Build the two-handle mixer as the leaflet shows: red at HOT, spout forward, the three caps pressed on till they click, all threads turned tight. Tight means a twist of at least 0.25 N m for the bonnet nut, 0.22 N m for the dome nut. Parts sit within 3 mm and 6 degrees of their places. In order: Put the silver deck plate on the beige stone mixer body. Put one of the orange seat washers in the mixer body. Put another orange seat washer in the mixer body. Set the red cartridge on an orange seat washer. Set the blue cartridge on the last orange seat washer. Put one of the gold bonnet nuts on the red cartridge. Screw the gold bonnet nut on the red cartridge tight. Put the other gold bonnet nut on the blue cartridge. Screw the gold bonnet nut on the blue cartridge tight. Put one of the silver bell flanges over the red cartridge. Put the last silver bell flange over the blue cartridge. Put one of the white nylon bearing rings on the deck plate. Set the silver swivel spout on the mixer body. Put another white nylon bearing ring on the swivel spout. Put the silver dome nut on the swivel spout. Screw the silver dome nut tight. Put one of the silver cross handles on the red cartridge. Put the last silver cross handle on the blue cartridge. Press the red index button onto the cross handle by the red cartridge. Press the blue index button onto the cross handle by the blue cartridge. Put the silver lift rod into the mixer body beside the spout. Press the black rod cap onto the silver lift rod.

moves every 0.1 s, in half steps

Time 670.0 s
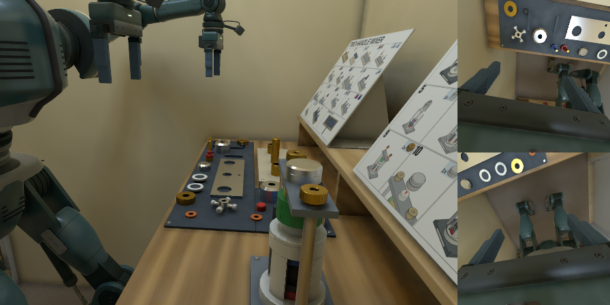C517 R448509398500600500482500402110e448467325 L487512506500600500484500401110e417465531

hold
R500494500 L500494500
R500480500e500482500 L500480500e500482500
R500464500e500464500 L500464500e500464500
R500452500e500454500 L500452500e500454500
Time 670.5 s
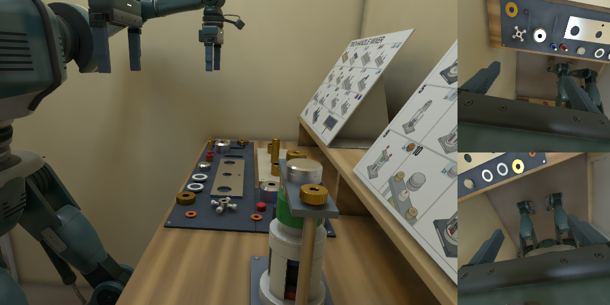C517 R448503398500600500482500402110e448463325 L487507506500600500484500401110e417461531

R500452500e500454500 L500452500e500454500
R500456500e500454500 L500456500e500454500
R500468500e501462499 L500468500e499462501
hold
R500498500 L500498500
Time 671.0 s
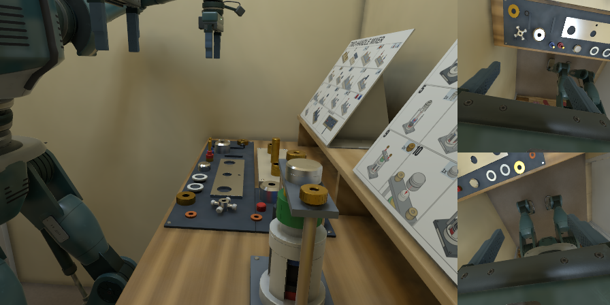C517 R448495398500600500483500402110e448453325 L487499506500600500484500401110e416451531

hold
hold
hold
B501500499
B510501489
B524502473
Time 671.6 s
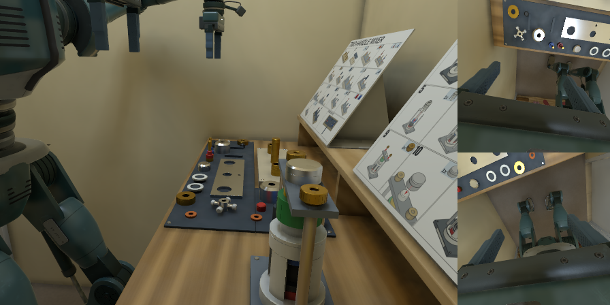C517 R448495398501600500481500402110e448453324 L488498505500600500483500402110e419451530

B538502458
B544502452
B540502457
B526502471
hold
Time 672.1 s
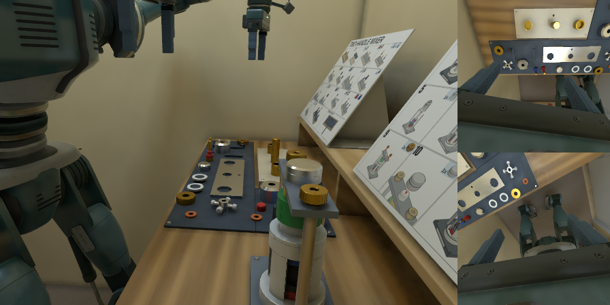C517 R467496384500600500467500405110e455453311 L522499484499600500468500405110e456451520

hold
hold
hold
hold
hold
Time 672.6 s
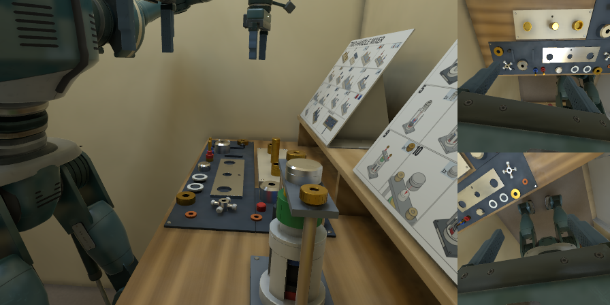C517 R466495384500600500467500406110e454453311 L521499484500600500468500405110e455451520

hold
R504500487 L499488499500502500500
R508500470 L498480493500504500477
R513500441 L493488483500514500500
R517500418 L487510472500526500500
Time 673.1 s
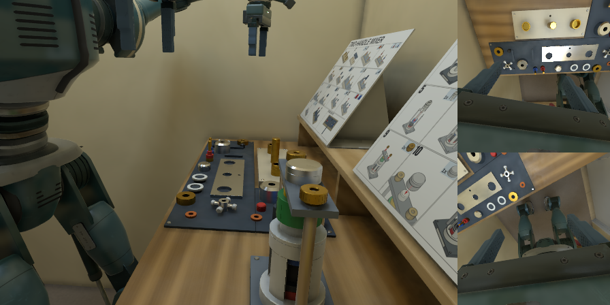C517 R467495378500600500467500405110e452455306 L520496483500600500464500407101e455450519

R522500401e447506425 L481542459500536500500
R523500391e434498424 L479568449500542500500
R524500387e433508428 L476582446500548500500
R525500388e440520438 L476588443500550500500
R525500388e438510447 L476590443500550500500
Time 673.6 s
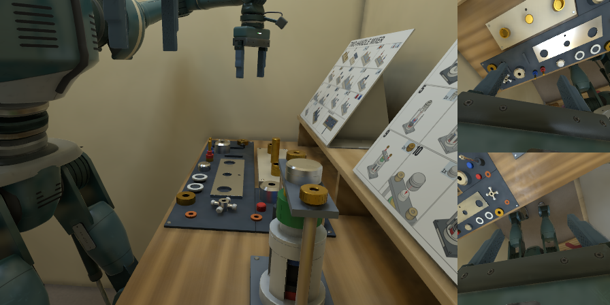C517 R473495349500600500467501405110e436458286 L515513470500600500431500428087e459454519

R524500390e437500457 L476588443500550500500
R523498397e446504465 L474588442499550499500
R521500408 L476588440499550499500
R516500434 L476590440499550501500
R511500458 L476590443499550501500
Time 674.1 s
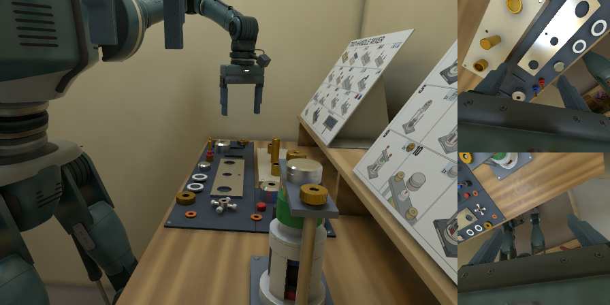C517 R478495324500600501467501406110e423461278 L508537454500600501406500467087e470452511

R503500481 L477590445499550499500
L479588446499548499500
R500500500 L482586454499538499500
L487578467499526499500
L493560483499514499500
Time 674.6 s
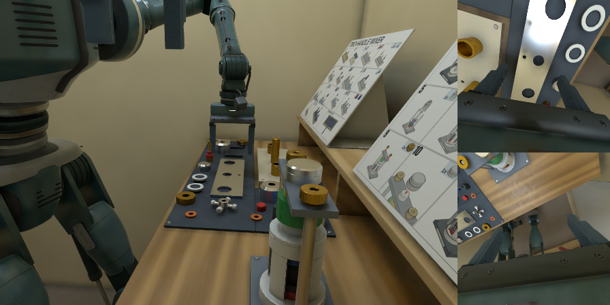C517 R479495322500600500467500405110e422461277 L502560441500600500400500505087e487455495

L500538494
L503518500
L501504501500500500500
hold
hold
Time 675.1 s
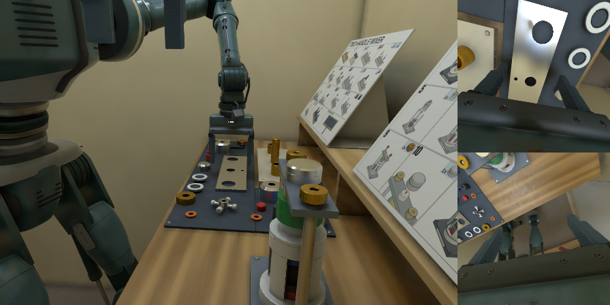C517 R479495322500600500467500406110e422461277 L502566441500600500400500507087e489457492

L500494503
L503486508
L507484525
L509488541
L508496542500498500500
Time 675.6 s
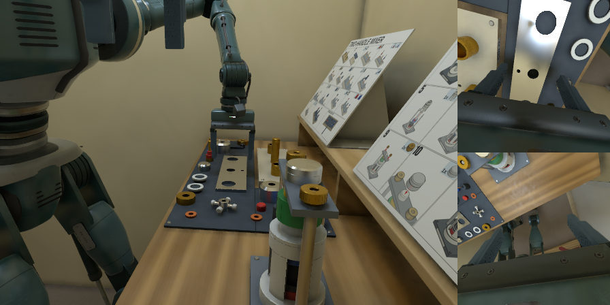C517 R479495322500600500467500406110e422461277 L503563446500600500400500507087e486456498

L509504532
L507512517
L502516507
L499512501
hold
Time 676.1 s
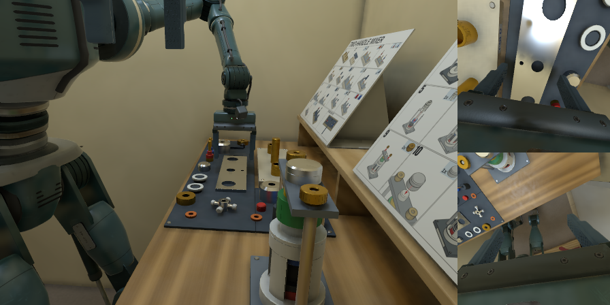C517 R479495322500600500467500406110e422461277 L504565450500600500400500507087e484458500

hold
hold
L500510500
L500524500e515504481
L501538499e525504466
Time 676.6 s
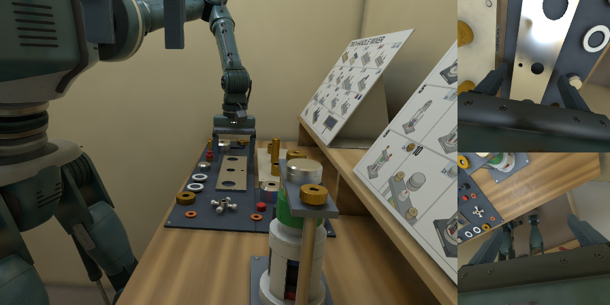C517 R479495322500600500467500406110e422461277 L504569450500600500400500506087e485458499

L501544499501500501500
L500536500
L500522500
L500510500
hold
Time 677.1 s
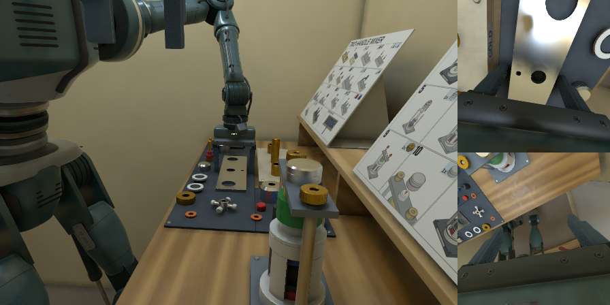C517 R479495322500600500467500406110e422461277 L504575450499600500400499506087e490461493

hold
L500500500500500500460
L500500500500500500460
L500500500500500500460
L500500500500500500460
L500500500500500500490
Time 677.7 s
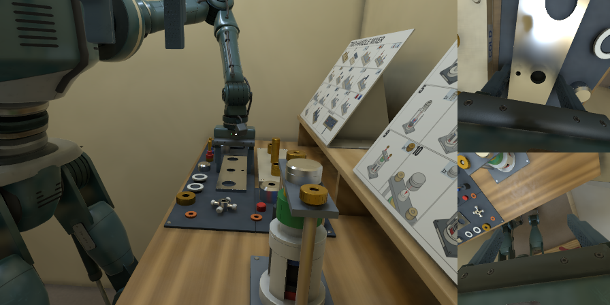C517 R479495322500600500467500406110e422461277 L504576450500600500400500506075e490461493

L500500500500500500490
L500500500500500500490
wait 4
L500490500
L500476503
L503450506
L509428514
L524416530
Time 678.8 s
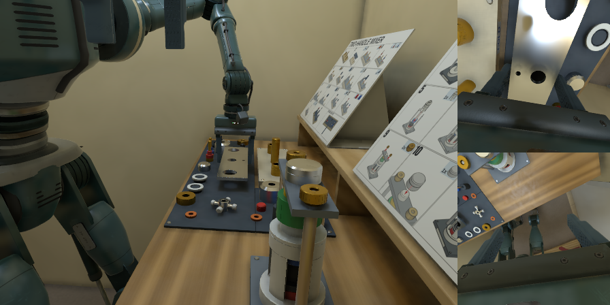C517 R479495322500600500467500406110e422461277 L505566451500600500400500506075e485456498

R500500500 L540416542
L564426542500502500500
L585440534
L599452527
L599462522501500499500
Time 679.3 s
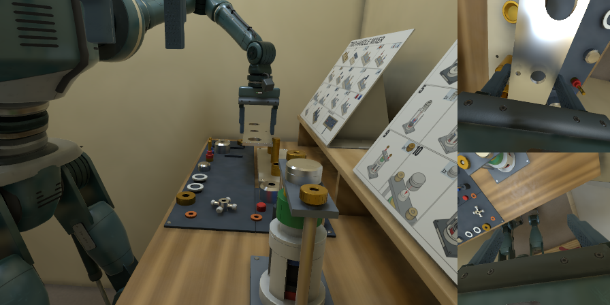C517 R479495322500600500467500406110e422461277 L523548461499600500400499507075e478453505

L584482517
L564504512
L536522508
L513526501
L500518500
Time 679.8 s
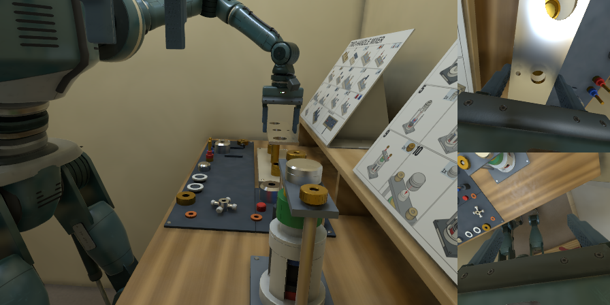C517 R479495322500600500467500406110e422461277 L537550464499600501400499507075e484455499

hold
hold
hold
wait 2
L500506500
L500514500499500501500
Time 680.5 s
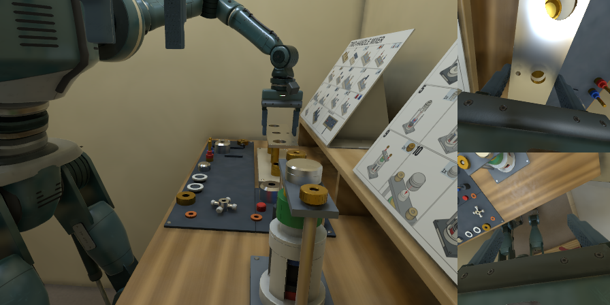C517 R479495322500600500467500406110e422461277 L537552464500600501400500507075e484456499

L501518501
L501518501
L500530500
L499542499
L500544500
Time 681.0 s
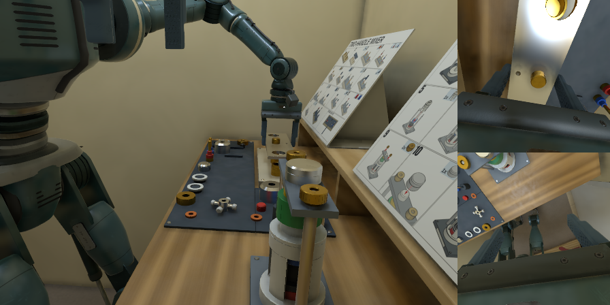C517 R479495322500600500467500406110e422461277 L537560464499600500400499507075e487459497

L500536500
L500530500e513510485
L500528500e515506481
L500530500e517504475
L499532499e521494462
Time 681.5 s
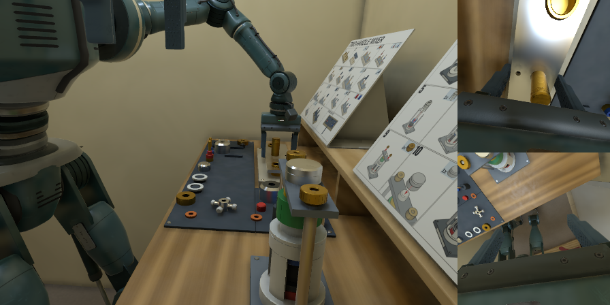C517 R479495322500600500467500406110e422461277 L537569464499600500400499507075e491462493

L499524499e518488462
L500514500e513490471
L501504501
hold
hold
hold
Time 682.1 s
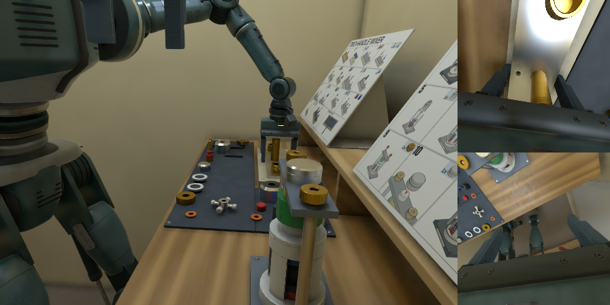C517 R479495322500600500467500406110e422461277 L537572464499600500400499507075e493461487

L500500500500500500510
L500500500500500500508
hold
hold
hold
L499492499
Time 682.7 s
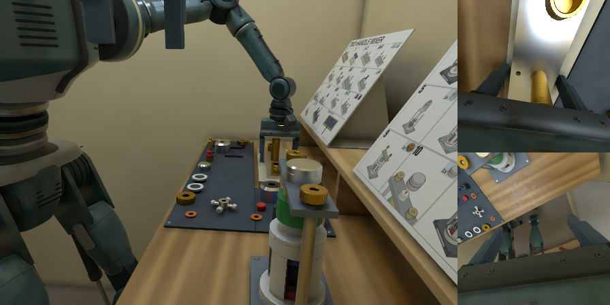C517 R479495322500600500467500406110e422461277 L537572464499600500400499507083e493461487

L499478499
L500458500
L500438503
L499422501
L496412499e471450514
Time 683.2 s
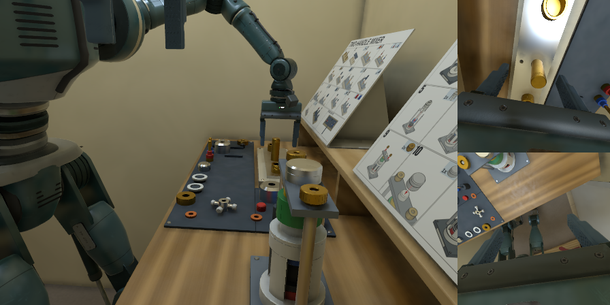C517 R479495322500600500467500406110e422461277 L537557464500600500400500507083e489453490

L483412492e465444512
L465422485
L441442476
L422462470e459466525
L420474466500500500500e464476524
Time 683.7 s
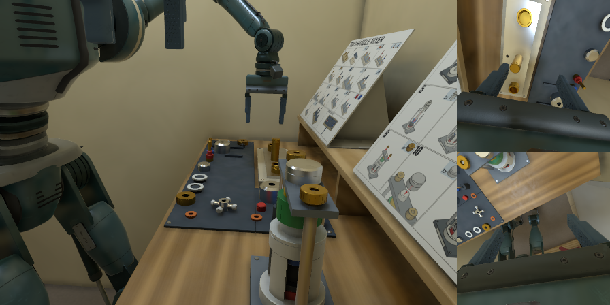C517 R479495322500600500467500406110e422461277 L523541459500600500400500507083e478440495

L430480470e472476513
L451488480
L471494487
L487496494
L496498499500500500500
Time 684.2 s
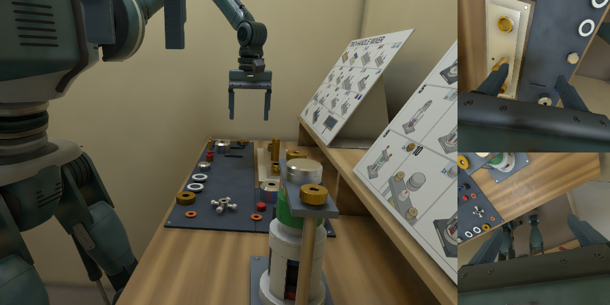C517 R479495322500600500467500406110e422461277 L514538454500600500400500507083e474436497

hold
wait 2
L500500503
L502498507500496500500
L502498515499492499500
L501496523499488499500
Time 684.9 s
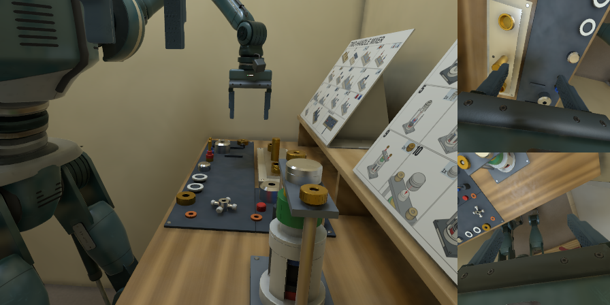C517 R479495322500600500467500406110e422461277 L514538456501600500400501504083e472436498

L500496530496484499500e476512532
L499498537496480499500e471520541
L496500540494476500500e468524544
L494502540493474502500e466526547
L489508539490472502500e463534550
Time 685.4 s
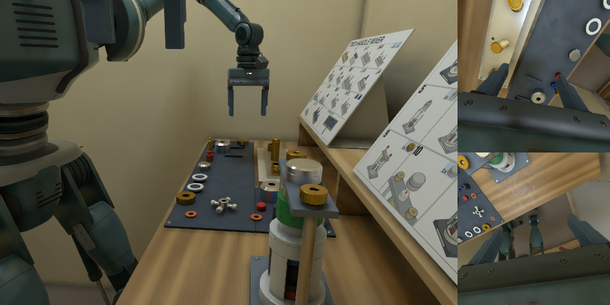C517 R479495322500600500467500406110e422461277 L513537465501600495401500485083e465441509

L485514535489472503500e462544552
L482522526488472505500e463554550
L478528515486472506500e466564547
L475534501483472509500e470574543
L474540484481476512500e475582537
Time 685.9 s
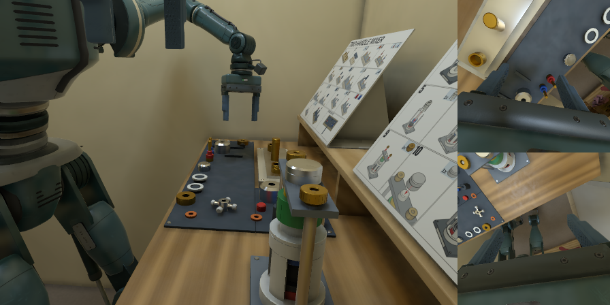C517 R479495322500600500467500406110e422461277 L508544471499598482409492460083e455456522

L474544466479480514500e486592528
L475544447481486515500e497598519
Re500498500 L475540429481490515500e507602507
L474538412481496515500e518604495
L474530398481502515500e532598480
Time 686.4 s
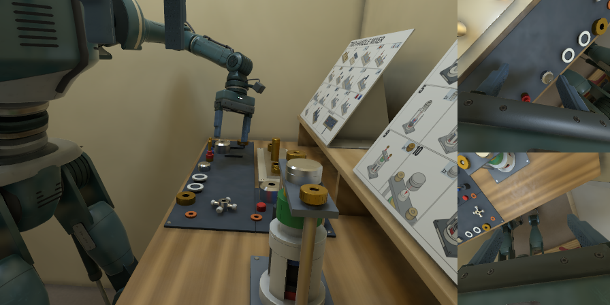C517 R479495322500600500467500406110e422461277 L501555455489592464416472453083e455483525

L473522390484508515500e546586466
L474514382489512512500e557578455
L473504378492516509500e565570443
L470496381496522507500e570556434
L469490388500524503500e574538427
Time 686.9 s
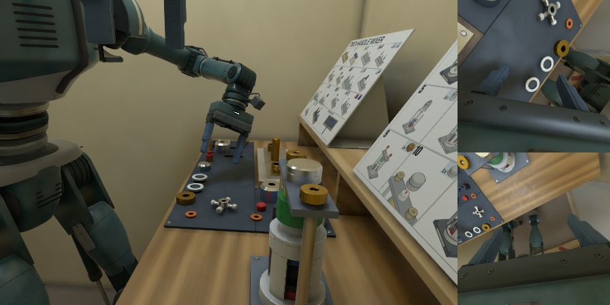C517 R479495322500600500467500406110e422461277 L493558424474587458415459468083e471503512

L468486395504526498500e574522421
L467484405508526494500e572508417
L469484418509526490500e568496413
L471484431512526487500e562484416
L474484442515524484500e557474416
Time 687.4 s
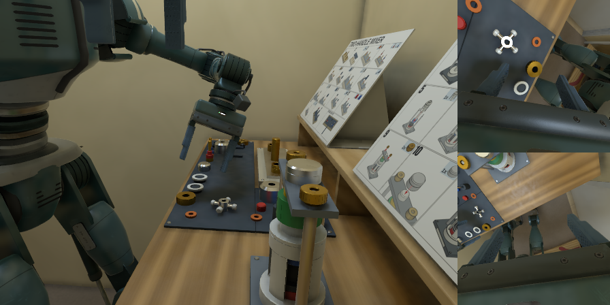C517 R479495322500600500467500406110e422461277 L485554400471592472407467486083e489504490

L479484452516522482500e550466418
L484486461516520479500e541460424
L490490469516518479500e535456432
L493492478515516481500e527460438
L498492485513514480500e520460448
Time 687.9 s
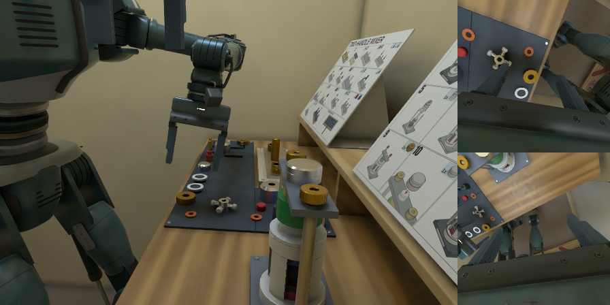C517 R479495322500600500467500406110e422461277 L481551390485598490401485500083e500494470

L499492489512510481500e515464454
L502492491511508485500e509472460
L504494493508506488500e507476471
L503496497505504491500e505480483
L501498499503504494500
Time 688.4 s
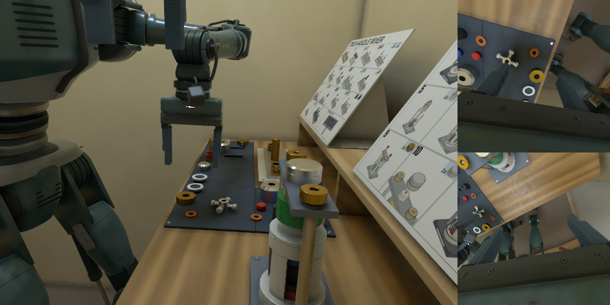C517 R479495322500600500467500406110e422461277 L482549388499600499400499506083e503486461

hold
L500500500501500499500
hold
hold
L500502497
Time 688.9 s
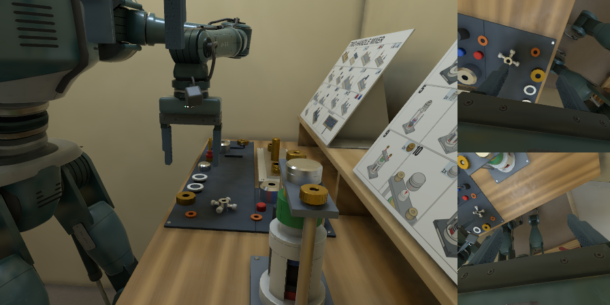C517 R479495322500600500467500406110e422461277 L482549388500600500400500507083e503486460

L500506497500500500460
L498528496500500500460
L500554494499500501460
L500576494499500501464
L498584493
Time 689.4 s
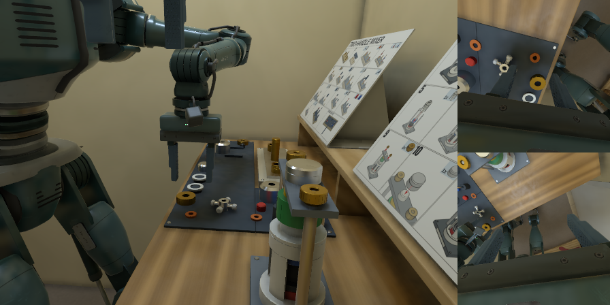C517 R479495322500600500467500406110e422461277 L482559387500600500400500507054e502492459

L500568494e495530488
L500542497
L500518500
L500506500
hold
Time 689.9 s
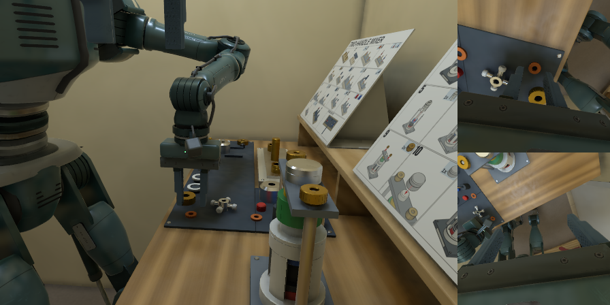C517 R479495322500600500467500406110e422461277 L482569386500600500400500507036e501496457

hold
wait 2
L499506499
L497514500501500499500
L497522500
L497524500
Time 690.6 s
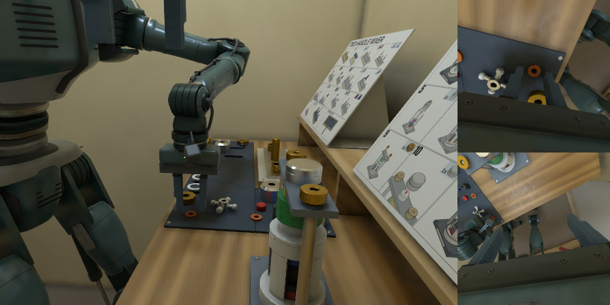C517 R479495322500600500467500406110e422461277 L481573386500600500400500507036e501498456

L497520500
L500514500
hold
L500502500
hold
L500500500500500500464
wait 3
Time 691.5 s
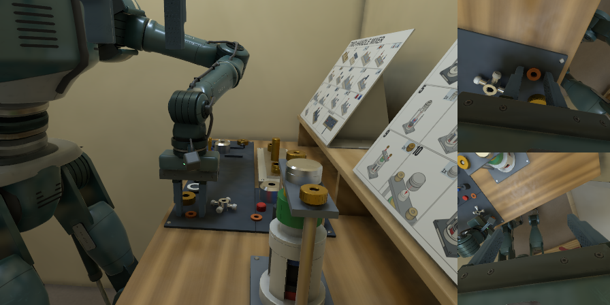C517 R479495322500600500467500406110e422461277 L481575386500600500400500507036e501500456

hold
hold
hold
hold
hold
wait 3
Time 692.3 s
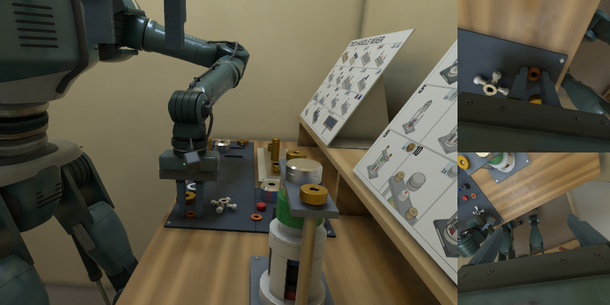C517 R479495322500600500467500406110e422461277 L481575386500600500400500507022e501500456

L499488501
L500472506
L507456525
L514448550
L522456577
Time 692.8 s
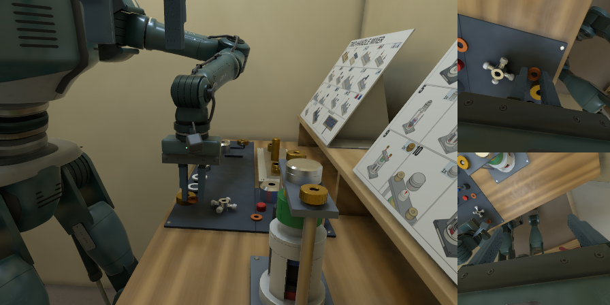C517 R479495322500600500467500406110e422461277 L482567391501600500400501507022e501495462

L529472596e485464603
L531482606
L531486606
L532486605
L535486604
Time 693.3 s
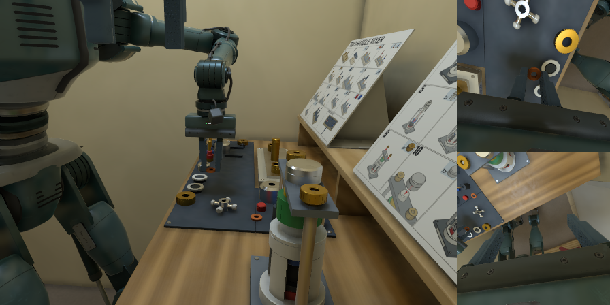C517 R479495322500600500467500406110e422461277 L491561418500600500400500507022e493487491

L538486604
L543486601501502499500
L549486598
L553486596
L559486593
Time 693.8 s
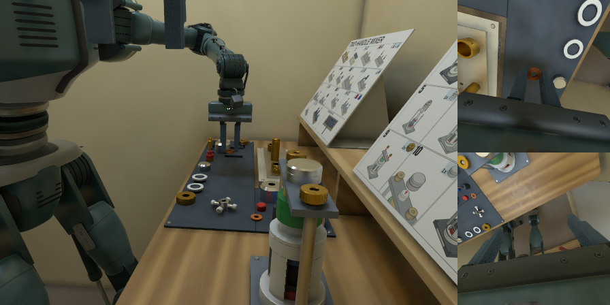C517 R479495322500600500467500406110e422461277 L503557445501600500400501508022e476483513

L561488590
L565488589
L567488587
L567488587500502500500e486490512
L567486587e492490506
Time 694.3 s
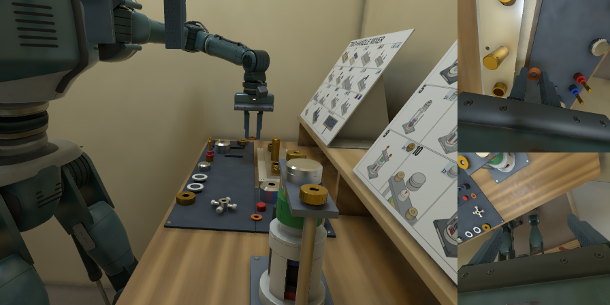C517 R479495322500600500467500406110e422461277 L520554469500600500400500509022e467481519

L570486587
L567494584
L555510571
L541526553
L523532529
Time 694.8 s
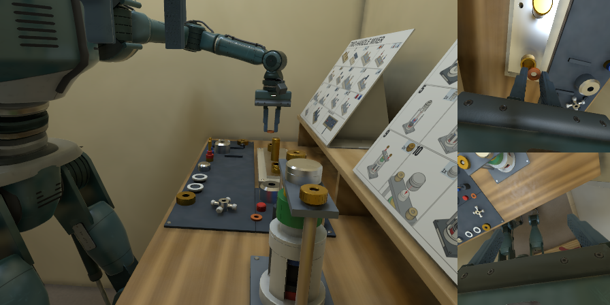C517 R479495322500600500467500406110e422461277 L535555489500600500400500509022e469481518

L510530509
L503518500
L500506497
hold
hold
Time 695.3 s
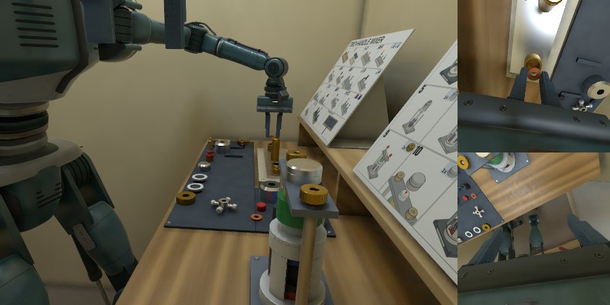C517 R479495322500600500467500406110e422461277 L537559490500600500400500509022e470482517

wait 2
L503510497
L504518493
L504524493
L503522497
L500518500
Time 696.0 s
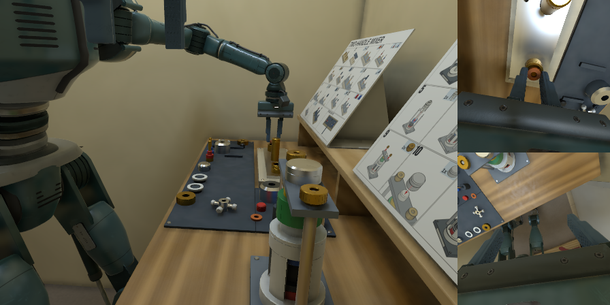C517 R479495322500600500467500406110e422461277 L537563489500600500400500509022e472483516

L500512500
hold
hold
L500500500500500500510
hold
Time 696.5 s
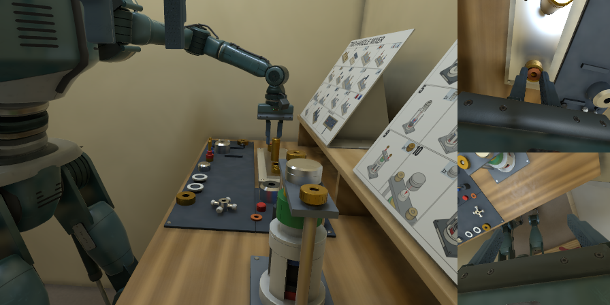C517 R479495322500600500467500406110e422461277 L537565489500600500400500509024e472483516

hold
hold
L500498500
L500488500
L499472499
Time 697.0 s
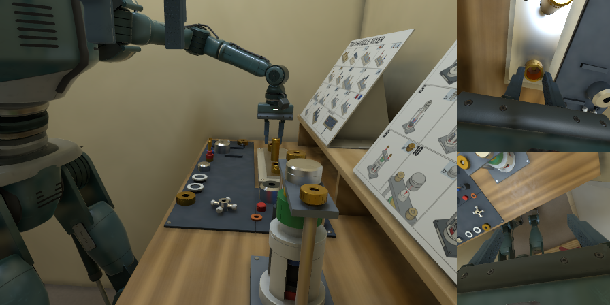C517 R479495322500600500467500406110e422461277 L537564489500600500400500509032e472483516

L489450485500504500500
L477438469500510500500
L459452444500518500500
L444476422501524501500e493490507
L436494410500526503500e500494500
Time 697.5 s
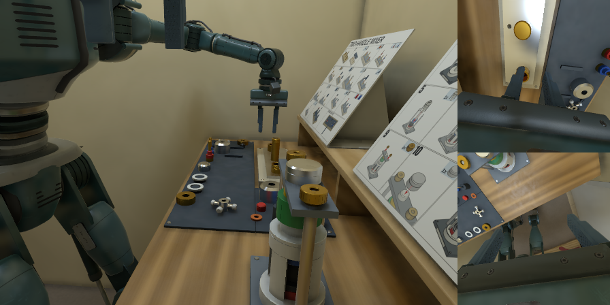C517 R479495322500600500467500406110e422461277 L529552477500600501402500521032e468480518

L434500408499526501500e510496495
L434504408499528501500
L436502407500528500500
L440502403500528500500
L448502399499530501500
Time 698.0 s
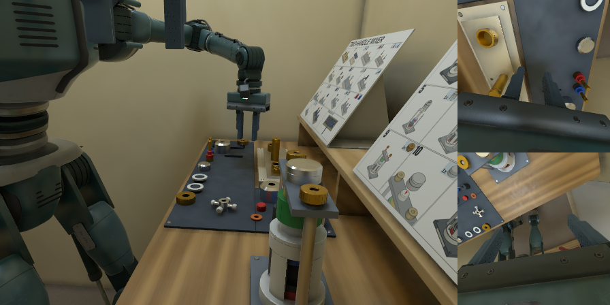C517 R479495322500600500467500406110e422461277 L512553452501600501411500545032e473480515

L459504396499532501500
L470504392500532500500e567500434
L487502389500530500500e572500417
L500502387499530501500e569500409
L510502388499532501500
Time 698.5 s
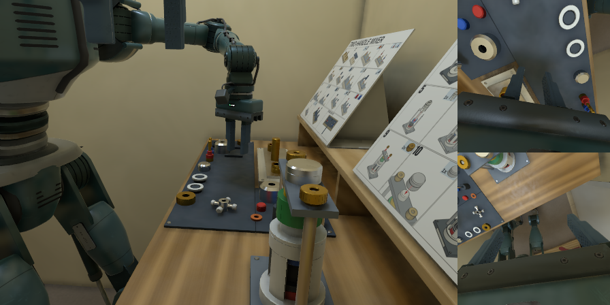C517 R479495322500600500467500406110e422461277 L506553424500600501427499568032e491481495

L520500389499532499500
L524500390499530499500
L526504391499530501500
L526514394499530501500
L525526404499528499500
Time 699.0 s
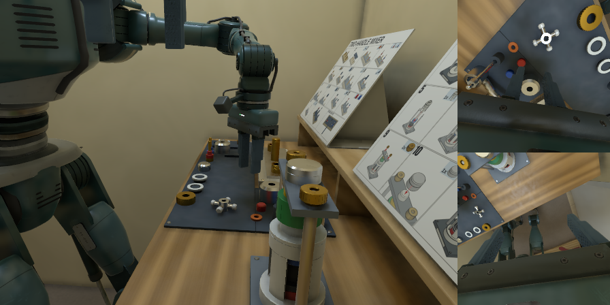C517 R479495322500600500467500406110e422461277 L512555394499600500450499586032e502484467

L519550431499518499500e506524427
L512570463499510499500
L506564487
L503544497
L501520501
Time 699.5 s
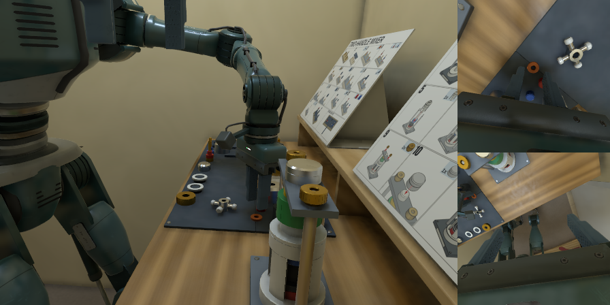C517 R479495322500600500467500405110e422461277 L514568384500600500458500591032e502491455

hold
L501500501
hold
L500500500
L500506500
L500514500
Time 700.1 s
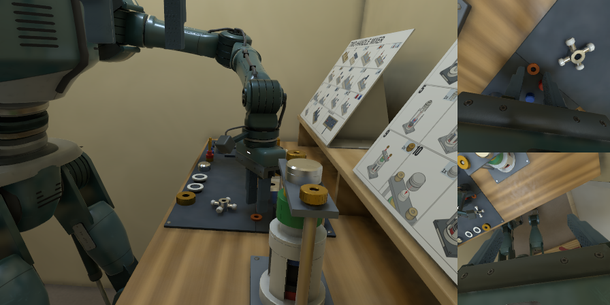C517 R479495322500600500467500406110e422461277 L514570384500600500458500591032e502492455

L499522499501502499500
L499524499
L499522499
L500514500
L501506499
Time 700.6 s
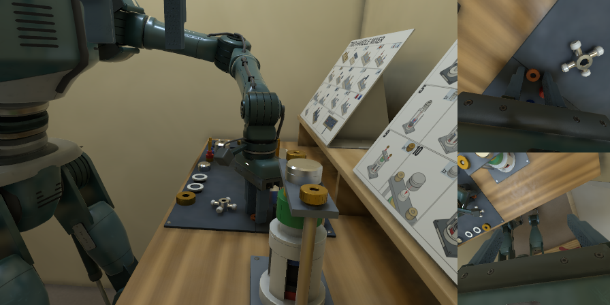C517 R479495322500600500467500406110e422461277 L514575384500600500459500591032e502495454

hold
hold
L500500500500500500468
hold
hold
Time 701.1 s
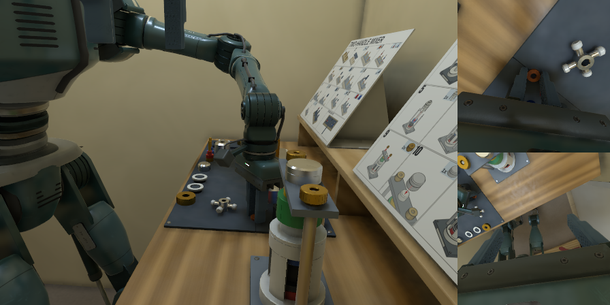C517 R479495322500600500467500406110e422461277 L514575384501600500459500591022e502495454

hold
hold
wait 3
L499486501
L496472504
L488454522
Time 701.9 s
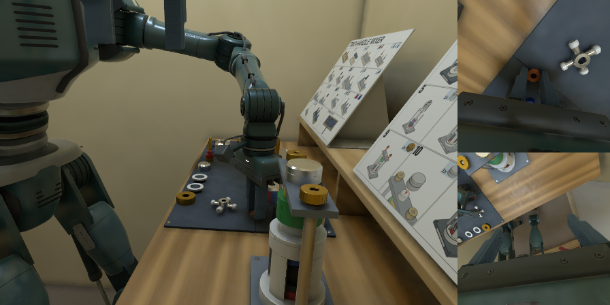C517 R479495322500600500467500406110e422461277 L514572384501600500459500591021e502494455

L477444544e503462554
L465450568e498460574
L456464587
L464474600
L481474604
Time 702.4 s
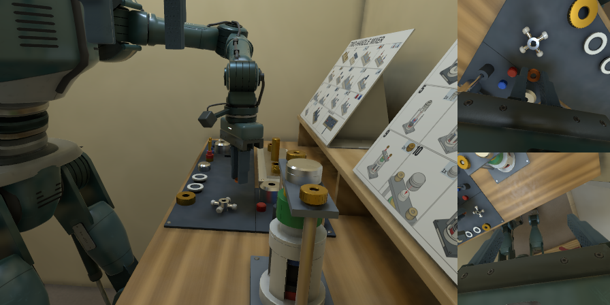C517 R479495322500600500467500406110e422461277 L505561403501600500459501591021e500485475

L511476601
L537476596501502501500
L562478586
L576480577e473482548
L584482571e483482528
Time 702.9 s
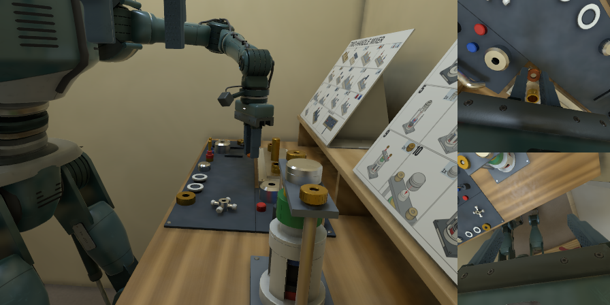C517 R479495322500600500467500406110e422461277 L516555427500600500459500591021e491481495

L584486565
L572504554
L555522541
L531532522
L510530507
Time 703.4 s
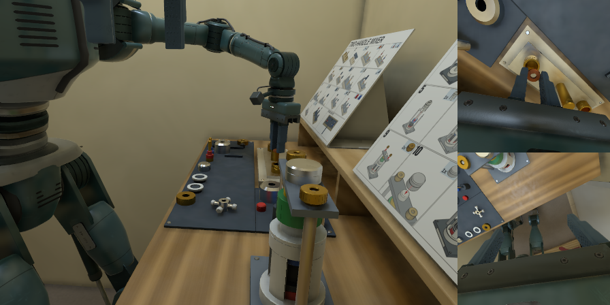C517 R479495322500600500467500406110e422461277 L533557439500600500459500591021e490482498

L500518500
hold
hold
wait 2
L501510496
L501518493
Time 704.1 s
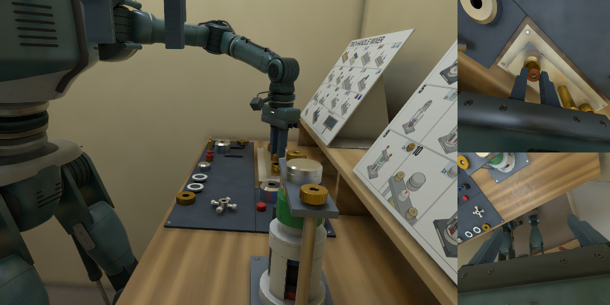C517 R479495322500600500467500406110e422461277 L533560439500600501459500591021e490483497

L500522494
L501520499
L501516501
L500512500
hold
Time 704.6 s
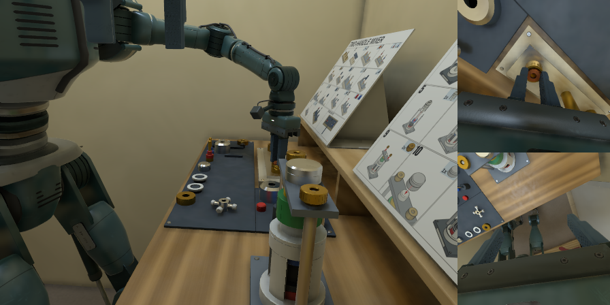C517 R479495322500600500467500406110e422461277 L533565438500600500459500591021e491485496

L500502500
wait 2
L500500500499500499510
hold
L500500500500500500500
hold
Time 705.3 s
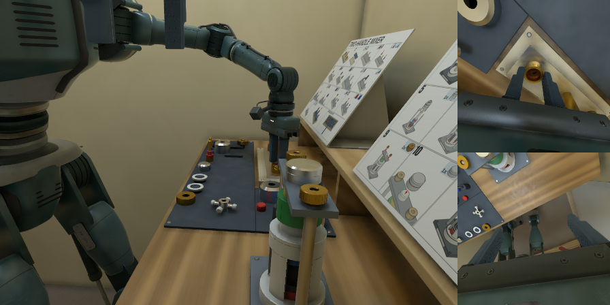C517 R479495322500600500467500406110e422461277 L533565438501600500459500591031e491485496

L500494500
L500482500
L489466509500500500496
L471450523
L451450539
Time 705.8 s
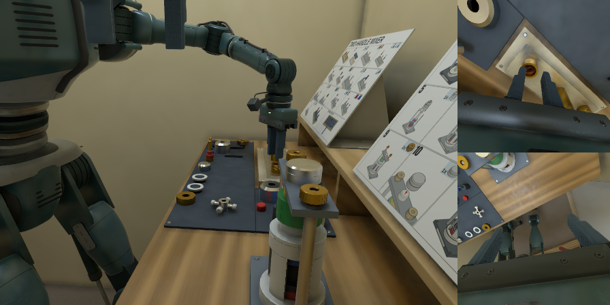C517 R479495322500600500467500406110e422461277 L530558441500600500460500591027e488482500

L432464554500498500500
L418478564e430486574
L414482565499496501500
L413484567
L414486568
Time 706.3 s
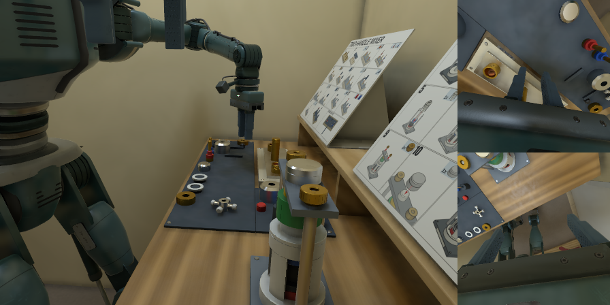C517 R479495322500600500467500406110e422461277 L510551457501600499457501590027e468480518

L416486567501498501500
L414486565501496501500
L421496561
L436514550
L458528535e441502512
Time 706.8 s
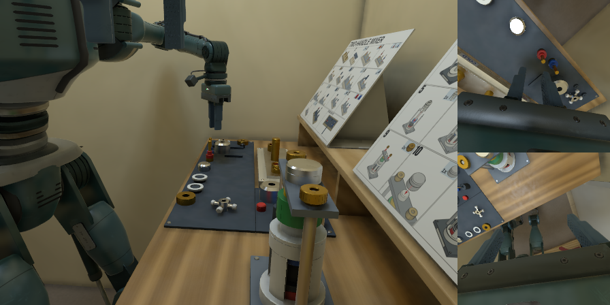C517 R479495322500600500467500406110e422461277 L489550473501600500456501590027e441480530

L481532515e477506501
L496524504
hold
hold
hold
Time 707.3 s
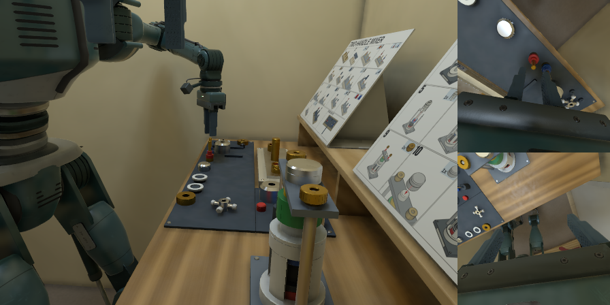C517 R479495322500600500467500406110e422461277 L486554475500600500456500590027e438480530

L500510497500498500500
L498524496
L497538497
L499548499
L500550500
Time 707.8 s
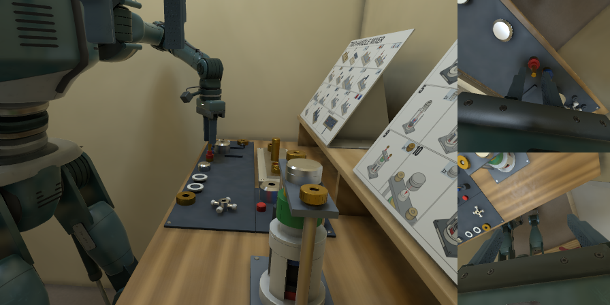C517 R479495322500600500467500406110e422461277 L486562475500600500455500589027e442480530

L500548500
L500536500500498500500
L500522500
hold
hold
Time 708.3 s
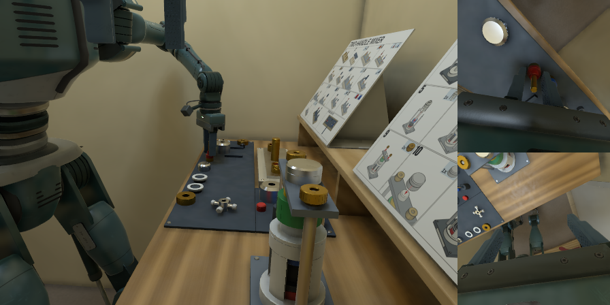C517 R479495322500600500467500406110e422461277 L486570475500600500454500589027e446481529

hold
L500500500500500500473
hold
hold
hold
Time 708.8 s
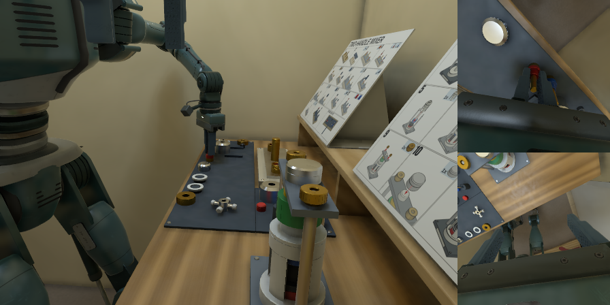C517 R479495322500600500467500406110e422461277 L486570475500600500454500589014e446481529

hold
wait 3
L500486500
L501468501
L506442503
L513422506
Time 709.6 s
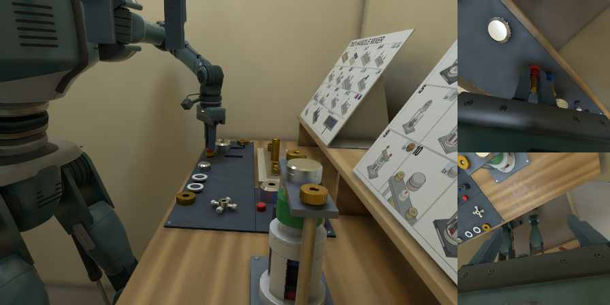C517 R479495322500600500467500406110e422461277 L486563475500600500454500589014e442480529

L536424519500496500500
L563440535501492501500
L586460540501490501500
L601476534500490500500
L609486528500492500500
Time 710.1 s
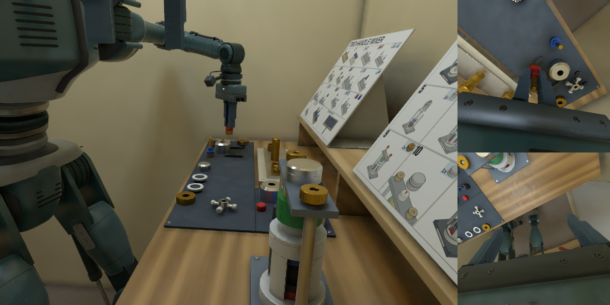C517 R479495322500600500467500406110e422461277 L504549483499600500449500586014e446480528

L612488523501494499500
L611490520501494499500
L609494520500494497500
Re500500500 L594510515500494497500e566494465
L573528512
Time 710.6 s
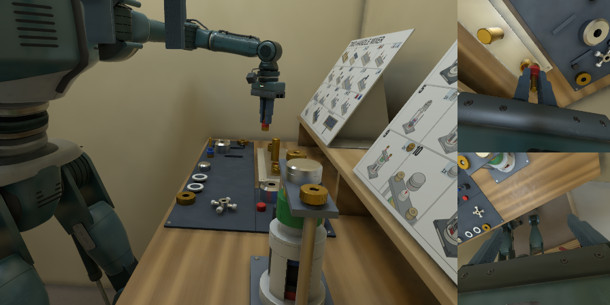C517 R479495322500600500467500406110e422461277 L532548488499600500444500583014e466479520

L541532508
L513532504
L500520500
L497508500
hold
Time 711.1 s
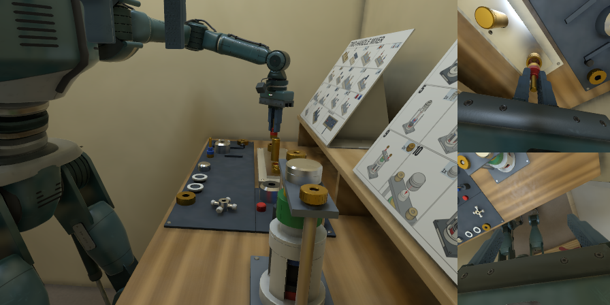C517 R479495322500600500467500406110e422461277 L538554489500600500444500583014e470480517

hold
L500500500
hold
L500504500
L500512500
L500520500501500501500
L500522500
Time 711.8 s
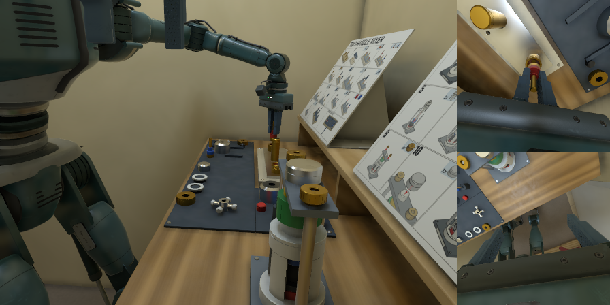C517 R479495322500600500467500406110e422461277 L537556489500600501444499583014e471481517

L500518500
L500514500
L500514500
L501520499
L501522501
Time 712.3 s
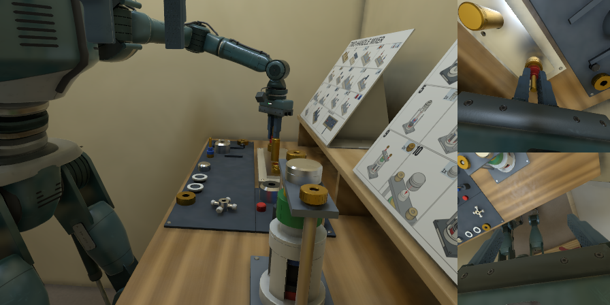C517 R479495322500600500467500406110e422461277 L537561489500600501444499583014e472482516

L500516500
L500508500
hold
hold
hold
L500500500500500500510
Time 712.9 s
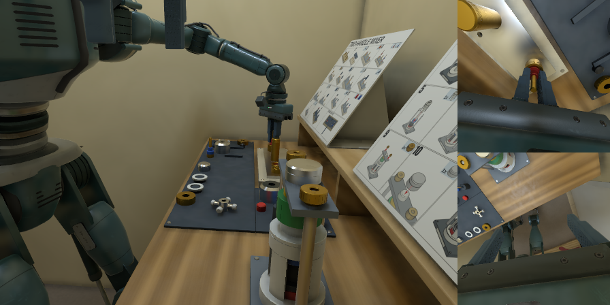C517 R479495322500600500467500406110e422461277 L538564489500600501444499583014e472482515

L500500500500500500509
hold
hold
L500494500
L500484500
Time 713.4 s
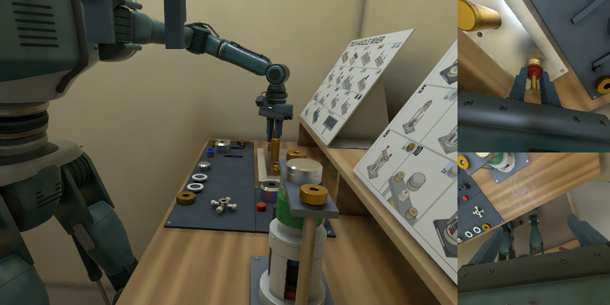C517 R479495322500600500467500406110e422461277 L538563489500600501444499583023e472482515

L500462500
L500438500
L490428499500500500504
L474432498
L452450497
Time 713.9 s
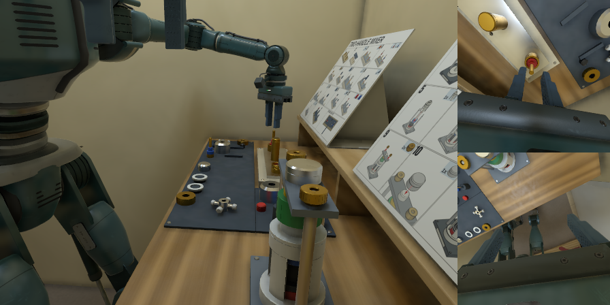C517 R479495322500600500467500406110e422461277 L535548488500600501444499583027e468480519

L426472495
L409490493
L402500492
L399506492
L401506494e419508524
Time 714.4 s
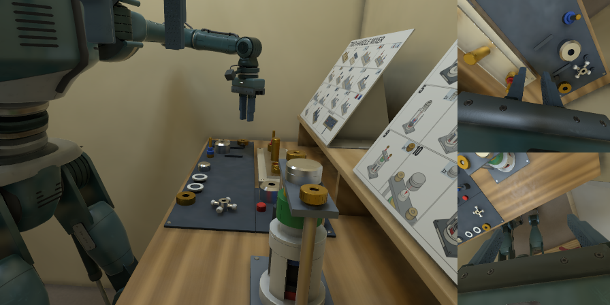C517 R479495322500600500467500406110e422461277 L512545487500600501443499582027e449480527

L402506492e422510518
L403508494499500501500e421510513
L415518493e430504509
L433532494e446502506
L457538497
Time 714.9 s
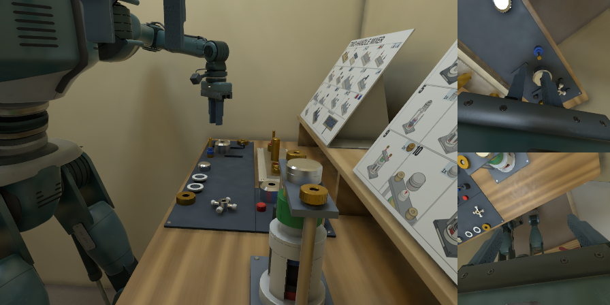C517 R479495322500600500467500406110e422461277 L489549485500600500443500582027e430481531

L482532500
L496522502
hold
hold
hold
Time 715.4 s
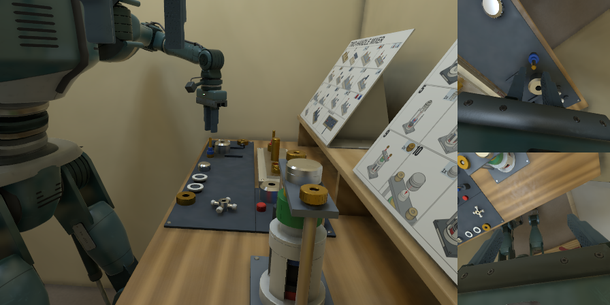C517 R479495322500600500467500406110e422461277 L486554485500600500443500582027e429481531

L500510497
L500524497
L499538499
L499548499
L500552500
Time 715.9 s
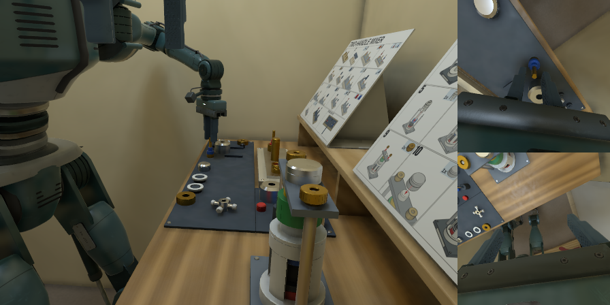C517 R479495322500600500467500406110e422461277 L486563485500600500443500582027e433480531

L500550500
L500536500
L500520500
L500508500
hold
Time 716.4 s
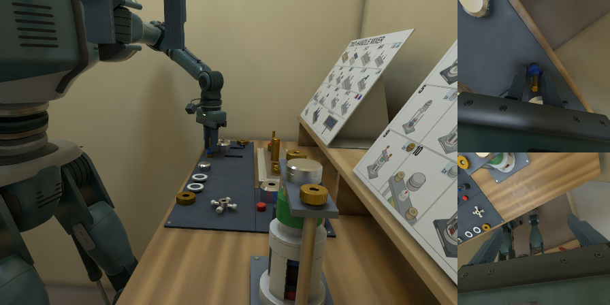C517 R479495322500600500467500406110e422461277 L486570485500600500443500582027e437480530

hold
L500500500500500500473
hold
hold
hold
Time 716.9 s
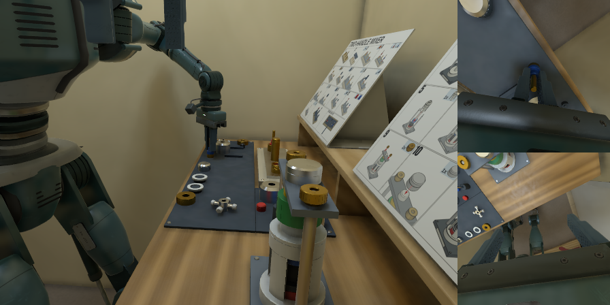C517 R479495322500600500467500406110e422461277 L486570485500600500443500583014e437480530

hold
hold
L500488500
L503474497
L516456485
L532444470
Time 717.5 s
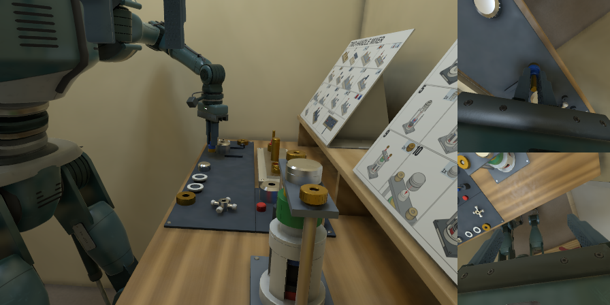C517 R479495322500600500467500406110e422461277 L488563483500600500443500582014e436480530

L551450449
L566464436
L574472430
L576476428
L574478427e598490454
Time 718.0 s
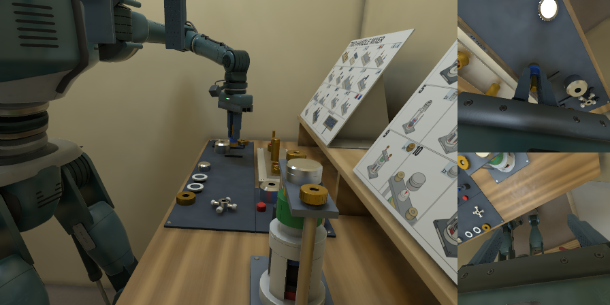C517 R479495322500600500467500406110e422461277 L506554465499600500443499582014e459480524

Re499498499 L574476427e594484447
L576476428e586484440
L576476428499502499500
L576478428
L573484431
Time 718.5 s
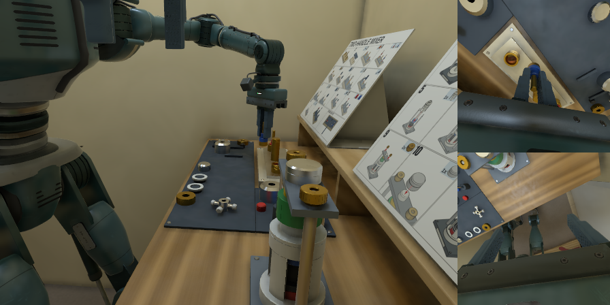C517 R479495322500600500467500406110e422461277 L526548446500600500444500583014e481477508

L559502443
L542520460
L522530479
L508528494
L499518501
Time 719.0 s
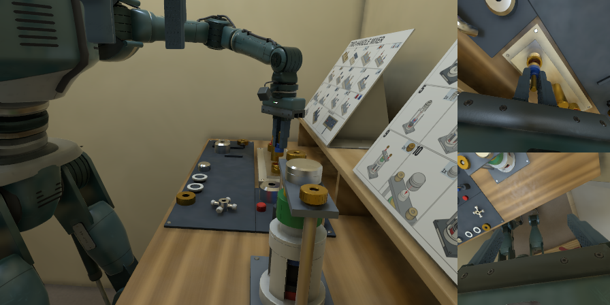C517 R479495322500600500467500405110e422461277 L534554439500600500444500583014e490479497

Re501500501 Le501494499
hold
hold
L500508500
L500518500503500500500
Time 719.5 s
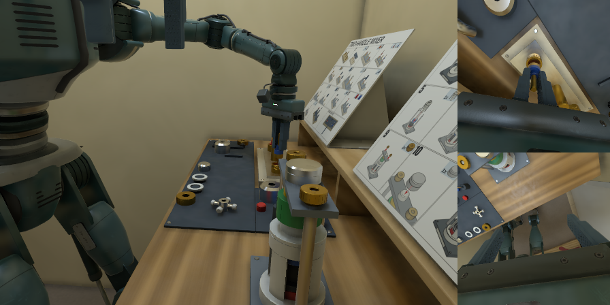C517 R479495322500600500467500406110e422461277 L534555439500600500444500583014e490479497

L500522500
L500520500
L501516501
L501514501
L500518500
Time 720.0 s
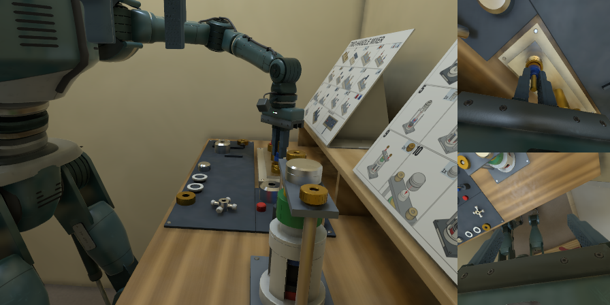C517 R479495322500600500467500406110e422461277 L534559439500600501444499583014e491481495

L500522500
L499528501
L500532503
hold
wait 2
L500522503
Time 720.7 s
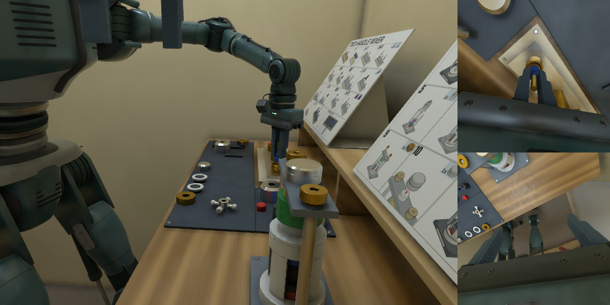C517 R478495322501600500467500406110e422461277 L534560438501600501444499583014e491481495

L500512503
L500494503
L501476501
L501464499
L499470499
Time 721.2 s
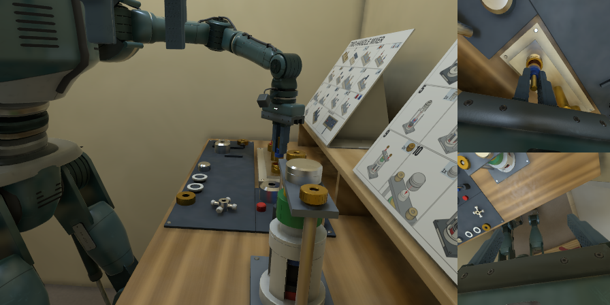C517 R479495322500600500467500406110e422461277 L534556439500600501444499583014e491480496

L499486501
hold
hold
hold
L501508499494500503500
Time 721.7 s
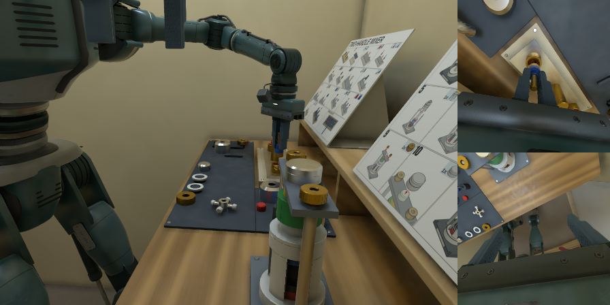C517 R479495322500600500467500406110e422461277 L534554439500600501444499583014e490479497

L501516499492500506500
L500522500492500506500
L499522499
L499518499
L500516500
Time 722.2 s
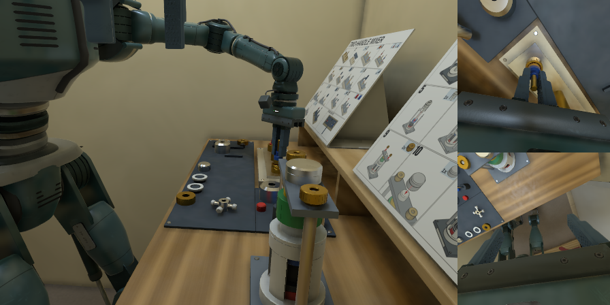C517 R479495322500600500467500406110e422461277 L534559439497600496444501583014e490482497

L500520500e503498497
L500524500
L500530500
L500532500
L500534500
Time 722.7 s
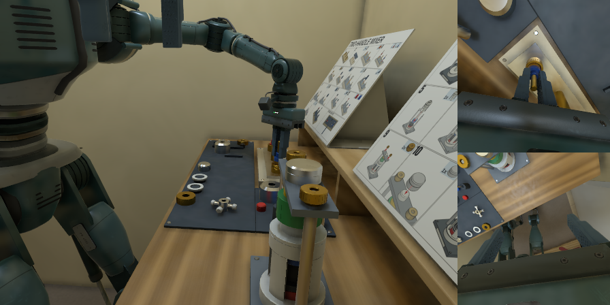C517 R478495322501600500467500405110e422462277 L534560439497600497444501583014e491481496

hold
hold
L500524500
L500514500
L500496500
L500476500
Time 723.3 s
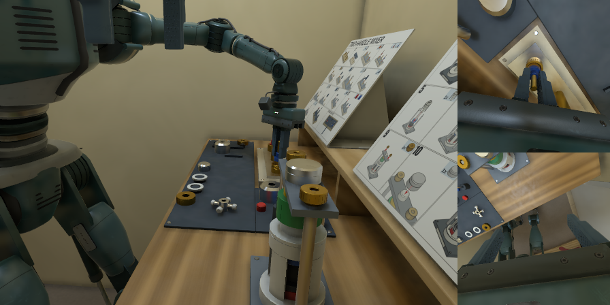C517 R479495322500600500467500406110e422462277 L534560439497600496444501583014e490481496

L500466500
L497470500
hold
L500496500
hold
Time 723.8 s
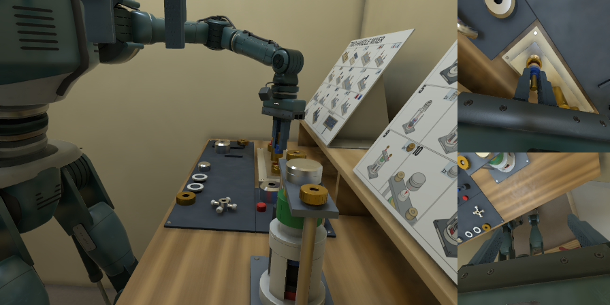C517 R479495322500600500467500406110e422462277 L534554439497600496444501583014e490479497

hold
L501508501
L501518501
L500524500
L500522500
L500516500
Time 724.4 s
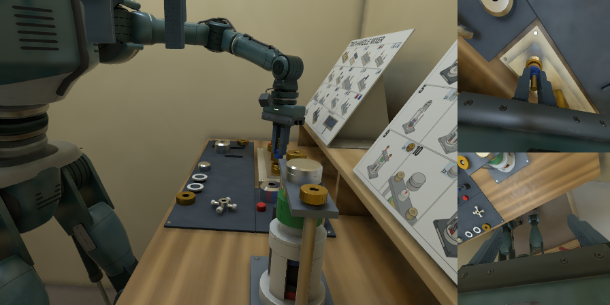C517 R479495322500600500467500406110e422462277 L534558439497600496444501583014e490481497

L500514500
L500518500
L500522500
L500528500
L500532500
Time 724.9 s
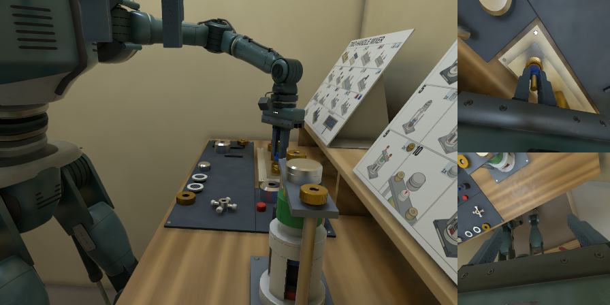C517 R478495322501600500467500405110e422461277 L534560439497600497444501583014e490482496

L500534500
hold
hold
L500524500
L500514500e501500499
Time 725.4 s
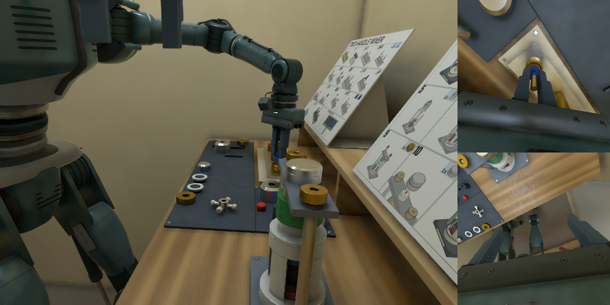C517 R478495322501600500467500406110e422462277 L534560439497600497444501583014e491482496

L500496500e499488504
L500476500499500501500
L500466500
L497470500
L499486501
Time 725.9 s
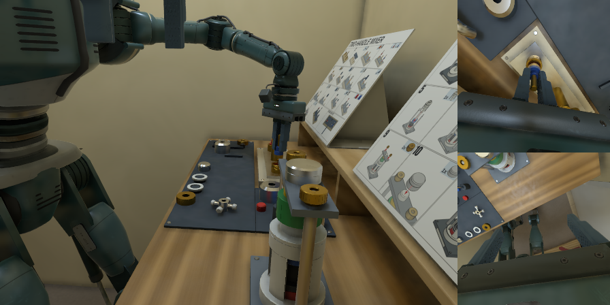C517 R479495322500600500467500406110e422462277 L534555439496600496444501583014e490479497

hold
hold
hold
L501502499496492504500
L501504499491482510500
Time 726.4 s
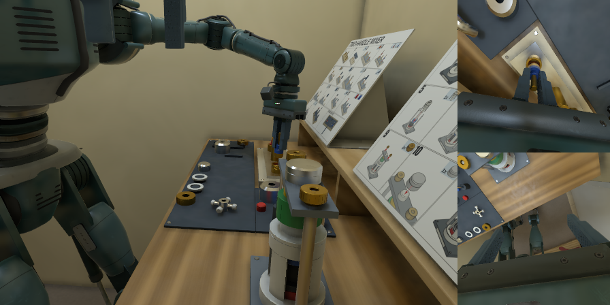C517 R479495322500600500467500406110e422462277 L534554439494600494441501580014e490479497

L500504500485474516500
L501504501484470518500
L501506501484470521500
L501506501484468523500
L501504501486468525500
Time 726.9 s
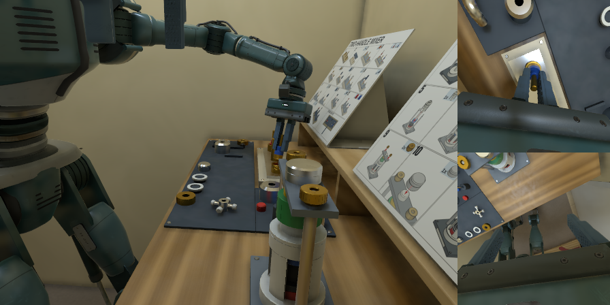C517 R479495322500600500467500406110e422462277 L534556439480595477421498561014e489483498

L501504501487470526500
L501504501487472526500
L501504501490472526500
L501502501493476523500
L500502500494482519500
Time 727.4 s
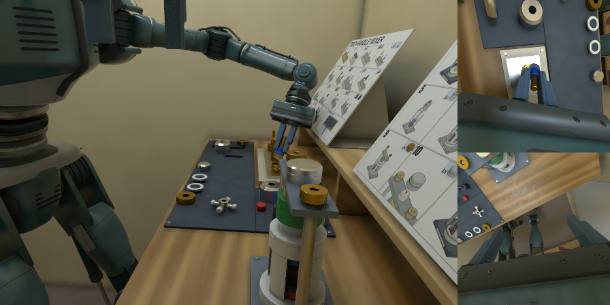C517 R479495322500600500467500406110e422462277 L534557439467586462410483540014e490487496

L500502500496490510500
L500502500499496504500
L500500500
hold
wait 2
Re499492499 L499504501e500492497
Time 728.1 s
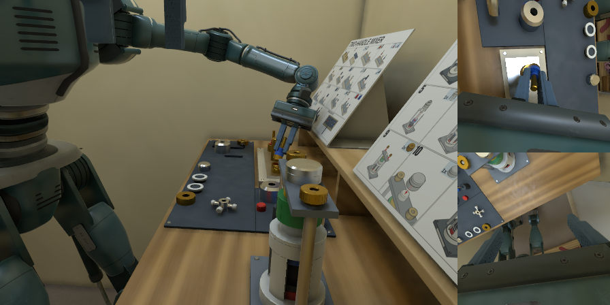C517 R479495322500600500467500406110e422462277 L534557439465584460409481538014e490488496

L499510501501500499500
L499512501
L499512501
L501508501
L504506504
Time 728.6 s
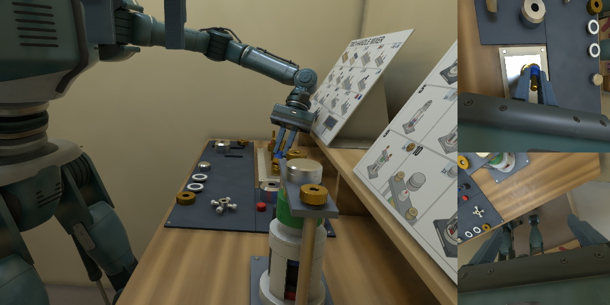C517 R479495322500600500467500406110e422461277 L534560440465585460409481538014e490488495

L504504504
L504504504
L501502501504500496500
L500500500507500493500
L500500500505500494500
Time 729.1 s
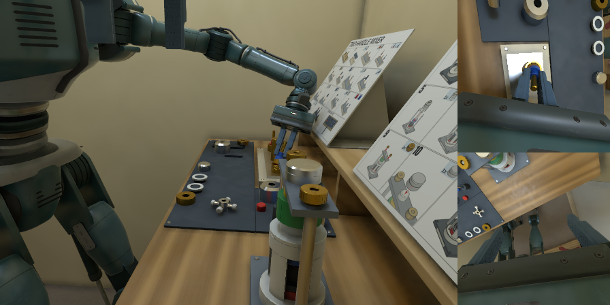C517 R479495322500600500467500406110e422461277 L535560440468587462409482537014e490487496

L500500500
hold
hold
L500500500507500495500
L499500499512500489500
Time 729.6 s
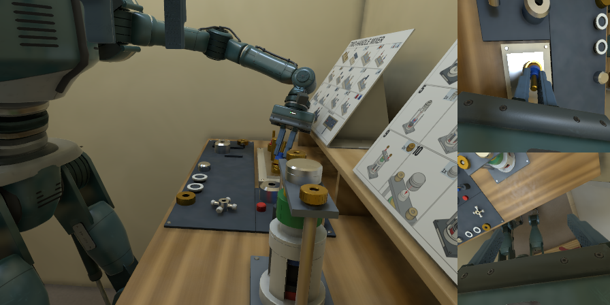C517 R479495322500600500467500406110e422461277 L535561440471589466408484537014e490487496

L499500499515500486500
L499502499515500486500
L499502499516498485500
L499502499516498485500
L499502499516500485500
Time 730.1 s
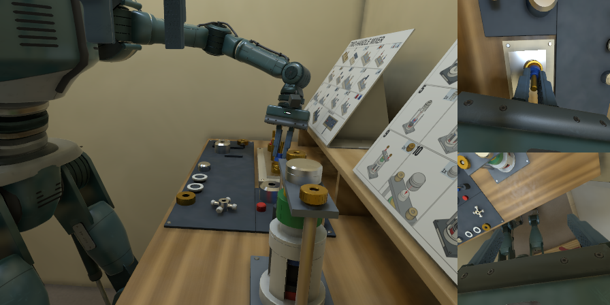C517 R479495322500600500467500406110e422461277 L534561440484597479406492534014e489484498

L499504499516500485500
L499504499516500485500
L499506499516500485500
L499506499515500486500e504486496
L499506499511500488500
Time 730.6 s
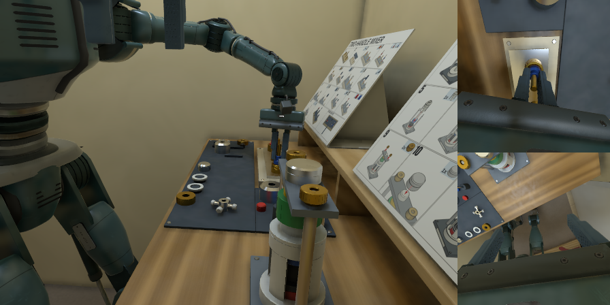C517 R479495322500600500467500406110e422461277 L534562439498600493406500534014e490481497

L499504499507500493500
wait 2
L500500500
hold
L500502500501500501500
L500506500
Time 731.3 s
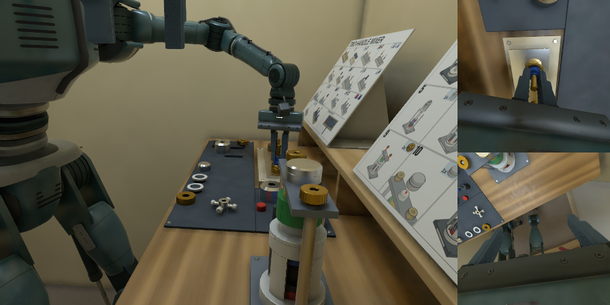C517 R479495322500600500467500406110e422461277 L534563439499600496406501534014e490480497

L500508500501500501500
L500508500
hold
hold
hold
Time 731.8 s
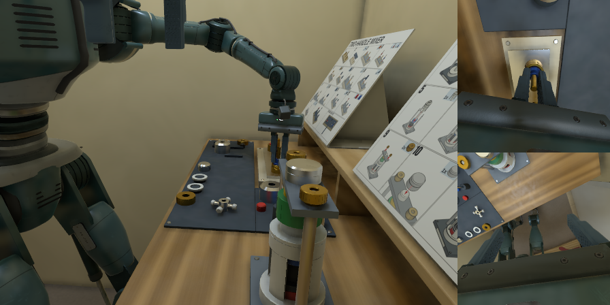C517 R479495322500600500467500406110e422461277 L534564439499600496406500534014e491481496

hold
L497502500
hold
hold
hold
L500502500500500500510
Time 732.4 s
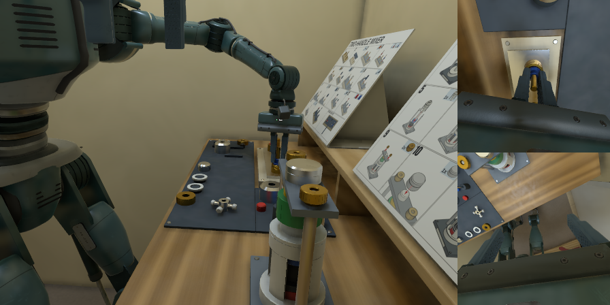C517 R479495322500600500467500406110e422461277 L533564439499600496406501534014e491481496

L500502500500500500509
hold
hold
L499496501
L499484501
L501460499
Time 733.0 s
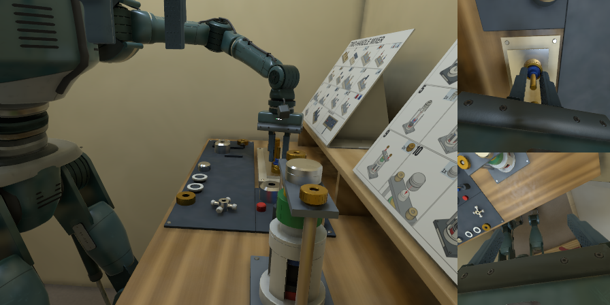C517 R479495322500600500467500406110e422461277 L533563439499600496406500534023e490480497

L501436499
L493428493500490500532
L478434486501476501500
L459458474503452503500e497478503
L438486458503424503500e504482493
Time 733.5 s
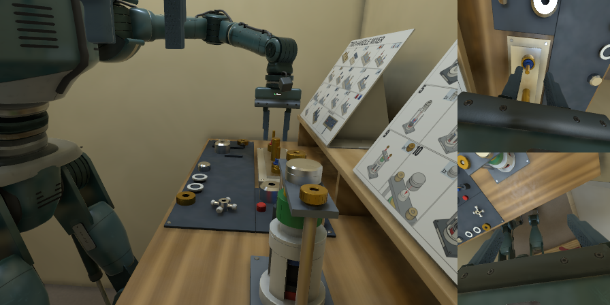C517 R479495322500600500467500405110e422461277 L529547436499600497401500515042e488475499

L424508447502406504500
L419518446502402504500
L421520447502402504500
L419522449503402503500
L419520449501402501500e522506461
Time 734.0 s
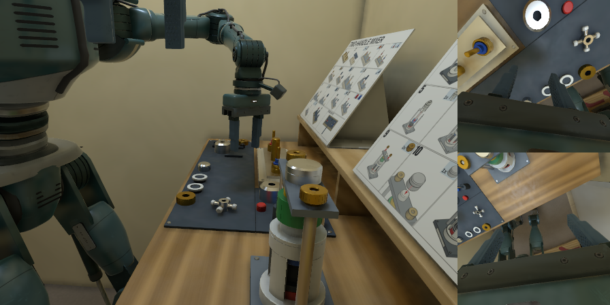C517 R479495322500600500467500406110e422461277 L508551422500600499424499434055e492475494

L421520447501402501500e525504458
L421520447501402501500
L421522447501402501500
L419524449501402501500e522546439
L425530451501410501500e514578448
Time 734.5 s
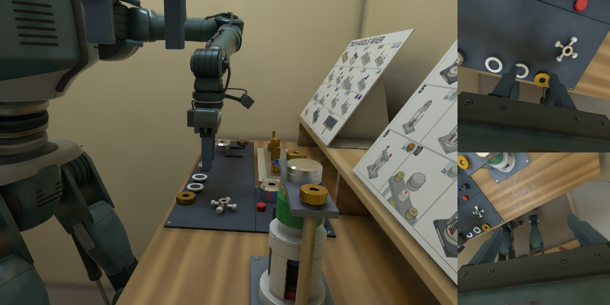C517 R479495322500600500467500406110e422461277 L486557408500600500503500400055e499481480

L439538461500424500500e506580457
L459542474500446500500
L481538485500472500500
L496530496
hold
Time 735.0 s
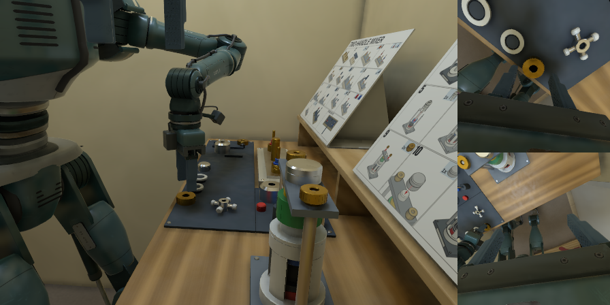C517 R479495322500600500467500406110e422461277 L477566402500600501543501410055e499495472

hold
hold
L500500500
L499504499
L497512500
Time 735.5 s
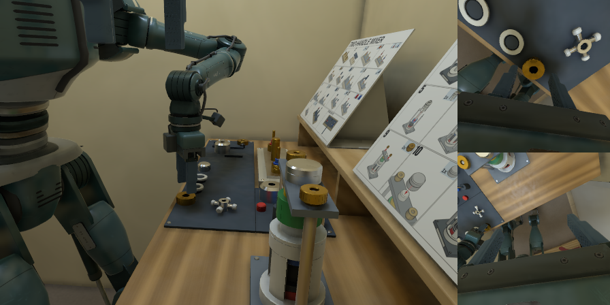C517 R479495322500600500467500406110e422461277 L477567402500600500543500409055e499495472

L496524499497500500500
L497534497
L499536499
L500526500
L500514500
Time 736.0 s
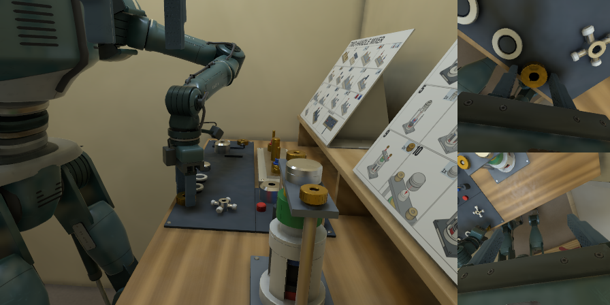C517 R479495322500600500467500406110e422461277 L476575402500600499543500410055e498499471

hold
hold
L500500500500500500460
L500500500500500500460
L500500500500500500460
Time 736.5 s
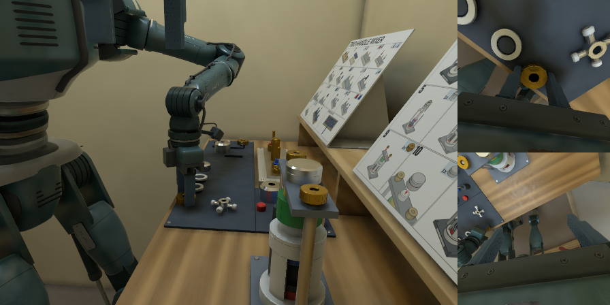C517 R479495322500600500467500406110e422461277 L476575402500600499543499410042e498500471

L500500500500500500460
L500500500500500500490
L500500500500500500490
L500500500500500500490
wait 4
L500492500
L500482503
L506462511500494500500e504474514
L515446522500486500500e500464530
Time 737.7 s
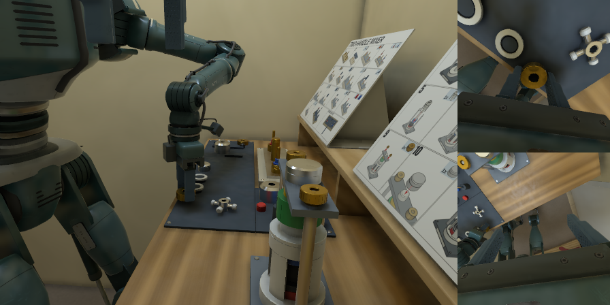C517 R479495322500600500467500406110e422461277 L477571403500600499544499410042e499497473

L532448545500472500500e489464560
L547458567501458501500e476466583
L557468581501452501500e464472594
L558474585500450500500e455472592
L558478585500448500500
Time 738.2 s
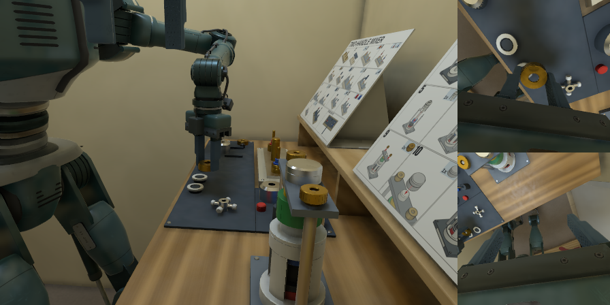C517 R479495322500600500467500406110e422461277 L489560420500600499573500432042e491488494

L560478583500448500500
L560478583501448501500
L558478585501448501500
L558480585503448500500
L558478585501448499500
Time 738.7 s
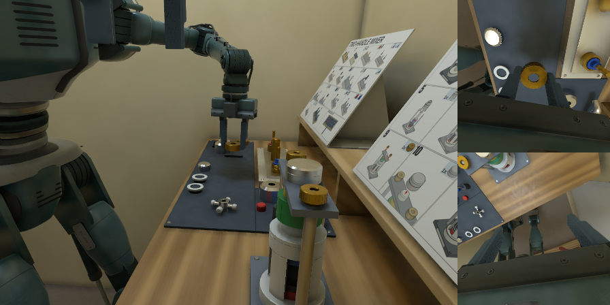C517 R479495322500600500467500406110e422461277 L505554442499600500597501474042e478484511

L558478585500450500500
L561478585500450500500
L560478583501448499500
L560478583501448499500
L558478585501448501500
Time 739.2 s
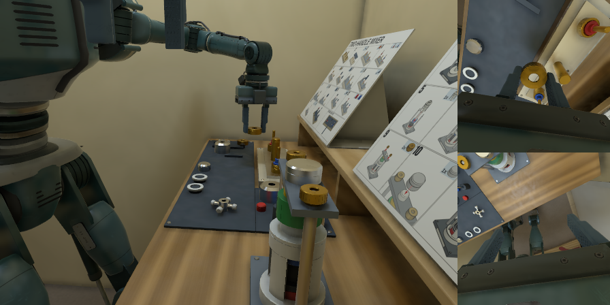C517 R479495322500600500467500406110e422461277 L521549465500600500598500522042e468481518

L558478585501450501500
L558480582501450499500
L556486578501452499500e503492500
L543504563500462500500e510496495
L531522544501474499500e507502495
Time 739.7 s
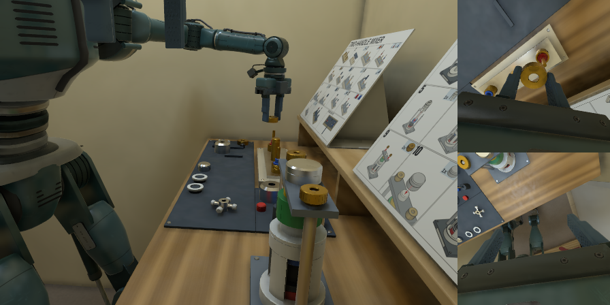C517 R479495322500600500467500406110e422460277 L535545486499600499579501561042e468480519

L517530523501486499500e506504497
L506528508
L500516500
hold
hold
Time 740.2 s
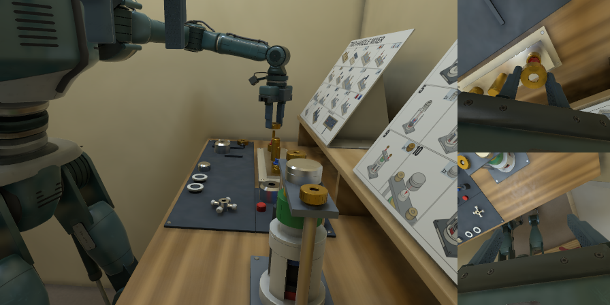C517 R479495322500600500467500406110e422461277 L537550489500600500575500566042e469481518

hold
hold
L501510499
L501520499503500500500
L503532500
L503540500
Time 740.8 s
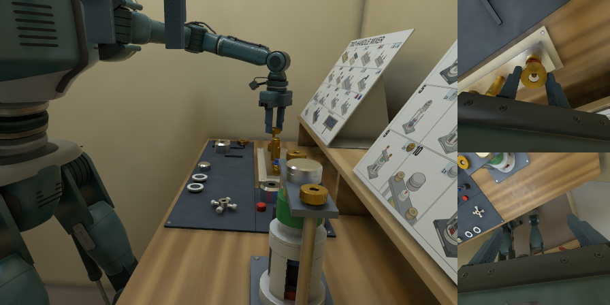C517 R479495322500600500467500406110e422461277 L538556488500600501575499566042e470482517

L500546500
L500544500
L500532500
L500520500
L500512500
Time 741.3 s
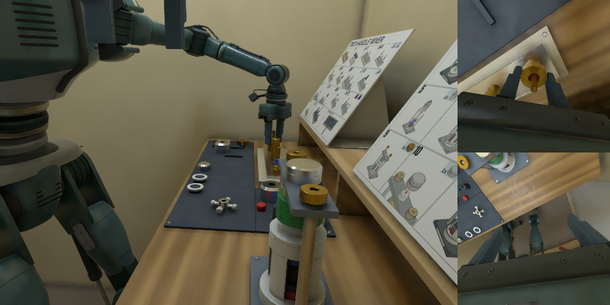C517 R479495322500600500467500406110e422461277 L537564488500600501575499566042e472484516

L500510500500502500500
L500506500500514500500
L501502501499530499500
L501502501499560499500
L501504501500588500500
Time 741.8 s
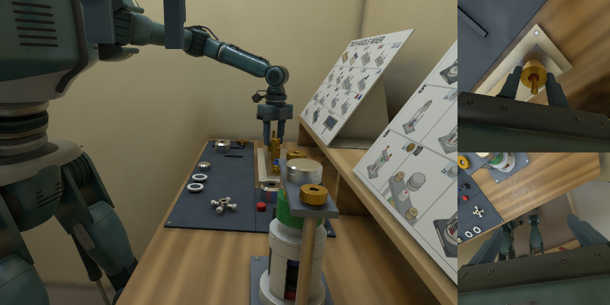C517 R479495322500600500467500406110e422461277 L537565488500600501592500539042e472485516

L501504501500604500500
L501504501500612500500e500498500
L501504501500616500500
L501504501500618500500
L501504501500618500500
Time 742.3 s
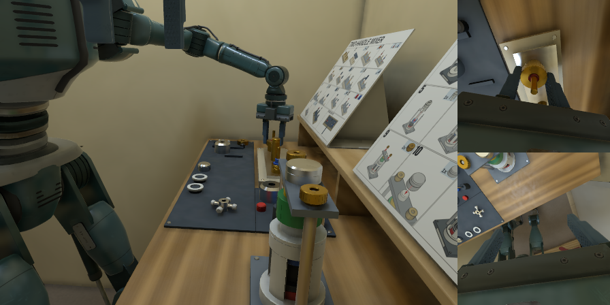C517 R479495322500600500467500406110e422461277 L537565488500600500581500441042e472485516

L503504500500618500500e506498497
L503504500500618500500
L503504500500618500500
L503504500500616500500
L503504500500616500500
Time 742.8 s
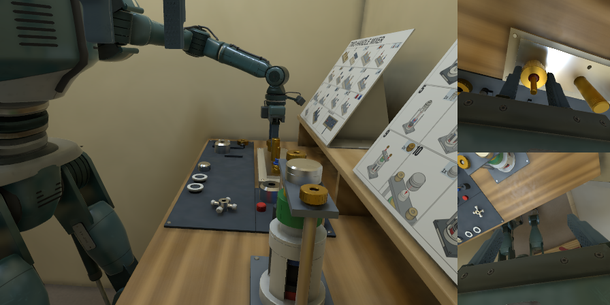C517 R479495322500600500467500406110e422461277 L537565488499600500488500401042e472485516

L503504500500618500500e506496497
L503504500500618500500
L501504499500618500500
L501504499500618500500
L501504499500618500500
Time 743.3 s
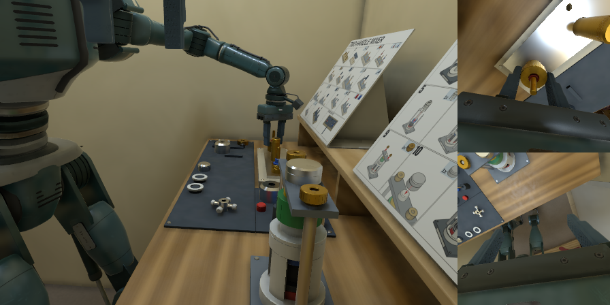C517 R479495322500600500467500406110e422461277 L537565488499600501407499462042e472485515

L501504499500618500500
L501504499500618500500
L501504499500618500500e506498497
L501504499500616500500
L501504499500616500500
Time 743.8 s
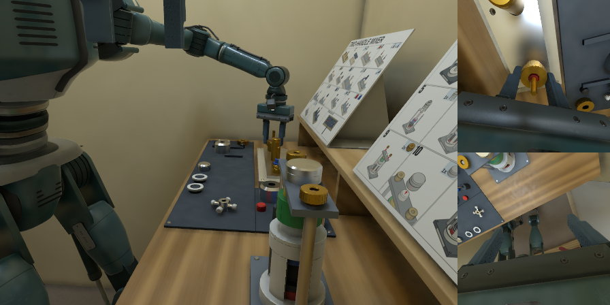C517 R479495322500600500467500406110e422460277 L537565488499600501421499562042e472485515

L500504500500618500500
L500504500500618500500
L500504500500612500500e503494500
L500504500500600500500
L500502500500576500500
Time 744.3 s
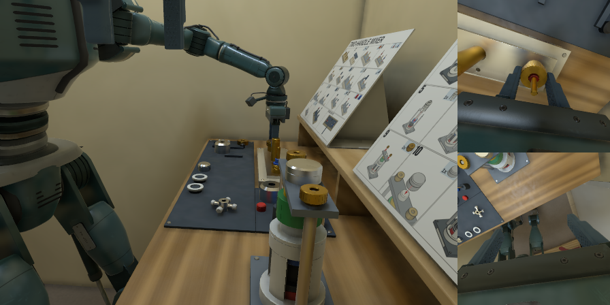C517 R479495322500600500467500406110e422461277 L537565488500600501507499600042e472484515

L500502500500550500500
L500502500500524500500
hold
hold
L500502500500500500510
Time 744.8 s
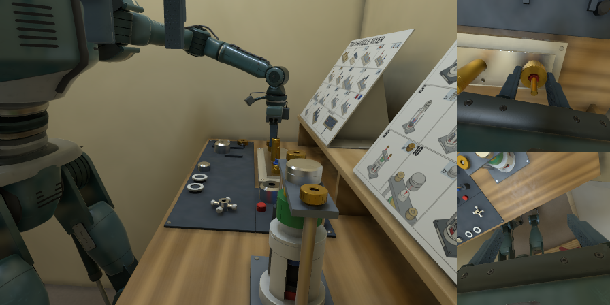C517 R479495322500600500467500406110e422461277 L537565488500600501522499597042e472484515

L500502500500500500507
hold
hold
L500500500500498500500
L500500500500486500500
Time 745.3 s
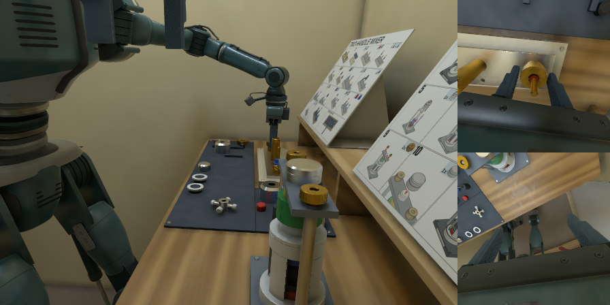C517 R479495322500600500467500406110e422461277 L537566488500600501521499598049e472484515

L500500500500468500500
L500500500500438500500
L500500500500412500500
L500500500500394500500
L500500500501386499500
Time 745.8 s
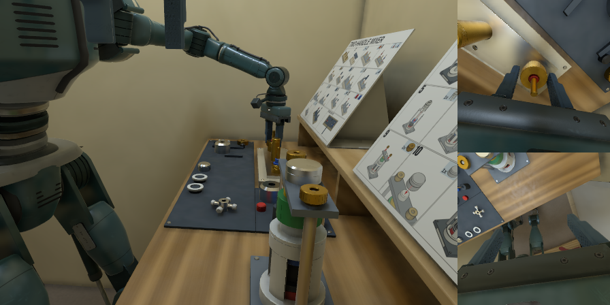C517 R479495322500600500467500406110e422461277 L537566488500600501451499587049e472485515

L500500500501382499500e500496500
L500500500500382500500
L500500500499382499500
L500500500499382499500
L500500500500380500500
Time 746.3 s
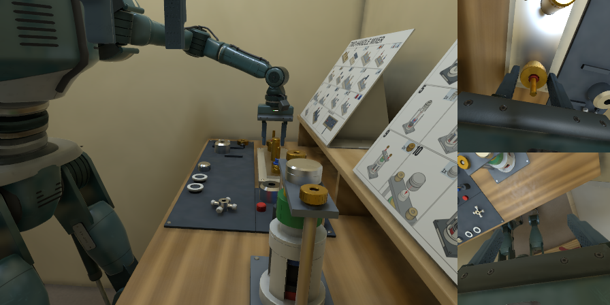C517 R479495322500600500467500406110e422461277 L537566488500600501400500498049e472485516

L500500500500380500500e504494498
L500500500500382500500
L500498500500382500500
L500500500500382500500
L500500500500382500500
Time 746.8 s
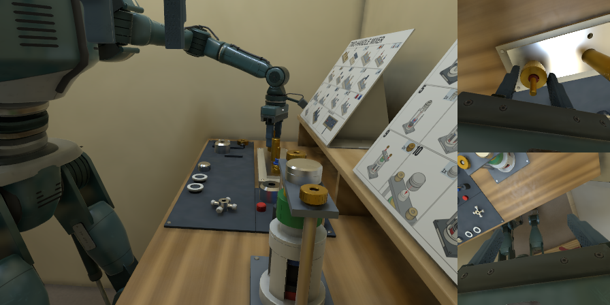C517 R479495322500600500467500406110e422461277 L537566488499600501455501411049e472485515

L500500500500382500500
L500500500501382499500
L500500500501382499500e500496500
L500500500499382499500
L500500500499382499500
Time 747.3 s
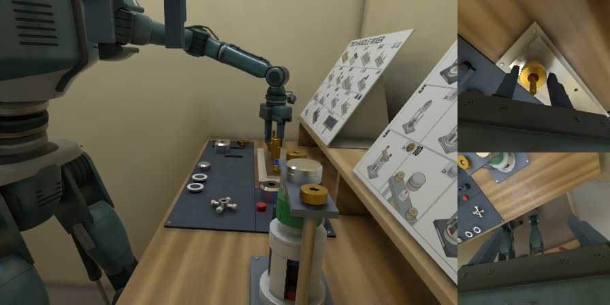C517 R479495322500600500467500406110e422460277 L537565488500600501558501419049e472484515

L499502501500382500500
L500498500500382500500
L500498500500382500500e504496498
L500500500500380500500
L501500499500382500500
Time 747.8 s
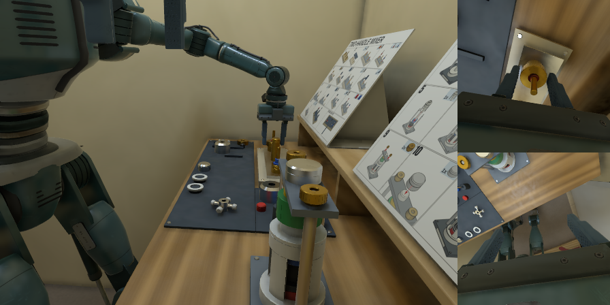C517 R479495322500600500467500406110e422461277 L537565488499600501599500514049e472484515

L500500500500388500500
L500500500500398500500
L500500500500424500500
L500500500500452500460
L500500500500476500460
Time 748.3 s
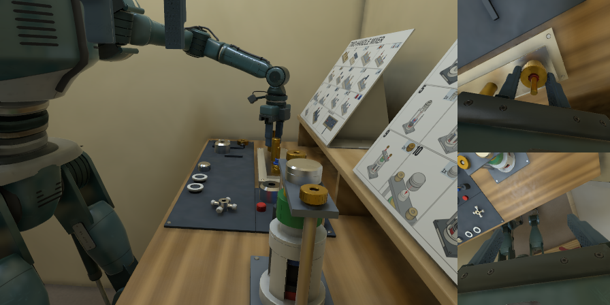C517 R479495322500600500467500406110e422461277 L537565488499600500567500574042e472485515

L500500500500492500460
L500500500500500500490
L500500500500502500490
L500500500500514500490
L500500500500534500500
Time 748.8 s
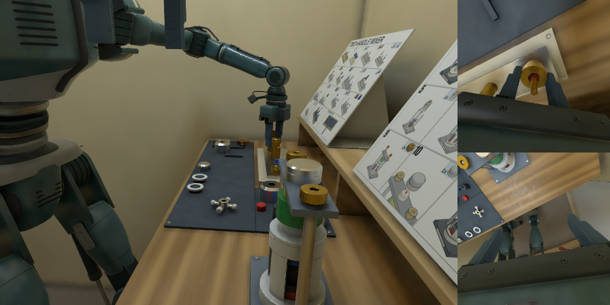C517 R479495322500600500467500406110e422461277 L537565488499600500571500570042e472485515

L500500500500564500500e504494498
L500500500500590500500
L500500500500606500500
L500500500500614500500
L500500500500618500500
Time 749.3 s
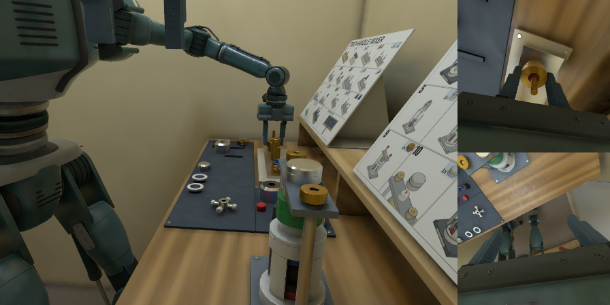C517 R479495322500600500467500406110e422461277 L537565488499600501599501489042e472485515

L500500500500618500500
L501500501500618500500
L501500501499618501500e500494500
L501500501499620501500
L501500501500620500500
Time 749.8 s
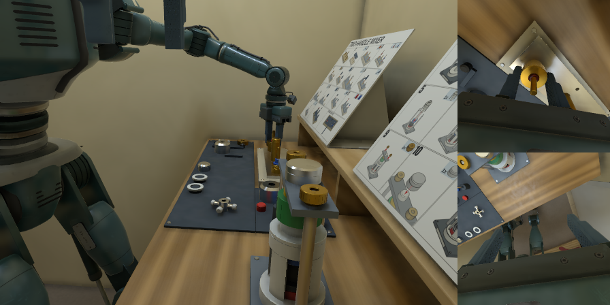C517 R479495322500600500467500406110e422461277 L537565488499600501537501407042e472485515

L501500501499618499500
L501500501500618500500
L503500500500618500500e500494500
L501500499499618499500
L501500499500618500500
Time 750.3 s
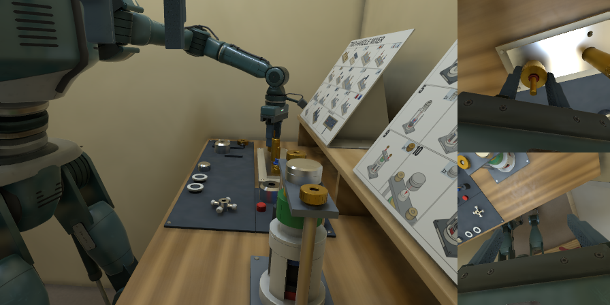C517 R479495322500600500467500406110e422461277 L537566488500600501436501424042e472484515

L501500499499620501500
L501500499499620501500
L501500499499618501500
L501500499499618501500e500494500
L501500499499620501500
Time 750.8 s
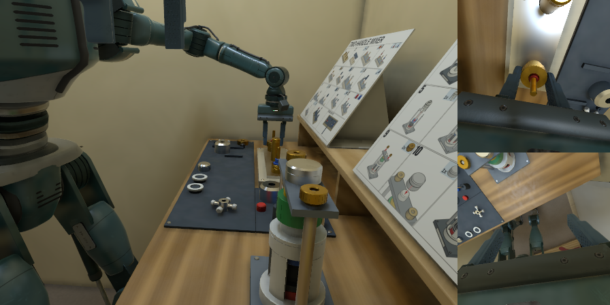C517 R479495322500600500467500406110e422461277 L537566489500600501402500522042e472485515

L500500500499620501500
L500500500499618501500
L500500500500618500500
L500500500500618500500
L500500500500612500500e504494498
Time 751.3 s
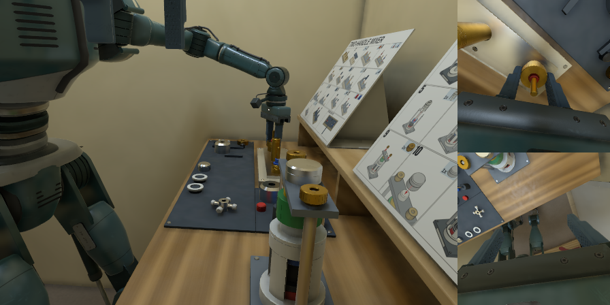C517 R479495322500600500467500406110e422461277 L537566488500600500473500596042e472485516

L500500500500602500500
L500500500500578500500
L500500500500550500500
L500500500500524500500
hold
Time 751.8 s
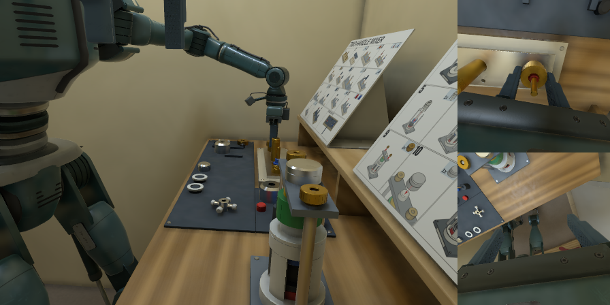C517 R479495322500600500467500406110e422461277 L537566488500600500523500597042e472484515

hold
L500500500500500500510
L500500500500500500507
hold
hold
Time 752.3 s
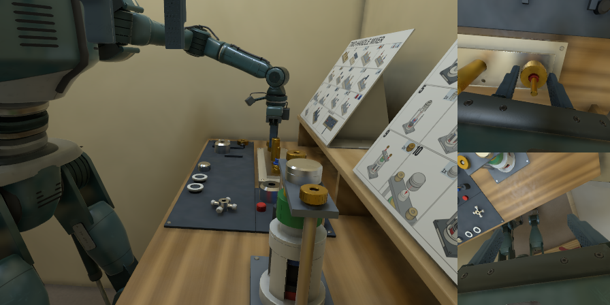C517 R479495322500600500467500406110e422461277 L537566488500600500523500597049e472484515

L500500500500498500500
L500500500500486500500
L500500500500468500500
L500500500500438500500
L500500500500410500500
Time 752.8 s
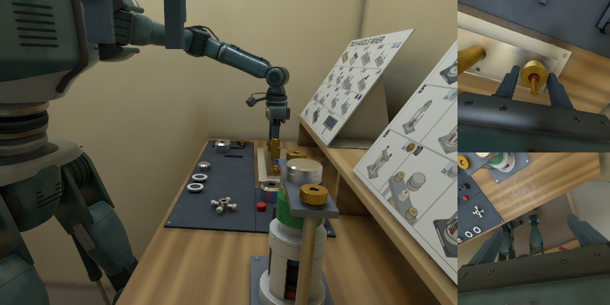C517 R479495322500600500467500406110e422461277 L537566488500600500490500600049e472485515

L500500500500392500500
L500500500501384501500
L499500501501382501500e500494500
L500500500500382500500
L500500500500382500500
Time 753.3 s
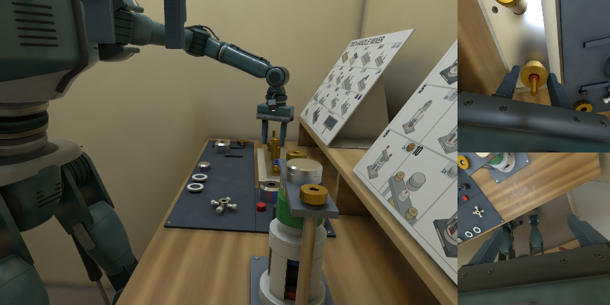C517 R479495322500600500467500406110e422461277 L537566488499600500408499540049e472484515

L500500500500382500500
L500500500500380500500
L500500500500380500500
L500500500501382501500e501498499
L500500500501382501500
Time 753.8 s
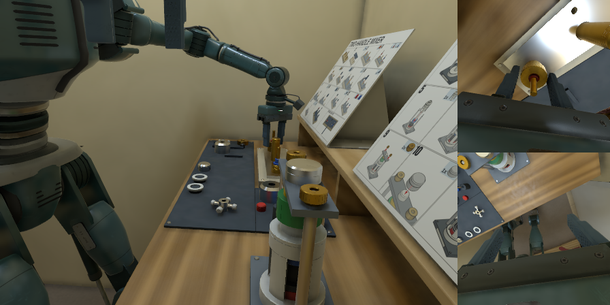C517 R479495322500600500467500406110e422461277 L537566488499600501422500438049e472485515

L500500500500382500500
L500500500501382499500
L500500500500382500500e503494500
L500500500500380500500
L501498499500380500500
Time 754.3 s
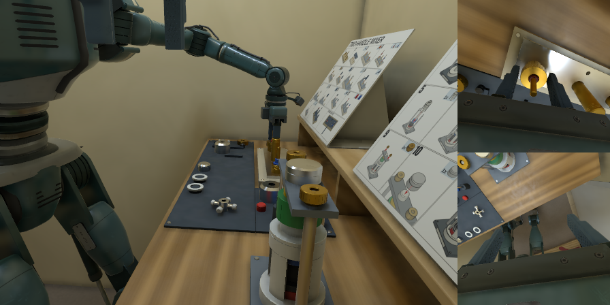C517 R479495322500600500467500406110e422461277 L538566488500600501519501402049e472484515

L499500499500382500500
L500502500500382500500
L500500500500382500500
L500500500500380500500
L499500501500380500500e504496498
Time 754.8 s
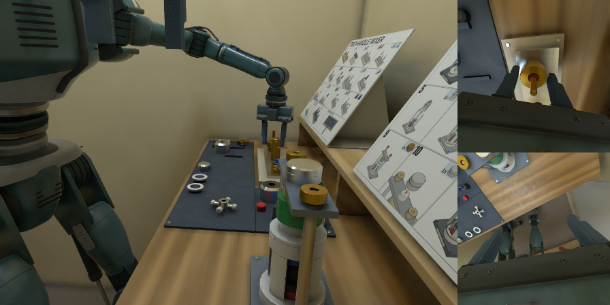C517 R479495322500600500467500406110e422461277 L537566488499600500596501472049e472485515

L500500503500382500500
L501500499501384499500
L499502499500388500500
L500500500500396500500
L501498501500422500500
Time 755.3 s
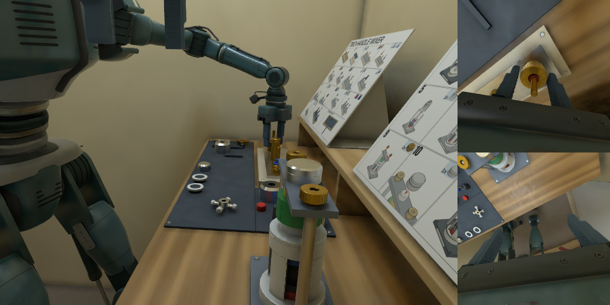C517 R479495322500600500467500406110e422461277 L537566488500600500576500565049e472485515

L500500500500452500460
L500500500500476500460
L500500500500492500460
L500500500500500500490
L500500500500504500490
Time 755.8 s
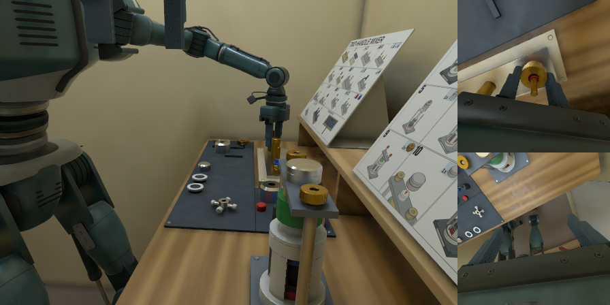C517 R479495322500600500467500406110e422461277 L537566488499600500565500576042e472485515

L500500500500516500490
L500500500500532500500
L500500500500562500500e504496498
L500500500500590500500
L500500500500606500500
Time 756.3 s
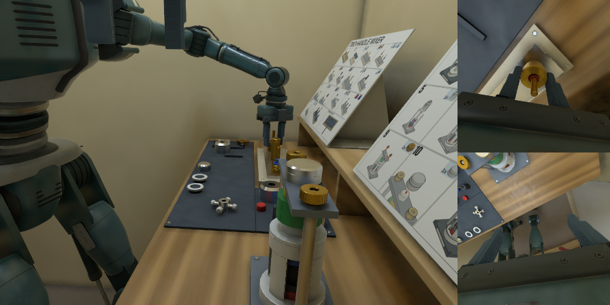C517 R479495322500600500467500406110e422461277 L537566488499600501595500533042e472485515

L500500500500614500500
L500500500500618500500
L500500500500620500500e504496498
L500500500500620500500
L500500500500618500500
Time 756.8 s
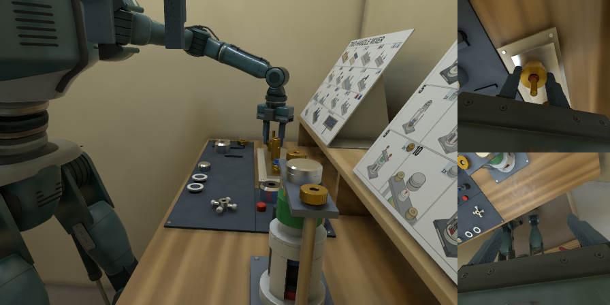C517 R479495322500600500467500406110e422461277 L537566488500600501573501432042e472484515

L500500500500618500500
L500500500500618500500
L500500500499618501500
L500500500499618501500e500496500
L500500500500618500500
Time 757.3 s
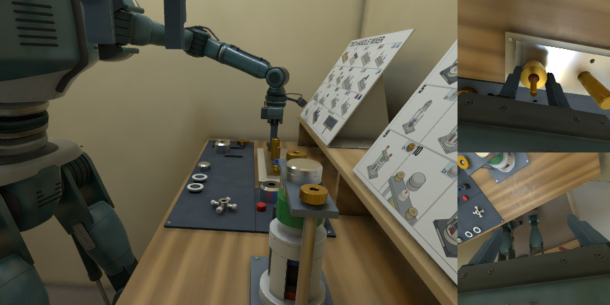C517 R479495322500600500467500406110e422461277 L537566488499600501475501403042e472485515

L500500500500620500500
L500500500500620500500
L500500500500618500500
L500500500499618501500e500494500
L500500500499618501500
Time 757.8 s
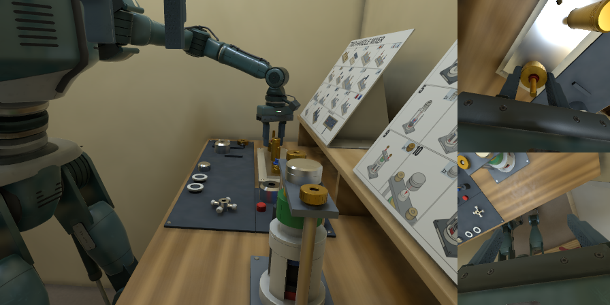C517 R479495322500600500467500406110e422461277 L537566488500600501403500477042e472485515

L500500500499620501500
L500500500499620501500
L500500500500618500500
L500500500500618500500
L500500500500618500500e504496498
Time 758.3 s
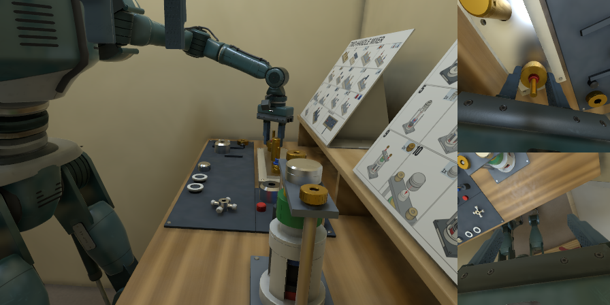C517 R479495322500600500467500406110e422461277 L537566488500600500435500576042e472485516

L500500500500618500500
L500500500500614500500
L500500500500604500500
L500500500500576500500
L500500500500548500500
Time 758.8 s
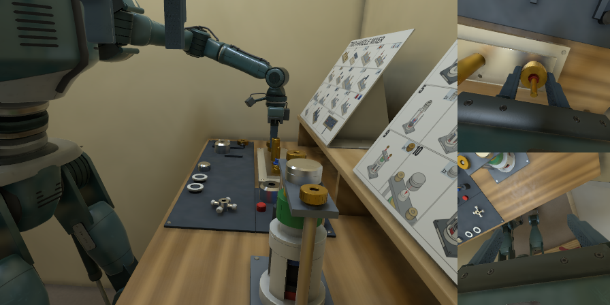C517 R479495322500600500467500406110e422461277 L537566488500600500515500599042e472485515

L500500500500524500500
hold
hold
L500500500500500500510
L500500500500500500507
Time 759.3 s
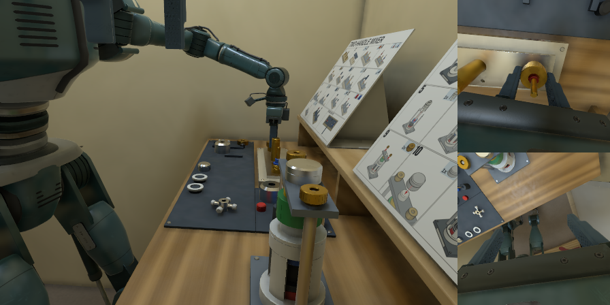C517 R479495322500600500467500406110e422461277 L537566488500600500522500597047e472485515

hold
hold
L500500500500498500500
L500500500500486500500
L500500500500466500500
L500500500500438500500
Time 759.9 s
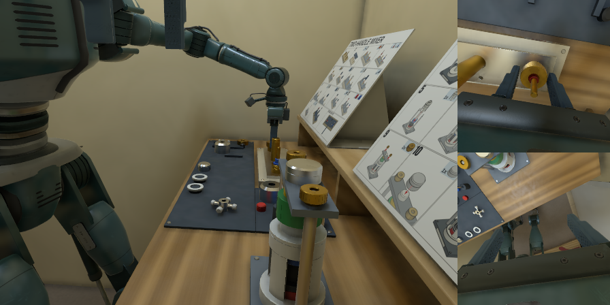C517 R479495322500600500467500406110e422461277 L537566488500600500511500599049e472485515

L500500500500410500500e504494498
L500500500501394501500
L501498499500386500500
L500500500500382500500
L500500500500380500500
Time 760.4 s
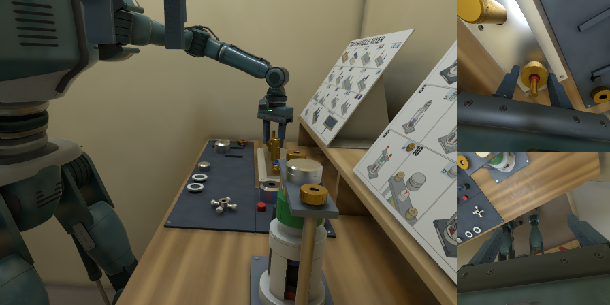C517 R479495322500600500467500406110e422461277 L537566488500600500425500567049e472485515

L500500500501382501500
L500500500501382501500
L500500500500382500500e499492501
L499500501500382500500
L500498500501382499500
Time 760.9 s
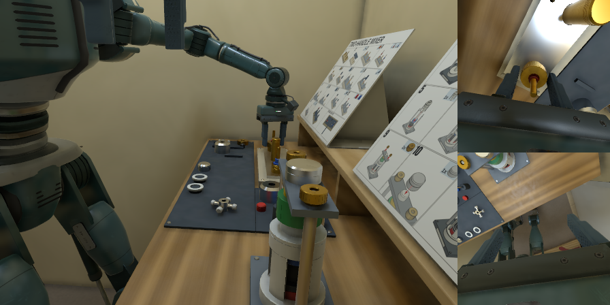C517 R479495322500600500467500406110e422461277 L537566488499600500406500465049e472484515

L500500500500380500500
L500502500500380500500
L500500500500382500500
L500500500500382500500
L500500500500382500500e500498500
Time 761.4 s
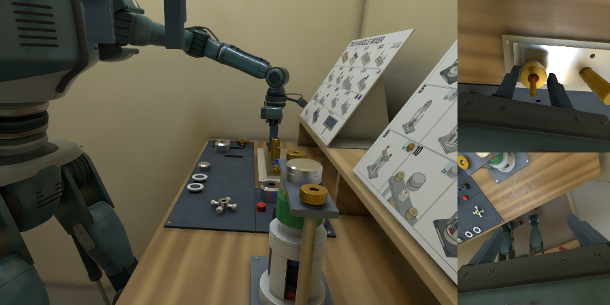C517 R479495322500600500467500406110e422461277 L537566488500600501487500401049e472485515

L500500500500382500500
L500500500500382500500
L500500500500382500500
L500500500500382500500e504494498
L500500500500382500500
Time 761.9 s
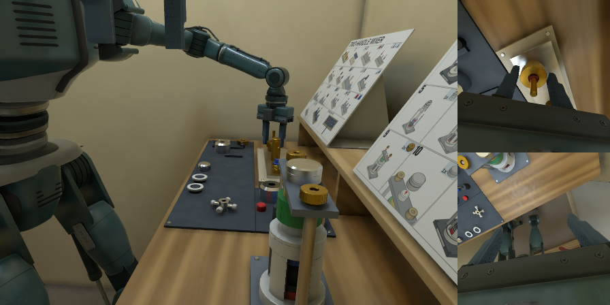C517 R479495322500600500467500406110e422461277 L537566488499600501582501442049e472485515

L500500500500380500500
L500500500500380500500
L500500500500382500500
L500500500500388500500
L500500500500398500500
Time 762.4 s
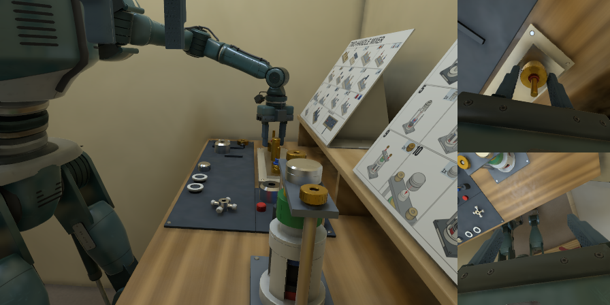C517 R479495322500600500467500406110e422461277 L537566488499600500590500544049e472485515

L500500500500424500500
L500500500500452500460
L500500500500476500460
L500500500500492500460
hold
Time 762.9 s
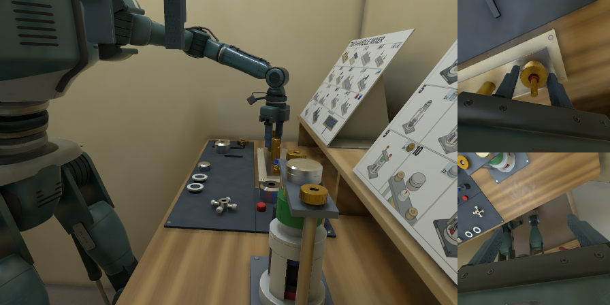C517 R479495322500600500467500406110e422461277 L537566488500600500565500576049e472485515

hold
L500500500500500500460
L500500500500500500490
L500500500500500500490
L500500500500504500490
L500500500500516500500e504494498
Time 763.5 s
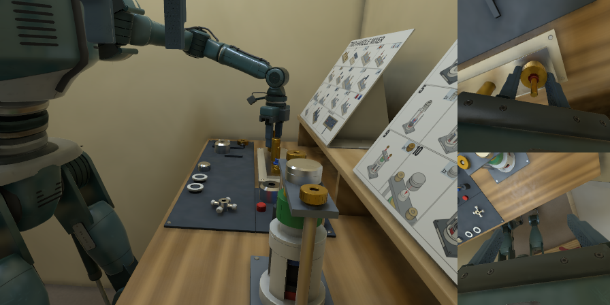C517 R479495322500600500467500406110e422461277 L537566488500600500565500576042e472485515

L500500500500532500500
L500500500500562500500
L500500500500590500500
L500500500500606500500
L500500500500614500500
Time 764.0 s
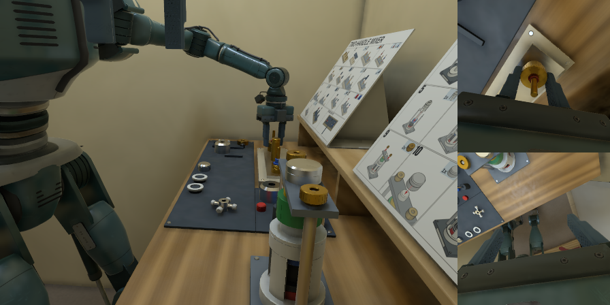C517 R479495322500600500467500406110e422461277 L537566488499600500597500523042e472485515

L500500500500618500500e504496498
L500500500500620500500
L500500500500620500500
L500500500500618500500
L500500500500618500500
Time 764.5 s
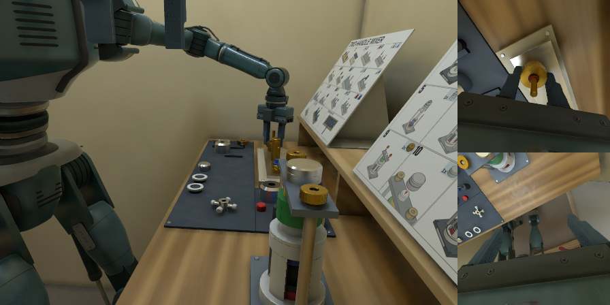C517 R479495322500600500467500406110e422461277 L537566488499600501566501425042e472485515

L500500500500618500500
L500500500500618500500e504496498
L500500500500618500500
L500500500499620501500
L500500500499620501500
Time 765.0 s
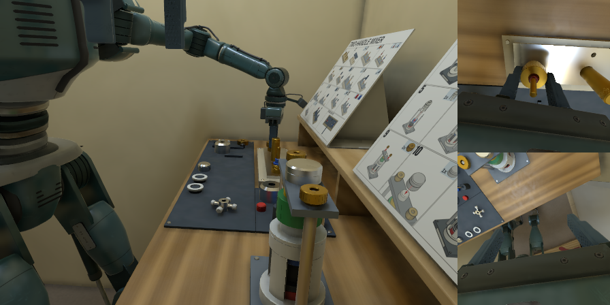C517 R479495322500600500467500406110e422461277 L537566488500600501464501407042e472485515

L500500500499618501500
L500500500499618501500
L500500500499618501500e500498500
L500500500499618501500
L500500500499618501500
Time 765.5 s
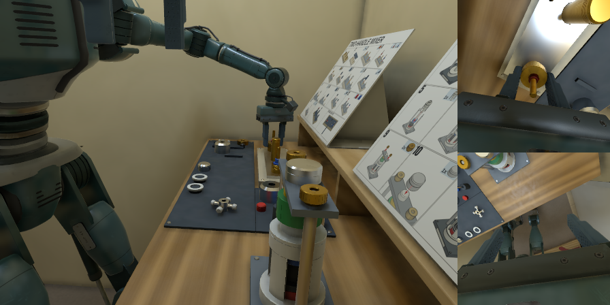C517 R479495322500600500467500406110e422461277 L537566488500600501401500488042e472485515

L500500500499618501500
L500500500499620501500e504492498
L500500500500620500500
L500500500501618501500
L500500500500618500500
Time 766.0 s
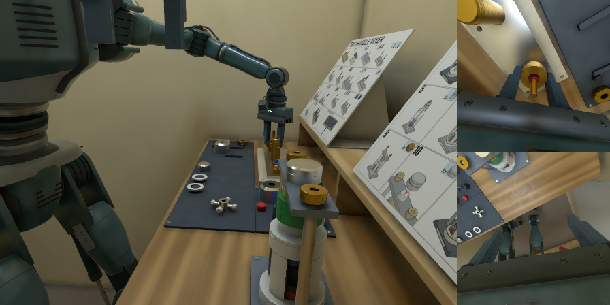C517 R479495322500600500467500406110e422461277 L537566488500600500443500582042e472484515

L500500500500614500500
L500500500500602500500
L500500500500576500500
L500500500500550500500
L500500500500524500500
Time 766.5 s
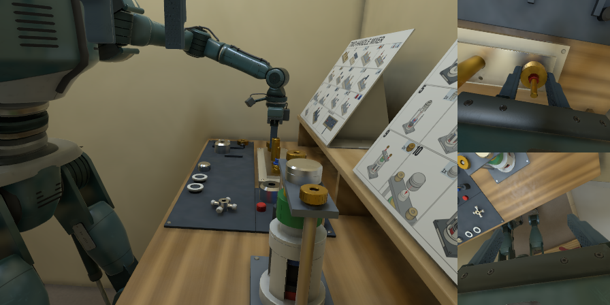C517 R479495322500600500467500406110e422461277 L537566488499600500519500598042e472485515

L500500500500508500500
hold
hold
L500500500500500500510
L500500500500500500507
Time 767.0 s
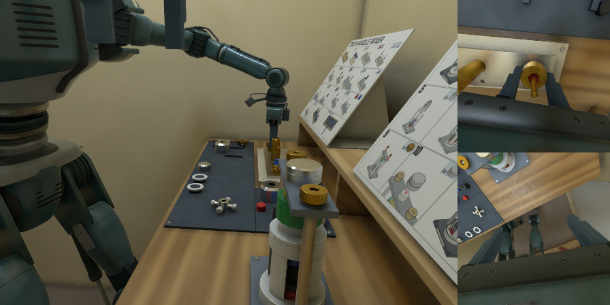C517 R479495322500600500467500406110e422461277 L537566488499600500522500597042e472485515

hold
hold
L500500500500492500500
L500500500500478500500
L500500500500452500500
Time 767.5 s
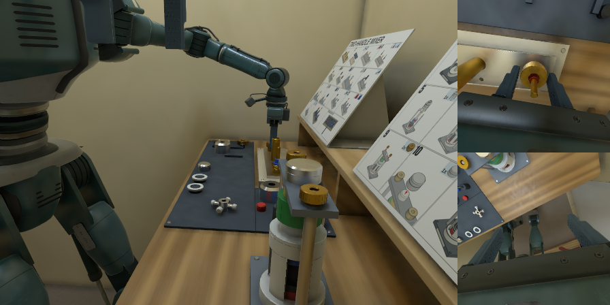C517 R479495322500600500467500406110e422461277 L537566488499600500515500599049e472485515

L500500500500422500500e500496500
L500500500500400500500
L500498500500388500500
L500500500501382501500
L500500500501380501500
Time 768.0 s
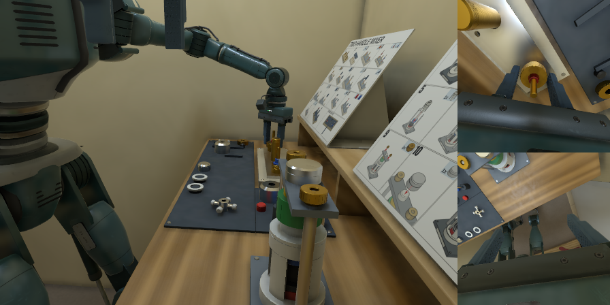C517 R479495322500600500467500406110e422461277 L537566488499600500432499574049e472485515

L500500500501380499500e503492500
L500500500501382499500
L500498500500382500500
L499502501499380501500
L500502500500380500500
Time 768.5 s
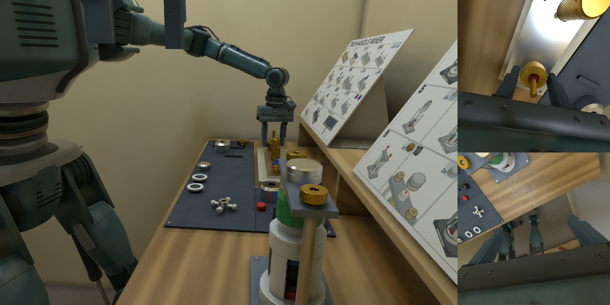C517 R479495322500600500467500406110e422461277 L537566488499600500403500474049e472485515

L500500500500380500500
L500500500500382500500
L500500500500380500500
L500500500500380500500e504494498
L500500500500382500500
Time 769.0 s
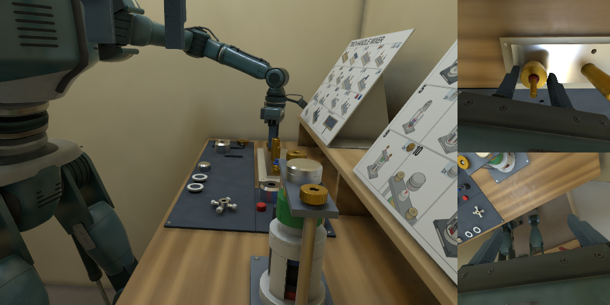C517 R479495322500600500467500406110e422461277 L537567488499600500479500402049e472485515

L501498499500382500500
L500500500500380500500
L500500500500384500500
L500500500500390500500
L500500500500408500500
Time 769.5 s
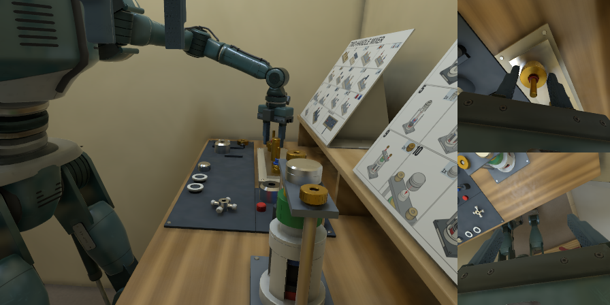C517 R479495322500600500467500406110e422461277 L537566488500600500575501434049e472485515

L500500500500436500500
L500500500500464500460
L500500500500486500460
L500500500500498500460
L500500500500500500490
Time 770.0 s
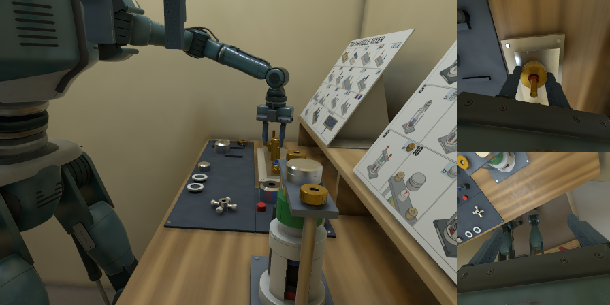C517 R479495322500600500467500406110e422461277 L537566488499600500592501461042e472485515

L500500500500508500490
L500500500500522500490
L500500500500546500500e504494498
L500500500500576500500
L500500500500598500500
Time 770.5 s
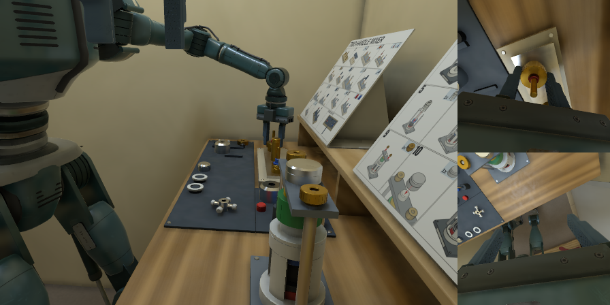C517 R479495322500600500467500406110e422461277 L537566488499600501574501433042e472485515

L500500500500610500500
L500500500500614500500
L500500500500616500500
L500500500500618500500e504496498
L500500500500618500500
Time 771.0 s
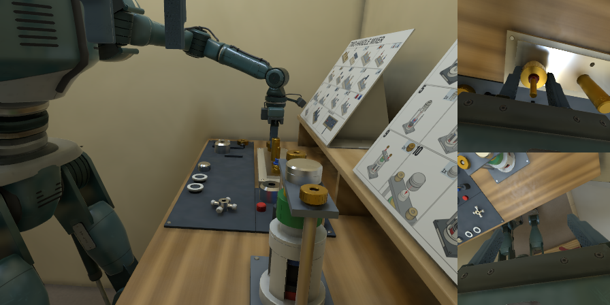C517 R479495322500600500467500406110e422461277 L537566488500600501480501402042e472485515

L500500500500616500500
L500500500499616501500
L500500500499618501500
L500500500500618500500
L500500500500620500500e504494498
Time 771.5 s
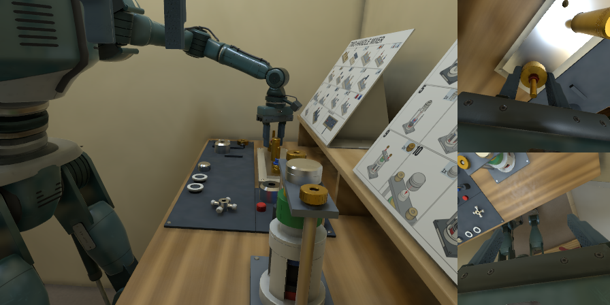C517 R479495322500600500467500406110e422461277 L537566488499600501405500469042e472485515

L500500500500620500500
L500500500500618500490
L500500500499612501490
L500500500499592501490
L500502500500564500500
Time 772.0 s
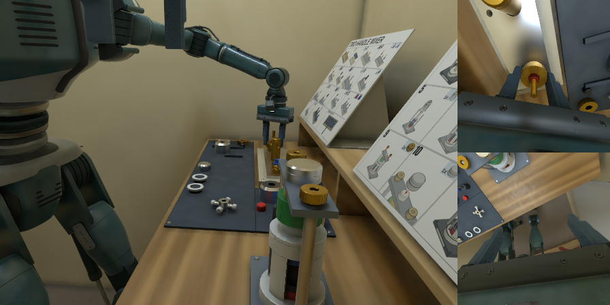C517 R479495322500600500467500406110e422461277 L537566488499600500421499561042e472485515

L500502500500538500500
L500500500500518500500
hold
hold
hold
hold
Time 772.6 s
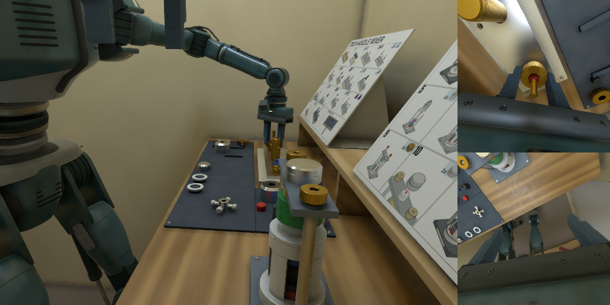C517 R479495322500600500467500406110e422461277 L537566488499600501432499573042e472485515

L500500500500502500510
L500500500500502500509
hold
L500500500500502500500
L500498500
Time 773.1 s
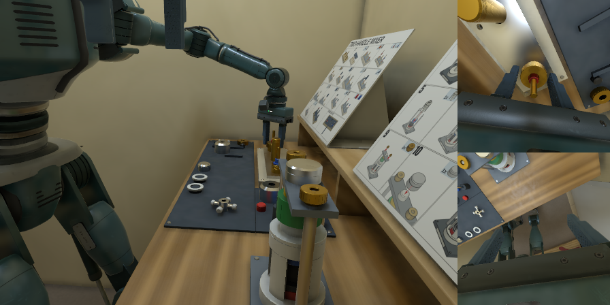C517 R479495322500600500467500406110e422461277 L537566488499600501433499574050e472485515

L500490500
L500478500
L500464500
L500450500
L500438500
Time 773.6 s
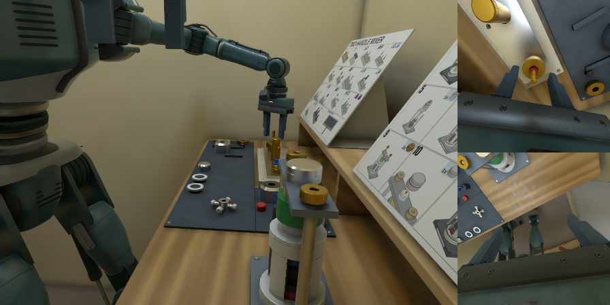C517 R479495322500600500467500406110e422461277 L537557488500600501433499574050e471483517

L496436504500492500504
L489442515500478500500
L480462534500456500500
L470488554500430500500
L460512569499412501500
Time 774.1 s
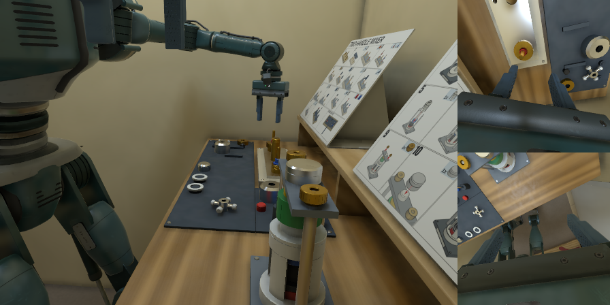C517 R479495322500600500467500406110e422461277 L532548497500600501409500542055e464481521

L456524573499402501500
L456528576500398500500
L456530576500396500500
L454532577500398500500
Re499500499 L456534576500400500500e457498515
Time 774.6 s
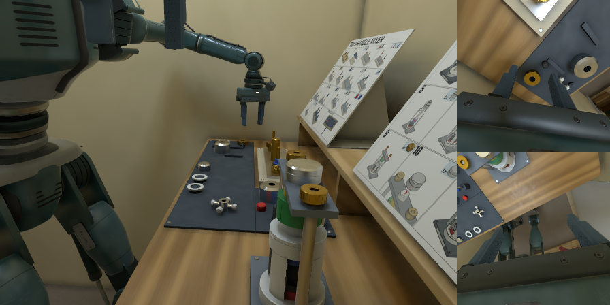C517 R479495322500600500467500406110e422461277 L520556517500600500412500452055e450479527

L461538564500412500500
L473544548500434500500
L482544532501460501500
L492536515500482500500
L499522501
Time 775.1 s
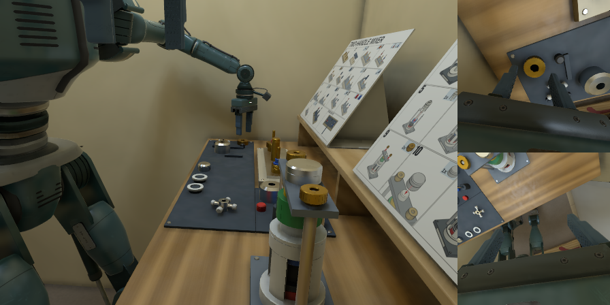C517 R479495322500600500467500406110e422461277 L515566527500600500441500419054e446479528

hold
L500502500
hold
hold
L499510499
L497520500
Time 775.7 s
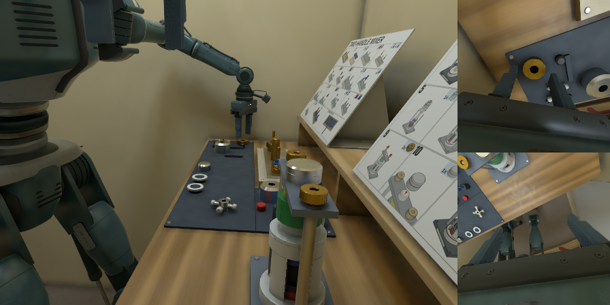C517 R479495322500600500467500406110e422461277 L515568527500600500440500420054e447479528

L497532500501500501500
L499538499
L499532499
L500520500
hold
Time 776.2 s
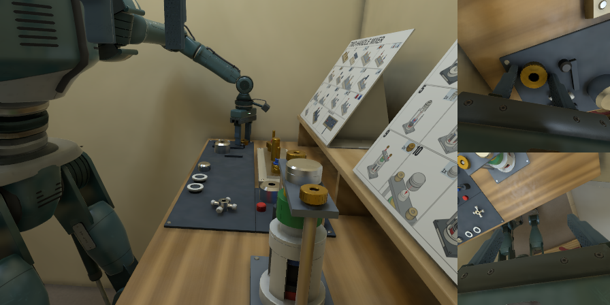C517 R479495322500600500467500406110e422461277 L514575526499600500440500420054e450480527

L500502500
hold
L500500500500500500460
L500500500500500500460
L500500500500500500460
L500500500500500500460
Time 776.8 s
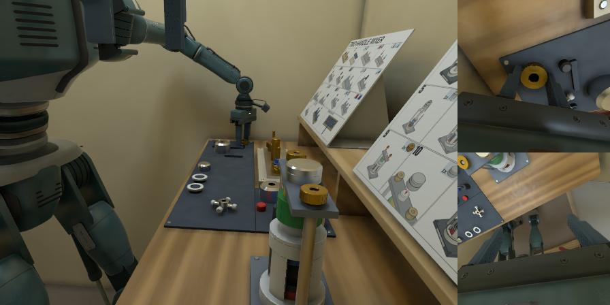C517 R479495322500600500467500406110e422461277 L514575527499600501440500420042e451480527

L500500500500500500490
L500500500500500500490
L500500500500500500490
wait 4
L500492500
L500482500500498500500
L499462489500492500500
L499446475500480500500
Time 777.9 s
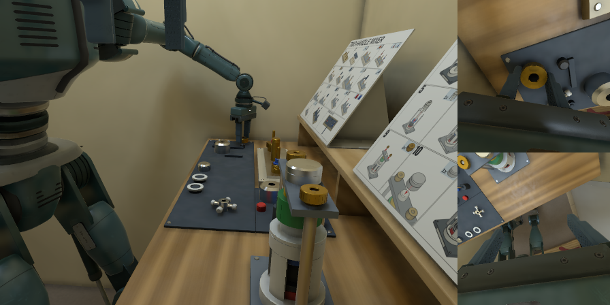C517 R479495322500600500467500406110e422461277 L514571526500600501442500418041e449480528

L496446448500458500500
L495454422499438501500
L495464407499426501500
L496470400500422500500
L498474398500420500500
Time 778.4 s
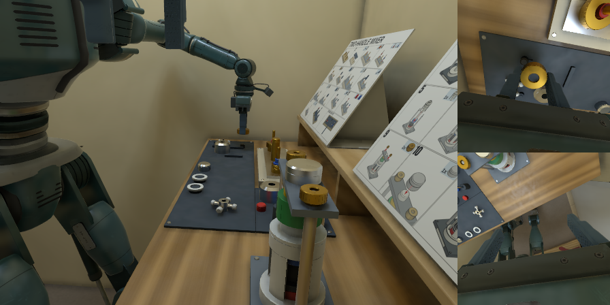C517 R479495322500600500467500406110e422461277 L513560506500600501494501400041e446478528

L500474398500418500500
L508474399500418500500
L515474400500420500500
L522474401497422500500
L529474402499422499500e568506470
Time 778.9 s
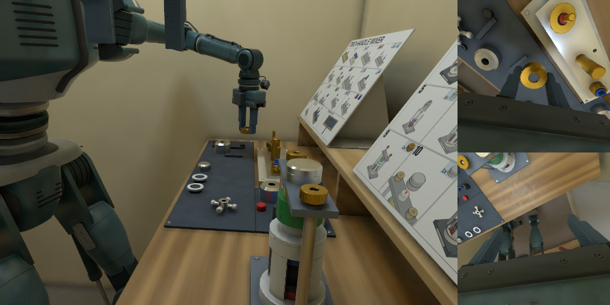C517 R479495322500600500467500406110e422461277 L516553479500600501562501421041e458481524

L535474405500424500500e575500462
L539476406500426500500
L542476409500428500500
L542478409499430499500
L544480410499430499500
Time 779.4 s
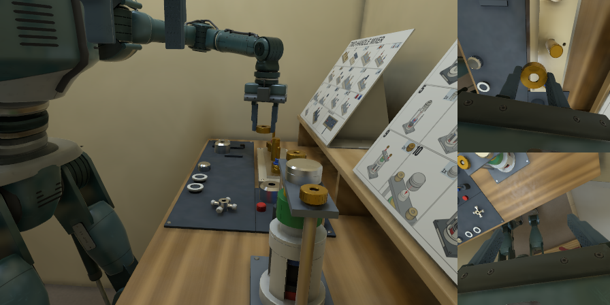C517 R479495322500600500467500406110e422461277 L526546454500600501597500477041e478481511

L541486416500434500500
L533504433500448500500
L523522453499464499500e532506459
L512530478499482499500e515502481
L503526494e507506490
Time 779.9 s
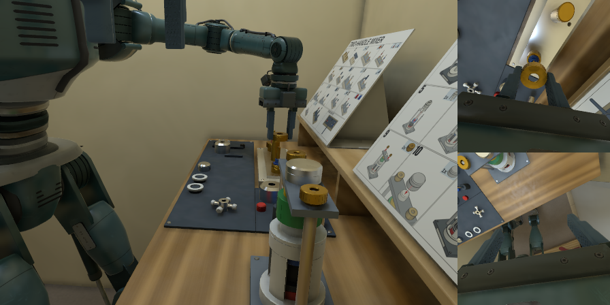C517 R479495322500600500467500406110e422461277 L534548438500600500598500518041e489482498

L500514500
L499504501500500500500
L500502503
hold
L500502500
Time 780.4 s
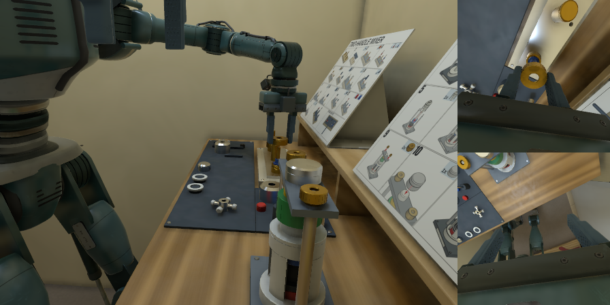C517 R479495322500600500467500406110e422460277 L534550439500600500598500518041e489483498

L500510500
L500520500
L500532500
L500542500501500499500
L500546500
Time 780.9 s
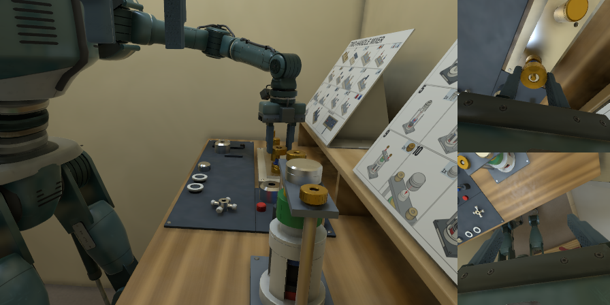C517 R479495322500600500467500406110e422460277 L534558439500600501598500518041e489486497

L500544500
L500532500
L500520500
L501512501
L501510501500502500500
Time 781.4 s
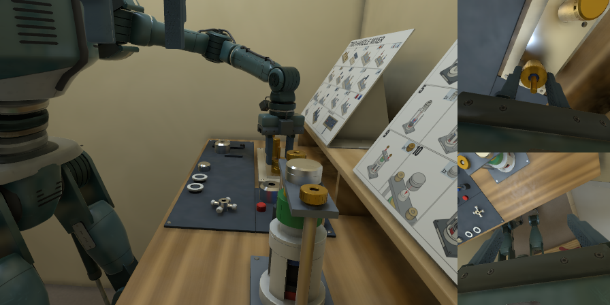C517 R479495322500600500467500406110e422460277 L534565439500600501598500518041e490489496

L501506501500512500500
L501504501500530500500
L501504501500560500500e503492500
L501504501501586501500
L501504501501604501500
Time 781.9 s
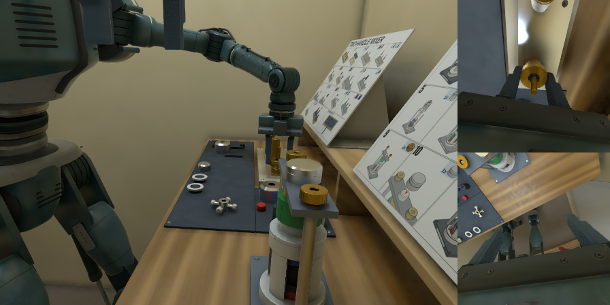C517 R479495322500600500467500406110e422461277 L533565438500600501595500469041e490488496

L501504501500614500500
L501504501500616500500e501496499
L503504503501616501500
L503504503501618501500
L503504503501618501500e501496499
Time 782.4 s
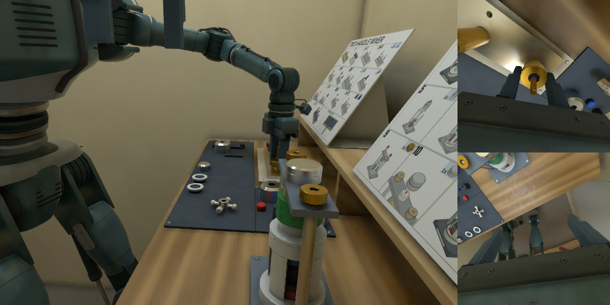C517 R479495322501600500467500405110e422461277 L533565439500600501519501402041e490488496

L503504503501616501500
L501504501501616501500
L501504501500616500500e503496497
L501504501500616500500
L503504500501618499500
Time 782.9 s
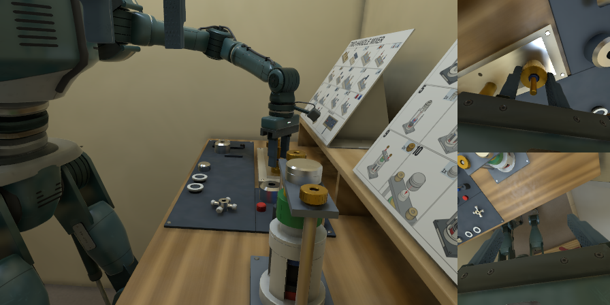C517 R479495322500600500467500406110e422461277 L533565439500600501424501435041e490487496

L503504500500618500500
L503504500500616500500e503494497
L501504501501616499500
L501504501500618500500
L501504501500618500500
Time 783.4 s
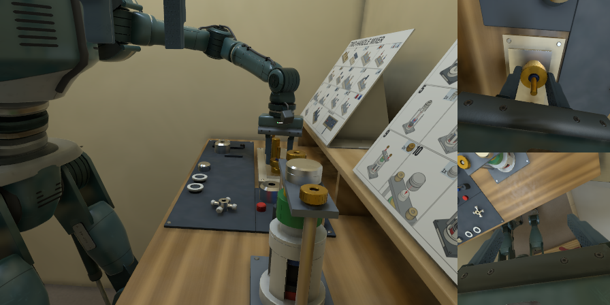C517 R479495322500600500467500406110e422461277 L533565439500600500406500535041e490486496

L501504501500616500500e503494497
L501504501500616500500
L501504501500618500500
L500504500500618500500
L500504500501616499500e501494499
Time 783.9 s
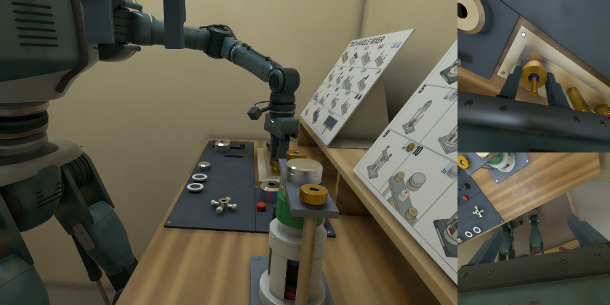C517 R479495322500600500467500406110e422461277 L534565439500600500484500599041e491486495

L501504501500616500500
L501504501501610501500
L501504501501600501500
L501504501500576500500
L501504501500548500500
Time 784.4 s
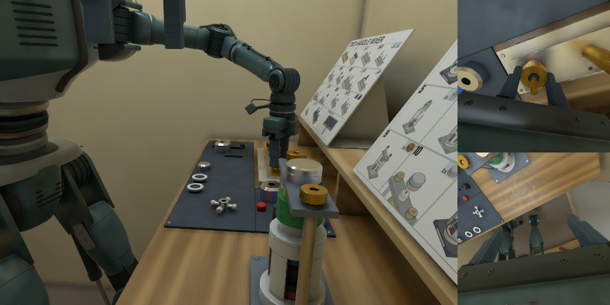C517 R479495322500600500467500406110e422461277 L534565439500600500563500578041e491485495

L501504501501524499500
hold
hold
L501504501500500500510
L501504501500500500507
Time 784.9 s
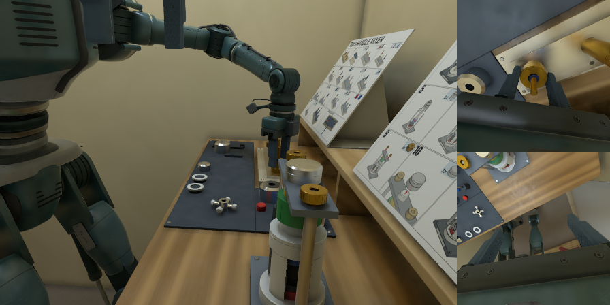C517 R479495322500600500467500406110e422461277 L534566439500600500568500573048e491485495

hold
hold
L499498499501498499500
L500498500500486500500
L500500500500468500500e503494497
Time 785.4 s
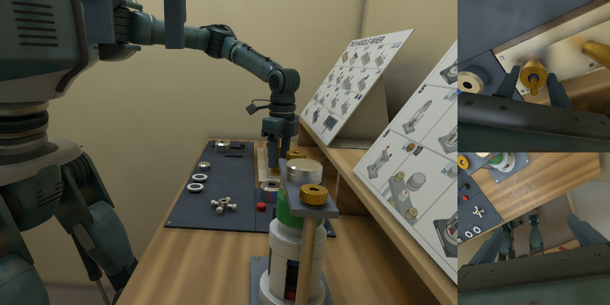C517 R479495322500600500467500406110e422461277 L534566439500600500563500578048e491485495

L499500501500438500500
L500500500500412500500
L500500500500394500500
L500500500500384500500e501500499
L500500500500382500500
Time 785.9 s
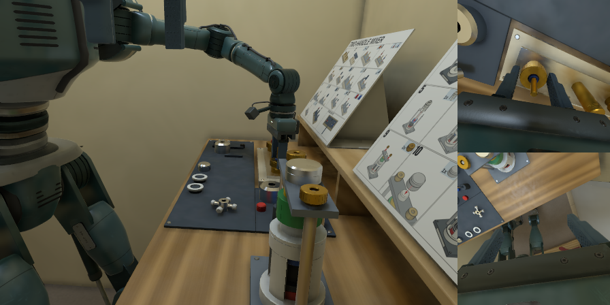C517 R479495322500600500467500406110e422461277 L534566439500600501479499598048e491485495

L500500500500382500500
L500500500500382500500
L500500500500382500500e500500500
L500500500500382500500
L500500500500380500500
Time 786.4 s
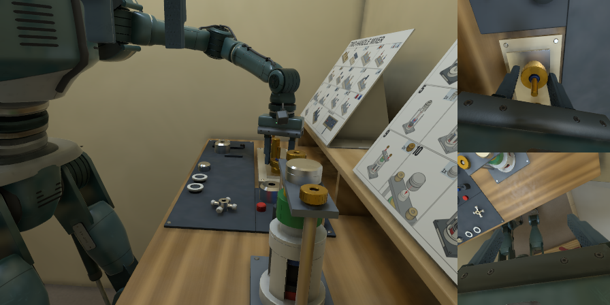C517 R479495322500600500467500405110e422461277 L534566439500600500404500528048e491486495

L499500501500380500500e500500500
L501500501500382500500
L501498499500382500500
L500500500500382500500
L500500500500382500500e501500499
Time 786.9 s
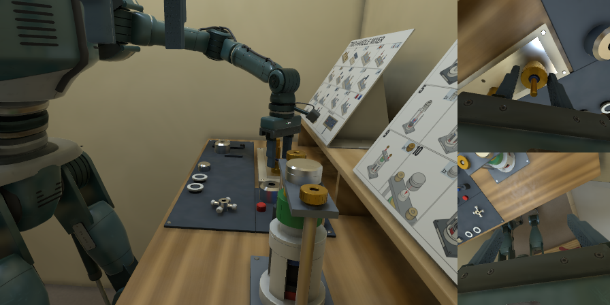C517 R479495322500600500467500406110e422460277 L534566439500600501431501428048e490487496

L500500500500382500500
L500498500500382500500
L499500501500382500500
L500500500501382499500e500500500
L500500500501382499500
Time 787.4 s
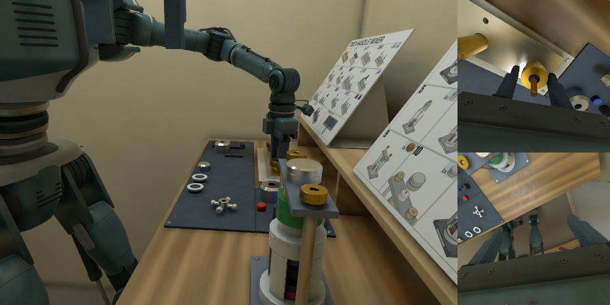C517 R479495322500600500467500406110e422461277 L534566439500600501531501405048e490488496

L500500500500382500500
L500500500499382499500e499502501
L500500500499382499500
L500500500500382500500
L500502500500386500500e499500501
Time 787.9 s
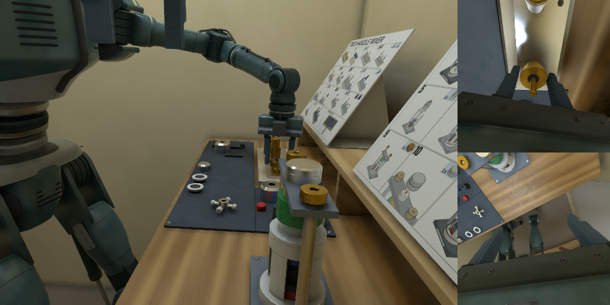C517 R479495322500600500467500406110e422461277 L534566439500600501598500483048e490489496

L500500500500398500500
L500498500500424500500
L500500500500452500460
L500500500501476499460
L500500500501492499460
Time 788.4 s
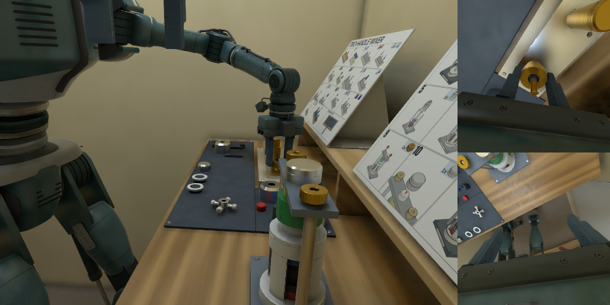C517 R479495322500600500467500406110e422461277 L533566439500600501594500533042e490489496

L503500500499500499490
L503500500499504499490
L503500500501514499490
L503500500501532499500
L503500500500564500500
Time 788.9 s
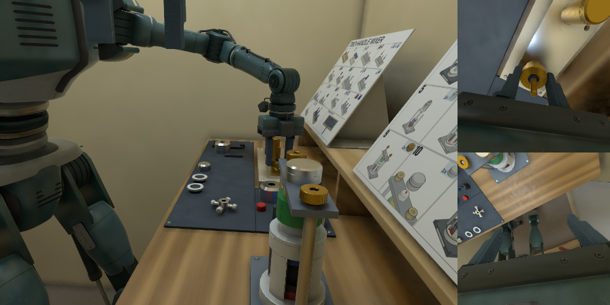C517 R479495322500600500467500406110e422461277 L533566439500600501599500517042e490489496

L503500500500592500500e503496497
L503500500500608500500
L503500500500616500500
L500500500500618500500e503496497
L500500500500620500500
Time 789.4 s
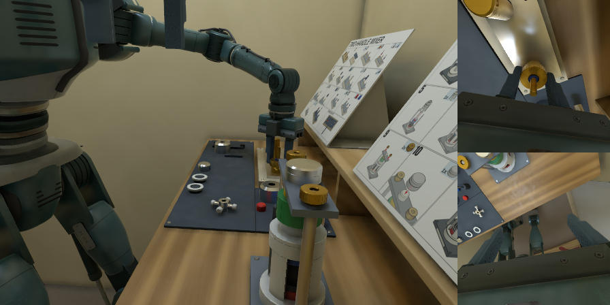C517 R479495322500600500467500406110e422460277 L534566439500600501567500425042e490488496

L500500500500620500500
L500500500501618501500e504496496
L500500500501618501500
L500500500501620501500
L501500501501620501500e503494497
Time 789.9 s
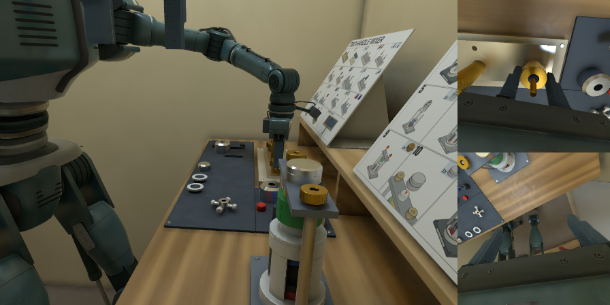C517 R479495322500600500467500406110e422461277 L534566439500600501465501406042e490488496

L500500503501618501500
L500500503501618501500
L500500503501618501500e503496497
L501500501500618500500
L501500501500618500500
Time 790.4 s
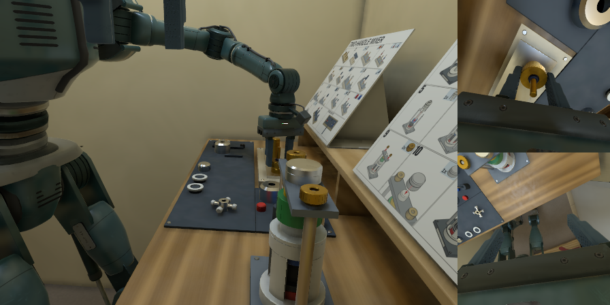C517 R479495322500600500467500406110e422461277 L533566438500600500401500487042e491486495

L501500501500618500500e503496497
L501500501500620500500
L503500503501618501500
L503500503501618501500e501494499
L503500503500618500500
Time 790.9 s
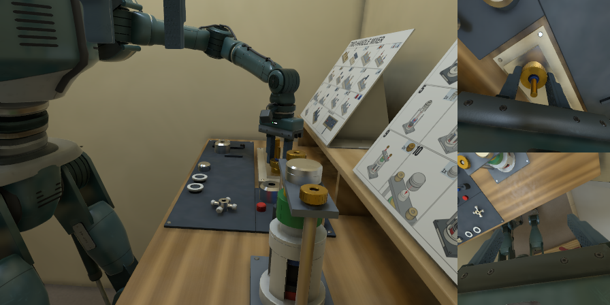C517 R479495322500600500467500406110e422461277 L533566439500600500442499582042e491486495

L503500503501618499500
L503500503501618499500
L503500503500618500500e503494497
L504500501500614500500
L503500500501604499500
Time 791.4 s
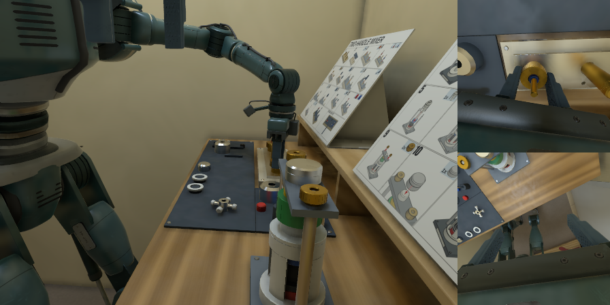C517 R479495322500600500467500406110e422461277 L533566439500600501543500590042e491485495

L503500500501576499500
L503500500500548500500
L503500500500524500500
hold
hold
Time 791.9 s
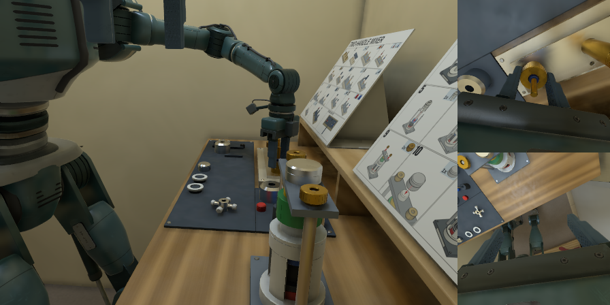C517 R479495322500600500467500406110e422461277 L533566439500600501569500573042e491485495

L503500500501500499510
L503500500501500499507
hold
hold
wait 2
L500500500500498500500
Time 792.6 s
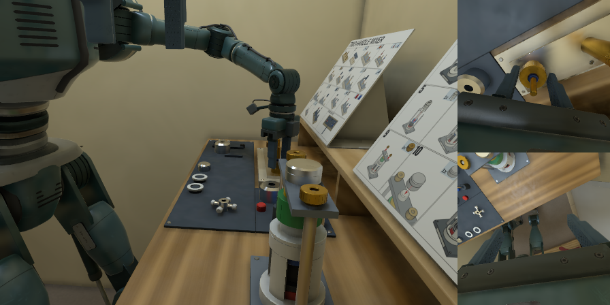C517 R479495322500600500467500406110e422461277 L534566439500600501569499573049e491485495

L500500500500486500500
L500500500500466500500
L500500500500436500500e500496500
L500500500500410500500
L500500500500394500500
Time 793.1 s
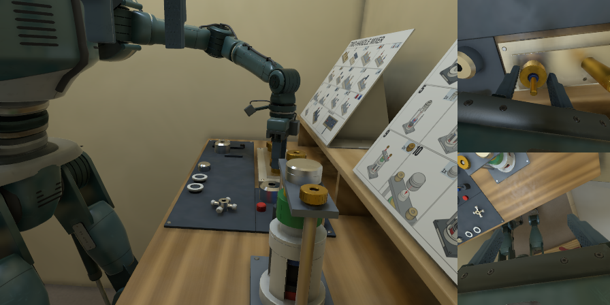C517 R479495322500600500467500406110e422460277 L534566439500600501532499595049e491485495

L499502501500386500500e500502500
L500500500499382499500
L499498499500382497500
L499500499500382500500e500500500
L500500500500382500500
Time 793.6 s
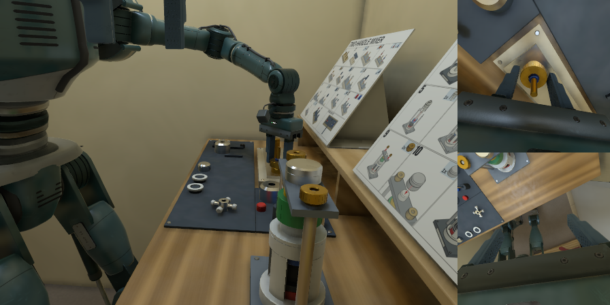C517 R479495322500600500467500406110e422461277 L533566439500600501432500574049e491486495

L501500501500382500500
L500500500500382500500
L500500500500380500500e500500500
L500500500500382500500
L500500500500382500500
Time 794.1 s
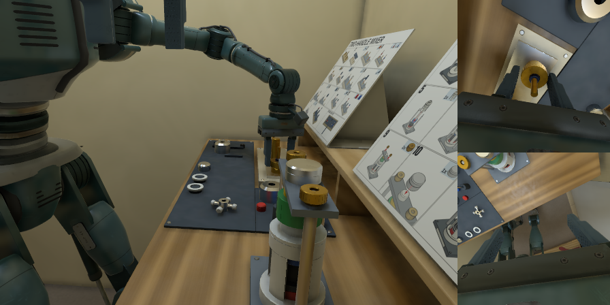C517 R479495322500600500467500406110e422461277 L534566439500600501403500475049e491487495

L500500500500382500500e500500500
L500500500501382499500
L500500500501382499500
L500500500499382499500
L499500501499380499500e500502500
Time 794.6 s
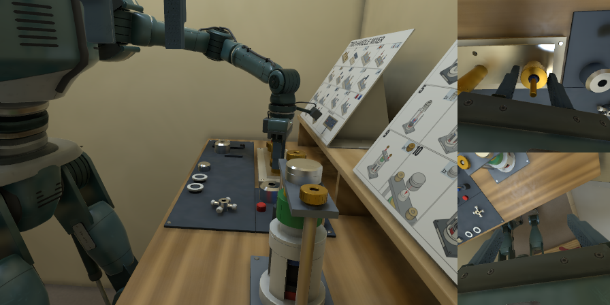C517 R479495322500600500467500406110e422461277 L534566439500600501477501403049e490488496

L500500500500380500500
L500500500500382500500
L500500500500382500500e499502501
L500500500499382499500
L501500499500382497500
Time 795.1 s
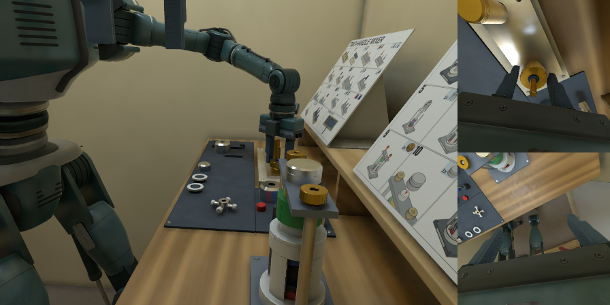C517 R479495322500600500467500406110e422461277 L534566439500600501576500435049e490488496

L500502500500382500500e500502500
L500500500500388500500
L500498500500398500500
L500500500500424500500
L500500500500450500460
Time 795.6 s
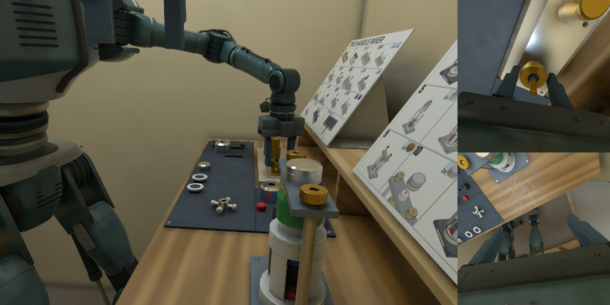C517 R479495322500600500467500406110e422461277 L534566439500600501598500522049e490489496

L500500500500476500460
L500500500500492500460
L501500501501500499490
L501500501501504499490
L501500501500516500490
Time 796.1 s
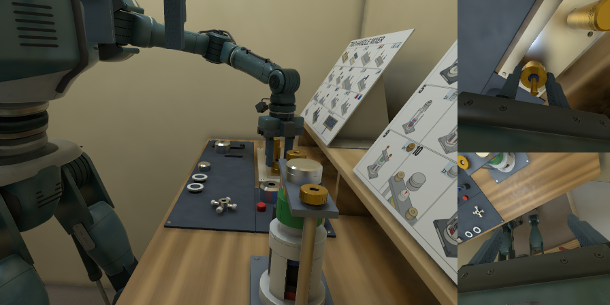C517 R479495322500600500467500406110e422461277 L533566439500600501595500532042e490490496

L501500501499532499500e501494499
L501500501500562500500
L501500501500590500500
L501500501500608500500
L501500501500616500500e501490501
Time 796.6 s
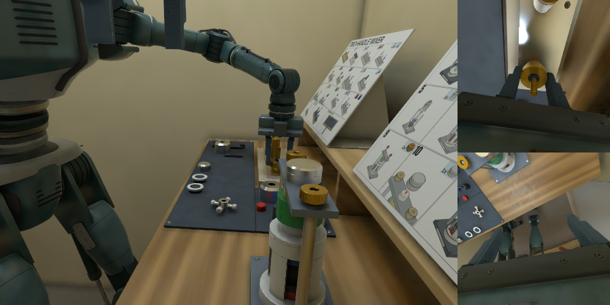C517 R479495322500600500467500406110e422460277 L533566439500600501596500471042e490489496

L501500501500620500500
L501500501500620500500
L501500501500618500500
L501500501500618500500e503494497
L501500501501620501500
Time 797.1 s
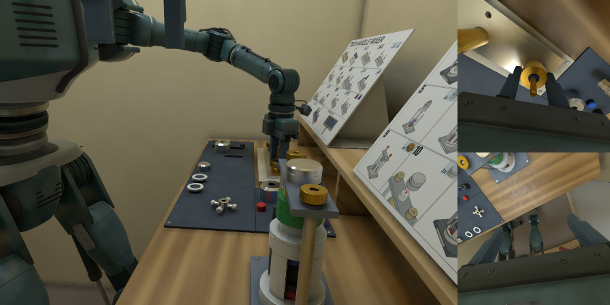C517 R479495322500600500467500406110e422461277 L533566439500600501519501402042e490488496

L501500501501620501500
L501500501500618500500
L501500501500618500500e503496497
L501500501500618500500
L501500501500618500500
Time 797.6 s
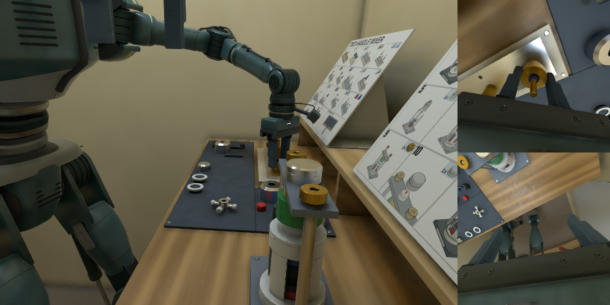C517 R479495322500600500467500406110e422460277 L533566439500600501422500438042e490487496

L501500501500618500500e504496496
L501500501500620500500
L501500501500620500500
L501500501501618501500e501494499
L501500501501618501500
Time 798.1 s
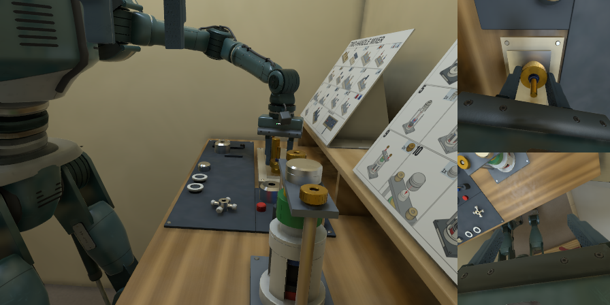C517 R479495322500600500467500406110e422461277 L533566439500600501409500540042e491486495

L501500501501618501500
L501500501501618501500e500496500
L501500501501618501500
L501500501501618501500
L501500501501618501500e501492499
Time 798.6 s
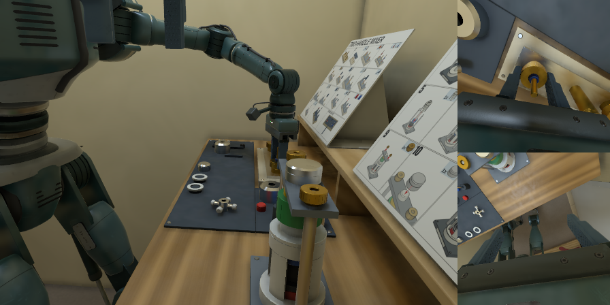C517 R479495322500600500467500406110e422461277 L533566439500600500493500600042e491486495

L501500501500614500500
L501500501501604499500
L501500501501578499500
L501500501501548499500
L501500501500524500500
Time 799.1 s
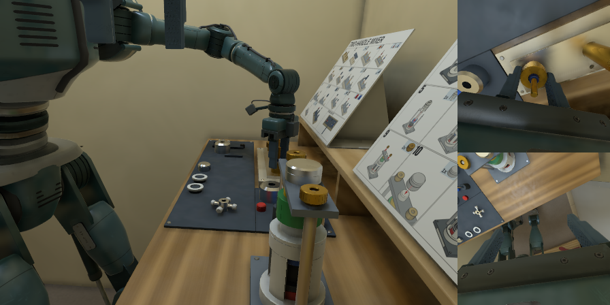C517 R479495322500600500467500406110e422461277 L533566439500600500566500575042e491485495

hold
hold
hold
L501500501501500499510
L501500501501498499507
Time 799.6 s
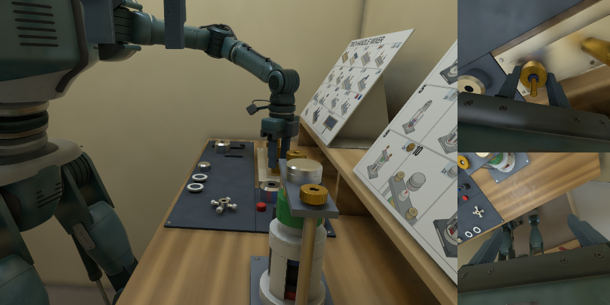C517 R479495322500600500467500406110e422461277 L534566439501600501569499572048e491485495

L500500500500498500500
hold
L500500500500492500500
L500502500500478500500
L500502500500454500500e501496499
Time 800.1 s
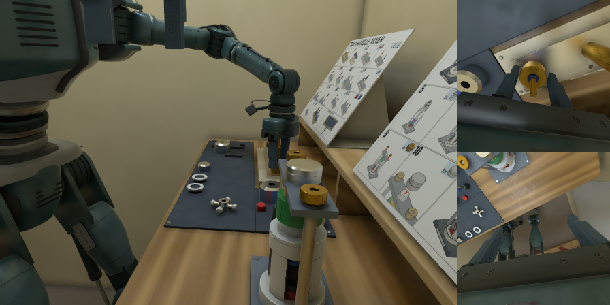C517 R479495322500600500467500406110e422461277 L534566439500600501560499580049e491485495

L500500500500424500500
L500498500500400500500
L500500500500388500500
L500500500500382500500e500498500
L500500500500382500500
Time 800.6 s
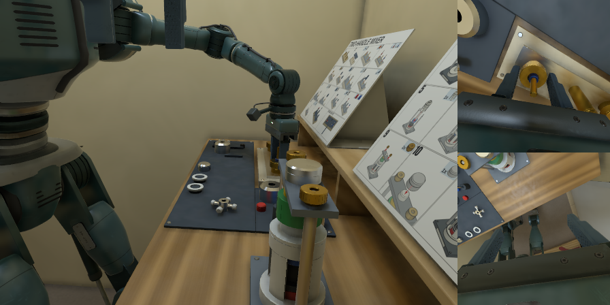C517 R479495322500600500467500406110e422461277 L534566439500600501469499595049e491486495

L500500497500382500500
L500502500500382500500
L500500500501382499500e500500500
L499500501501382499500
L499498499499382499500
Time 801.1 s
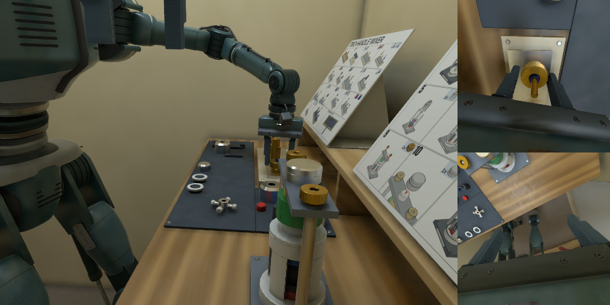C517 R479495322500600500467500406110e422461277 L534566439500600501402500518049e491486495

L500500500499380499500e500500500
L501500501500380500500
L500500500500382500500
L500500500500382500500
L500500500500382500500e500500500
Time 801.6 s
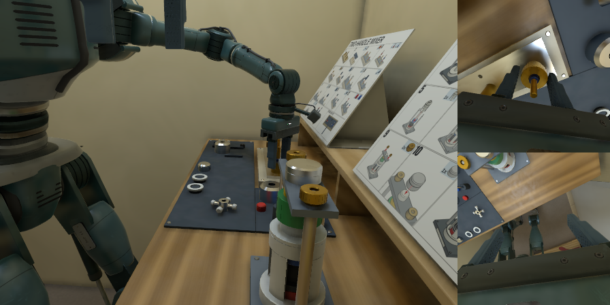C517 R479495322500600500467500406110e422461277 L534566439500600501439501421049e490487495

L500500500500382500500
L500500500499382499500
L500500500499382499500
L500500500500382500500e500500500
L500500500500380500500
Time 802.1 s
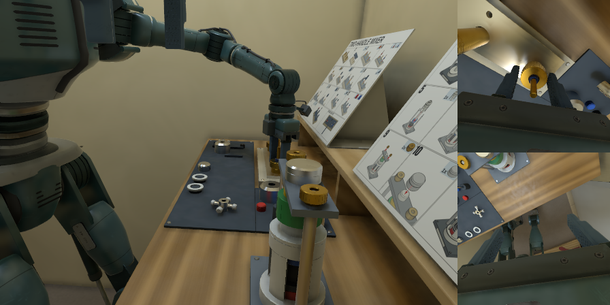C517 R479495322500600500467500406110e422461277 L534566439500600501541501409049e490488496

L500500500500380500500
L500500500500382500500e499500501
L500500500500382500500
L500500500501386499500
L499502501501390499500
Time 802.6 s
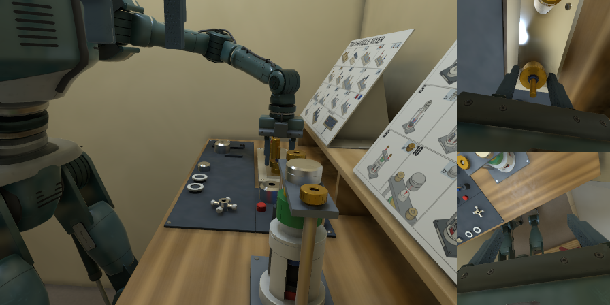C517 R479495322500600500467500406110e422461277 L534566439500600501600500492049e490489496

L500500500499410499500
L500500500499438499500e501498499
L500500500500464500460
L501498499500484500460
L500500500500496500460
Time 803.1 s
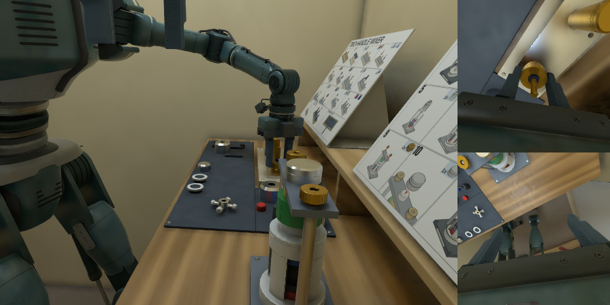C517 R479495322500600500467500406110e422460277 L533566439500600501594500534042e490489496

L503500500500500500460
L503500500500502500490
L503500500500502500490
L503500500500508500490
L503500500500522500500
L503500500500548500500
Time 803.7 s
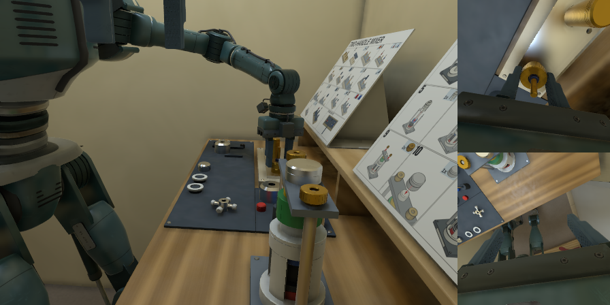C517 R479495322500600500467500406110e422460277 L533566439500600501597500523042e490489496

L503500500500578500500
L501500501500602500500e501496499
L501500501500614500500
L501500501500618500500
L501500501500618500500e501492501
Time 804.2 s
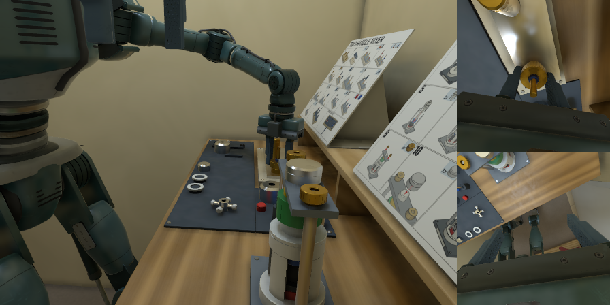C517 R479495322500600500467500406110e422460277 L534566439501600501574500433042e490489496

L500500500501618501500
L500500500501618501500
L500500500501620501500
L501500501501620501500e501492499
L501500501501618501500
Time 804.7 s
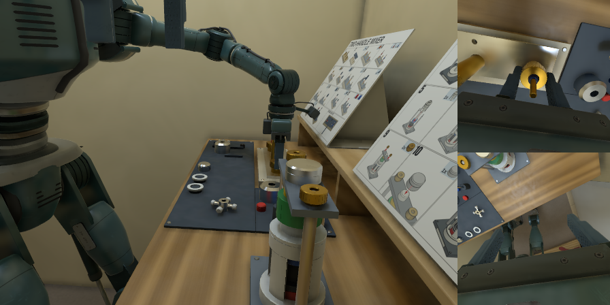C517 R479495322500600500467500405110e422461277 L534566439500600500476500403042e490488496

L501500501501618501500
L501500501501618501500
L501500501501618501500e503494497
L501500501500618500500
L501500501500620500500
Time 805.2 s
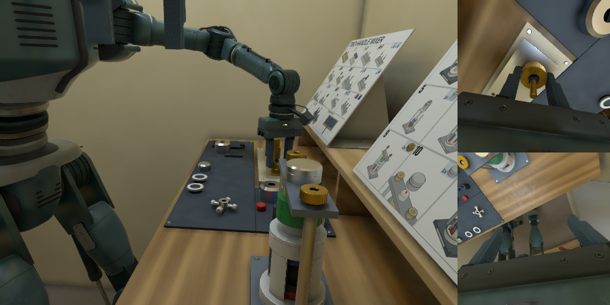C517 R479495322500600500467500406110e422461277 L533566438500600501403500476042e491487495

L501500501500620500500e501494499
L501500501500618500500
L501500501500618500500
L503500503500618500500
L503500503500618500500e503496497
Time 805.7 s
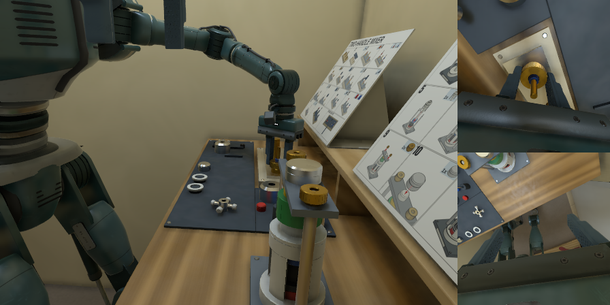C517 R479495322500600500467500406110e422460277 L533566438500600500433500575042e491486495

L503500503500620500500
L503500503501620499500
L503500503501618499500e504496496
L501500501500614500500
L503500500500610500500
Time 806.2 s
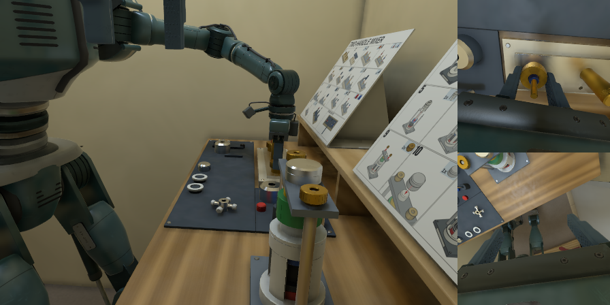C517 R479495322500600500467500406110e422461277 L533566439500600501533499594042e491485495

L503500500500592500500
L503500500500562500500
L503500500500536500500e503494497
hold
hold
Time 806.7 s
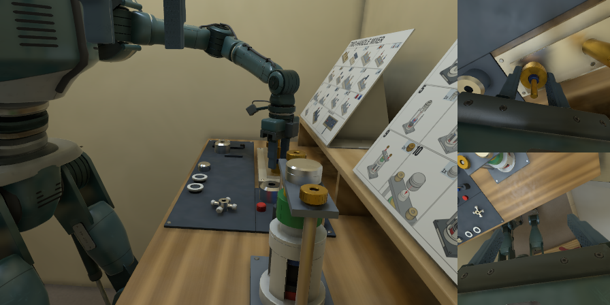C517 R479495322500600500467500406110e422461277 L533567439500600501568500573042e491485495

hold
L503500500501500499510
L503500500501500499507
hold
hold
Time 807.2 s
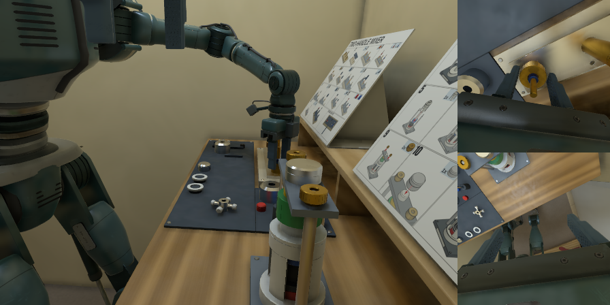C517 R479495322500600500467500406110e422461277 L534566439500600501569499573049e491485495

L500500500500490500500
L500500500500476500500
L500500500500452500500
L500500500500422500500
L500500500499400499500
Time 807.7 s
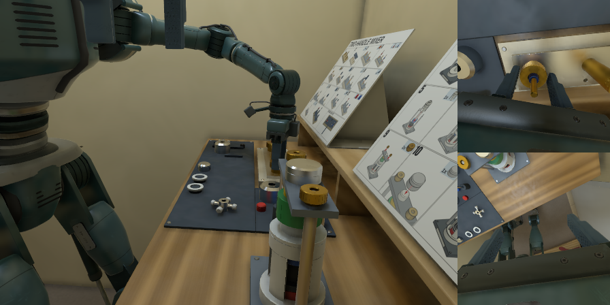C517 R479495322500600500467500406110e422461277 L534566439500600501531499595049e491485495

L500500500499388499500e500500500
L497500500500382500500
L500500500500380500500
L500502500500380500500e500500500
L500500500500380500500
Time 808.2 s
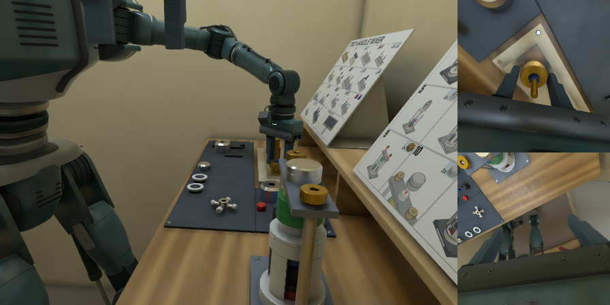C517 R479495322500600500467500406110e422461277 L534567439500600501430499572049e491486495

L500498500500382500500
L500500500500382500500
L500500500500380500500e500500500
L500500500500380500500
L500500500500380497500
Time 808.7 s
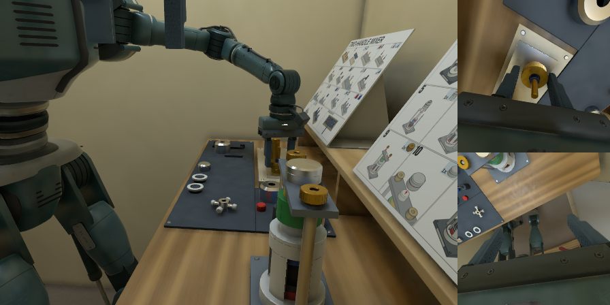C517 R479495322500600500467500406110e422461277 L534566439500600501404500472049e491487495

L500500500501380499500e499500501
L500500500500380500500
L500500500500382500500
L500502500500382500500
L500500500499380499500e501502499
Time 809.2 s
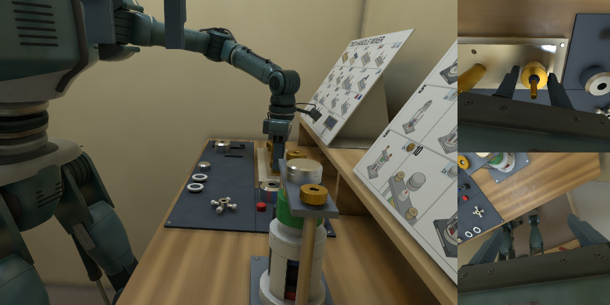C517 R479495322500600500467500406110e422461277 L534567439500600501481501402049e490488495

L500500500499384499500
L500500500500390500500
L500500500500408500500
L500500500500436500500e501498499
L500500500500464500460
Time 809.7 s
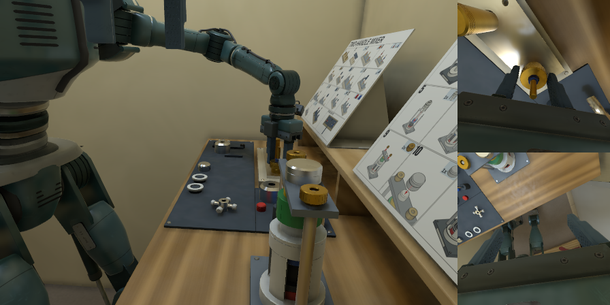C517 R479495322500600500467500406110e422461277 L534566439500600501558501418049e490488495

L500498500500484500460
L499500501500496500460
L500500500500502500490
L500500500500510500490
L500500500500522500490
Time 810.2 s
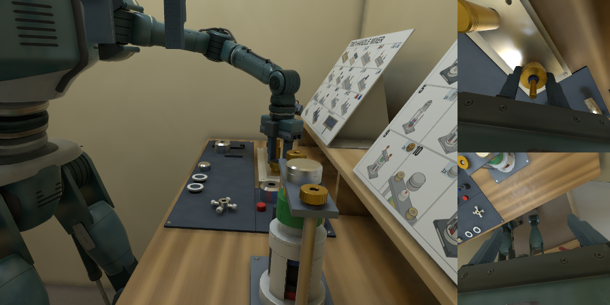C517 R479495322500600500467500406110e422461277 L534567439500600501557501418041e490488495

L500500500500546500500
L500500500500576500500
L500500500500598500500e503496497
L499500501500610500500
L499500501500616500500
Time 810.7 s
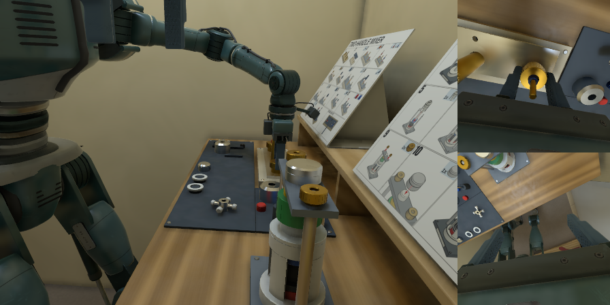C517 R479495322500600500467500406110e422460277 L534567439500600501481501402041e490488495

L499500501500616500500e503496497
L499500501501616501500
L499500501501618501500
L500500503501618501500
L500500503501618501500e503494497
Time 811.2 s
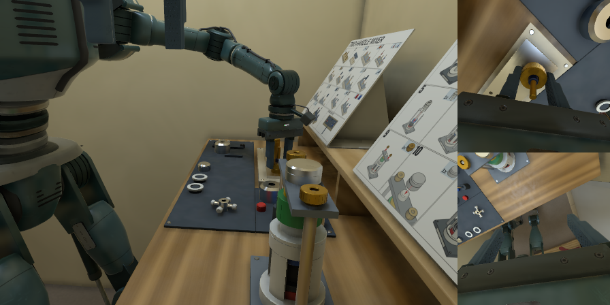C517 R479495322500600500467500406110e422460277 L534567438500600501405501469041e490487495

L502500504501616501500
L502500504501618501500
L503500503500620500500e503496497
L501500501500622500500
L500500500500618500500
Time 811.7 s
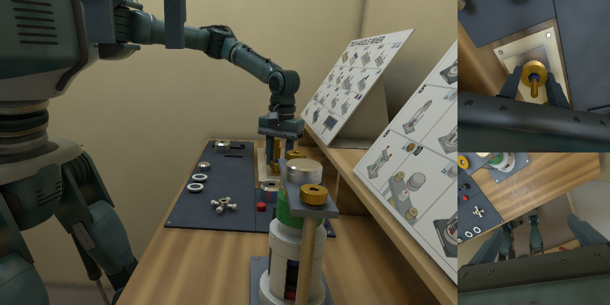C517 R479495322500600500467500406110e422460277 L534567439500600501427500568042e491486495

L499500499500610500500
L499500499500594500500e504496496
L500500500501564501500
L500500500501538501500
L500500500500518500500
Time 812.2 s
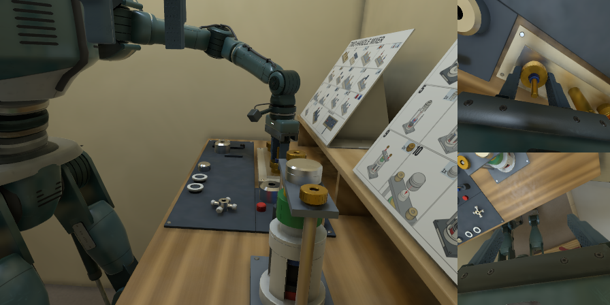C517 R479495322500600500467500406110e422460277 L534567439500600501478499597042e491486495

hold
hold
L499500501500502500510
L499500501500502500509
hold
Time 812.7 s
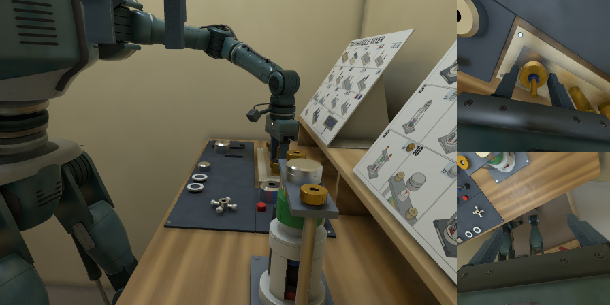C517 R479495322500600500467500406110e422460277 L534567439500600501479499598051e491486495

hold
hold
L501494499
L501484499
L499470499
L497456500
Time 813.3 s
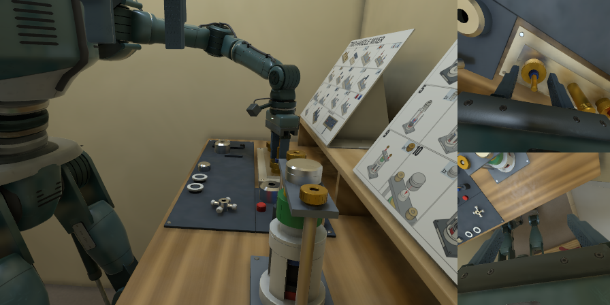C517 R479495322500600500467500406110e422460277 L534562439500600501480499598051e491484496

L500442500
L500436497500500500515
L496442483
Re500502500 L490456467e511480485
L484482440e522488466
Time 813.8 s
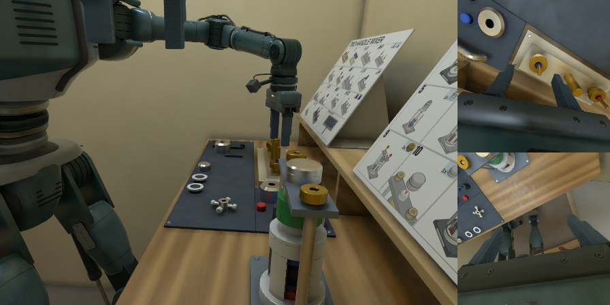C517 R479495322500600500467500406110e422460277 L532548434501600501479499598066e491479496

L480510417e530500449
L478526405
L477532406499498501500
L479540419
L486546438
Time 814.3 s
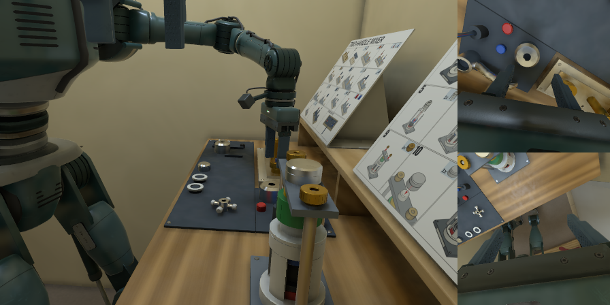C517 R479495322500600500467500406110e422461277 L527556411500600501479499598066e499482480

L493542466
L497530489
L500516500
hold
hold
hold
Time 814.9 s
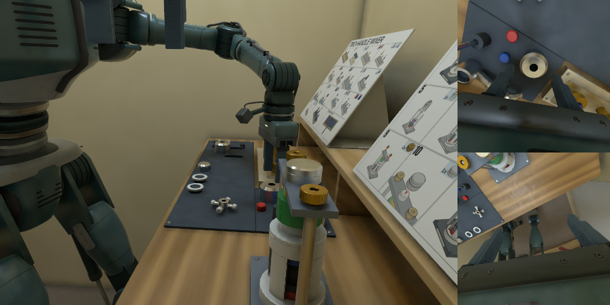C517 R479495322500600500467500406110e422461277 L526562408500600500479500598066e500486476

hold
hold
L500498500
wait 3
L500512500
L499526499
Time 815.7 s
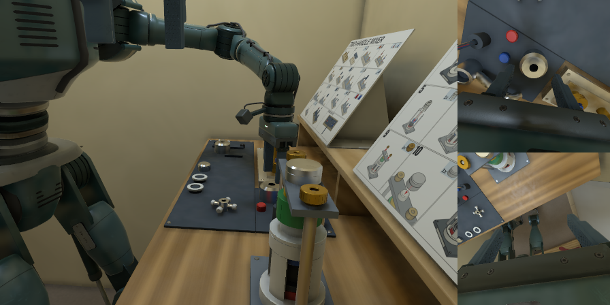C517 R479495322500600500467500406110e422461277 L526563408500600500479500598066e500486476

L497542497
L499550499e500518492
L499542501e501512490
L500526500
hold
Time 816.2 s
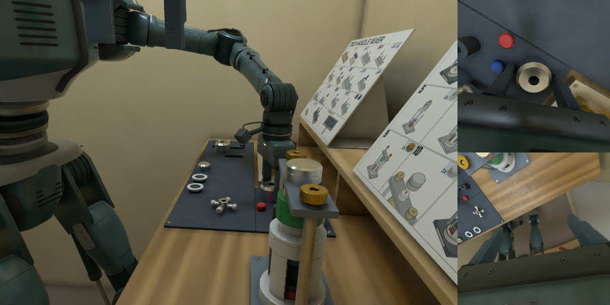C517 R479495322500600500467500406110e422461277 L525573408500600500479500598066e500490473

hold
hold
L500500500500500500460
L500500500500500500460
L500500500500500500460
L500500500500500500460
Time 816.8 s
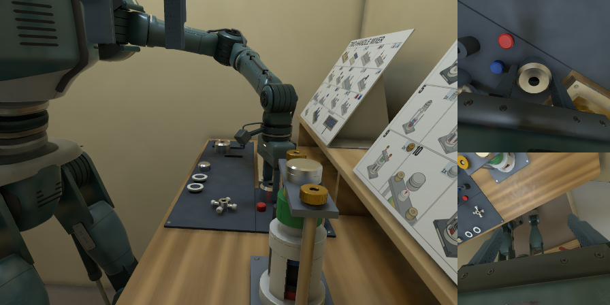C517 R479495322500600500467500406110e422461277 L525573408500600500479500598054e500490473

L500500500500500500490
L500500500500500500490
L500500500500500500490
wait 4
L500488500
L499472504
L491452522
L481442542
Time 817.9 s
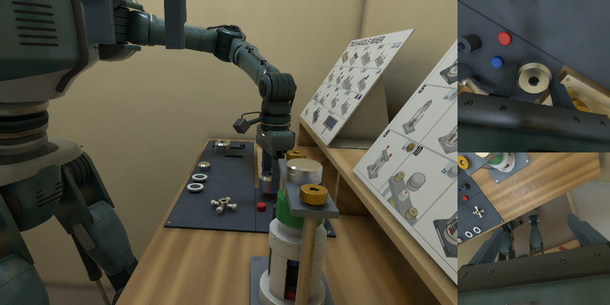C517 R479495322500600500467500406110e422461277 L524566411500600500479500598053e499488476

L469448567
L460460586
L457468596500498500500
L460472598
L468472601
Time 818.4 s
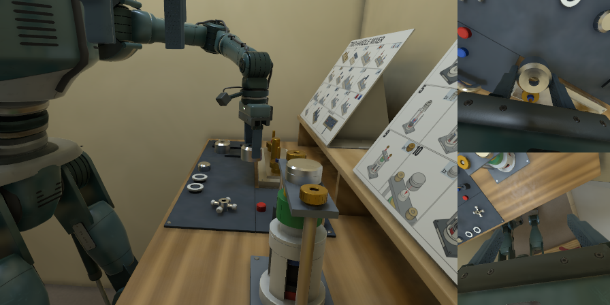C517 R479495322500600500467500406110e422461277 L514556435501600500478500598053e488482500

L480470603
L497470602501498501500
L512470603
L531470600
L544470594
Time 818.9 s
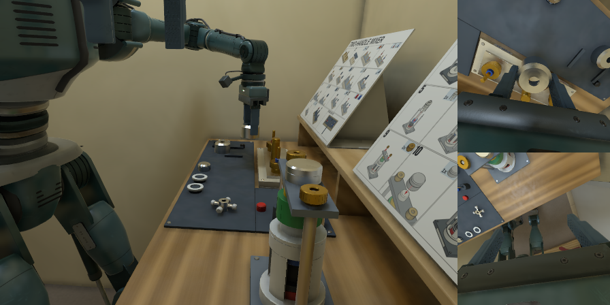C517 R479495322500600500467500406110e422461277 L517548462500600500477500597053e470480517

L555472588500498500500
L562474586
L567476584501498499500
Re501500501 L564480579e507490495
L554498565
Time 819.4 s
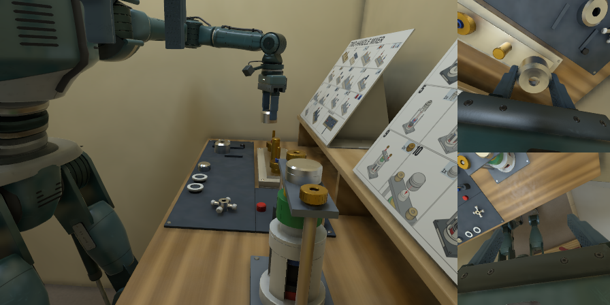C517 R479495322500600500467500406110e422461277 L534542484500600500476500597053e467478519

L541516547
L523530526
L508528510
L500518500
hold
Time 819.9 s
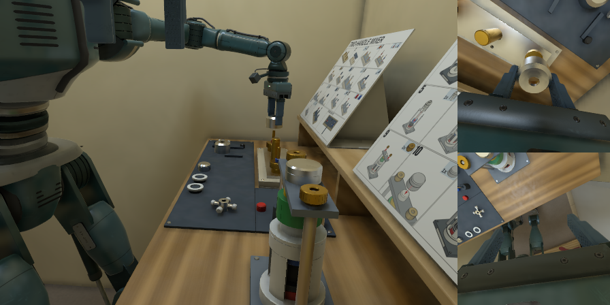C517 R479495322500600500467500406110e422461277 L538547488500600501476500597053e469479518

hold
hold
L500510500
L501520501
L501532501
L500538500
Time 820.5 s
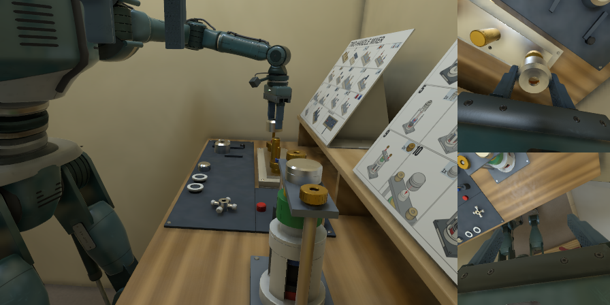C517 R479495322500600500467500406110e422461277 L538551489500600501476499597053e470480517

L500542500
L500538500
L499534501
L500530500500498500500
L500532500
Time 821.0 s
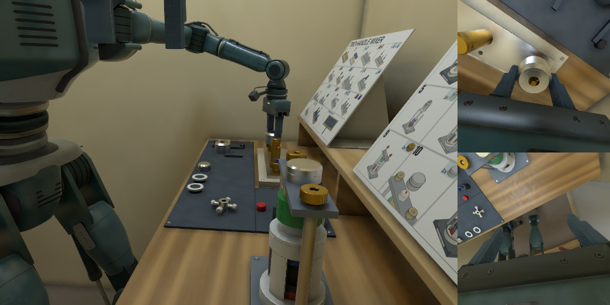C517 R479495322500600500467500406110e422461277 L538561489500600501475500597053e472482516

L500534500
L500528500
L500518500
hold
hold
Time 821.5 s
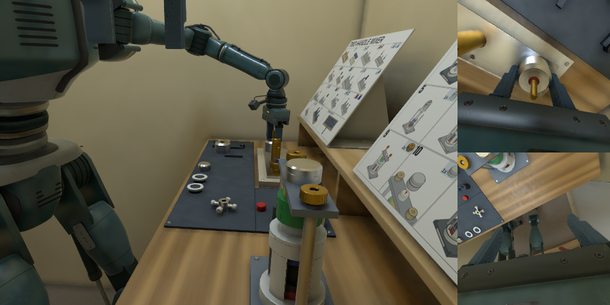C517 R479495322500600500467500406110e422461277 L538567489500600500475500597053e473483515

L500500500
hold
L500500500500500500510
L500500500500500500509
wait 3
L500494500
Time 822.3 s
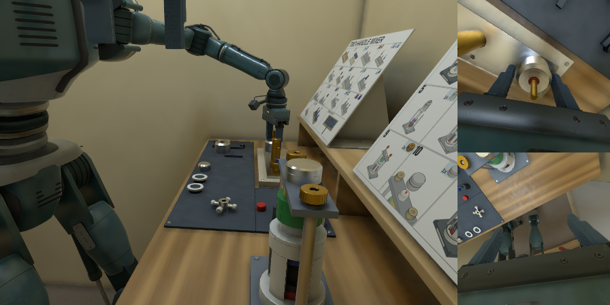C517 R479495322500600500467500406110e422461277 L538567489500600500475500597062e473483515

L500484500
L500468500
L500454500
L500440500
L497430500500500500504
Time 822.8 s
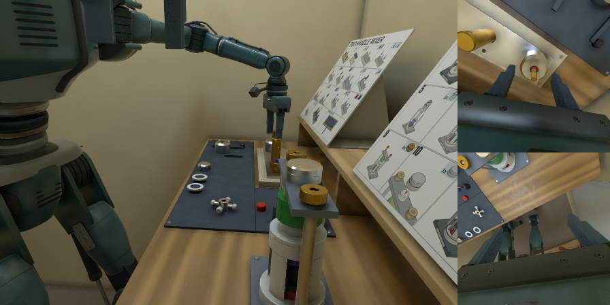C517 R479495322500600500467500406110e422461277 L538556488500600501475500597064e471481517

L482434505
L464446510
L439474517
L416500524
L402516528
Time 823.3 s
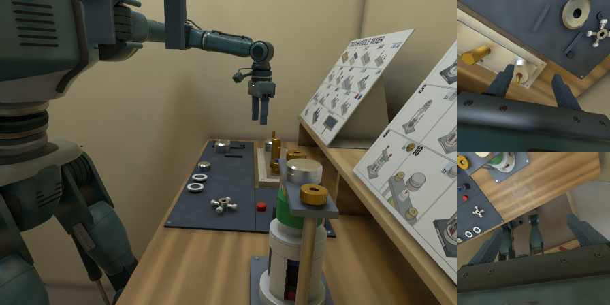C517 R479495322500600500467500406110e422461277 L523548493501600501475500597066e458480524

L399522528e410502532
Re500500500 L401526526e408508527
L405528525
L420538522
L439548517
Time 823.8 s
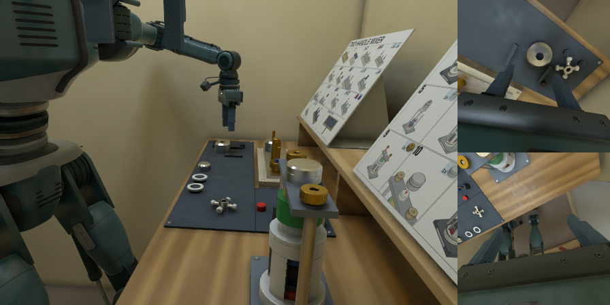C517 R479495322500600500467500406110e422461277 L499556499501600500475500597066e434480531

L468542509
L489532503
L499518501
hold
hold
hold
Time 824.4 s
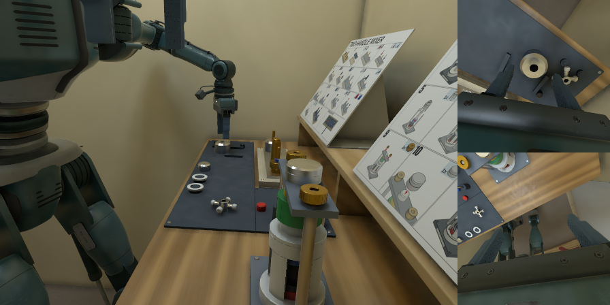C517 R479495322500600500467500406110e422461277 L496562500500600500475500597066e432480531

L500512500499502501500
L499526499
L499540499
L500546500
L499540501
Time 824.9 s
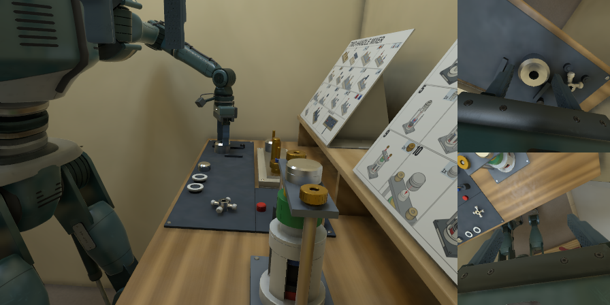C517 R479495322500600500467500406110e422461277 L496569500499600500476500597066e436480530

L499526499
L500510500
hold
L500500500
L500500500500500500460
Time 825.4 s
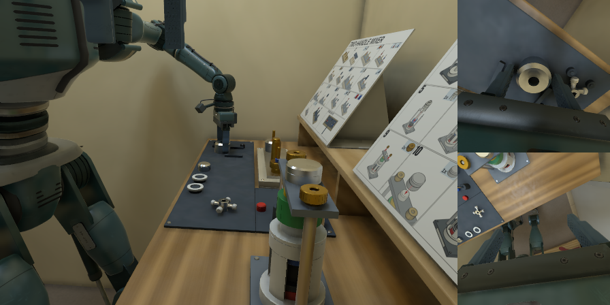C517 R479495322500600500467500406110e422461277 L496573500499600500476500597066e438480530

L500500500500500500460
L500500500500500500460
L500500500500500500460
L500500500500500500490
L500500500500500500490
L500500500500500500490
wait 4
L500488500
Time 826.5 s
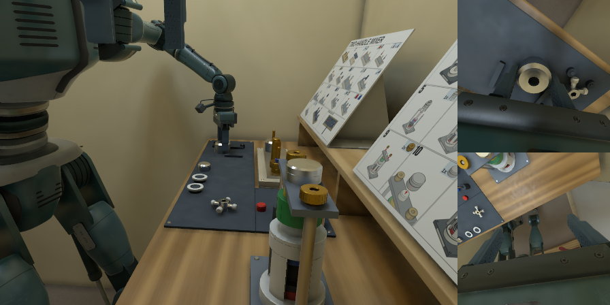C517 R479495322500600500467500406110e422461277 L496573500499600500476500597053e438480530

L503476497e487506499
L509456484
L518442468
L533444446
L544454427
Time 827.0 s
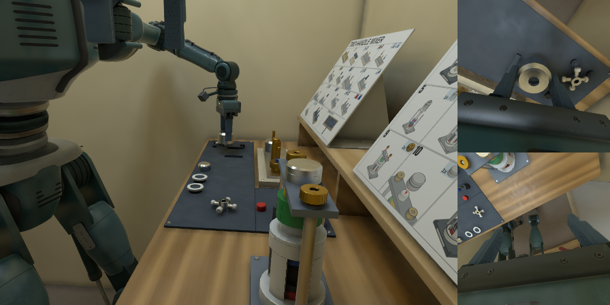C517 R479495322500600500467500406110e422461277 L500561494500600500476500597053e439480530

L552462418
L552466415
L552466415
L552466415
L552466415
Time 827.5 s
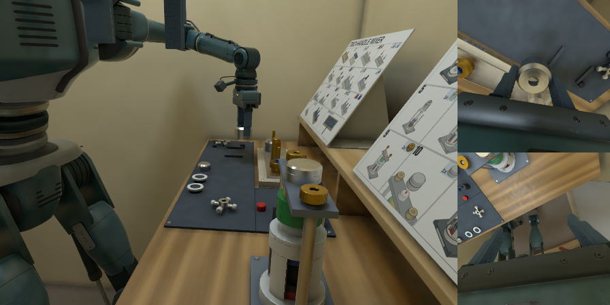C517 R479495322500600500467500406110e422461277 L513552471500600500476500597053e461480523

Re500500500 L552468415e582486450
L552466415
L552466415
L551470417
L548476422
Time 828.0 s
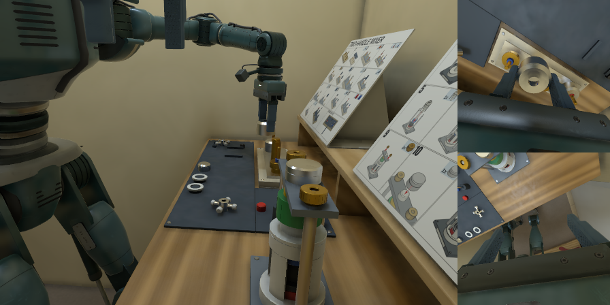C517 R479495322500600500467500406110e422461277 L527543449499600500476500597053e482476507

L539496436
L527516455
L514526478
L505526494
L500516500
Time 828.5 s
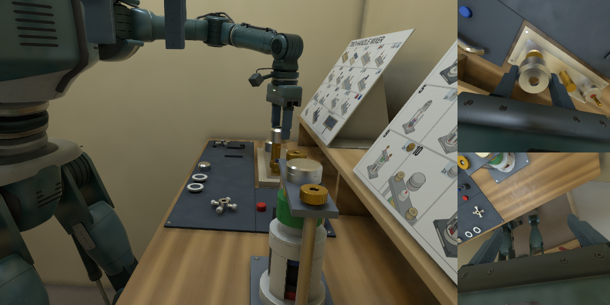C517 R479495322500600500467500405110e422461277 L534546438500600500476500597053e489478498

L499506501
hold
hold
L501510501
L503520503501502499500e503502494
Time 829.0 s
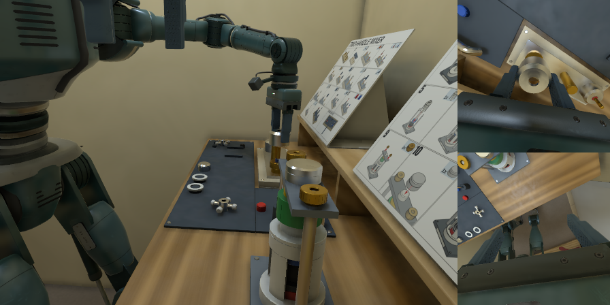C517 R479495322500600500467500406110e422461277 L534549439500600500476500597053e489478498

L501532501e505504494
L501538501500500500500
L499542501
L500538500
L500534500
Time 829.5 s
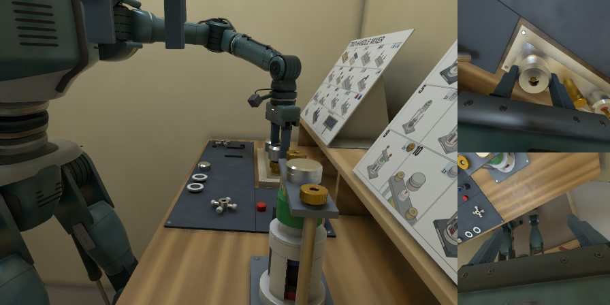C517 R479495322500600500467500406110e422461277 L534559439500600500476500597053e490481497

L500530500
L500532500
L500536500
L500528500
L500516500
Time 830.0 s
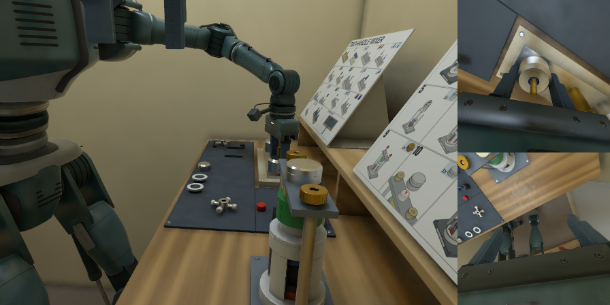C517 R479495322500600500467500406110e422461277 L534567439500600500476500597053e491485495

L500506500
hold
hold
L500500500500500500510
L500500500500500500509
hold
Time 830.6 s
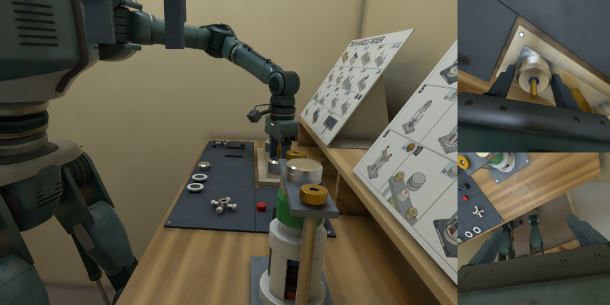C517 R479495322500600500467500406110e422461277 L534567439500600500476500597062e491485495

hold
L500496500
L500490500
L500478500
L500464500
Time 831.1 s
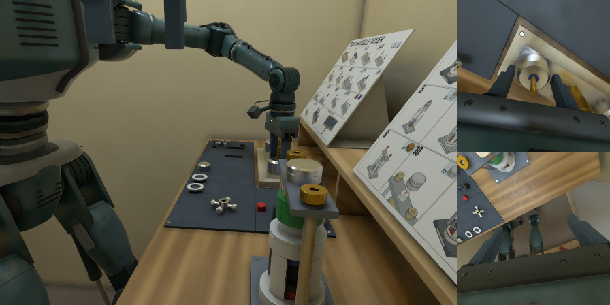C517 R479495322500600500467500406110e422461277 L534564439500600500476500597062e491484495

L500448500e497476506
L500434500e496468510
L491432498500500500490
L476440497
L453460495500498500500
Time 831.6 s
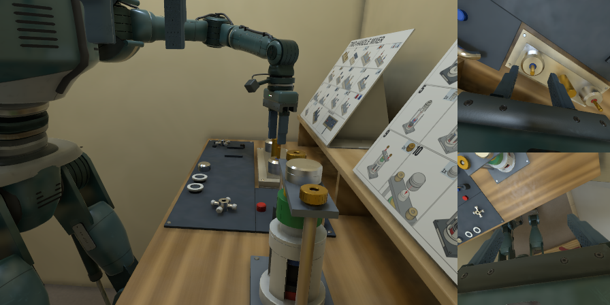C517 R479495322500600500467500406110e422461277 L531548438500600500476500597052e489478499

L426492492
L409516491501498501500
L402526489501496501500
L402530489e485508516
L402530489500498500500e489506512
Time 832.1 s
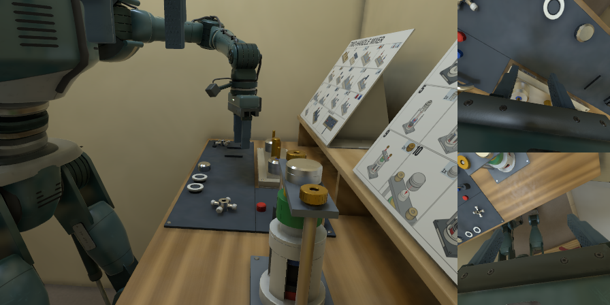C517 R479495322500600500467500405110e422461277 L506552436501600501474500596052e484479505

L400532488500498500500
L402534489499496501500
L413538489
L432548492500498500500
L456548495
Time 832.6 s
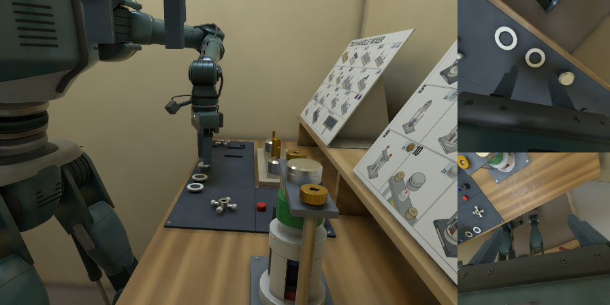C517 R479495322500600500467500406110e422461277 L483563433501600500471500596052e483484505

L480538498
L496524499
hold
hold
hold
L500506500
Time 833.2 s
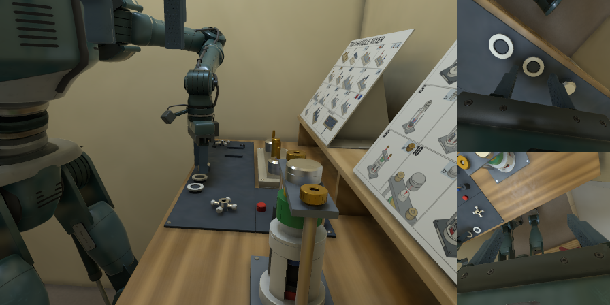C517 R479495322500600500467500406110e422461277 L482567433500600500471500596052e484487504

L499514499
L497522497
L497524497500498503500
L499520499
L500514500500500500500
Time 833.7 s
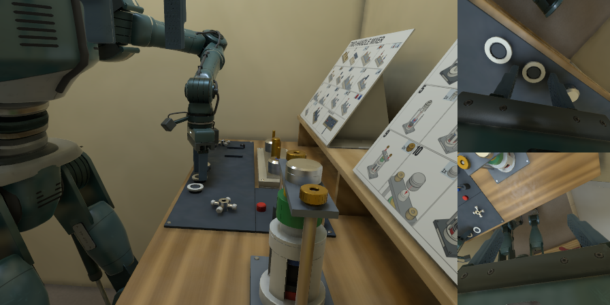C517 R479495322500600500467500406110e422461277 L482572433499600500471499596052e485489502

L500508500
hold
hold
L500498500500500500460
L500498500500500500460
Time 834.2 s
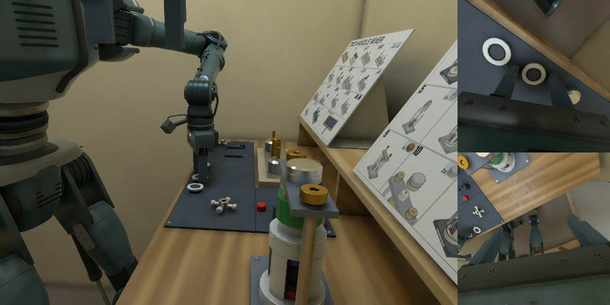C517 R479495322500600500467500406110e422461277 L482573433500600500471500596047e485489502

L500500500500500500460
L500500500500500500460
L500500500500500500490
L500500500500500500490
L500500500500500500490
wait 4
L500492500
L501482501
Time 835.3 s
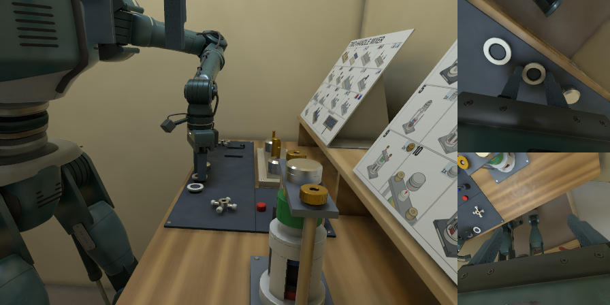C517 R479495322500600500467500406110e422461277 L482572433500600500471500596038e485489502

L510460507e494472513
L523442513
L550438529
L569446543
L583454551500498500500
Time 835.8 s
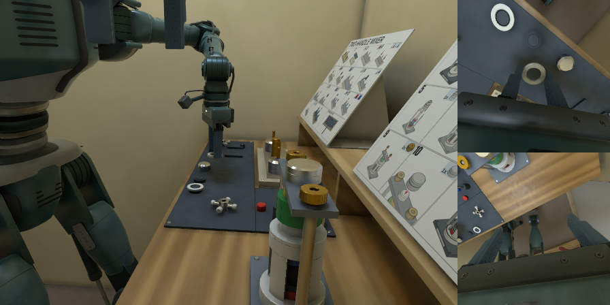C517 R479495322500600500467500406110e422461277 L493558440499600500471500596038e480481509

L588458552
L588460552
L588462552
L589462553500498500500
L589462553
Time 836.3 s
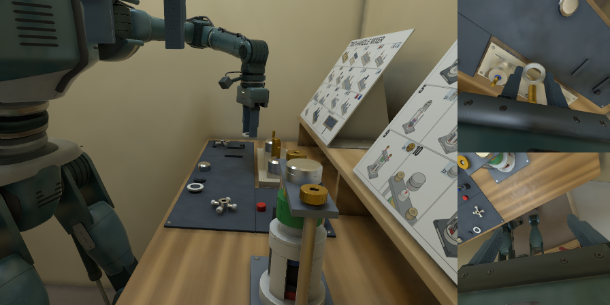C517 R479495322500600500467500406110e422461277 L517548454499600500469500595038e474478514

L588462552
L583468548
L569488540e516492485
L550512531e514496488
L528526517
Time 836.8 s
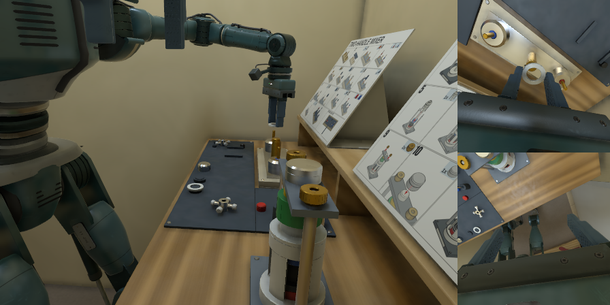C517 R479495322500600500467500406110e422461277 L535545465499600500469499595038e477477511

L509528505
L500518500
hold
hold
hold
L501508496
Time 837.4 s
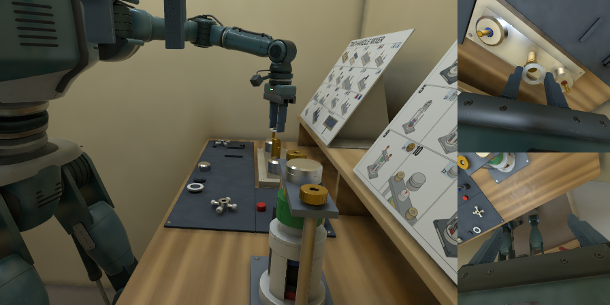C517 R479495322500600500467500406110e422461277 L536548465499600500469499595038e478478511

L500518492
L500524494
L500524497501498499500
L501520499
L500518500500500500500
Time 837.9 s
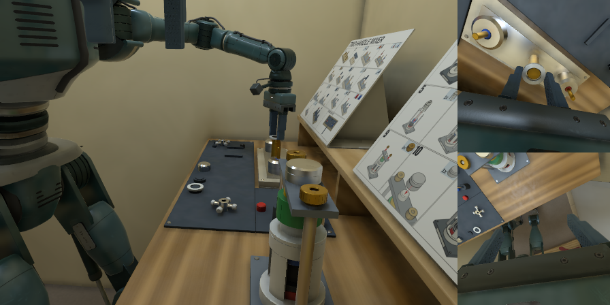C517 R479495322500600500467500406110e422461277 L536553464500600501468499595038e479479510

L500524500
L500536500
L500548500
L500554500
L500550500
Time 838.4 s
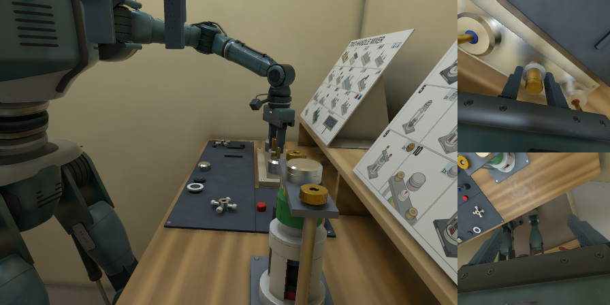C517 R479495322500600500467500406110e422461277 L536565464499600501469499595038e481482508

L500540500
L501526501e505502494
L500516500
hold
hold
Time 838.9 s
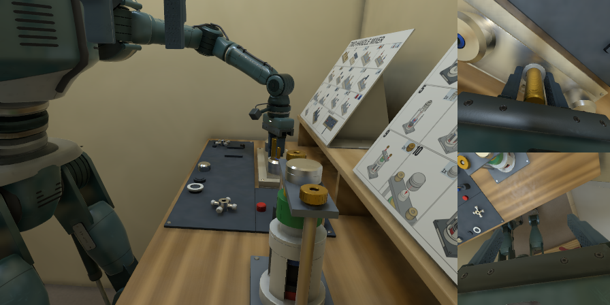C517 R479495322500600500467500406110e422461277 L536570464500600501469499595038e482484506

hold
L500500500500500500510
hold
hold
hold
L500496500
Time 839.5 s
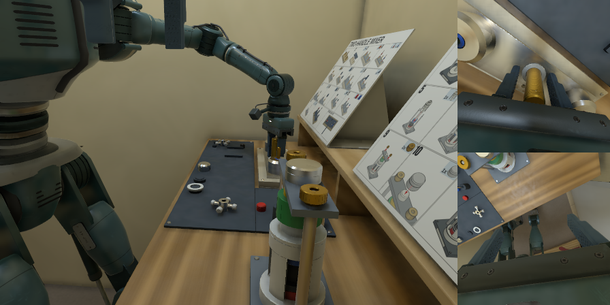C517 R479495322500600500467500406110e422461277 L536570464500600501469499595048e482484506

L499488501
L500474500
L500456500
L500438500
L500424500
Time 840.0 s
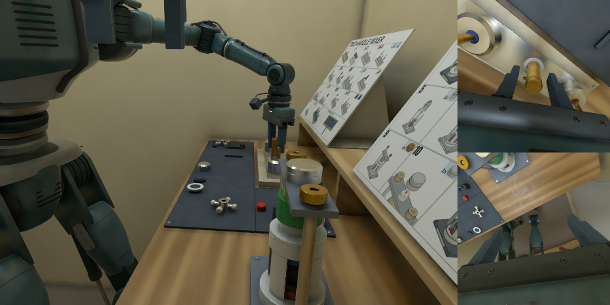C517 R479495322500600500467500406110e422461277 L535561464500600501469499595048e480481509

L501420487500498500496
L503428470500490500500
L505448440499482501500e523478475
L507476412499474501500
L512494395499468501500
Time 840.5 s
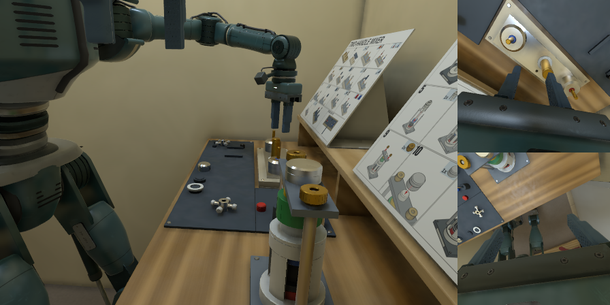C517 R479495322500600500467500406110e422461277 L537545452500600500457500590044e484476504

L511504389497464500500
L511506389497464500500
L510506390497466500500
L508506389497466500500e542496414
L510506388497466500500e538498410
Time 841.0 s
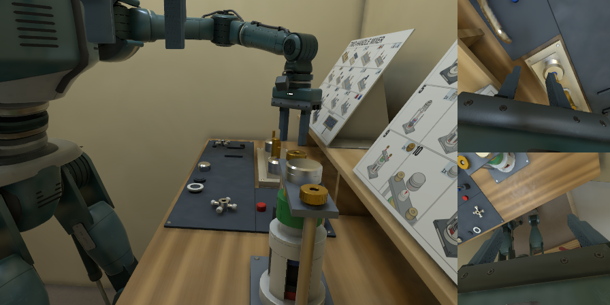C517 R479495322500600500467500406110e422461277 L539547422500600498431501572044e497477484

L511504389497466500500e532506408
L510506390499464501500e524510408
L510508390497464500500e520512403
L510508390497466500500e513508399
L510514399497470500500
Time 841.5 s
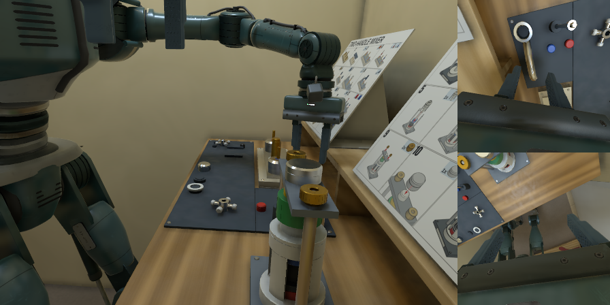C517 R479495322500600500467500406110e422461277 L542548393500600496411502546044e503479458

L508528416499474501500
L506538443499482501500
L503536473499492499500
L501524493
L501512501
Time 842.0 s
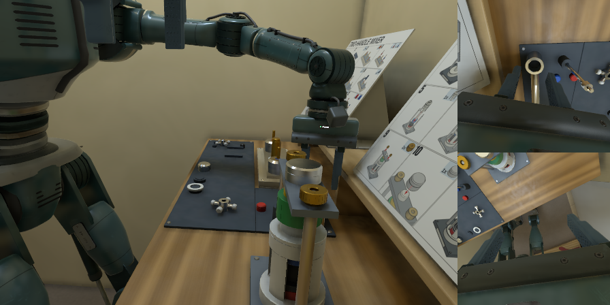C517 R479495322500600500467500406110e422461277 L543556380500600495406502534044e502485444

L500504500500500500500
L500500500
hold
L500504500
L499516501
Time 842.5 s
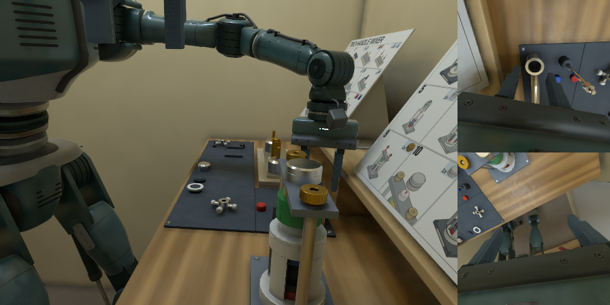C517 R479495322500600500467500406110e422461277 L543557380500600495406502534044e502485444

L497532500
L499546499497500500500
L499546499
L500532500
L499516499
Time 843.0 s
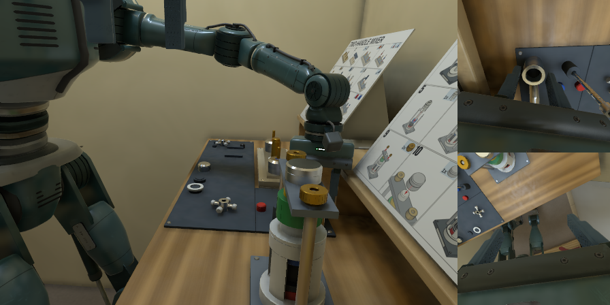C517 R479495322500600500467500406110e422461277 L543566380500600494406502534044e502491443

hold
hold
L500500500500500500460
L501500501500500500460
L501500501500500500461
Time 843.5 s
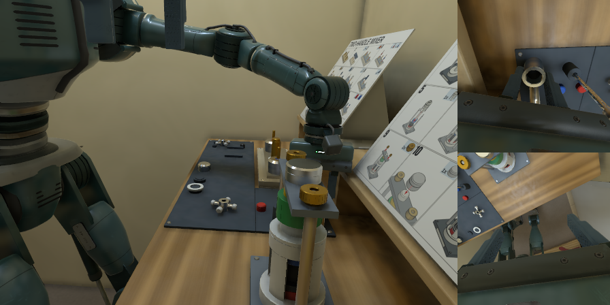C517 R479495322500600500467500406110e422461277 L543567379500600494406502534037e501491442

L500500500
hold
hold
L500492500
L500482500
L500468500e504476504
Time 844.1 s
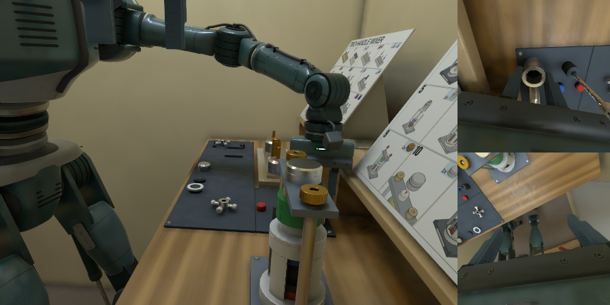C517 R479495322500600500467500406110e422461277 L543565379500600494406502534037e502490443

L500460500
L500454500
L499454501500498500500
L498448511501494501500
L499442528501486501500
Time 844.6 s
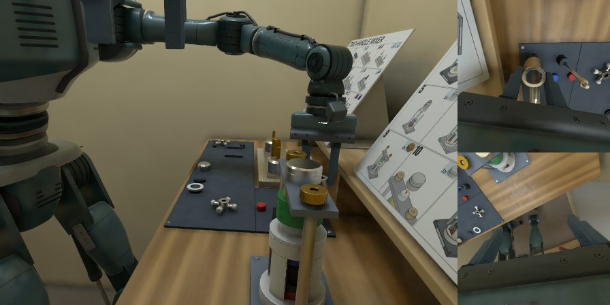C517 R479495322500600500467500406110e422461277 L542552381500600494405502531037e503484446

L494446557501470501500
Re500498500 L493458585503454503500e500464586
L491470600503446503500e495468592
L491476602502444504500e488478594
L490480604502444504500e482482592
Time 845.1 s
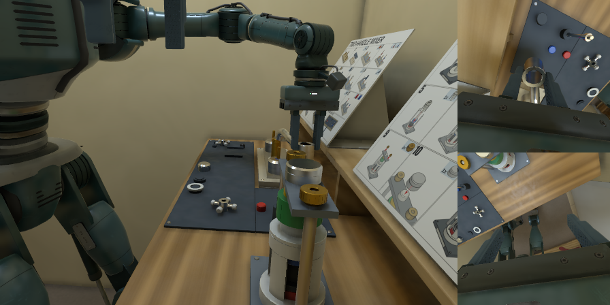C517 R479495322500600500467500406110e422461277 L541543404501600495401500487037e502476468

L491480605504444504500
L490480604504444504500
L490478604503444503500
L490478604503444503500
L491478602503444503500
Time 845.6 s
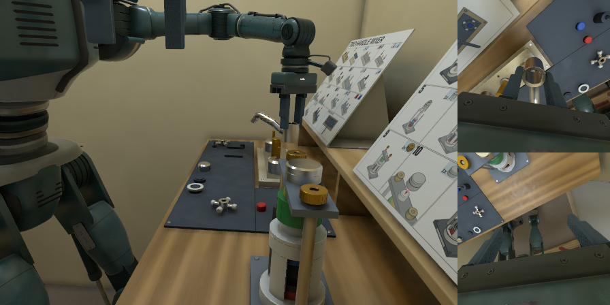C517 R479495322500600500467500406110e422461277 L538538432500600498421499439037e494473491

L491478602503444503500e455488567
L491478602503444503500
L490482601503446503500
L491488597503450500500
L493504577503458500500
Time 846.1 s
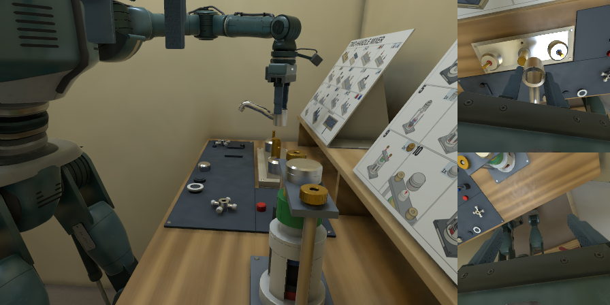C517 R479495322500600500467500406110e422461277 L536534459500600500459500409037e481472508

L496522555501470501500
L499530528501484501500
L499528510
L500514500
hold
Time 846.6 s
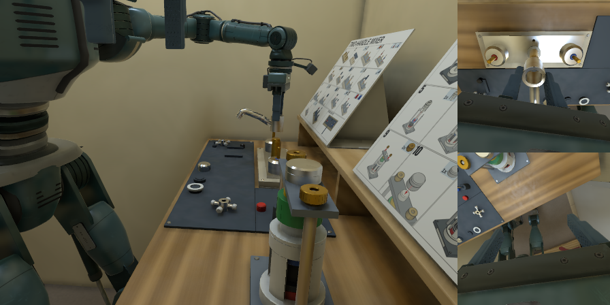C517 R479495322500600500467500406110e422461277 L535539464500600500469500405037e477475511

hold
hold
L499510499
L500522497500502500500
L499526499
L500522500
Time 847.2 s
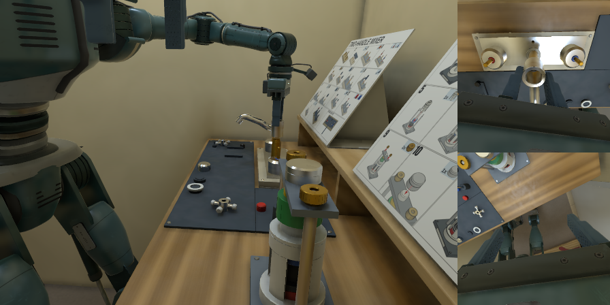C517 R479495322500600500467500406110e422461277 L535544463500600500468500405037e478476511

L499518501
L500516500
L500520500
L500530500e504500496
L500540500
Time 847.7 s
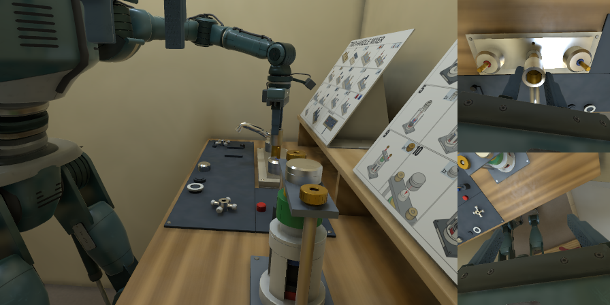C517 R479495322500600500467500406110e422461277 L535551464500600500468500405037e479477510

L500544500
L500544500
L500538500
L500526500
L500514500
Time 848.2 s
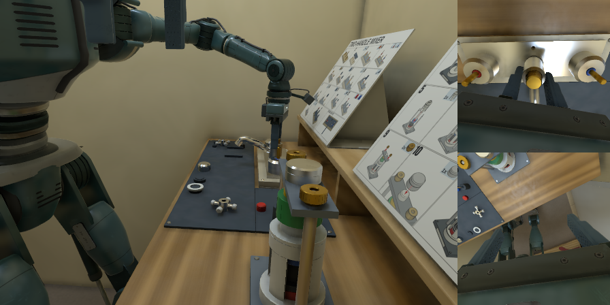C517 R479495322500600500467500406110e422461277 L535560464500600500468500405037e480479509

L500506500
hold
hold
L500502500500500500510
L500502500500500500509
hold
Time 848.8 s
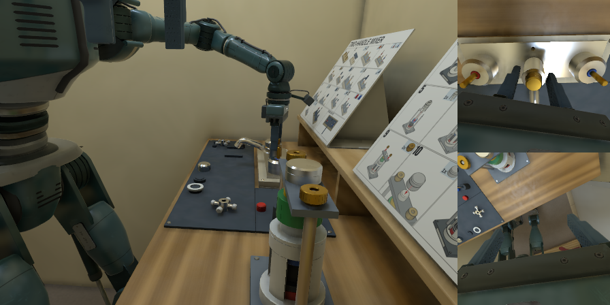C517 R479495322500600500467500406110e422461277 L535561464501600500468500405046e480480509

hold
L500498500
L500492500
L500480500
L499464499
L497450497500500500507
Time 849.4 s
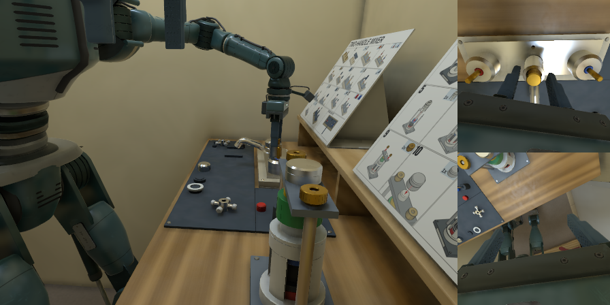C517 R479495322500600500467500406110e422461277 L535557464500600500468500405046e480479509

L485442487
L467448473500498500500
L444472452e492486506
L426500436499498501500
L417518428500496503500
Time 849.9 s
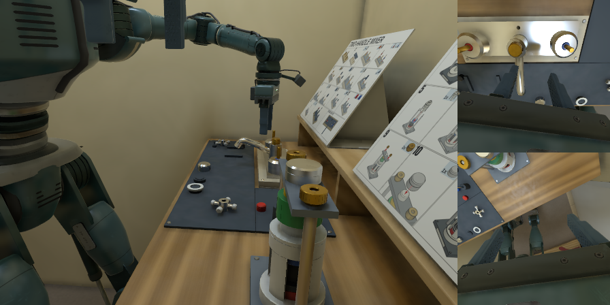C517 R479495322500600500467500406110e422461277 L524547454501600500469500405053e477476511

L414524428
L416524426500498500500
L416522426500498500500
L416522426499496501500e535504461
L417524428499496501500e541502451
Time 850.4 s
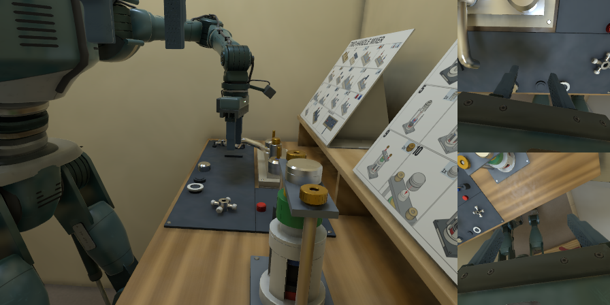C517 R479495322500600500467500406110e422461277 L501554435500600500472500404053e484477505

L417524428500496500500
L418526429
L427536437499498501500
L442544451499496501500
L466544472
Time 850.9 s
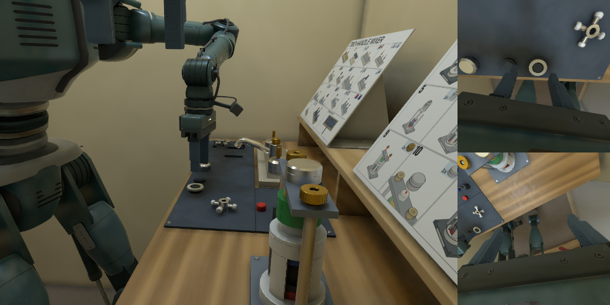C517 R479495322500600500467500406110e422461277 L482562418500600500474500403053e495483488

L488534489
L499520499
hold
hold
hold
L501506501
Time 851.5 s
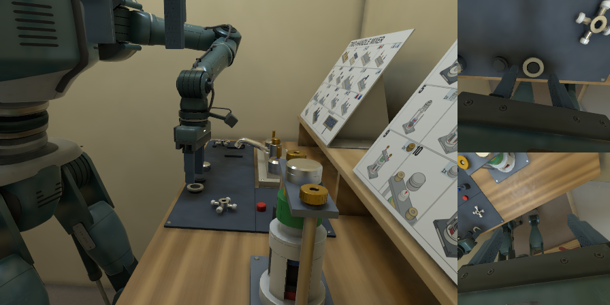C517 R479495322500600500467500406110e422461277 L480567416500600500475500403053e496486485

L501514501
L501522501
L501526501
L499522501
L500514500e501504496
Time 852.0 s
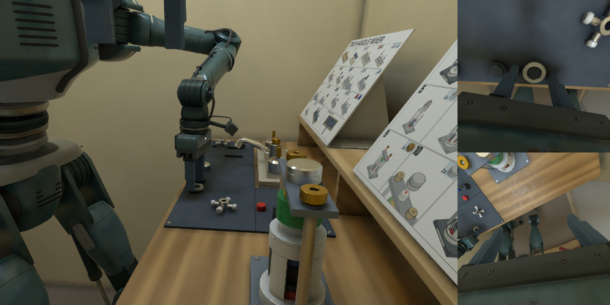C517 R479495322500600500467500406110e422461277 L480572417500600500475500403053e496489485

L500508500e503498494
hold
hold
L500498500500500500460
L500498500500500500460
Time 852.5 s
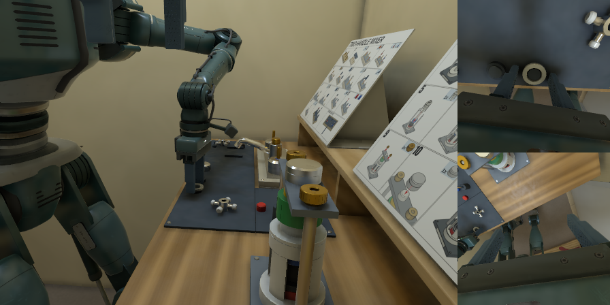C517 R479495322500600500467500406110e422461277 L480573417500600500475500403048e496489484

L500500500500500500460
L500500500500500500461
hold
hold
L500492500
L501482501
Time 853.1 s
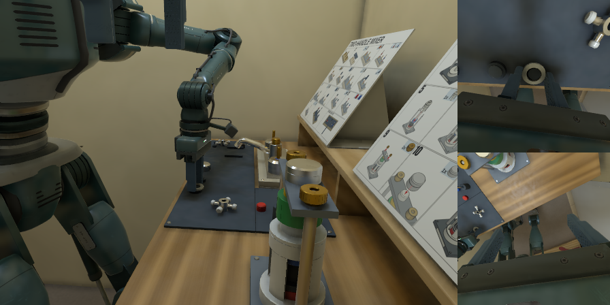C517 R479495322500600500467500406110e422461277 L480573417500600500475500403038e496489484

L510462507
L521444516
L540442536
L562450553
L574458564500498500500
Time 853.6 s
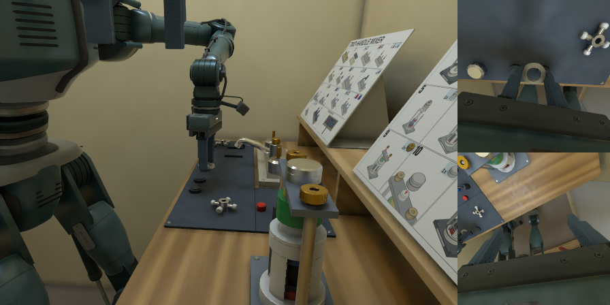C517 R479495322500600500467500406110e422461277 L489560424500600500475500403038e491481495

Re500500500 L577464567e458474559
L577466567501498499500e461478546
L577466564
L576466566500498500500
L577468567500498500500
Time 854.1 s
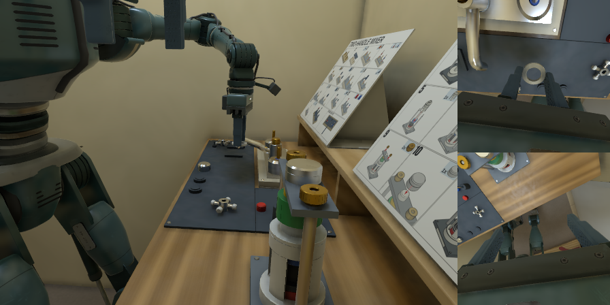C517 R479495322500600500467500406110e422461277 L509551441500600500477500403038e481476508

L577468567503498500500
L578468565503498500500
L577468564
L573474563499498499500e496488502
L559494551501498499500e501490499
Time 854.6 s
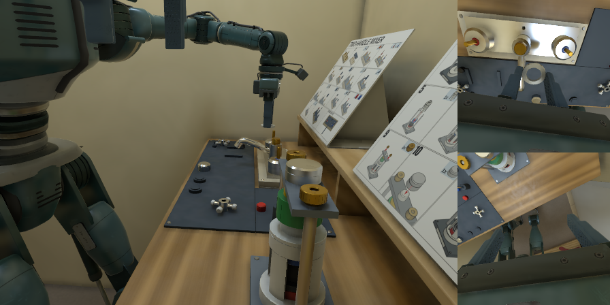C517 R479495322500600500467500406110e422461277 L530543459500600500478500402038e477475511

L544514537501498499500
L524528519
L507528507
L500516500
L499506499
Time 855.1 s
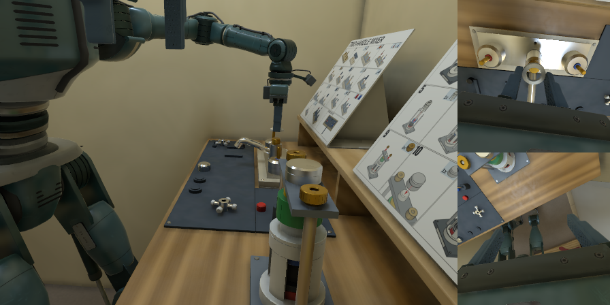C517 R479495322500600500467500406110e422461277 L536547464500600501479501402038e479475510

hold
hold
L499510499
L499518499
L500524500
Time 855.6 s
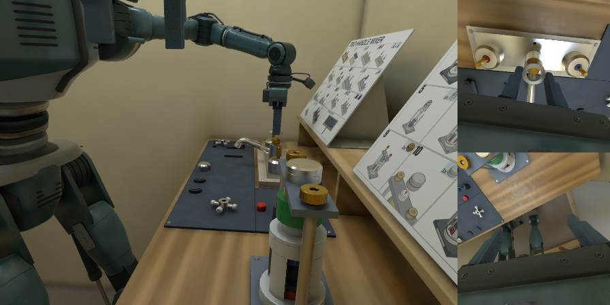C517 R479495322500600500467500406110e422461277 L535550464500600501479501402038e479476510

L500526500
L500522500
L500516500
L500514500
L500518500
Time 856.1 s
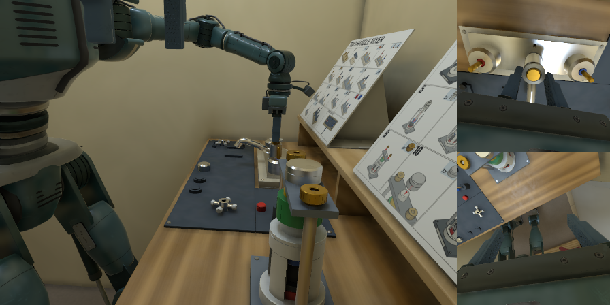C517 R479495322500600500467500406110e422461277 L535555463500600501479501402038e480478509

L501516501
L500512500
L500506500
hold
hold
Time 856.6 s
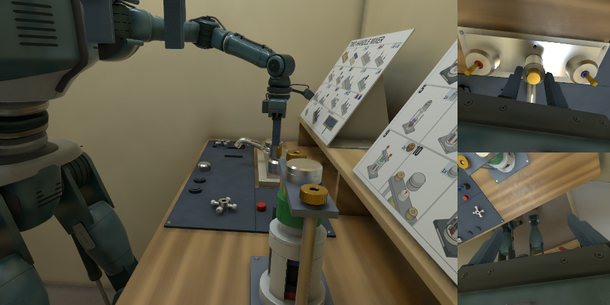C517 R479495322500600500467500406110e422461277 L535557464500600501479501402038e480478509

L500502500500500500510
hold
hold
hold
L500496500
L500492500
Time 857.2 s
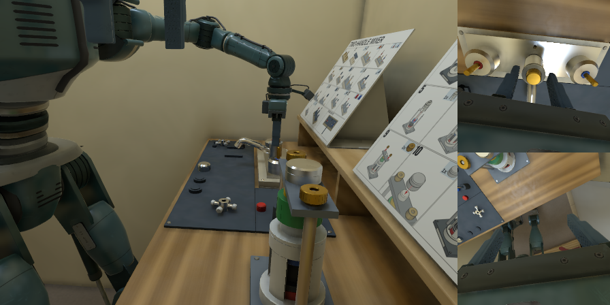C517 R479495322500600500467500406110e422461277 L535557464500600501479501402048e480478509

L500484500
L500476500
L490462499
L472450499
L443456497
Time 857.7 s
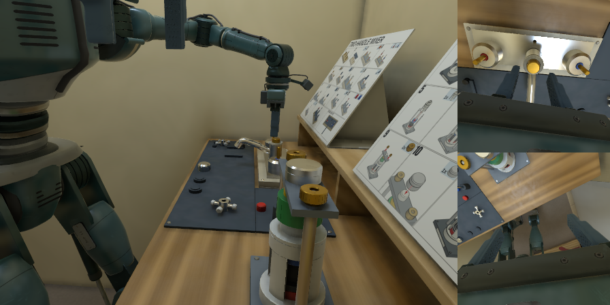C517 R479495322500600500467500406110e422461277 L533549463500600501479501402048e477477512

L415478496500498500500
L398498494
L391506493500498503500
L391510493500498503500
L391512493
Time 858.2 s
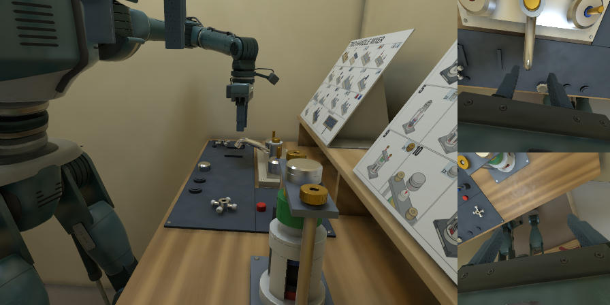C517 R479495322500600500467500406110e422461277 L507547462500600501481501402048e463478522

L393514490500496500500
L399516484
L421522477499496501500
L450528471499494501500
L477540471
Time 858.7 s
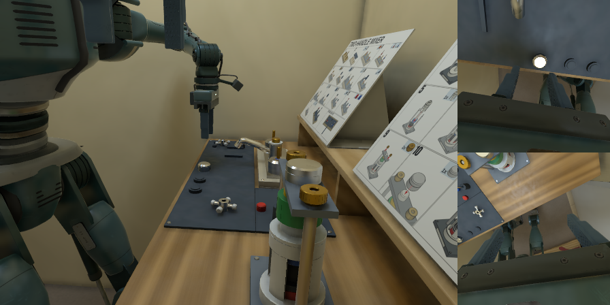C517 R479495322500600500467500406110e422461277 L484552457501600500485500401048e456480525

L490560478500496503500
L496564486e541506481
L500548494e528500487
L501526499
hold
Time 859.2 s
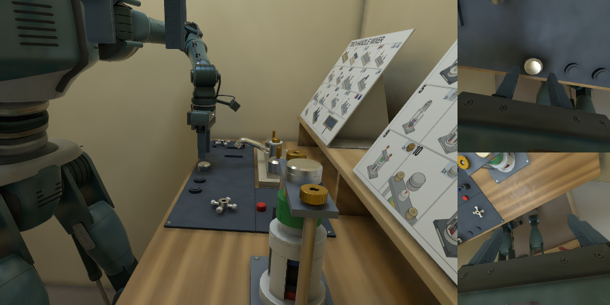C517 R479495322500600500467500406110e422460277 L483565454500600500486500401048e464481521

hold
hold
L501510501
L501522501500500497500
L501536501
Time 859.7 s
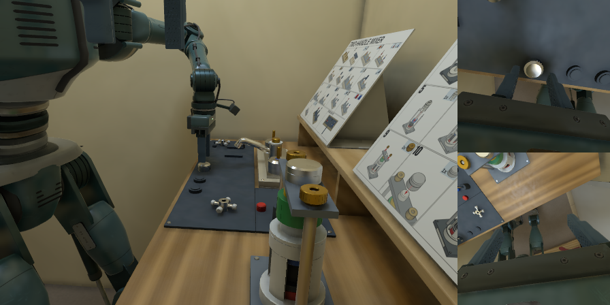C517 R479495322500600500467500406110e422460277 L483568454501600500486500401048e465482520

L500542500
L500534500
L500522500
hold
hold
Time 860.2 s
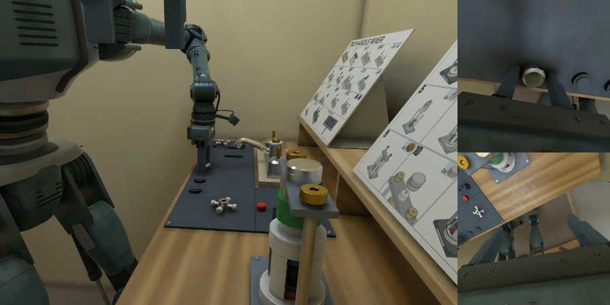C517 R479495322500600500467500406110e422460277 L483575454501600500486500401048e468483518

hold
L500500500500500500460
L500500500500500500460
L500500500500500500460
L500500500500500500462
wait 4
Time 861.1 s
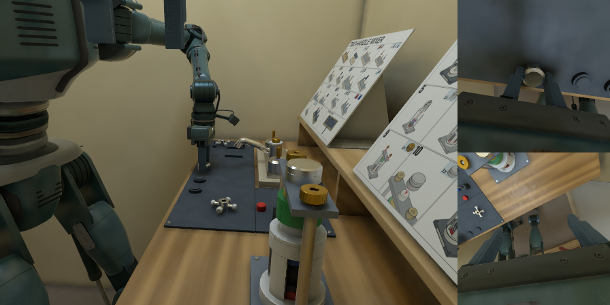C517 R479495322500600500467500406110e422460277 L483575454501600500486500401035e468483518

L500488500
L500472500500498500500
L500448503500486500500
L500432508500468500500
L502426515500438500500
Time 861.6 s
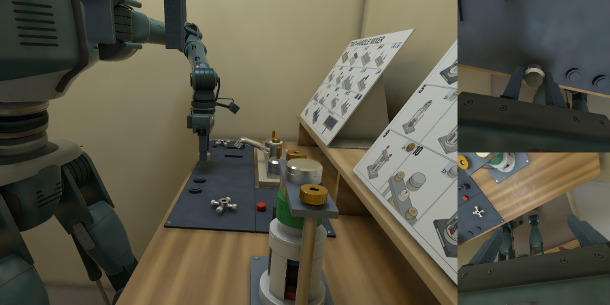C517 R479495322500600500467500406110e422460277 L483565455501600500498500400035e463481522

L505432521499410501500
L515446522499396501500
L529456521500394500500
L558460520500396500500
L582462517500400500500
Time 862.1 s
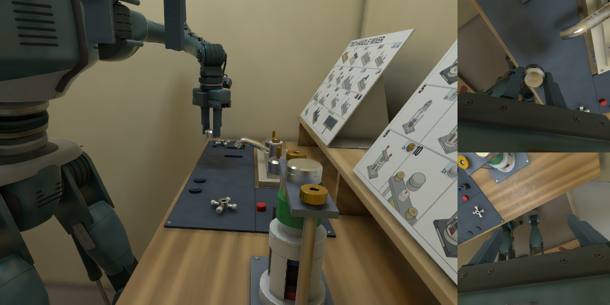C517 R479495322500600500467500406110e422461277 L490550460501600500577499436035e455480525

L595466511500410500500
L602470509500420500500
Re501500501 L605474506500430500500e554482470
L605476506500436500500e556480467
L605476506500438497500e555482463
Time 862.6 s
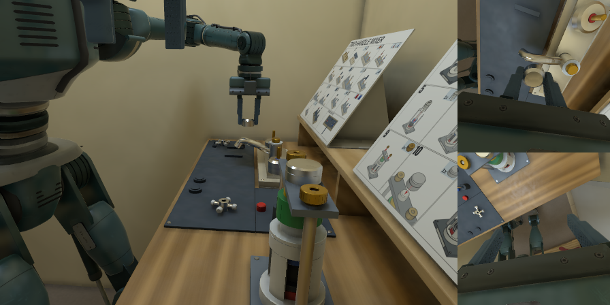C517 R479495322500600500467500406110e422460277 L517542463500600500600500504035e468476519

L597484506501442499500e549484463
L580502504501452499500
L558520504500466500500
L530530503499482499500
L510528501
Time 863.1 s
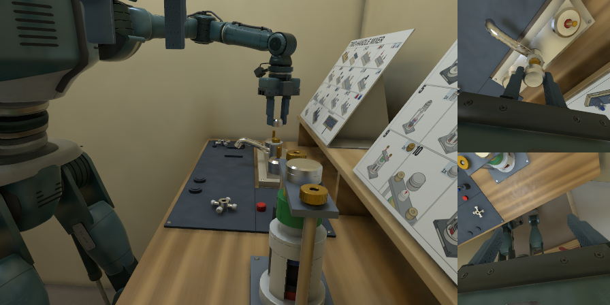C517 R479495322500600500467500406110e422461277 L535544464500600500591500541035e478475511

L500518500
hold
hold
hold
L499508501501500501500
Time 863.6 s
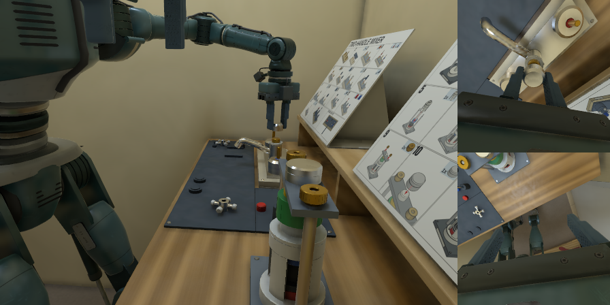C517 R479495322500600500467500406110e422461277 L535546464501600500591499541035e478476511

L500518503
L501526501501500501500
L500528500
L500522500
L500516500
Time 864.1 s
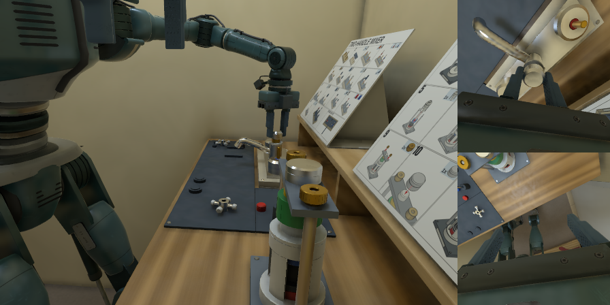C517 R479495322500600500467500406110e422461277 L535552464500600501591500541035e479477510

L500510500
L500508500501502499500
L500506500500514500500
L500504500500530500500
L501502501500560500500
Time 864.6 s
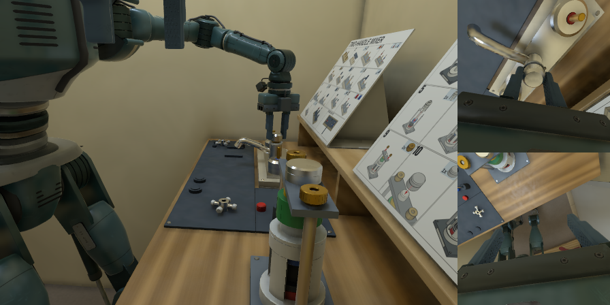C517 R479495322500600500467500406110e422460277 L535554464500600502597499526035e480478509

L501502501500586500500
Re501500501 L501502501500604500500e500496500
L501502501501612501500
L501502501500616500500
L501502501500616500500
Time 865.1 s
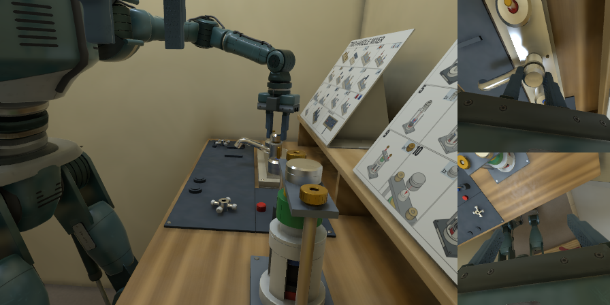C517 R479495322500600500467500406110e422461277 L535554464501600501575500434035e479478510

L501502501501616501500e500498497
L501502501500616500500
L501502501500616500500
L501502501501616501500e500500497
L501502501500616500500
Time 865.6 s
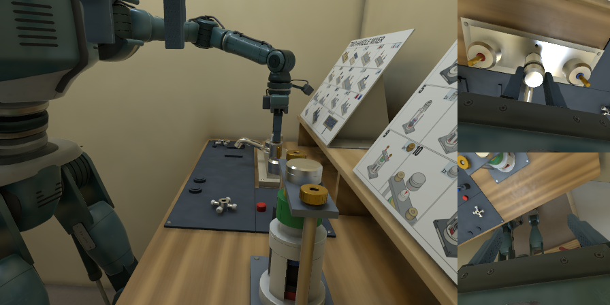C517 R479495322500600500467500406110e422461277 L536554464500600500479500402035e479478510

L500502500500616500500
Re500500500 L500502500501616499500e503496497
L500502500500616500500
L500502500500616500500
L500502500500616500500
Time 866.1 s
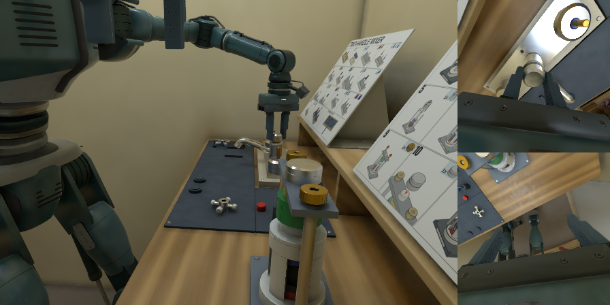C517 R479495322500600500467500406110e422461277 L535554464500600500405500470035e479478510

L500502500500616500500e501500496
L500502500500616500500
L500502500500616500500
L500502500500616500500e501498499
L500502500500616500500
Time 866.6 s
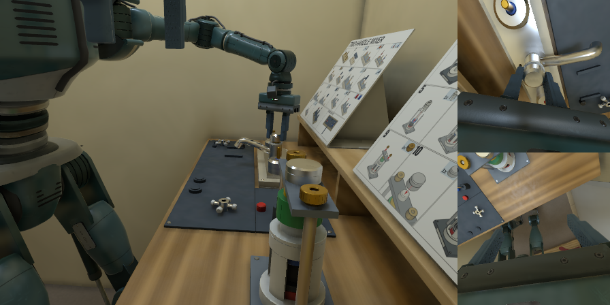C517 R479495322500600500467500406110e422460277 L535554464499600500427499569035e480478509

L500502500500616500500
L500502500500616500500
Re499500501 L500502500500616500500e501496499
L499502501500610500500
L499502501500600500500
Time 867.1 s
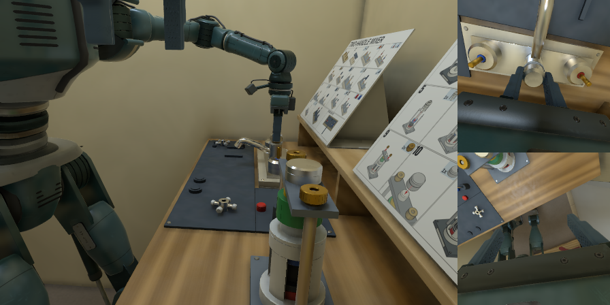C517 R479495322500600500467500406110e422460277 L535554464499600501521499598035e480478509

L501502501500574500500
L501502501500546500500
L501502501500522500500
L500502500500508500500
hold
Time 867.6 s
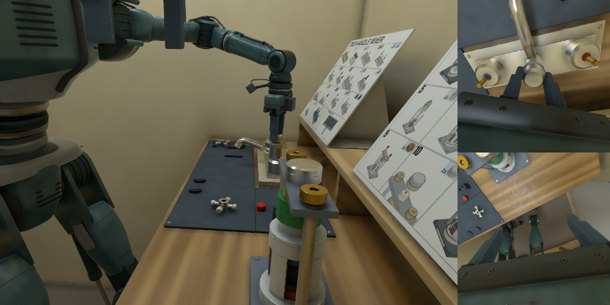C517 R479495322500600500467500406110e422460277 L535554464499600501550499587035e480478509

hold
L499502501500498500510
L500502503500498500508
hold
L501500499500500500500
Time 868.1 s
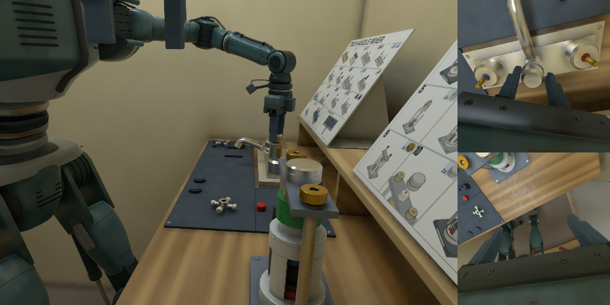C517 R479495322500600500467500406110e422460277 L535555464499600501550499587043e480479509

L500498497500492500500
L500500500500478500500
L500500500500452500500
Re500500500 L500500500500422500500e501494499
L500500500501400499500
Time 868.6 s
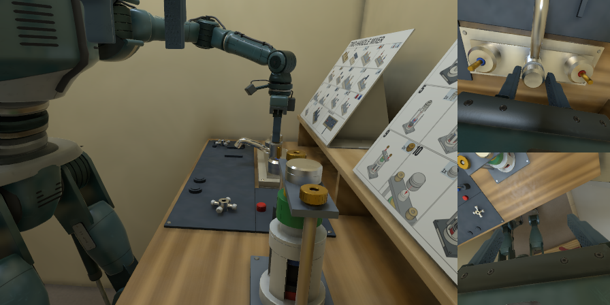C517 R479495322500600500467500406110e422460277 L535554464499600501508499600043e480478509

L500498500501390499500
L500500500501384499500
Re501500501 L500500500500382500500e500496500
L500500500500382500500
L500498500501382499500
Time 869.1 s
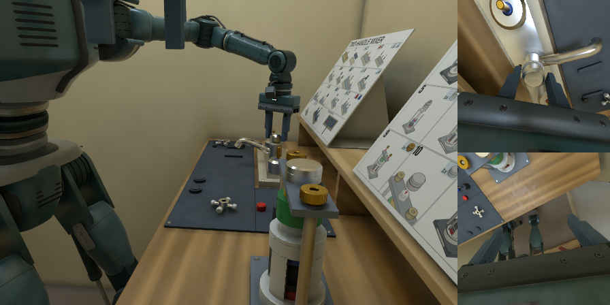C517 R479495322500600500467500406110e422460277 L535554464499600501417499556043e480478509

L500500500501382499500
L500502500501380499500e499500499
L500500500500380500500
L501498499499382499500
Re500500500 L500500500500382500500e500496500
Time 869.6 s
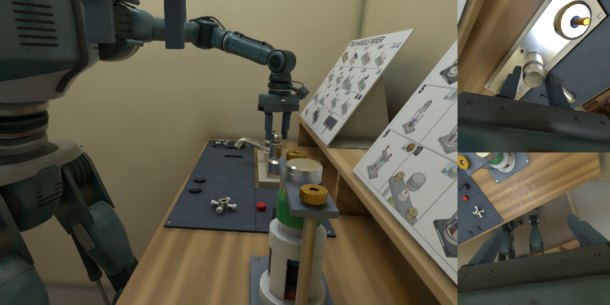C517 R479495322500600500467500406110e422460277 L535554464500600501412500452043e480479509

L500500500501382499500
L500500500501382499500
L499500501500382500500
Re500500500 L500500500500382500500e500496500
L500500500500382500500
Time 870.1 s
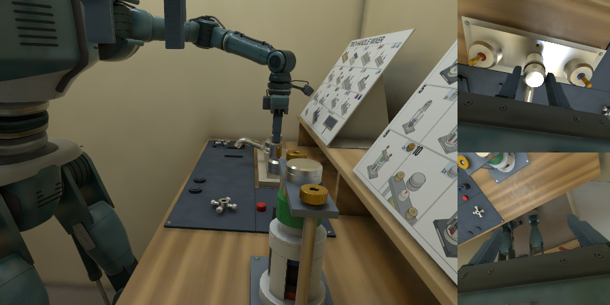C517 R479495322500600500467500406110e422460277 L535554464499600501501501400043e480478509

L501500499499380499500
L500500500500380500500
Re500500500 L500500500500382500500e500496500
L500500500501382499500
L500498500501382499500
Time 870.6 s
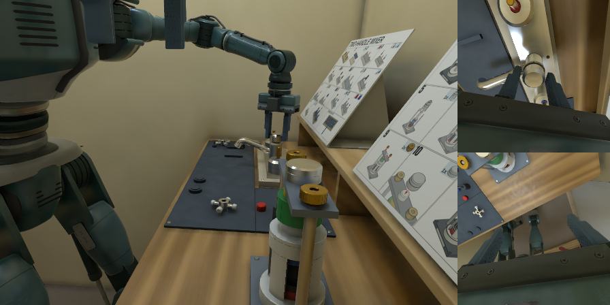C517 R479495322500600500467500406110e422460277 L535554464500600501589501455043e480478509

L500500500500382500500
Re500500500 L500500500499384499500e500496500
L500500500500390500500
L500498500500410500500
L500500500500438500500
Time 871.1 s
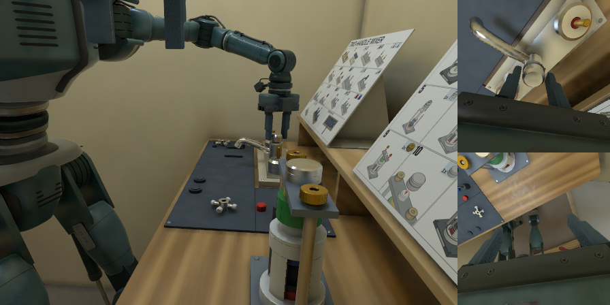C517 R479495322500600500467500406110e422460277 L535554464500600501589500545043e480478509

L500500500500464500460
L500500500500486500460
L500500500500498500460
hold
L500500500500508500500
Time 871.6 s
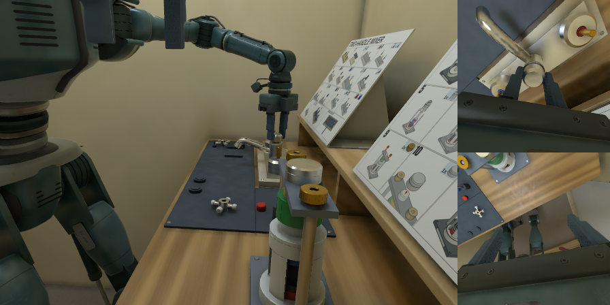C517 R479495322500600500467500406110e422460277 L535554464499600501584500554035e480478509

L500500500501522499500
L500500500500548500500
L500500500500578500500e499498499
L500500500500598500500
L500500500500610500500
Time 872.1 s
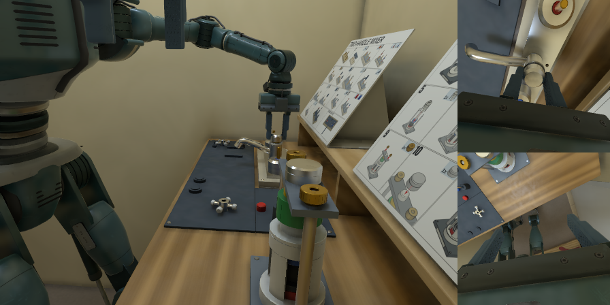C517 R479495322500600500467500406110e422460277 L535554464500600501600500494035e480478509

L500500500500616500500e499498499
Re503506500 L500500500500620500500
L500500500500620500500e499498499
L500500500500618500500
L500500500500618500500
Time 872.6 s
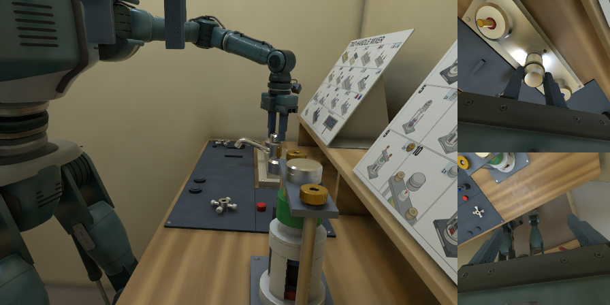C517 R479495322500600500467500406110e422461277 L536554464500600501541501409035e480478509

L499500501500618500500e499498499
L499500501500618500500
L499500501500618500500
Re500502500 L499500501500620500500e501498499
L499500501501620501500
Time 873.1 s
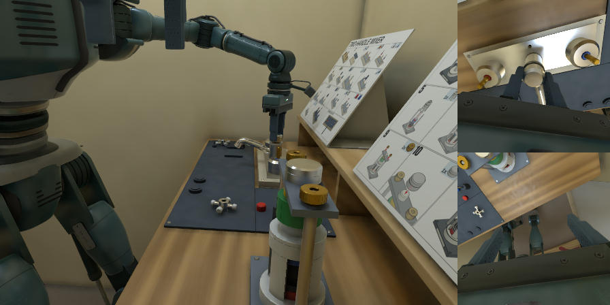C517 R479495322500600500467500406110e422461277 L536554464500600501438501421035e480478509

L499500501501618501500
L499500501501618501500
Re501500501 L500500503500618500500e501498499
L500500503500618500500
L500500503501618501500
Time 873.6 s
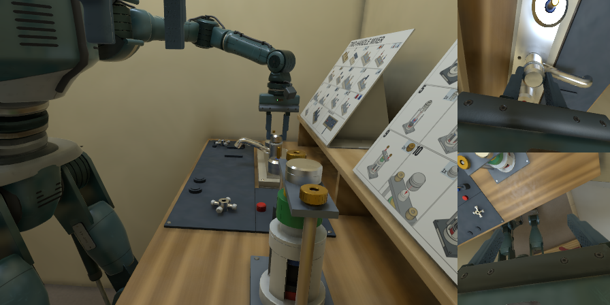C517 R479495322500600500467500406110e422461277 L535554463500600500401500517035e479478509

L500500503501618501500
L500500503500620500500e500498500
L500500503500620500500
L500500503503618500500
Re499500501 L501500501501618499500e501498499
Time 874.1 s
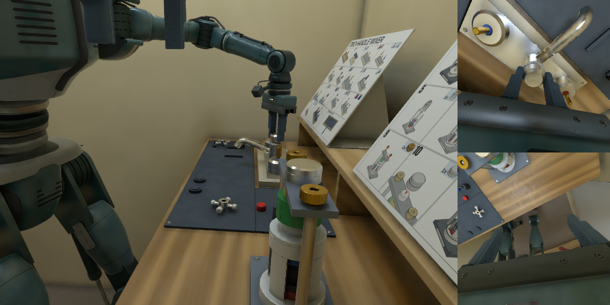C517 R479495322500600500467500406110e422460277 L535554464500600501469500595035e479478510

L501500501500616500500
L501500501500610500500
L501500501500590500500
L501500501500562500500
L501500501500536500500
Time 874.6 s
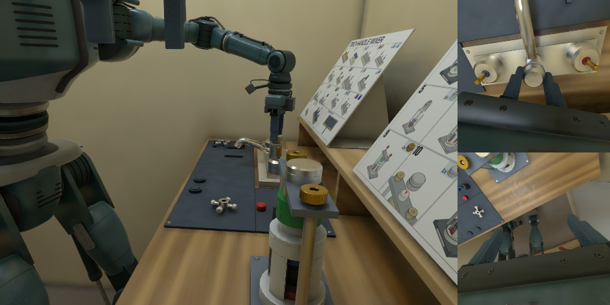C517 R479495322500600500467500406110e422460277 L535554464500600500546500589035e479479510

hold
hold
hold
L501500501500500500510
L501500501500500500508
hold
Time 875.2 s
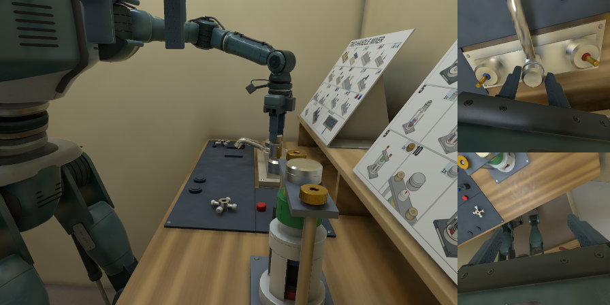C517 R479495322500600500467500406110e422460277 L536554464500600501550500587043e479479510

hold
L499500499500492500500
L499500499500478500500e500494500
Re503504500 L500500500500452500500
L500502500500422500500
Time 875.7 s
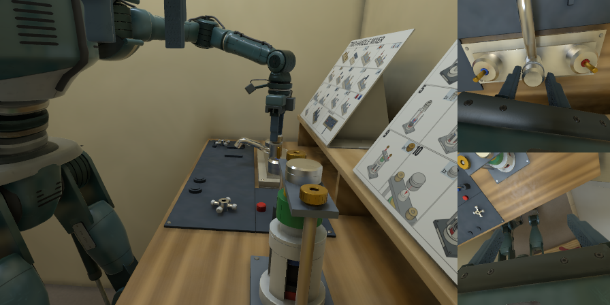C517 R479495322501600500467500406110e422460277 L535554464500600501533500594043e479478510

Re501502501 L500502500500400500500e501498499
L500498500500390500500
L501498499500384500500
L500500500500382500500
L500502500500382500500e503498500
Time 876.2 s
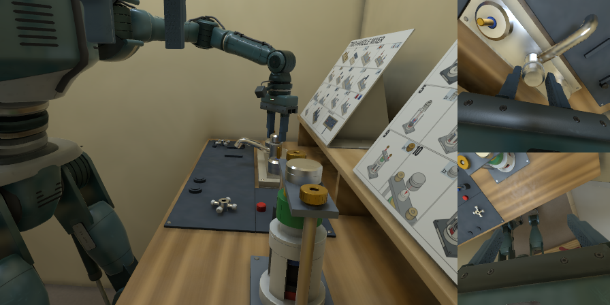C517 R479495322500600500467500406110e422460277 L536554464500600500439500579043e479479510

L500500500500382500500
L500500500500380500500
L500500500500380500500
Re499500501 L500500500500382500500e501496499
L500500500500382500500
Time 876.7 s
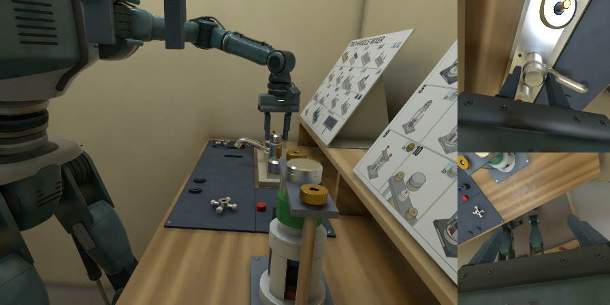C517 R479495322500600500467500406110e422460277 L535555464500600501402500483043e479478510

L500498500500382500500
L500500500500382500500
L500502500500382500500e500498497
Re503506500 L500500500500382500500
L500498500500382500500
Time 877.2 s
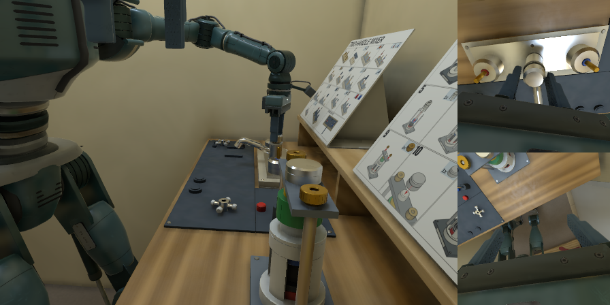C517 R479495322500600500467500406110e422460277 L536554464500600501469501405043e480478509

L500500500500380500500e497498500
L500500500500380500500
L500500500500382500500
L500502500500382500500e499500499
L500500500500382500500
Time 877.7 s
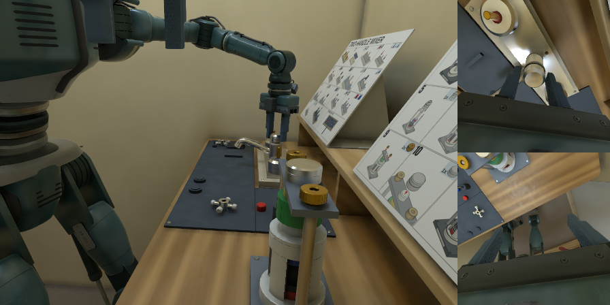C517 R479495322500600500467500406110e422461277 L535555464500600501570501429043e480478509

L500498500499382499500
L499500501500382500500e497498500
L500500500500384500500
L501500499500390500500
Re500502500 L500502500500410500500e500496500
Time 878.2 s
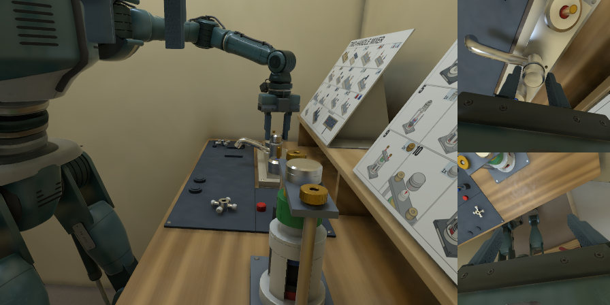C517 R479495322500600500467500406110e422460277 L535554464499600501597500526043e480478509

L500500500501438499500
L501498499501464499460
L500500500500486500460
L500500500500496500460
L500500500500500500490
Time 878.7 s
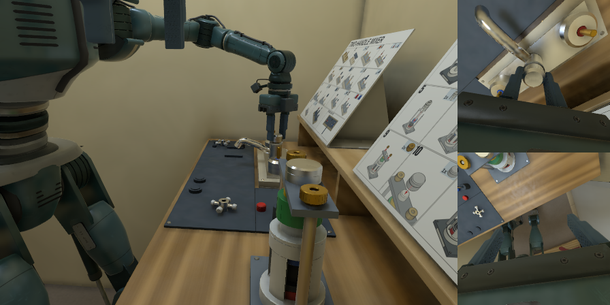C517 R479495322500600500467500406110e422461277 L535554464500600501584500555035e480478509

L500500500500502500490
L500500500500500500490
L500500500500508500500
L500500500500522500500
L500500500500548500500
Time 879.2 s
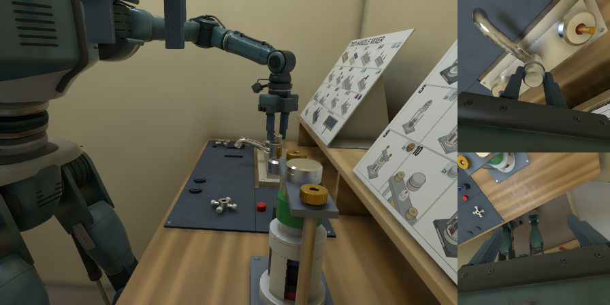C517 R479495322500600500467500406110e422461277 L535554464500600501588500548035e480478509

L500500500500578500500
L500500500500600500500
L500500500500610500500e499498499
L500500500500616500500
L500500500500618500500
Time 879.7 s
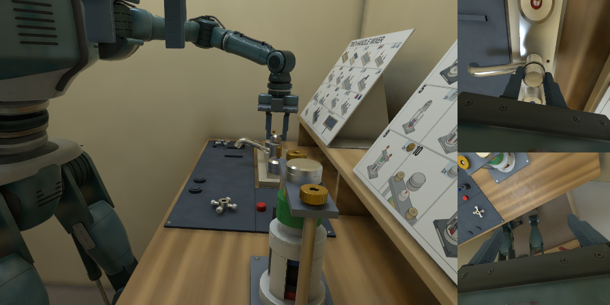C517 R479495322500600500467500406110e422460277 L535554464500600501593500463035e480478509

Re499500501 L500500500500620500500e501498499
L500500500500620500500
L500500500501618501500
L499500501501618501500
L499500501500618500500e500496497
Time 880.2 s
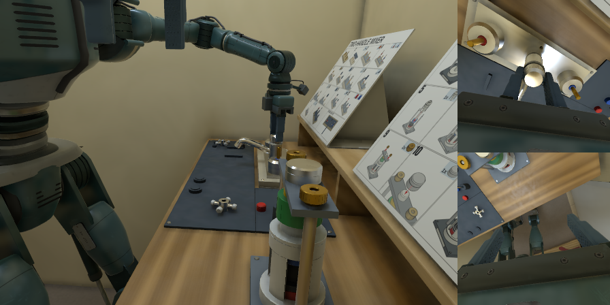C517 R479495322500600500467500406110e422460277 L535555464500600501510501401035e479478510

L499500501501618501500
L500500500501618501500
L500500500500620500500
L499500501500620500500e501500501
Re503506500 L499500501501618501500
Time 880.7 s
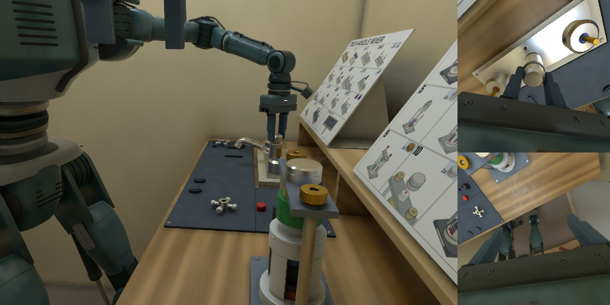C517 R479495322500600500467500406110e422460277 L535555464500600500417500445035e479478509

L499500501500618500500
Re501502501 L501500501500618500500e501498499
L501500501500620500500
L500500503500620500500
L500500503500618500500
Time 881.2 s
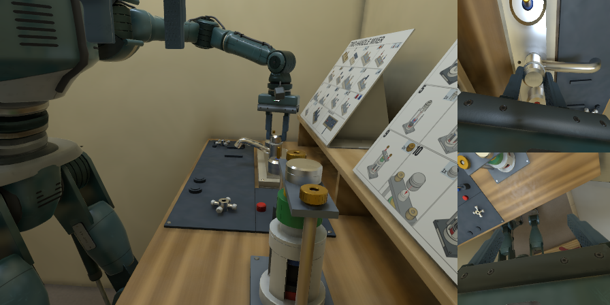C517 R479495322500600500467500406110e422461277 L535555464500600500412500548035e480478509

Re500500500 L500500503500618500500e501496499
L501500501500618500500
L501500501501618499500
L501500501501616499500
L500500503500610500500e501498501
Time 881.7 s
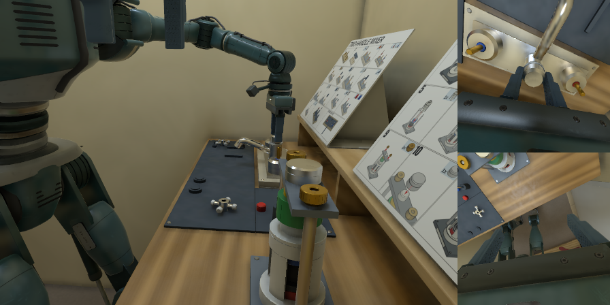C517 R479495322500600500467500406110e422461277 L535555464500600501501499600035e480479509

L501500501500590500500
L501500501500562500500
L501500501500536500500
hold
hold
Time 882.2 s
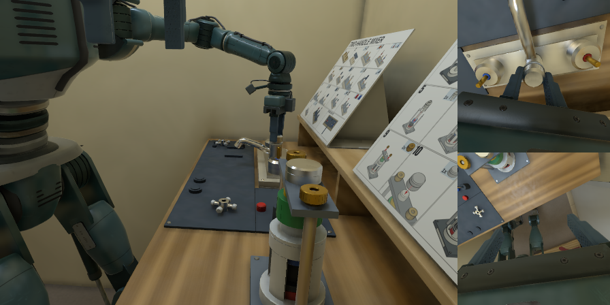C517 R479495322500600500467500406110e422460277 L535555464500600501549500587035e480478509

L500500500500500500500
hold
L501500501500500500510
L501500501500500500508
L500500500
hold
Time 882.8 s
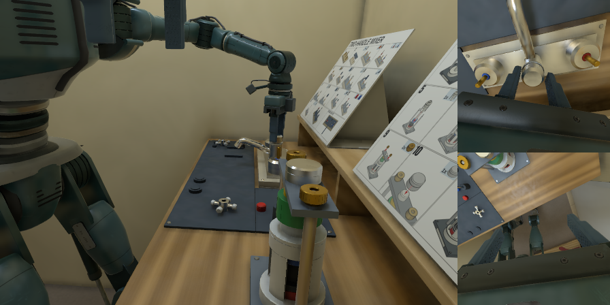C517 R479495322500600500467500406110e422460277 L536555464500600501550499587043e480478509

L499500499500492500500
L500500500500478500500
L500500500500452500500
Re500502500 L500500500500422500500e501496499
L500500500500400500500
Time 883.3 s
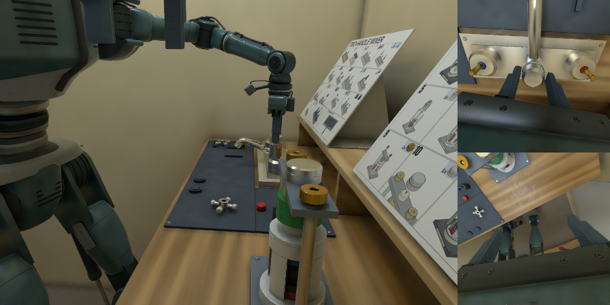C517 R479495322500600500467500406110e422460277 L535555464500600501517499598043e480478509

L500500500500390500500
L500500500500384500500
L500500500500382500500e501498501
L500500500500382500500
L500500500500382500500
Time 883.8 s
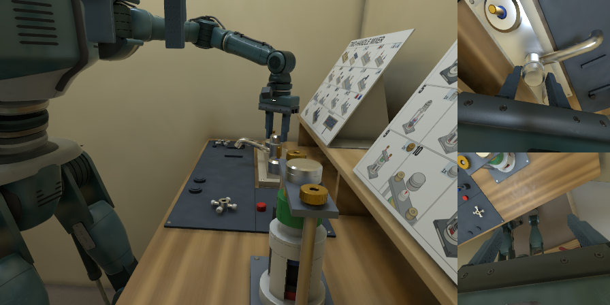C517 R479495322500600500467500405110e422460277 L536555464500600500423500564043e480478509

Re499500501 L500502500500380500500e501496499
L500500500500380500500
L500498500500382500500
L499500501500382500500
L500500500500382500500
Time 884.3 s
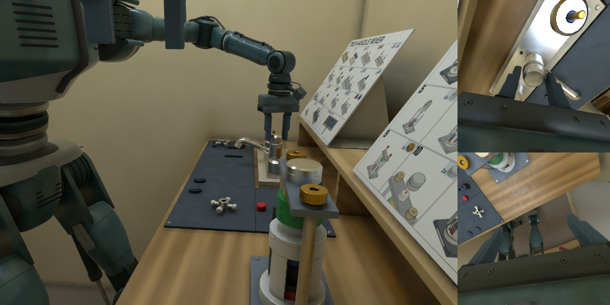C517 R479495322500600500467500406110e422460277 L536555464500600501408500462043e479478510

L500500500500382500500e501498496
L500500500500382500500
L500500500500382500500
L500500500500382500500e501498501
Re503506500 L500500500500382500500
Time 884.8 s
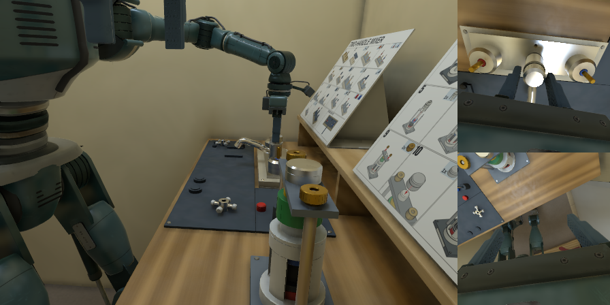C517 R479495322500600500467500406110e422460277 L535555464500600501490501400043e480478509

L500500500500382500500
Re500504500 L500500500500380500500e500498500
L500500500500380500500
L500500497499382499500
L500500500500382500500e499500499
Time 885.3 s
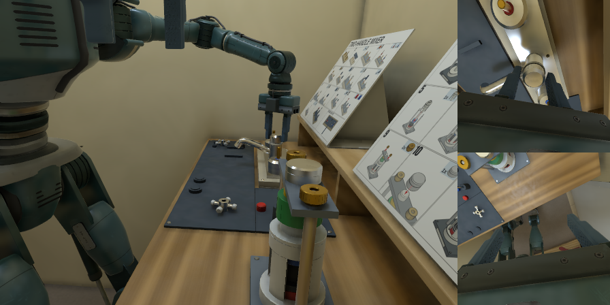C517 R479495322500600500467500406110e422461277 L535555464500600501584501445043e480478509

L500500500500382500500
L500500500500386500500
Re501500501 L499500501500392500500e500496500
L500500500500410500500
L501500499501436499500
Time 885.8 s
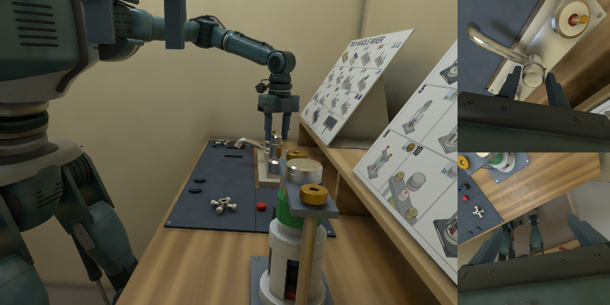C517 R479495322500600500467500406110e422461277 L535555464500600501592500540043e480478509

L500500500501464499460
L500500500500486500460
L500500500500496500460
L500500500500500500464
hold
hold
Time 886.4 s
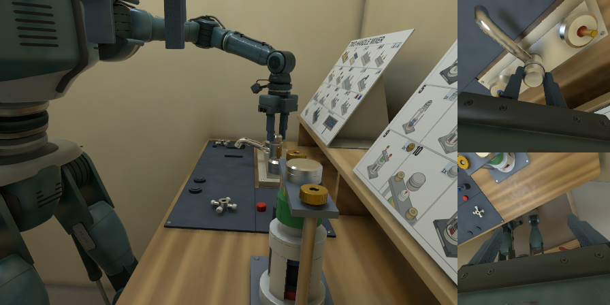C517 R479495322500600500467500406110e422461277 L535555464500600501584499554035e480478509

L500500500500508500500
L500500500500522500500
L500500500500548500500
L500500500500578500500
L500500500500600500500e499498499
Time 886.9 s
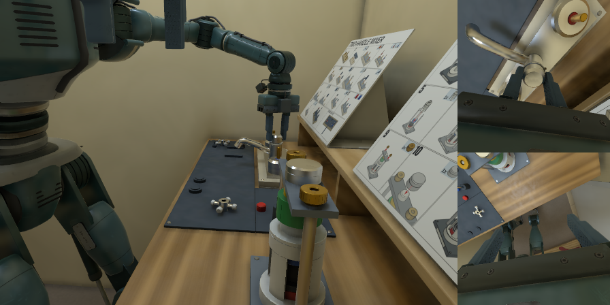C517 R479495322500600500467500406110e422461277 L535555464500600501597500523035e480478509

L500500500500612500500
L500500500500616500500
Re500502500 L500500500500618500500e501498499
L500500500500618500500
L500500500501618501500
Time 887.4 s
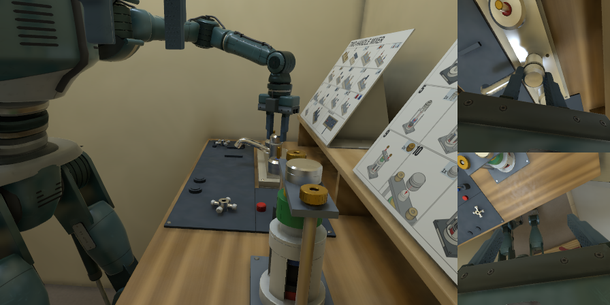C517 R479495322500600500467500406110e422461277 L536555464500600501568500427035e480478509

L500500500501620501500
L499500501501620501500e501498501
L499500501501618501500
L499500501501618501500
Re499500501 L499500501501618501500e501496499
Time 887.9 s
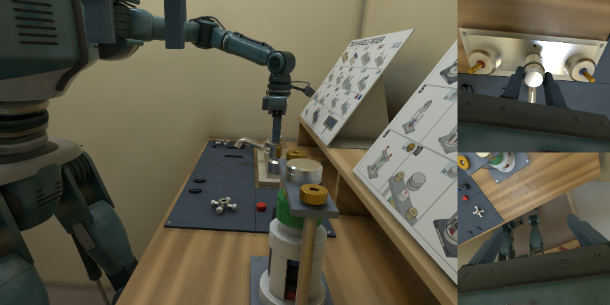C517 R479495322500600500467500406110e422460277 L536555464500600500467500406035e480479509

L499500501501618501500
L499500501501618501500
L499500501500620500500
L500500503500620500500e499498499
L500500503500618500500
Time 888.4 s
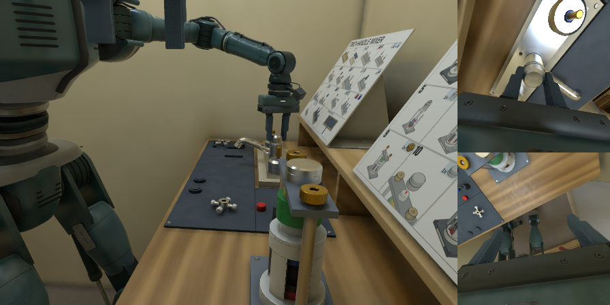C517 R479495322500600500467500405110e422460277 L535555463500600500401500485035e480478509

L500500503500618500500
L500500503500618500500e501500501
Re503508500 L500500503500618500500
L500500503500618500500e499498499
L501500501500618500500
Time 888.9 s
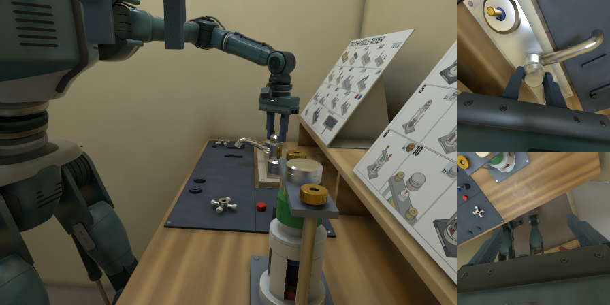C517 R479495322500600500467500406110e422461277 L535555464500600501441499580035e480479509

L501500501500618500500
Re500502500 L501500501500616500500e500496500
L501500501500610500500
L501500501500592500500
L501500501500564500500
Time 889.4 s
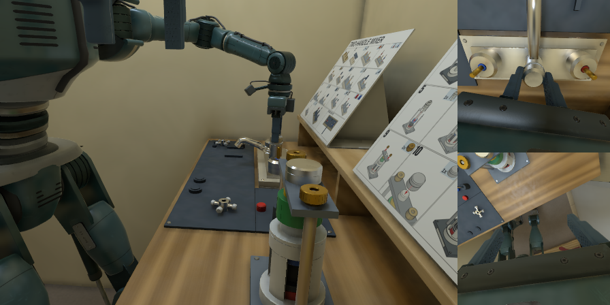C517 R479495322500600500467500406110e422461277 L535555464500600501535499594035e480478509

L501500501500536500500
hold
hold
hold
L501500501500500500510
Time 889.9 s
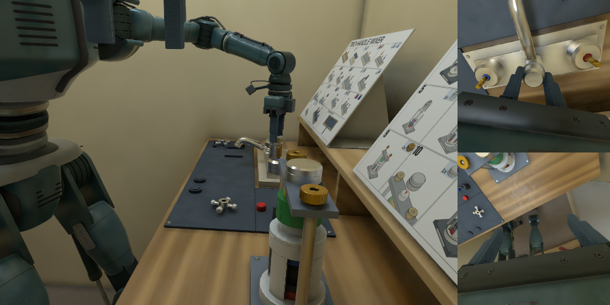C517 R479495322500600500467500406110e422461277 L535555464500600501550499587035e480479509

L501500501500500500508
hold
hold
L499500499500490500500
L499500499500476500500
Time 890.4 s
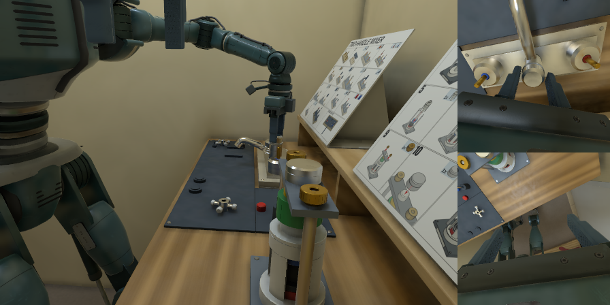C517 R479495322500600500467500406110e422461277 L535555464500600501545499589043e480479509

L500500500500452500500
L500500500500422500500e501496501
L500500500500400500500
L501500499500388500500
Re499500501 L500500500500382500500e500498500
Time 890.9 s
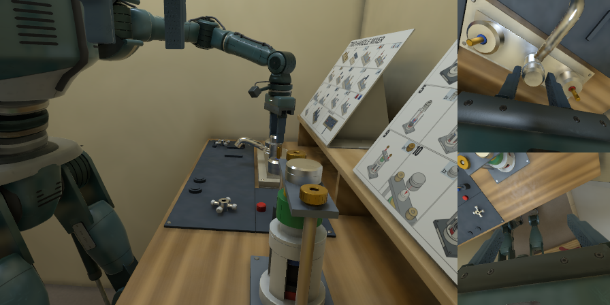C517 R479495322500600500467500406110e422460277 L536555464500600501466499594043e480479509

L500500500500380500500
L500498500501382499500
L500500500501382499500
L500502500500380500500e499498499
L500500500500380500500
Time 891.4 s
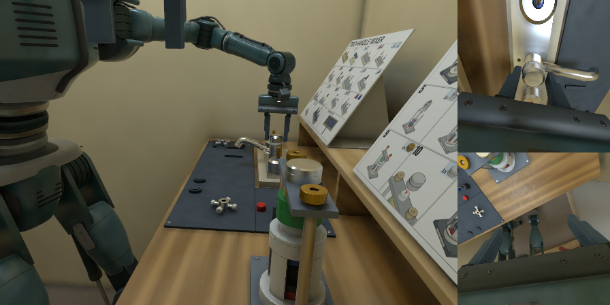C517 R479495322500600500467500405110e422460277 L536555464500600501401500513043e480479509

L500498500500380500500
L500500500500380500500e500498500
Re503506500 L500500500500380500500
L500502500500382500500
Re501504501 L500502500500382500500e500498500
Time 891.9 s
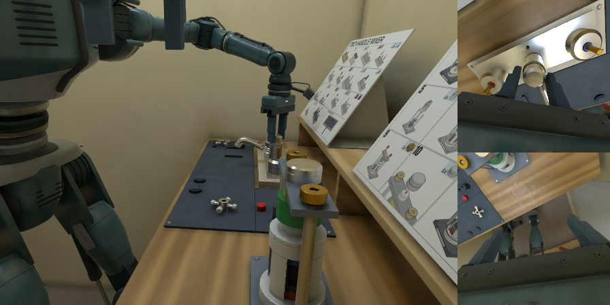C517 R479495322500600500467500406110e422461277 L536555464500600501442501418043e480479509

L500500500500380500500
L500498500500380500500
L500500500500380500500
L500500500500384500500e500496500
L500500500500390500500
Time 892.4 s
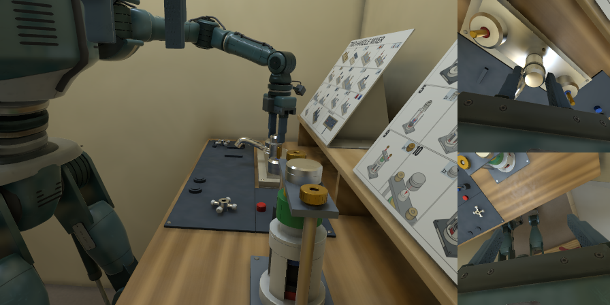C517 R479495322500600500467500405110e422460277 L536555464499600501545501411043e480478509

L500500500501408499500
L500502500501436499500
L500500500500464500460
L500500500500486500460
L500498500499498499460
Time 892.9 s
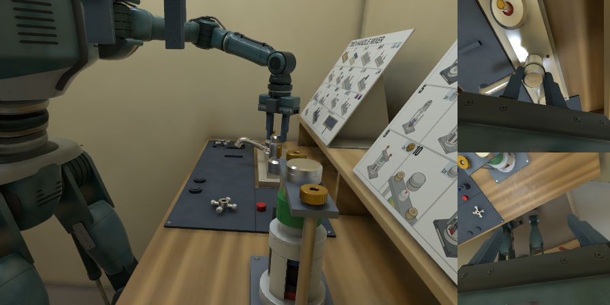C517 R479495322500600500467500406110e422460277 L536555464500600501577501437035e480479509

hold
L500500500500500500500
hold
L500500500500508500500
L500500500500522500500
L500500500500546500500
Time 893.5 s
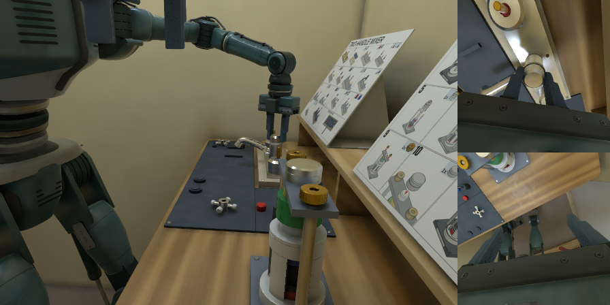C517 R479495322500600500467500406110e422460277 L536555464500600501573501431035e480479509

L500500500500576500500e501496501
L500500500500598500500
L499500501500610500500
Re499500501 L499500501500616500500e500496500
L499500501500616500500
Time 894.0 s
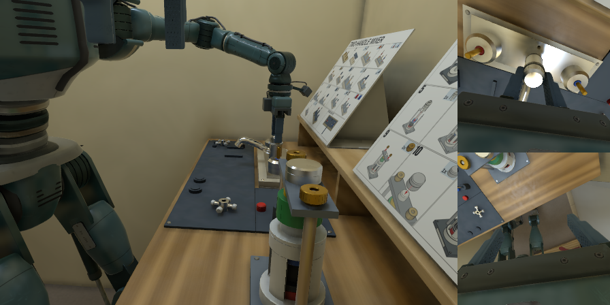C517 R479495322500600500467500406110e422460277 L536555464500600501494501400035e480478509

L499500501500616500500
L499500501500618500500
L499500501500618500500
L499500501501616501500e499498501
L500500503501616501500
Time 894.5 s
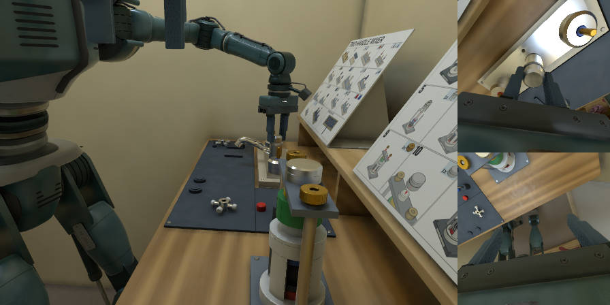C517 R479495322500600500467500405110e422460277 L536555463500600501410501457035e480479509

L500500503501618501500e501496501
L500500503500620500500
L500500500500622500500
L500500500500618500500e501498501
Re503508500 L500500500500612500500
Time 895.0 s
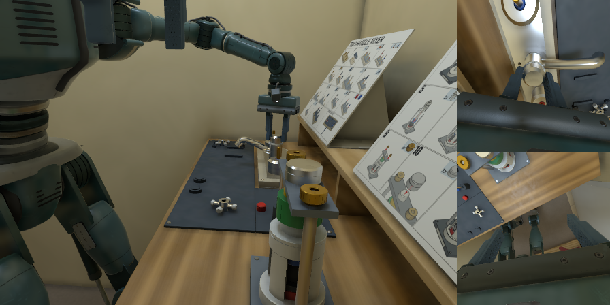C517 R479495322500600500467500406110e422460277 L536555464500600501418500557036e480478509

L499500499500592500500
L497500500500564500500
L499500501500538500500
L499500501500518500500
hold
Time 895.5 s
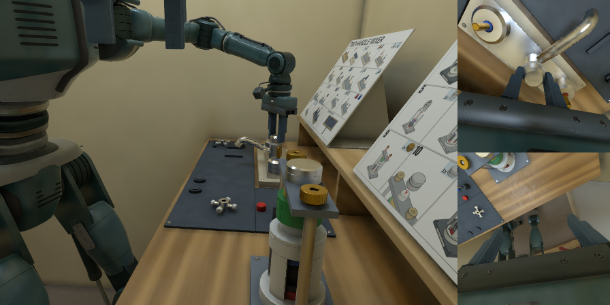C517 R479495322500600500467500406110e422461277 L536555464500600501456500590035e480479509

hold
L497500500501504501510
L497500500501504501509
L500500500500502500500
hold
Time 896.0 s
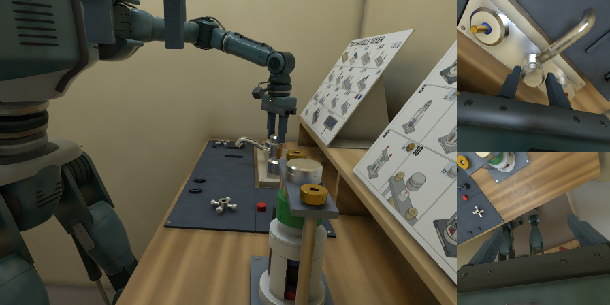C517 R479495322500600500467500406110e422461277 L535555464500600501457499590044e480479509

hold
L500494500
L500488500
L500476500
L497466503500500500526
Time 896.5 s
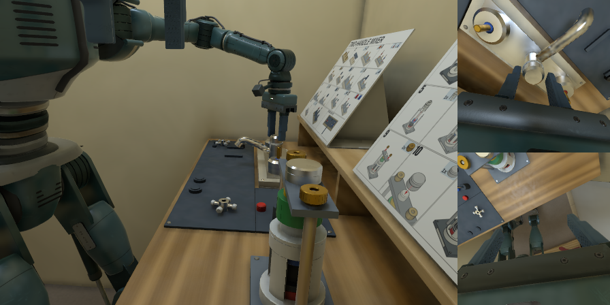C517 R479495322500600500467500406110e422461277 L535553464500600501457499590044e479478510

L489454515e482482514
L478452531
L460474556
L444502576
L438518587500498500500
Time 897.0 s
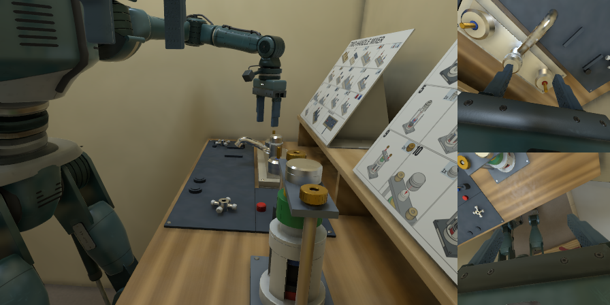C517 R479495322500600500467500406110e422461277 L528545475500600501457499590070e468477519

L437522588
L437524588
L438524590
L438522590499498501500
L439522588e410516519
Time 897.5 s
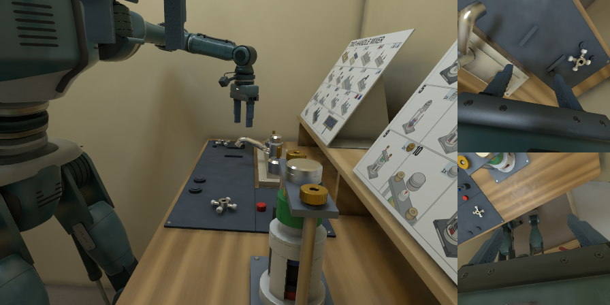C517 R479495322500600500467500406110e422461277 L511551499500600500456500590070e443481529

L438524587
L439528585
L449538575503498500500
L461546559
L476542532
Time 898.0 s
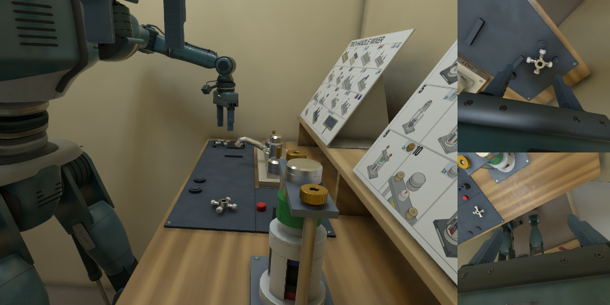C517 R479495322500600500467500406110e422461277 L497560519500600501455500589070e425483531

L492532512e497504500
L500518500500500500500
L501506499
hold
hold
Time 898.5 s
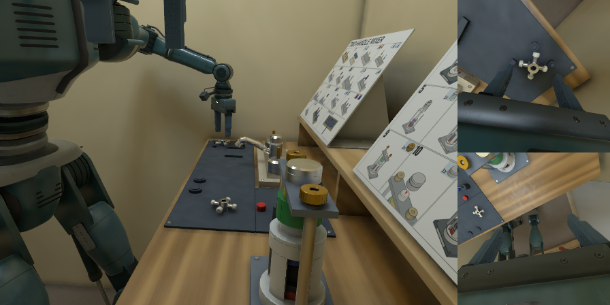C517 R479495322500600500467500406110e422461277 L495564521500600501455500589070e425484531

L501508501
L504520501
L506532503
L506536503
L503530500
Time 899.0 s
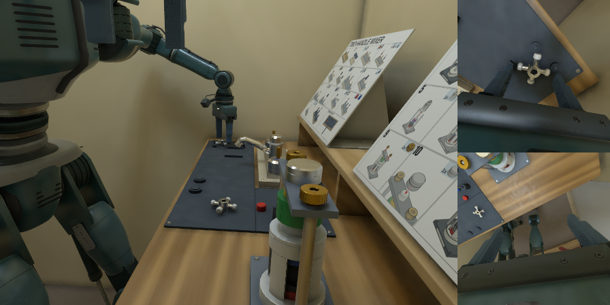C517 R479495322500600500467500406110e422461277 L496571521500600501455499589070e429483531

L501518499
L500508500499500501500
hold
hold
L500500500500500500460
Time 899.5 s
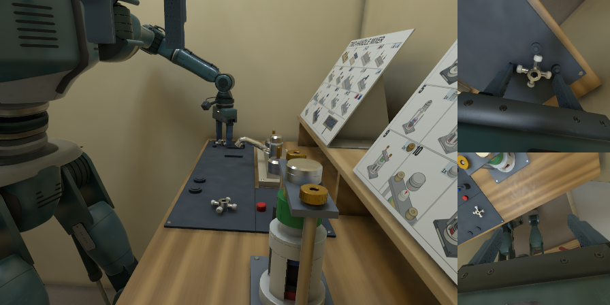C517 R479495322500600500467500406110e422461277 L496573521499600500455500589069e431483531

L500500500500500500460
L500500500500500500460
L500500500500500500490
L500500500501500499490
L500500500501500499490
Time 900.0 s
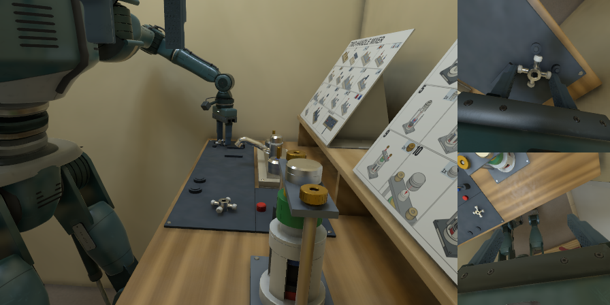C517 R479495322500600500467500406110e422461277 L496573521500600500455500589057e430483531

hold
hold
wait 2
L500486500
L503470497499498501500
L515448486499488501500e492504500
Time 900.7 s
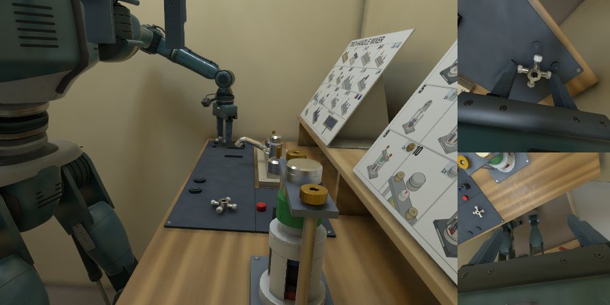C517 R479495322500600500467500406110e422461277 L497569520499600500454500589057e429483531

L533434476500478500500e506504500
L555430460500464500500e538500497
L569436447500452500500e562496494
L578442441500446500500
L578444441500444500500
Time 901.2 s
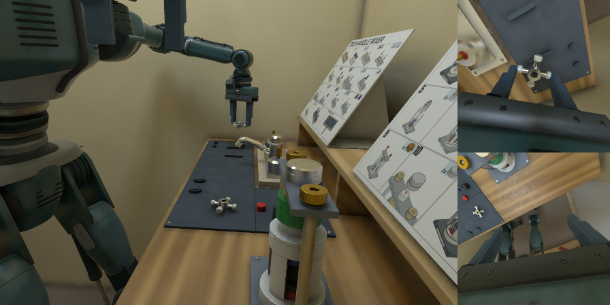C517 R479495322500600500467500406110e422461277 L513552508500600500423500564057e440483530

L578444441500442500500
L578444441500442500500
L578446441500446500500
L575454444500448500500
L560476454500456500500
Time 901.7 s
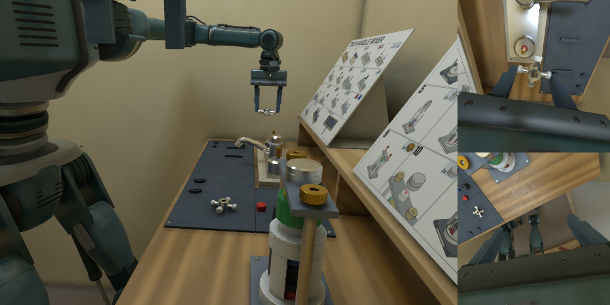C517 R479495322500600500467500406110e422461277 L534538493500600500402500519057e462477522

L544500467500468500500
L523520483500482500500
L508528494
L500518500
L499506501
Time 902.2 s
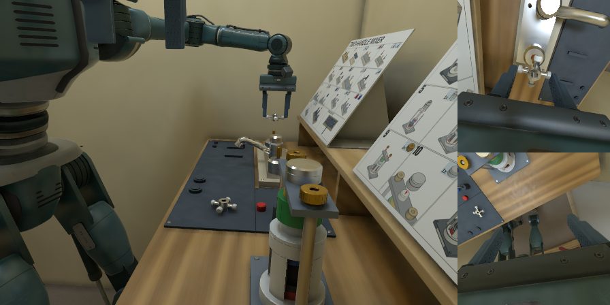C517 R479495322500600500467500406110e422461277 L538542489500600501400500508057e469477518

hold
hold
L499510501
L499522501499500499500
L500532503
L501536501
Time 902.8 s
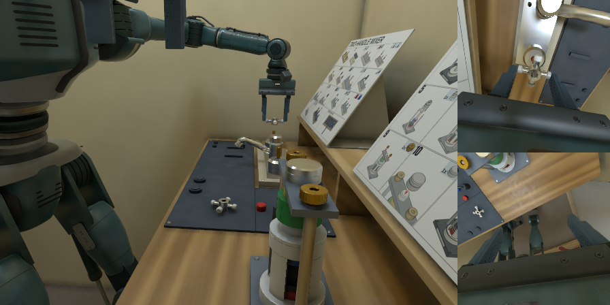C517 R479495322500600500467500406110e422461277 L538546490500600500400500508057e469478518

L500528500e507498495
L499520499
L500516500
L500522500
L500528500
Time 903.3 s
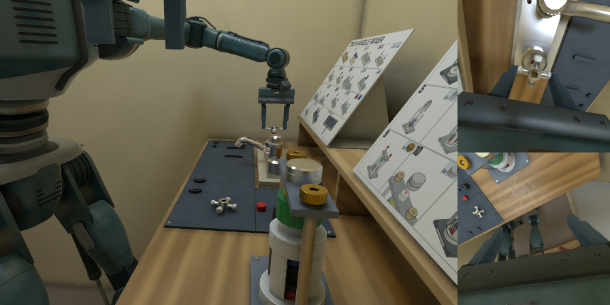C517 R479495322500600500467500406110e422460277 L538553490500600500400500508057e470478517

L500532500
L500526500
L500514500
L500506500
hold
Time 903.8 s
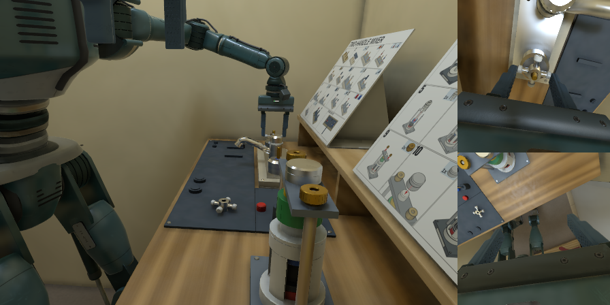C517 R479495322500600500467500406110e422460277 L538558490500600500400500508057e471479517

hold
L500500500499498501510
L500500500499498501509
L500500500500500500500
hold
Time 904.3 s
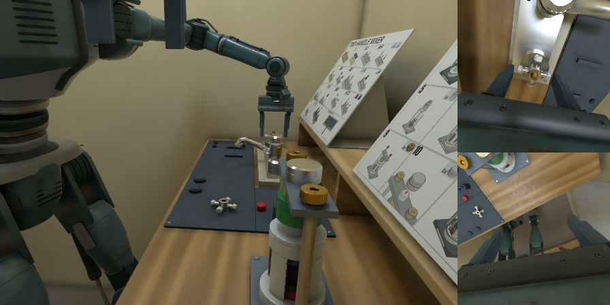C517 R479495322500600500467500406110e422460277 L538558490500600500400500508066e471479516

hold
L500494500
L500486500
L500472500
L499462499500498500504
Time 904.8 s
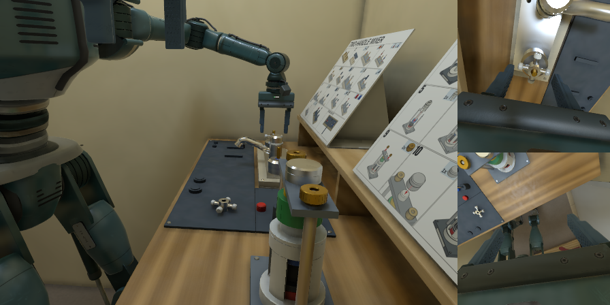C517 R479495322500600500467500406110e422460277 L537554490500600500400500508066e470479517

L493450483500494500500
L484446461500486500500
L472464432500474500500
L463488410501466501500
Re499500501 L459504399500462503500e522492485
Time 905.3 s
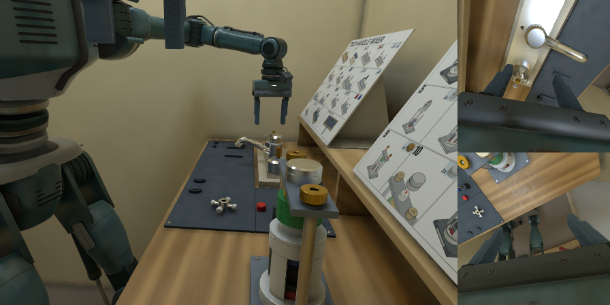C517 R479495322500600500467500406110e422460277 L531546474500600500401500487070e470477517

L458510397499460501500e526488480
L458508397500460500500
L458508397499460501500
L459510396499460501500
L458512397499460501500
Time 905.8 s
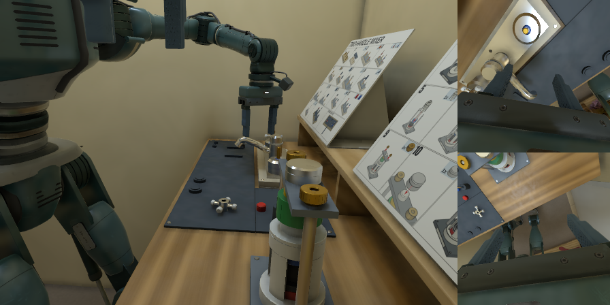C517 R479495322500600500467500406110e422460277 L520548446500600500412500452070e479476510

L458510397500460500500
L458510397500460500500e551494441
L458508397499460501500e550496432
L458510397499460501500e550496424
L458510397500460500500
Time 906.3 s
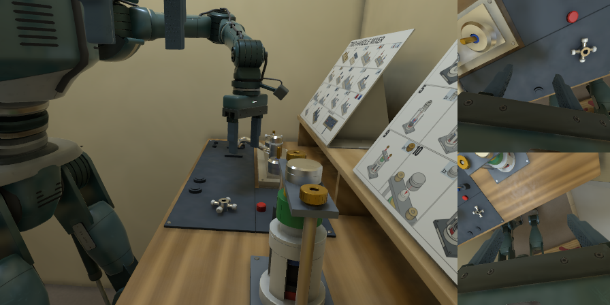C517 R479495322500600500467500406110e422460277 L508551419500600500435500424070e493475492

L459510396500460500500
L459514399499460501500
L461520403497462500500
L469538424499468499500e520524421
L479556449500478500500e512528436
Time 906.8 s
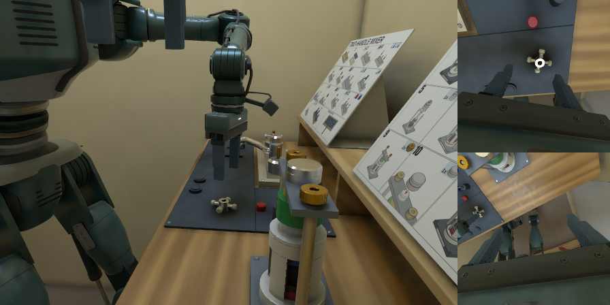C517 R479495322500600500467500406110e422460277 L499558395500600500462500407070e502479469

L490552475
L498538493
L501518501
hold
L500500500
hold
L500502500
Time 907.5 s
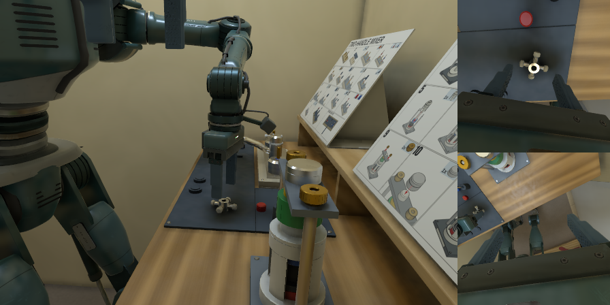C517 R479495322500600500467500406110e422461277 L498565393500600500464500407070e502483464

L500510500
L500522500
L499536499500498500500
L499544499
L500536500
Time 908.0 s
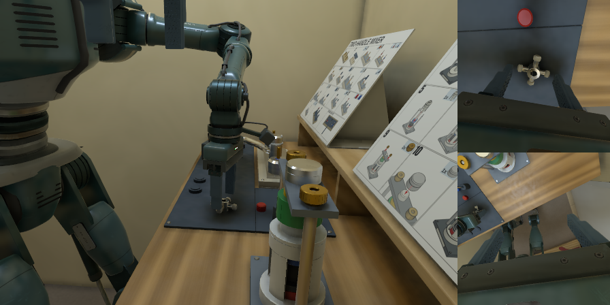C517 R479495322500600500467500406110e422461277 L498571393500600500465500406070e502488463

L500522500
L501510501
hold
hold
L500500500500500500460
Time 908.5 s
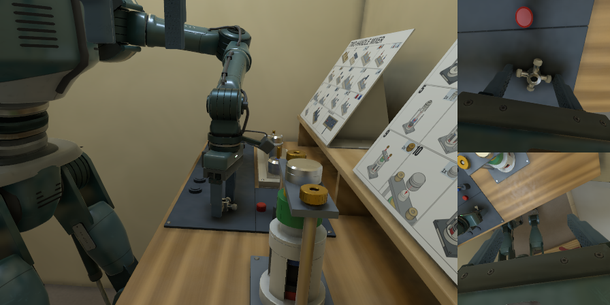C517 R479495322500600500467500406110e422461277 L498575393500600500465500406070e502489462

L500500500500500500460
L500500500500500500460
L500500500500500500460
L500500500500500500490
L500500500500500500490
L500500500500500500490
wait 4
L500488500
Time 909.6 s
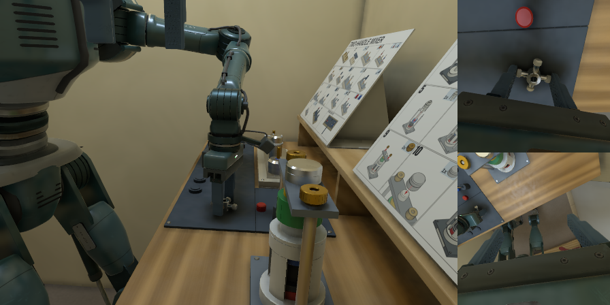C517 R479495322500600500467500406110e422461277 L498574393500600500465500406057e502489462

L501474501
L511452512500498500500e501466517
L520438526500496500500
L535436548500492500500
L547444564500490500500
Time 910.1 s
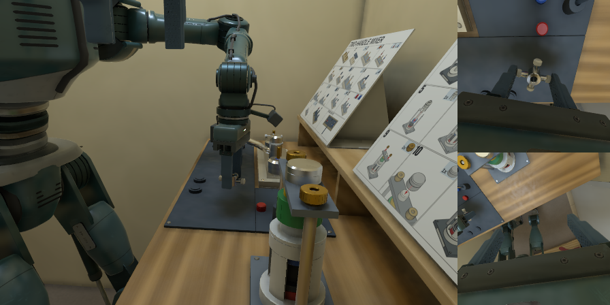C517 R479495322500600500467500406110e422460277 L503561401500600500469500405057e501482470

L556448572500488500500
L558452574501486501500
L558452574501486501500e476476559
L556454575500486500500e473474557
L558452574501486499500
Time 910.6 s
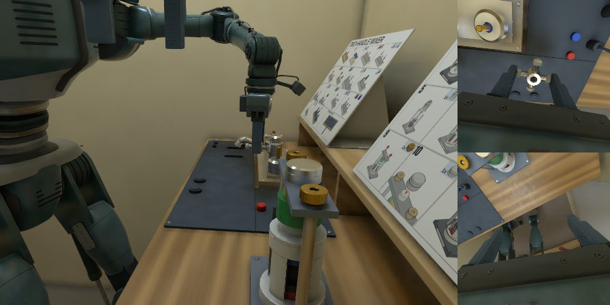C517 R479495322500600500467500406110e422460277 L519548420500600500481500402057e495475488

L556454575501488499500
L556454572500488500500
L552464568500488500500
L542486554500490500500
L530510538500492500500
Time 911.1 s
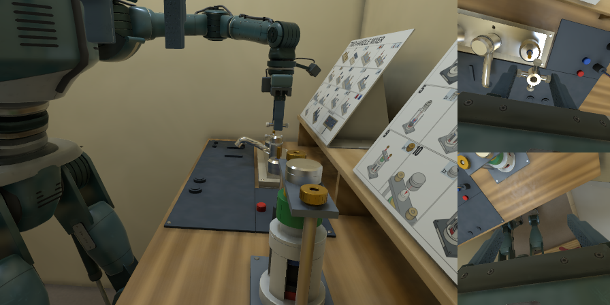C517 R479495322500600500467500406110e422460277 L532540437500600500491500400057e489473498

L517524520
L505526507
L500518500
hold
hold
hold
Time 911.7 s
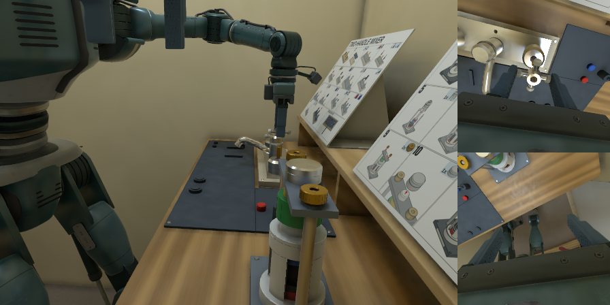C517 R479495322500600500467500406110e422460277 L533544439500600500492500400057e489475499

L500508500501500499500
L500520500e503500497
Re503504500 L500532500e504502493
L501536499
L500528500
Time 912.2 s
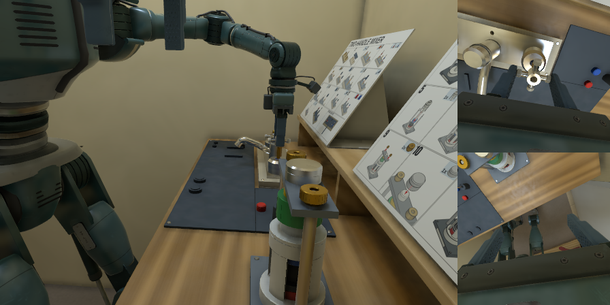C517 R479495322500600500467500406110e422461277 L533551439500600500492500400057e490476497

L500516500
L501516501
L500522500
L499530501
L499532501
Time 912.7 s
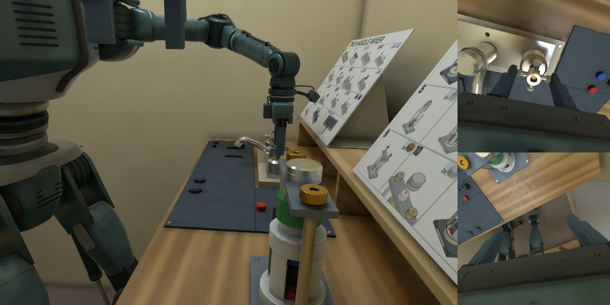C517 R479495322500600500467500406110e422461277 L533557439501600500492500400057e490478497

L499526501
L499516501
hold
hold
hold
L499500501501500501510
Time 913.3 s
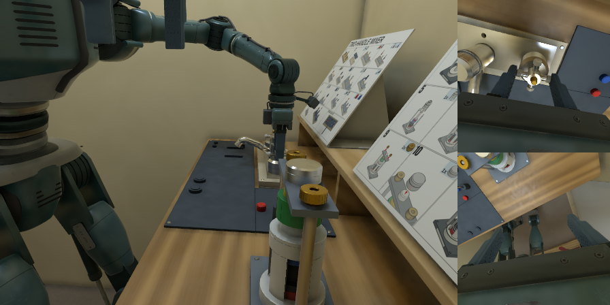C517 R479495322500600500467500406110e422461277 L533560439501600500492500400057e491480496

L499500501501500501509
hold
L500500500
L501496499
L501488499
L500474500
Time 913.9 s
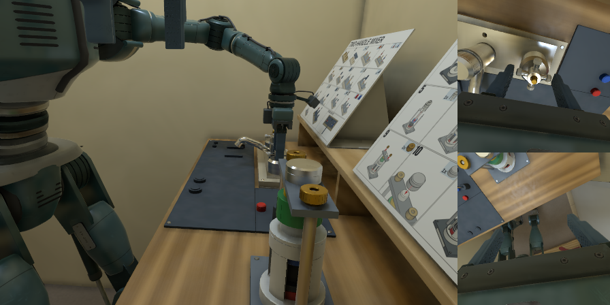C517 R479495322500600500467500406110e422461277 L533559439500600501492501400066e491479496

L499458501
L497448492499500499467
L493448478500502500500
L487464458500506500500e512482481
L478492435500510500500e522488463
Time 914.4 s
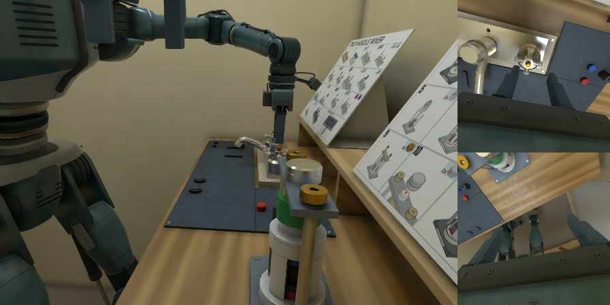C517 R479495322500600500467500406110e422461277 L532547434501600500490500400044e491475496

L473514419500512500500
L470526411501512501500
L471528409500512500500
L470530411500512500500
L470530411499510501500e525510428
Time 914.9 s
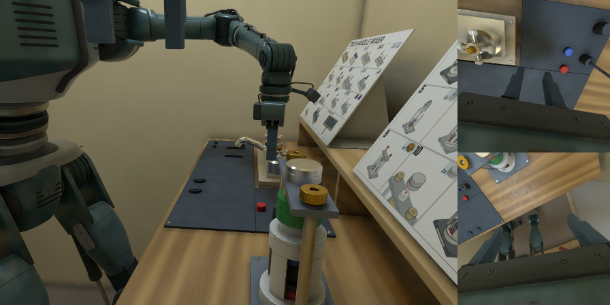C517 R479495322500600500467500406110e422461277 L524553412501600501480501402033e499478479

L471532412499510501500
L475538423500510500500
L480548442500508500500
L488546465499506499500
L495536485
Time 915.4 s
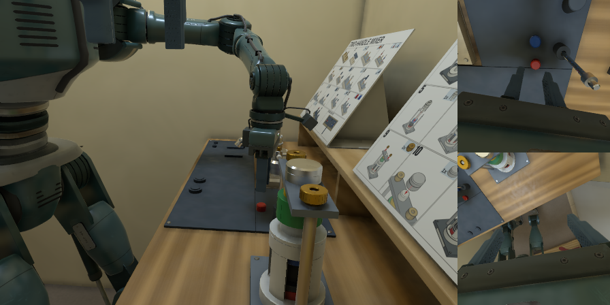C517 R479495322500600500467500406110e422461277 L518564394500600501472501404033e503483463

L500522497
hold
hold
hold
L500506500
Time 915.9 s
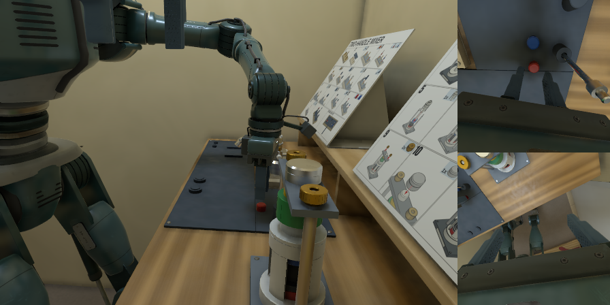C517 R479495322500600500467500406110e422461277 L518567394501600500472500404033e503485462

L500516500
L500528500
L500532500499500501500
L500526500
L500516500
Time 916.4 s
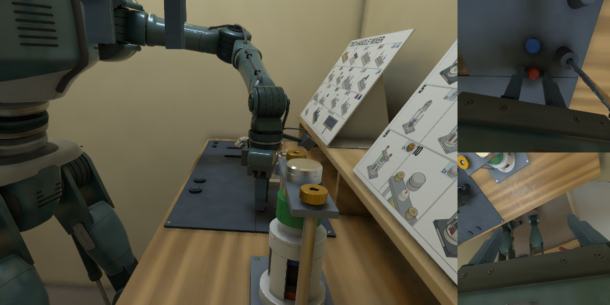C517 R479495322500600500467500406110e422461277 L518573394500600500472500404033e502489461

hold
L500502500
hold
L500500500500500500467
hold
hold
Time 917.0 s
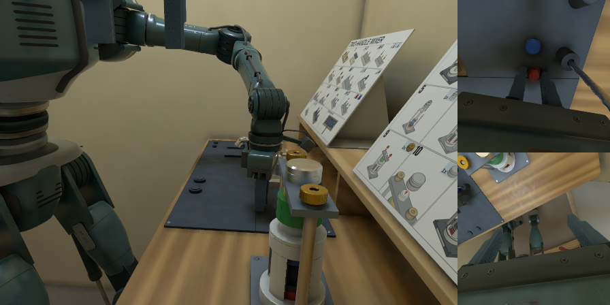C517 R479495322500600500467500406110e422461277 L518574394500600500472500404021e502489461

hold
hold
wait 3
L500488500
L500474503e502478507
L500454521
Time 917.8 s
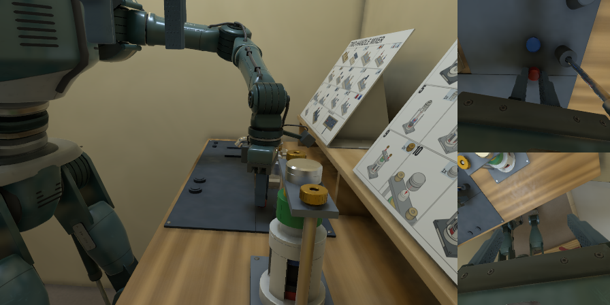C517 R479495322500600500467500406110e422461277 L518570394500600500471500404020e502487462

L498442544
L495446571
L493456591501498501500
L495464601
Re500498500 L497468602e462476593
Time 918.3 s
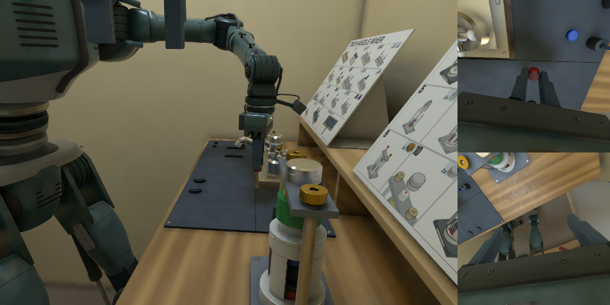C517 R479495322500600500467500406110e422461277 L517558416500600500473500404020e498480482

L498470603e456478587
L501470603e449482586
L507470603
L512470603
L519470601
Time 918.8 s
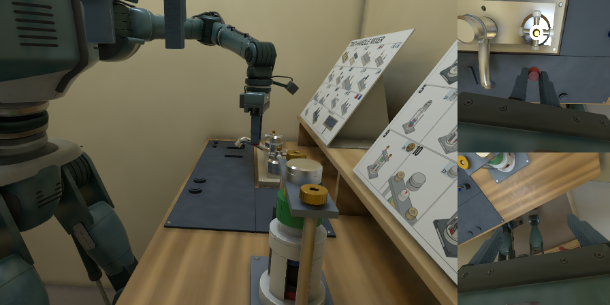C517 R479495322500600500467500406110e422461277 L519550443499600500472500404020e484476505

L526470599
L533470597
L537472596
L540472596
L543472595
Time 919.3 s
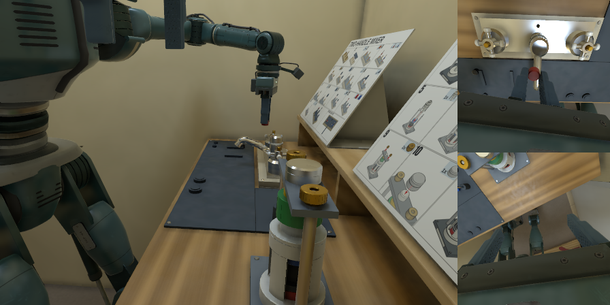C517 R479495322500600500467500406110e422461277 L528542469499600500473500404020e472476516

L544472594e482494511
L543478590e488492508
L535498572
L525518553
L514528529
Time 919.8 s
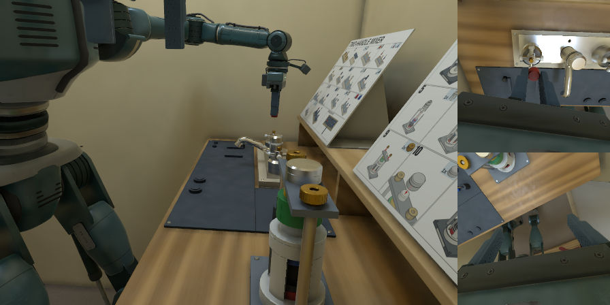C517 R479495322500600500467500406110e422461277 L537541488499600500473500404020e469476518

L505528510
L500518500
L499506499500498500500
hold
L501500499
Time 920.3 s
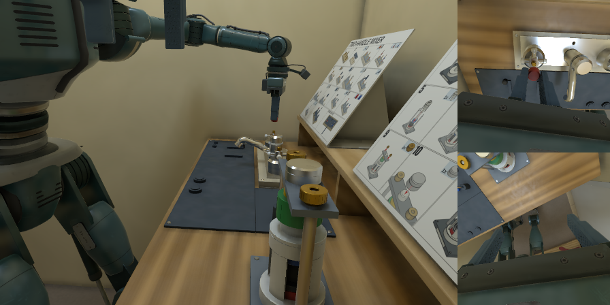C517 R479495322500600500467500406110e422461277 L537544489499600501473500404020e469477518

L501502499
L501510499
L500520500
L500530500499500499500
L501534501
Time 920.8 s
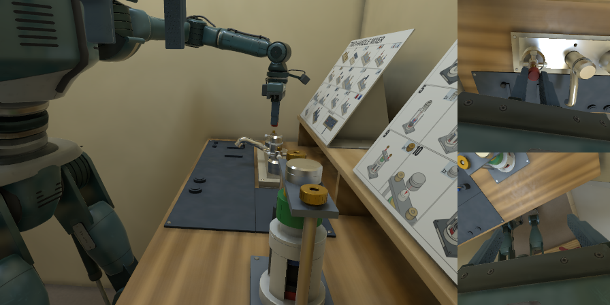C517 R479495322500600500467500406110e422461277 L538549489500600500473500404020e470477517

L501526501
L500518500
L499516499
L500518500
L500522500
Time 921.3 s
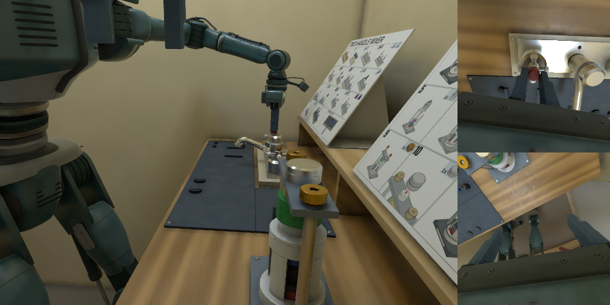C517 R479495322500600500467500406110e422461277 L538554489500600500473500404020e471478517

L500520500
L500526500
L501530501
L501532501
hold
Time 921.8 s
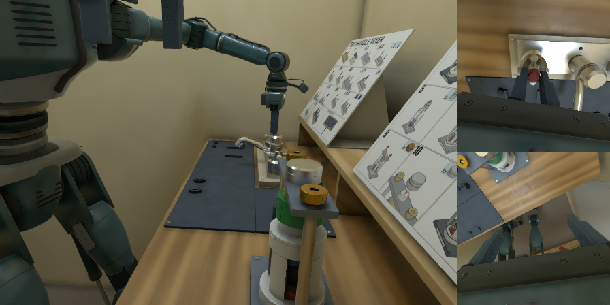C517 R478495322501600500467500406110e422461277 L538555489500600500474500404021e471479517

hold
hold
L500516500500500500500
L500508500
L500502500499500499500
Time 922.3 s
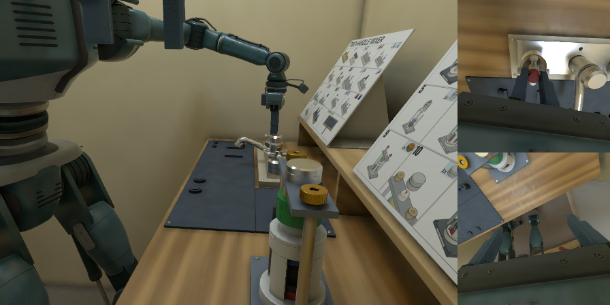C517 R479495322500600500467500406110e422461277 L538555489501600500474500404020e471479517

L503496500
L503494500
hold
hold
L503494500500500497510
L503494500500500497509
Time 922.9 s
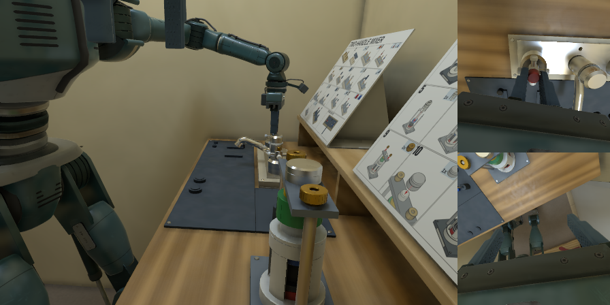C517 R479495322500600500467500406110e422461277 L538555489502600499474500404024e470479517

hold
hold
L500494500
L499480499
L497464492500498500504
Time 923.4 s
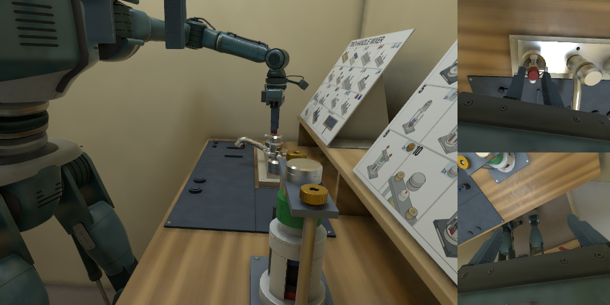C517 R479495322500600500467500406110e422461277 L538552488502600499474500404030e470479518

L493452478500496500500
L483458453499490501500
L472480426500480503500e511488491
L467500408501476501500e519488485
L467510400500474500500
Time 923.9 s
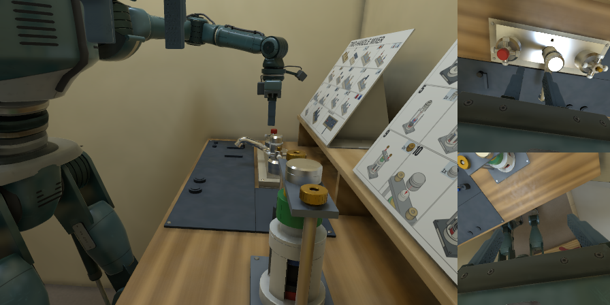C517 R479495322500600500467500406110e422461277 L532545471502600500488500401033e471476516

L467512400499474501500
L468512398499474501500
L474514398499474501500
L481514396499474501500e554496446
L487514394499472501500e558490436
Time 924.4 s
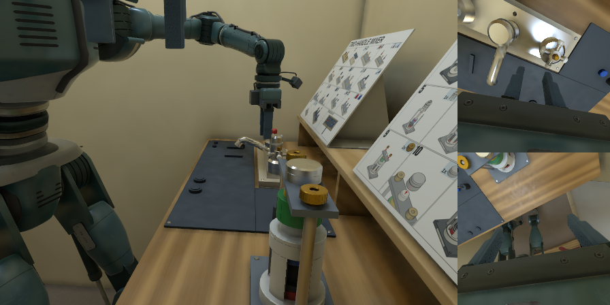C517 R479495322500600500467500406110e422461277 L525549444501600500512500401033e482476507

L493514394499472501500
L500514395500474500500
L505514396500474500500
L510512396499474501500
L514512394499474501500
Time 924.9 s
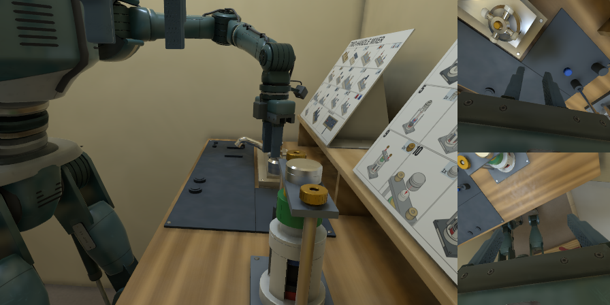C517 R479495322500600500467500406110e422461277 L526552416500600500536500407033e497476485

L517516394500474500500e535510402
L517522397500474500500e527512401
L515534414499478499500e517520416
L511552440499484499500e508530437
L507556468500492500500
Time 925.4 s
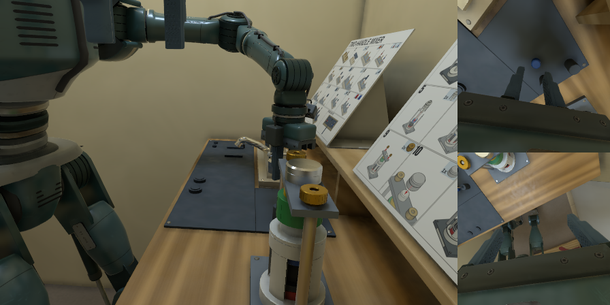C517 R479495322500600500467500405110e422461277 L529562394500600500553500415033e503481461

L504546487
L501528499
L500510500499500499500
hold
hold
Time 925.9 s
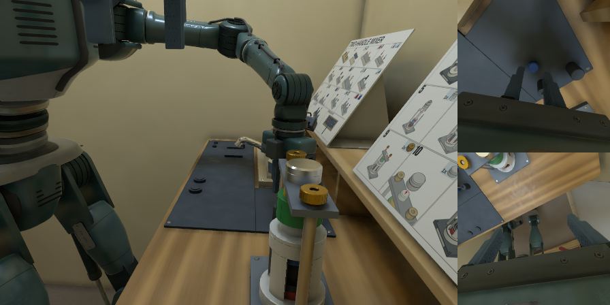C517 R479495322500600500467500406110e422461277 L529567393500600500554500416033e503485458

L500508503
L500518503
L499528501
L499532499
L500526500
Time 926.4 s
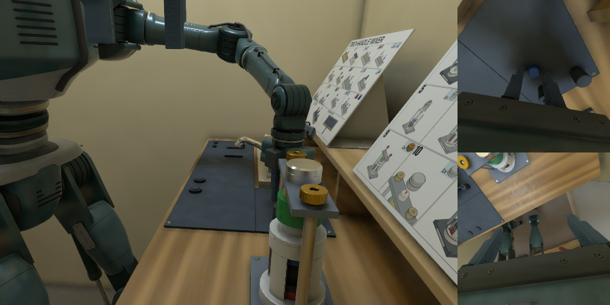C517 R479495322500600500467500406110e422461277 L529573393500600500554500416033e503488458

L501516501
L500508500
L500502500
hold
L500498500500500500467
hold
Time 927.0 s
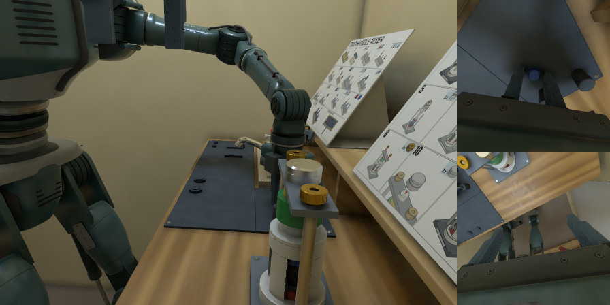C517 R479495322500600500467500406110e422461277 L529574393500600500554500416033e502489457

L500500500
hold
hold
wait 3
L500488500
L500474503
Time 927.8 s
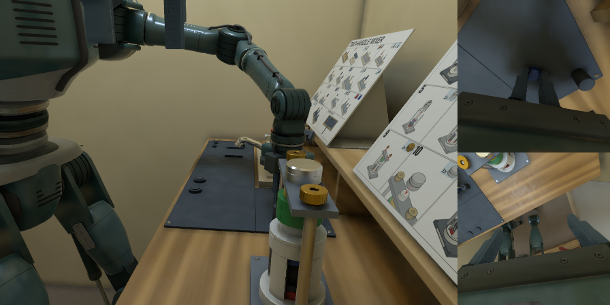C517 R479495322500600500467500406110e422461277 L529573393500600500554500416020e502489458

L502452515e501468525
L502436534e501458541
L506430556e496456558
L505434575500498500500
L507440585500498500500
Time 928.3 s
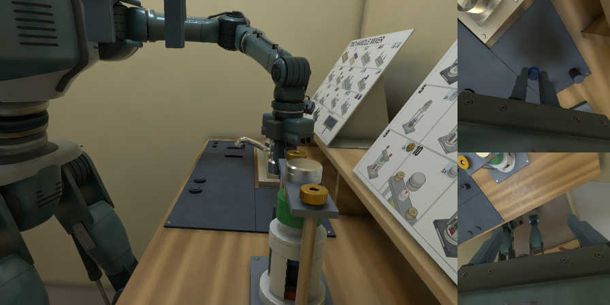C517 R479495322500600500467500405110e422461277 L530557404501600500554499416020e501479471

L507444590
L507444590501498501500
L506444589e467470573
L507448587
L507456582
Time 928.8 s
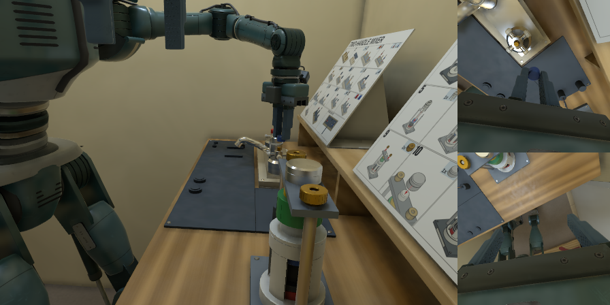C517 R479495322500600500467500406110e422461277 L532543428500600500555500417020e493472491

L506480565
L504506547
L504522525
L502526507
L500516500
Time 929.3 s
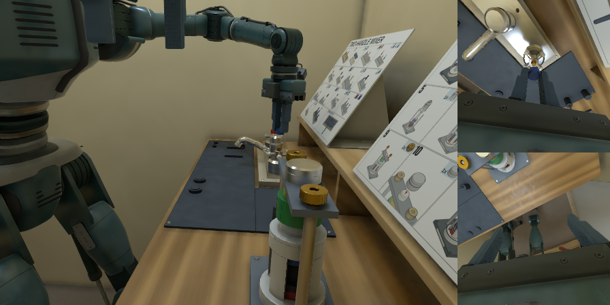C517 R479495322500600500467500406110e422461277 L533543439500600500555500417020e489473498

hold
L500500500
hold
L500502500
L500510500
L500522500
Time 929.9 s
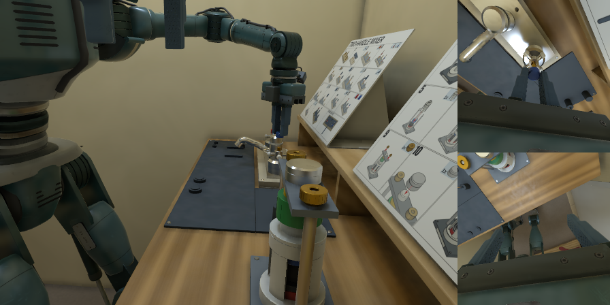C517 R479495322500600500467500406110e422461277 L533545439500600500555500417020e489474498

L503530500
L503532500
L500526500
L500520500
L500516500
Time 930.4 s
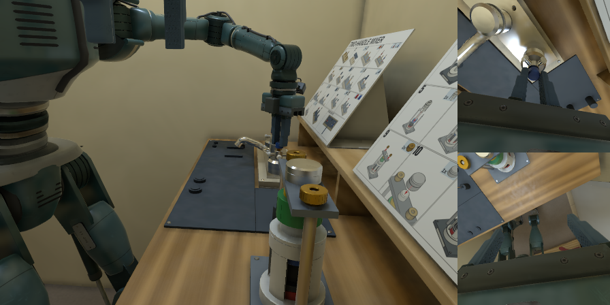C517 R479495322500600500467500406110e422461277 L534552439500600500555500417020e490477497

L500518500
L500524500500498500500
L500520500e504500493
L500528500
L501532501
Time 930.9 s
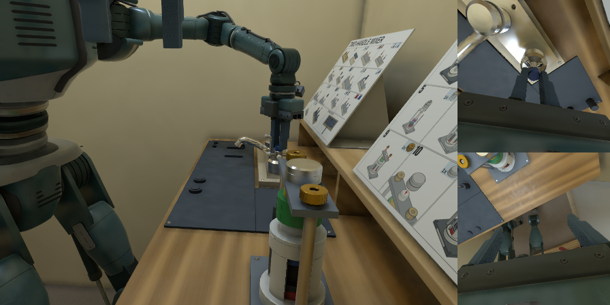C517 R478495322501600500467500405110e422461277 L533554439501600500556500417020e490477496

L501532501
hold
hold
hold
L501518501500500500500
L501510501
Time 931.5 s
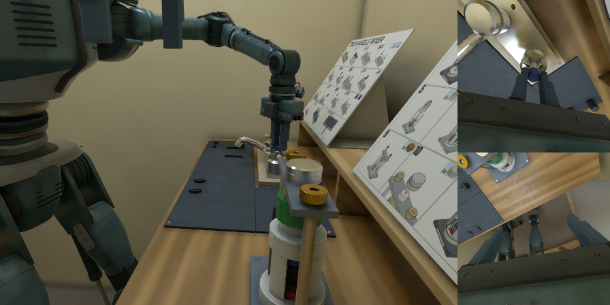C517 R479495322501600500467500406110e422461277 L533555439501600500556500417020e490477496

L501504501
L501496501500500497500
hold
hold
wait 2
L501496501500500500510
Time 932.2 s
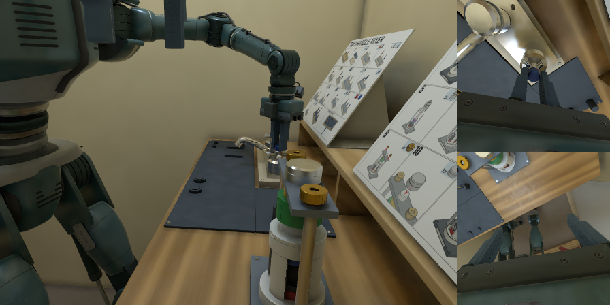C517 R479495322500600500467500406110e422461277 L533555439502600500556499417020e490477497

hold
hold
hold
L501492499
L500482497
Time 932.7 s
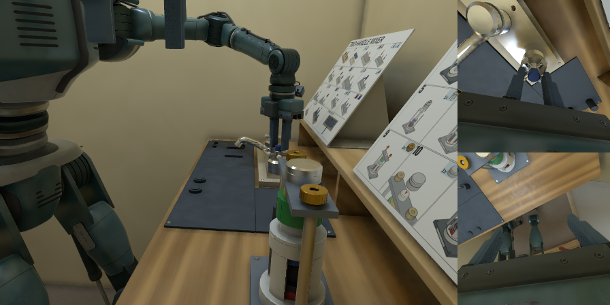C517 R479495322500600500467500406110e422461277 L534554439502600500556499417030e490477497

L498464490500500500493
L496444475
L493442448
L489454417e530474446
L485470400
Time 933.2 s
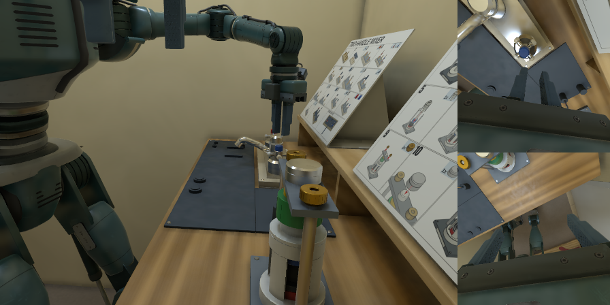C517 R479495322500600500467500406110e422461277 L532542428502600500556499417023e493472492

L486478393
L485482392500500503500
L485482392
L485482392e524492408
L485482392e516488407
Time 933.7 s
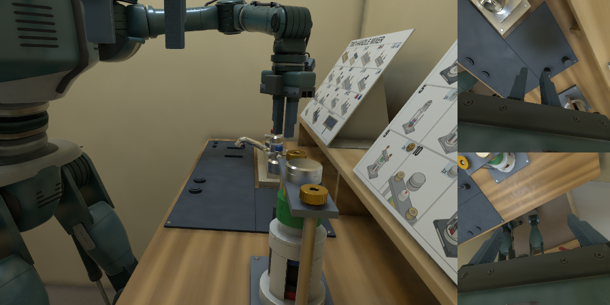C517 R479495322500600500467500406110e422461277 L528536400500600501556500417023e501469469

L486492402e511496413
L490510418e506508427
L493524445e503512449
L499528475
L500524494
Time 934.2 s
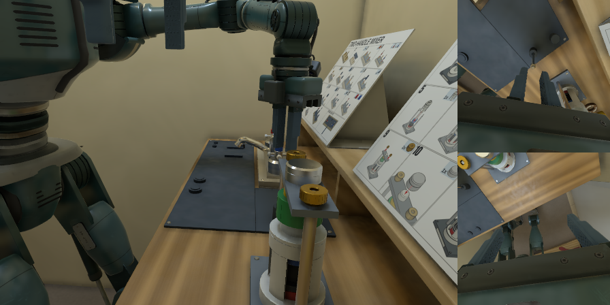C517 R479495322500600500467500406110e422461277 L526539381501600501556500417023e503471452

hold
hold
hold
L499510501499502501500
L497522503
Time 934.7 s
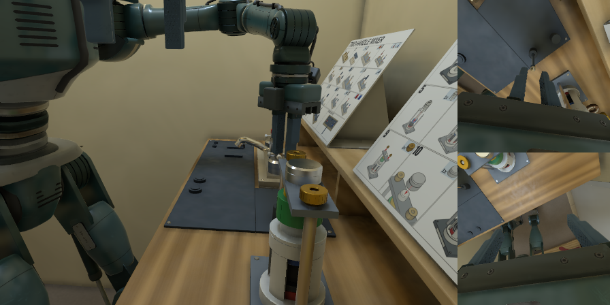C517 R479495322500600500467500406110e422461277 L525542381500600500555500417023e503472452

L499534501
L499538501
L500532500
L500520500
L500508500
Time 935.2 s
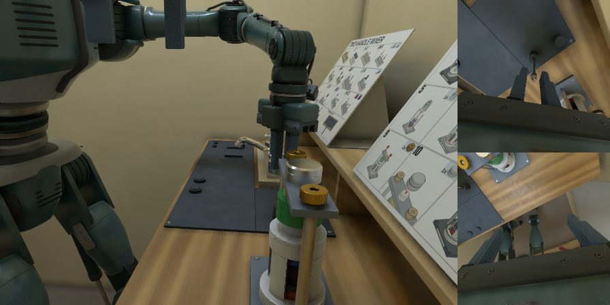C517 R479495322500600500467500406110e422461277 L525549382500600500555500417023e503476452

L500502500
hold
L500500500500500500477
hold
hold
hold
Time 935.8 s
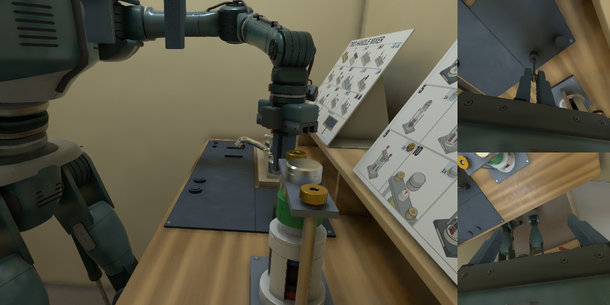C517 R479495322500600500467500406110e422461277 L525549382500600500555500417010e503477452

hold
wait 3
L500492500
L500484500
L500474500
L500466500
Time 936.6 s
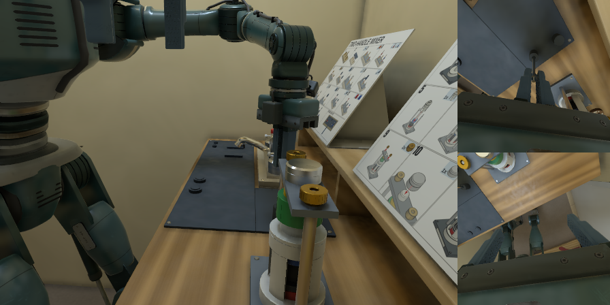C517 R479495322500600500467500406110e422461277 L525546382500600500555500417010e503475452

L500462500
L500458500
L500444500e497466500
L500426500
L500408500
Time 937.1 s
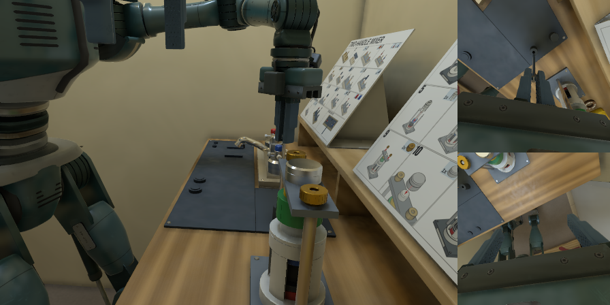C517 R479495322500600500467500406110e422461277 L525532382500600500555500417010e503468453

L499394501
L499388501
L500388500501502501500e485444492
L500390500
L500390500
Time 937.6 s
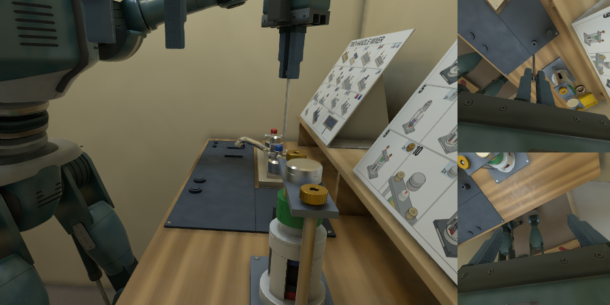C517 R479495322500600500467500406110e422461277 L525503382500600500555500416010e499454452

L500390503
L502394510
L507412534
L514436562e486472539
L522466590e492486566
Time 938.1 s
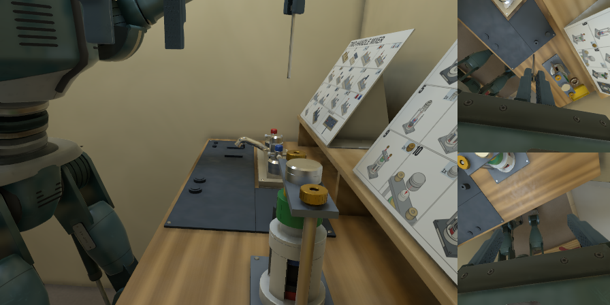C517 R479495322500600500467500406110e422461277 L527478389500600500555500416010e495445454

L524490605e494502584
L525504609500502500500e493512588
L524504608e485508586
L524504608e477500579
L524504608e477504573
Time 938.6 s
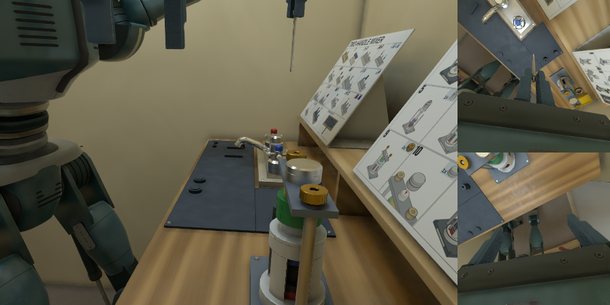C517 R479495322500600500467500406110e422461277 L533477417500600500554500416010e492446476

L524504608e479514568
L525504609e479518562
L525504609500502500500e479518556
L525504606
L524512605
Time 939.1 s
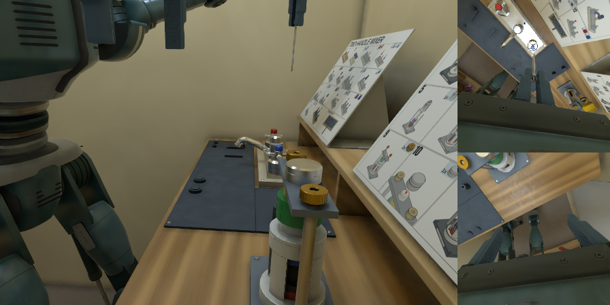C517 R479495322500600500467500406110e422461277 L540478446499600500553500415010e487450492

L524524599
L518552576
L509580546
L504600520e487536532
L503608506e493536523
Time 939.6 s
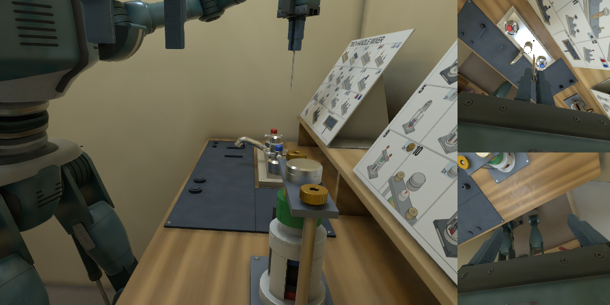C517 R479495322500600500467500406110e422461277 L544495463499600500553500415010e483459502

L501610499e494536519
L500612497
L499610499
L500608500
L500602500
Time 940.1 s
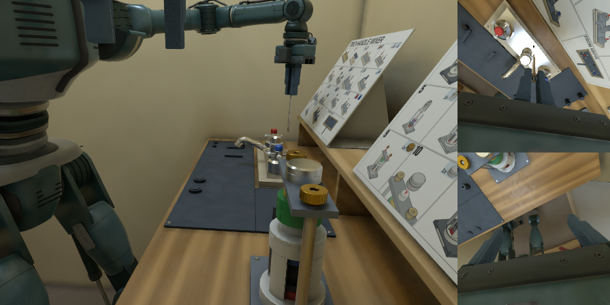C517 R479495322500600500467500406110e422461277 L544524463499600500553500415010e482469506

L500590500
L500566500
L500540500
L501516499
L500504500
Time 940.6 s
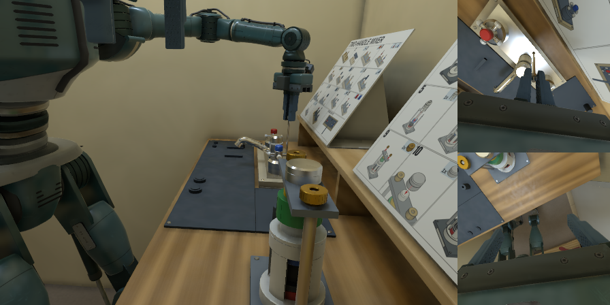C517 R479495322500600500467500406110e422461277 L544540463499600500553500415010e483474506

hold
hold
L499508499
L499518499
L500520500
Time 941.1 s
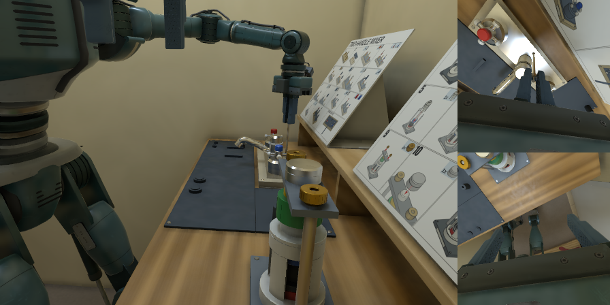C517 R479495322500600500467500406110e422461277 L544542463499600500553500415010e483475506

L501516501
L500516500
L500516500
L500520500
L500524500
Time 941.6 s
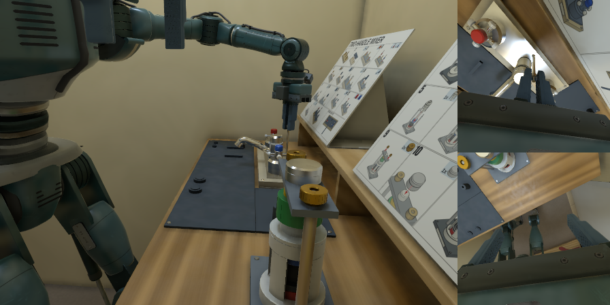C517 R479495322500600500467500406110e422461277 L544547463499600500553500415010e483476505

L500522500
L501514501
L501506501
L500502500
hold
hold
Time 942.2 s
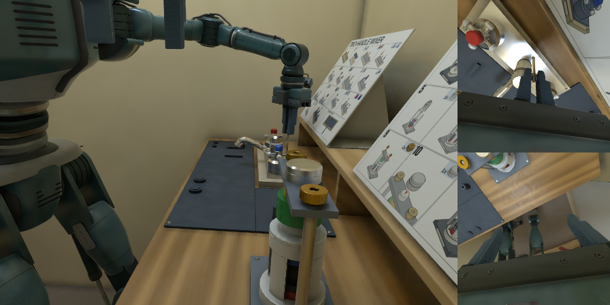C517 R479495322500600500467500406110e422461277 L544550463499600500553500415010e484477505

L500502500501500501521
hold
hold
hold
hold
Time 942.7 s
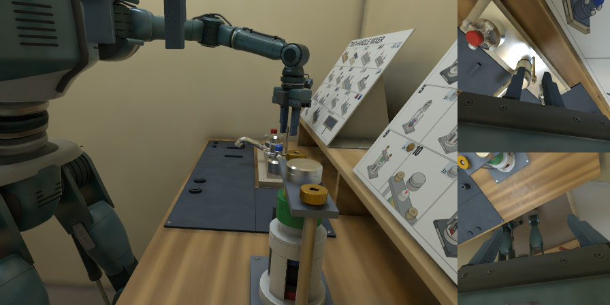C517 R479495322500600500467500406110e422461277 L544550463499600500553501415031e484477505

hold
L500496500
L500490500
L500478500
L499466499
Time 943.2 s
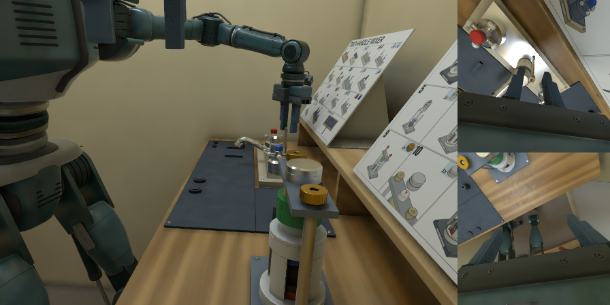C517 R479495322500600500467500406110e422461277 L544547463499600500553501415031e484477505

L495456506499498499500e486480512
L488452519499494499500
L478466539500486500500
L465496560501480501500
L454522575500476500500
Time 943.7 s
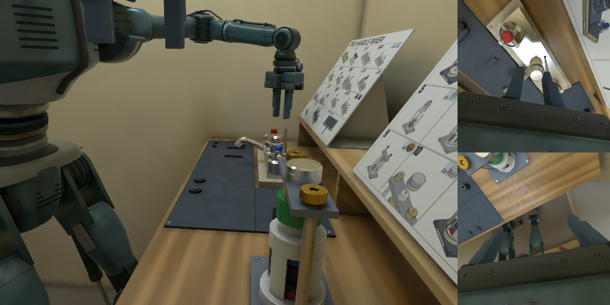C517 R479495322500600500467500406110e422461277 L538540473499600500562501422031e477474512

L452534580500474500500
L450538582500472500500
L450538582500472500500
L450538582500474500500
L450538582500474500500
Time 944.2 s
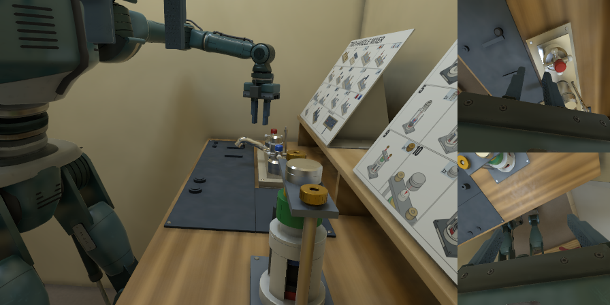C517 R479495322500600500467500406110e422461277 L525550495500600500580500439031e459480524

L452538580501474499500
L452540580503472500500
L457546572500476500500
L468552557500482500500
L479550535500488500500
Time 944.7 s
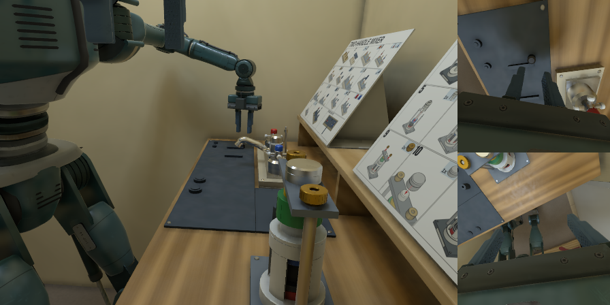C517 R479495322500600500467500406110e422461277 L514562513500600500590500457031e445482529

L492538515
L499524504
hold
hold
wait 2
L501508499
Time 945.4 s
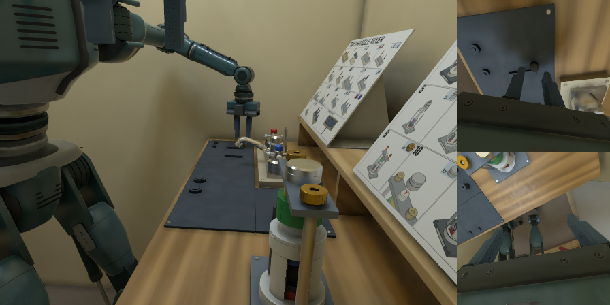C517 R479495322500600500467500406110e422461277 L513566514500600500591500458031e445482529

L501518499
L501530499
L500534500
L500528500501500501500
L500518500
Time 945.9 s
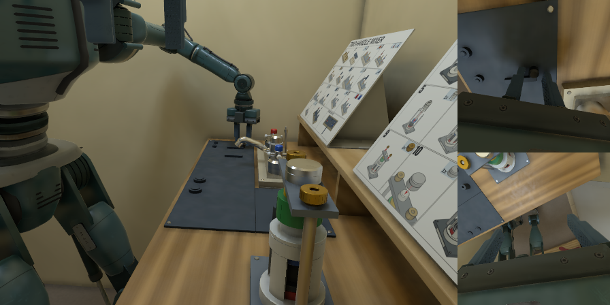C517 R479495322500600500467500406110e422461277 L514573514500600500591500458031e449482528

hold
L500502500
hold
L500500500500500500469
hold
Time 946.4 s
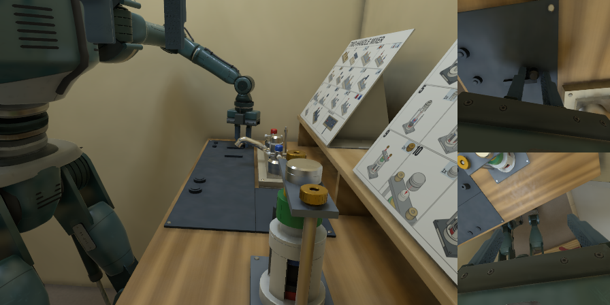C517 R479495322500600500467500406110e422461277 L514574513500600501591500458023e450482527

hold
hold
hold
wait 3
L500488500
L503472497
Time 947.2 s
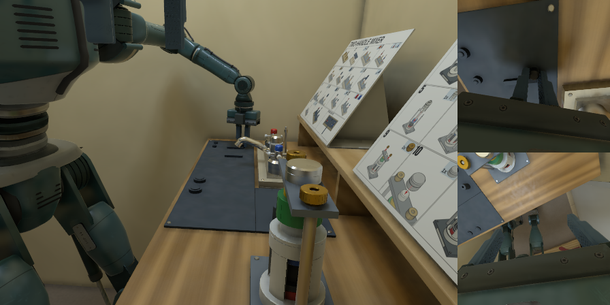C517 R479495322500600500467500406110e422461277 L514573513500600501591501458017e449482527

L509448484
L518432468500502500500
L531430447
L542434430500502500500
L545438420499502501500
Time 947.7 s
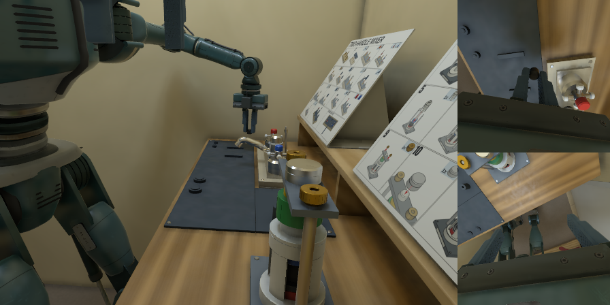C517 R479495322500600500467500406110e422461277 L520557503500600501590500457017e452481527

L547440418499502501500e561484474
L548442420500502500500e565478470
Re499498499 L550442418500502500500e566476465
L548444420500502500500e566478460
L548442420500502500500
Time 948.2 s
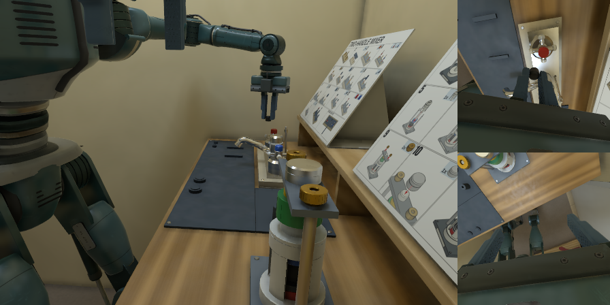C517 R479495322500600500467500406110e422461277 L533541481500600501590501456017e468476518

L545444420500504500500
L544450424
L536474439
L526500456
L513520477
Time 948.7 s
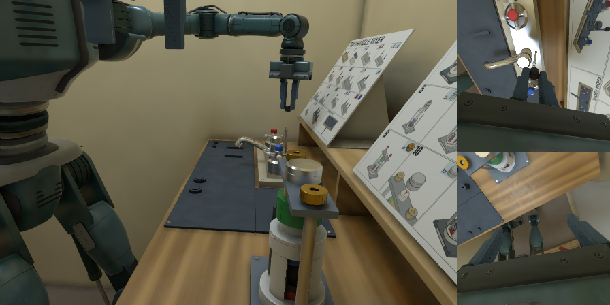C517 R479495322500600500467500406110e422461277 L543532464500600501589501454017e482472507

L505526491
L501518501
hold
hold
hold
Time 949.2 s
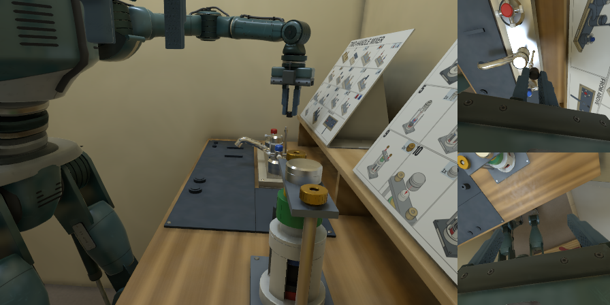C517 R479495322500600500467500406110e422461277 L544536463500600501589501454017e483473506

L494510497
L488520495
L489528498
L493530499
L497526500e501500499
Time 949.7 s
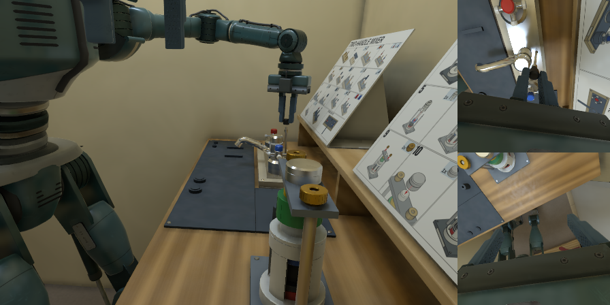C517 R479495322500600500467500406110e422461277 L542542462500600501589501454017e482475507

L501518499
L504510498
L506508503
L507506504
L509506502
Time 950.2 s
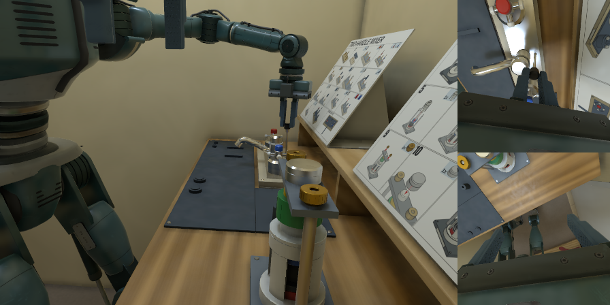C517 R479495322500600500467500406110e422461277 L543544462500600501589501454017e483475506

L507512501
L501520501
L499526501
L497532503
L497534506
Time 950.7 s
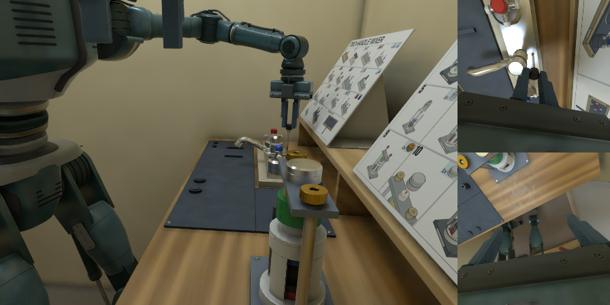C517 R478495322501600500467500406110e422461277 L544545462501600500589499454018e484475505

hold
hold
L496528504
L496526504
L496518504500500503500
L496508504499500501500
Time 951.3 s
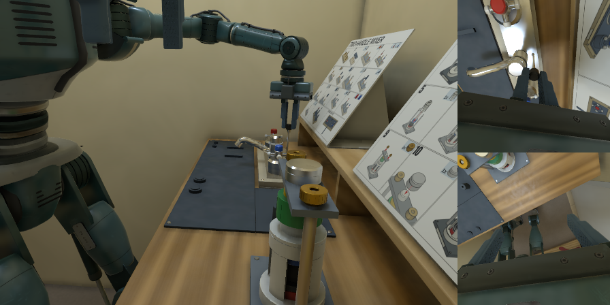C517 R479495322501600500467500406110e422461277 L544545462501600500589499454017e484475505

L497500503497500500500
L499492501
L500490500
L500492500
hold
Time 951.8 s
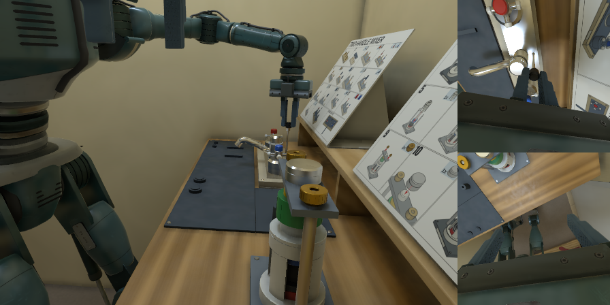C517 R479495322500600500467500406110e422461277 L544544462501600499589499454017e483475506

hold
L500504500
L500506500500500497500
L500508500
L499506501500500500515
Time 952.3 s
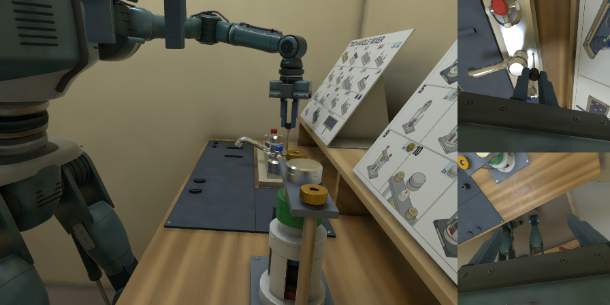C517 R479495322500600500467500406110e422461277 L544545463502600499589498454017e482475506

hold
hold
hold
hold
L501496499
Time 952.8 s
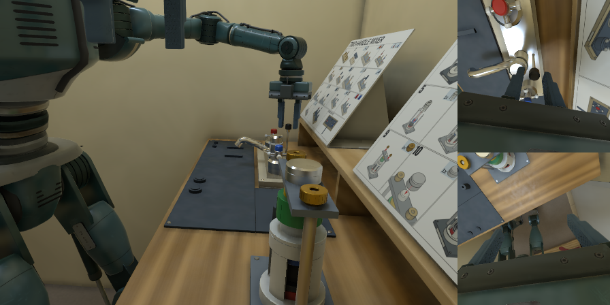C517 R479495322500600500467500406110e422461277 L543545463502600499589498454032e482475506

L501490499
L500480500
L499472501500502500500
L493456502500514500500
L489444501500528500500
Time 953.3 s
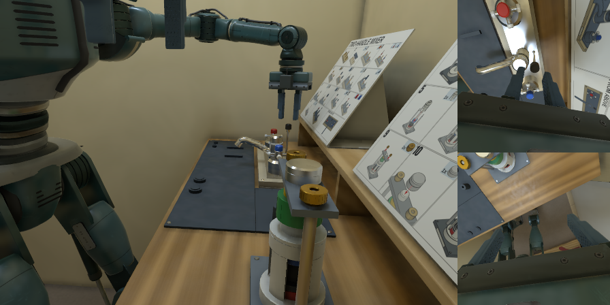C517 R479495322500600500467500406110e422461277 L543537463502600499585498448032e482474507

L480446501501544499500
L475456501501558499540e484488515
L472466501501566499540e480486517
L472474504500566500540
L473476503500566500540
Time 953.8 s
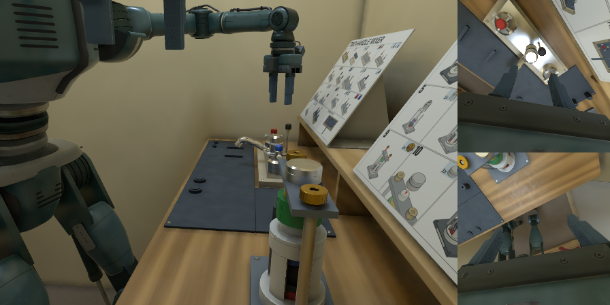C517 R479495322500600500467500406110e422461277 L536527463502600499546498411059e477471511

L472476501501566499540
L472478501503564500540
L473480503503560500538
L480484501500548500500
L487490502500532500500
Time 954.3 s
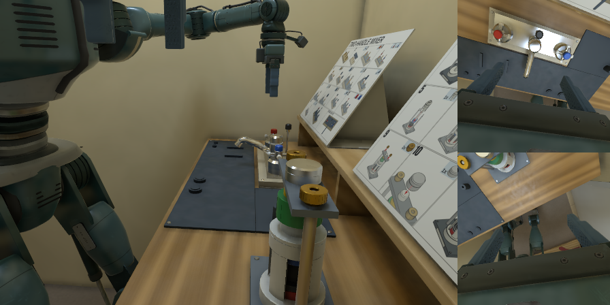C517 R479495322500600500467500406110e422461277 L530522464502600499496499400104e473472515

L494494500
L499498499500504500500
hold
hold
hold
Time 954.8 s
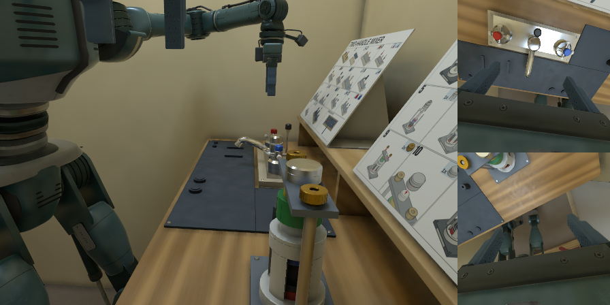C517 R479495322500600500467500406110e422461277 L529521464502600499492499400110e472472515

hold
hold
hold
hold
hold
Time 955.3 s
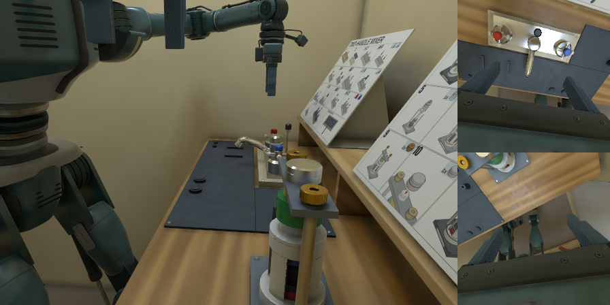C517 R479495322500600500467500406110e422461277 L529521464502600499492499400110e472472515

done
